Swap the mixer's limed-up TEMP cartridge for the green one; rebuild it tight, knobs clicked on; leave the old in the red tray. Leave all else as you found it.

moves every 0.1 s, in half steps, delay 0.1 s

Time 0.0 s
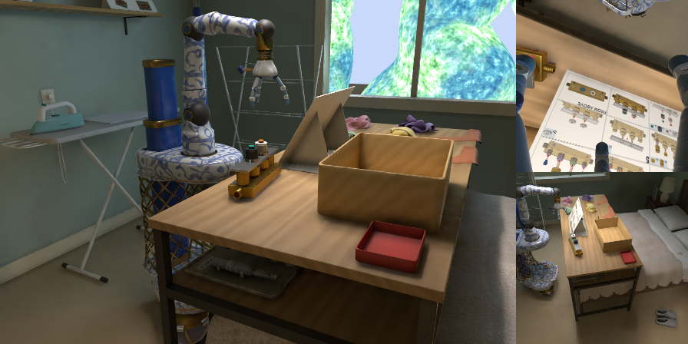C517 R506549636499600501561500579142t500418647i571541647m429541647e438483680

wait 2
Re500494500
R500502500e500486500
Re501478498
Re501474498
Re503468499
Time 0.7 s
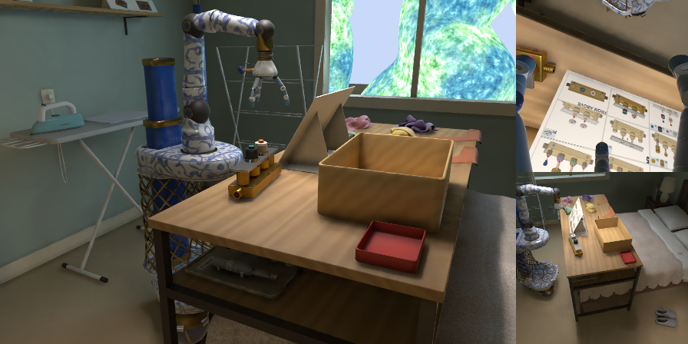C517 R506549636499600501561500579142t500418647i571541647m429541647e438480679

Re503464499
Re504462497
Re505462496
Re506460497
Re506460497
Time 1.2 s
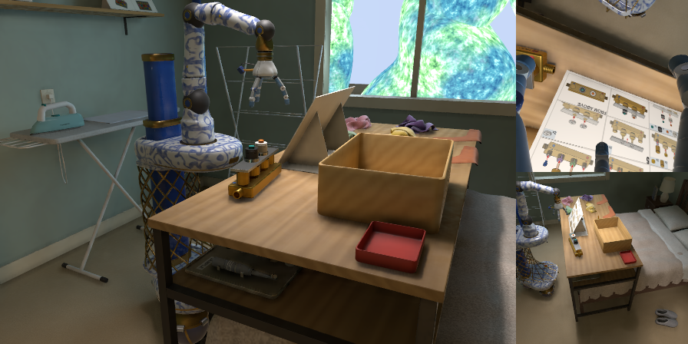C517 R506549636499600501561500579142t500418647i571541647m429541647e439470678

Re507460495
Re507464495
R500498500e507466495
Re506472497
Re505478496
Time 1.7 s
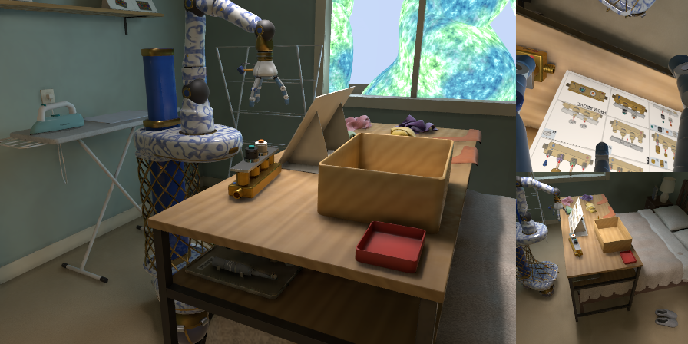C517 R506549636499600501561500580142t500418647i571541647m429541647e442460677

R498498499e504484497
Re501488498
hold
hold
hold
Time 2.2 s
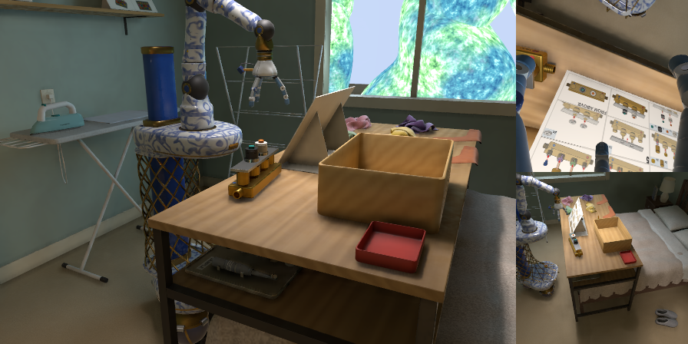C517 R506549636499600501561500579142t500418647i571541647m429541647e443456676

hold
R501498482500502500500t500505500i495497500m505497500
R498498458500504500500t500511500i491495500m509495500
R495500425500508500500t500511500i490494500m510494500
R492500398500512500500t500510500i491495500m509495500
R492500384498514499500t500507500i491495500m509495500
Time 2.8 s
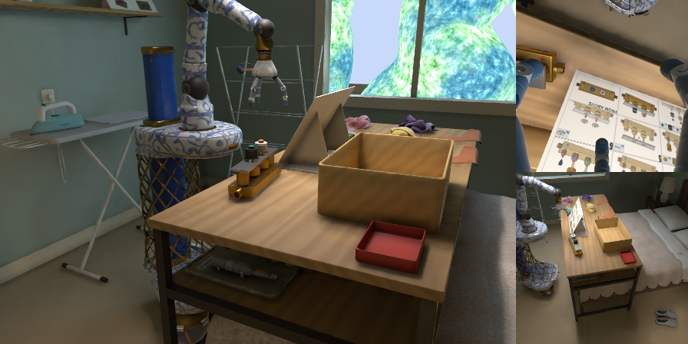C517 R506549627499600501563500577128t500428647i562536647m438536647e446456673

R490500379498514499500t500505500i491495500m509495500
R490500379498512499500t500505500i497498500m503498500
R490500376498514499500t500506500i497498500m503498500
R490500379498514499500t500499500i497498500m503498500
R491500386496512498500t500507500i483491499m516491499
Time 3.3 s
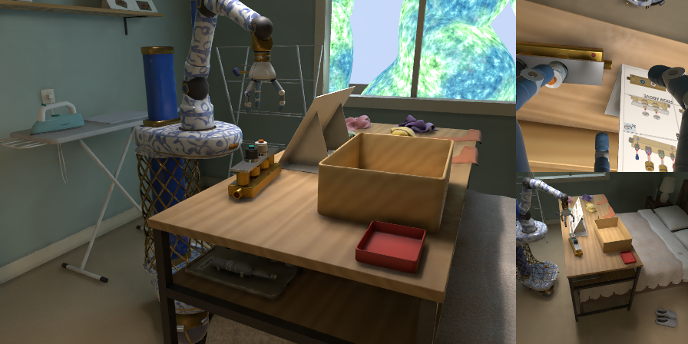C517 R503549595500600501573499569107t500438647i553531647m447531647e457462656

R493500417496510498500t500501500i498499500m502499500
R495500447t500502500i499500500m501500500
R499500477498502499500t500501500i507504500m494504500
hold
R500500500
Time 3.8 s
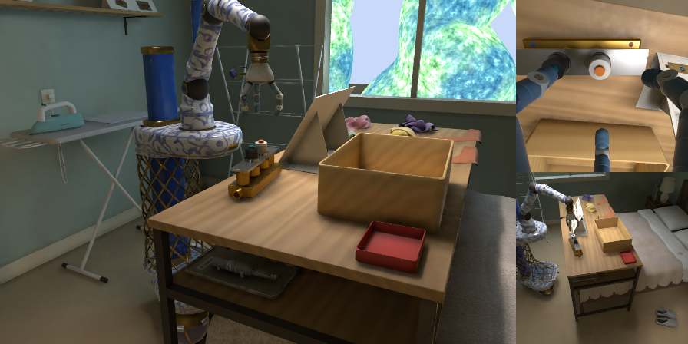C517 R501549575500600501577499563096t500440647i547527647m453527647e462468644

hold
R500502500t500504500i498499500m502499500
R501512498t500509500i493496500m507496500
R501528498t500512500i490494500m510494500
R501552498i490494500m510494500
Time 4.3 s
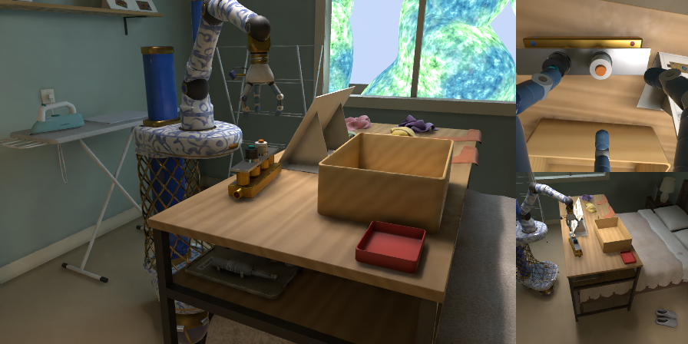C517 R501550575501600500577499563093t500446647i548528647m453528647e462469644

R501568498t500506500i490494500m510494500
R500560500t500504500i496497500m504497500
R500538500t500505500i496497500m504497500
R497518501t500502500i499500500m501499500
Rt500507498i490495498m510494498
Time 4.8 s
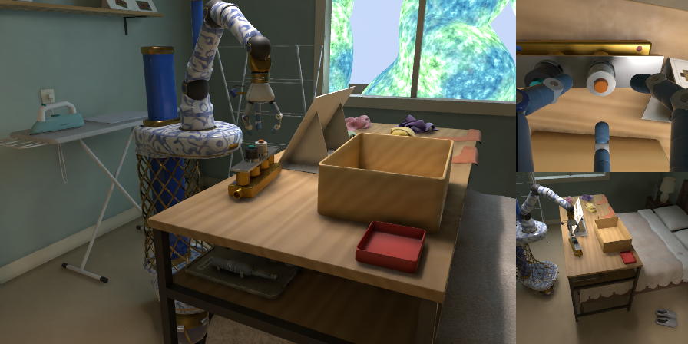C517 R501564574500600501577499563069t500456647i537521647m464521647e465471640

Rt500503500i498499500m502499500
Rt500507498i493495498m507496498
R501502498t500501501i499499501m501500501
R501512498t500504500i496498500m504498500
R500524500t500503501i497499501
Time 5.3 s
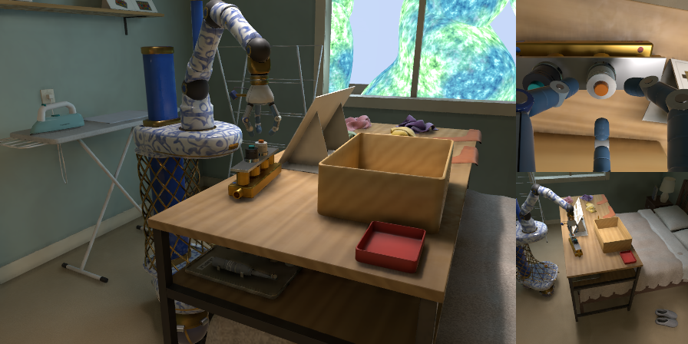C517 R501565574501600500577499563053t500464646i530517646m471517646e465471640

R502532501t500505500i496498500m504498500
R502538501t500505500i496498500m504498500
R500536500t500505500i496497500m504498500
R500528500t500505500i496498500m504498500
R500516500t500505500i496498500m504498500
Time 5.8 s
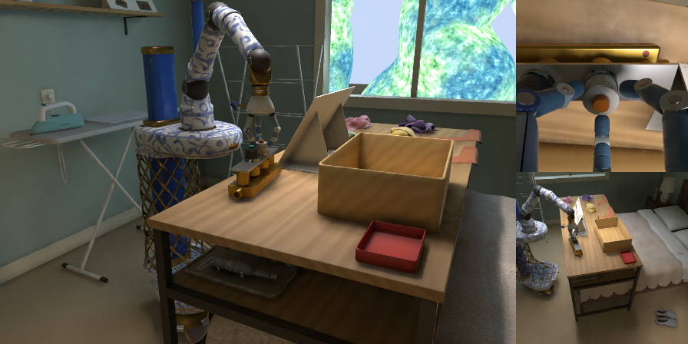C517 R501574574500600500577500563042t500470647i525515646m475515646e467474638

Rt500505500i496498500m504498500
Rt500499500i499499500m499500500
Rt500507497i491495496m509494496
Rt500515493i482489490m518489490
Rt500522490i475486485m525485485
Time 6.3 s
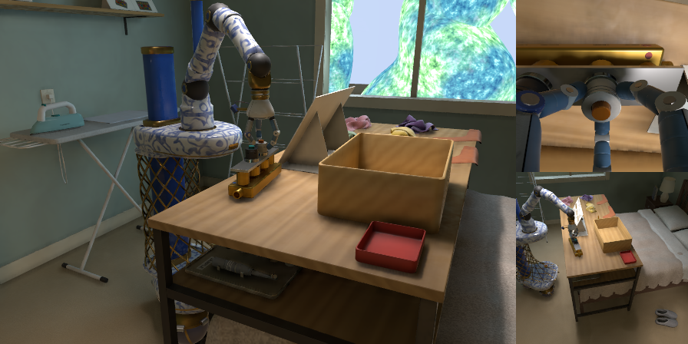C517 R501576574500600500577500563036t500473647i522513646m478513646e467475637

Ri476487487m524486487
Rt500519491i477487487m523486487
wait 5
R500494500
R500490500
R500486500
R500484500
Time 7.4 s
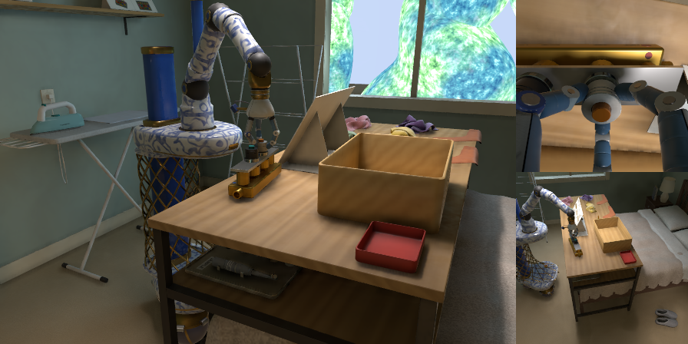C517 R501575574500600500577500563032t500476645i520512645m479513646e467474637

R501488498
R503484499
R508474502
R521468502
R552480505
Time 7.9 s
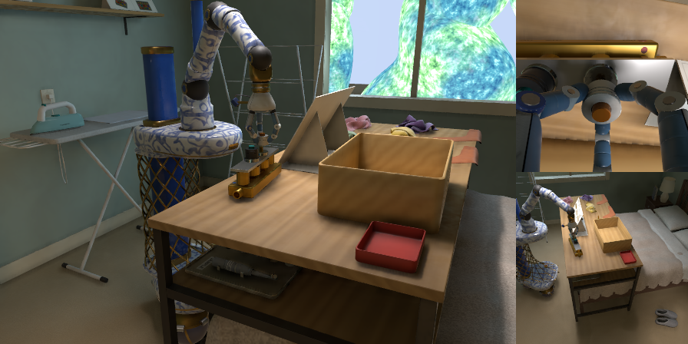C517 R503570574501600500577500563032t500476645i520512645m479513646e466473639

R584496509
R596516511
R592534511
R566564508
R538592505
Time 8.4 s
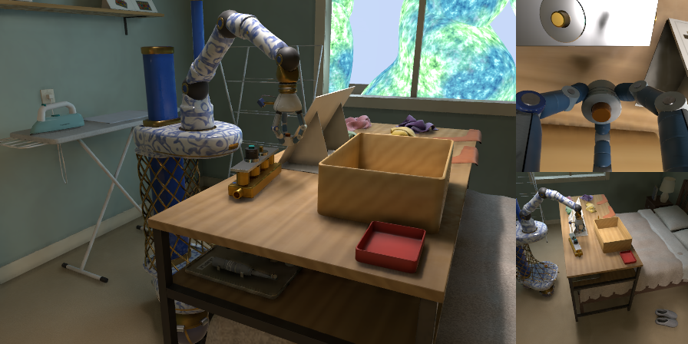C517 R525574576500600500577500564032t500476645i520512645m479513646e477481636

R517606502
R504602500m523485487
R497578501
R496548500
R497530501
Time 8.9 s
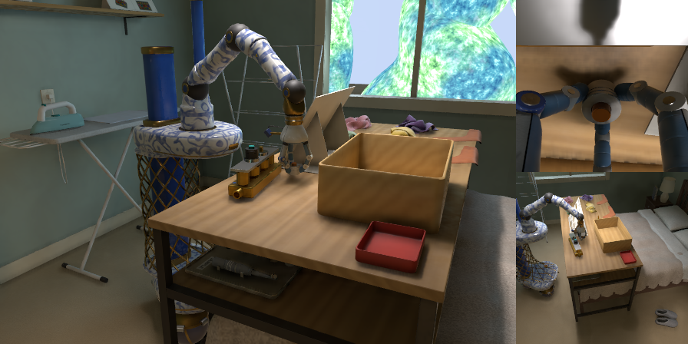C517 R528598577500600500577500564032t500476645i520512645m479512646e484492631

R500520500500502500500
R498510499
R498504499
hold
hold
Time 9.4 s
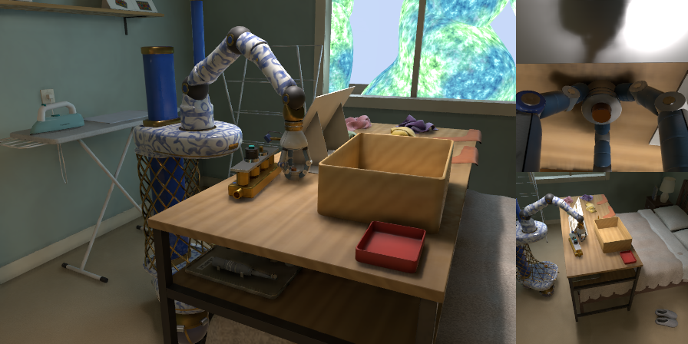C517 R528602577500600500578500563032t500476645i520512645m479513646e485494629

Rt500509497i488493495m512492494
R500500500t500501500i499500500m501500500
R500498500t500499500i501500500m499500500
R498498499t500499500i501501500m499501500
Rt500498500i501501500m499500500
R500494500t500498500i502501500m499501500
R500478500t500491500i508504500m492504500
R500458500
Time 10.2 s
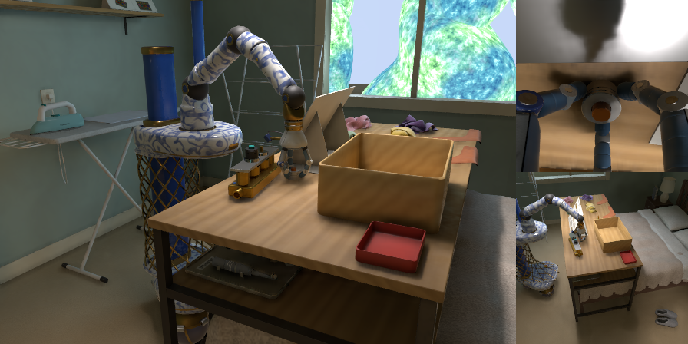C517 R528601577500600500578500563038t500473646i522514646m477514646e485494629

R500426500e488466523
R498396499i503502500e482456529
R496384498i502501501
R488392493t500500501
R468416478
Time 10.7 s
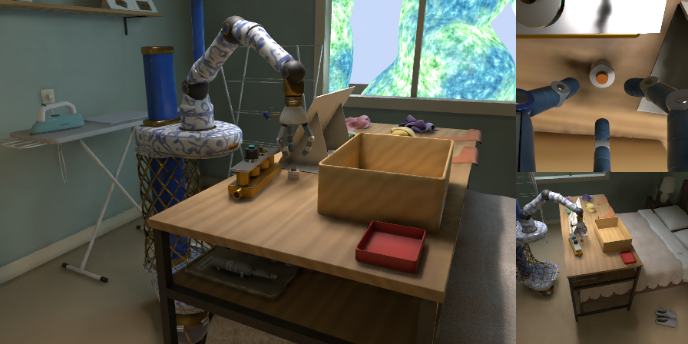C517 R528579577500600500578500563055t500465646i530518646m469518646e481485635

R447446464
R422474447
R405492435
R399500434
R406502438
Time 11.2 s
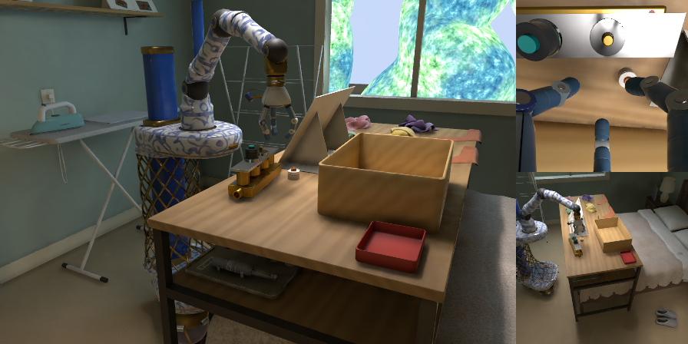C517 R511566565500600500578499563056t500465647i531518647m469518646e471480632

R430504453
R455504469
R478502486497500501500
hold
hold
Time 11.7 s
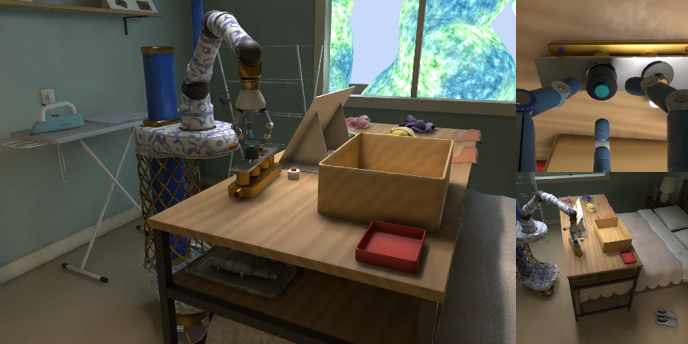C517 R494567554500600501578499563056t500465647i531518647m469518646e464481627

hold
R500510500t500504500i497498500m502499501
R500520500t500506500i496497500m504498501
R500530500t500506500i496497500m504498500
R500534500t500506500i495497500m505497500
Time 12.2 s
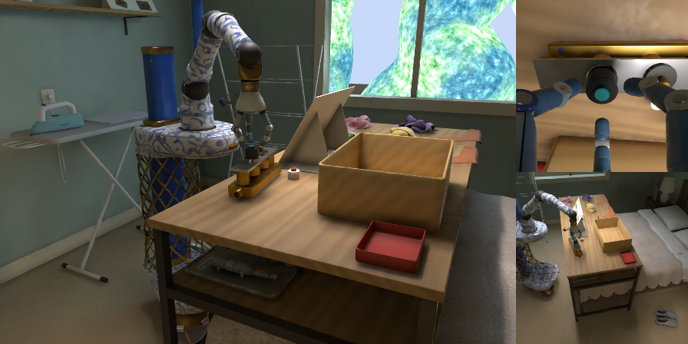C517 R494568555500600500578500563053t500467647i530518647m469518647e464482626

R499530502t500506500i495497500m505497500
R499524502t500506500i495497500m505497500
R499514502t500501500i495497500m505497500
Ri495497500m505497500
Rt500503499i498499499m502499499
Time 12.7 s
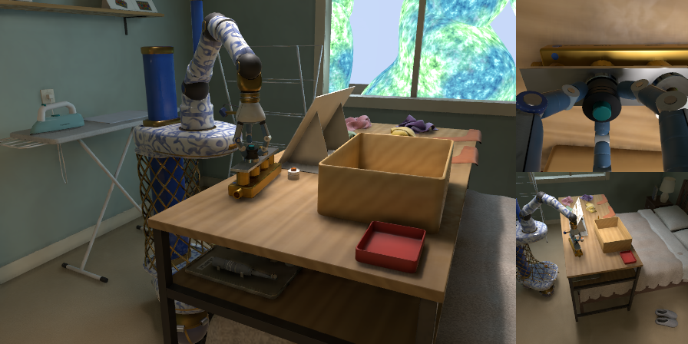C517 R494576555500600500578500563036t500474647i523513647m477514647e465483625

Rt500512496i490495495m510494495
Rt500520492i481490490m520489490
Rt500523489i475486485m525485485
Ri476486486
hold
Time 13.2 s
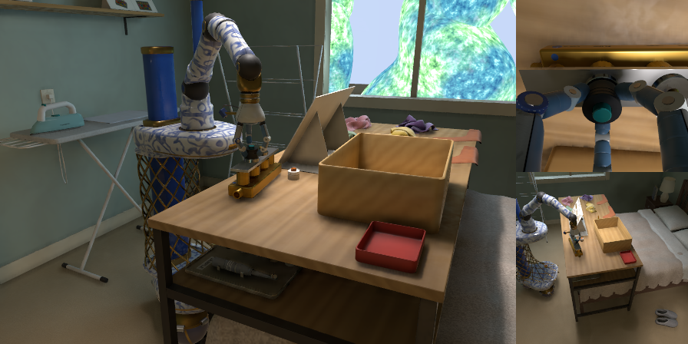C517 R493577555500600500578500563031t500477646i520512646m479513646e465483625

hold
R503494499
R503490499
R503486499
R503480499
R502484501
R502484501
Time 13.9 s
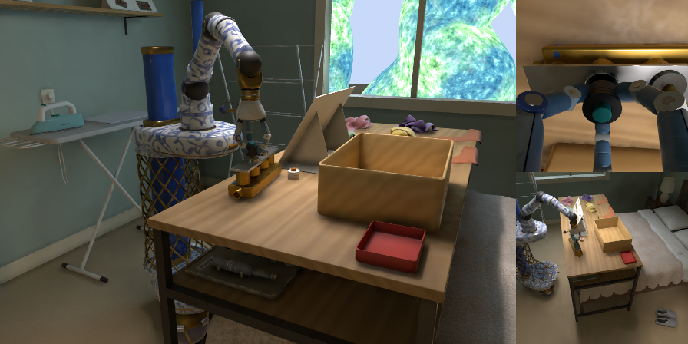C517 R494574555500600500578500563031t500477646i521511646m479513646e465483625

R507474499500504500500
R516468500500512500500t500518492i479488489m520486488
R538478500501530498500t500515494i483491492m516488492
R566492499501550498500
R594500499502570501500t500516493i482490491m518487490
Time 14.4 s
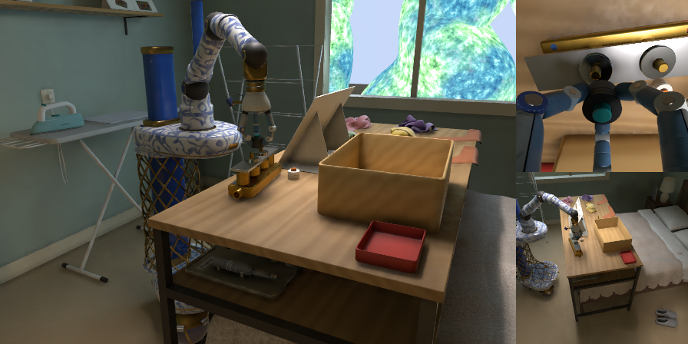C517 R500568555501600500587500549032t500477646i520512646m479513646e467483626

R607506499502582501500t500518492i480488490m521486489
R596522499501580498500t500520491i478487488m523485487
R571544500501572498500t500521490i477486487m524484486
R544570499501560498500
R523592499498546499500e530542498
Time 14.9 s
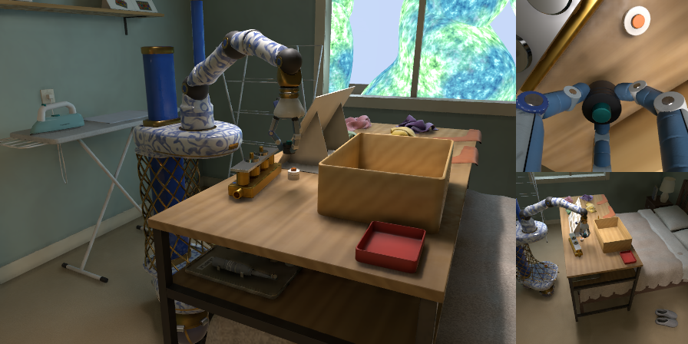C517 R524575554499600501598501481031t500477646i520512646m478512646e482498623

R507598499498526499500e523536499
R499594502
R499570502499502497500
R500546500
R498528499
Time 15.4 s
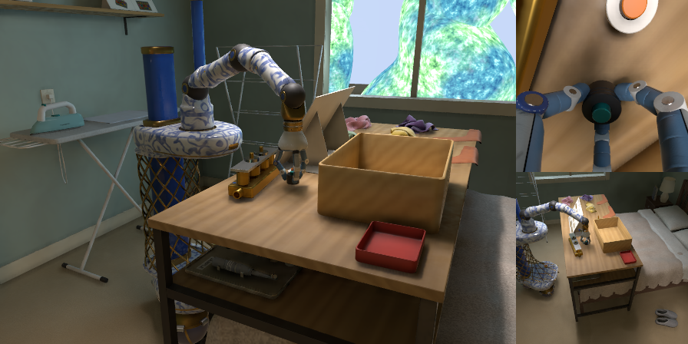C517 R526598554500600500593500464031t500477646i520512646m478512646e488509621

R498520499t500515493i484490492m518488491
R500510500i485490492m517489491
Rt500515494m517488491
Rt500517493i482488491m520487490
Rt500519492i479487489m522485488
Rt500515494i483490492m518488491
Rt500505499i494496498m506496498
Rt500499500i501500500m499500500
R498500499t500499500i501501500m499501500
Rt500498500i502501500m499501500
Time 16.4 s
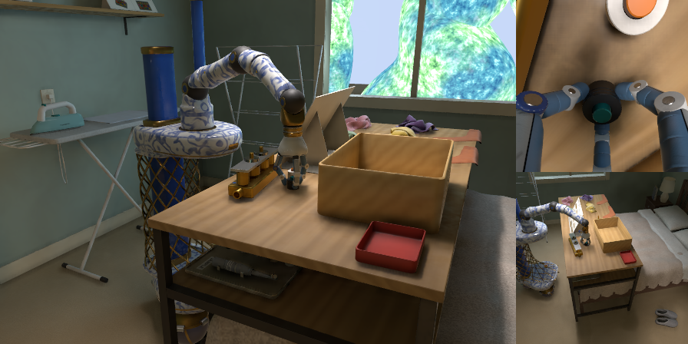C517 R526602554500600500593500464034t500476647i521512646m477513647e488511621

R500498500t500498500i502501500m499501500
R499494502t500494500i505503500m495502500
R499480502t500489500i510505500m490505500
R500464500t500485500i514508500m487507500
R500434500t500483500i516509500m485509500
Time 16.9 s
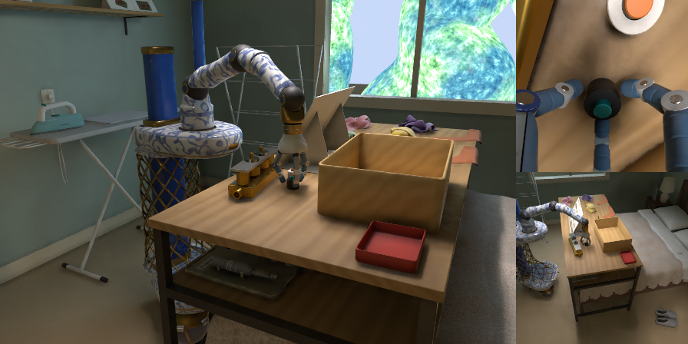C517 R526599554501600500593500464051t500466647i529516646m470517647e488510621

R498408499t500482500i516510500m484509500
R489404503t500483500i515509500m485509500
R478412506
R455438516
R432464525
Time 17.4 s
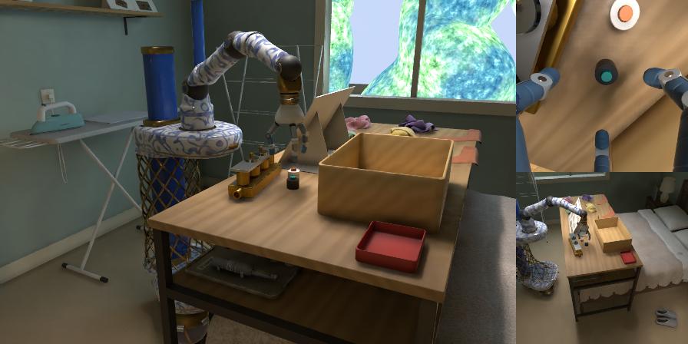C517 R522576555501600500593499464099t500442647i549529647m450529647e484499625

R416482530
R410496531501500503500
R431504526
R457506516
R481504506
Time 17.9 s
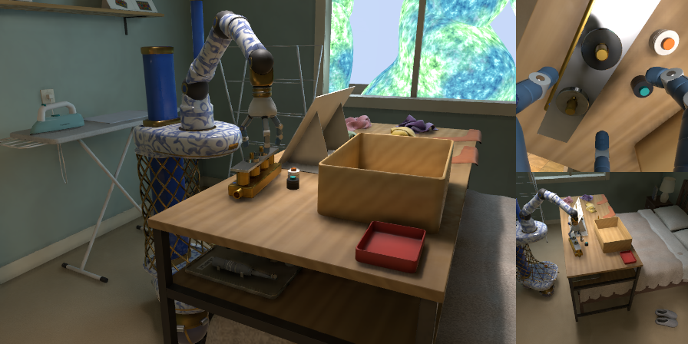C517 R502573563501600499593499464101t500441647i550529646m449530647e474481633

hold
R499500502
hold
R500502500t500504500i497498500m502499500
R500512500t500506500i495497500m503498500
R500522500
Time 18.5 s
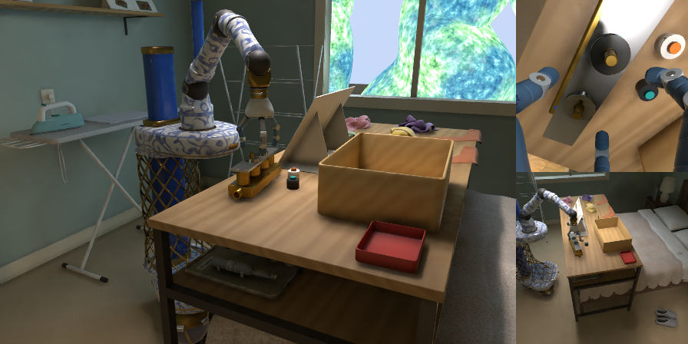C517 R501574563500600500593500464098t500443647i549528646m450529647e473480634

R498530499i495497500m503498500
R500536500i496497500m504498500e512514495
R500534500i496497500m504498500
R500524500t500501500i496497500m504498500
R499514502t500503500i495498500m504498500
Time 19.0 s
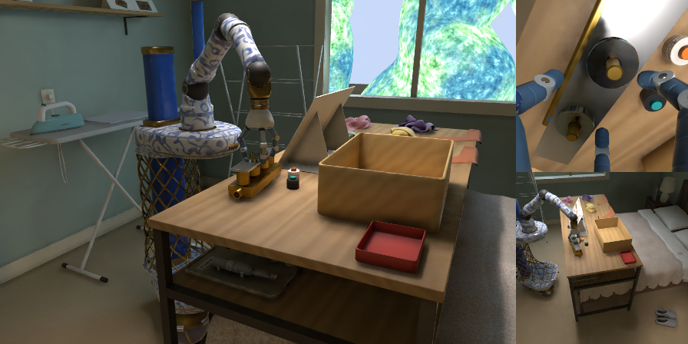C517 R501583563500600500593500464087t500447647i543524646m455526647e475483632

Rt500504500i495498500m504498500
Rt500504500i496498500m504497500
Rt500505500i496497500m504497500
Rt500505500i500499500m504497500
Rt500501500i501500500m504497500
Rm505497500
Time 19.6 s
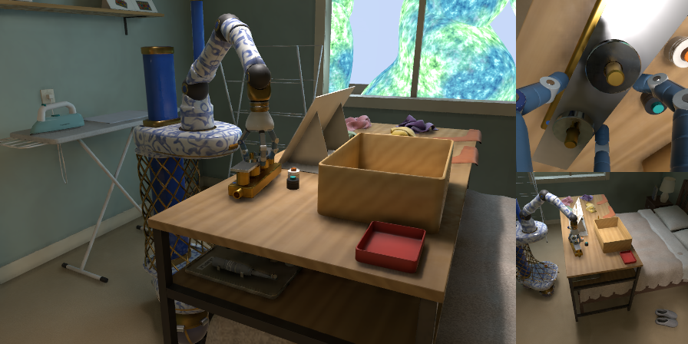C517 R501584563500600500593500464075t500453647i538523647m461523647e475484631

hold
Rm505497500
hold
Rm505496499
hold
Rm505496499
Rt500501500
Rm504496500
Rm504496500
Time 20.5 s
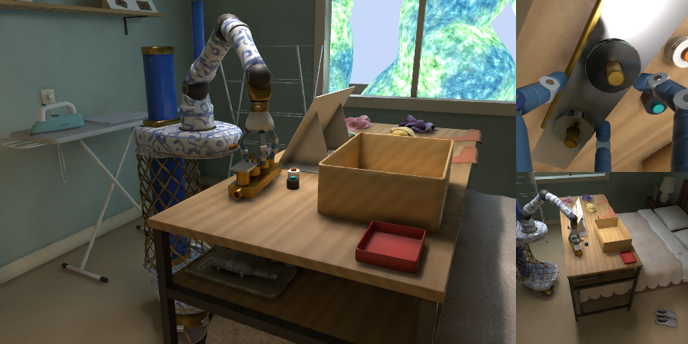C517 R501584563500600500593500464072t500452647i539522647m467521647e475484631

Rm504496500
Rt500500499m505495499
Rt500503499i496498499m503496498
Rt500508499i492495499m507494498
Rt500511499i489494498m508493497
Rt500510499i492495499
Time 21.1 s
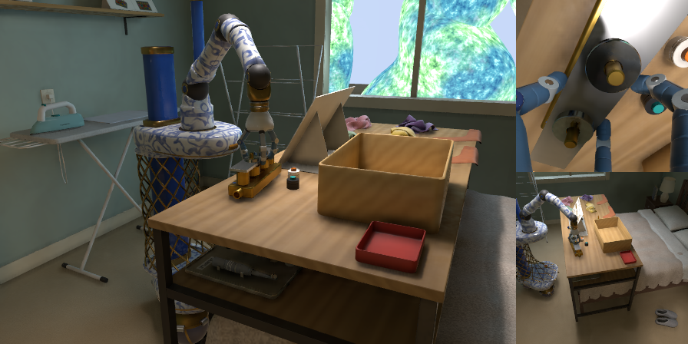C517 R501584563500600500593500464066t500452646i534521646m470520647e475484631

Rt500511499i495495499m508491497
Rt500510499i498495499
R500498500m506491498
R500494500
R500490500i498494499m505491498
R500486500
R500486500i498494499m504490498
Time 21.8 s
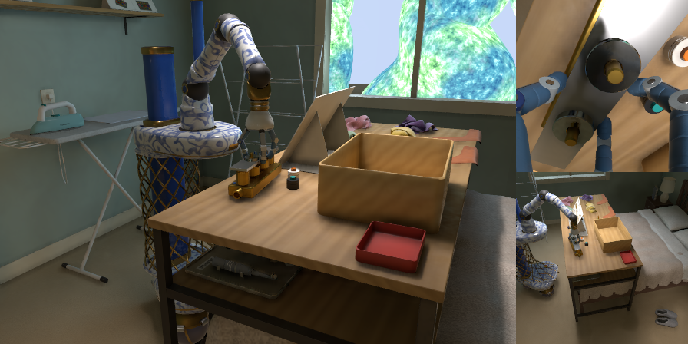C517 R501583563500600500593500464063t500452647i532520646m473519646e475484632

R500490500
R498494499
hold
Ri499494499m503490498
R500496500
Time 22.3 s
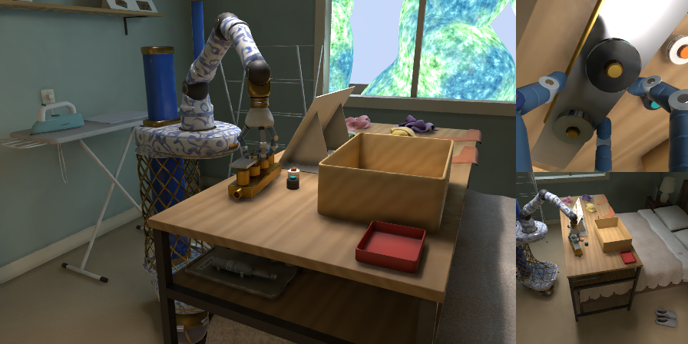C517 R500581563500600500593500464063t500452647i532519646m473519646e475483632

R500482500
R500468500500498500500
R500460500500496500500
R497458496500490500500
R491472486500472500500
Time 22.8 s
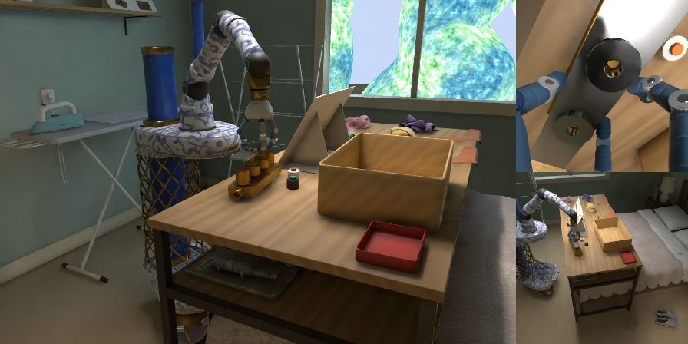C517 R500574563500600500594500466063t500451647i532519646m472518646e473481633

R486488475500450500500
R481496463500428500500
R476498455499412502500i500494499m503491498
R476498453497406501500
R476498453498404499500
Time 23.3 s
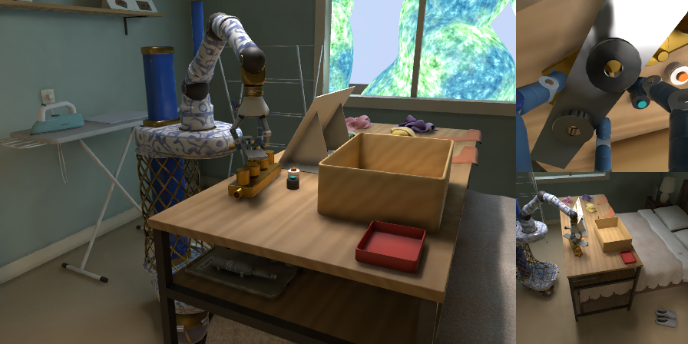C517 R496572555500600500598500519063t500451647i532519646m472518646e468483627

R476498453500402500500
R476500455498406499500
R481506464498424499500
R485514474497446501500
R491534484497468501500
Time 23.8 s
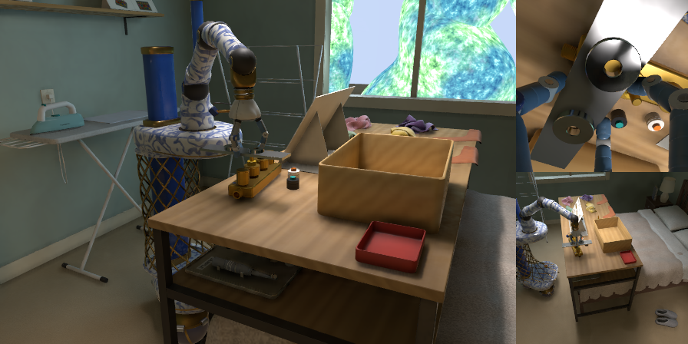C517 R490572543500600501549499587063t500451647i532518646m472518646e461491617

R497550494498486499500e507516490
R499544497e510512494
R502528501
R499518502
R500510500
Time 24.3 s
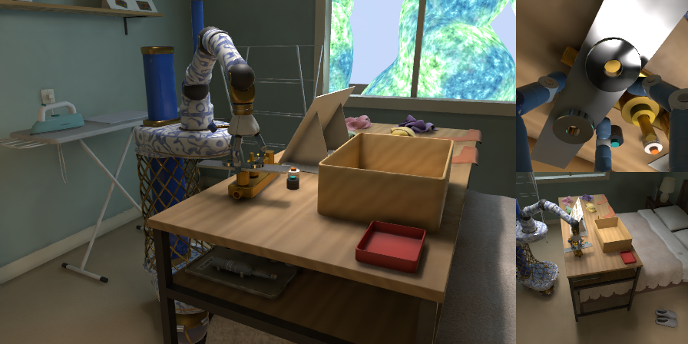C517 R489583541500600500535500594063t500451647i532518645m472518646e462495614

R500504500
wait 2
Rt500506499i500497500m501495499
Rt500501500i500500501m501500500
R500498500t500499500i501501500m499501500
R500496500t500499500i502501500m498501500
R500496500t500498500i503501500m497500500
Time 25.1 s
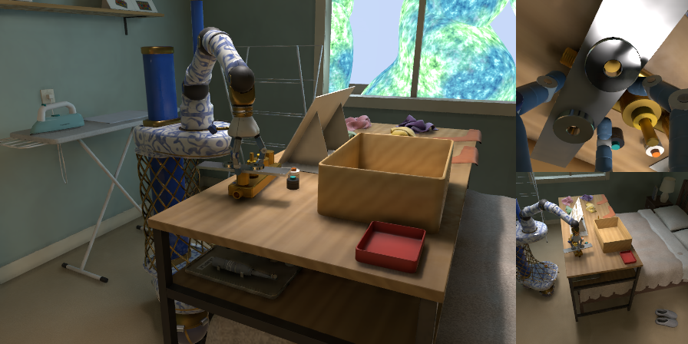C517 R489584541500600500535500594066t500449647i533519646m472520646e462495614

R500492500t500497500i503501500m497501500
R500480500t500492500i511506500m487506500
R500466500t500494500m484507500
R500460500t500498500i509505501
R499462502t500502500
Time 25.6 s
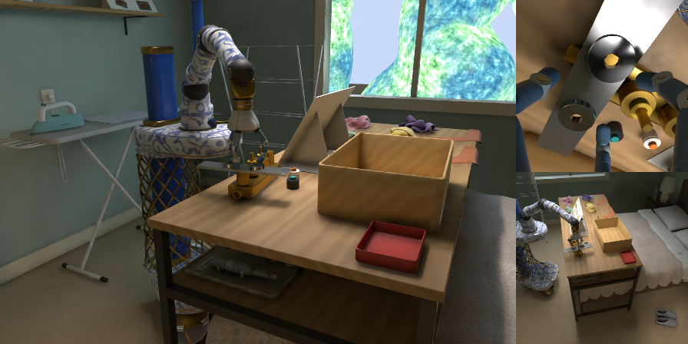C517 R489579541500600500535500594087t500442647i543524646m459525647e461494614

R500476500t500504500m497501500
Rt500504500
hold
hold
R499492502500514500500t500502500i498499500m502498500
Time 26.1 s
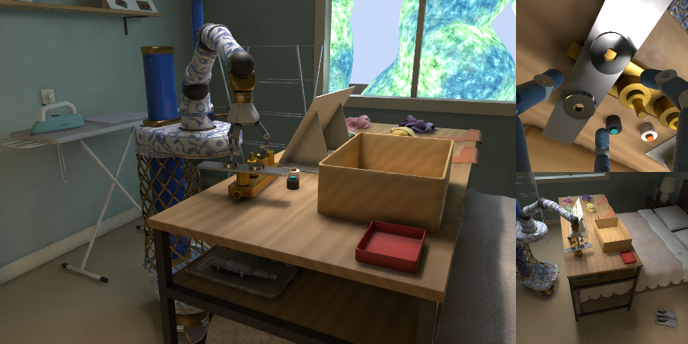C517 R489575541500600500535500594090t500447647i546526647m454527646e461492615

R499484502500532500500t500507500i493496500m507495500
R504486509502558501500t500512500i490494500m510494500
R508492518503582499500t500512500i490494500m511494500
R508496523501596498500t500504500i498499500m502499500
R506498526500600500500t500504499i494497499m506497499
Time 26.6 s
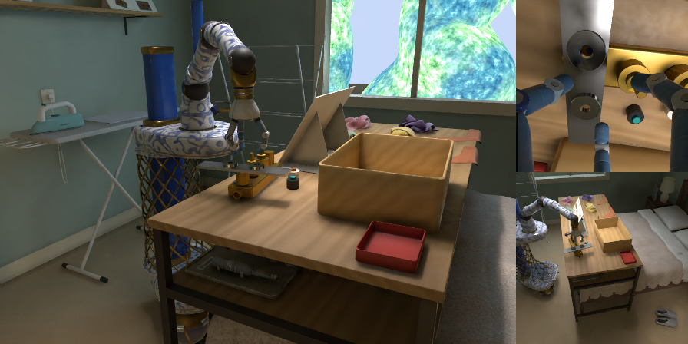C517 R490572544500600500577500564067t500459647i536520647m464521647e463490618

R508500527502604501500t500503500i497499500m502499500
R509500525503604499500t500502500i498499500m501499500
R510500524503602499500t500505499i494497499m505497499
R509500525503602499500t500501500i499499500m501500500
R508500527502602501500t500504499i495497499m505497499
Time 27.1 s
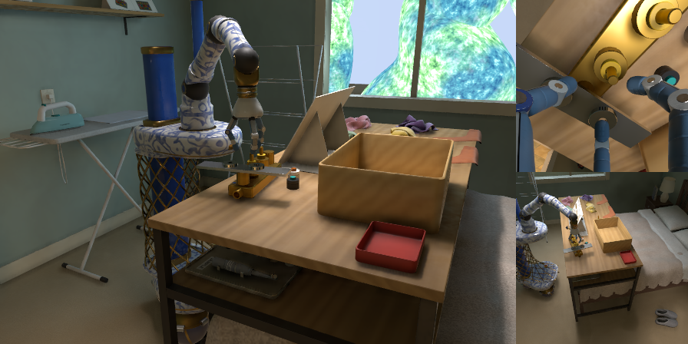C517 R492572551500600500596500471057t500463646i532518646m468518646e468486625

R509500525502602501500t500500501i501500501m500500501e530494528
R509500525500604500500t500503500i496498500m503498500e530496528
R509500525501602498500t500499501i502501501m499501501e526494528
R507498524503604499500t500499500i501501500
R509500525502604501500
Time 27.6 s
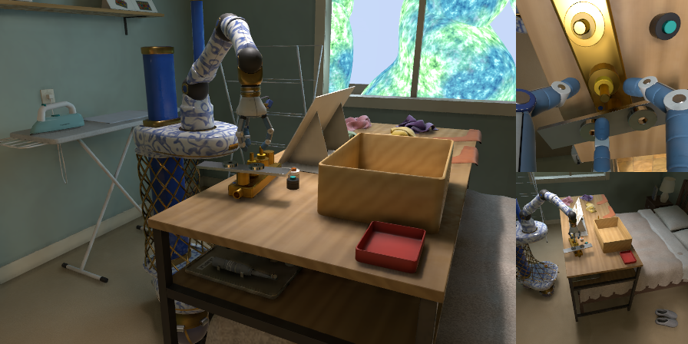C517 R495572558501600500529500404054t500465647i530517647m470518646e476483632

R509502525502604501500
R509500525501602498500
R507500524500602500500
R507500524502602501500
R508500527502604501500
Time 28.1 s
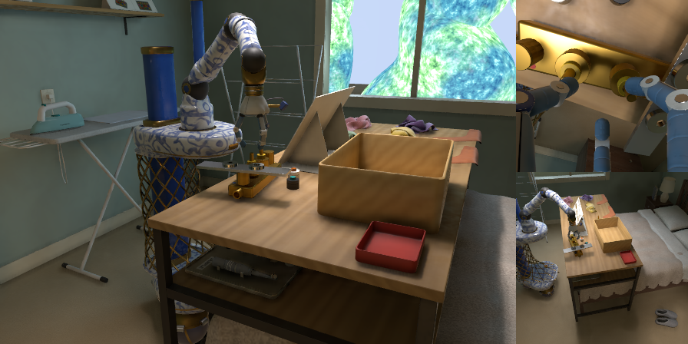C517 R497572565500600500436500424056t500463647i531518647m469518647e482483640

R509500525500604500500e530506532
R509500525500602500500e531508531
R509500525502602501500e529510530
R507504524502604501500e528512529
R506510522500602500500e530516525
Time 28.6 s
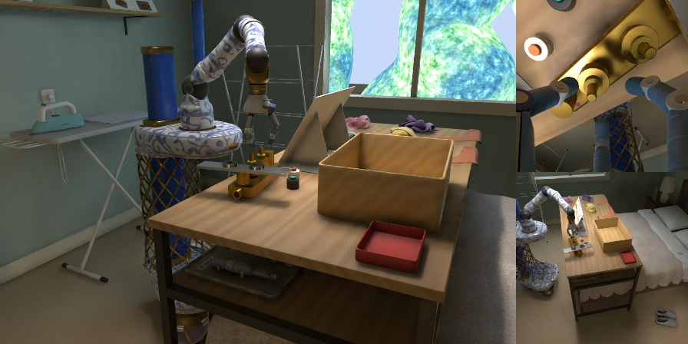C517 R500572572500600500401500512056t500463647i531518647m469518647e490484648

R504530514500596500500e533526515
R502550508500588500500e534536505
R501554503500566500500
R499546502500540500500
R499540502500520500500
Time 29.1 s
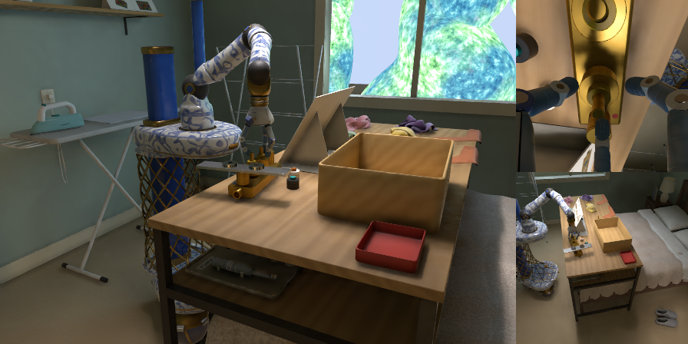C517 R501582574500600500438500578056t500463647i531518647m469518647e498491651

R500534500
R500518500
hold
Rm498501500
hold
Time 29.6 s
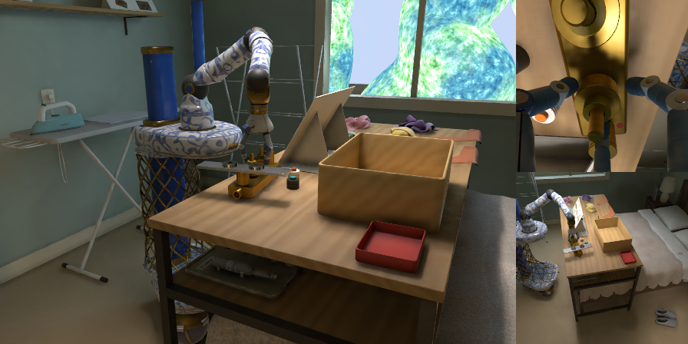C517 R501587574501600501443500582055t500463647i531518647m471517646e500495650

R502506501t500503500i498498500m501499501
R505508503t500505500i496497500m502498501
R510508503t500505500i496497500m499500501
Rt500499500i495498500
Rt500499500i495498500
Ri495498500
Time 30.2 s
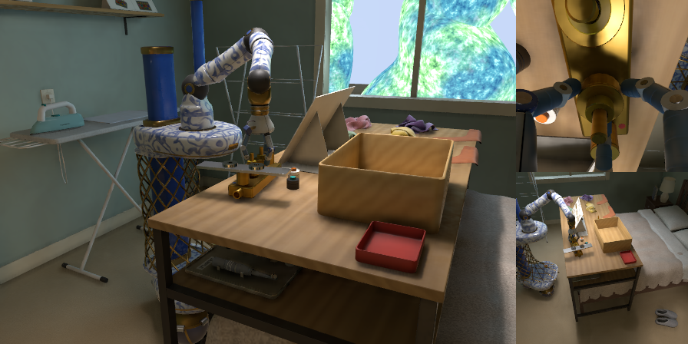C517 R502588574501600501443500582048t500466647i526515647m475518646e500495650

R504504502499496502500i498499500
R504504502499472502500t500511497i488493495m510491496
R504504502497444501500t500521492i476486487m523484488
R504502502498418499500t500528488i468480479m532481481
R504500502498400499500t500526489m532482482
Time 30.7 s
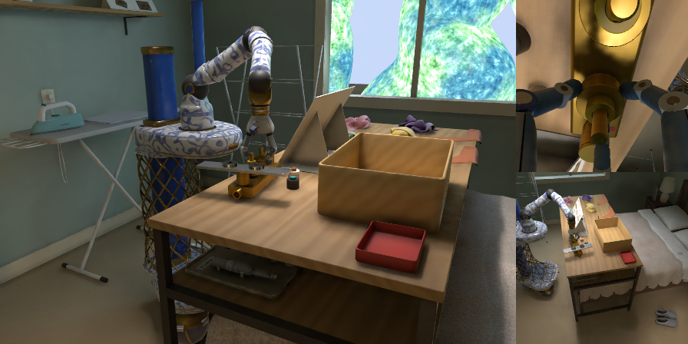C517 R502588574500600500422500562043t500468646i524515646m475514645e499494649

R504500500498392499500m530483482e480480491
R504500502500390500500
R505500503500388500500
R505500503498388499500
R505498503498388499500
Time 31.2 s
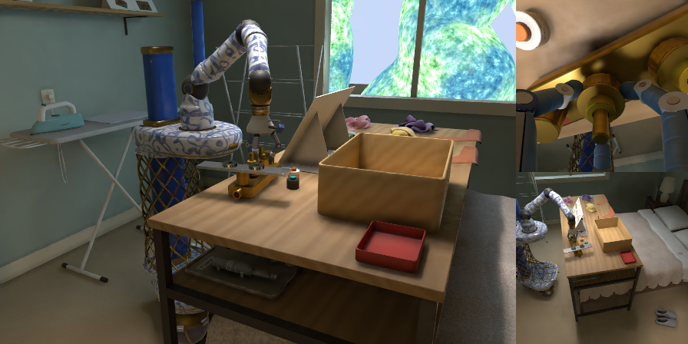C517 R502588574500600500406500467042t500469646i524516646m476515645e493488646

R504498505500390500500
R504498505500390500500
R504498505500390500500
R504498505500390500500e475488487
R504498505500390500500
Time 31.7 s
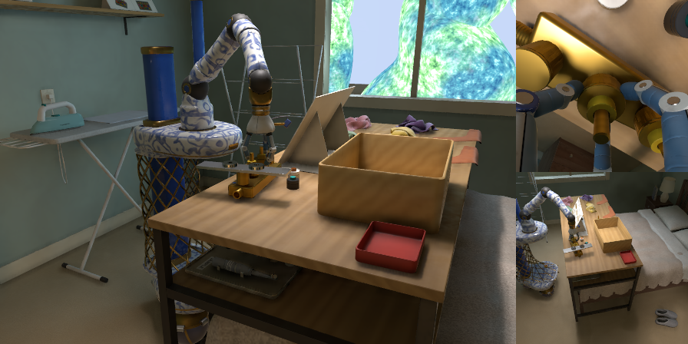C517 R502588574500600499480499402042t500470646i523516646m476515645e485483642

R504498505500388500500i469477479m531483482
R504498505501390498500
R503498504500390500500
R503498504500390500500
R503498504500390500500
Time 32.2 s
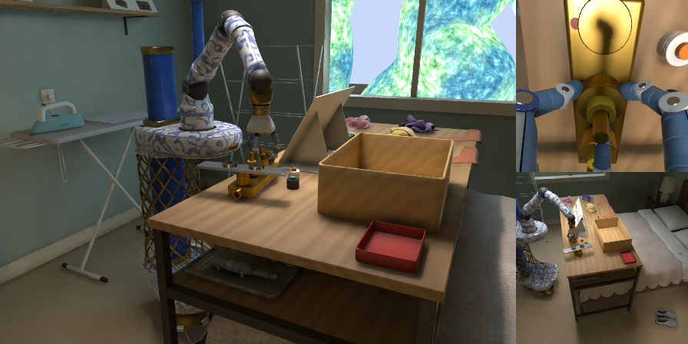C517 R502588574500600500574500433042t500470646i523516646m475515645e477480638

R503496504500388500500e479494489
R503496504500388500500i470478480m532484482
R503496504500390500500
R503496504498392499500
R504496502498388499500
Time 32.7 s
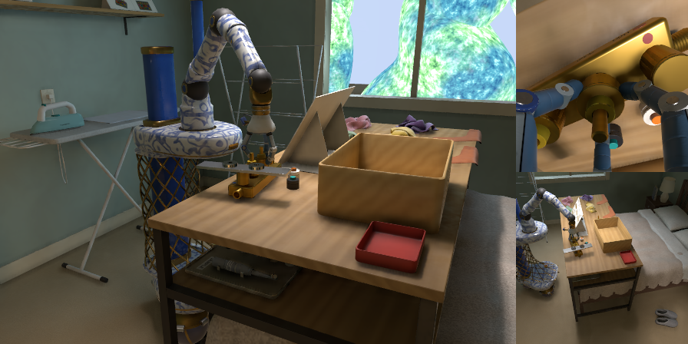C517 R502588574500600500596500529042t500469646i523515646m476515645e471479634

R504496502500388500500
R504496502498390499500
R504496502498390499500
R504496502498390499500
R504496500498390499500
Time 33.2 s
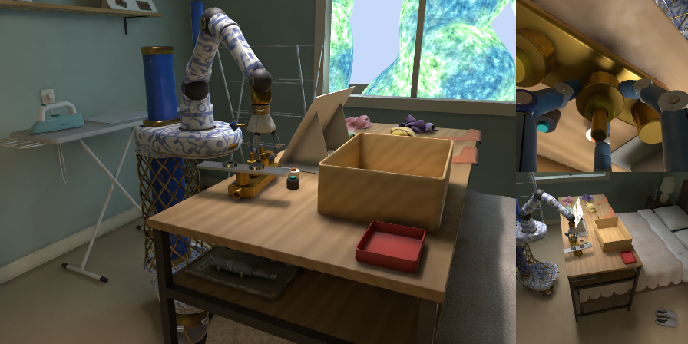C517 R502588574500600500524500597042t500468646i525514646m477515645e463479629

R504496500498390499500i468481480m529485483
R504496500498400499500
R506496501498408499500e458510473
R506494501498428499500i466482480m527483483e445518463
R505494498499462497500
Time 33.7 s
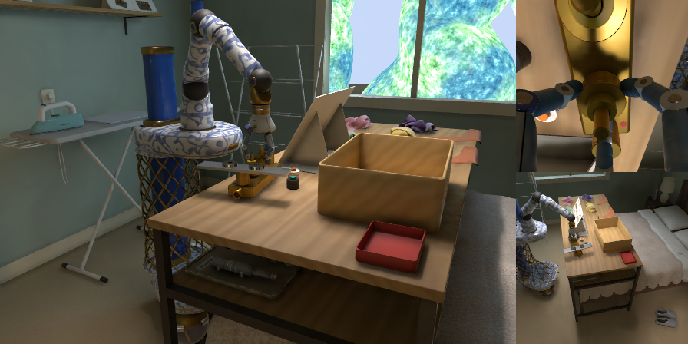C517 R501588575499600500443499582042t500469646i527514646m479516645e455480624

hold
hold
Rt500520492i472484486m522484488
R507492499t500508497i488494496m509494496e493502496
Rt500499500i500500501m500500501e491502495
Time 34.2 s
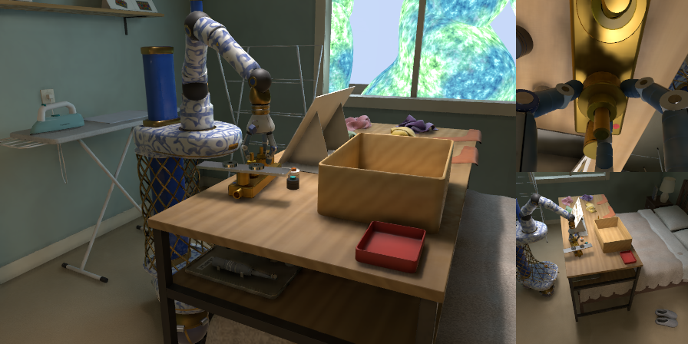C517 R501588574500600500431499572042t500469646i526515646m479517645e451482621

R506494501498502499500i501500500m499500500
R504494500498526499500t500498500i500500499m498500499e497498501
R503498499501554498500t500497500i499500499m498500499
R501498498501580498500t500495500i500501499m496502500
R500498500502596501500t500498500
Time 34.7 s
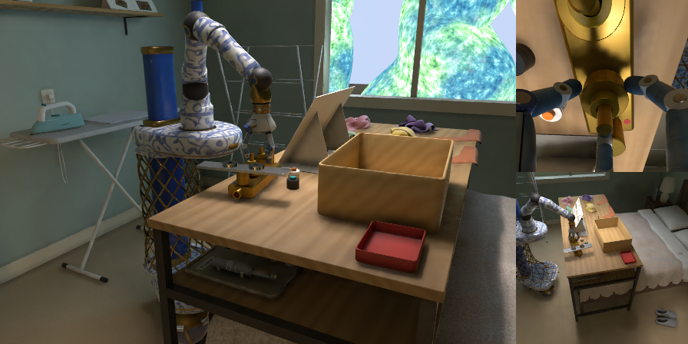C517 R502588574500600500447500585049t500467646i531517647m477518645e450482620

R500498500502602501500i500501499
R498500499500606500500
R498500499500604500500t500499501i501501500m496500501
R500498500503604499500m495500501
R500500500503606499500
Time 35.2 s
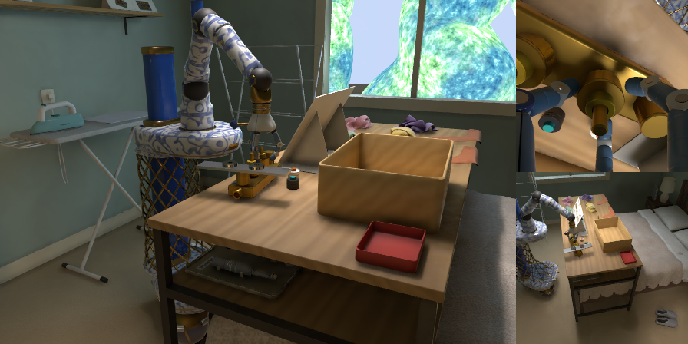C517 R502587574500600500550500587054t500464646i531518646m472519646e456480625

R498500499502604501500m497500500
R498500499500604500500
R498500499500604500500t500499500
R500500500503606499500
R502502501502606501500i499504500
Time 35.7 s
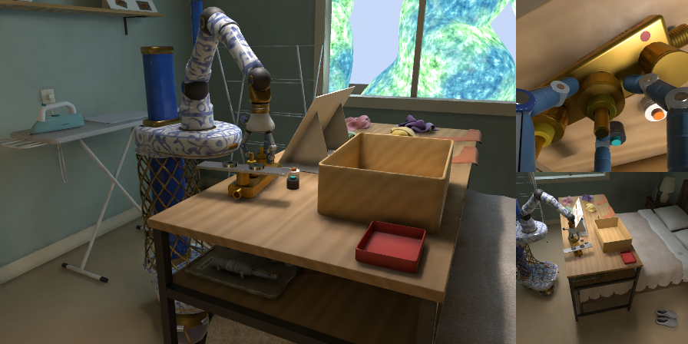C517 R501587574501600500600499504057t500463647i532516646m469519646e463478629

R500502500502604501500i500502500
R498500499500604500500m499499500
R498500499500604500500
R500500500500606500500
R497500501502606501500
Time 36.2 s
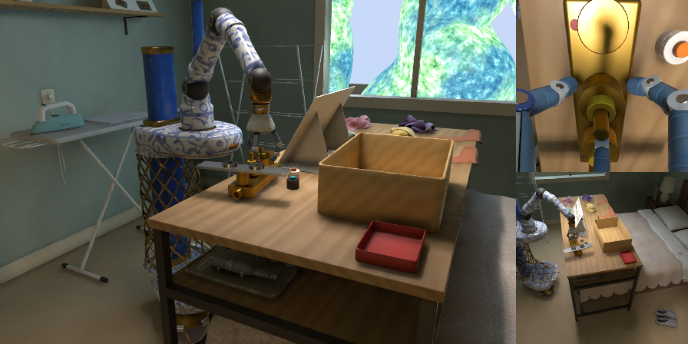C517 R502588574500600500557500418058t500463647i532519646m468518646e470479633

R498500499503604499500
R498500499500604500500i500499500
R500500500500604500500
R500500500500606500500
R498500499500606500500
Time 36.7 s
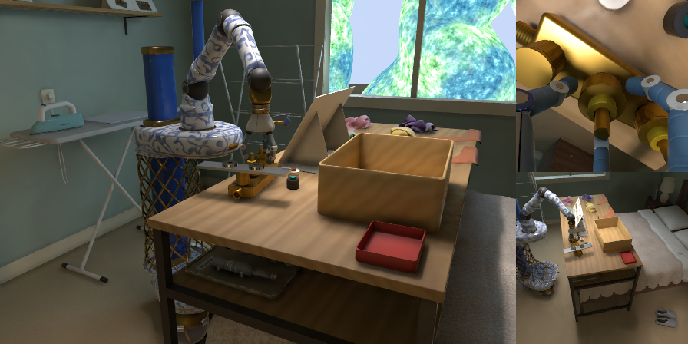C517 R501587574500600500461500408058t500463647i532518646m468518646e476480637

R498500499500604500500
R497502501500604500500
R498502499500604500500
R500500500500606500500
R499500502500606500500
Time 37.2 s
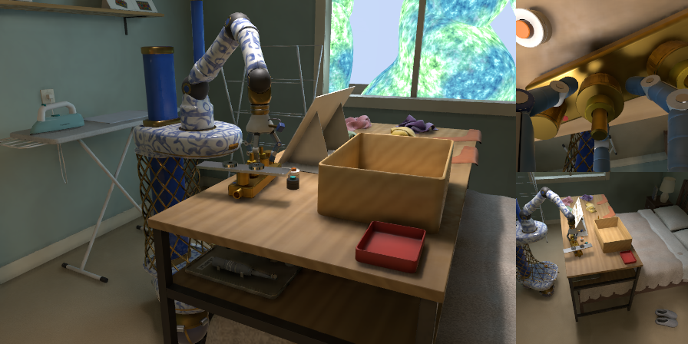C517 R501588574500600500401500484058t500463647i532518646m468518646e483482641

R497500501500604500500
R498500499501604498500
R498502499503604499500e534526516
R498500499502604501500
R500500500500598500500
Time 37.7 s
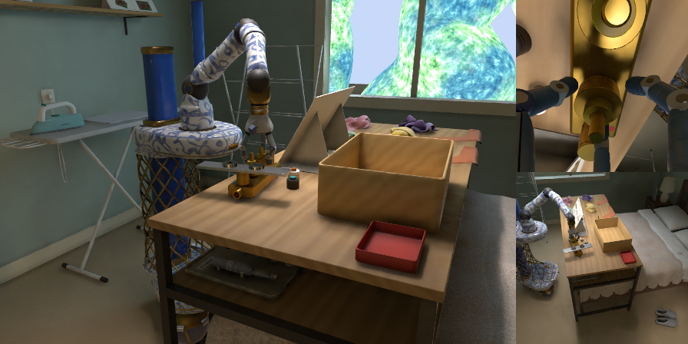C517 R501588574500600500434500575057t500463647i532518646m469519646e491487645

R502502501500560500500
hold
R500500500499502502500
hold
hold
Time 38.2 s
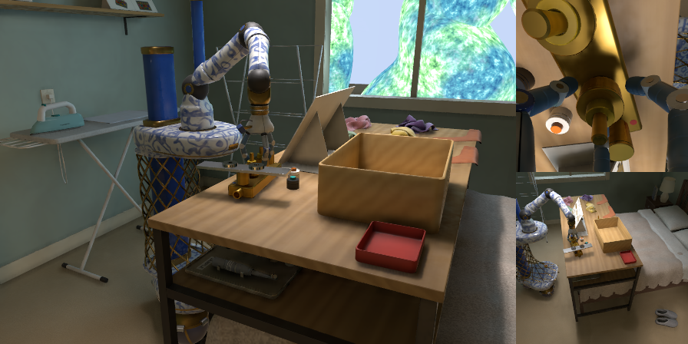C517 R501588574500600500466500594058t500463647i532518646m468518646e495490647

R504500502t500503500i498499500m502499500
R507500504t500505500i496498500m504498500
Rt500505500i496498500
Rt500505500i496498500m504498500
Rt500501499i496498500m504498500
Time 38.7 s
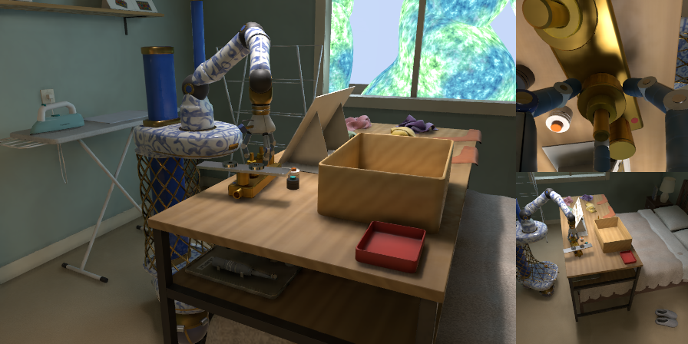C517 R502588574500600500466500594050t500467647i529516646m471516646e496490648

R500500500501496498500i496498500
R500500500500474500500i501500500m501500500
R500498500500446500500t500512497i488493496m511494496
R500498500500420500500t500522493i476485488m524487489
R500498500500404500500t500528488i467480480m532482481
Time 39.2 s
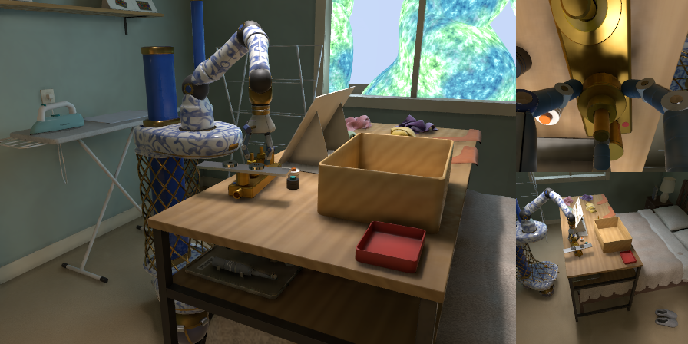C517 R502588574500600500440500580044t500469646i526516647m475514646e494489647

R500498500500396500500i468479480
R500498500498394499500
R500498500498396499500
R500496500500396500500
R502496501500394500500
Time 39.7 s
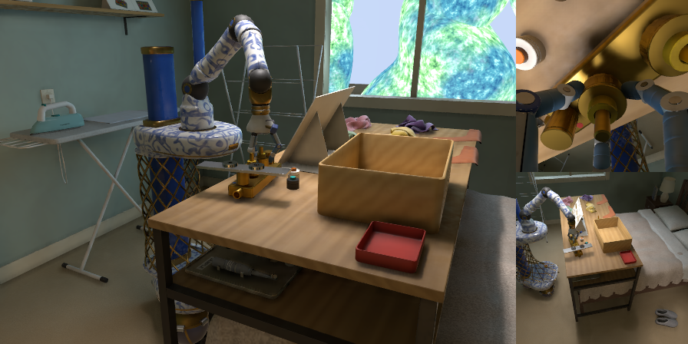C517 R502588574500600500400500494042t500471646i525517646m475514646e487484643

R502496501498394499500
R502496501498396499500
R503496499500396500500
R503496499500396500500i470478481m531484482
R503496499498394499500
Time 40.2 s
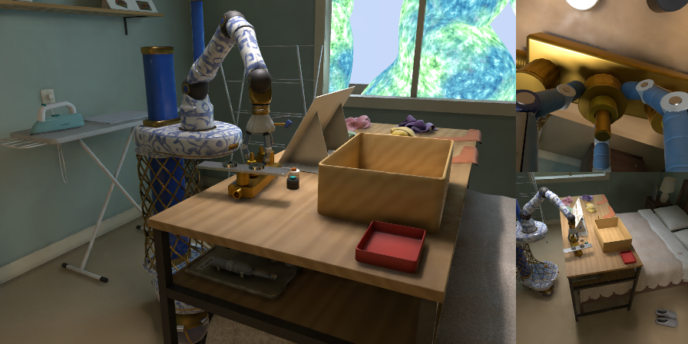C517 R501588574500600500443500418042t500471646i525517646m475514646e479481639

R502496501498396499500
R502496501500398500500
R504496500500396500500
R504496502498396499500
R504496502498396499500
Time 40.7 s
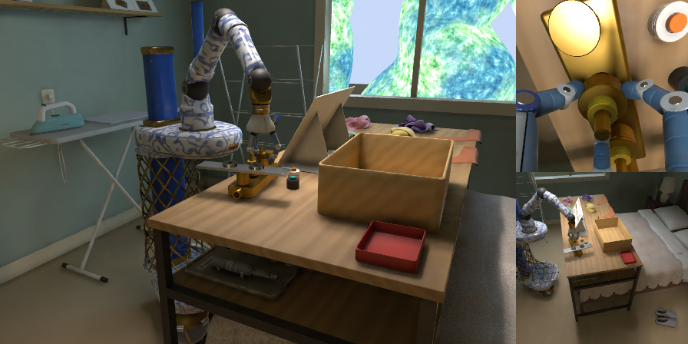C517 R501588574500600500548500412042t500471646i525517646m475514646e472479635

R504496502500396500500
R504496502500394500500
R504496502500396500500e481498490
R504494502500396500500i470477480m531485482
R501494503498396499500
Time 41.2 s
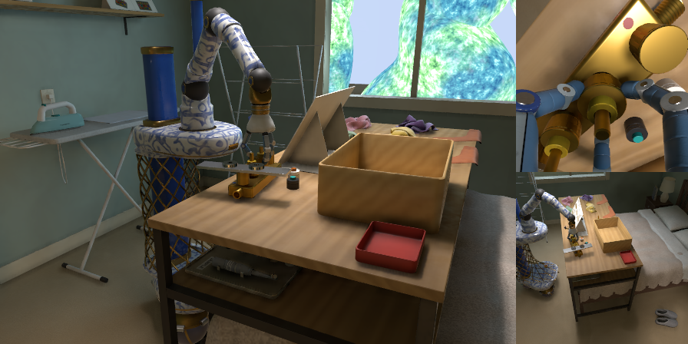C517 R501588574499600500599501483042t500471646i525516646m475514646e466479631

R501494503498396499500
R501494503500396500500
R501494503500396500500
R501494503498394499500
R499494502498394499500
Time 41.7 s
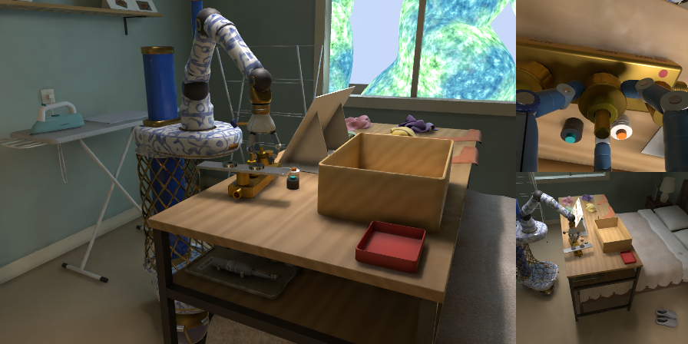C517 R501588574500600500559500580042t500471646i526516646m476515646e459479627

R499494502500394500500i469479481
R500494500500398500500
R500494500498396499500
R500494500498394499500
R500494500498402499500e468512480
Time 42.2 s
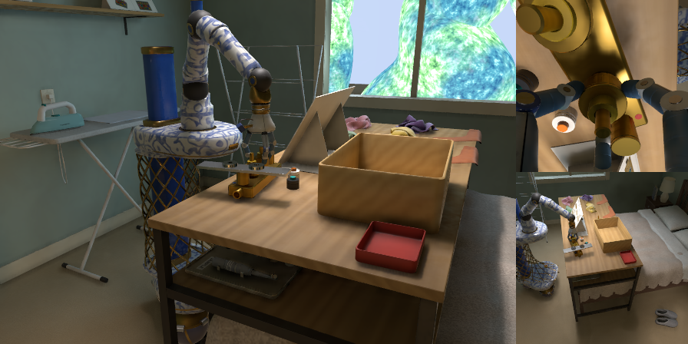C517 R501588574500600500463500593042t500471646i526516646m476515646e452481622

R500494500498442499500
R498494499498480499500
hold
R501494498501502498500
hold
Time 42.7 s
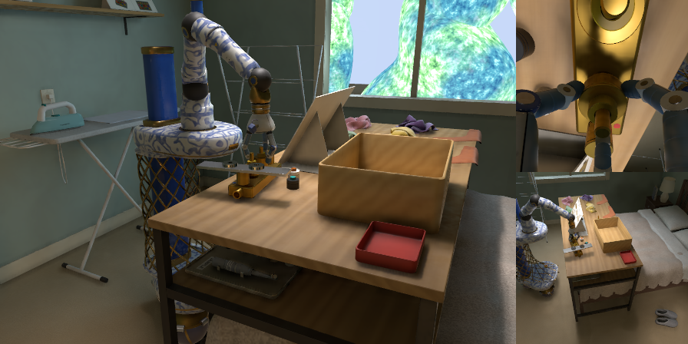C517 R501588574500600500432500573042t500471646i526516646m476515646e448483619

Rm529483482
Rt500519492i475483487m523486488
Rt500507498i491494497m508495497e492500498
R501492498t500499500i501500500m500501500
Rt500499500i501500500m499501500
R500494500500506500500t500498500i501500500m499500500e494502499
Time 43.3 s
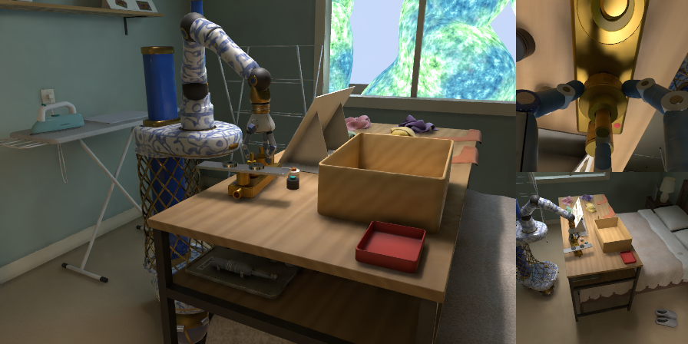C517 R501588574500600500432500573044t500470646i527517647m475516646e447483619

R499498502500528500500t500498500i501500500m499500500e495502497
R498500499500554500500t500495500i503501499m496502499
R500500500503580499500t500495500m494502499
R499500502503598499500i503501500m495501500
R499500502502604501500
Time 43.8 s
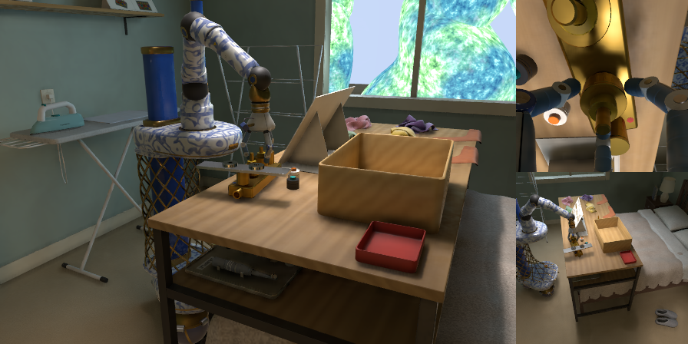C517 R501587574500600500465500594054t500465646i531518646m471518646e448483619

R500500500502604501500
R500500500502606501500
R500500500502604501500
R500500500500604500500
R500500500501604498500
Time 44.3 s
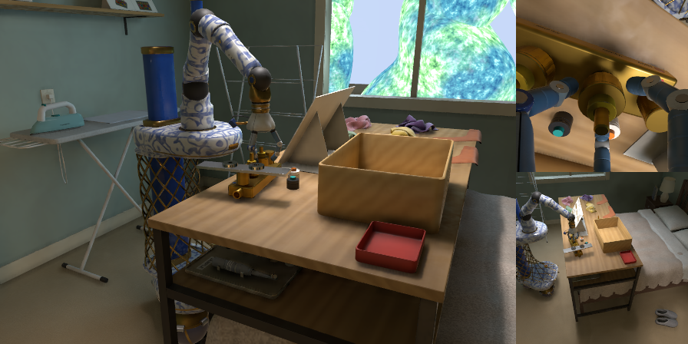C517 R501587574500600500552500585058t500464646i532519647m468519646e455480624

R500500500503602499500
R500498500502602501500
R500498500502604501500
R500500500500604500500
R500500500500606500500
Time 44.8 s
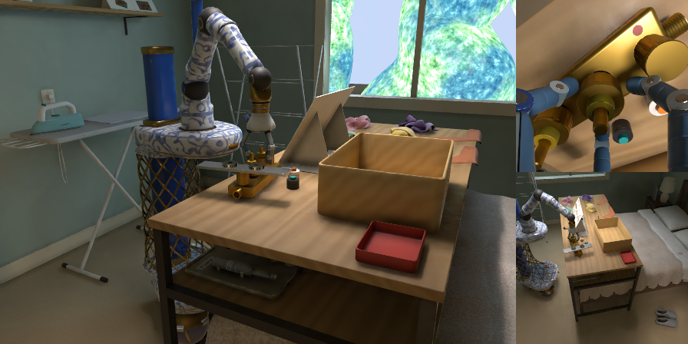C517 R501587574500600500600500493058t500464646i532519647m468519646e462478629

R499500502503604499500
R499500502503604499500
R500500500500604500500
R500500500500602500500
R500500500502604501500
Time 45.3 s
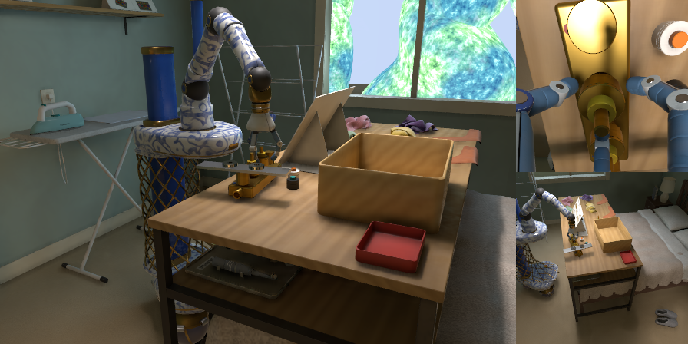C517 R502587574500600500547500412058t500464646i532519647m468519646e469478633

R500500500502604501500
R500500500500604500500
R499500502500604500500
R500500500500606500500
R500500500500602500500
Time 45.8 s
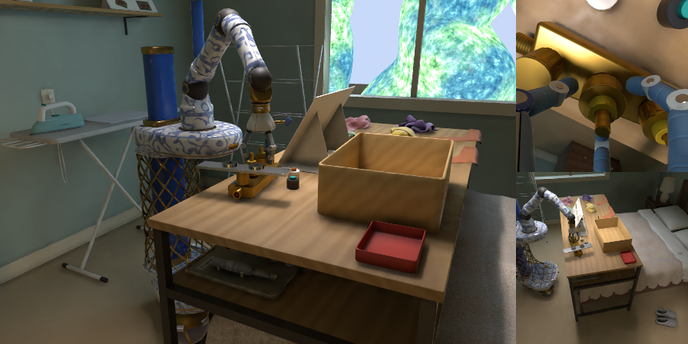C517 R502587574500600500450500413058t500464646i532519647m468519646e476479637

R500500500500602500500
R500500500500604500500
R500500500500604500500
R499500502500602500500
R499500502500604500500
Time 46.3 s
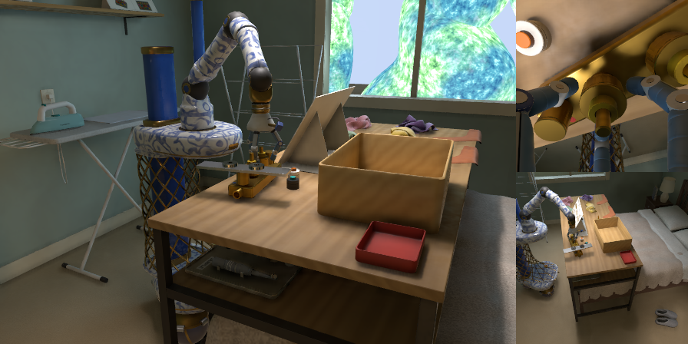C517 R502587574500600500400500495058t500464646i532519647m468519646e483482641

R500502500500604500500
R500502500500606500500
R500500500500606500500
R500500500501596498500
R500502500500560500500
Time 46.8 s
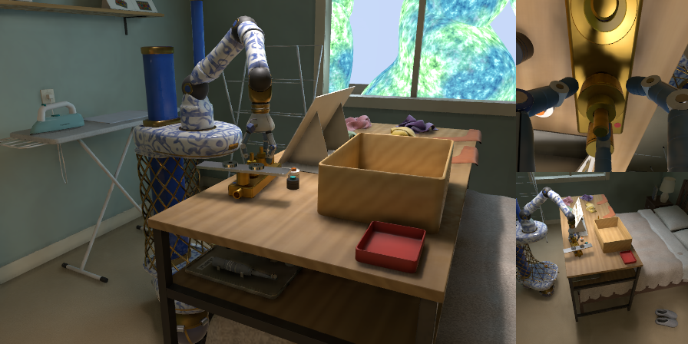C517 R502587574500600500442500582057t500464646i532519647m469520646e490486645

hold
hold
hold
Rt500502501i497498500m502499501
Rt500504501i495497500m504498501
R502500501m504497500
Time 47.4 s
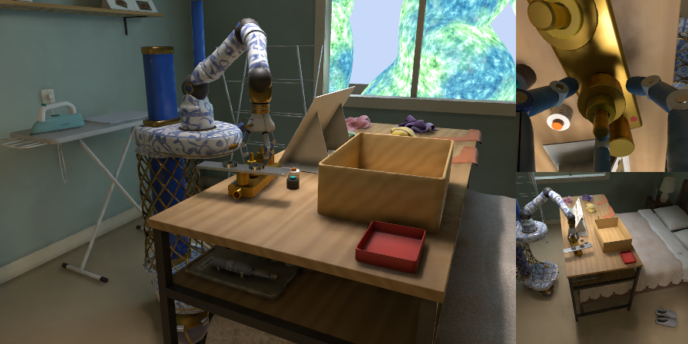C517 R502587574500600500465500594057t500464646i532519647m468519647e492487646

Rt500505500i495497500m505497500
R500500500t500506500i495497500m505497500
Rt500501500i499500500m505497500
Rt500502499i498499499m502499499
Rt500512496i486491494m514492494
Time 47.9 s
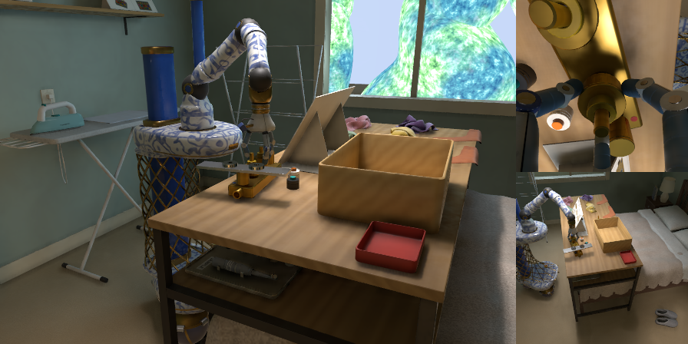C517 R502587574500600500465500594047t500468647i528516647m474515647e492487646

Rt500523490i473484486m525485486
Rt500529486i466480479m533481479
Rt500528487i467480480m532481480
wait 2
Rm532482481
R500498500500496500500
R500498500500474500500
R500498500500446500500
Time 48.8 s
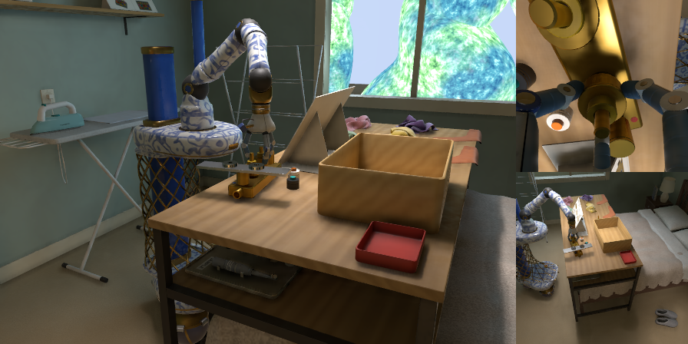C517 R502587574500600500464500593042t500471646i525516646m475514646e492487646

R500498500500422500500
R500496500500404500500
R500496500500398500500i468478480
R500498500500396500500
R500496500500394500500
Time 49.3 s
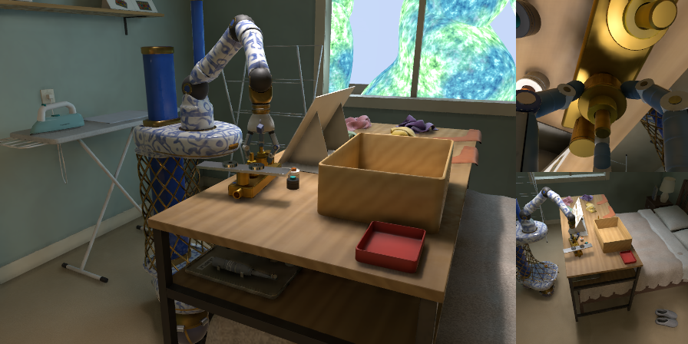C517 R502587574500600500410500543042t500471646i525516646m475514646e486484643

R500496500500396500500
R500496500498394499500
R500496500498396499500
R502496501500396500500
R503496499500396500500
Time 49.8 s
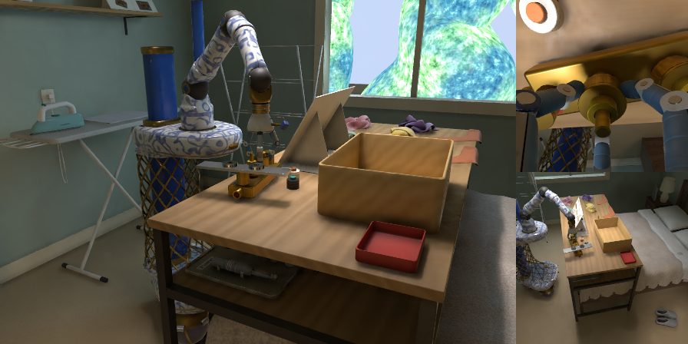C517 R501587574500600500416500446042t500471646i525516646m475515646e479480639

R503496499500396500500
R502496501500396500500
R502496501498394499500
R502496501498396499500
R502496501500396500500i469477480
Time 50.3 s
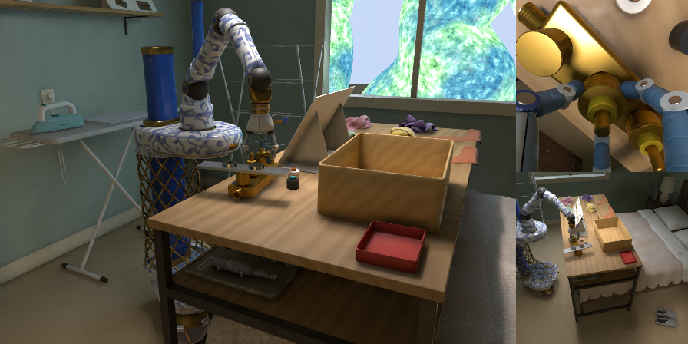C517 R501587574500600500500500400042t500471646i525516646m475514646e472479635

R502496501500396500500
R502496501498396499500
R502496501498396499500
R502496501500396500500
R502496501500394500500
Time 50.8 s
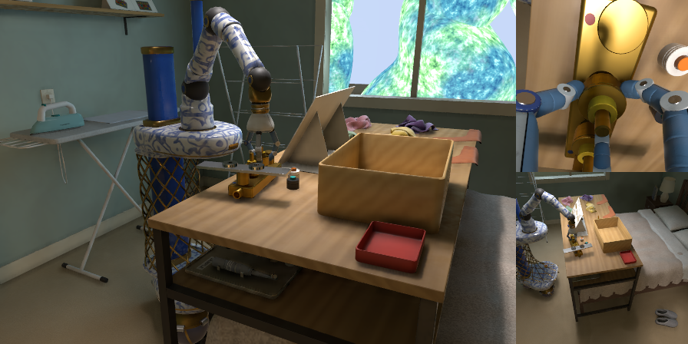C517 R501587574500600500584500446042t500471646i525516646m475514646e465478631

R501496503498396499500
R501496503498398499500
R501496503500396500500
R499496502500394500500
R499494502498396499500
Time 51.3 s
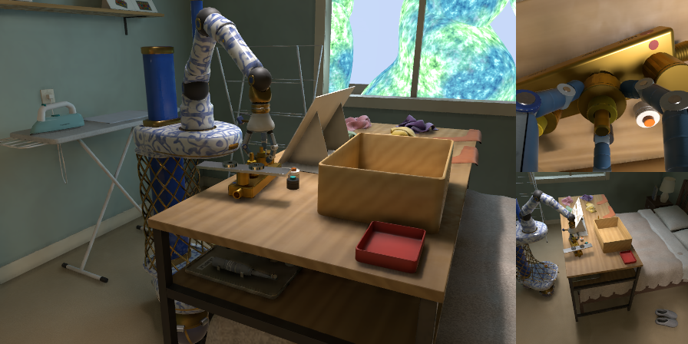C517 R501587574500600500590500543042t500471646i526515646m475514646e459479626

R499494502498398499500
R500496500498396499500
R500494500498396499500
R500494500498396499500
R498494499498398499500
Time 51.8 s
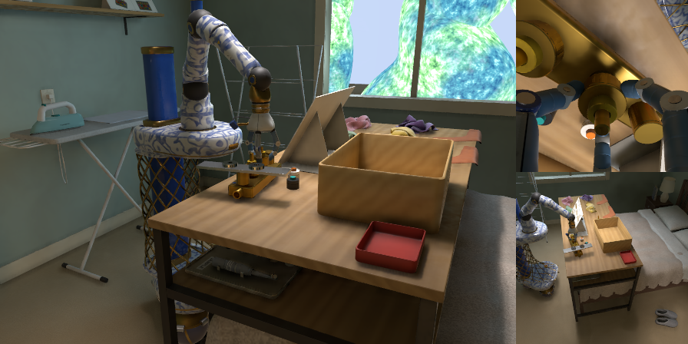C517 R501587574500600500512500599042t500471646i526515646m476515646e452481622

R498494499498394499500
R498494499498402499500
R498494499498440499500
R500494500500480500500
hold
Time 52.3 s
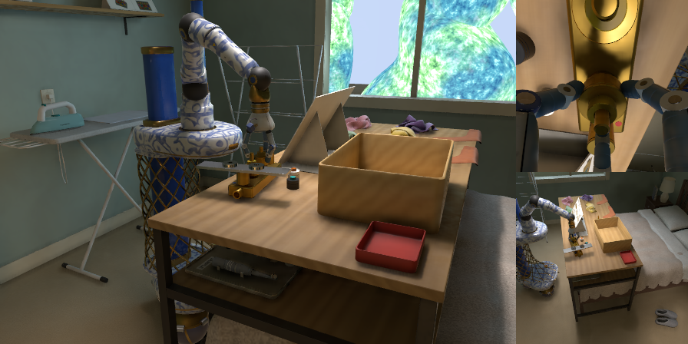C517 R501587574500600500433500575042t500471646i526515646m476515646e446484618

hold
Rt500521492i475482487m525486487
Rt500507498i491493497m509495497
Rt500499500i501500500m499500500
R499494497498506499500t500499500i501500500m499500500
R498494499500528500500t500499499i501501499m499500499
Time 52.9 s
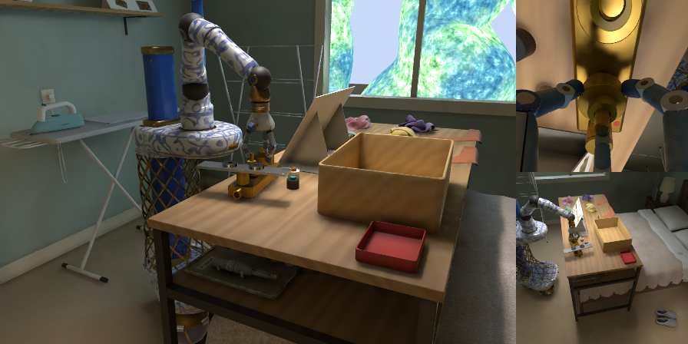C517 R501587574500600500432500574045t500469647i527516647m475515647e446484618

R499498502501554498500t500498499i501501499m499500499
R500500500501578498500t500495500i504503500m496502500
R500500500502596501500i504502500m495502500
R502500501502604501500
R502500501503604499500
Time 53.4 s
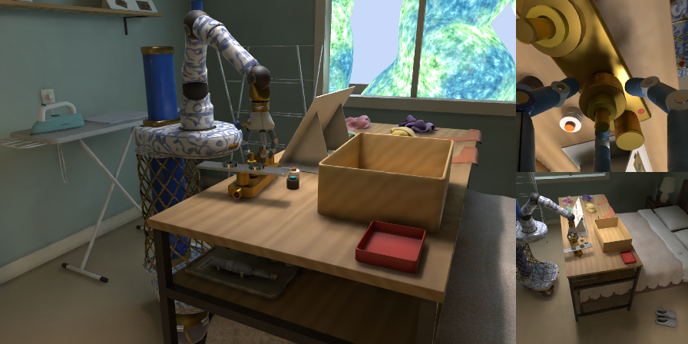C517 R501586574500600500494500600056t500464646i531519646m469518647e450481621

R499500502503604499500
R498500499502604501500
R500500500502604501500
R500500500502602501500
R500500500502604501500
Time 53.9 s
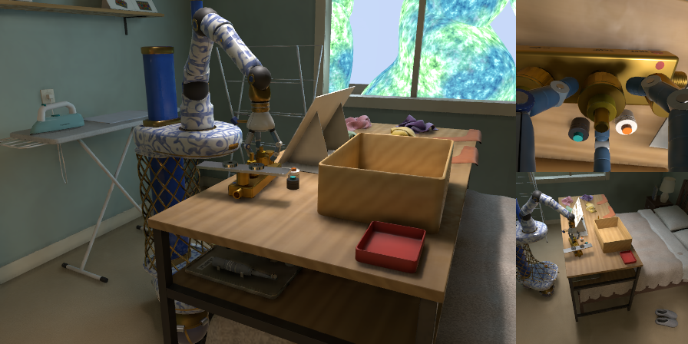C517 R501586574500600500581500559058t500464646i532519646m468519646e457479626

R500498500500604500500
R500498500500604500500
R500500500503604499500
R500500500503606499500
R500500500500604500500
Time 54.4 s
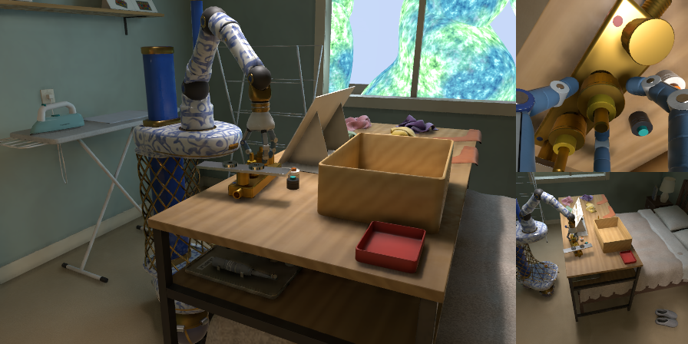C517 R501586574500600501593500463058t500464646i532519646m468519646e463478630

R499500502500602500500
R499500502502604501500
R500500500502604501500
R500500500500604500500
R500500500500604500500
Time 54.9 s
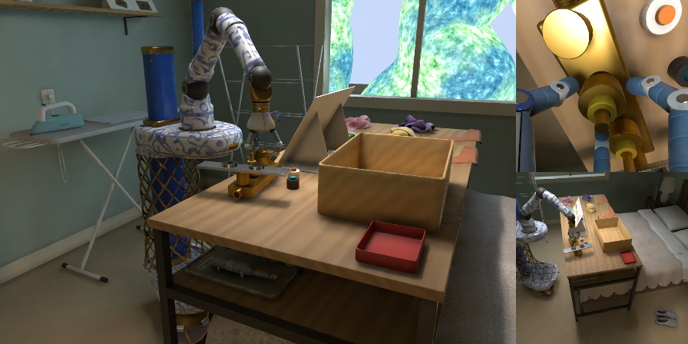C517 R501586574500600500518500402058t500464646i532519646m468519646e470478634

R500500500501604498500
R500500500501604498500
R499500502500602500500
R499500502502604501500
R500500500502604501500
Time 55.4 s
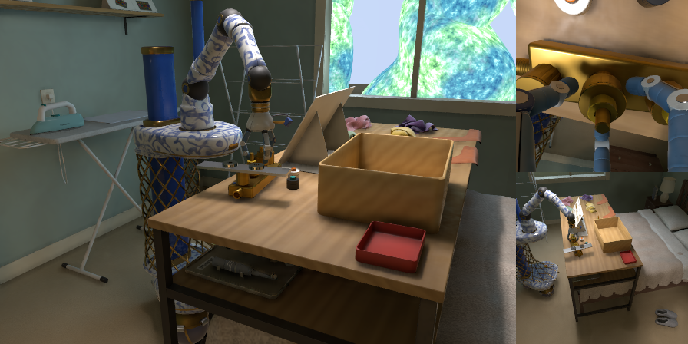C517 R502586574500600500427500432058t500464646i532519646m468519646e477479638

R501500498500604500500
R502498501500604500500
R499500502500602500500
R500500500500606500500
R500500500500606500500
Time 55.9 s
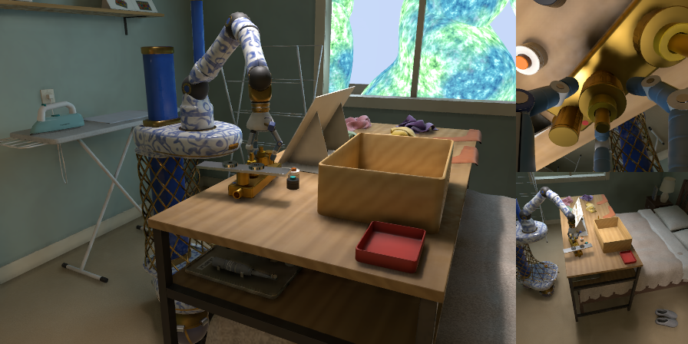C517 R502586574500600500403500524058t500464646i532519646m468519646e484482642

R500500500502604501500
R500500500502606501500
R500500500500598500500
R500500500500558500500
R499500502500520500500
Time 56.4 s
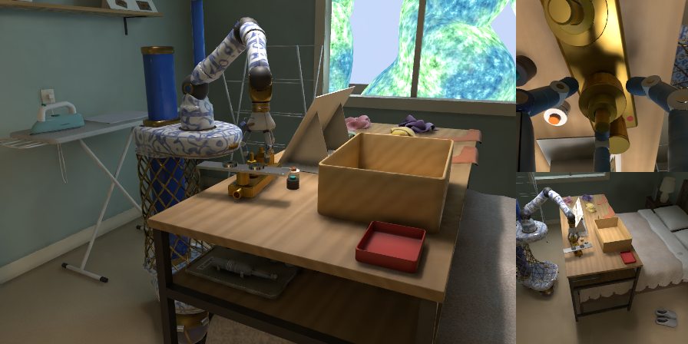C517 R502586574500600500462500593058t500464646i532519646m468519646e491486646

hold
hold
R498502499t500505500i496498500m504498500
hold
Rt500505500i496498500m504498500
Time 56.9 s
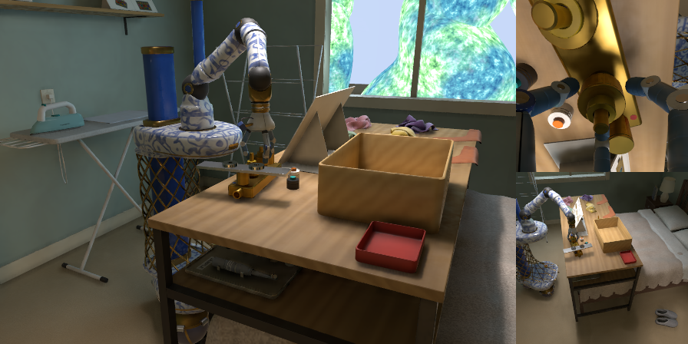C517 R502586574500600500466500594054t500466647i530518646m469518646e492487646

Rt500505500i496498500m504497500
Rt500499500i497498500m504497500
R500500500500496500500t500499500i497497500m504497500
R500500500500474500500t500506498i495496498m506497498
R500500500500446500500t500518494i482489492m519490492
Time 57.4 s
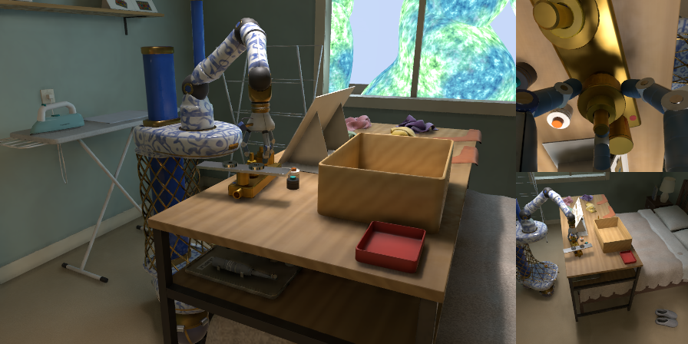C517 R502586574500600500461500592047t500467647i527516647m473515647e492487646

R498498499500422500500t500527489i471483483m530484483
R500498500500404500500t500528488i468481481m532482481
R500498500498398499500
R500498500498396499500t500526488
R500498500499394502500i470479482
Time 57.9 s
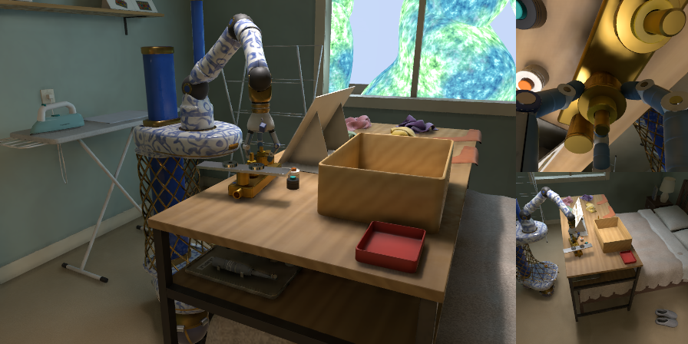C517 R502586574501600500406500534043t500471646i525517646m474514646e486483643

R500498500499394502500
R500496500500394500500
R500496500500398500500
R500498500498398499500m532483481
R500498500498396499500
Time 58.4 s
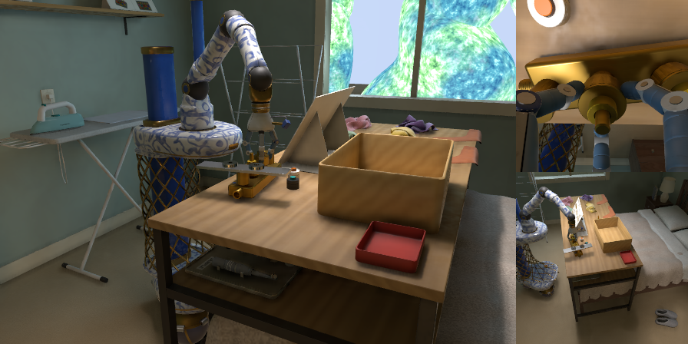C517 R502586574500600500421500438043t500471646i525517646m475514646e479480639

R500496500500394500500
R501496498500396500500
R501498498498396499500
R500496500498396499500
R500496500500396500500
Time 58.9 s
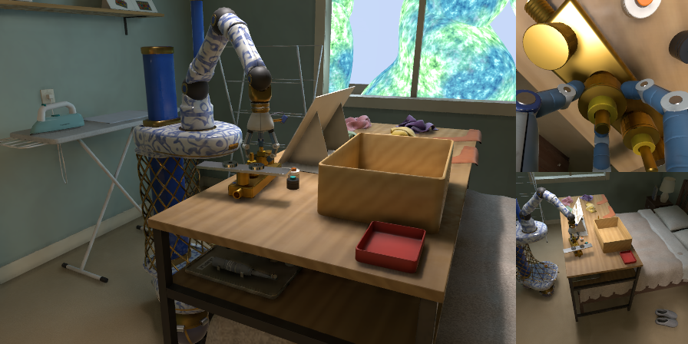C517 R501586574500600500510500400043t500471646i525516646m475514646e472478635

R500498500500396500500
R502498501498396499500
R502496501498396499500
R502496501498396499500
R500498500498396499500i470479481m532484481
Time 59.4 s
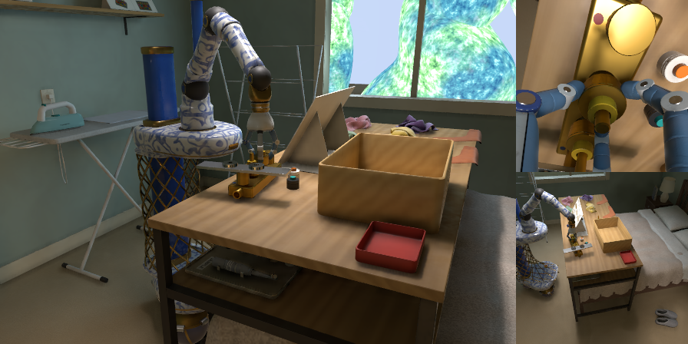C517 R501586574500600500584500446043t500471646i525516646m475514646e465478631

R500496500500396500500
R500496500500396500500
R502496501498396499500
R500496500498396499500
R500496500498396499500
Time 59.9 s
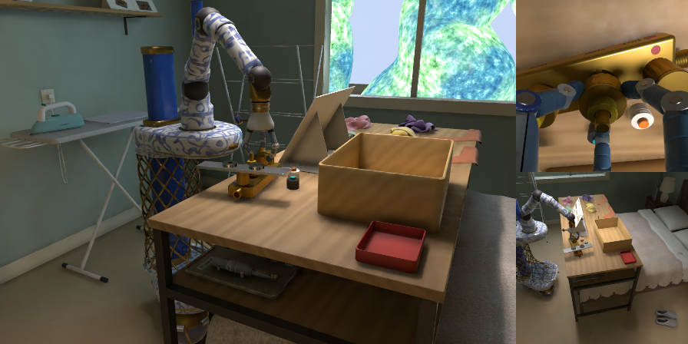C517 R501586574500600500586500551042t500471646i526516646m475515646e459479627

R499496502498396499500
R499496502498396499500
R500496500500396500500
R500496500498394499500
R499498502498394499500
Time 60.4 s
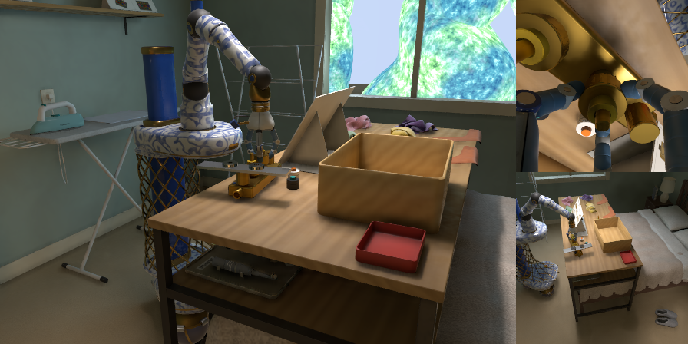C517 R501586574500600500503500600042t500471646i526516646m476515646e452481623

R497500501497396501500
R498498499497404501500
R498494499500442500500
R500492500500480500500i469481482m530483483
hold
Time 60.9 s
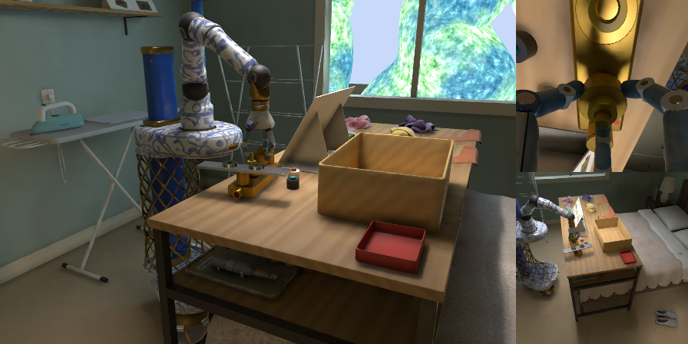C517 R501585574500600500433500574042t500471646i526516646m476515646e446483619

R502496501
Ri468481481m530483482
hold
R499496502t500524489i471482484m528484485
R499490502t500521491i474484487m524487488
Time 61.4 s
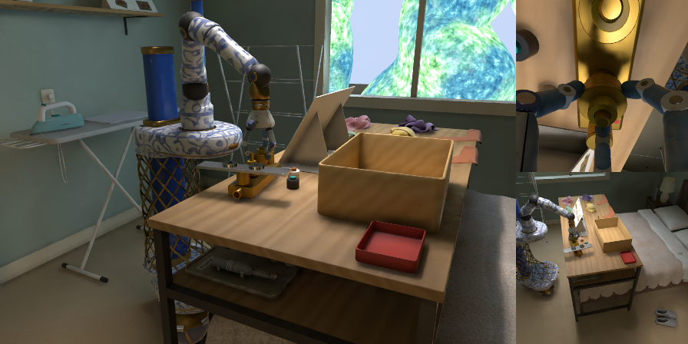C517 R501585574500600500432500574042t500471646i526516646m476515646e446483619

R500480500t500519493i477486489m522488490
R500462500t500517493i479487490m520489491
R498448499t500516494i480488491m518490492e482490508
R500438500t500515495i481488492m517490493
R503440499t500514495i482489492m516491493
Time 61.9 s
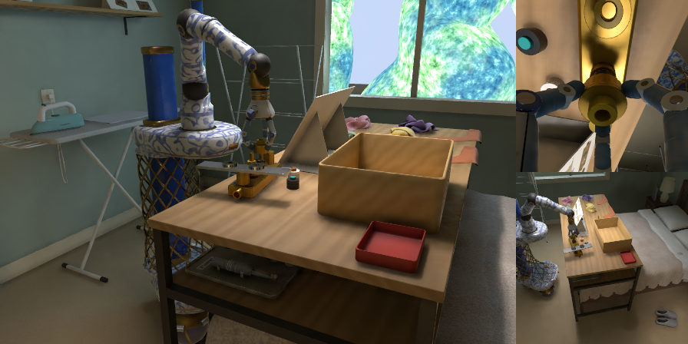C517 R501576574500600499433500574043t500471646i526516646m475515646e444480621

R522454498
R542474493t500514495i483489493m516492494
R565490490
R581498489t500513495i483490493m515492494
R585500489
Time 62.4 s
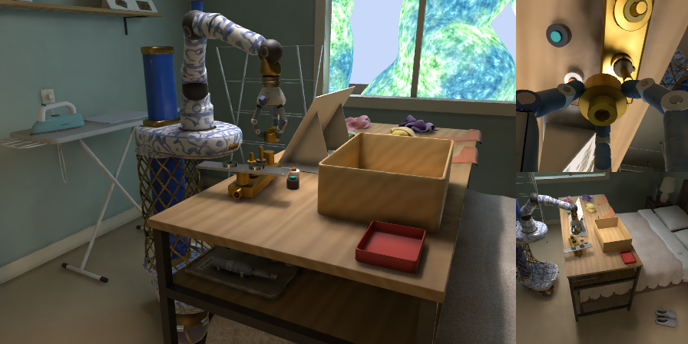C517 R510567572500600500433500574044t500471646i526516646m475515646e449481621

R586502488501500498500
R586506488
R584512488
R573532492498504499500
R554554493498506499500
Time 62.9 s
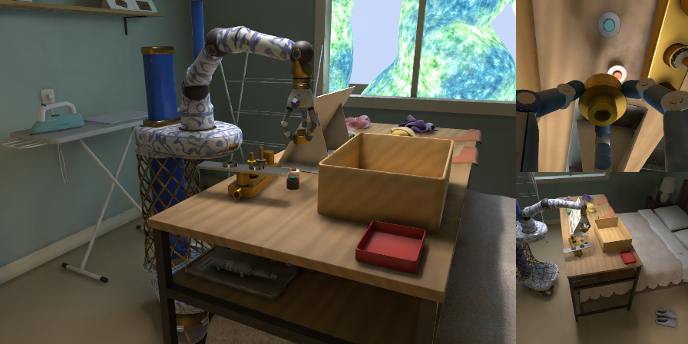C517 R535570569500600501433499574044t500471646i526517646m475515646e468496616

R530570496498506499500
R513582498498506499500
R504588500
R500588500
R498566499
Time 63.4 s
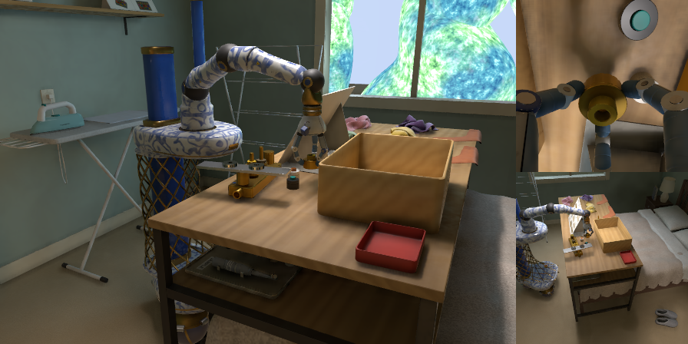C517 R541589568500600501436499577044t500471646i526517646m475515646e477509614

R500540500
R499524502
R499518502
R498508499
Ri483490493
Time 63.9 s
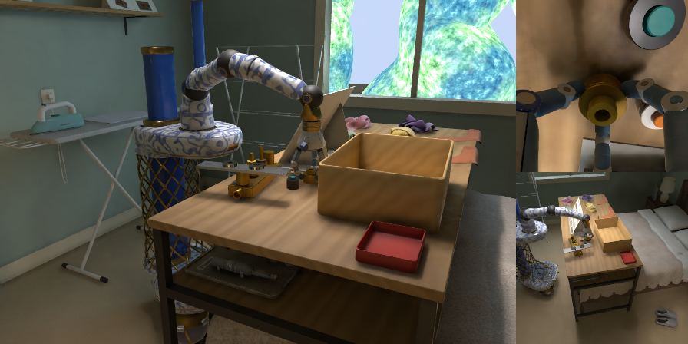C517 R541601568500600500436500577044t500471646i526517646m475515646e477514612

R500500500
hold
hold
R500502500
R500504500
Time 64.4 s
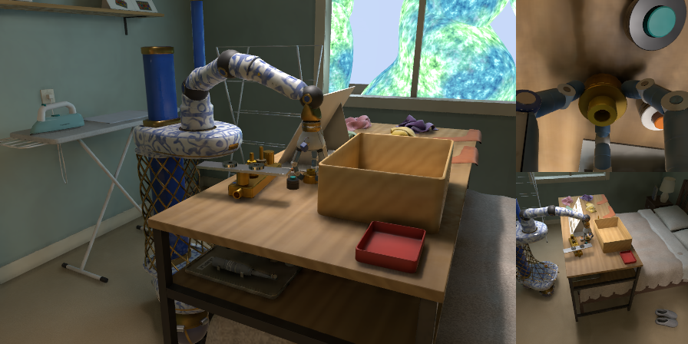C517 R541601568500600500436500577044t500471646i526517646m475515646e477514612

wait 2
Rt500506498i491495497m508496497
R500502500t500500501i499500500m501500500
R500500500t500499500i501500500m499500500
Rt500499500i501501500m499501500
R500498500t500498499i501501500m498501500
R500496500t500497500i502501500m498501500
R500486500t500492500i507503500m493504500
R498474499
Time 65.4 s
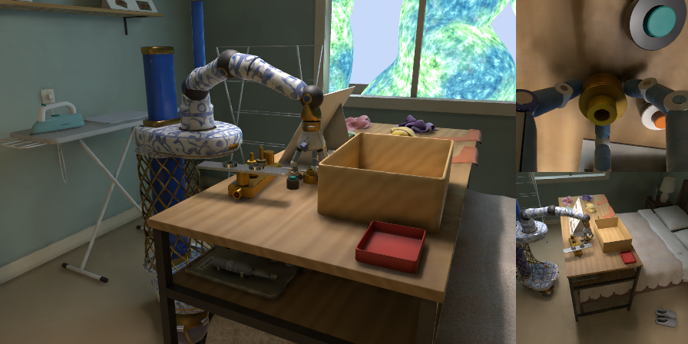C517 R541601568500600500436500577050t500467646i529518647m472517646e477514612

R498454499i504501500
R500442500m497501500
R500450500
R500468500
R502484501
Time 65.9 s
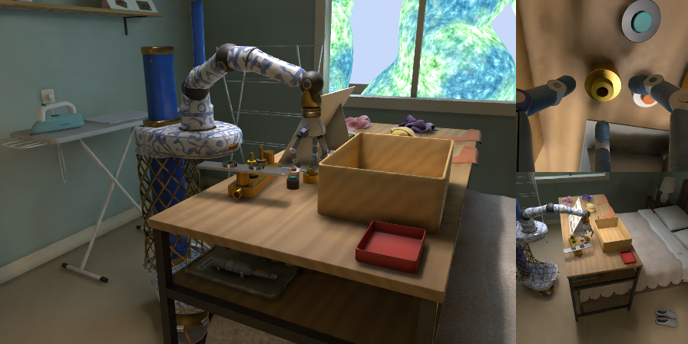C517 R541591568500600500436500577063t500460647i534520647m466520647e476509614

hold
hold
hold
R498484499500512500500t500506500i495497500m505497500
R497466501500524500500t500511500i490494500m509494500
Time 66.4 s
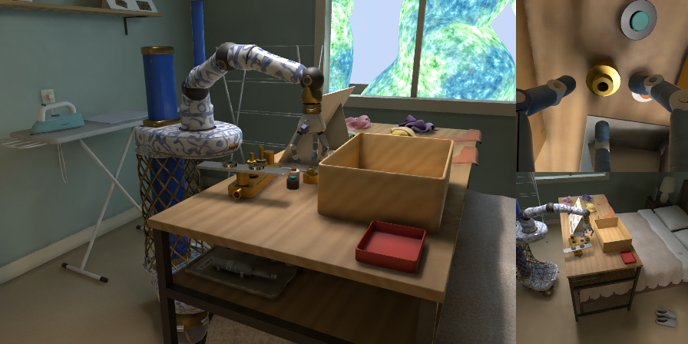C517 R541587568500600500437500578063t500460647i534520647m466520647e476508614

R493444501500542500500t500512500i490494500m510494500
R483432502502558501500t500511500i490494500m510494500
R458444507503564499500t500503499i496498499m504498499
R430466512502566501500t500507498i491495497m509495497e438432510
R398482516502570501500t500502500i498499500m503499500e421422516
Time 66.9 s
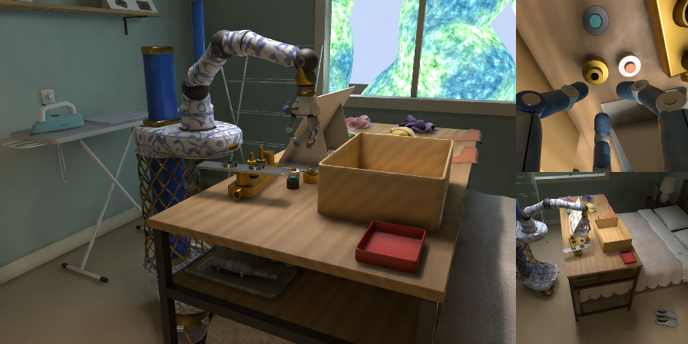C517 R535573569501600500481500598035t500474646i522513646m477513646e472498617

R383496519502572501500t500504499i495497499m505497499
R380500519502570501500t500499501i502501501m498501501
R393500517502562501500t500502499i497498499m503498499
R419500511502546501500t500499501i502501501m498501501
R451500507502528501500t500499501
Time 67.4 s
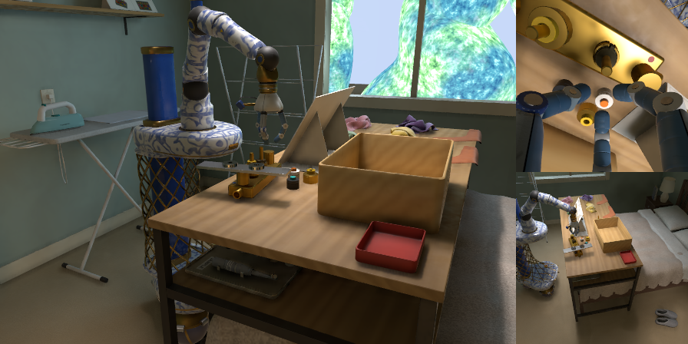C517 R505572574501600499543501590027t500478645i518511645m481511645e453478626

R478502502504514502500
hold
R498500499
hold
hold
hold
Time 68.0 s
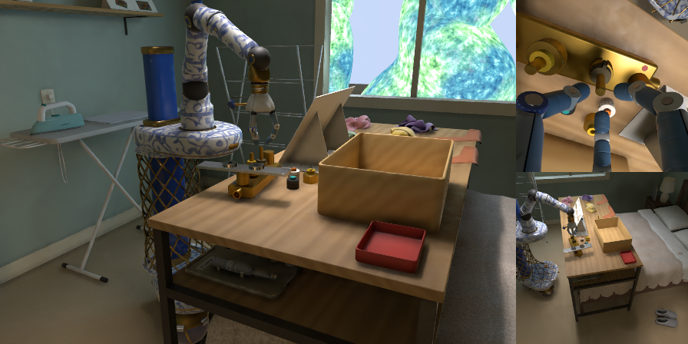C517 R501572574500600500551500586030t500477647i520512646m480512646e450475628

R501516498t500506500i496497500m504498500
R501532498t500511500i491495500m509495500
R501538498t500511500i490494500m510494500
R500536500t500504498i495497498m504497498
R500522500t500512494i485492492m514492492
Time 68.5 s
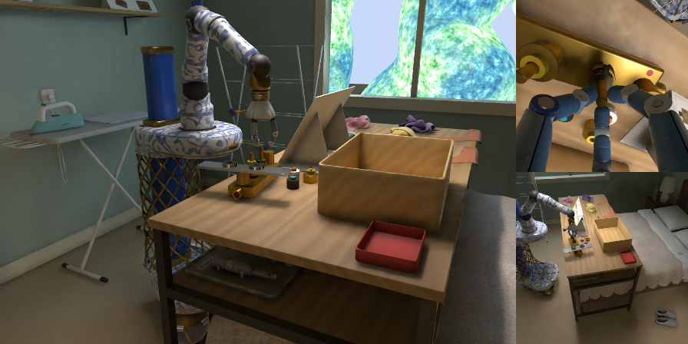C517 R501578574500600501551500586014t500486647i513508647m486508647e451477626

Rt500518490i479488486m521488486
Rt500523487i474485481m526485481
Rt500523486i473484478m528484479
Ri472484478m528484478
hold
Ri473484478
Rm527484479
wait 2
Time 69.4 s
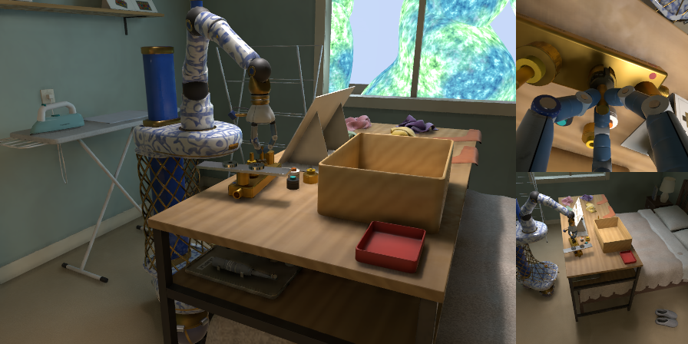C517 R501581574500600500551500586006t500490645i510506645m490506645e451478625

R499490502
R499480502
R500462500
R500444500i474484479m527485479
R498422499
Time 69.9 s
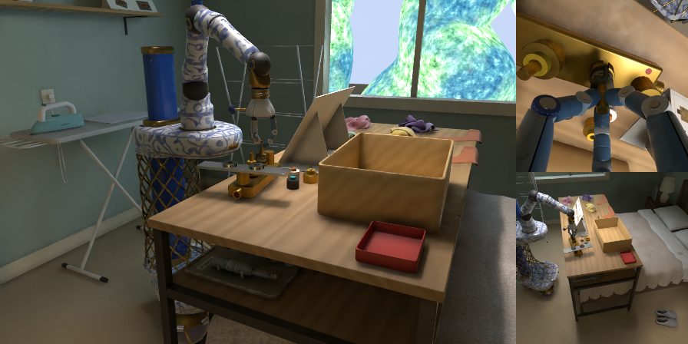C517 R501574574500600500551500586006t500490645i510506645m490506645e450477626

R498408499
R500422500500500500500
R500450500
R500474500
hold
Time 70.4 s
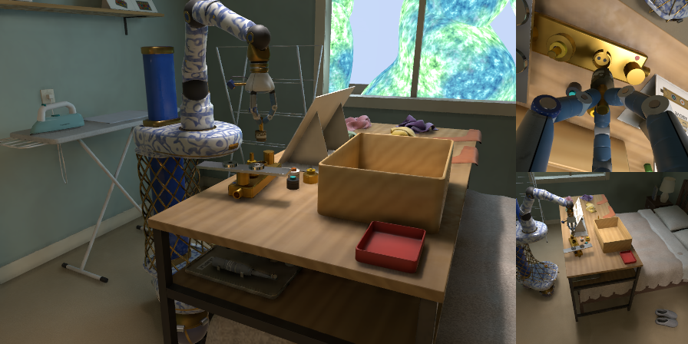C517 R501556574500600500551500586006t500490645i510506645m490506645e448471633

hold
hold
B500499500
B501495500
B501490500
B502484500
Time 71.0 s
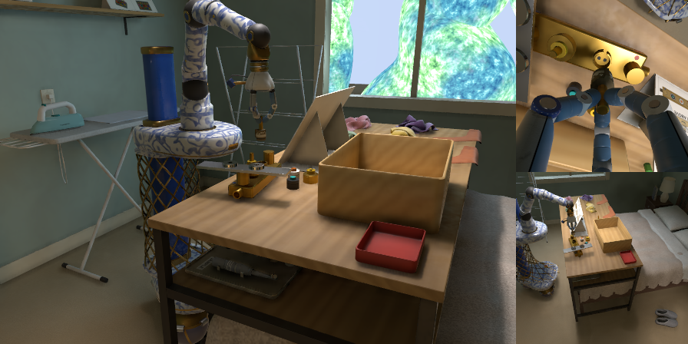C517 R501555574500600500551500586006t500490645i510506645m490506645e448471632

B503479500
R499500497 B503474500
B504469500
B505465501
B505460501
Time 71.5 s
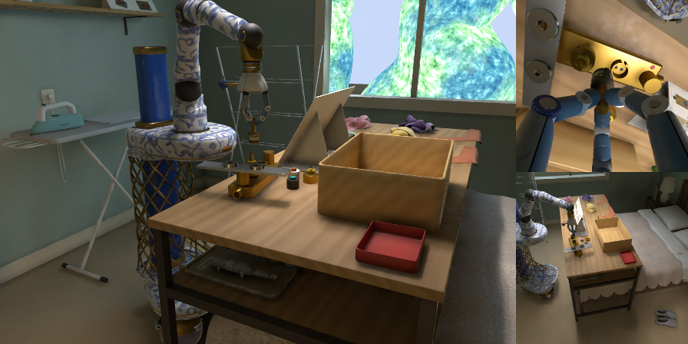C517 R494555562500600500551500586006t500490645i510506645m490506645e442471621

B505456500
B506453500
B507449501
B507446501
B507443500
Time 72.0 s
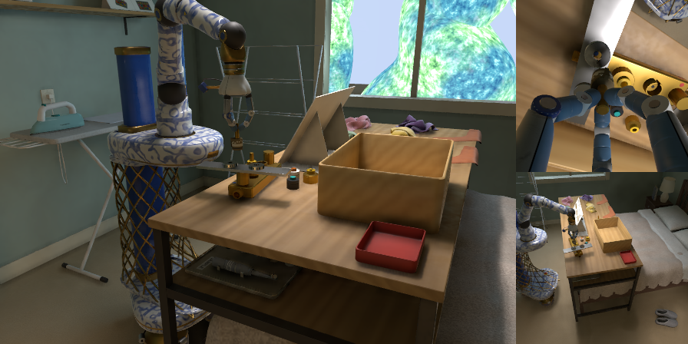C517 R482556541500600500551500586006t500490645i510506645m490506645e429471599

B508440500
B508438501
B508438501
B508437500
B508437500
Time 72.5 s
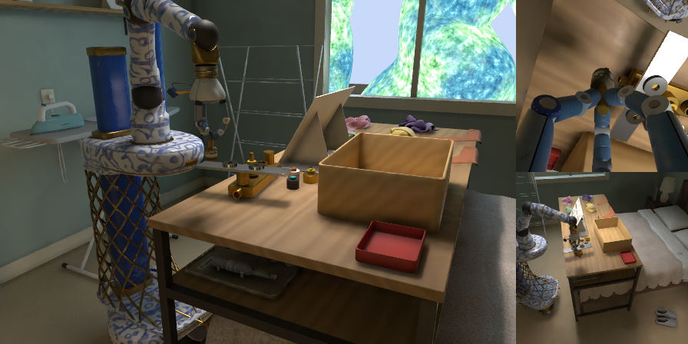C517 R467556515500600500551500586006t500490645i510506645m490506645e413471570

B508436501
B508437501
B508437501
B508440500
B508441500
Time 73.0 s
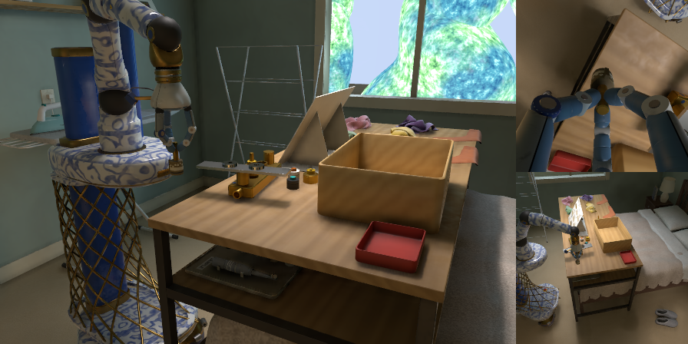C517 R448556481500600500550500586006t500490645i510506645m490506645e395471540

B507443500
B507447501
B506450501
B506454500
B506457500
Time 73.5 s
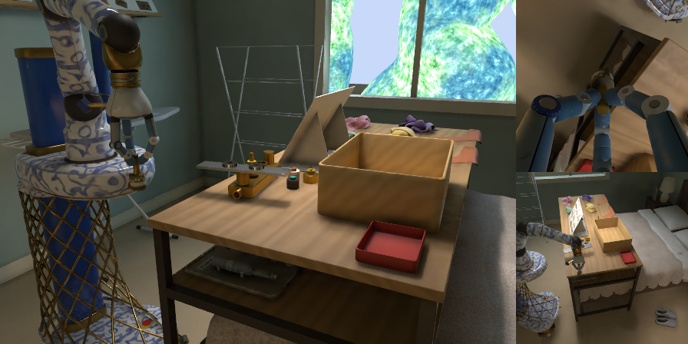C517 R433556455500600500550500586006t500490645i510506645m490506645e380471513

B505460500
B504466501
B504471501
B503476500
B502481500
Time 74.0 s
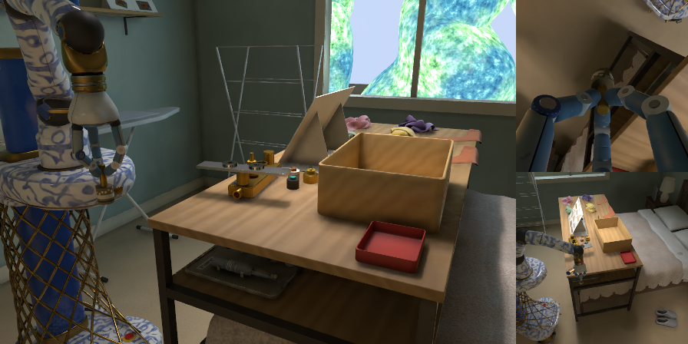C517 R423556437500600500550500587006t500490645i510506645m490506645e370471495

B502486500
B501491500
hold
B501496505
B502491514
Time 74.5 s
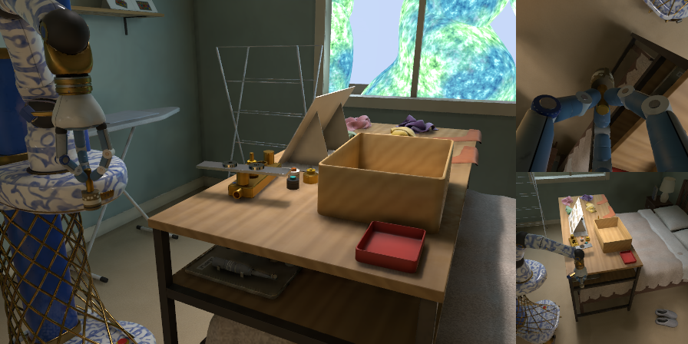C517 R419556431500600500550500587006t500490645i510506645m490506645e366471489

B503484524
B504477533
B505471542
B506466551
B508462557
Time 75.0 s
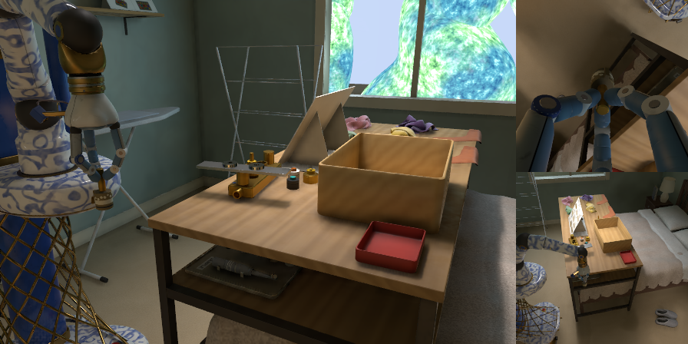C517 R427555430500600500541500591006t500490645i510506645m490506645e368471482

B509456564
B510453570
B511449575
B511448576
B511447579
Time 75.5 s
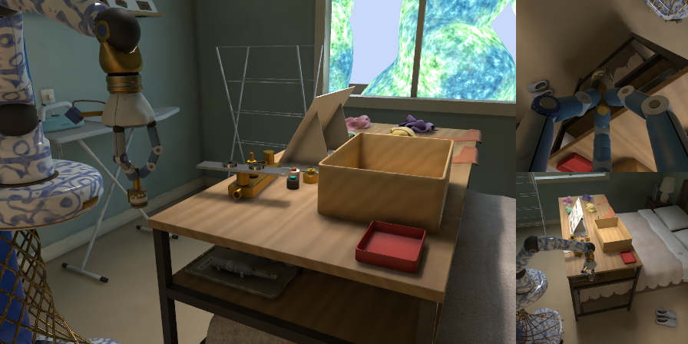C517 R444555432500600500517500599006t500490645i510506645m490506645e374471468

B512447578
B512447578
B511449575
B510452571
B509454568
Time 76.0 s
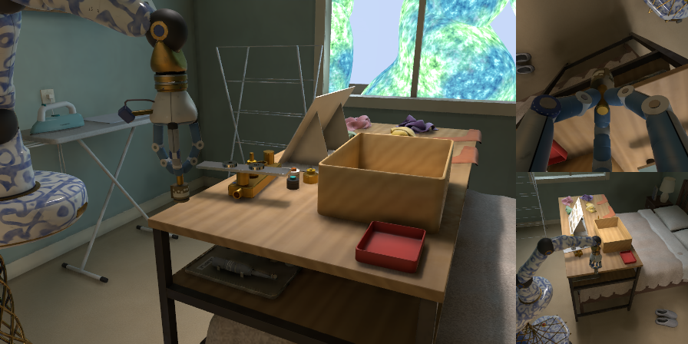C517 R461556438500600500489500599006t500490645i510506645m490506645e385471453

B508459560
B508463554
B506468546
B505473539
B503481529
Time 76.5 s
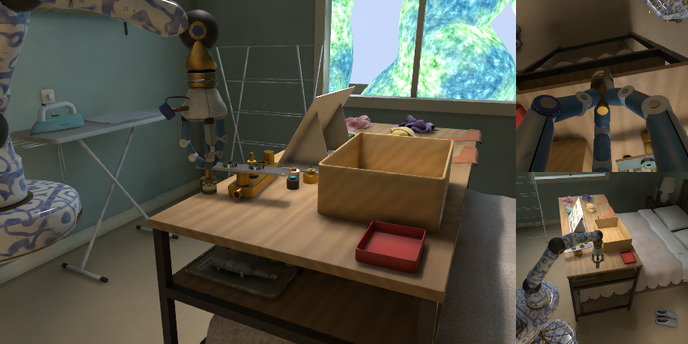C517 R475556449500600500465500594006t500490645i510506645m490506645e396471444

B502487520
B501494509
B501496505
B501492511
B502485521
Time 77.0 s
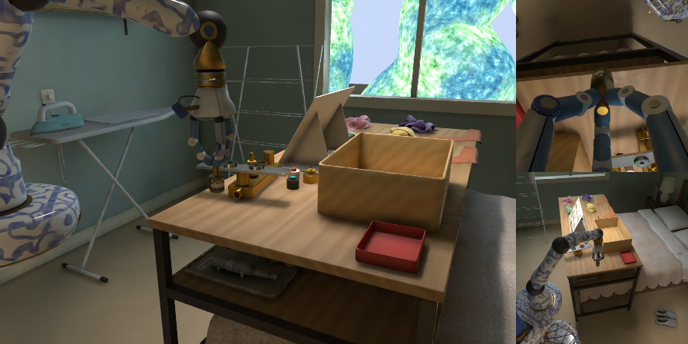C517 R478555452500600500458500591006t500490645i510506645m490506645e400471443

B504479530
B505473540
B506466549
B508461556
B509456563
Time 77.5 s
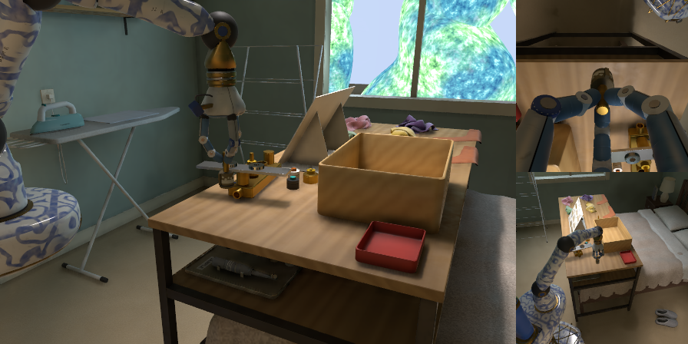C517 R483556458500600500449500586006t500490645i510506645m490506645e408471439

B510452570
B511450573
Rt500521487i473485479m526485480 B512447576
B512445579
B512446579
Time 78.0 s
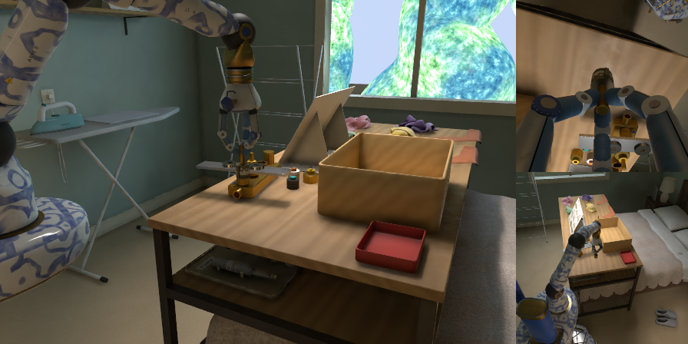C517 R492555473500600500428500570006t500490645i510506645m490506645e425471435

B512447578
B511447576
B511449573
B510452569
B509458561
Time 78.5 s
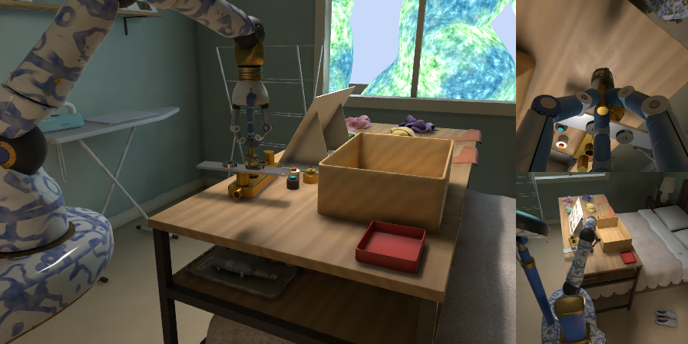C517 R497555494500600500410500543006t500490645i510506645m490506645e444471437

B508461556
B506467547
B505473540
B504480529
B502486519
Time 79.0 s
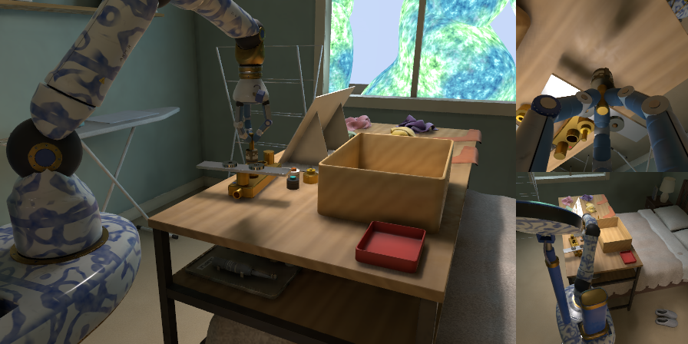C517 R497556508500600500403500524006t500490645i510506645m490506645e456471441

B501494509
hold
hold
hold
R510500485500502500500
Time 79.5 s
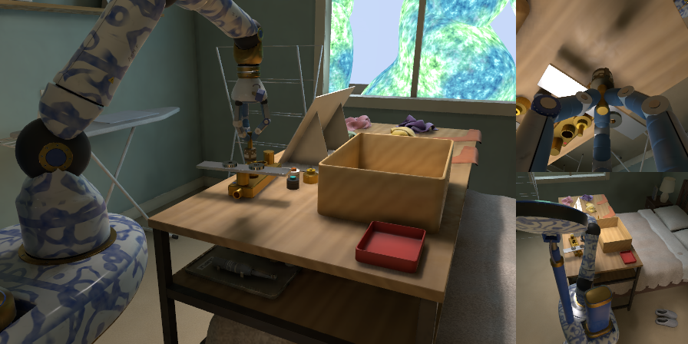C517 R496556510500600500402500521006t500490645i510506645m490506645e458471442

R524502470500504500500
R543502446500508500500
R558504424500512500500
R568506412500514500500
R573506405500514500500
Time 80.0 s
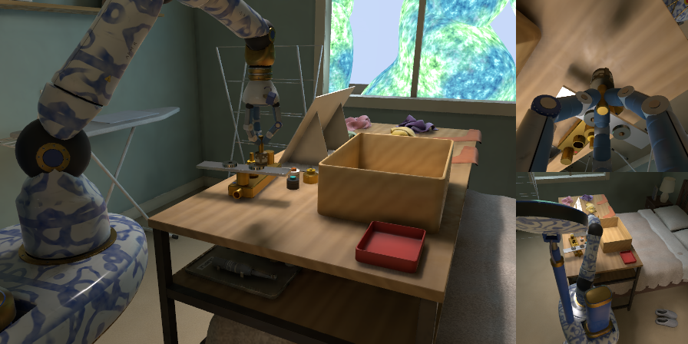C517 R505556499500600500404500526006t500490645i510506645m490506645e459470436

R576506408500514500500
R577508412499514499500
R582512415497514500500
R585514418499514499500
R591516421499516499500
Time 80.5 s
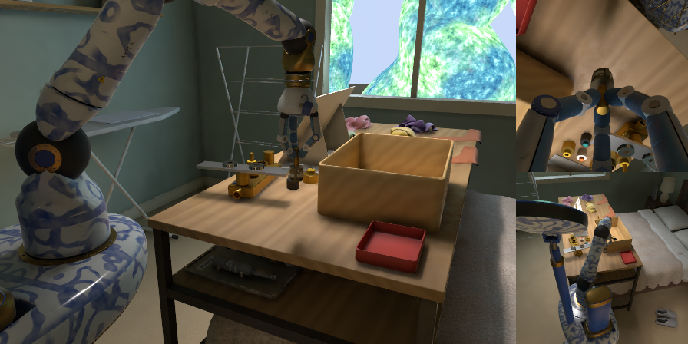C517 R523558476500600500407500538006t500490645i510506645m490506645e464471427

R590518427500516500500
R593520433500514500500
R596522436499514499500
R598526439500514497500
R594530443500514497500
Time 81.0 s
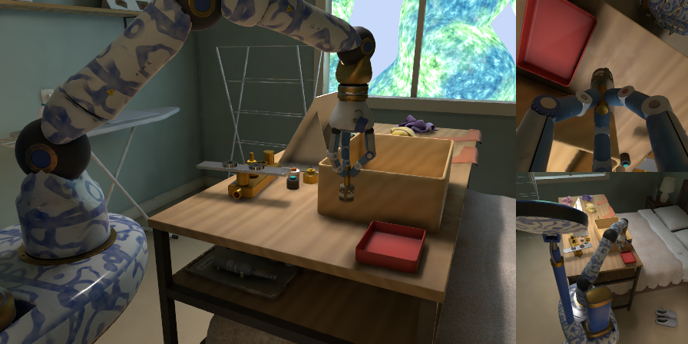C517 R551564454499600500414499552006t500490645i510506645m490506645e479483422

R575544455500512497500
R556558467500510497500
R532554481
R512540495
R500520500
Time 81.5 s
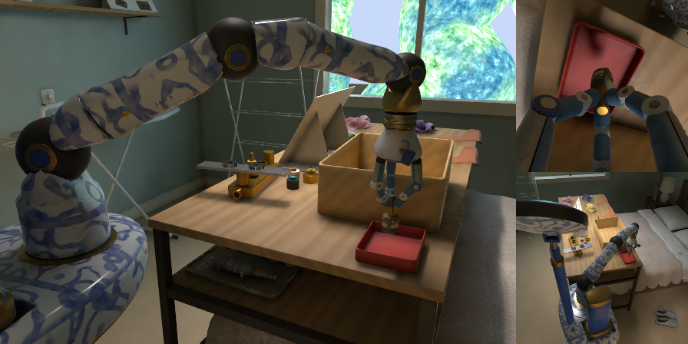C517 R569577442499600500420499560006t500490645i510506645m490506645e491501421

hold
hold
R501498501
hold
hold
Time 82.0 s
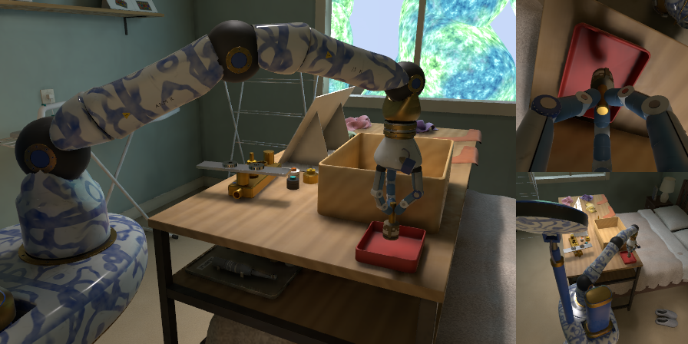C517 R569579442500600500420500560006t500490645i510506645m490506645e492502421

hold
hold
R500518500
R500536500
R500540500
R499536499
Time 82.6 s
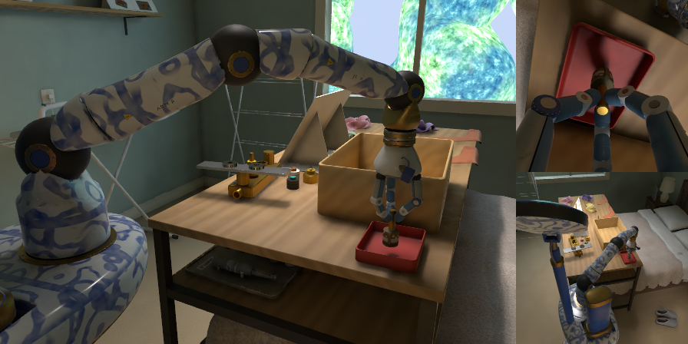C517 R569585442500600500420500559006t500490645i510506645m490506645e492503421

R497528500
R500518500
R500508500
hold
hold
Rt500511494i486491491m515492492
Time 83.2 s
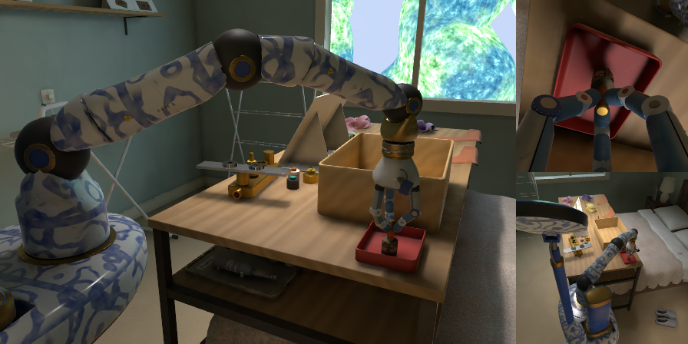C517 R569589442500600500420500559006t500490645i510506645m490506645e493505421

R500506500t500499500i499500500m501500500
R500504500i501500500m499500500
Rt500499500i501501500m499501500
R500502500t500499500i501501500m499501500
R500496500t500498500i502501500m498501500
R500482500t500490500i507504500m493504500
R500466500t500490501i508504501m492504501
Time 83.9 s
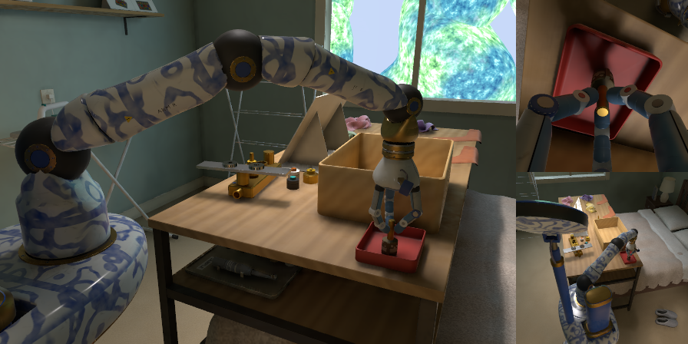C517 R569589442500600500420500559012t500487645i512507646m487508646e493505421

R500438500m494503501
R500414500
R500402500
R500406500
R500428500
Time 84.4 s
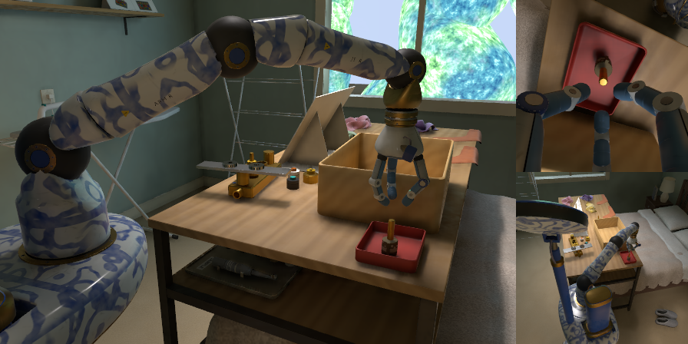C517 R569571442501600500420500559030t500477646i520511646m480511646e491500421

R500458500
R499480501
hold
hold
hold
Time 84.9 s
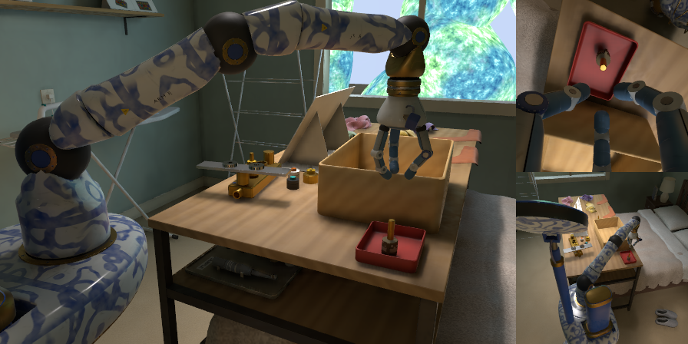C517 R569560442500600500420500560030t500477646i520511646m480511646e490499422

hold
B500502497
B500506492
B499511486
B499515480
B499520473
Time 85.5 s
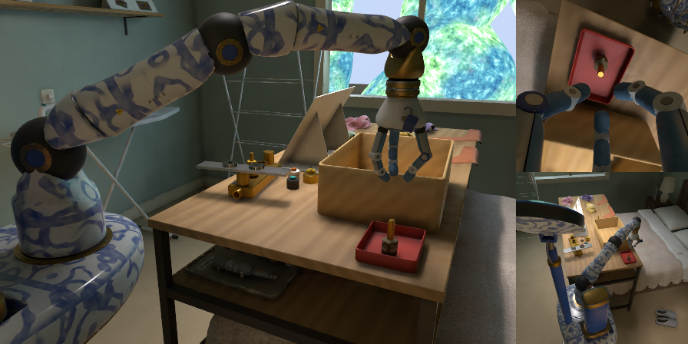C517 R567560438500600500422500562030t500477646i520511646m480511646e488499421

R500500500 B499524468
B499528463
B499532457
B499535451
B499539446
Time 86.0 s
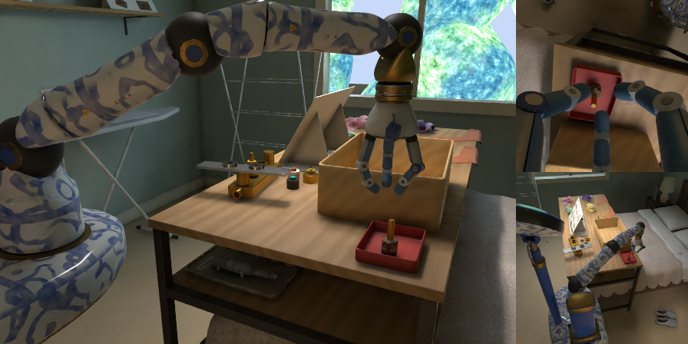C517 R557560420500600500431500573030t500477646i520511646m480511646e477499415

B499543443
B499547437
B500548435
B500552430
B499555426
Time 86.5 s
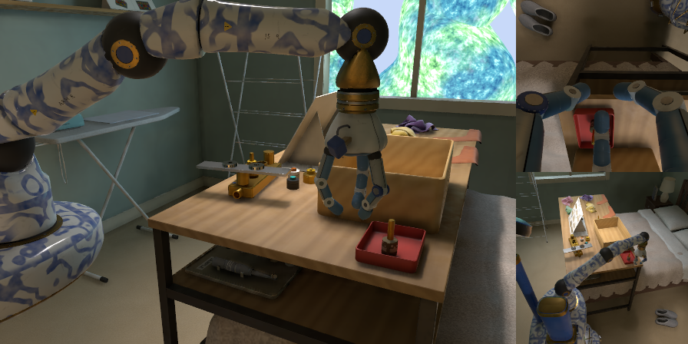C517 R534560394500600500450500587030t500477646i520511646m480511646e456499409

R497496503500500500500 B499555426
B500558422
B500558422
B500561419
B500562417
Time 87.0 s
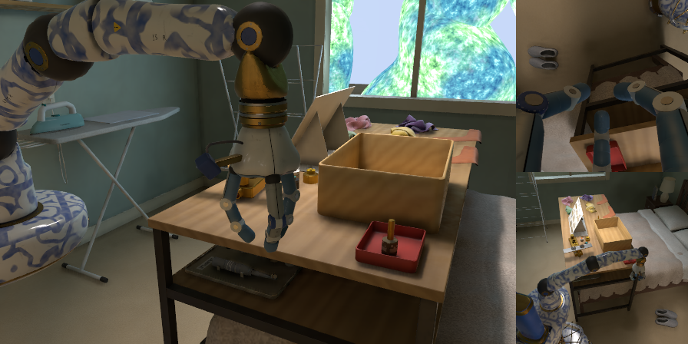C517 R498560372500600500478500598030t500477646i520511646m480511646e428499408

B501562416
B501560419
B500562417
B500560418
B500559420
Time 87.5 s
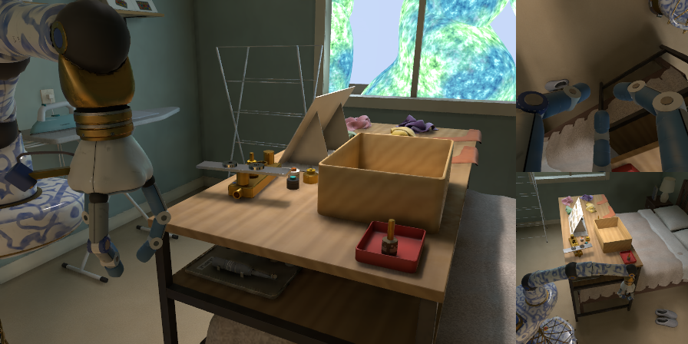C517 R458560360500600500506500600030t500477646i520511646m480511646e399499416

B500558422
R500500500 B500557423
B500555426
B499552430
B499550433
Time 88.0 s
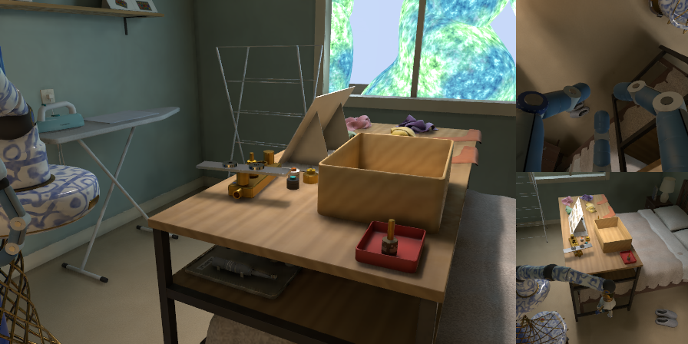C517 R411560361500600500538500592030t500477646i520511646m480511646e375499431

B499548436
B500544440
B500541445
B499537450
B498534454
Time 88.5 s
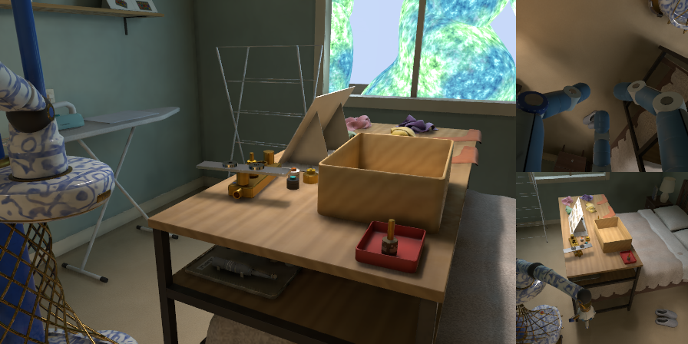C517 R382560370500600500557500582030t500477646i520511646m480511646e360499448

B499529461
B499525466
B499521471
B499517477
B499512484
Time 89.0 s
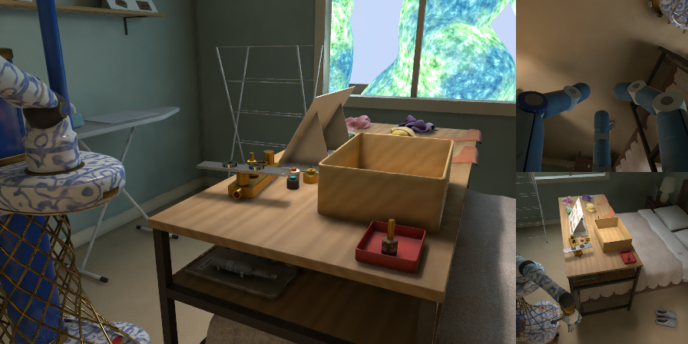C517 R362560380500600500569500573030t500477646i520511646m480511646e353499460

B500508490
hold
B500503499
B500506500
B500511500
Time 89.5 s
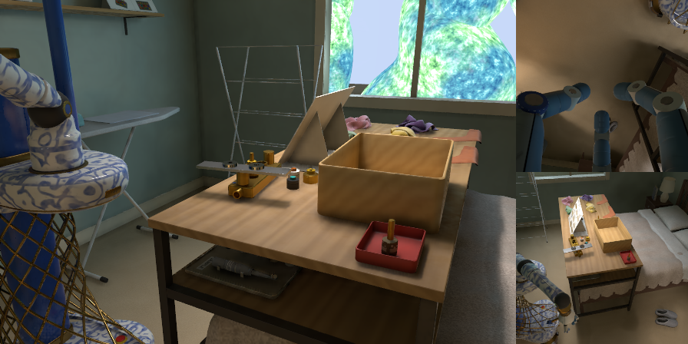C517 R359560383500600500571500571030t500477646i520511646m480511646e352499464

B501517501
B501522501
B501526500
B501531500
B501535500
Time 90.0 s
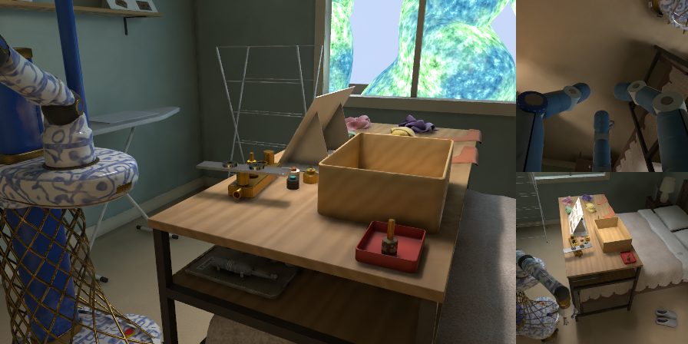C517 R365560393500600500571500571030t500477646i520511646m480511646e357499473

B502539501
B502544501
B502547500
B502551500
B502555500
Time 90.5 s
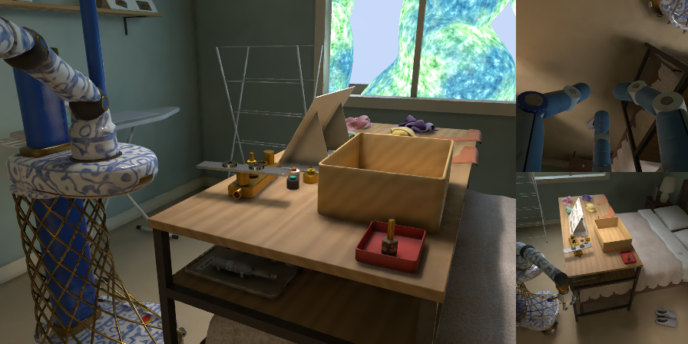C517 R377560414500600500571500571030t500477646i520511646m480511646e368499492

B502557501
B502560501
B502561501
B503563500
B503564500
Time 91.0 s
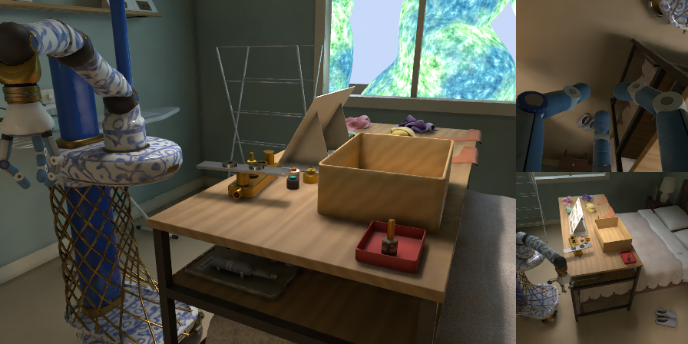C517 R394560443500600500570500571030t500477646i520511646m480511646e384499521

B502564501
B502565501
B503565501
B503565500
B503564500
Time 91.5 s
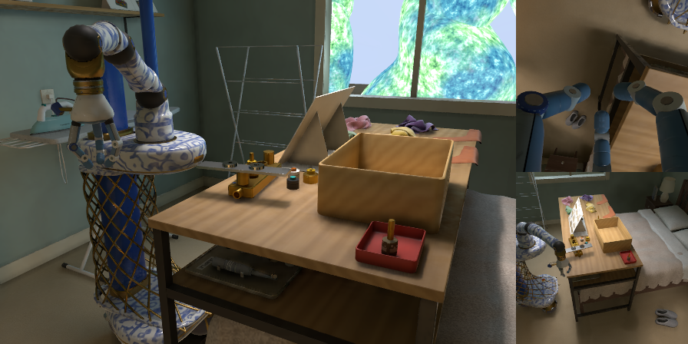C517 R412560474500600500570500571030t500477646i520511646m480511646e402499552

B502564501
R502498501 B502560501
B503560500
B503558500
B502555501
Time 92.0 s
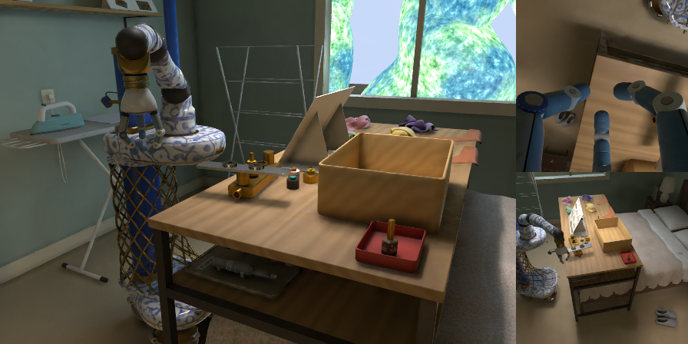C517 R428560504500600500570500571030t500477646i520511646m480511646e418499582

B502551501
B502547500
B501543500
B501540501
B502536501
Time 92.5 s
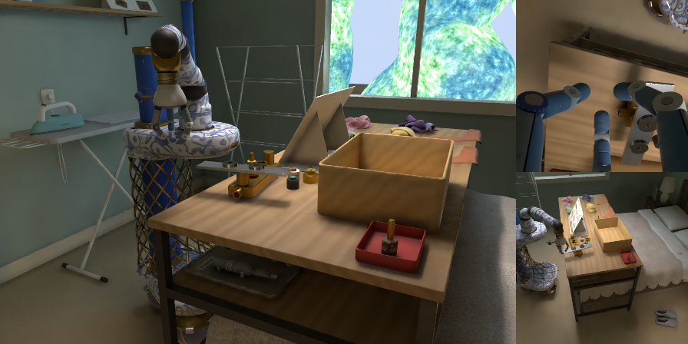C517 R442560527500600500570500571030t500477646i520511646m480511646e432499606

B502531500
B501527500
B500522500
B500517500
B501511500
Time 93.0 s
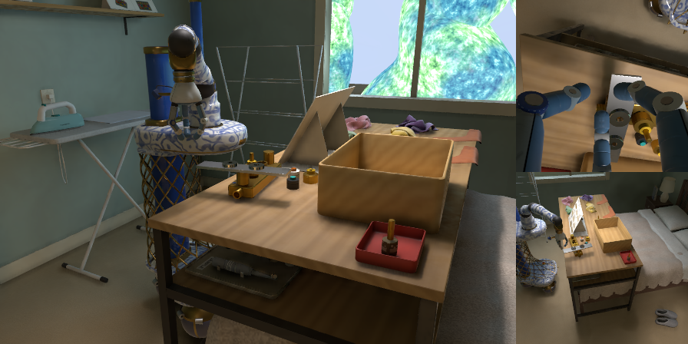C517 R449560541500600500570500572030t500477646i520511646m480511646e440499621

B501506500
hold
hold
hold
hold
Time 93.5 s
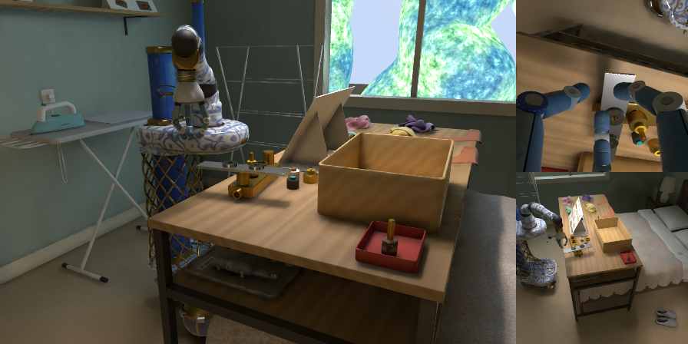C517 R450560543500600500570500572030t500477646i520511646m480511646e442499624

hold
B505503499
B514508496
B524513492
B531518490
B534520489
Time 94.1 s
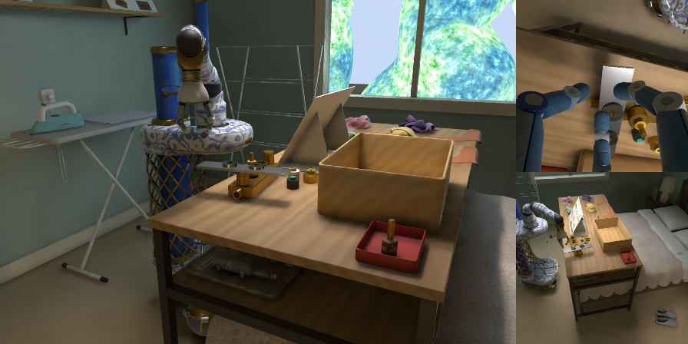C517 R455560543500600500571500571030t500477646i520511646m480511646e447499624

B532518490
B526515492
B517509494
hold
hold
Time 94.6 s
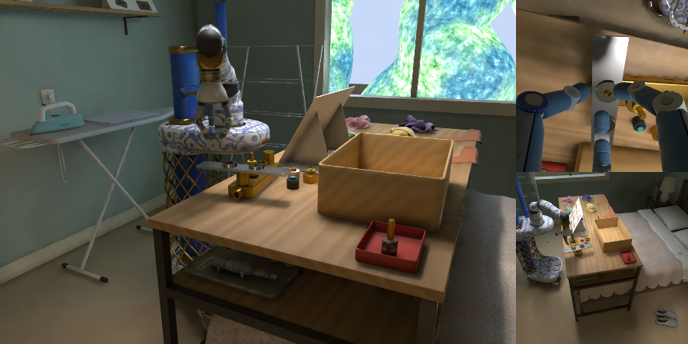C517 R467560543500600500573500568030t500477646i520511646m480511646e462499624

hold
hold
hold
hold
hold
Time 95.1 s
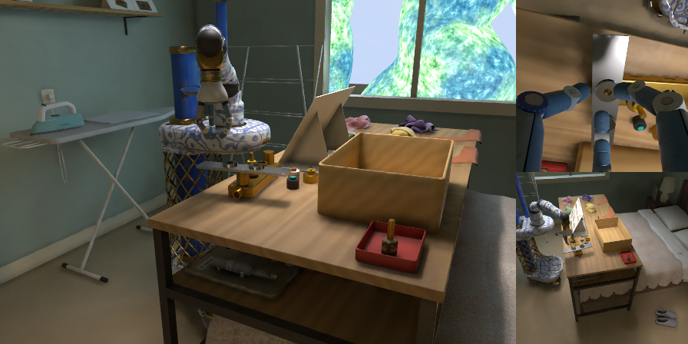C517 R467560543500600500573500568030t500477646i520511646m480511646e462499624

hold
R519498504
R544496511
R578492518498500499500
R605490523
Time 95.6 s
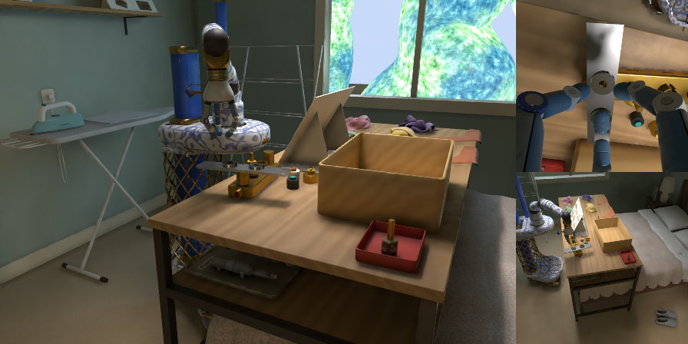C517 R474559544500600500573500568030t500477646i520511646m480511646e464498625

R621488528498500499500
R626488529498500499500
R625488530498500499500
R623488529
R621490528498500496500
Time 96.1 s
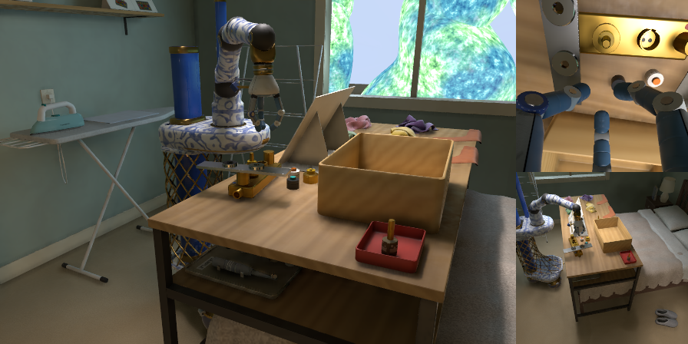C517 R504557551501600498573501568030t500477646i520511646m480511646e478492629

R625492530
R622490531496500495500
R623490532495500494500
R623492536495500494500
R620494539493500492500
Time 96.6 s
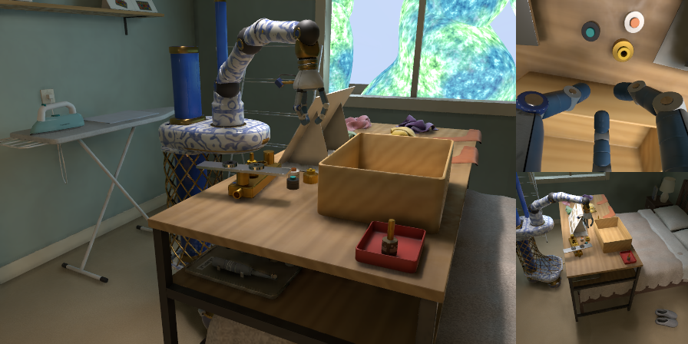C517 R542554559504600494573501568030t500477646i520511646m480511646e494495632

R618496543490500490500
R615498546490500487500
R613500552491500488500
R612502561492500487500
R603504569496502489500
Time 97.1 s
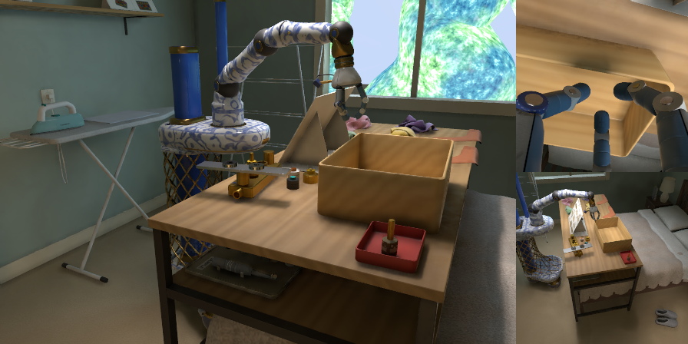C517 R575553572513598486573500568030t500477646i520511646m480511646e509496639

R599504578499502492500
R594506585500502493500
R588510590503504492500
R582512594505504494500
R581516592506502495500
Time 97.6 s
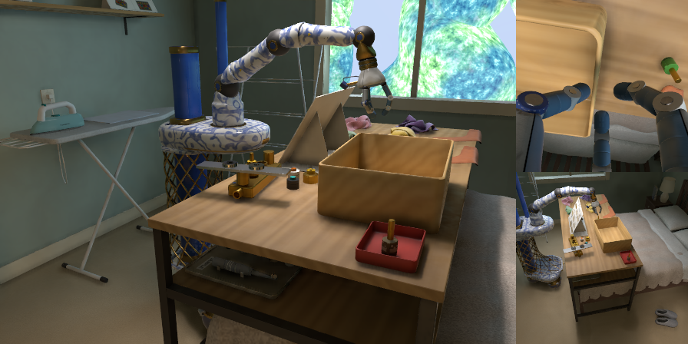C517 R601555595519597485575495566030t500477646i520511646m480511646e521497649

R581520595
R577526597504500495500
R566538589504500495500
R554552575505500496500
R539568549504500501500
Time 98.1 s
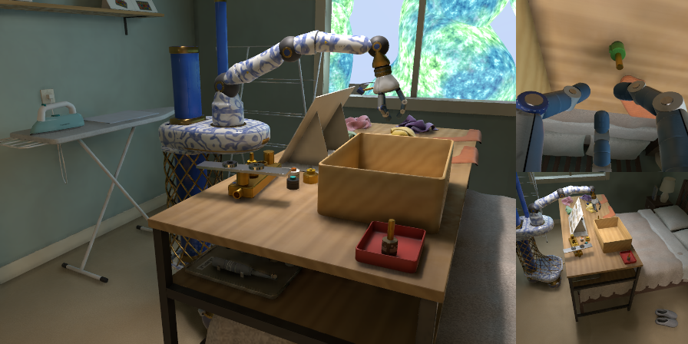C517 R622564620522597488576490565030t500477646i520511646m480511646e532503659

R523576527505500504500
R510568510505500504500
R503548502502498504500
R498524499
R498508499500500500500
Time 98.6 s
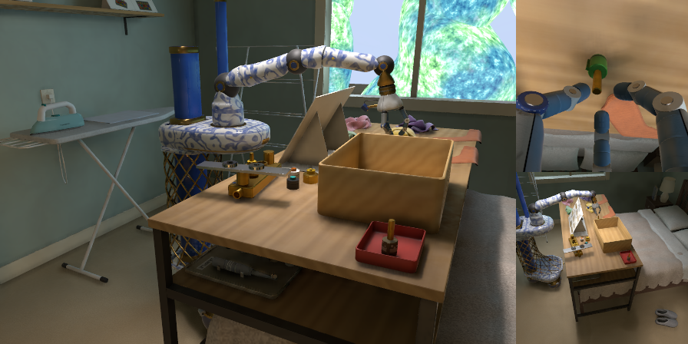C517 R626581626519598492576491565030t500477646i520511646m480511646e539514661

hold
hold
R507506490500500497500
R510512483498500496500
R507510488
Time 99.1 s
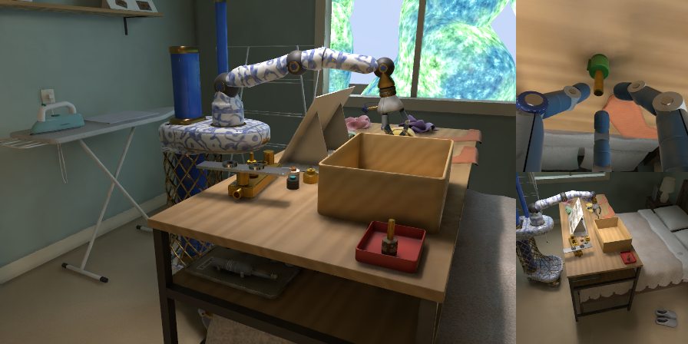C517 R627582624520598491576490565030t500477646i520511646m480511646e539516661

hold
hold
R503512500t500502500i498499500m502499500
R504526498t500508500i493496500m507496500
R504532498t500512500i490494500m510495500
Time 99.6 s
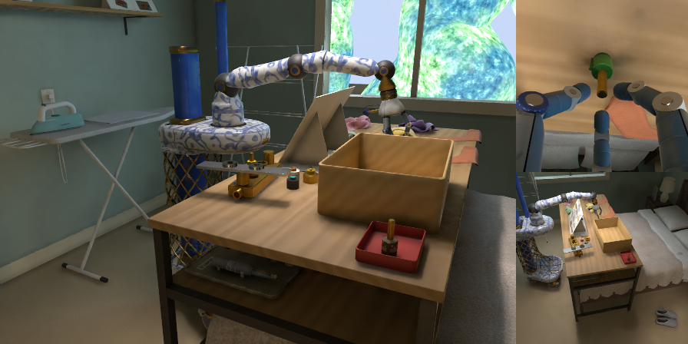C517 R628585623521597491576490565028t500478646i519511646m481511646e540519661

R501528498t500503499i496498499m504498499
R500516500t500511495i485492492m514492492
Rt500503500i497498500m503498500
Rt500506498i492496497m508496497
Rt500515492i481489488m519489488
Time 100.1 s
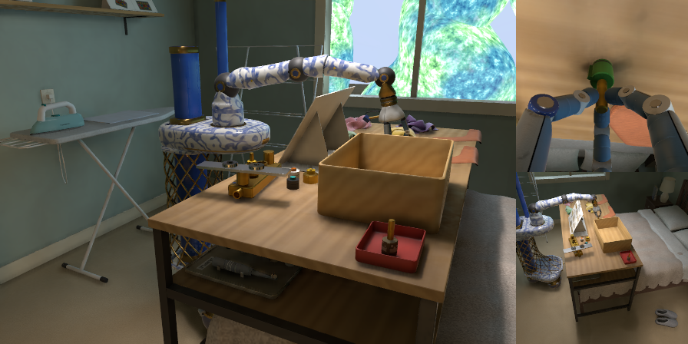C517 R628589623521597491576490565010t500487646i511506646m488507646e541522660

Rt500523485i472484476m529483476
Rt500520487i474485479m527485479
Rm526485480
Rt500520487m526485479
Rt500521486i474484478m527484477
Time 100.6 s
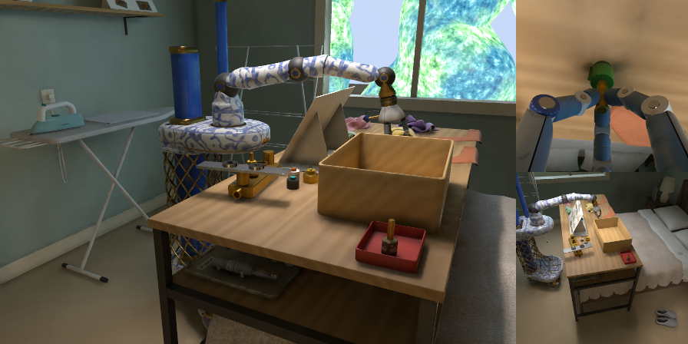C517 R628589623521597491576490565006t500489645i509506645m490506645e541522660

hold
R500498500
R499488502
R496478502
R493472502
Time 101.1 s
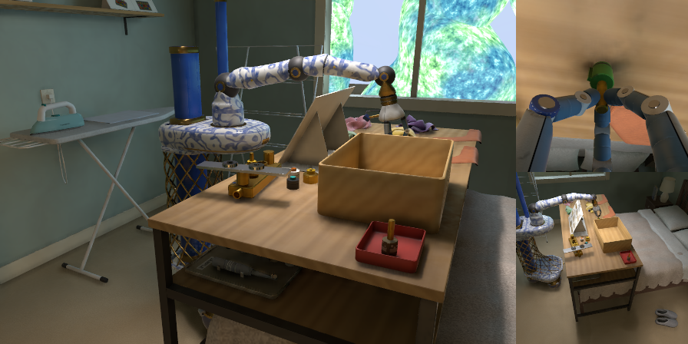C517 R628588623521597491576490565006t500489645i509505645m490506645e541521661

R492472504
R495482504
Ri473485477
hold
hold
R497480500
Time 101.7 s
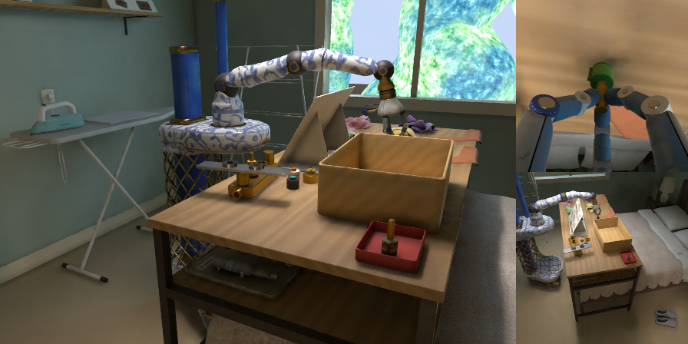C517 R627583624521597491576490565006t500489645i509506645m490506645e539516661

R494458501498500499500
R490428500498500496500
R484402495498502496500
R469394482500508497500
R456398465501514498500
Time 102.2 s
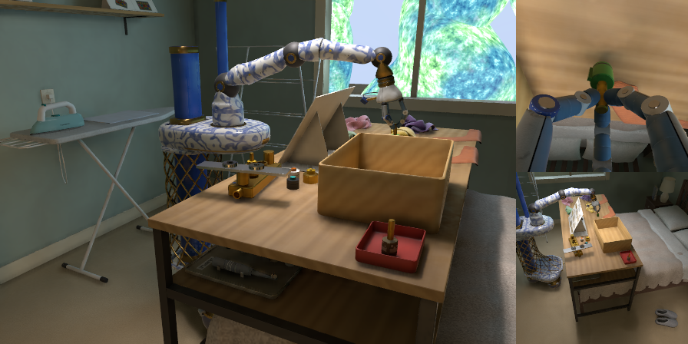C517 R625569623523597489576489564006t500489645i509506645m490506645e536507661

R441414446503522500500
R431432432504528501500
R424452424506530502500
R418466419506530502500
R416482418505528504500
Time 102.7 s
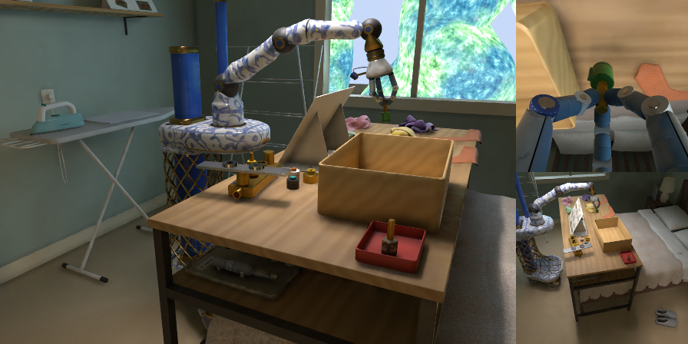C517 R609547608521597487588487546006t500489645i509506645m490506645e525494656

R415494417505528504500
R412500417505528504500
R411500422503526502500
R404502428502528504500e450482473
R398504439502528504500
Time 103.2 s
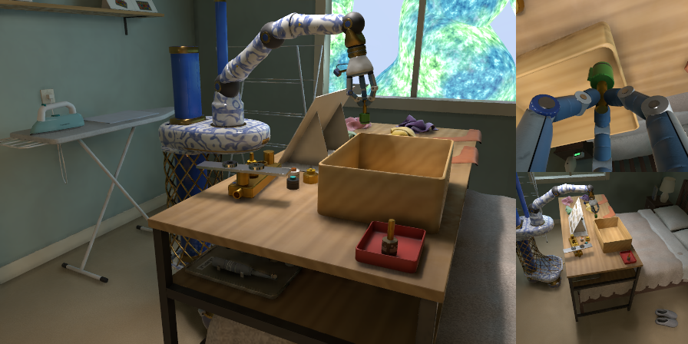C517 R584545586516598486597487521006t500489645i509506645m490506645e514490648

R391506452502528504500
R386510465503528502500
R384512481500528503500
R383512493500526503500
R383512500502526504500
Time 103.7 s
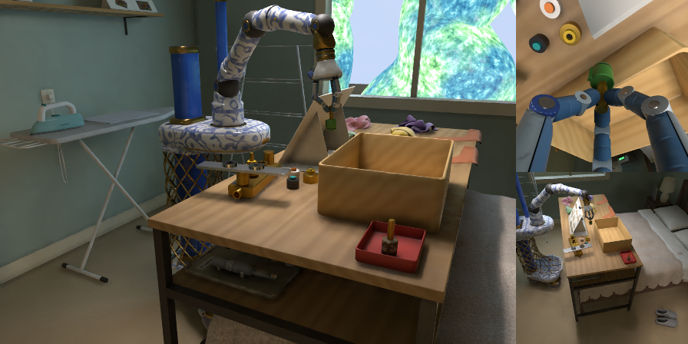C517 R554548574510598485599489493006t500489645i509506645m490506645e497479647

R382514502502524504500
R383514503500524503500
R383514503500526503500
R386518503500526503500
R393524503500522503500
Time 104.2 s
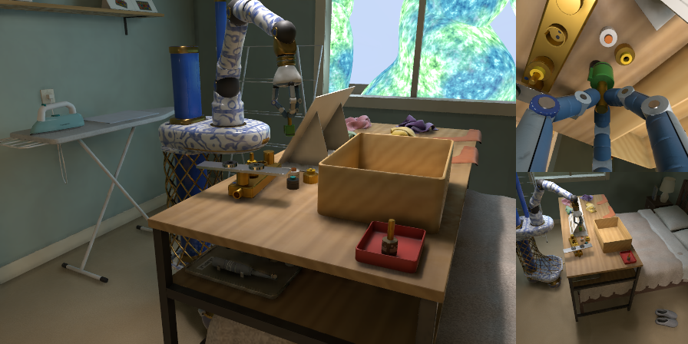C517 R521552575504598483595491469006t500489645i509506645m490506645e483468656

R418534504500516503500
R447544501500512503500
R473554500
R487556500502504501500
R494548501
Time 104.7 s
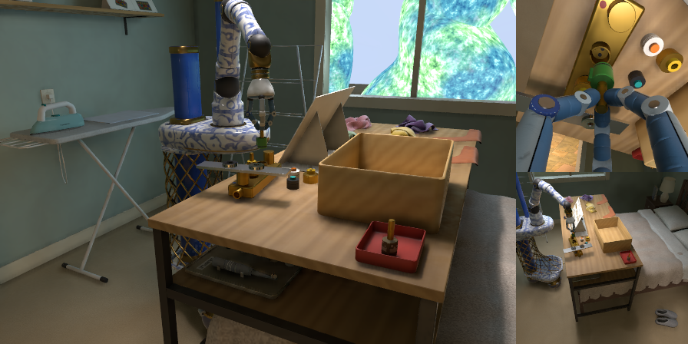C517 R501563575501599483590492456006t500489645i509506645m490506645e478467656

R497536500
R499520502
hold
hold
hold
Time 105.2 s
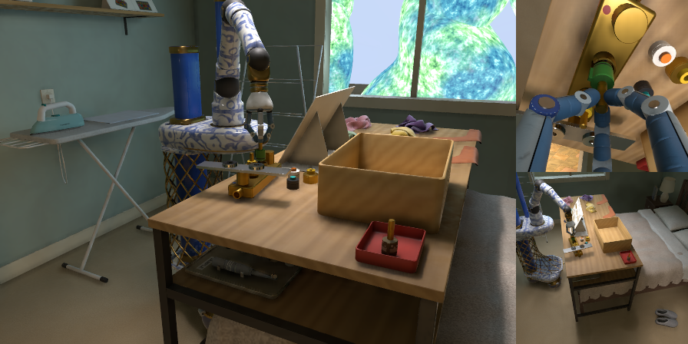C517 R500572576500599483589492455006t500489645i509506645m490506645e479469653

hold
R502504497500492500500
R504510495500486500500
R502514497498488499500
R501514498
R500512500
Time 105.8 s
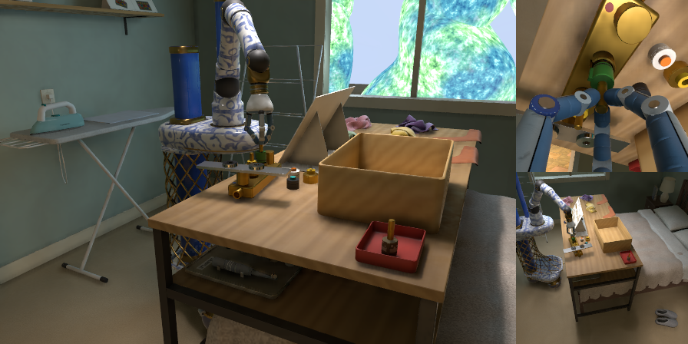C517 R501574575502599483592492462006t500489645i509506645m490506645e479470652

R500512500
R502512501
R502510501
R500506500
hold
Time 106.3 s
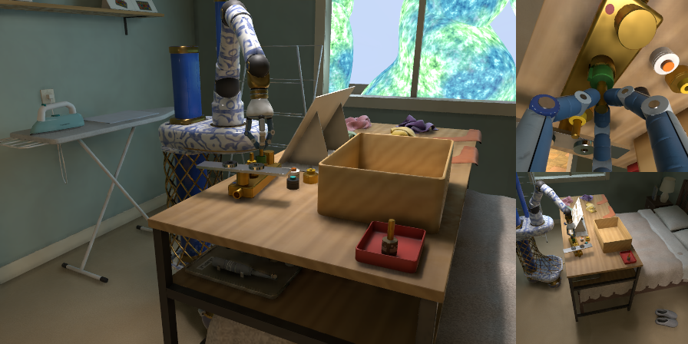C517 R501577575502599483592492462006t500489645i509506645m490506645e479471651

hold
hold
R502506501
R502512501
R500514500
R500512500
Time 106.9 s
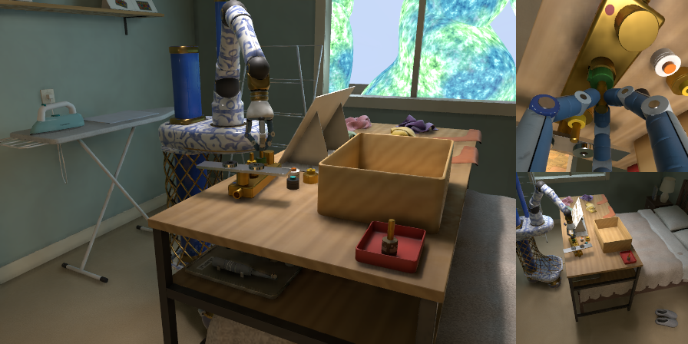C517 R501578575502599483592492462006t500489645i509506645m490506645e479471650

hold
R499504502
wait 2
Rt500516491i479487485m522487484
R500502500t500506498i492495496m508495496
R500500500t500499500i501500500m500500501
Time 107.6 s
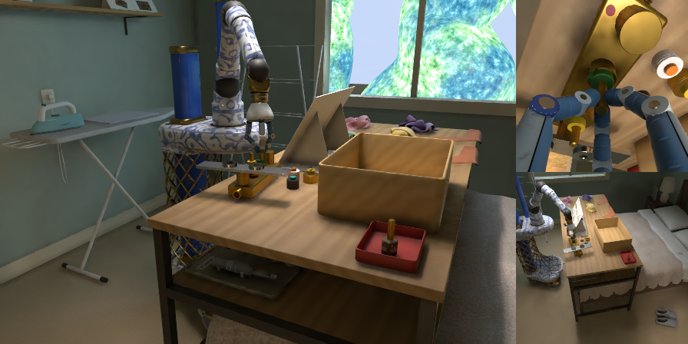C517 R501580575502598483592492462006t500489645i509506645m490506645e479472649

Rt500499500i501501500m499500500
R500500503t500498499i501501499m499501499
R500496503t500498499i501501499m499501499
R500482500t500494500i506503500m495503500
R501468498t500487501i512506501m489506501
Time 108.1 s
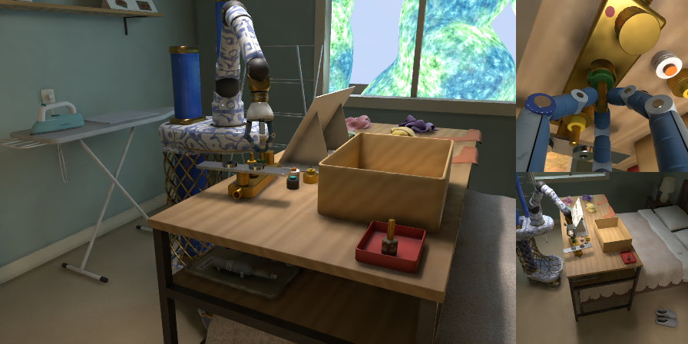C517 R501579575502599483592492462013t500486645i511508645m487508645e479471650

R503466500502498501500t500482502i516509502m485508501
R510470497502494501500t500480501i518510501m483509501
R535482493503486502500t500486501m487507501
R563494489506480505500i508504500
R589500484511474506500
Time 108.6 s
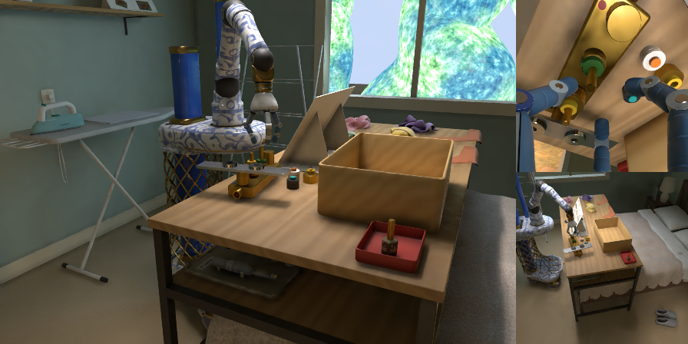C517 R507572574502599485595494469059t500462647i532519646m468518647e480470651

R606500482514468505500
R612500481513466502500
R608506483512466501500
R584522485509468502500
R558540489506470502500
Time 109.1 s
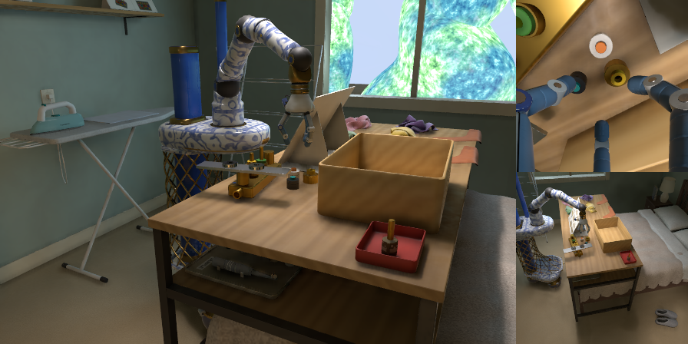C517 R535573569500600498600500499062t500460647i534519646m466519647e493485639

R532562494503470500500
R514576498500470497500
R503566500498476499500
R500544500498486499500
R500520500498494499500
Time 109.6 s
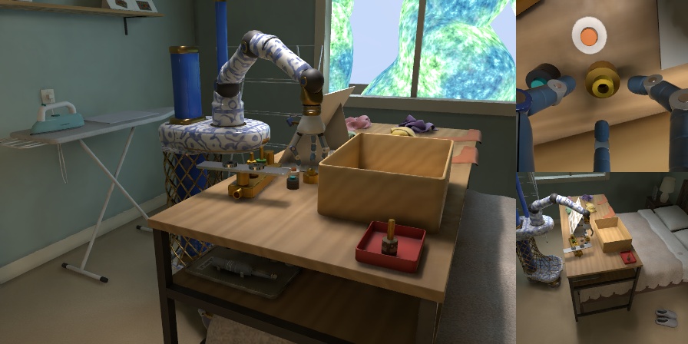C517 R541590568500600500597500525062t500460647i534519646m466519647e498498631

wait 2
R500498500500500500500
hold
R499502502t500503500i498499501m503498500
R499510502t500505500i496498501m505497500
R500520500t500505500i496498500
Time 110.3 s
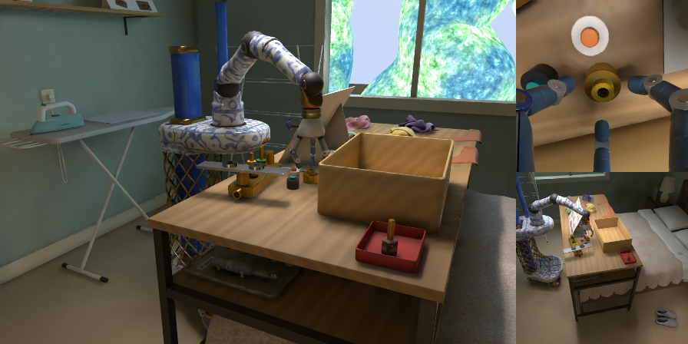C517 R541591568500600500596500526062t500461647i534519646m466519647e498499631

R502530501t500505500i495497500m505497500
R502534501t500505500i495497500m505497500
R500530500t500505500i495497500m505497500
R499524502t500505500i495497500m505497500
R499514502t500501500i495497500m501500500
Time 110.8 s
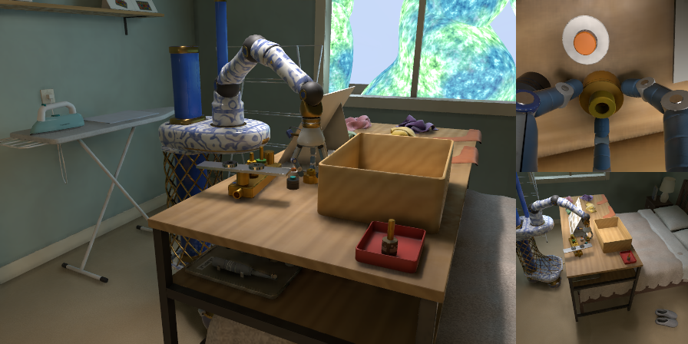C517 R541599568500600500596500526046t500469647i527516647m473515647e499502629

Rt500505498i493496498m508496497
Rt500510496i488493495m515492494
Rt500515495i483490492m520489491
hold
hold
R500488500m518490492
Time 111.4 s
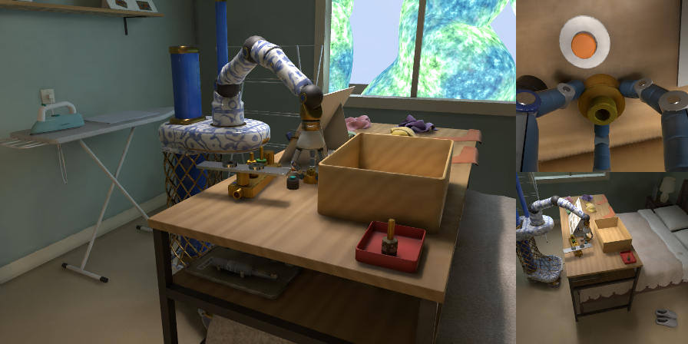C517 R541601568500600500596500526044t500470646i525515647m473515647e499503629

R500472500
R500444500500498500500
R498424499500492500500
R498414499500476500500
R498412499500460500500
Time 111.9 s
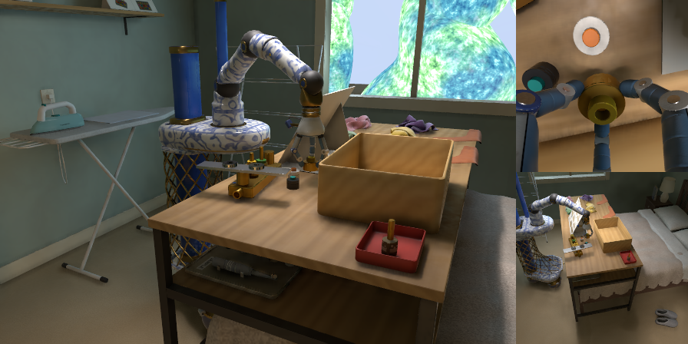C517 R541587568500600500595500531044t500470647i526515647m474515646e498498631

R492416501500446500500
R479422504500438500500
R455442507499432502500
R433468510499432502500
R419486512500432500500
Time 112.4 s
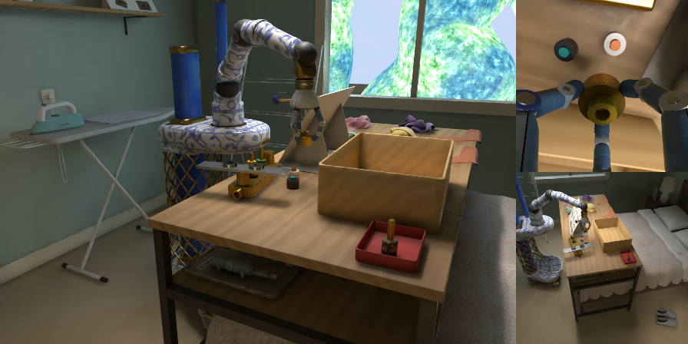C517 R534568570500600500563500577044t500470647i526515647m474515646e490488635

R415494514500432500500
R413498513499432502500i482491493m518489493
R413498513499434502500
R419498512502438501500
R427502511502446501500e447488511
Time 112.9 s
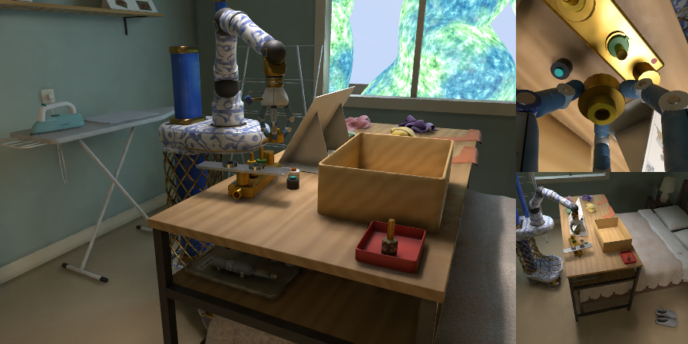C517 R510567573500600500505500600044t500470647i525515647m473515647e473478640

R452514507500462500500e462498504
R474526505500480500500e481504496
R490530503502492501500
R497528500
R500518500
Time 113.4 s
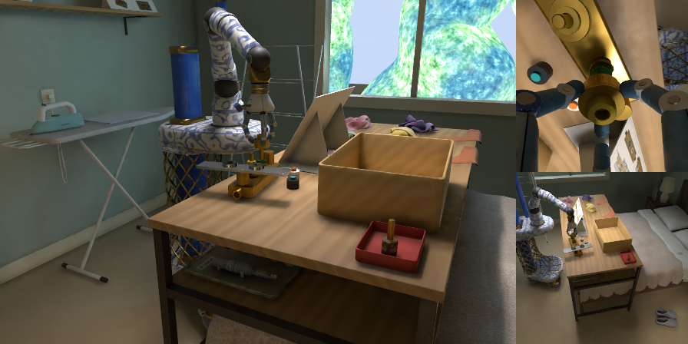C517 R501573575500600501480499598044t500470647i525515647m473515647e465478640

hold
hold
R498506499
R497514498
R497516498
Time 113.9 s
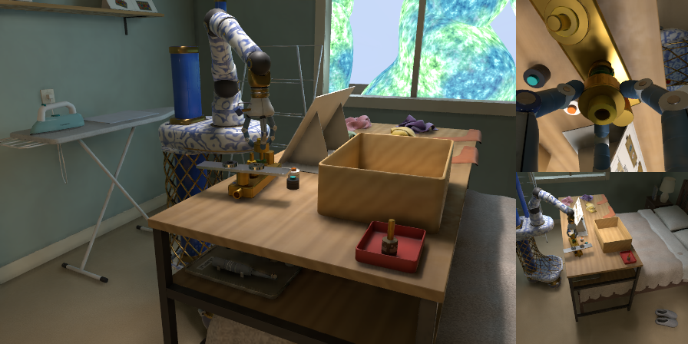C517 R501575575500600501480499598044t500470647i525515647m473515647e465479639

R498512499
R500506500
hold
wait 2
R500504500500498500500
R500510500500494500500
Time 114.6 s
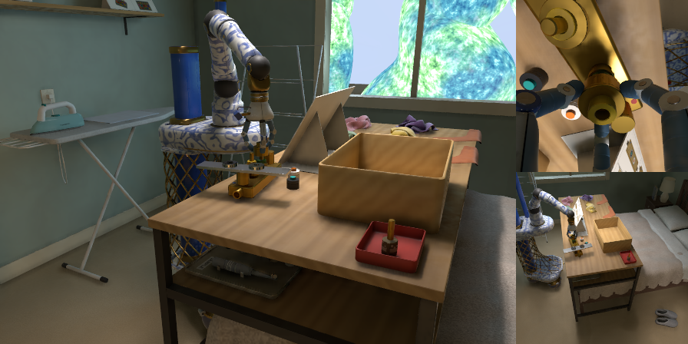C517 R500578574500600501480499598044t500470647i525515647m473515647e465480638

R502512501497484500500
R500512503497474500500
R499516502500480500500
R500522500
R500520500500498500500
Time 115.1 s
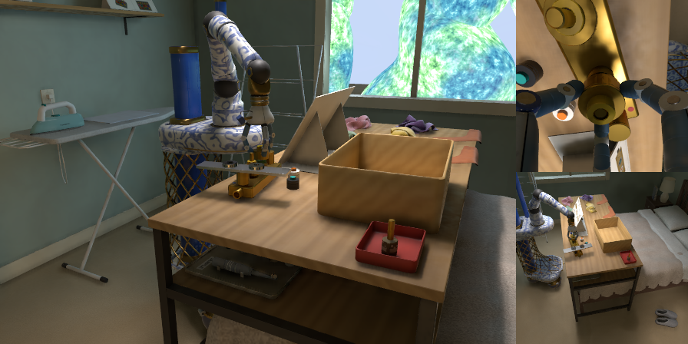C517 R500582575500600500466500594044t500470647i525515647m473515647e464481637

R499516502
hold
hold
hold
Rt500517493i481488490m522489490
R499500502500504500500t500526488i471483483m532483482
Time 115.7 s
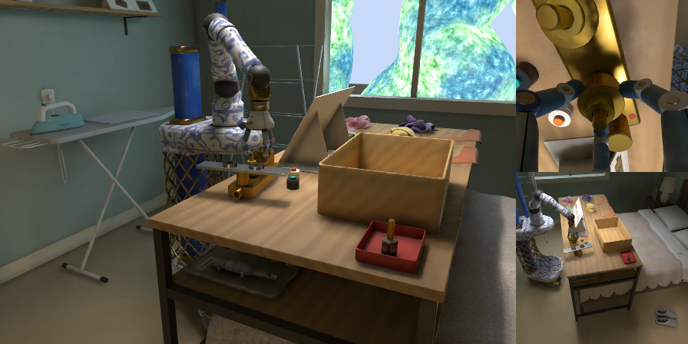C517 R501586574500600500465500594044t500470647i525515647m473514647e464483635

R499500502500528500500t500528487i469482481m534482480
R499500502501554498500
R499500502501580498500
R499500502502596501500i469482481
R499500502502604501500
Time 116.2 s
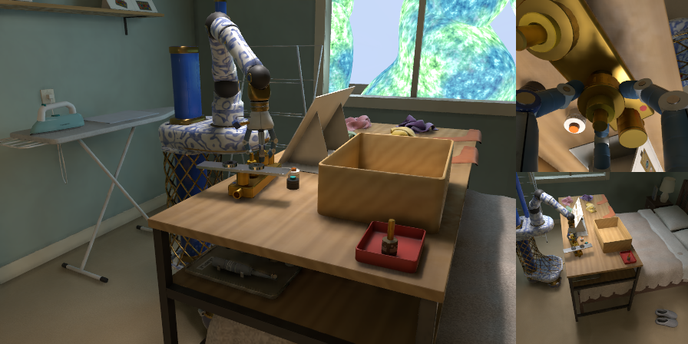C517 R501586574501600500493500600043t500470646i525514646m474514646e467482636

R499500502501606498500
R499500502501604498500
R499500502503604500500
R499500502503604500500
R499500502500606500500
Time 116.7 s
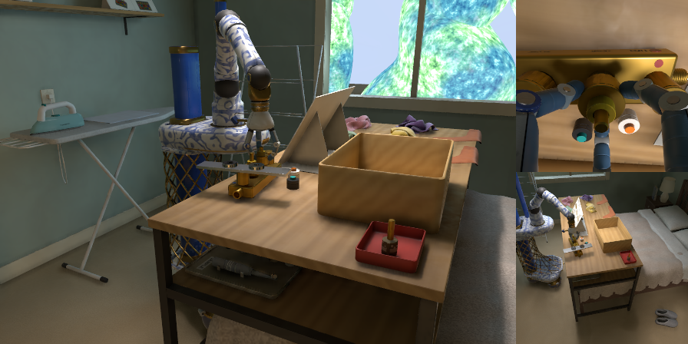C517 R501586575500600500584500554042t500471646i524515646m474515646e475480639

R499500502500604500500
R499500502503604500500
R499500502503602500500
R499500502501604498500i468480480m533480480
R499502502501606498500
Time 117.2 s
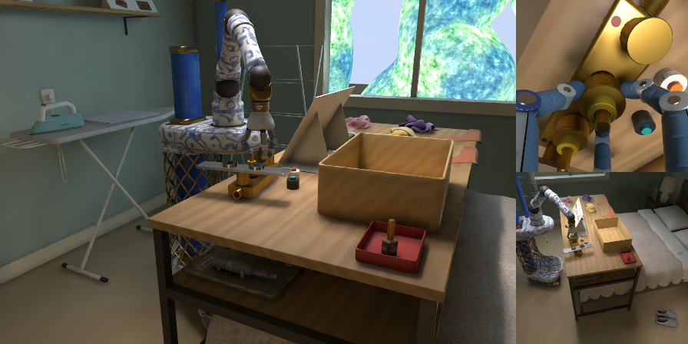C517 R501586574500600500591500459042t500471646i525515646m475516646e482479641

R499502502503604500500
R499500502502604501500
R496502502500604500500
R496502502501602498500
R498502503501604498500
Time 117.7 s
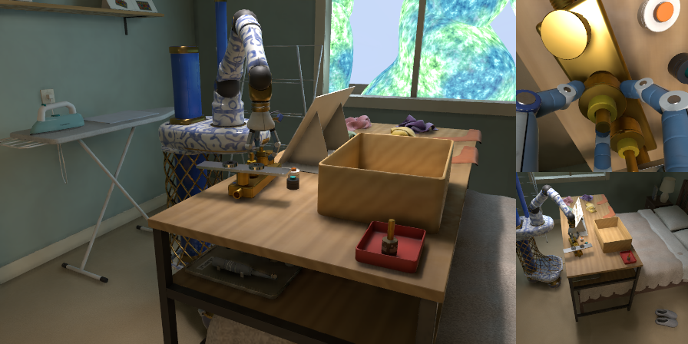C517 R501586574500600500525500403042t500471646i525515646m475516646e490480643

R498502503500604500500m531478481
R498502503502604501500
R499502502503604500500
R498502503501602498500
R498502503500604500500i466482480m530478481
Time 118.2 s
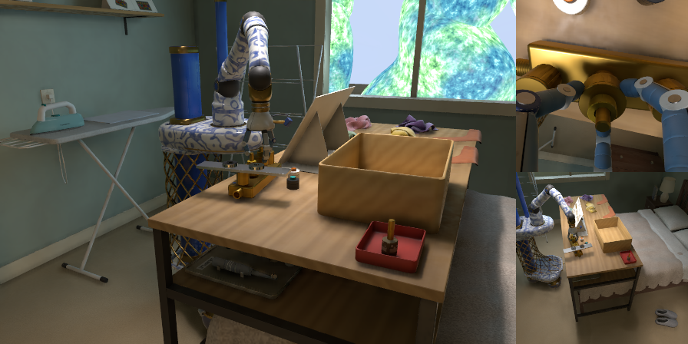C517 R501586574500600500426500433042t500471646i527514646m476516646e497482645

R498502503502604501500
R498502503501604498500
R498502503501604498500
R498502503502604501500i465483480
R498502503502604501500
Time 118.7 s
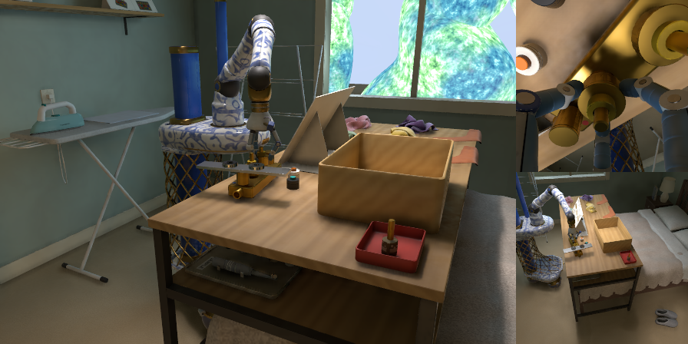C517 R501586574501600500401501515042t500470646i526514646m476515646e505484646

R498502503500606500500
R498502503500604500500
R498502503503604500500
R498502503503596500500
R499502502500560500500i468484481
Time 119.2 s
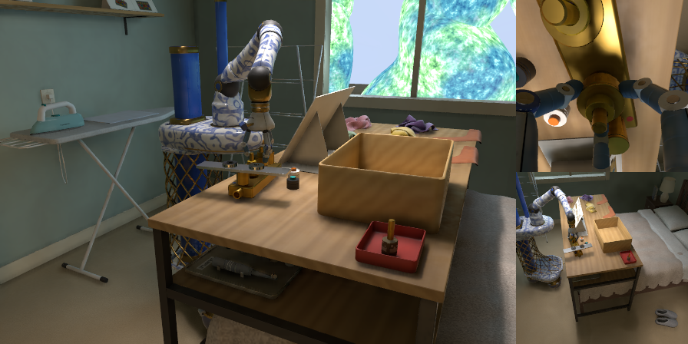C517 R502586575500600500468500595042t500469646i525514646m474513646e513489648

R498502503500522500500
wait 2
Rt500515495i483490493m518490493
R499500502t500499500i500499500m501500500
Ri501500500m500501500
R499502502502494501500t500499500i501501500m500501500
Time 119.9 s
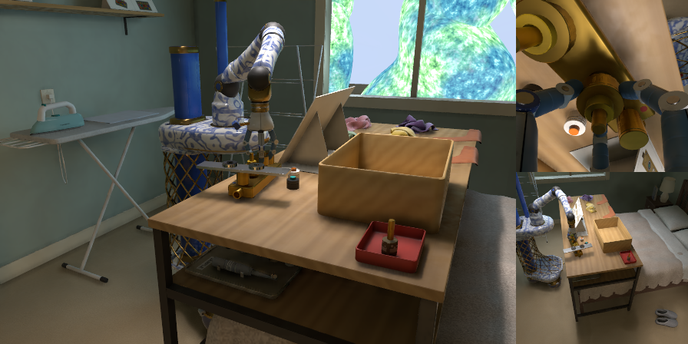C517 R501586575501600500494500600044t500468647i524515646m472513647e515490648

R499502502500472500500t500499500i501501500m500501500
R500500500500446500500t500498500i502501500m499501500
R500498500500422500500t500495500i506503500m496504500
R500500500499404502500
R500500500499396502500m498503499
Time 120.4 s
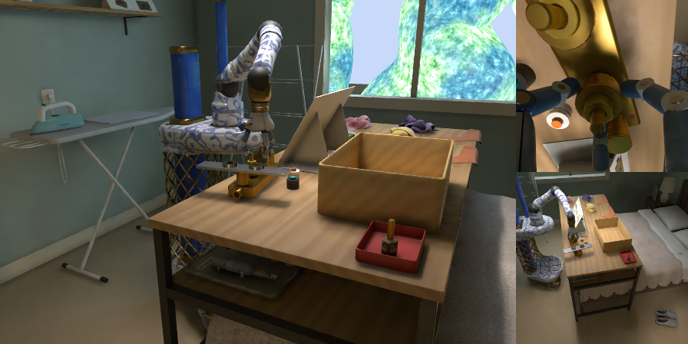C517 R501586575500600500458500591051t500464647i527516646m470515647e512489648

R500498500500396500500t500501500i502501500m500502500
R501498498500396500500
R501500498498396499500i501500500
R501498498498396499500
R500498500500398500500
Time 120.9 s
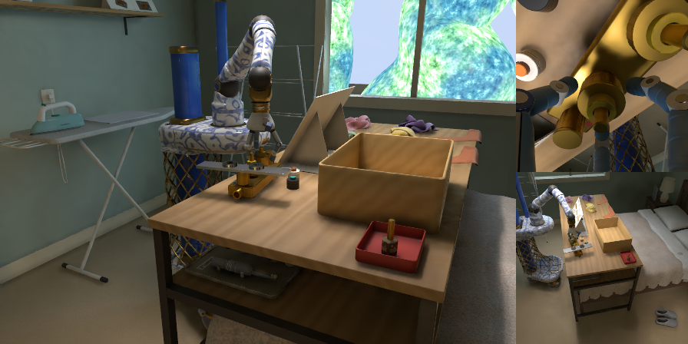C517 R501586575500600500401500514058t500463647i531518646m468519647e504484646

R500498500500396500500
R500500500500396500500
R500500500500398500500
R500500500500398500500
R500500500500396500500
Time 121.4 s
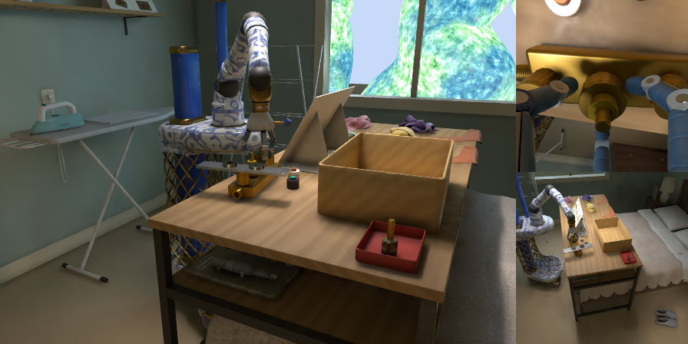C517 R501586575500600500434500424058t500463647i532518646m468519647e496481644

R500498500500396500500
R500498500498396499500
R500500500498398499500
R501500498499400502500
R501500498499398502500
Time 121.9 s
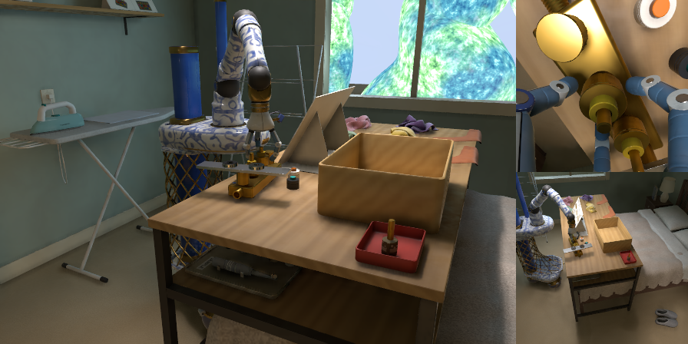C517 R501586575500600500528500404058t500463647i532518646m468519647e488480642

R500500500500396500500
R499498502500396500500
R500498500500398500500
R500500500499396502500
R500500500499396502500
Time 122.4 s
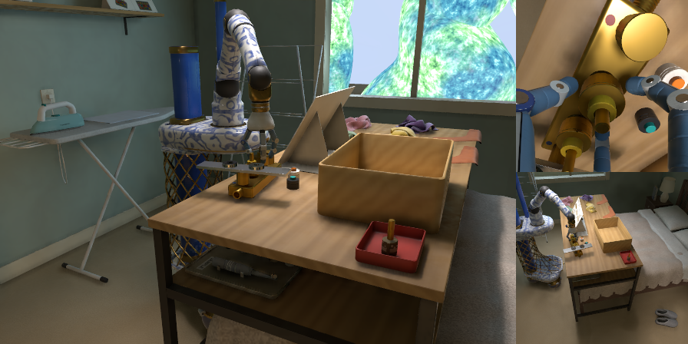C517 R501586574500600500596500471058t500463647i532518646m468519647e481480640

R500500500500396500500
R501500498498398499500
R501500498498396499500
R500498500499396502500
R500498500499398502500
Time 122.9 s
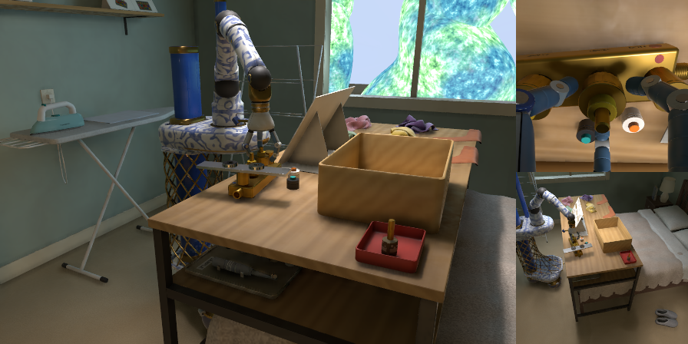C517 R501586574500600500576500565058t500463647i532518646m468519647e474481638

R500500500498396499500
R500500500498398499500
R500500500497396500500
R500500500499404502500
R500500500500440500500
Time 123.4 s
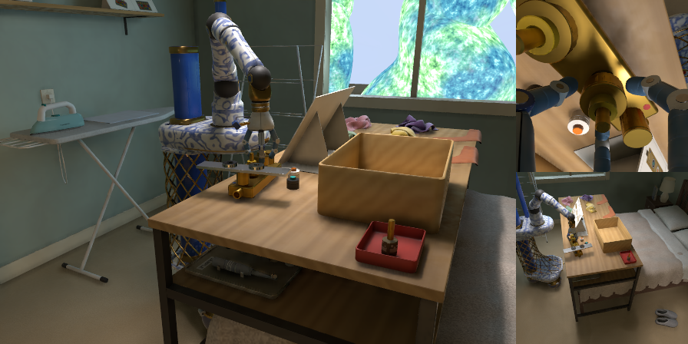C517 R501586574500600500488500599058t500463647i532518646m468519647e466483636

hold
R502500501500498500500
hold
Rt500503500i498499500m503498500
R499500502t500506500i496498500m505497500
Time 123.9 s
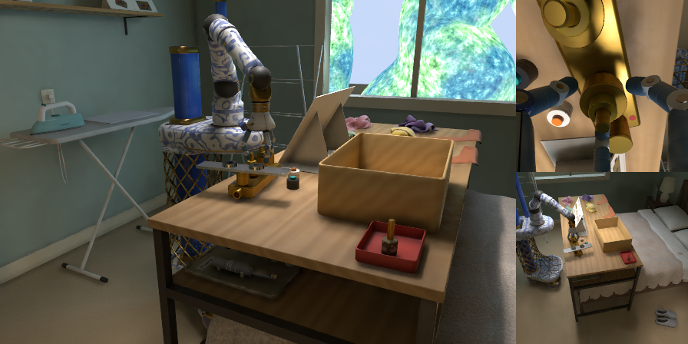C517 R501586574500600500462500592058t500463647i532518646m468519647e465484635

R499502502
R499502502t500506500i496498500m505497500
Rt500506500i496498500m505497500
Rt500501500m501499500
R499500502500504500500t500506498i494496498m507496497
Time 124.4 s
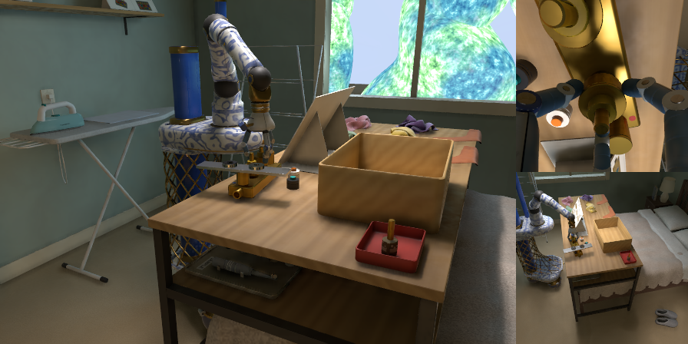C517 R501587574500600500462500593046t500469648i528516647m473516647e464484635

R499500502500526500500t500517493i482489492m520488491
R500500500500554500500t500527488i471483484m531482482
R500500500501578498500t500529486i468482481m533481480
R500500500501596498500
R499500502502602501500m531481481
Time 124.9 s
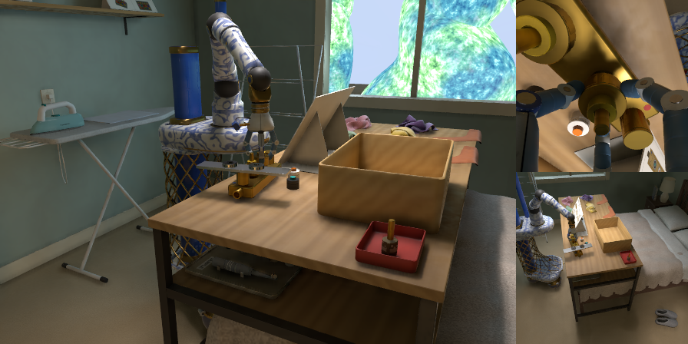C517 R501587574501600500508500600042t500471646i526515646m476515646e467482636

R499500502502604501500t500527487
R499500502501604498500i469482482
R499500502501604498500
R500500503503604500500
R500500503503604500500
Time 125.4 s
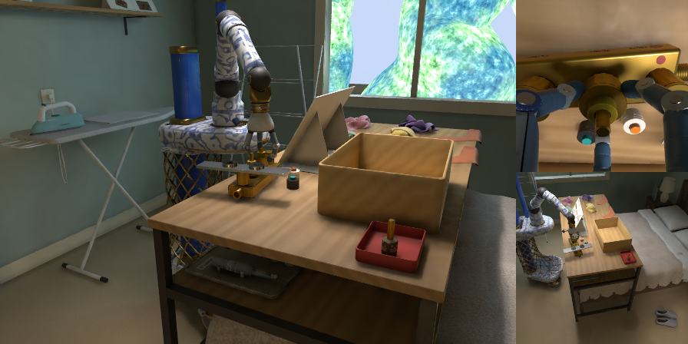C517 R501587574500600500588500548042t500471646i526515646m475515646e475480638

R500500503503604500500
R500500503501602498500
R502500501501602498500
R502500501503604500500m531480480
R502500501503604500500
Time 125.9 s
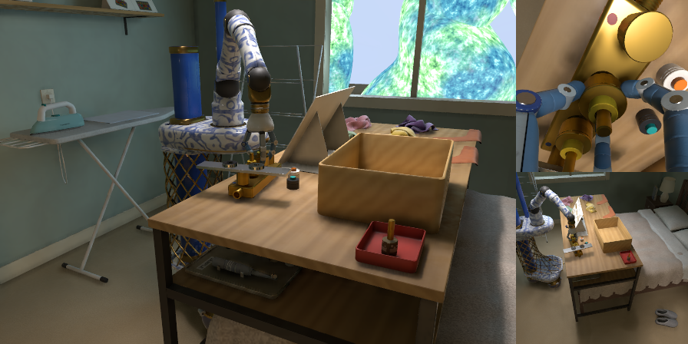C517 R501587574500600500593500462042t500471646i526516646m476515646e482480640

R502500501500602500500
R502500501500602500500
R502500501501602498500
R502500501501604498500
R502500501501604498500
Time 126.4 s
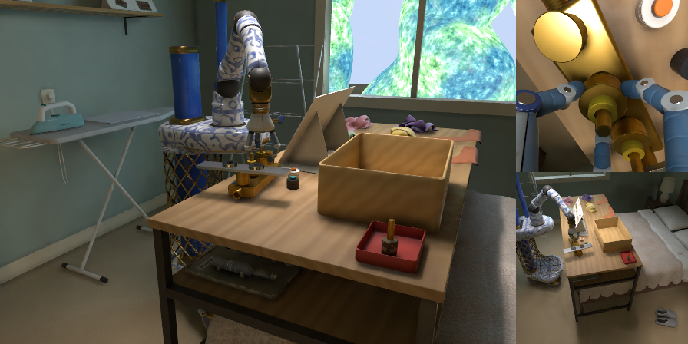C517 R501587574500600500509500400042t500471646i526516646m476515646e490480642

R503500500500604500500
R503500500500604500500
R500500500500600500500
R500500500501602498500
R500500500500604500500
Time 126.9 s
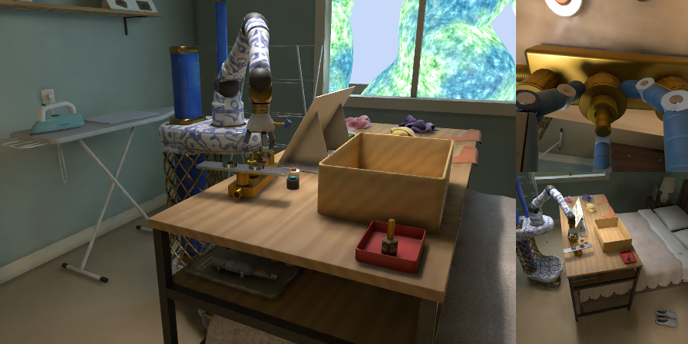C517 R501587575500600500428500430042t500471646i526516646m476515646e498482644

R500500500500604500500
R500500500500604500500
R500500500500604500500
R500500500500604500500
R500500500500604500500
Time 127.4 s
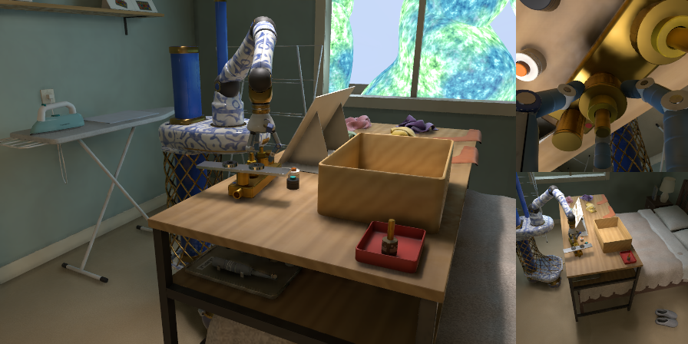C517 R502587574500600501405500531042t500471646i526515646m476515646e506486646

R497500500500602500500t500526488i469481482m530479481
R497500500500602500500
R499500502500604500500
R499500502500594500500
R499500502502558501500
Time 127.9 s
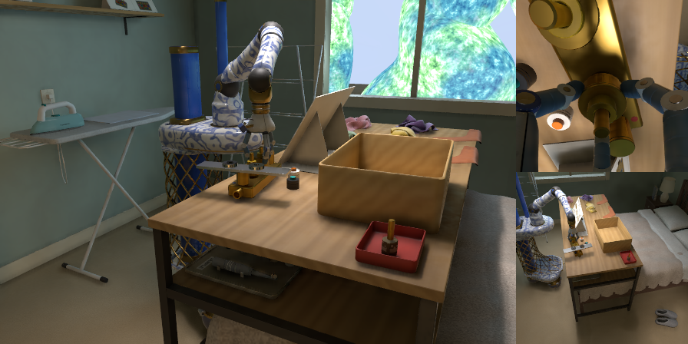C517 R502587574501600500465500594042t500471646i526515646m475514646e513490648

R499500502502522501500
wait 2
Rt500521492i476485488m524485487
R499498502t500507498i491495497m509494497
Rt500499500i501500500m499500500
R499500502500494500500t500499500i501501500m499501500
R500500500500472500500t500499500i501501500m499501500
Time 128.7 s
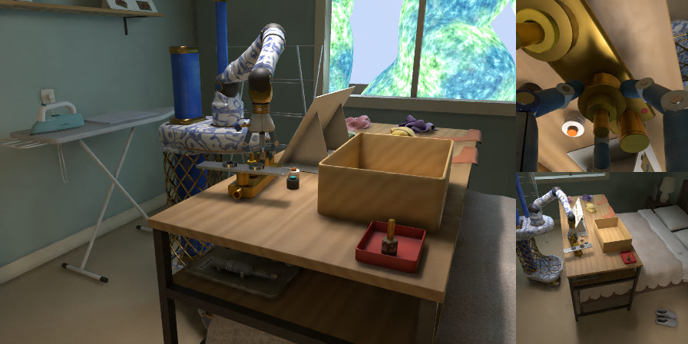C517 R502587574500600500491500600045t500469647i527515646m474514647e515492648

R500500500500446500500t500499500i502501500m499501500
R500498500500420500500t500496500i504502500m496503500
R500498500498404499500t500495499i505502500m495504499
R500500500498398499500t500496500i503501501m496503500
R499500502499398502500t500499500i501501500
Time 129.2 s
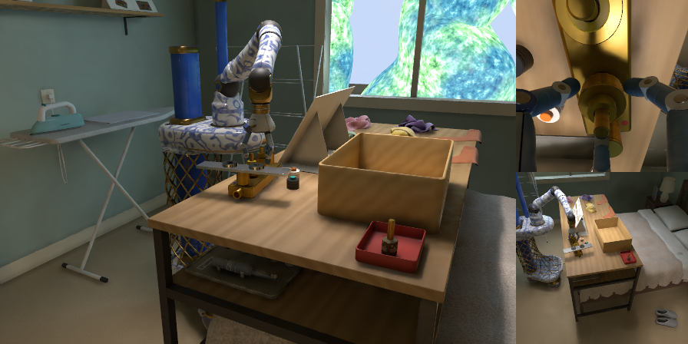C517 R502587574500600500438500578054t500464647i531518646m470516646e511488647

R500498500499398502500
R500498500500396500500
R500500500500396500500
R500498500498396499500
R500498500498398499500
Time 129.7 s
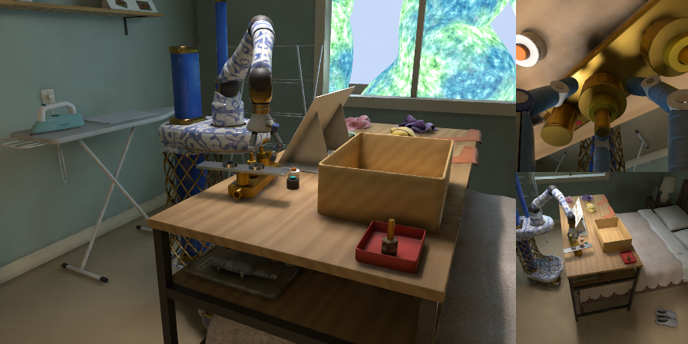C517 R502587574500600500400500501057t500463646i532519646m468519647e503484645

R498498499500398500500
R498500499500398500500
R500500500500396500500
R500498500500398500500
R500498500500398500500
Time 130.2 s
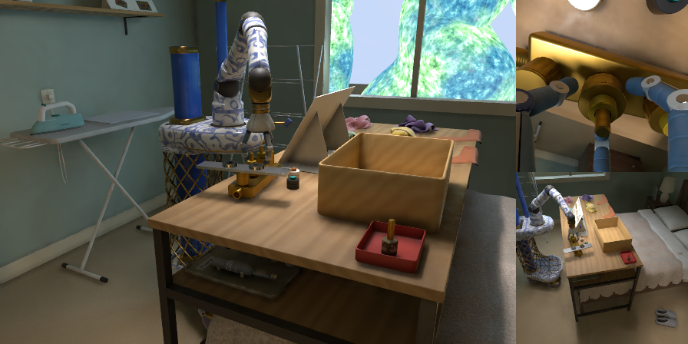C517 R501587574500600500444500417057t500463646i532519646m468519647e495481643

R500500500500396500500
R500500500498398499500
R498498499498398499500
R498498499499396502500
R500500500499398502500
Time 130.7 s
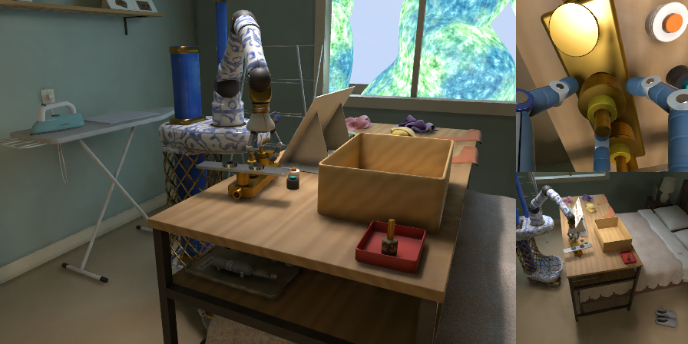C517 R501587574501600500548500412058t500463646i532519646m468519647e487480641

R502500501500398500500
R499500502500396500500
R499500502499398502500
R500500500497398500500
R500500500500398500500
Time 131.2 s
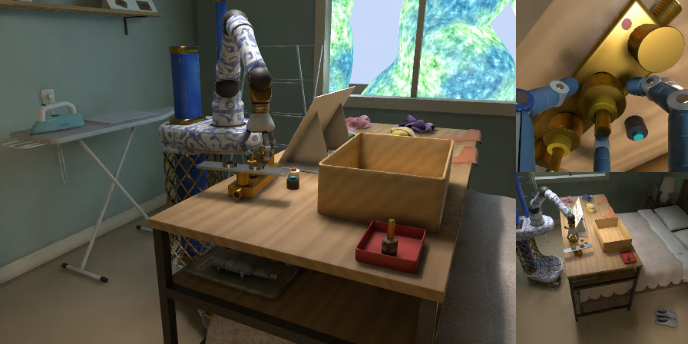C517 R501587574500600500598500482058t500463646i532519646m468519647e480480640

R500500500500398500500
R500498500498398499500
R500498500497396500500
R500500500499398502500
R500500500499398502500
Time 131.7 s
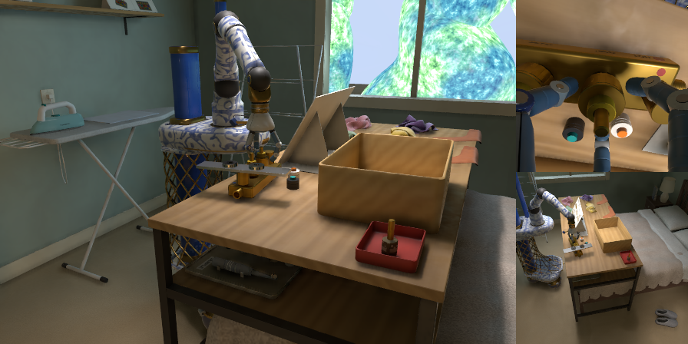C517 R501587574500600500561500579057t500463646i531519646m468519647e472481637

R500500500498398499500
R500498500498398499500
R500498500499404502500
R500500500500440500500
hold
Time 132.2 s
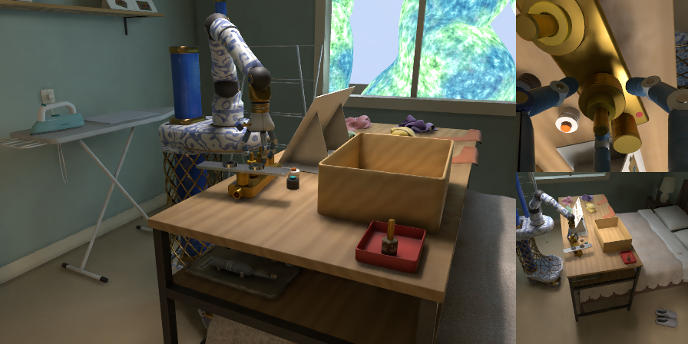C517 R501587574500600500479500598057t500463646i531519646m468519647e465483635

R500500500500498500500
hold
Rt500503500i499499500m502499500
R499502502t500505500i497497500m504497500
hold
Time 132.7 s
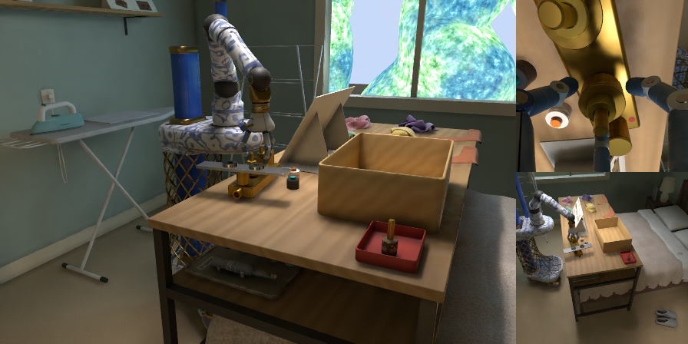C517 R501587574500600500462500592057t500463646i531519646m468519647e464484635

R500502500t500505500i497498500m504498500
Rt500499500i496498500m504498500
Rt500499500m505498500
R500500500500504500500i497498501m500500499
R500500500500528500500t500505499i495497499m506497498
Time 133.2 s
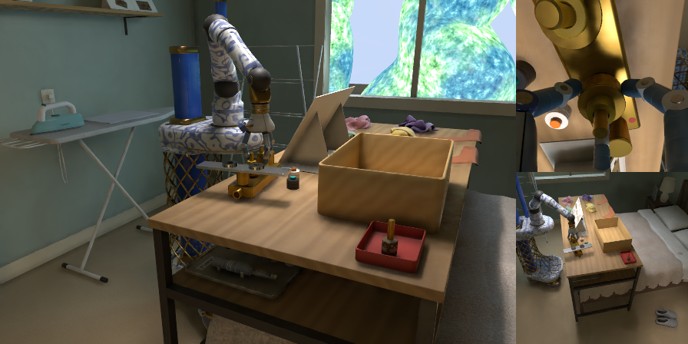C517 R501588574500600500462500592048t500467647i527515646m473516647e464484634

R500500500500554500500t500516495i482490493m519489492
R500500500500578500500t500525490i471484484m530482484
R500500500501596498500t500527488i468483481m532480481
R500500500501602498500
R501498498502602501500
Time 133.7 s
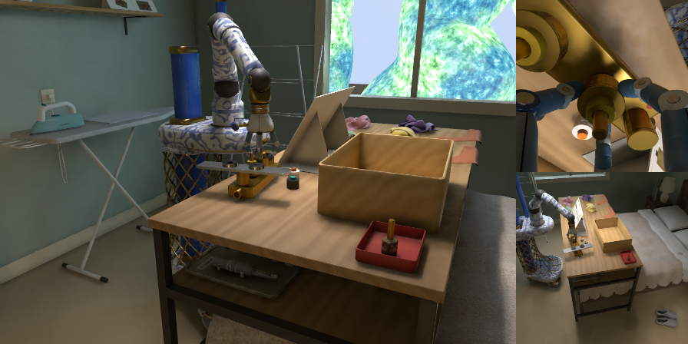C517 R501588574500600500519500598042t500470646i525513646m475517646e469482636

R501498498502604501500t500525489m531479481
R500500500501602498500
R500500500501602498500
R500500500502602501500
R500500500502604501500
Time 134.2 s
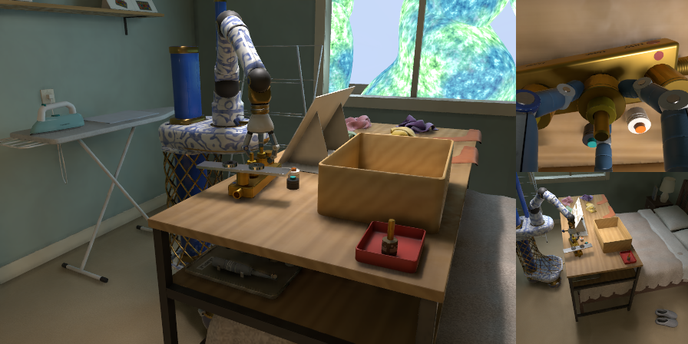C517 R501588574501600500592499539042t500471646i525513646m476517646e476481638

R500500500501602498500i468485482m530478481
R498500499501602498500
R498500499501602498500
R498500499501604498500
R500500500501602498500
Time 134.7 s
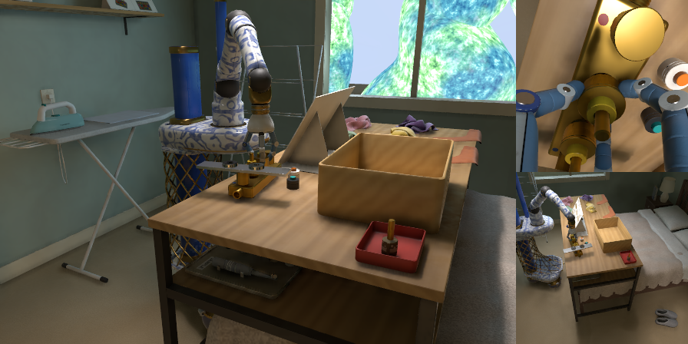C517 R501588574500600500583500444042t500471646i525514646m475517646e484480640

R498500499502602501500
R497500500502602501500
R499500502501604498500
R499500502501604498500
R499500502500602500500
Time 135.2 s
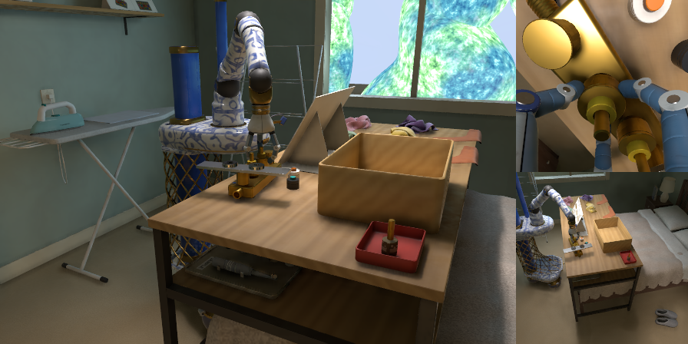C517 R501588574500600500499500400042t500471646i525514646m475517646e492481642

R499500502500602500500i468485481m530477480
R499500502501602498500
R499500502501602498500
R498500503500604500500
R498500503500604500500
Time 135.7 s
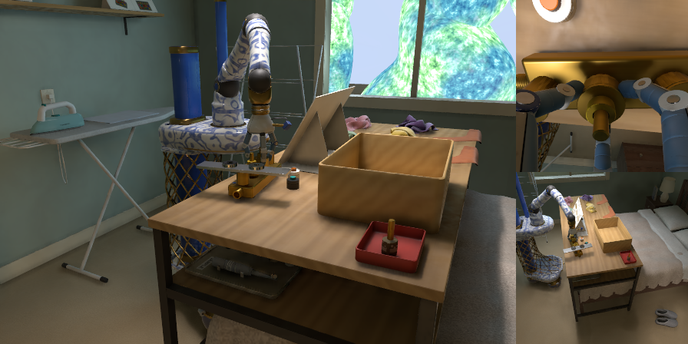C517 R502588574500600501416501446042t500471646i525514646m475516646e500483644

R499500502500604500500
R500500503500602500500
R500500503500602500500
R500500503500604500500
R500500503500604500500
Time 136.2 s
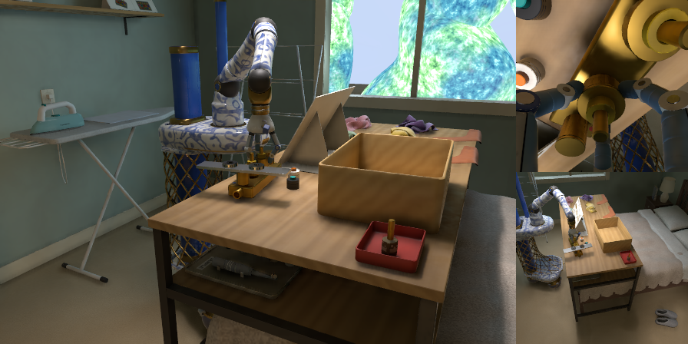C517 R501588574500600500405500532042t500470646i525514646m475516646e507487646

R500500503500602500500
R499500502502602501500
R500500500502596501500
R502500501500560500500
R502500501500520500500
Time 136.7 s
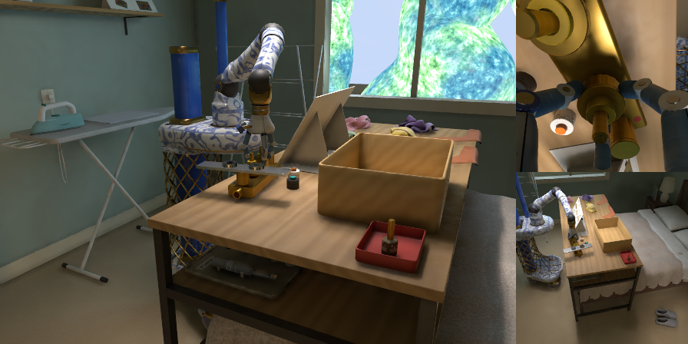C517 R502588574500600500482500598042t500470646i524514646m475516646e515492647

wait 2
Rt500519492i476489488m524483487
R500498500t500507498i491496497m509494497
Rt500499500i501500500m500500501
R500498500500496500500t500499500i501501500m499500500
R500498500500474500500t500498500i501501500m499500500
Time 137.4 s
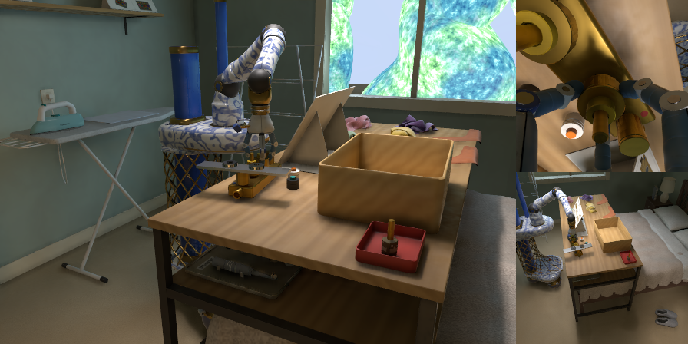C517 R502588574500600500491500600044t500470646i525514646m474516646e515492647

R500500500500446500500t500498500i501501500m499501500
R500500500500422500500t500496500i505502500m496502500
R500500500497404500500t500496500i506502500
R500498500497398500500i504502500
R498500503500398500500m497505500
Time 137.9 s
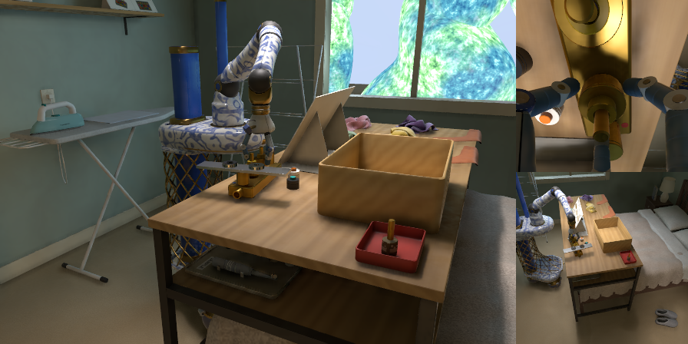C517 R502588574500600500446500584052t500465646i529517646m471516647e511489647

R499500502500398500500m497505500
R501498498500398500500m499501500
R502500501500398500500
R500500500498396499500
R500498500498398499500
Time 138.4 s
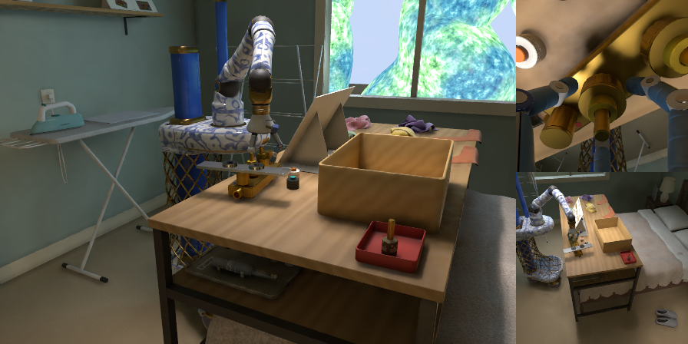C517 R502588574500600501400500502058t500463646i532518646m468519646e503485645

R500498500500398500500
R500498500499398502500
R500500500499398502500
R500500500500398500500
R500498500500398500500
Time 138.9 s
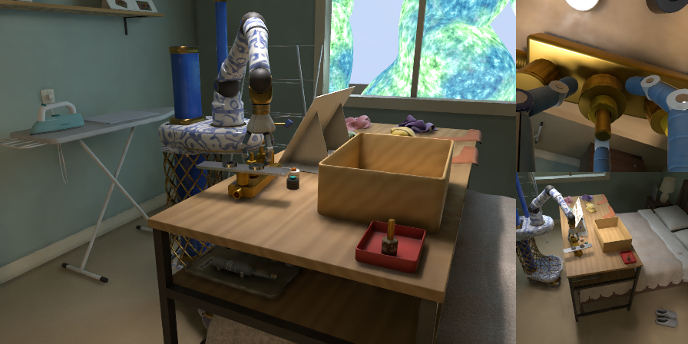C517 R501588574500600500452500412058t500463646i532518646m468519646e496482643

R500498500500396500500
R500500500500398500500
R500500500500398500500
R500500500500398500500
R500498500500398500500
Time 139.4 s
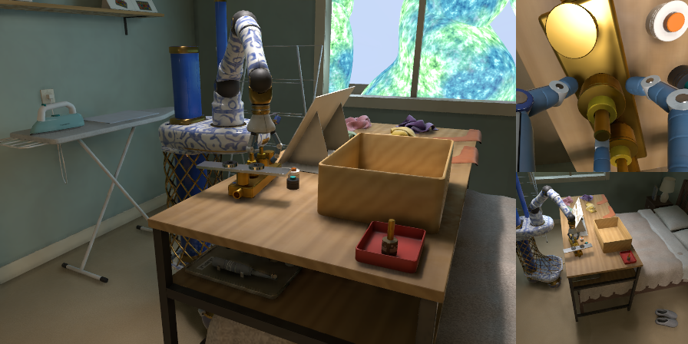C517 R501588574500600500546500411058t500463646i532518646m468519646e488481641

R500498500498398499500
R500500500498398499500
R500500500499398502500
R500500500499398502500
R500500500500398500500
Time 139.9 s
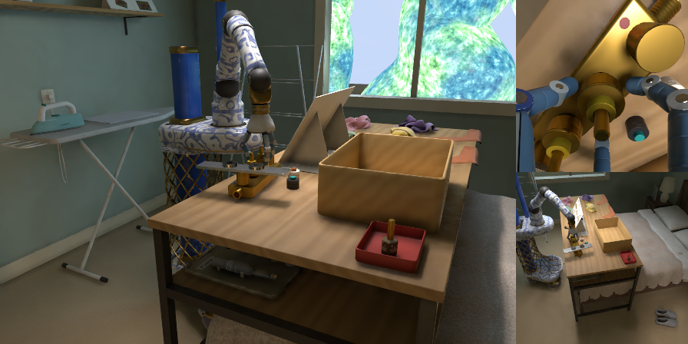C517 R501588574500600500599500490058t500463646i532518646m468519646e480480639

R498502503500398500500
R498502503497398500500i505499501
R500500500497398500500
R500500500499398502500i501500500
R500498500499398502500
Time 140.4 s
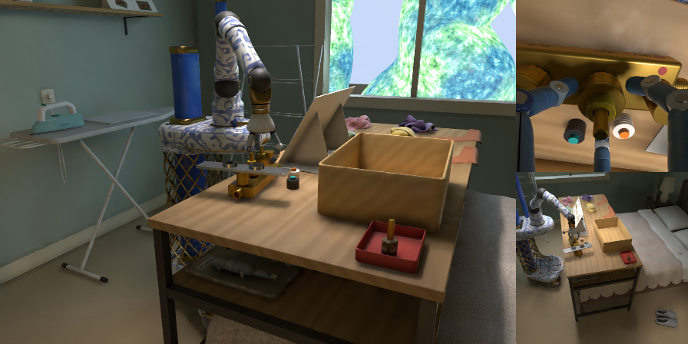C517 R501588574500600500564500577058t500463646i532518647m468519646e473481637

R500498500498396499500
R500500500498398499500
R500500500499406502500
R500500500499444502500
R500500500500482500500
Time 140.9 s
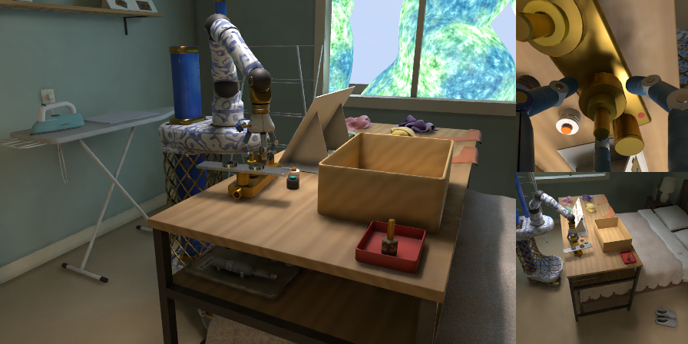C517 R501588574500600500473500596058t500463646i532518647m468519646e466484635

hold
hold
R499500502t500502500i498499500m502499500
R499502502t500504500i496498500m504498500
Ri496498500m504498500
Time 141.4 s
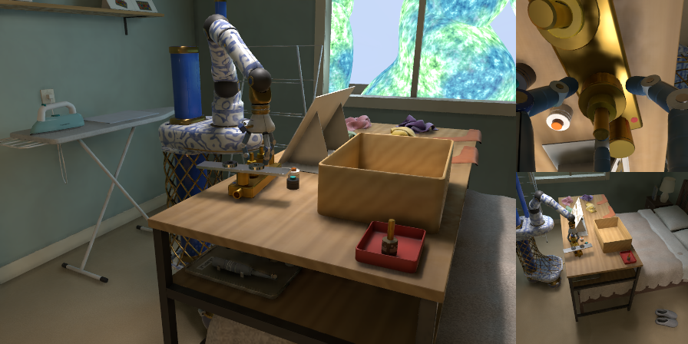C517 R501588574500600500465500594056t500464646i532518647m469518646e465484634

Rt500504500i496498500m504498500
Rt500504500i496498500m504498500
R500500500500504500500t500504500i496498500m504498500
R500500500500528500500t500499500i500501500m501499500
R500500500500554500500t500509497i487493495m512493495
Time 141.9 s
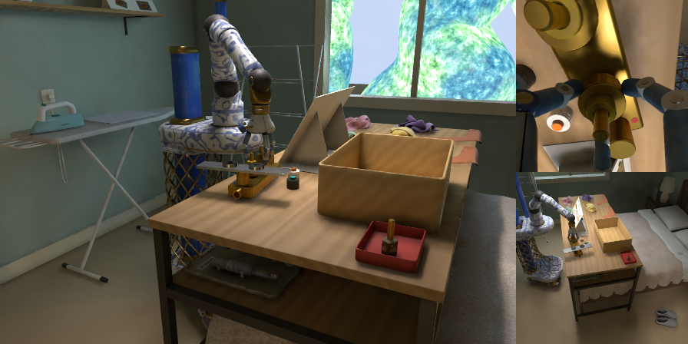C517 R501588574500600500466500594047t500468647i528516647m473516647e465484634

R500500500501580498500t500519492i475486488m523485488
R500500500501600498500t500528488i467481481m531481481
R500500500500606500500t500526488
R500498500502608501500m530482482
R500498500503606500500
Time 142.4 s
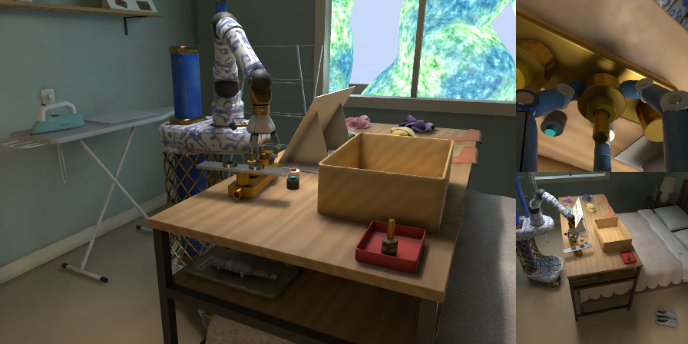C517 R501589574500600500552500586042t500470646i525515646m476515646e471482636

R499500502501606498500
R499498502500606500500
R499498502503606500500
R499498502501606498500
R499500502500608500500
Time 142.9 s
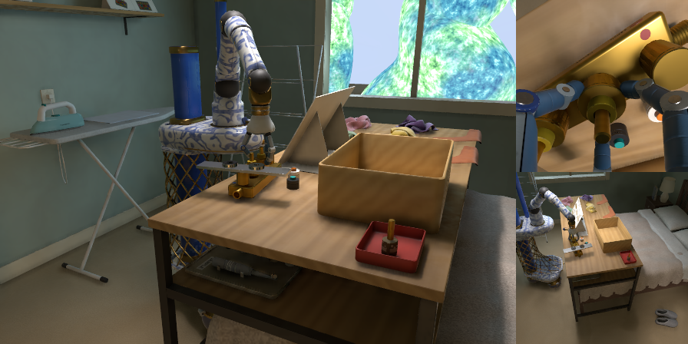C517 R501589574500600500600500501042t500470645i525515646m476515646e479481638

R500500503502608501500
R502500501501608498500t500525489i470480481m530481482
R502500501501608498500
R500500503501608498500
R500500503501606498500
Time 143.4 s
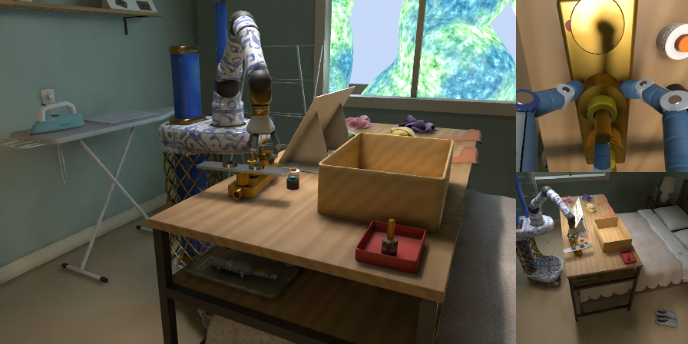C517 R501589574500600500560500420042t500470645i525515646m476515646e487481641

R502500501501606498500
R502500501503606500500
R502500501502606501500
R502500501500608500500
R502500501498606499500
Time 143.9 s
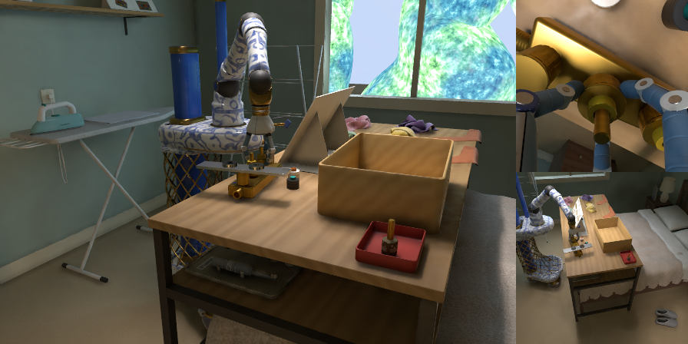C517 R501589574500600500454500411042t500470645i525515646m476515646e495482643

R502500501501608498500
R502500501501608498500
R502500501500606500500
R502500501500606500500
R502500501500608500500i470479481m529481482
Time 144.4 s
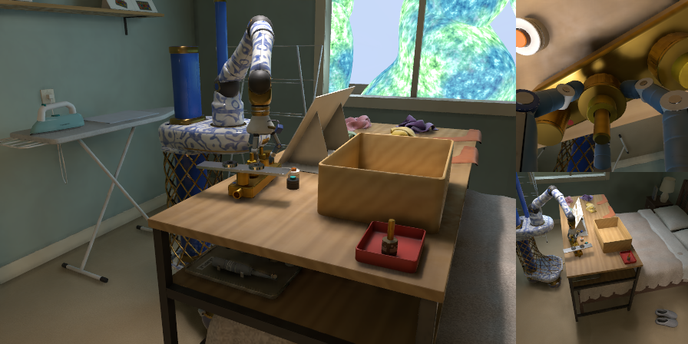C517 R501589574500600500401500483042t500470645i526515646m476515645e503485645

R500500500500606500500
R500500500500606500500
R501500498500602500500
R500500500500578500500
R500500500500552500500
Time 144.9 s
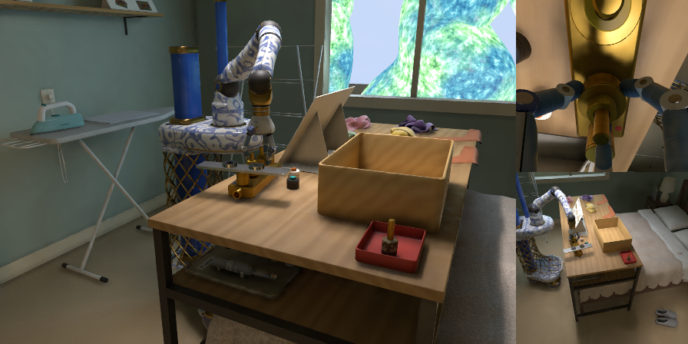C517 R502589575500600500439500579042t500470646i528513646m479517645e511489647

R498502499500542500500i466484481m523476483
R498500499499540502500i465487481m522473483
R498500499499538502500i464489482m521472484
R498500499500538500500i464491482m520471483
R498500499500540500500i463492482m519469483
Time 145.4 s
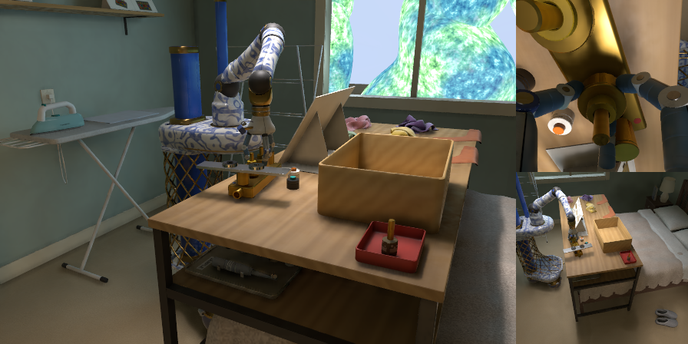C517 R502589574500600500473500596042t500470646i529507645m481521645e514491647

R500500500500538500500i463495482m519467483
R500500500502524501500i463497482m518465482
R500500500502510501500i462499483m517463482
R500500500500506500500t501526488i463501483m516461481
hold
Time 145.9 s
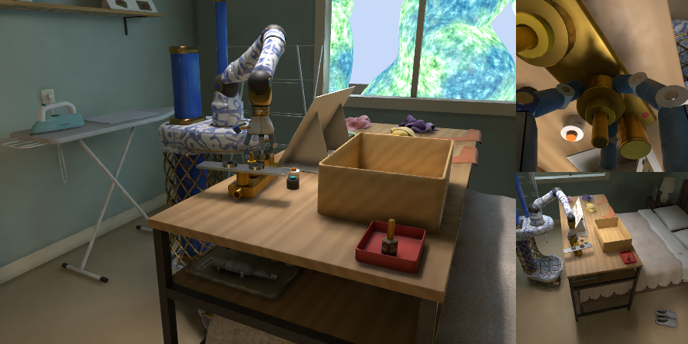C517 R501589574500600500492500600042t500470646i527505645m481523645e516493647

Rt501520492i472500488m520469484
R504498501t500507498i491499498m506488497
R504496501t500499500i501500500m500500501
Rt500499500i501501500m499500500
R503496500t500499500i500502500m498500500
R502496501t500498500i500502500m497500500
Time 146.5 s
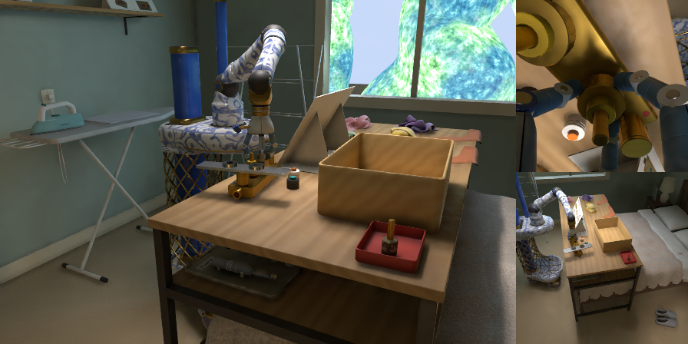C517 R502588574500600500494500600047t500468646i530505645m480525645e516493647

R502492501t500494500i504506500m492501500
R500478500t500487500i509513500m485501501
R500462500500498500500t500484500i516518500m481502501
R500448500500484500500t500482501i515517501m481503501
R498442499500466500500t500484500i513512500m483505500
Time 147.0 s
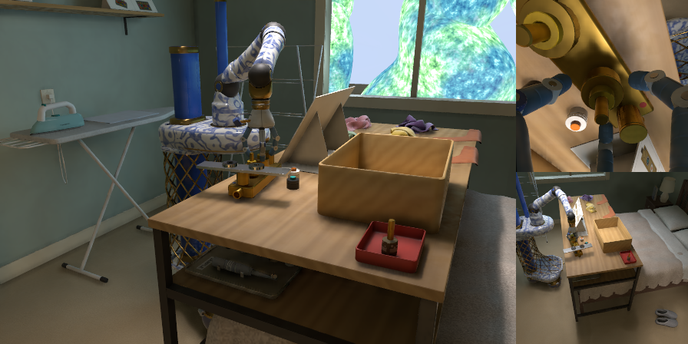C517 R502582574500600500492500600075t500453646i541520646m464525647e515490649

R498450496500438500500t500491500
R499462494500412500500i504503500m493502500
R500480490500400500500
R500494490500398500500
R500500490499394502500
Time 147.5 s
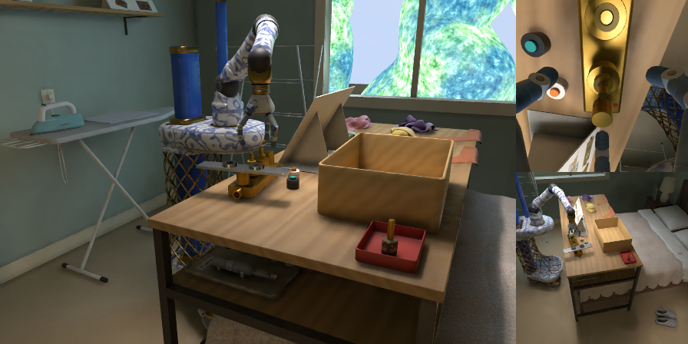C517 R502572573500600500434500575101t500442646i551529646m449529647e508483650

R500500490497394500500
R499500492500396500500
R497500490500396500500
R500498490500396500500
R500498490500396500500
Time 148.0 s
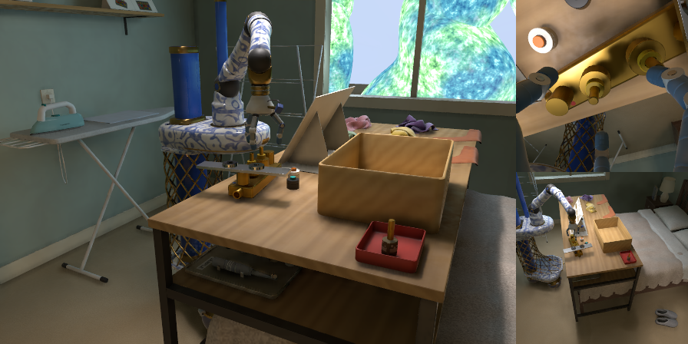C517 R501572570500600500403500474102t500442646i552529646m449529647e501481647

R500500490498396499500
R498500489498394499500
R499498492500396500500
R499498492500394500500
R500498490500394500500
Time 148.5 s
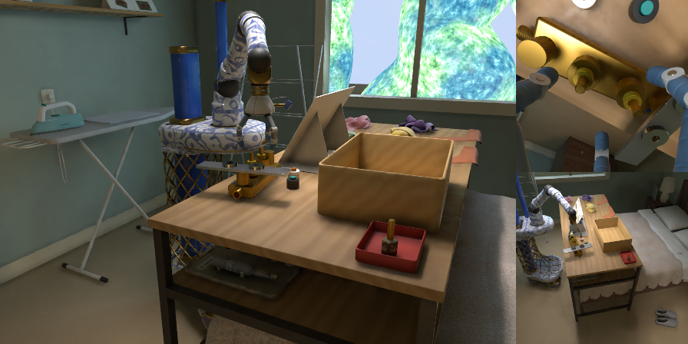C517 R501572567500600500470500405102t500442646i552529646m449529647e494481644

R500500490497394500500
R499500492497396500500
R499498492500396500500
R498498489500398500500
R499500492500406500500
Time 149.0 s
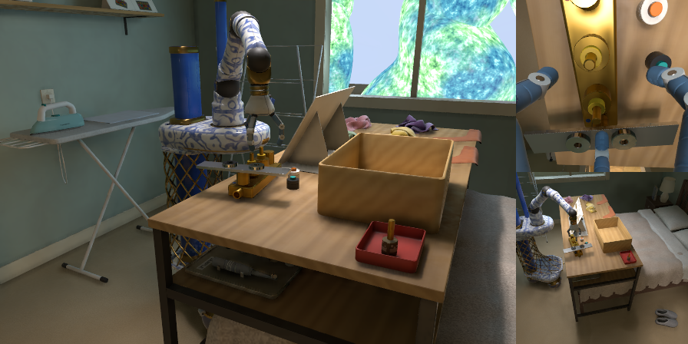C517 R501572565500600500565500424102t500442646i552529646m449529647e487481640

R499500494499428502500
R499500494499454502500
R500500497500476500500
hold
hold
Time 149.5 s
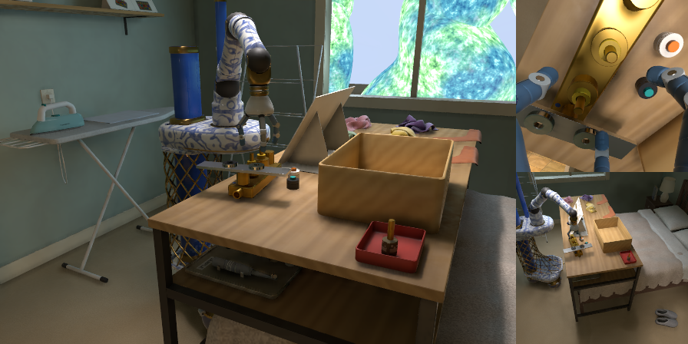C517 R500572563500600500593500464102t500442646i552529646m449529647e483482638

hold
R498500493500488500500
R494500485500472500500
R486500475498450499500
R479498464498428499500
R477498458499414502500
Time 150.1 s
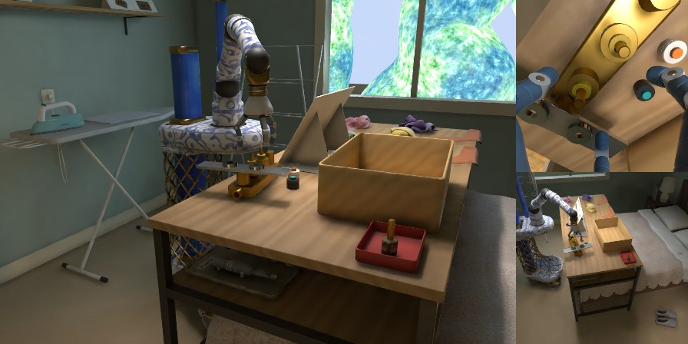C517 R499572560500600500599500486102t500442646i552529646m449529647e481484636

R475500454499408502500
R476500452497406500500
R475500454498406499500
R476500455497410500500
R477502458497420500500
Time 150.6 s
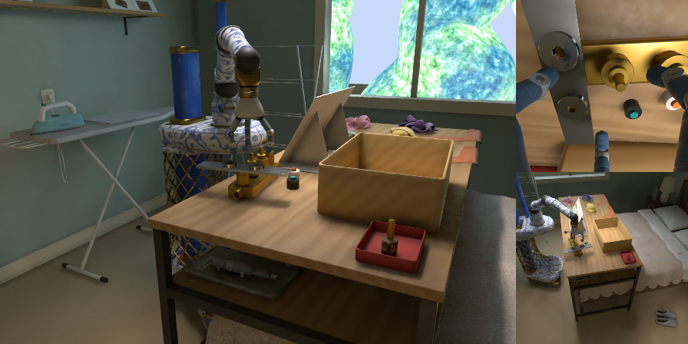C517 R493572549500600500580500560102t500442646i552529646m449529647e475496626

R484504471499442502500
R490506483499466502500
R496504492498484499500
hold
hold
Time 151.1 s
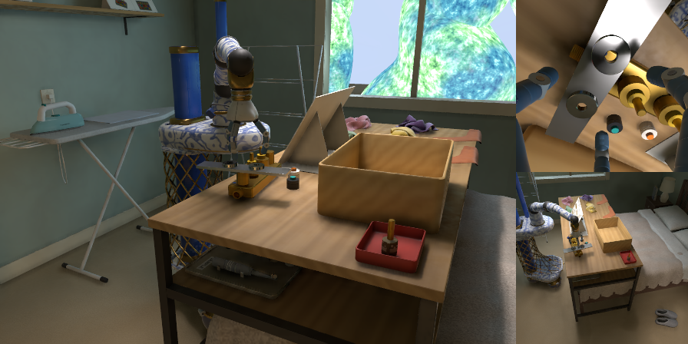C517 R488573541500600500535499594102t500442646i552529646m449529647e473506621

hold
hold
R502512501t500505500i497499500m502499500
R502524501500498500500t500507500i495498500m504498500
R500534500
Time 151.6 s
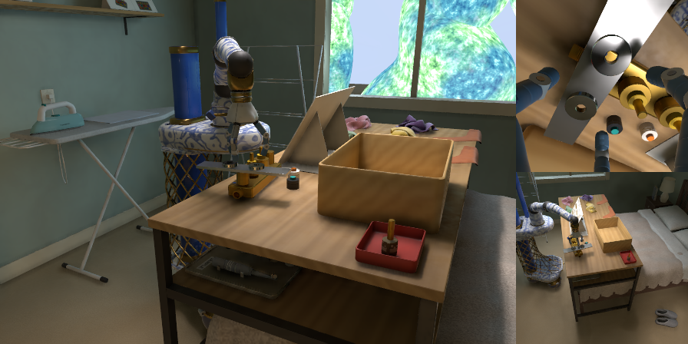C517 R488575541500600500535500594099t500444646i550529646m450529647e473506621

R499538502t500502500i495497500m504498500
R502534501i496497500m504498500
R502526501i496497500m504498500
R500516500t500502500i496497500m504498500
Rt500505500i495498500m504498500
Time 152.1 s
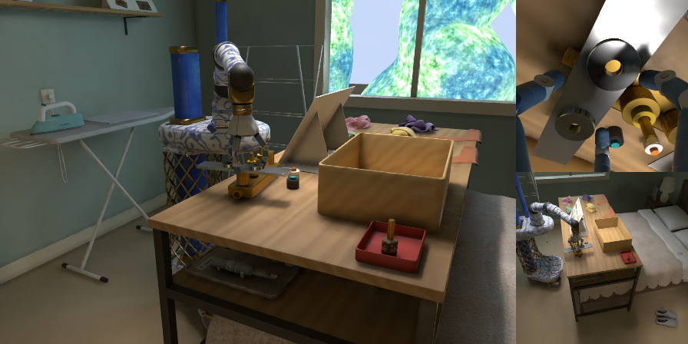C517 R488583541500600500534499594088t500447646i544525646m455526647e473508620

Ri496498500m504497500
Rt500505500i496498500m504497500
Rt500500501i496497500m504497500
Rt500499500i496497500m504498500
Ri496497500m505498500
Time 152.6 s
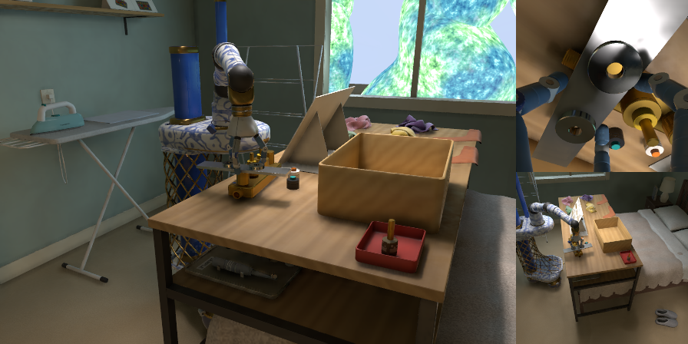C517 R488584541500600500535500594076t500451647i538522647m461523647e472508620

Ri500499500m505497500
Ri501500500m505497500
Rm505497500
Rm505497500
Rt500501500i498499500m501498499
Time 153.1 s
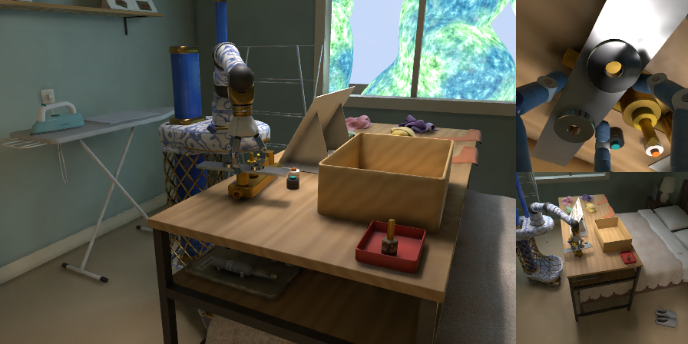C517 R488584541500600500534500594072t500450647i537521647m466520647e472508620

Rt500506499i494497499m504496498
Rt500509499i489494498m508494497
Rt500509499
Rt500511499i493494498m508493498
Ri497494499
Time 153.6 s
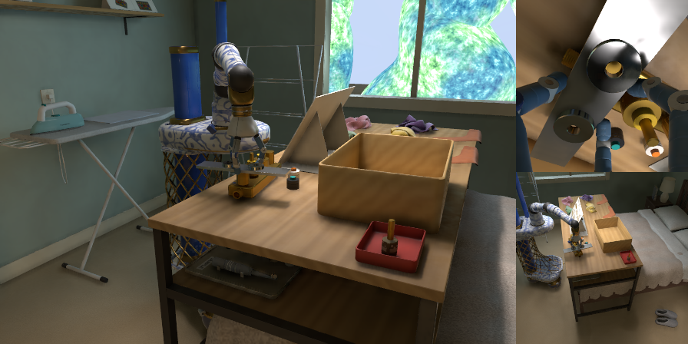C517 R488584541500600500535500594063t500452646i530520646m471519646e472508620

Rt500510499m505492498
Ri498493499
hold
Rm503491499
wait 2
R500494500
R500490500i499493499m503491498
R500486500
R500486500
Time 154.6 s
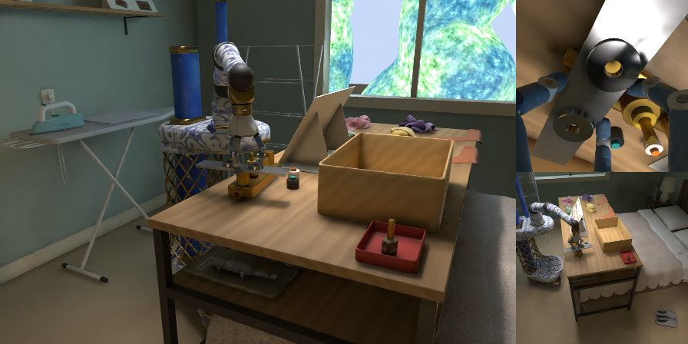C517 R488583541500600500535499594063t500451647i531519646m471518646e472508620

R500490500
R500494500
hold
hold
R499482502
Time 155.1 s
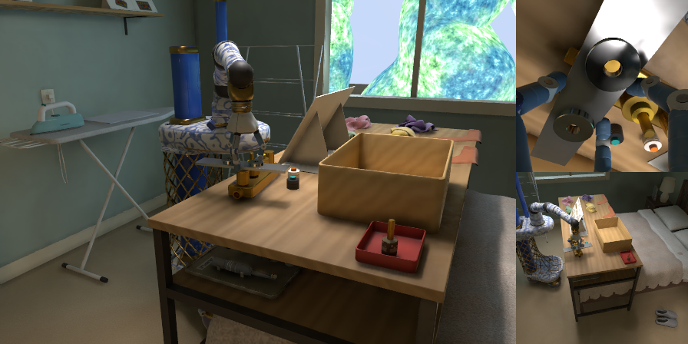C517 R488581541501600500535500594063t500451647i531518646m472518646e473507620

R499464502
R502456504500508500500
R506460509500520500500i500494500m502491499
R513474520500540500500
R519490532502564501500
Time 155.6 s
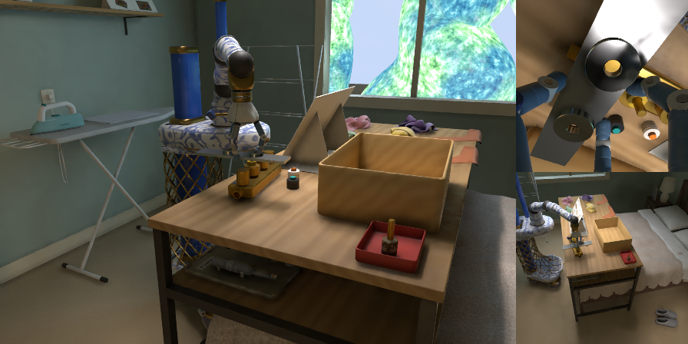C517 R488574542501600500539500592063t500451647i531518646m472518646e473504622

R523498540502582501500
R525498543501592498500
R527496547501598498500
R525498546503596500500
R526498542503592500500
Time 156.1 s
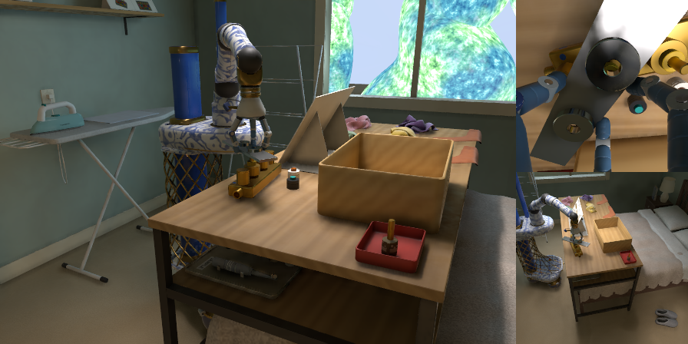C517 R495572553500600500594500535063t500451647i531518646m471518646e477490630

R523498540503586500500
R517502530500566500500
R510508520500544500500
R504514511503522500500
R502518504
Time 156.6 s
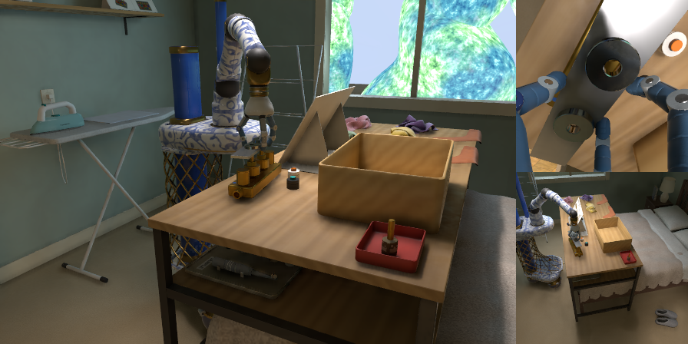C517 R500573562500600499594500467063t500451647i531518646m471518646e483483637

R502514501
hold
hold
hold
R499500504
R500504510
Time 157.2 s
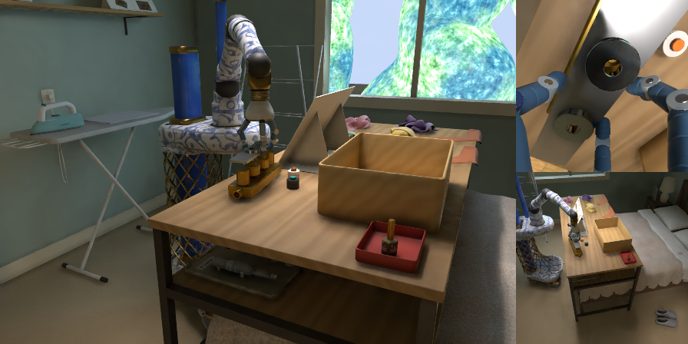C517 R501576562500600501593500464063t500451647i531518646m471518646e483484636

R501508508
R500512503
hold
hold
hold
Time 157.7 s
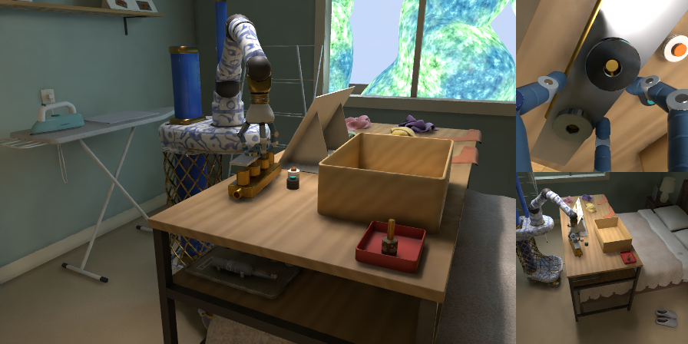C517 R501578563500600501593500464063t500451647i531518646m471518646e483484636

hold
hold
R500508497
R500516493
R500518493
R501516496
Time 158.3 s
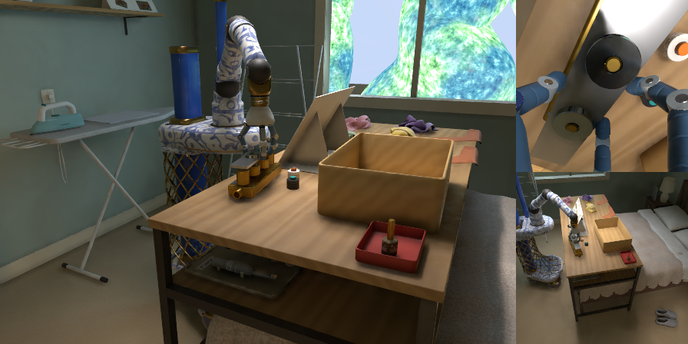C517 R501580563500600501593500464063t500451647i531518646m471518646e484485635

R500514497
R500512500
R500512500
hold
hold
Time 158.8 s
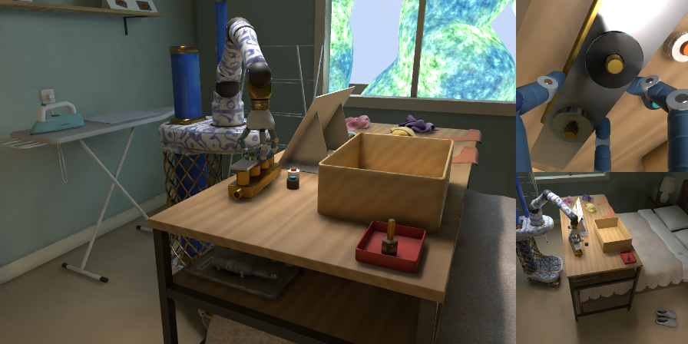C517 R501583562500600500593500464063t500450646i531518646m472517646e484487634

Rt500509499i499496499m501495499
Rt500503500i500498500m500498500
R500504500t500499500i501500500m499500500
Rt500499500i501501500m498500500
R499500502t500498500i502501500m498501500
R499494502t500498500i503501500m497501500
R500480500t500495500i508504500m493503500
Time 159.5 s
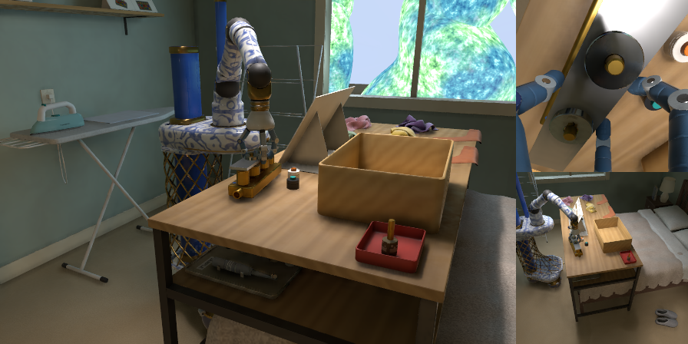C517 R501583562500600501593500464067t500448646i533519646m471519646e484487634

R500466500t500493500i513507500m485507500
R500460500t500495500m486507500
R500462500t500499500i507504500
R500476500t500503500m495502500
Rt500504500
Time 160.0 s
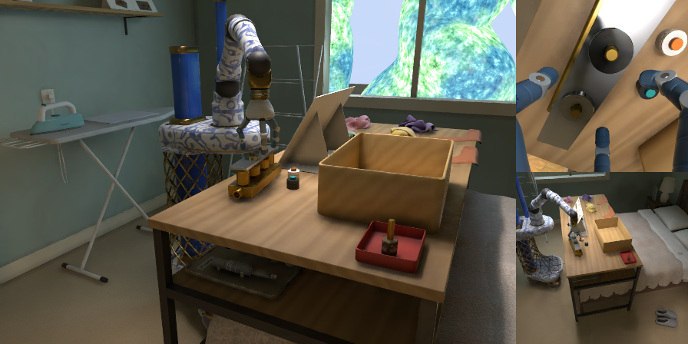C517 R501574562500600500593500464091t500442647i545526646m456526646e483484636

Rt500504500
Rt500503500
R500502500t500503500i497499500m503498500
R496514502t500508500i492496500m508496500
R495530504t500511500i491495500m505497500
R496536502t500505500i496497500m504497500
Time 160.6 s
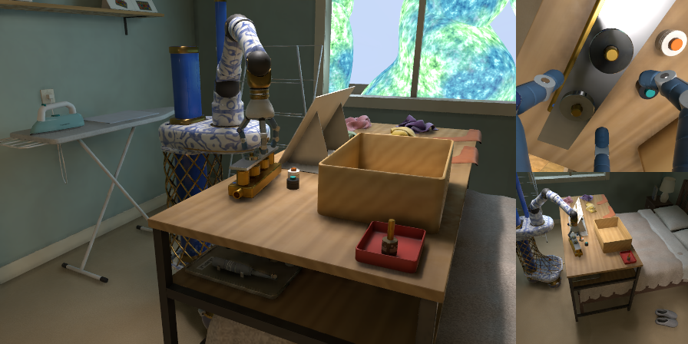C517 R500575562500600500593500464084t500449647i543525646m457525646e483484636

R499532502t500505500i497498500m504498500
R499520502t500503500i496497500m506497500
Rt500507499i491495499m509495499
Rt500506499i493495499m506496499
hold
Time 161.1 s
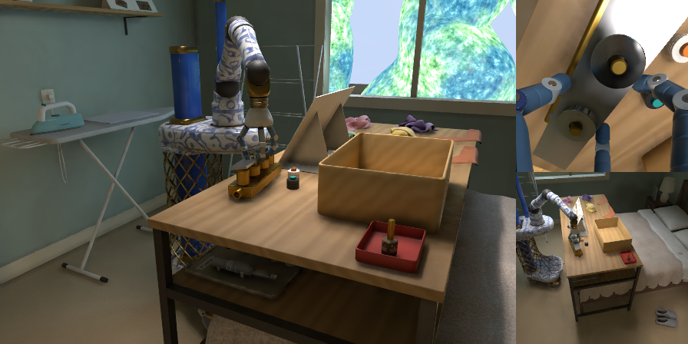C517 R500581563500600501593500464070t500455646i536522646m464522646e483486635

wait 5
R503506502
R504506505
R504506505
R504506505
R502506504t500507499i495496499m505496499
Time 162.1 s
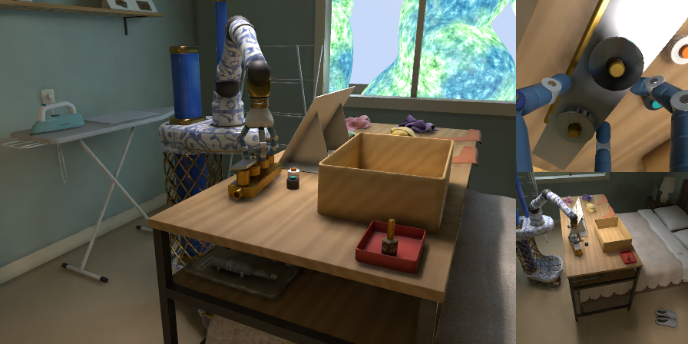C517 R500582563500600501593501464064t500457646i533520646m467521646e484485635

R503508502t500507500i495496499m506496499
R502508501t500504500i498497500m503497500
Rt500502500i501499500m500499500
Rt500501500i502499500m498499500
Ri503500501m497500501
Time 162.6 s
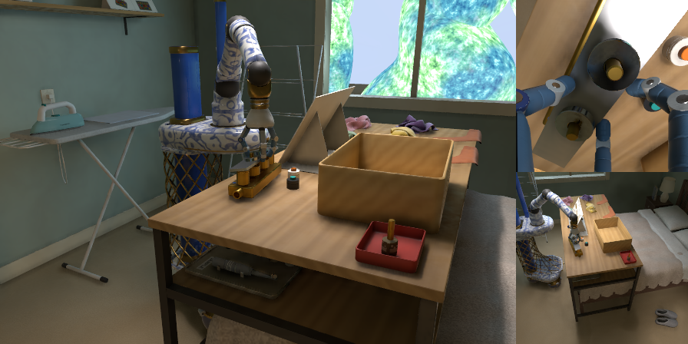C517 R500582564500600500593501464059t500460646i530519646m470519646e484485635

R502506501t500500501i503500501m497500501
R503506500i503500501m497500501
R504506501498498499500i503500500m497500500
R506506499
R506504499
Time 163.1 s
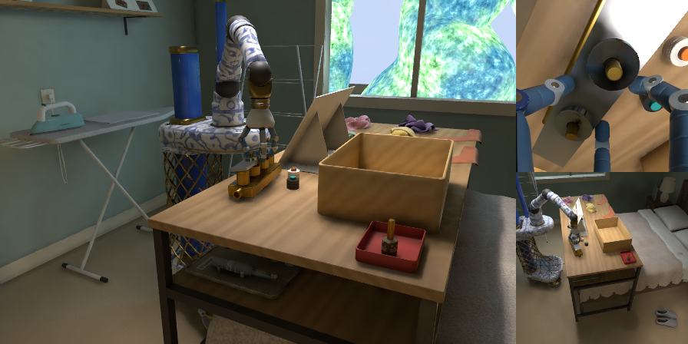C517 R501582564499600500594501465064t500459646i534520647m466520646e484485636

hold
Rt500500501i502501500m498501500
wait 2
R503504500t500498500i503502500m497502500
R503502500t500491500i508504500m492504500
R503500500t500487500i509505500m491505500
R502498501t500487500
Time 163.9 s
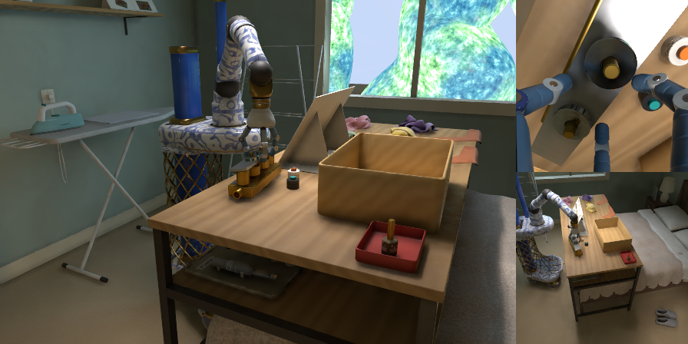C517 R501582563499600500594501465073t500455646i539522646m461522646e484485636

Rt500490500
R500494500t500498500
R497482500t500503500
R496472499t500505500
R496466499
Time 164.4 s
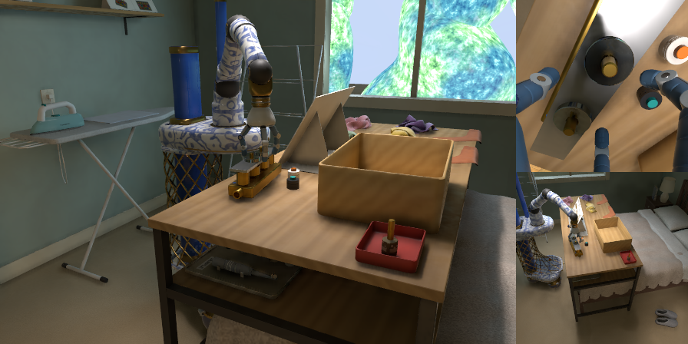C517 R501580564500600500594500465091t500443647i545526646m455526646e484484636

R497468500
R499482502
hold
hold
R515494494t500503500i497499500m503499500
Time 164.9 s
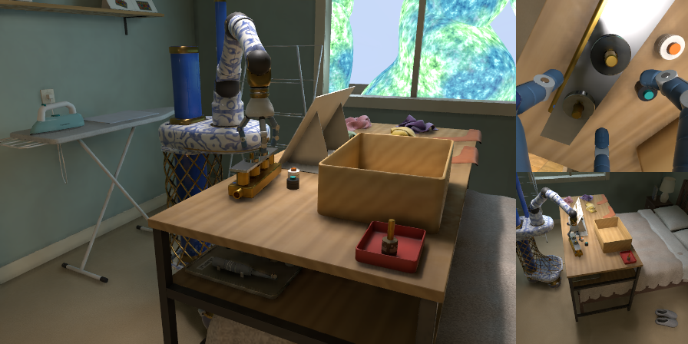C517 R501574564500600500594500465089t500447647i545526646m455526646e483482638

R535488486t500508500i492496500m508496500
R568492476t500512500i489494500m511494500
R592500466t500512500i490494500m510494500
R594514468t500501500i499499500m501499500
R577532473501502498500t500508498i490494498m510494498
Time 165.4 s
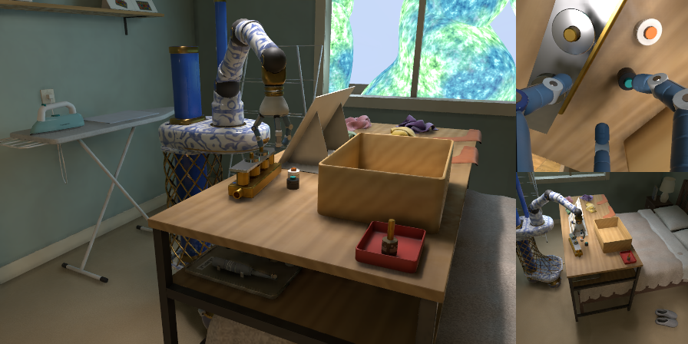C517 R514572558500600500594500465068t500458647i536521646m464521646e490490634

R548562483t500503500i498499500m502499500
R522586491t500505500i496498500m504498500
R508574496t500506499i493496499m507496499
R503552500t500515495i481488493m519489493
R500526500t500503500i496498500m503498500
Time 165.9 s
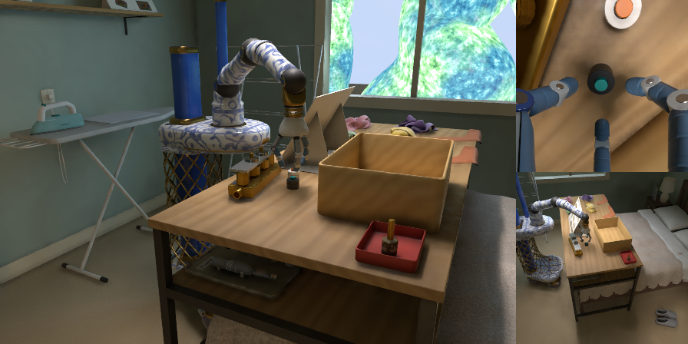C517 R526589554500600501594501465054t500464646i530518646m470518646e497505627

Rt500495502i507504502m493504502
hold
Rm493504502
Rt500503501i498499501m502499501
R497510500t500505500
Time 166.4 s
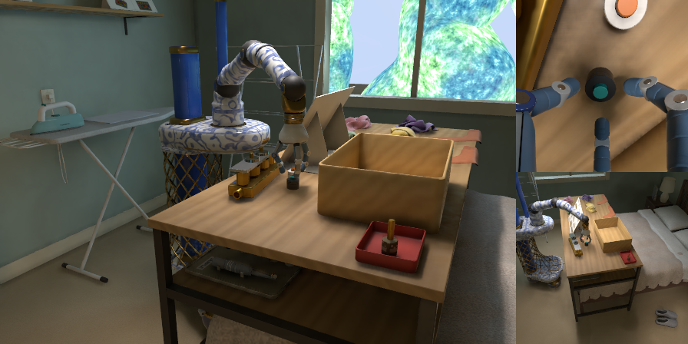C517 R526592554500600501594500465054t500465647i530518646m470518646e497506626

R497522500t500505500m504497500
R498530499t500506500i495497500m505497500
R498532499t500505500i495497500m505497500
R500530500t500505500i495497500m505497500
R500524500t500506500i495497500m505497500
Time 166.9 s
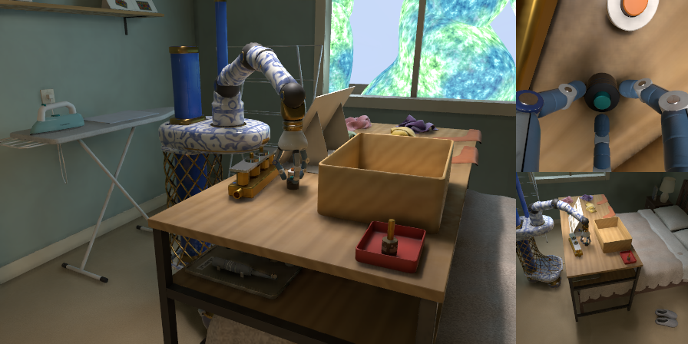C517 R526598554500600501594500465040t500473647i524514647m475514647e497509625

R500514500t500501499i498499499m502499499
Rt500506498i492496497m508496497
Rt500509496i487493494m513493494
hold
hold
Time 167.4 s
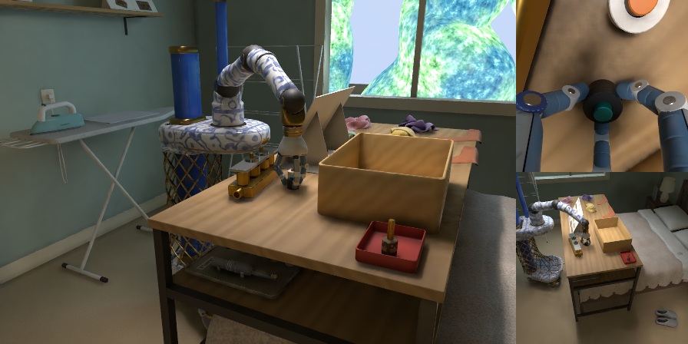C517 R526602554500600501594500465034t500476646i522513647m478513647e497510625

R500484500i489494495m511494495
R500466500
R500432500
R498404499
R493388500500494500500i488494495m512494495
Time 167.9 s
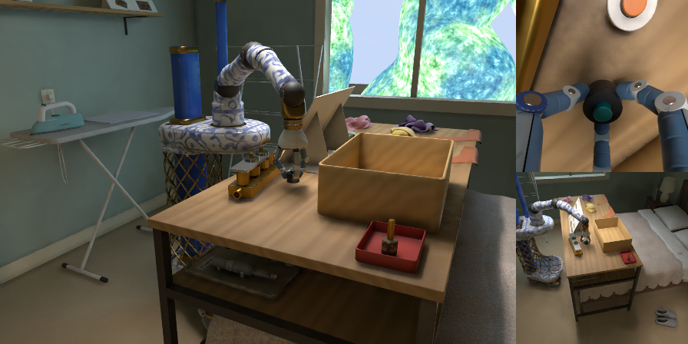C517 R526596554500600501594500465033t500476646i522512646m478512646e497506626

R482392501500484500500t500510496i486493494m514493494
R462416501499464502500t500511495i485492493m515492493
R440446500499444502500t500512495i484491493m516491493
R416474502500422500500
R399492502500406500500
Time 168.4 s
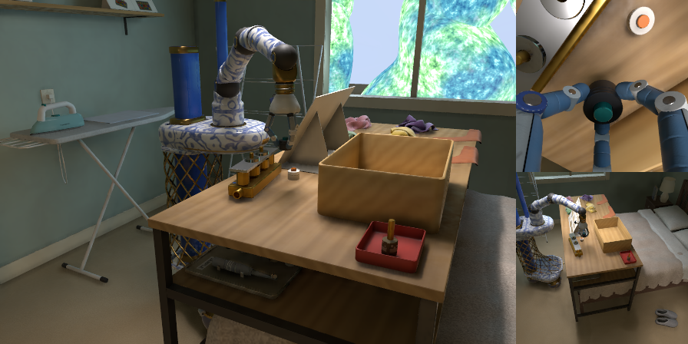C517 R517569554500600499600500491032t500477646i521512646m479513646e490494630

R403498503499410502500
R419500502499424502500
R447508501500448503500
R474514501502474501500
R492510501500490500500
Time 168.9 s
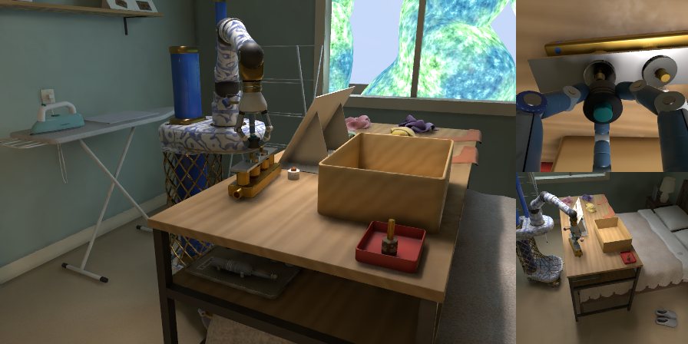C517 R495569555500600500580500559032t500477646i521512646m479512646e475487632

Rt500507497i488495495m511494495
hold
hold
R498506499
R498514499
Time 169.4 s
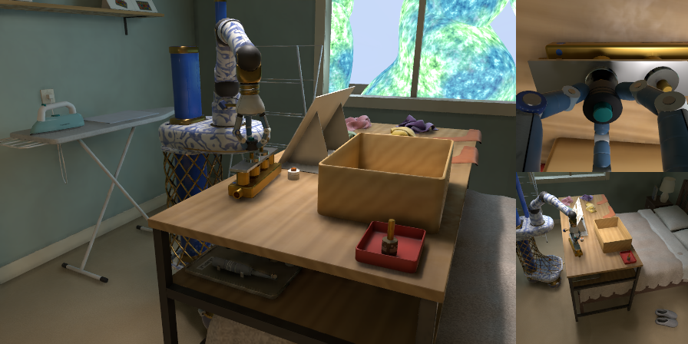C517 R493570555500600500578500563033t500476646i521512646m478512646e474487632

R498516499
R500512500
R500506500
hold
hold
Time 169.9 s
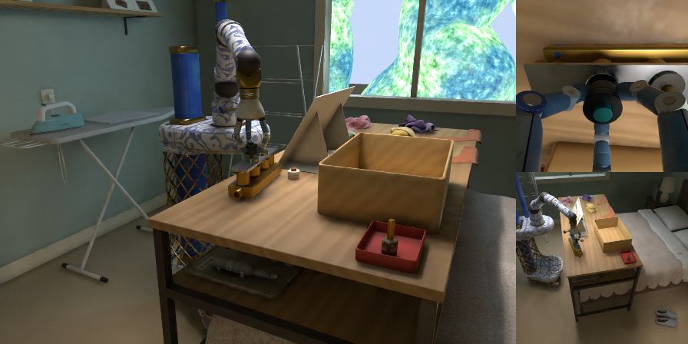C517 R493574555500600500578500563033t500476646i521512646m478512646e474488631

hold
R500508500
R500516500
R500516500
R499512502
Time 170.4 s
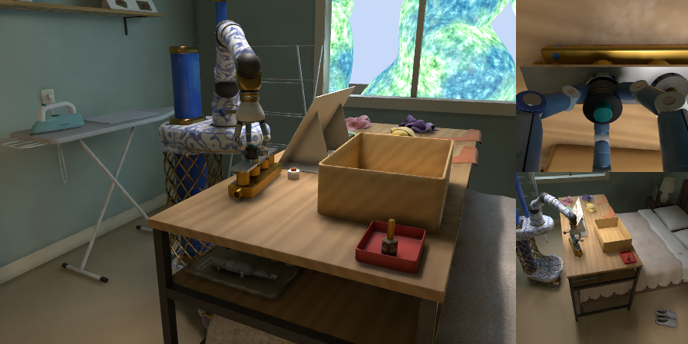C517 R493576555500600500578500563033t500476646i521512646m478512646e474489631

R499510502
R500512500t500509497i488494495m514494495
R500512500t500510496i487493494m516493493
Rt500511496i485492493m517492493
hold
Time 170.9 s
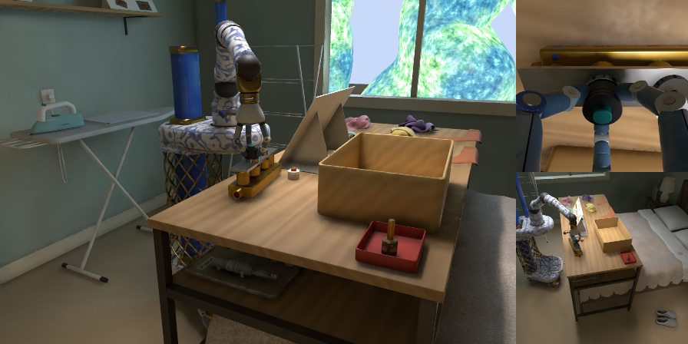C517 R493577555500600500578500563032t500477645i520512645m478512646e474489630

hold
R500506500
R500500500
R500496500
R500494500
R500494500t500507498i490495497m513494495
Rt500508497i489494496m515494494
Rt500510496i486492494m516493493
Rt500511496i485491493m518491492
Rt500508497i488493495m514493494
R500498500t500503499i496498498m505498498
R500500500t500499500i501500500m499500500
Rt500498500i501501500m499501500
Rt500498500i501501500m498501500
R499498502t500498500i502501500m498501500
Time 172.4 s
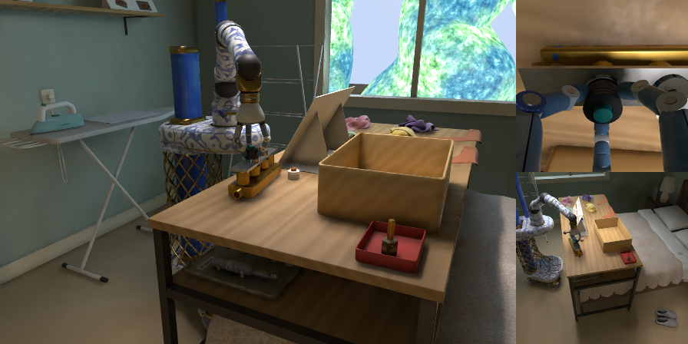C517 R493577555500600500578500563036t500475646i522514646m476513647e475489630

R499494502t500494500i505503500m495503500
R500478500t500491500i508504500m493504500
R500462500t500492500
R503456502
R508460506
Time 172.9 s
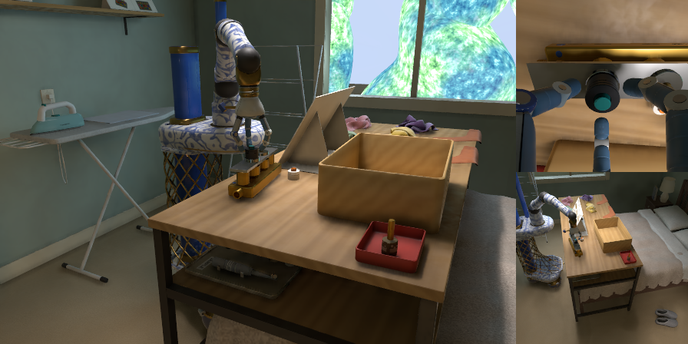C517 R493571555500600500578500563054t500465646i530517646m469517647e474488632

R530476520m500500499
R557488537
R584496555
R598498566m500501500
R601502568
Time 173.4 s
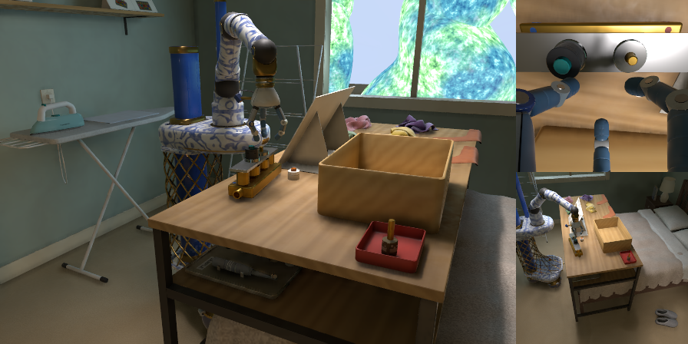C517 R508566564500600500578500563055t500465646i531518646m469517646e479482637

R593508562
R574530548
R546556532
R522586514
R506602505
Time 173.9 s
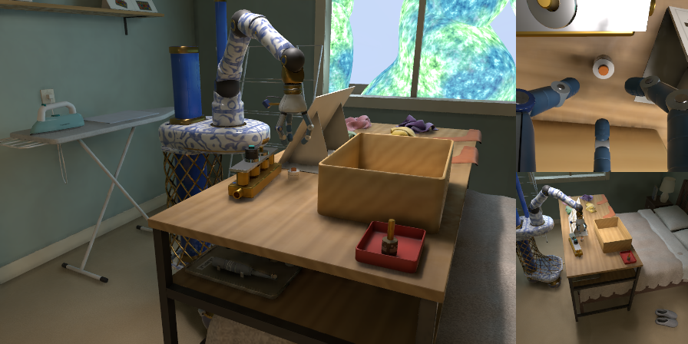C517 R528576577500600500578500563055t500465646i531518646m469518646e488480642

R502584501501500498500
R500552500
R499526502
hold
hold
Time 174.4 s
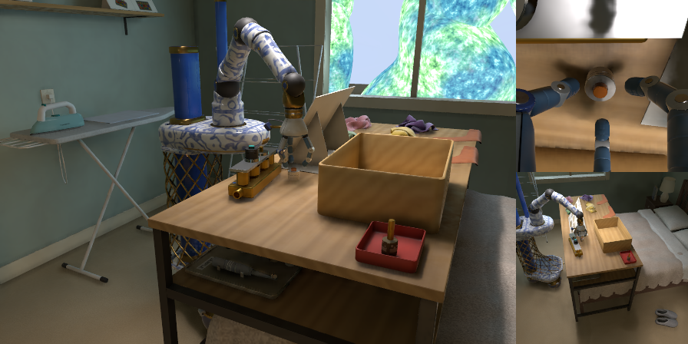C517 R528592577500600500578500563055t500465646i531518646m469518646e491487636

hold
hold
R498518496t500502500i498499500m501499500
R496536495t500504500i496498500m503498500
R498542496
R500538500t500504500i496498500m503498500
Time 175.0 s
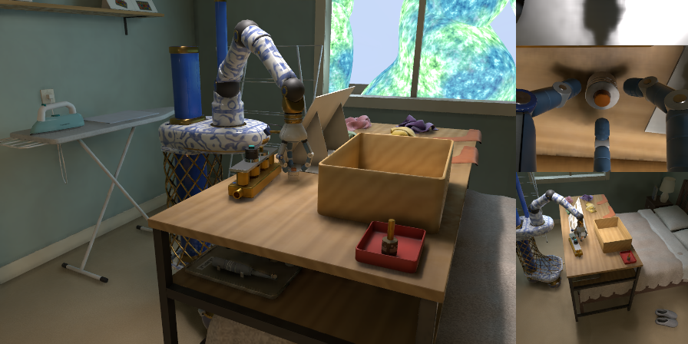C517 R528597577500600500578499563051t500467646i529517646m471517646e492489635

R500524500t500504500i496498500m503498500
Rt500504500i496498500m503498500
Rt500504500i496498500m503498500
Rt500504500i496498500m503498500
Rt500504500i496497500m503498500
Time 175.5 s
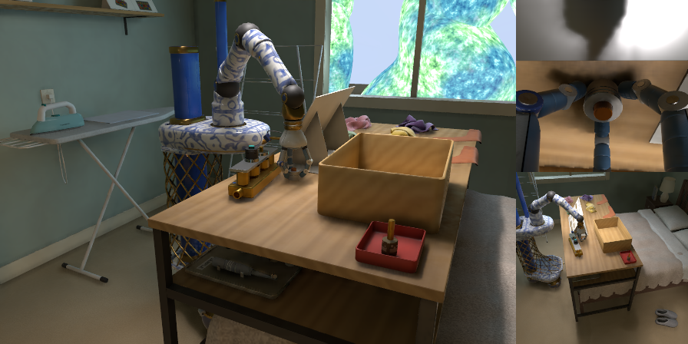C517 R528601577500600500578500563039t500473646i523514646m475515646e492492633

Rt500504500m503498500
Rt500502499i497498499
Rt500506498i491495496m509495497
Rt500511495i485491492m515492493
Rt500512495i484491492m516491492
R500498500
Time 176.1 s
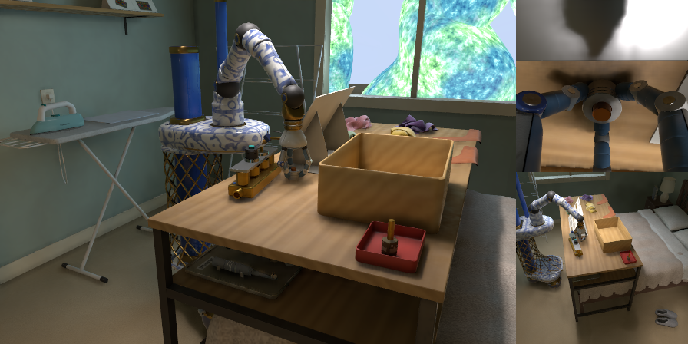C517 R528601577500600500578500563033t500476646i521512646m477513646e492492633

R500486500m514492494
R500468500
R499436502
R497406500
R490392500
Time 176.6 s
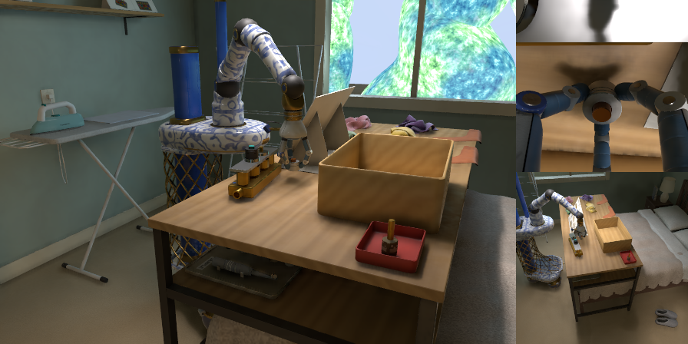C517 R527591577500600500578500563033t500476646i521512645m478513645e491488636

R478394499
R451416496
R422444492
R403470490
R402492492
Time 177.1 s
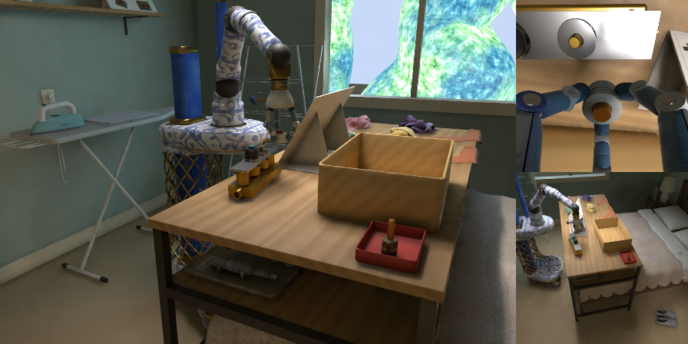C517 R514569576501600500578499563033t500476646i521512645m478513645e483477644

R428506494500500503500
R461514496
R486512499
hold
hold
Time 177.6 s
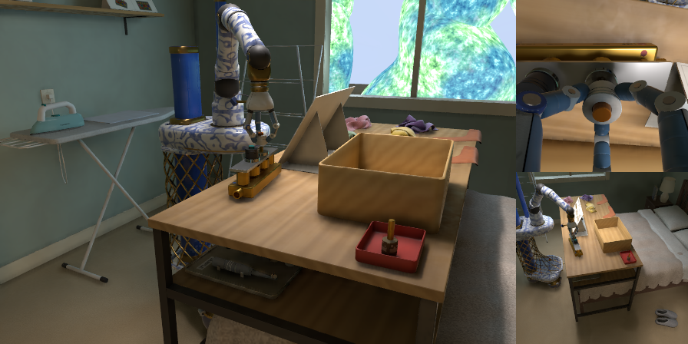C517 R501571575500600500578500563033t500476646i521512645m478513645e476474645

hold
hold
R500506500
R500514497
R500516497
R500514500
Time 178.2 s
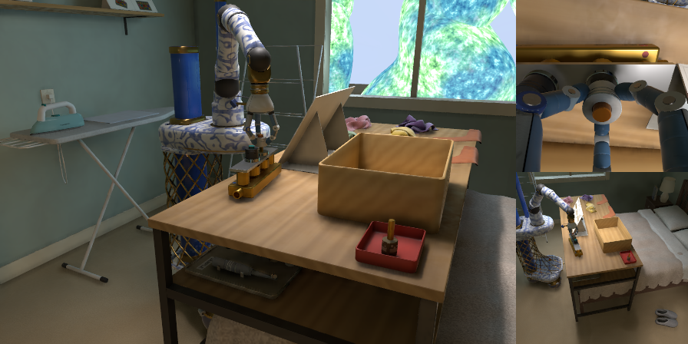C517 R501573575500600500578500563033t500476646i521512645m478513645e476475644

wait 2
R500500500
hold
R500502500
R500508500
R500516500
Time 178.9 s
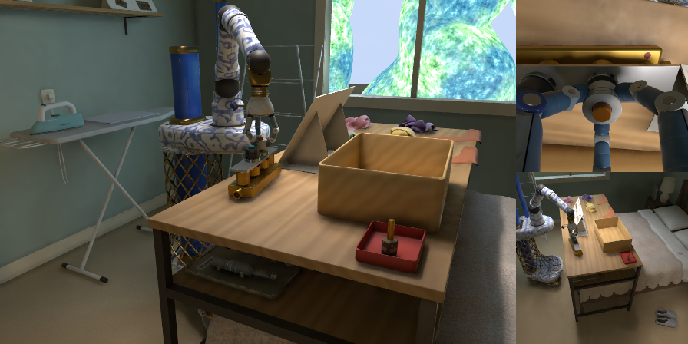C517 R501574575500600500578500563033t500476646i520512645m478513645e476476643

R502516501
R500512500
R500512500i486492494m513492494
R500514500
hold
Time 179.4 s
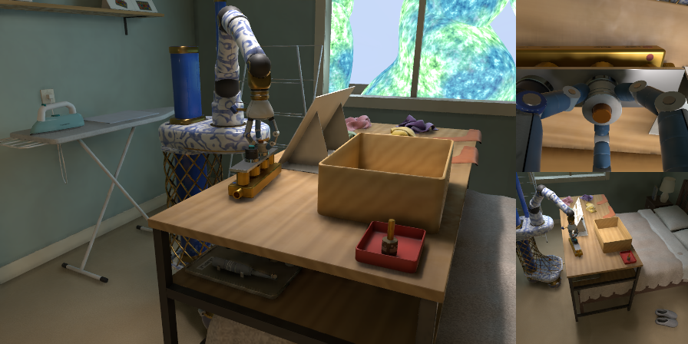C517 R501577574500600500578500563032t500477645i520512645m478513645e477477642

hold
R500506500
R500502500
R500496500
R500492500
hold
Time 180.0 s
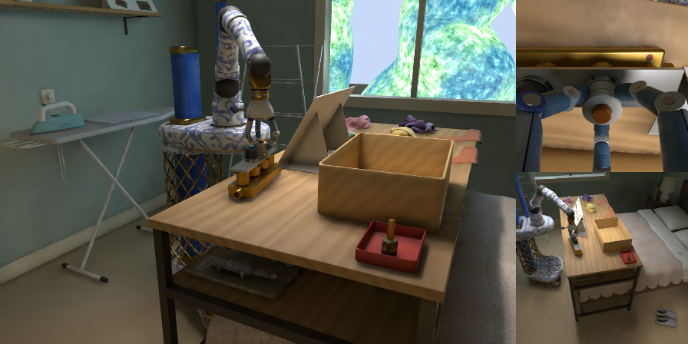C517 R501577575499600500578500563032t500477645i520512645m477513645e477477643

hold
R500498500t500508497i490494496m511493496
R500500500t500503499i497498499m504498499
Rt500499500i501500500m499500500
Rt500499500i501501500m499501500
R500498500t500498500i501501500m498501500
R500494500t500498500i502501500
R500482500t500493500i506503500m495503500
R499464502t500488500i512507500m490506500
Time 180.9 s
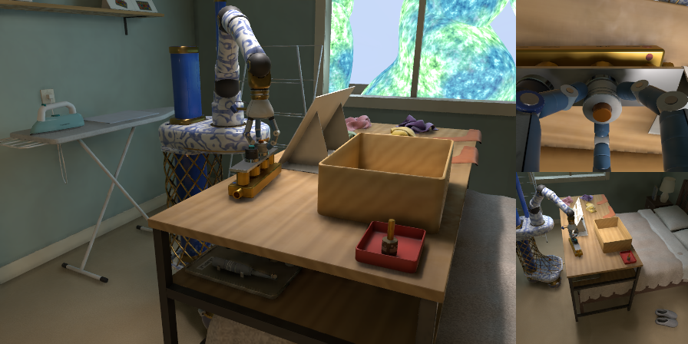C517 R501576574500600500578500563038t500474646i523513646m474514646e476476643

R492436504t500485500i513507500m488507500
R485412506m492505500
R468406513i505503500
R452416517
R459438515t500499501
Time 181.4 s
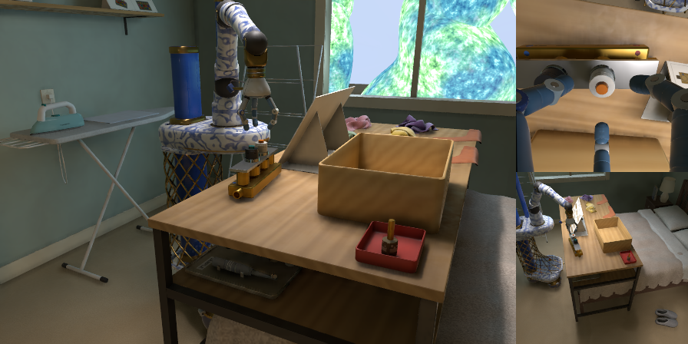C517 R497558576500600500578500563068t500458646i536521646m463521646e474470651

R476462509
R488482503
hold
hold
hold
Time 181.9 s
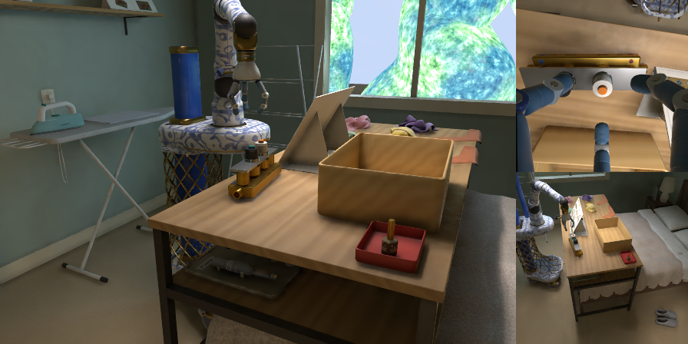C517 R490548579500600500578500563069t500457647i537521646m463521646e471467656

hold
hold
hold
hold
hold
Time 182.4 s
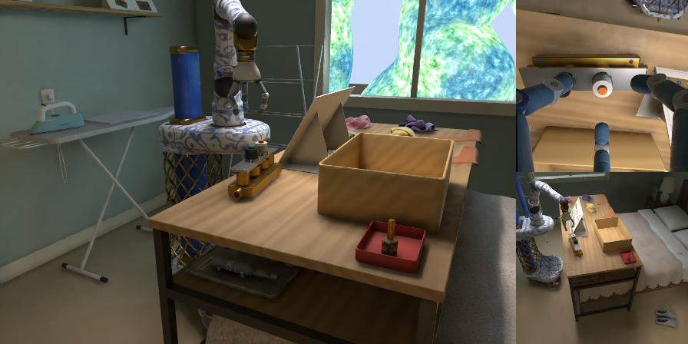C517 R491548578500600500578500563069t500457647i537521646m463521646e471467655

hold
hold
hold
hold
hold
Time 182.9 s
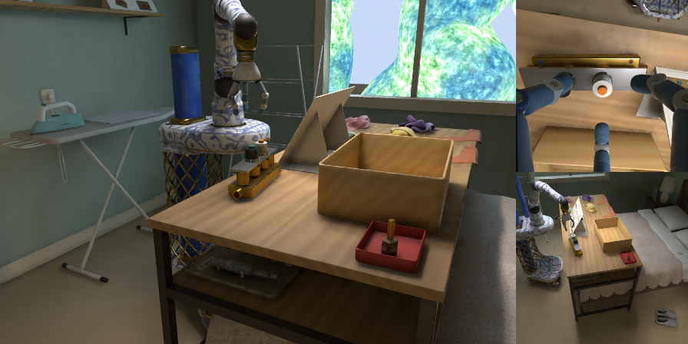C517 R491548578500600500578500563069t500457647i537521646m463521646e471467655

done
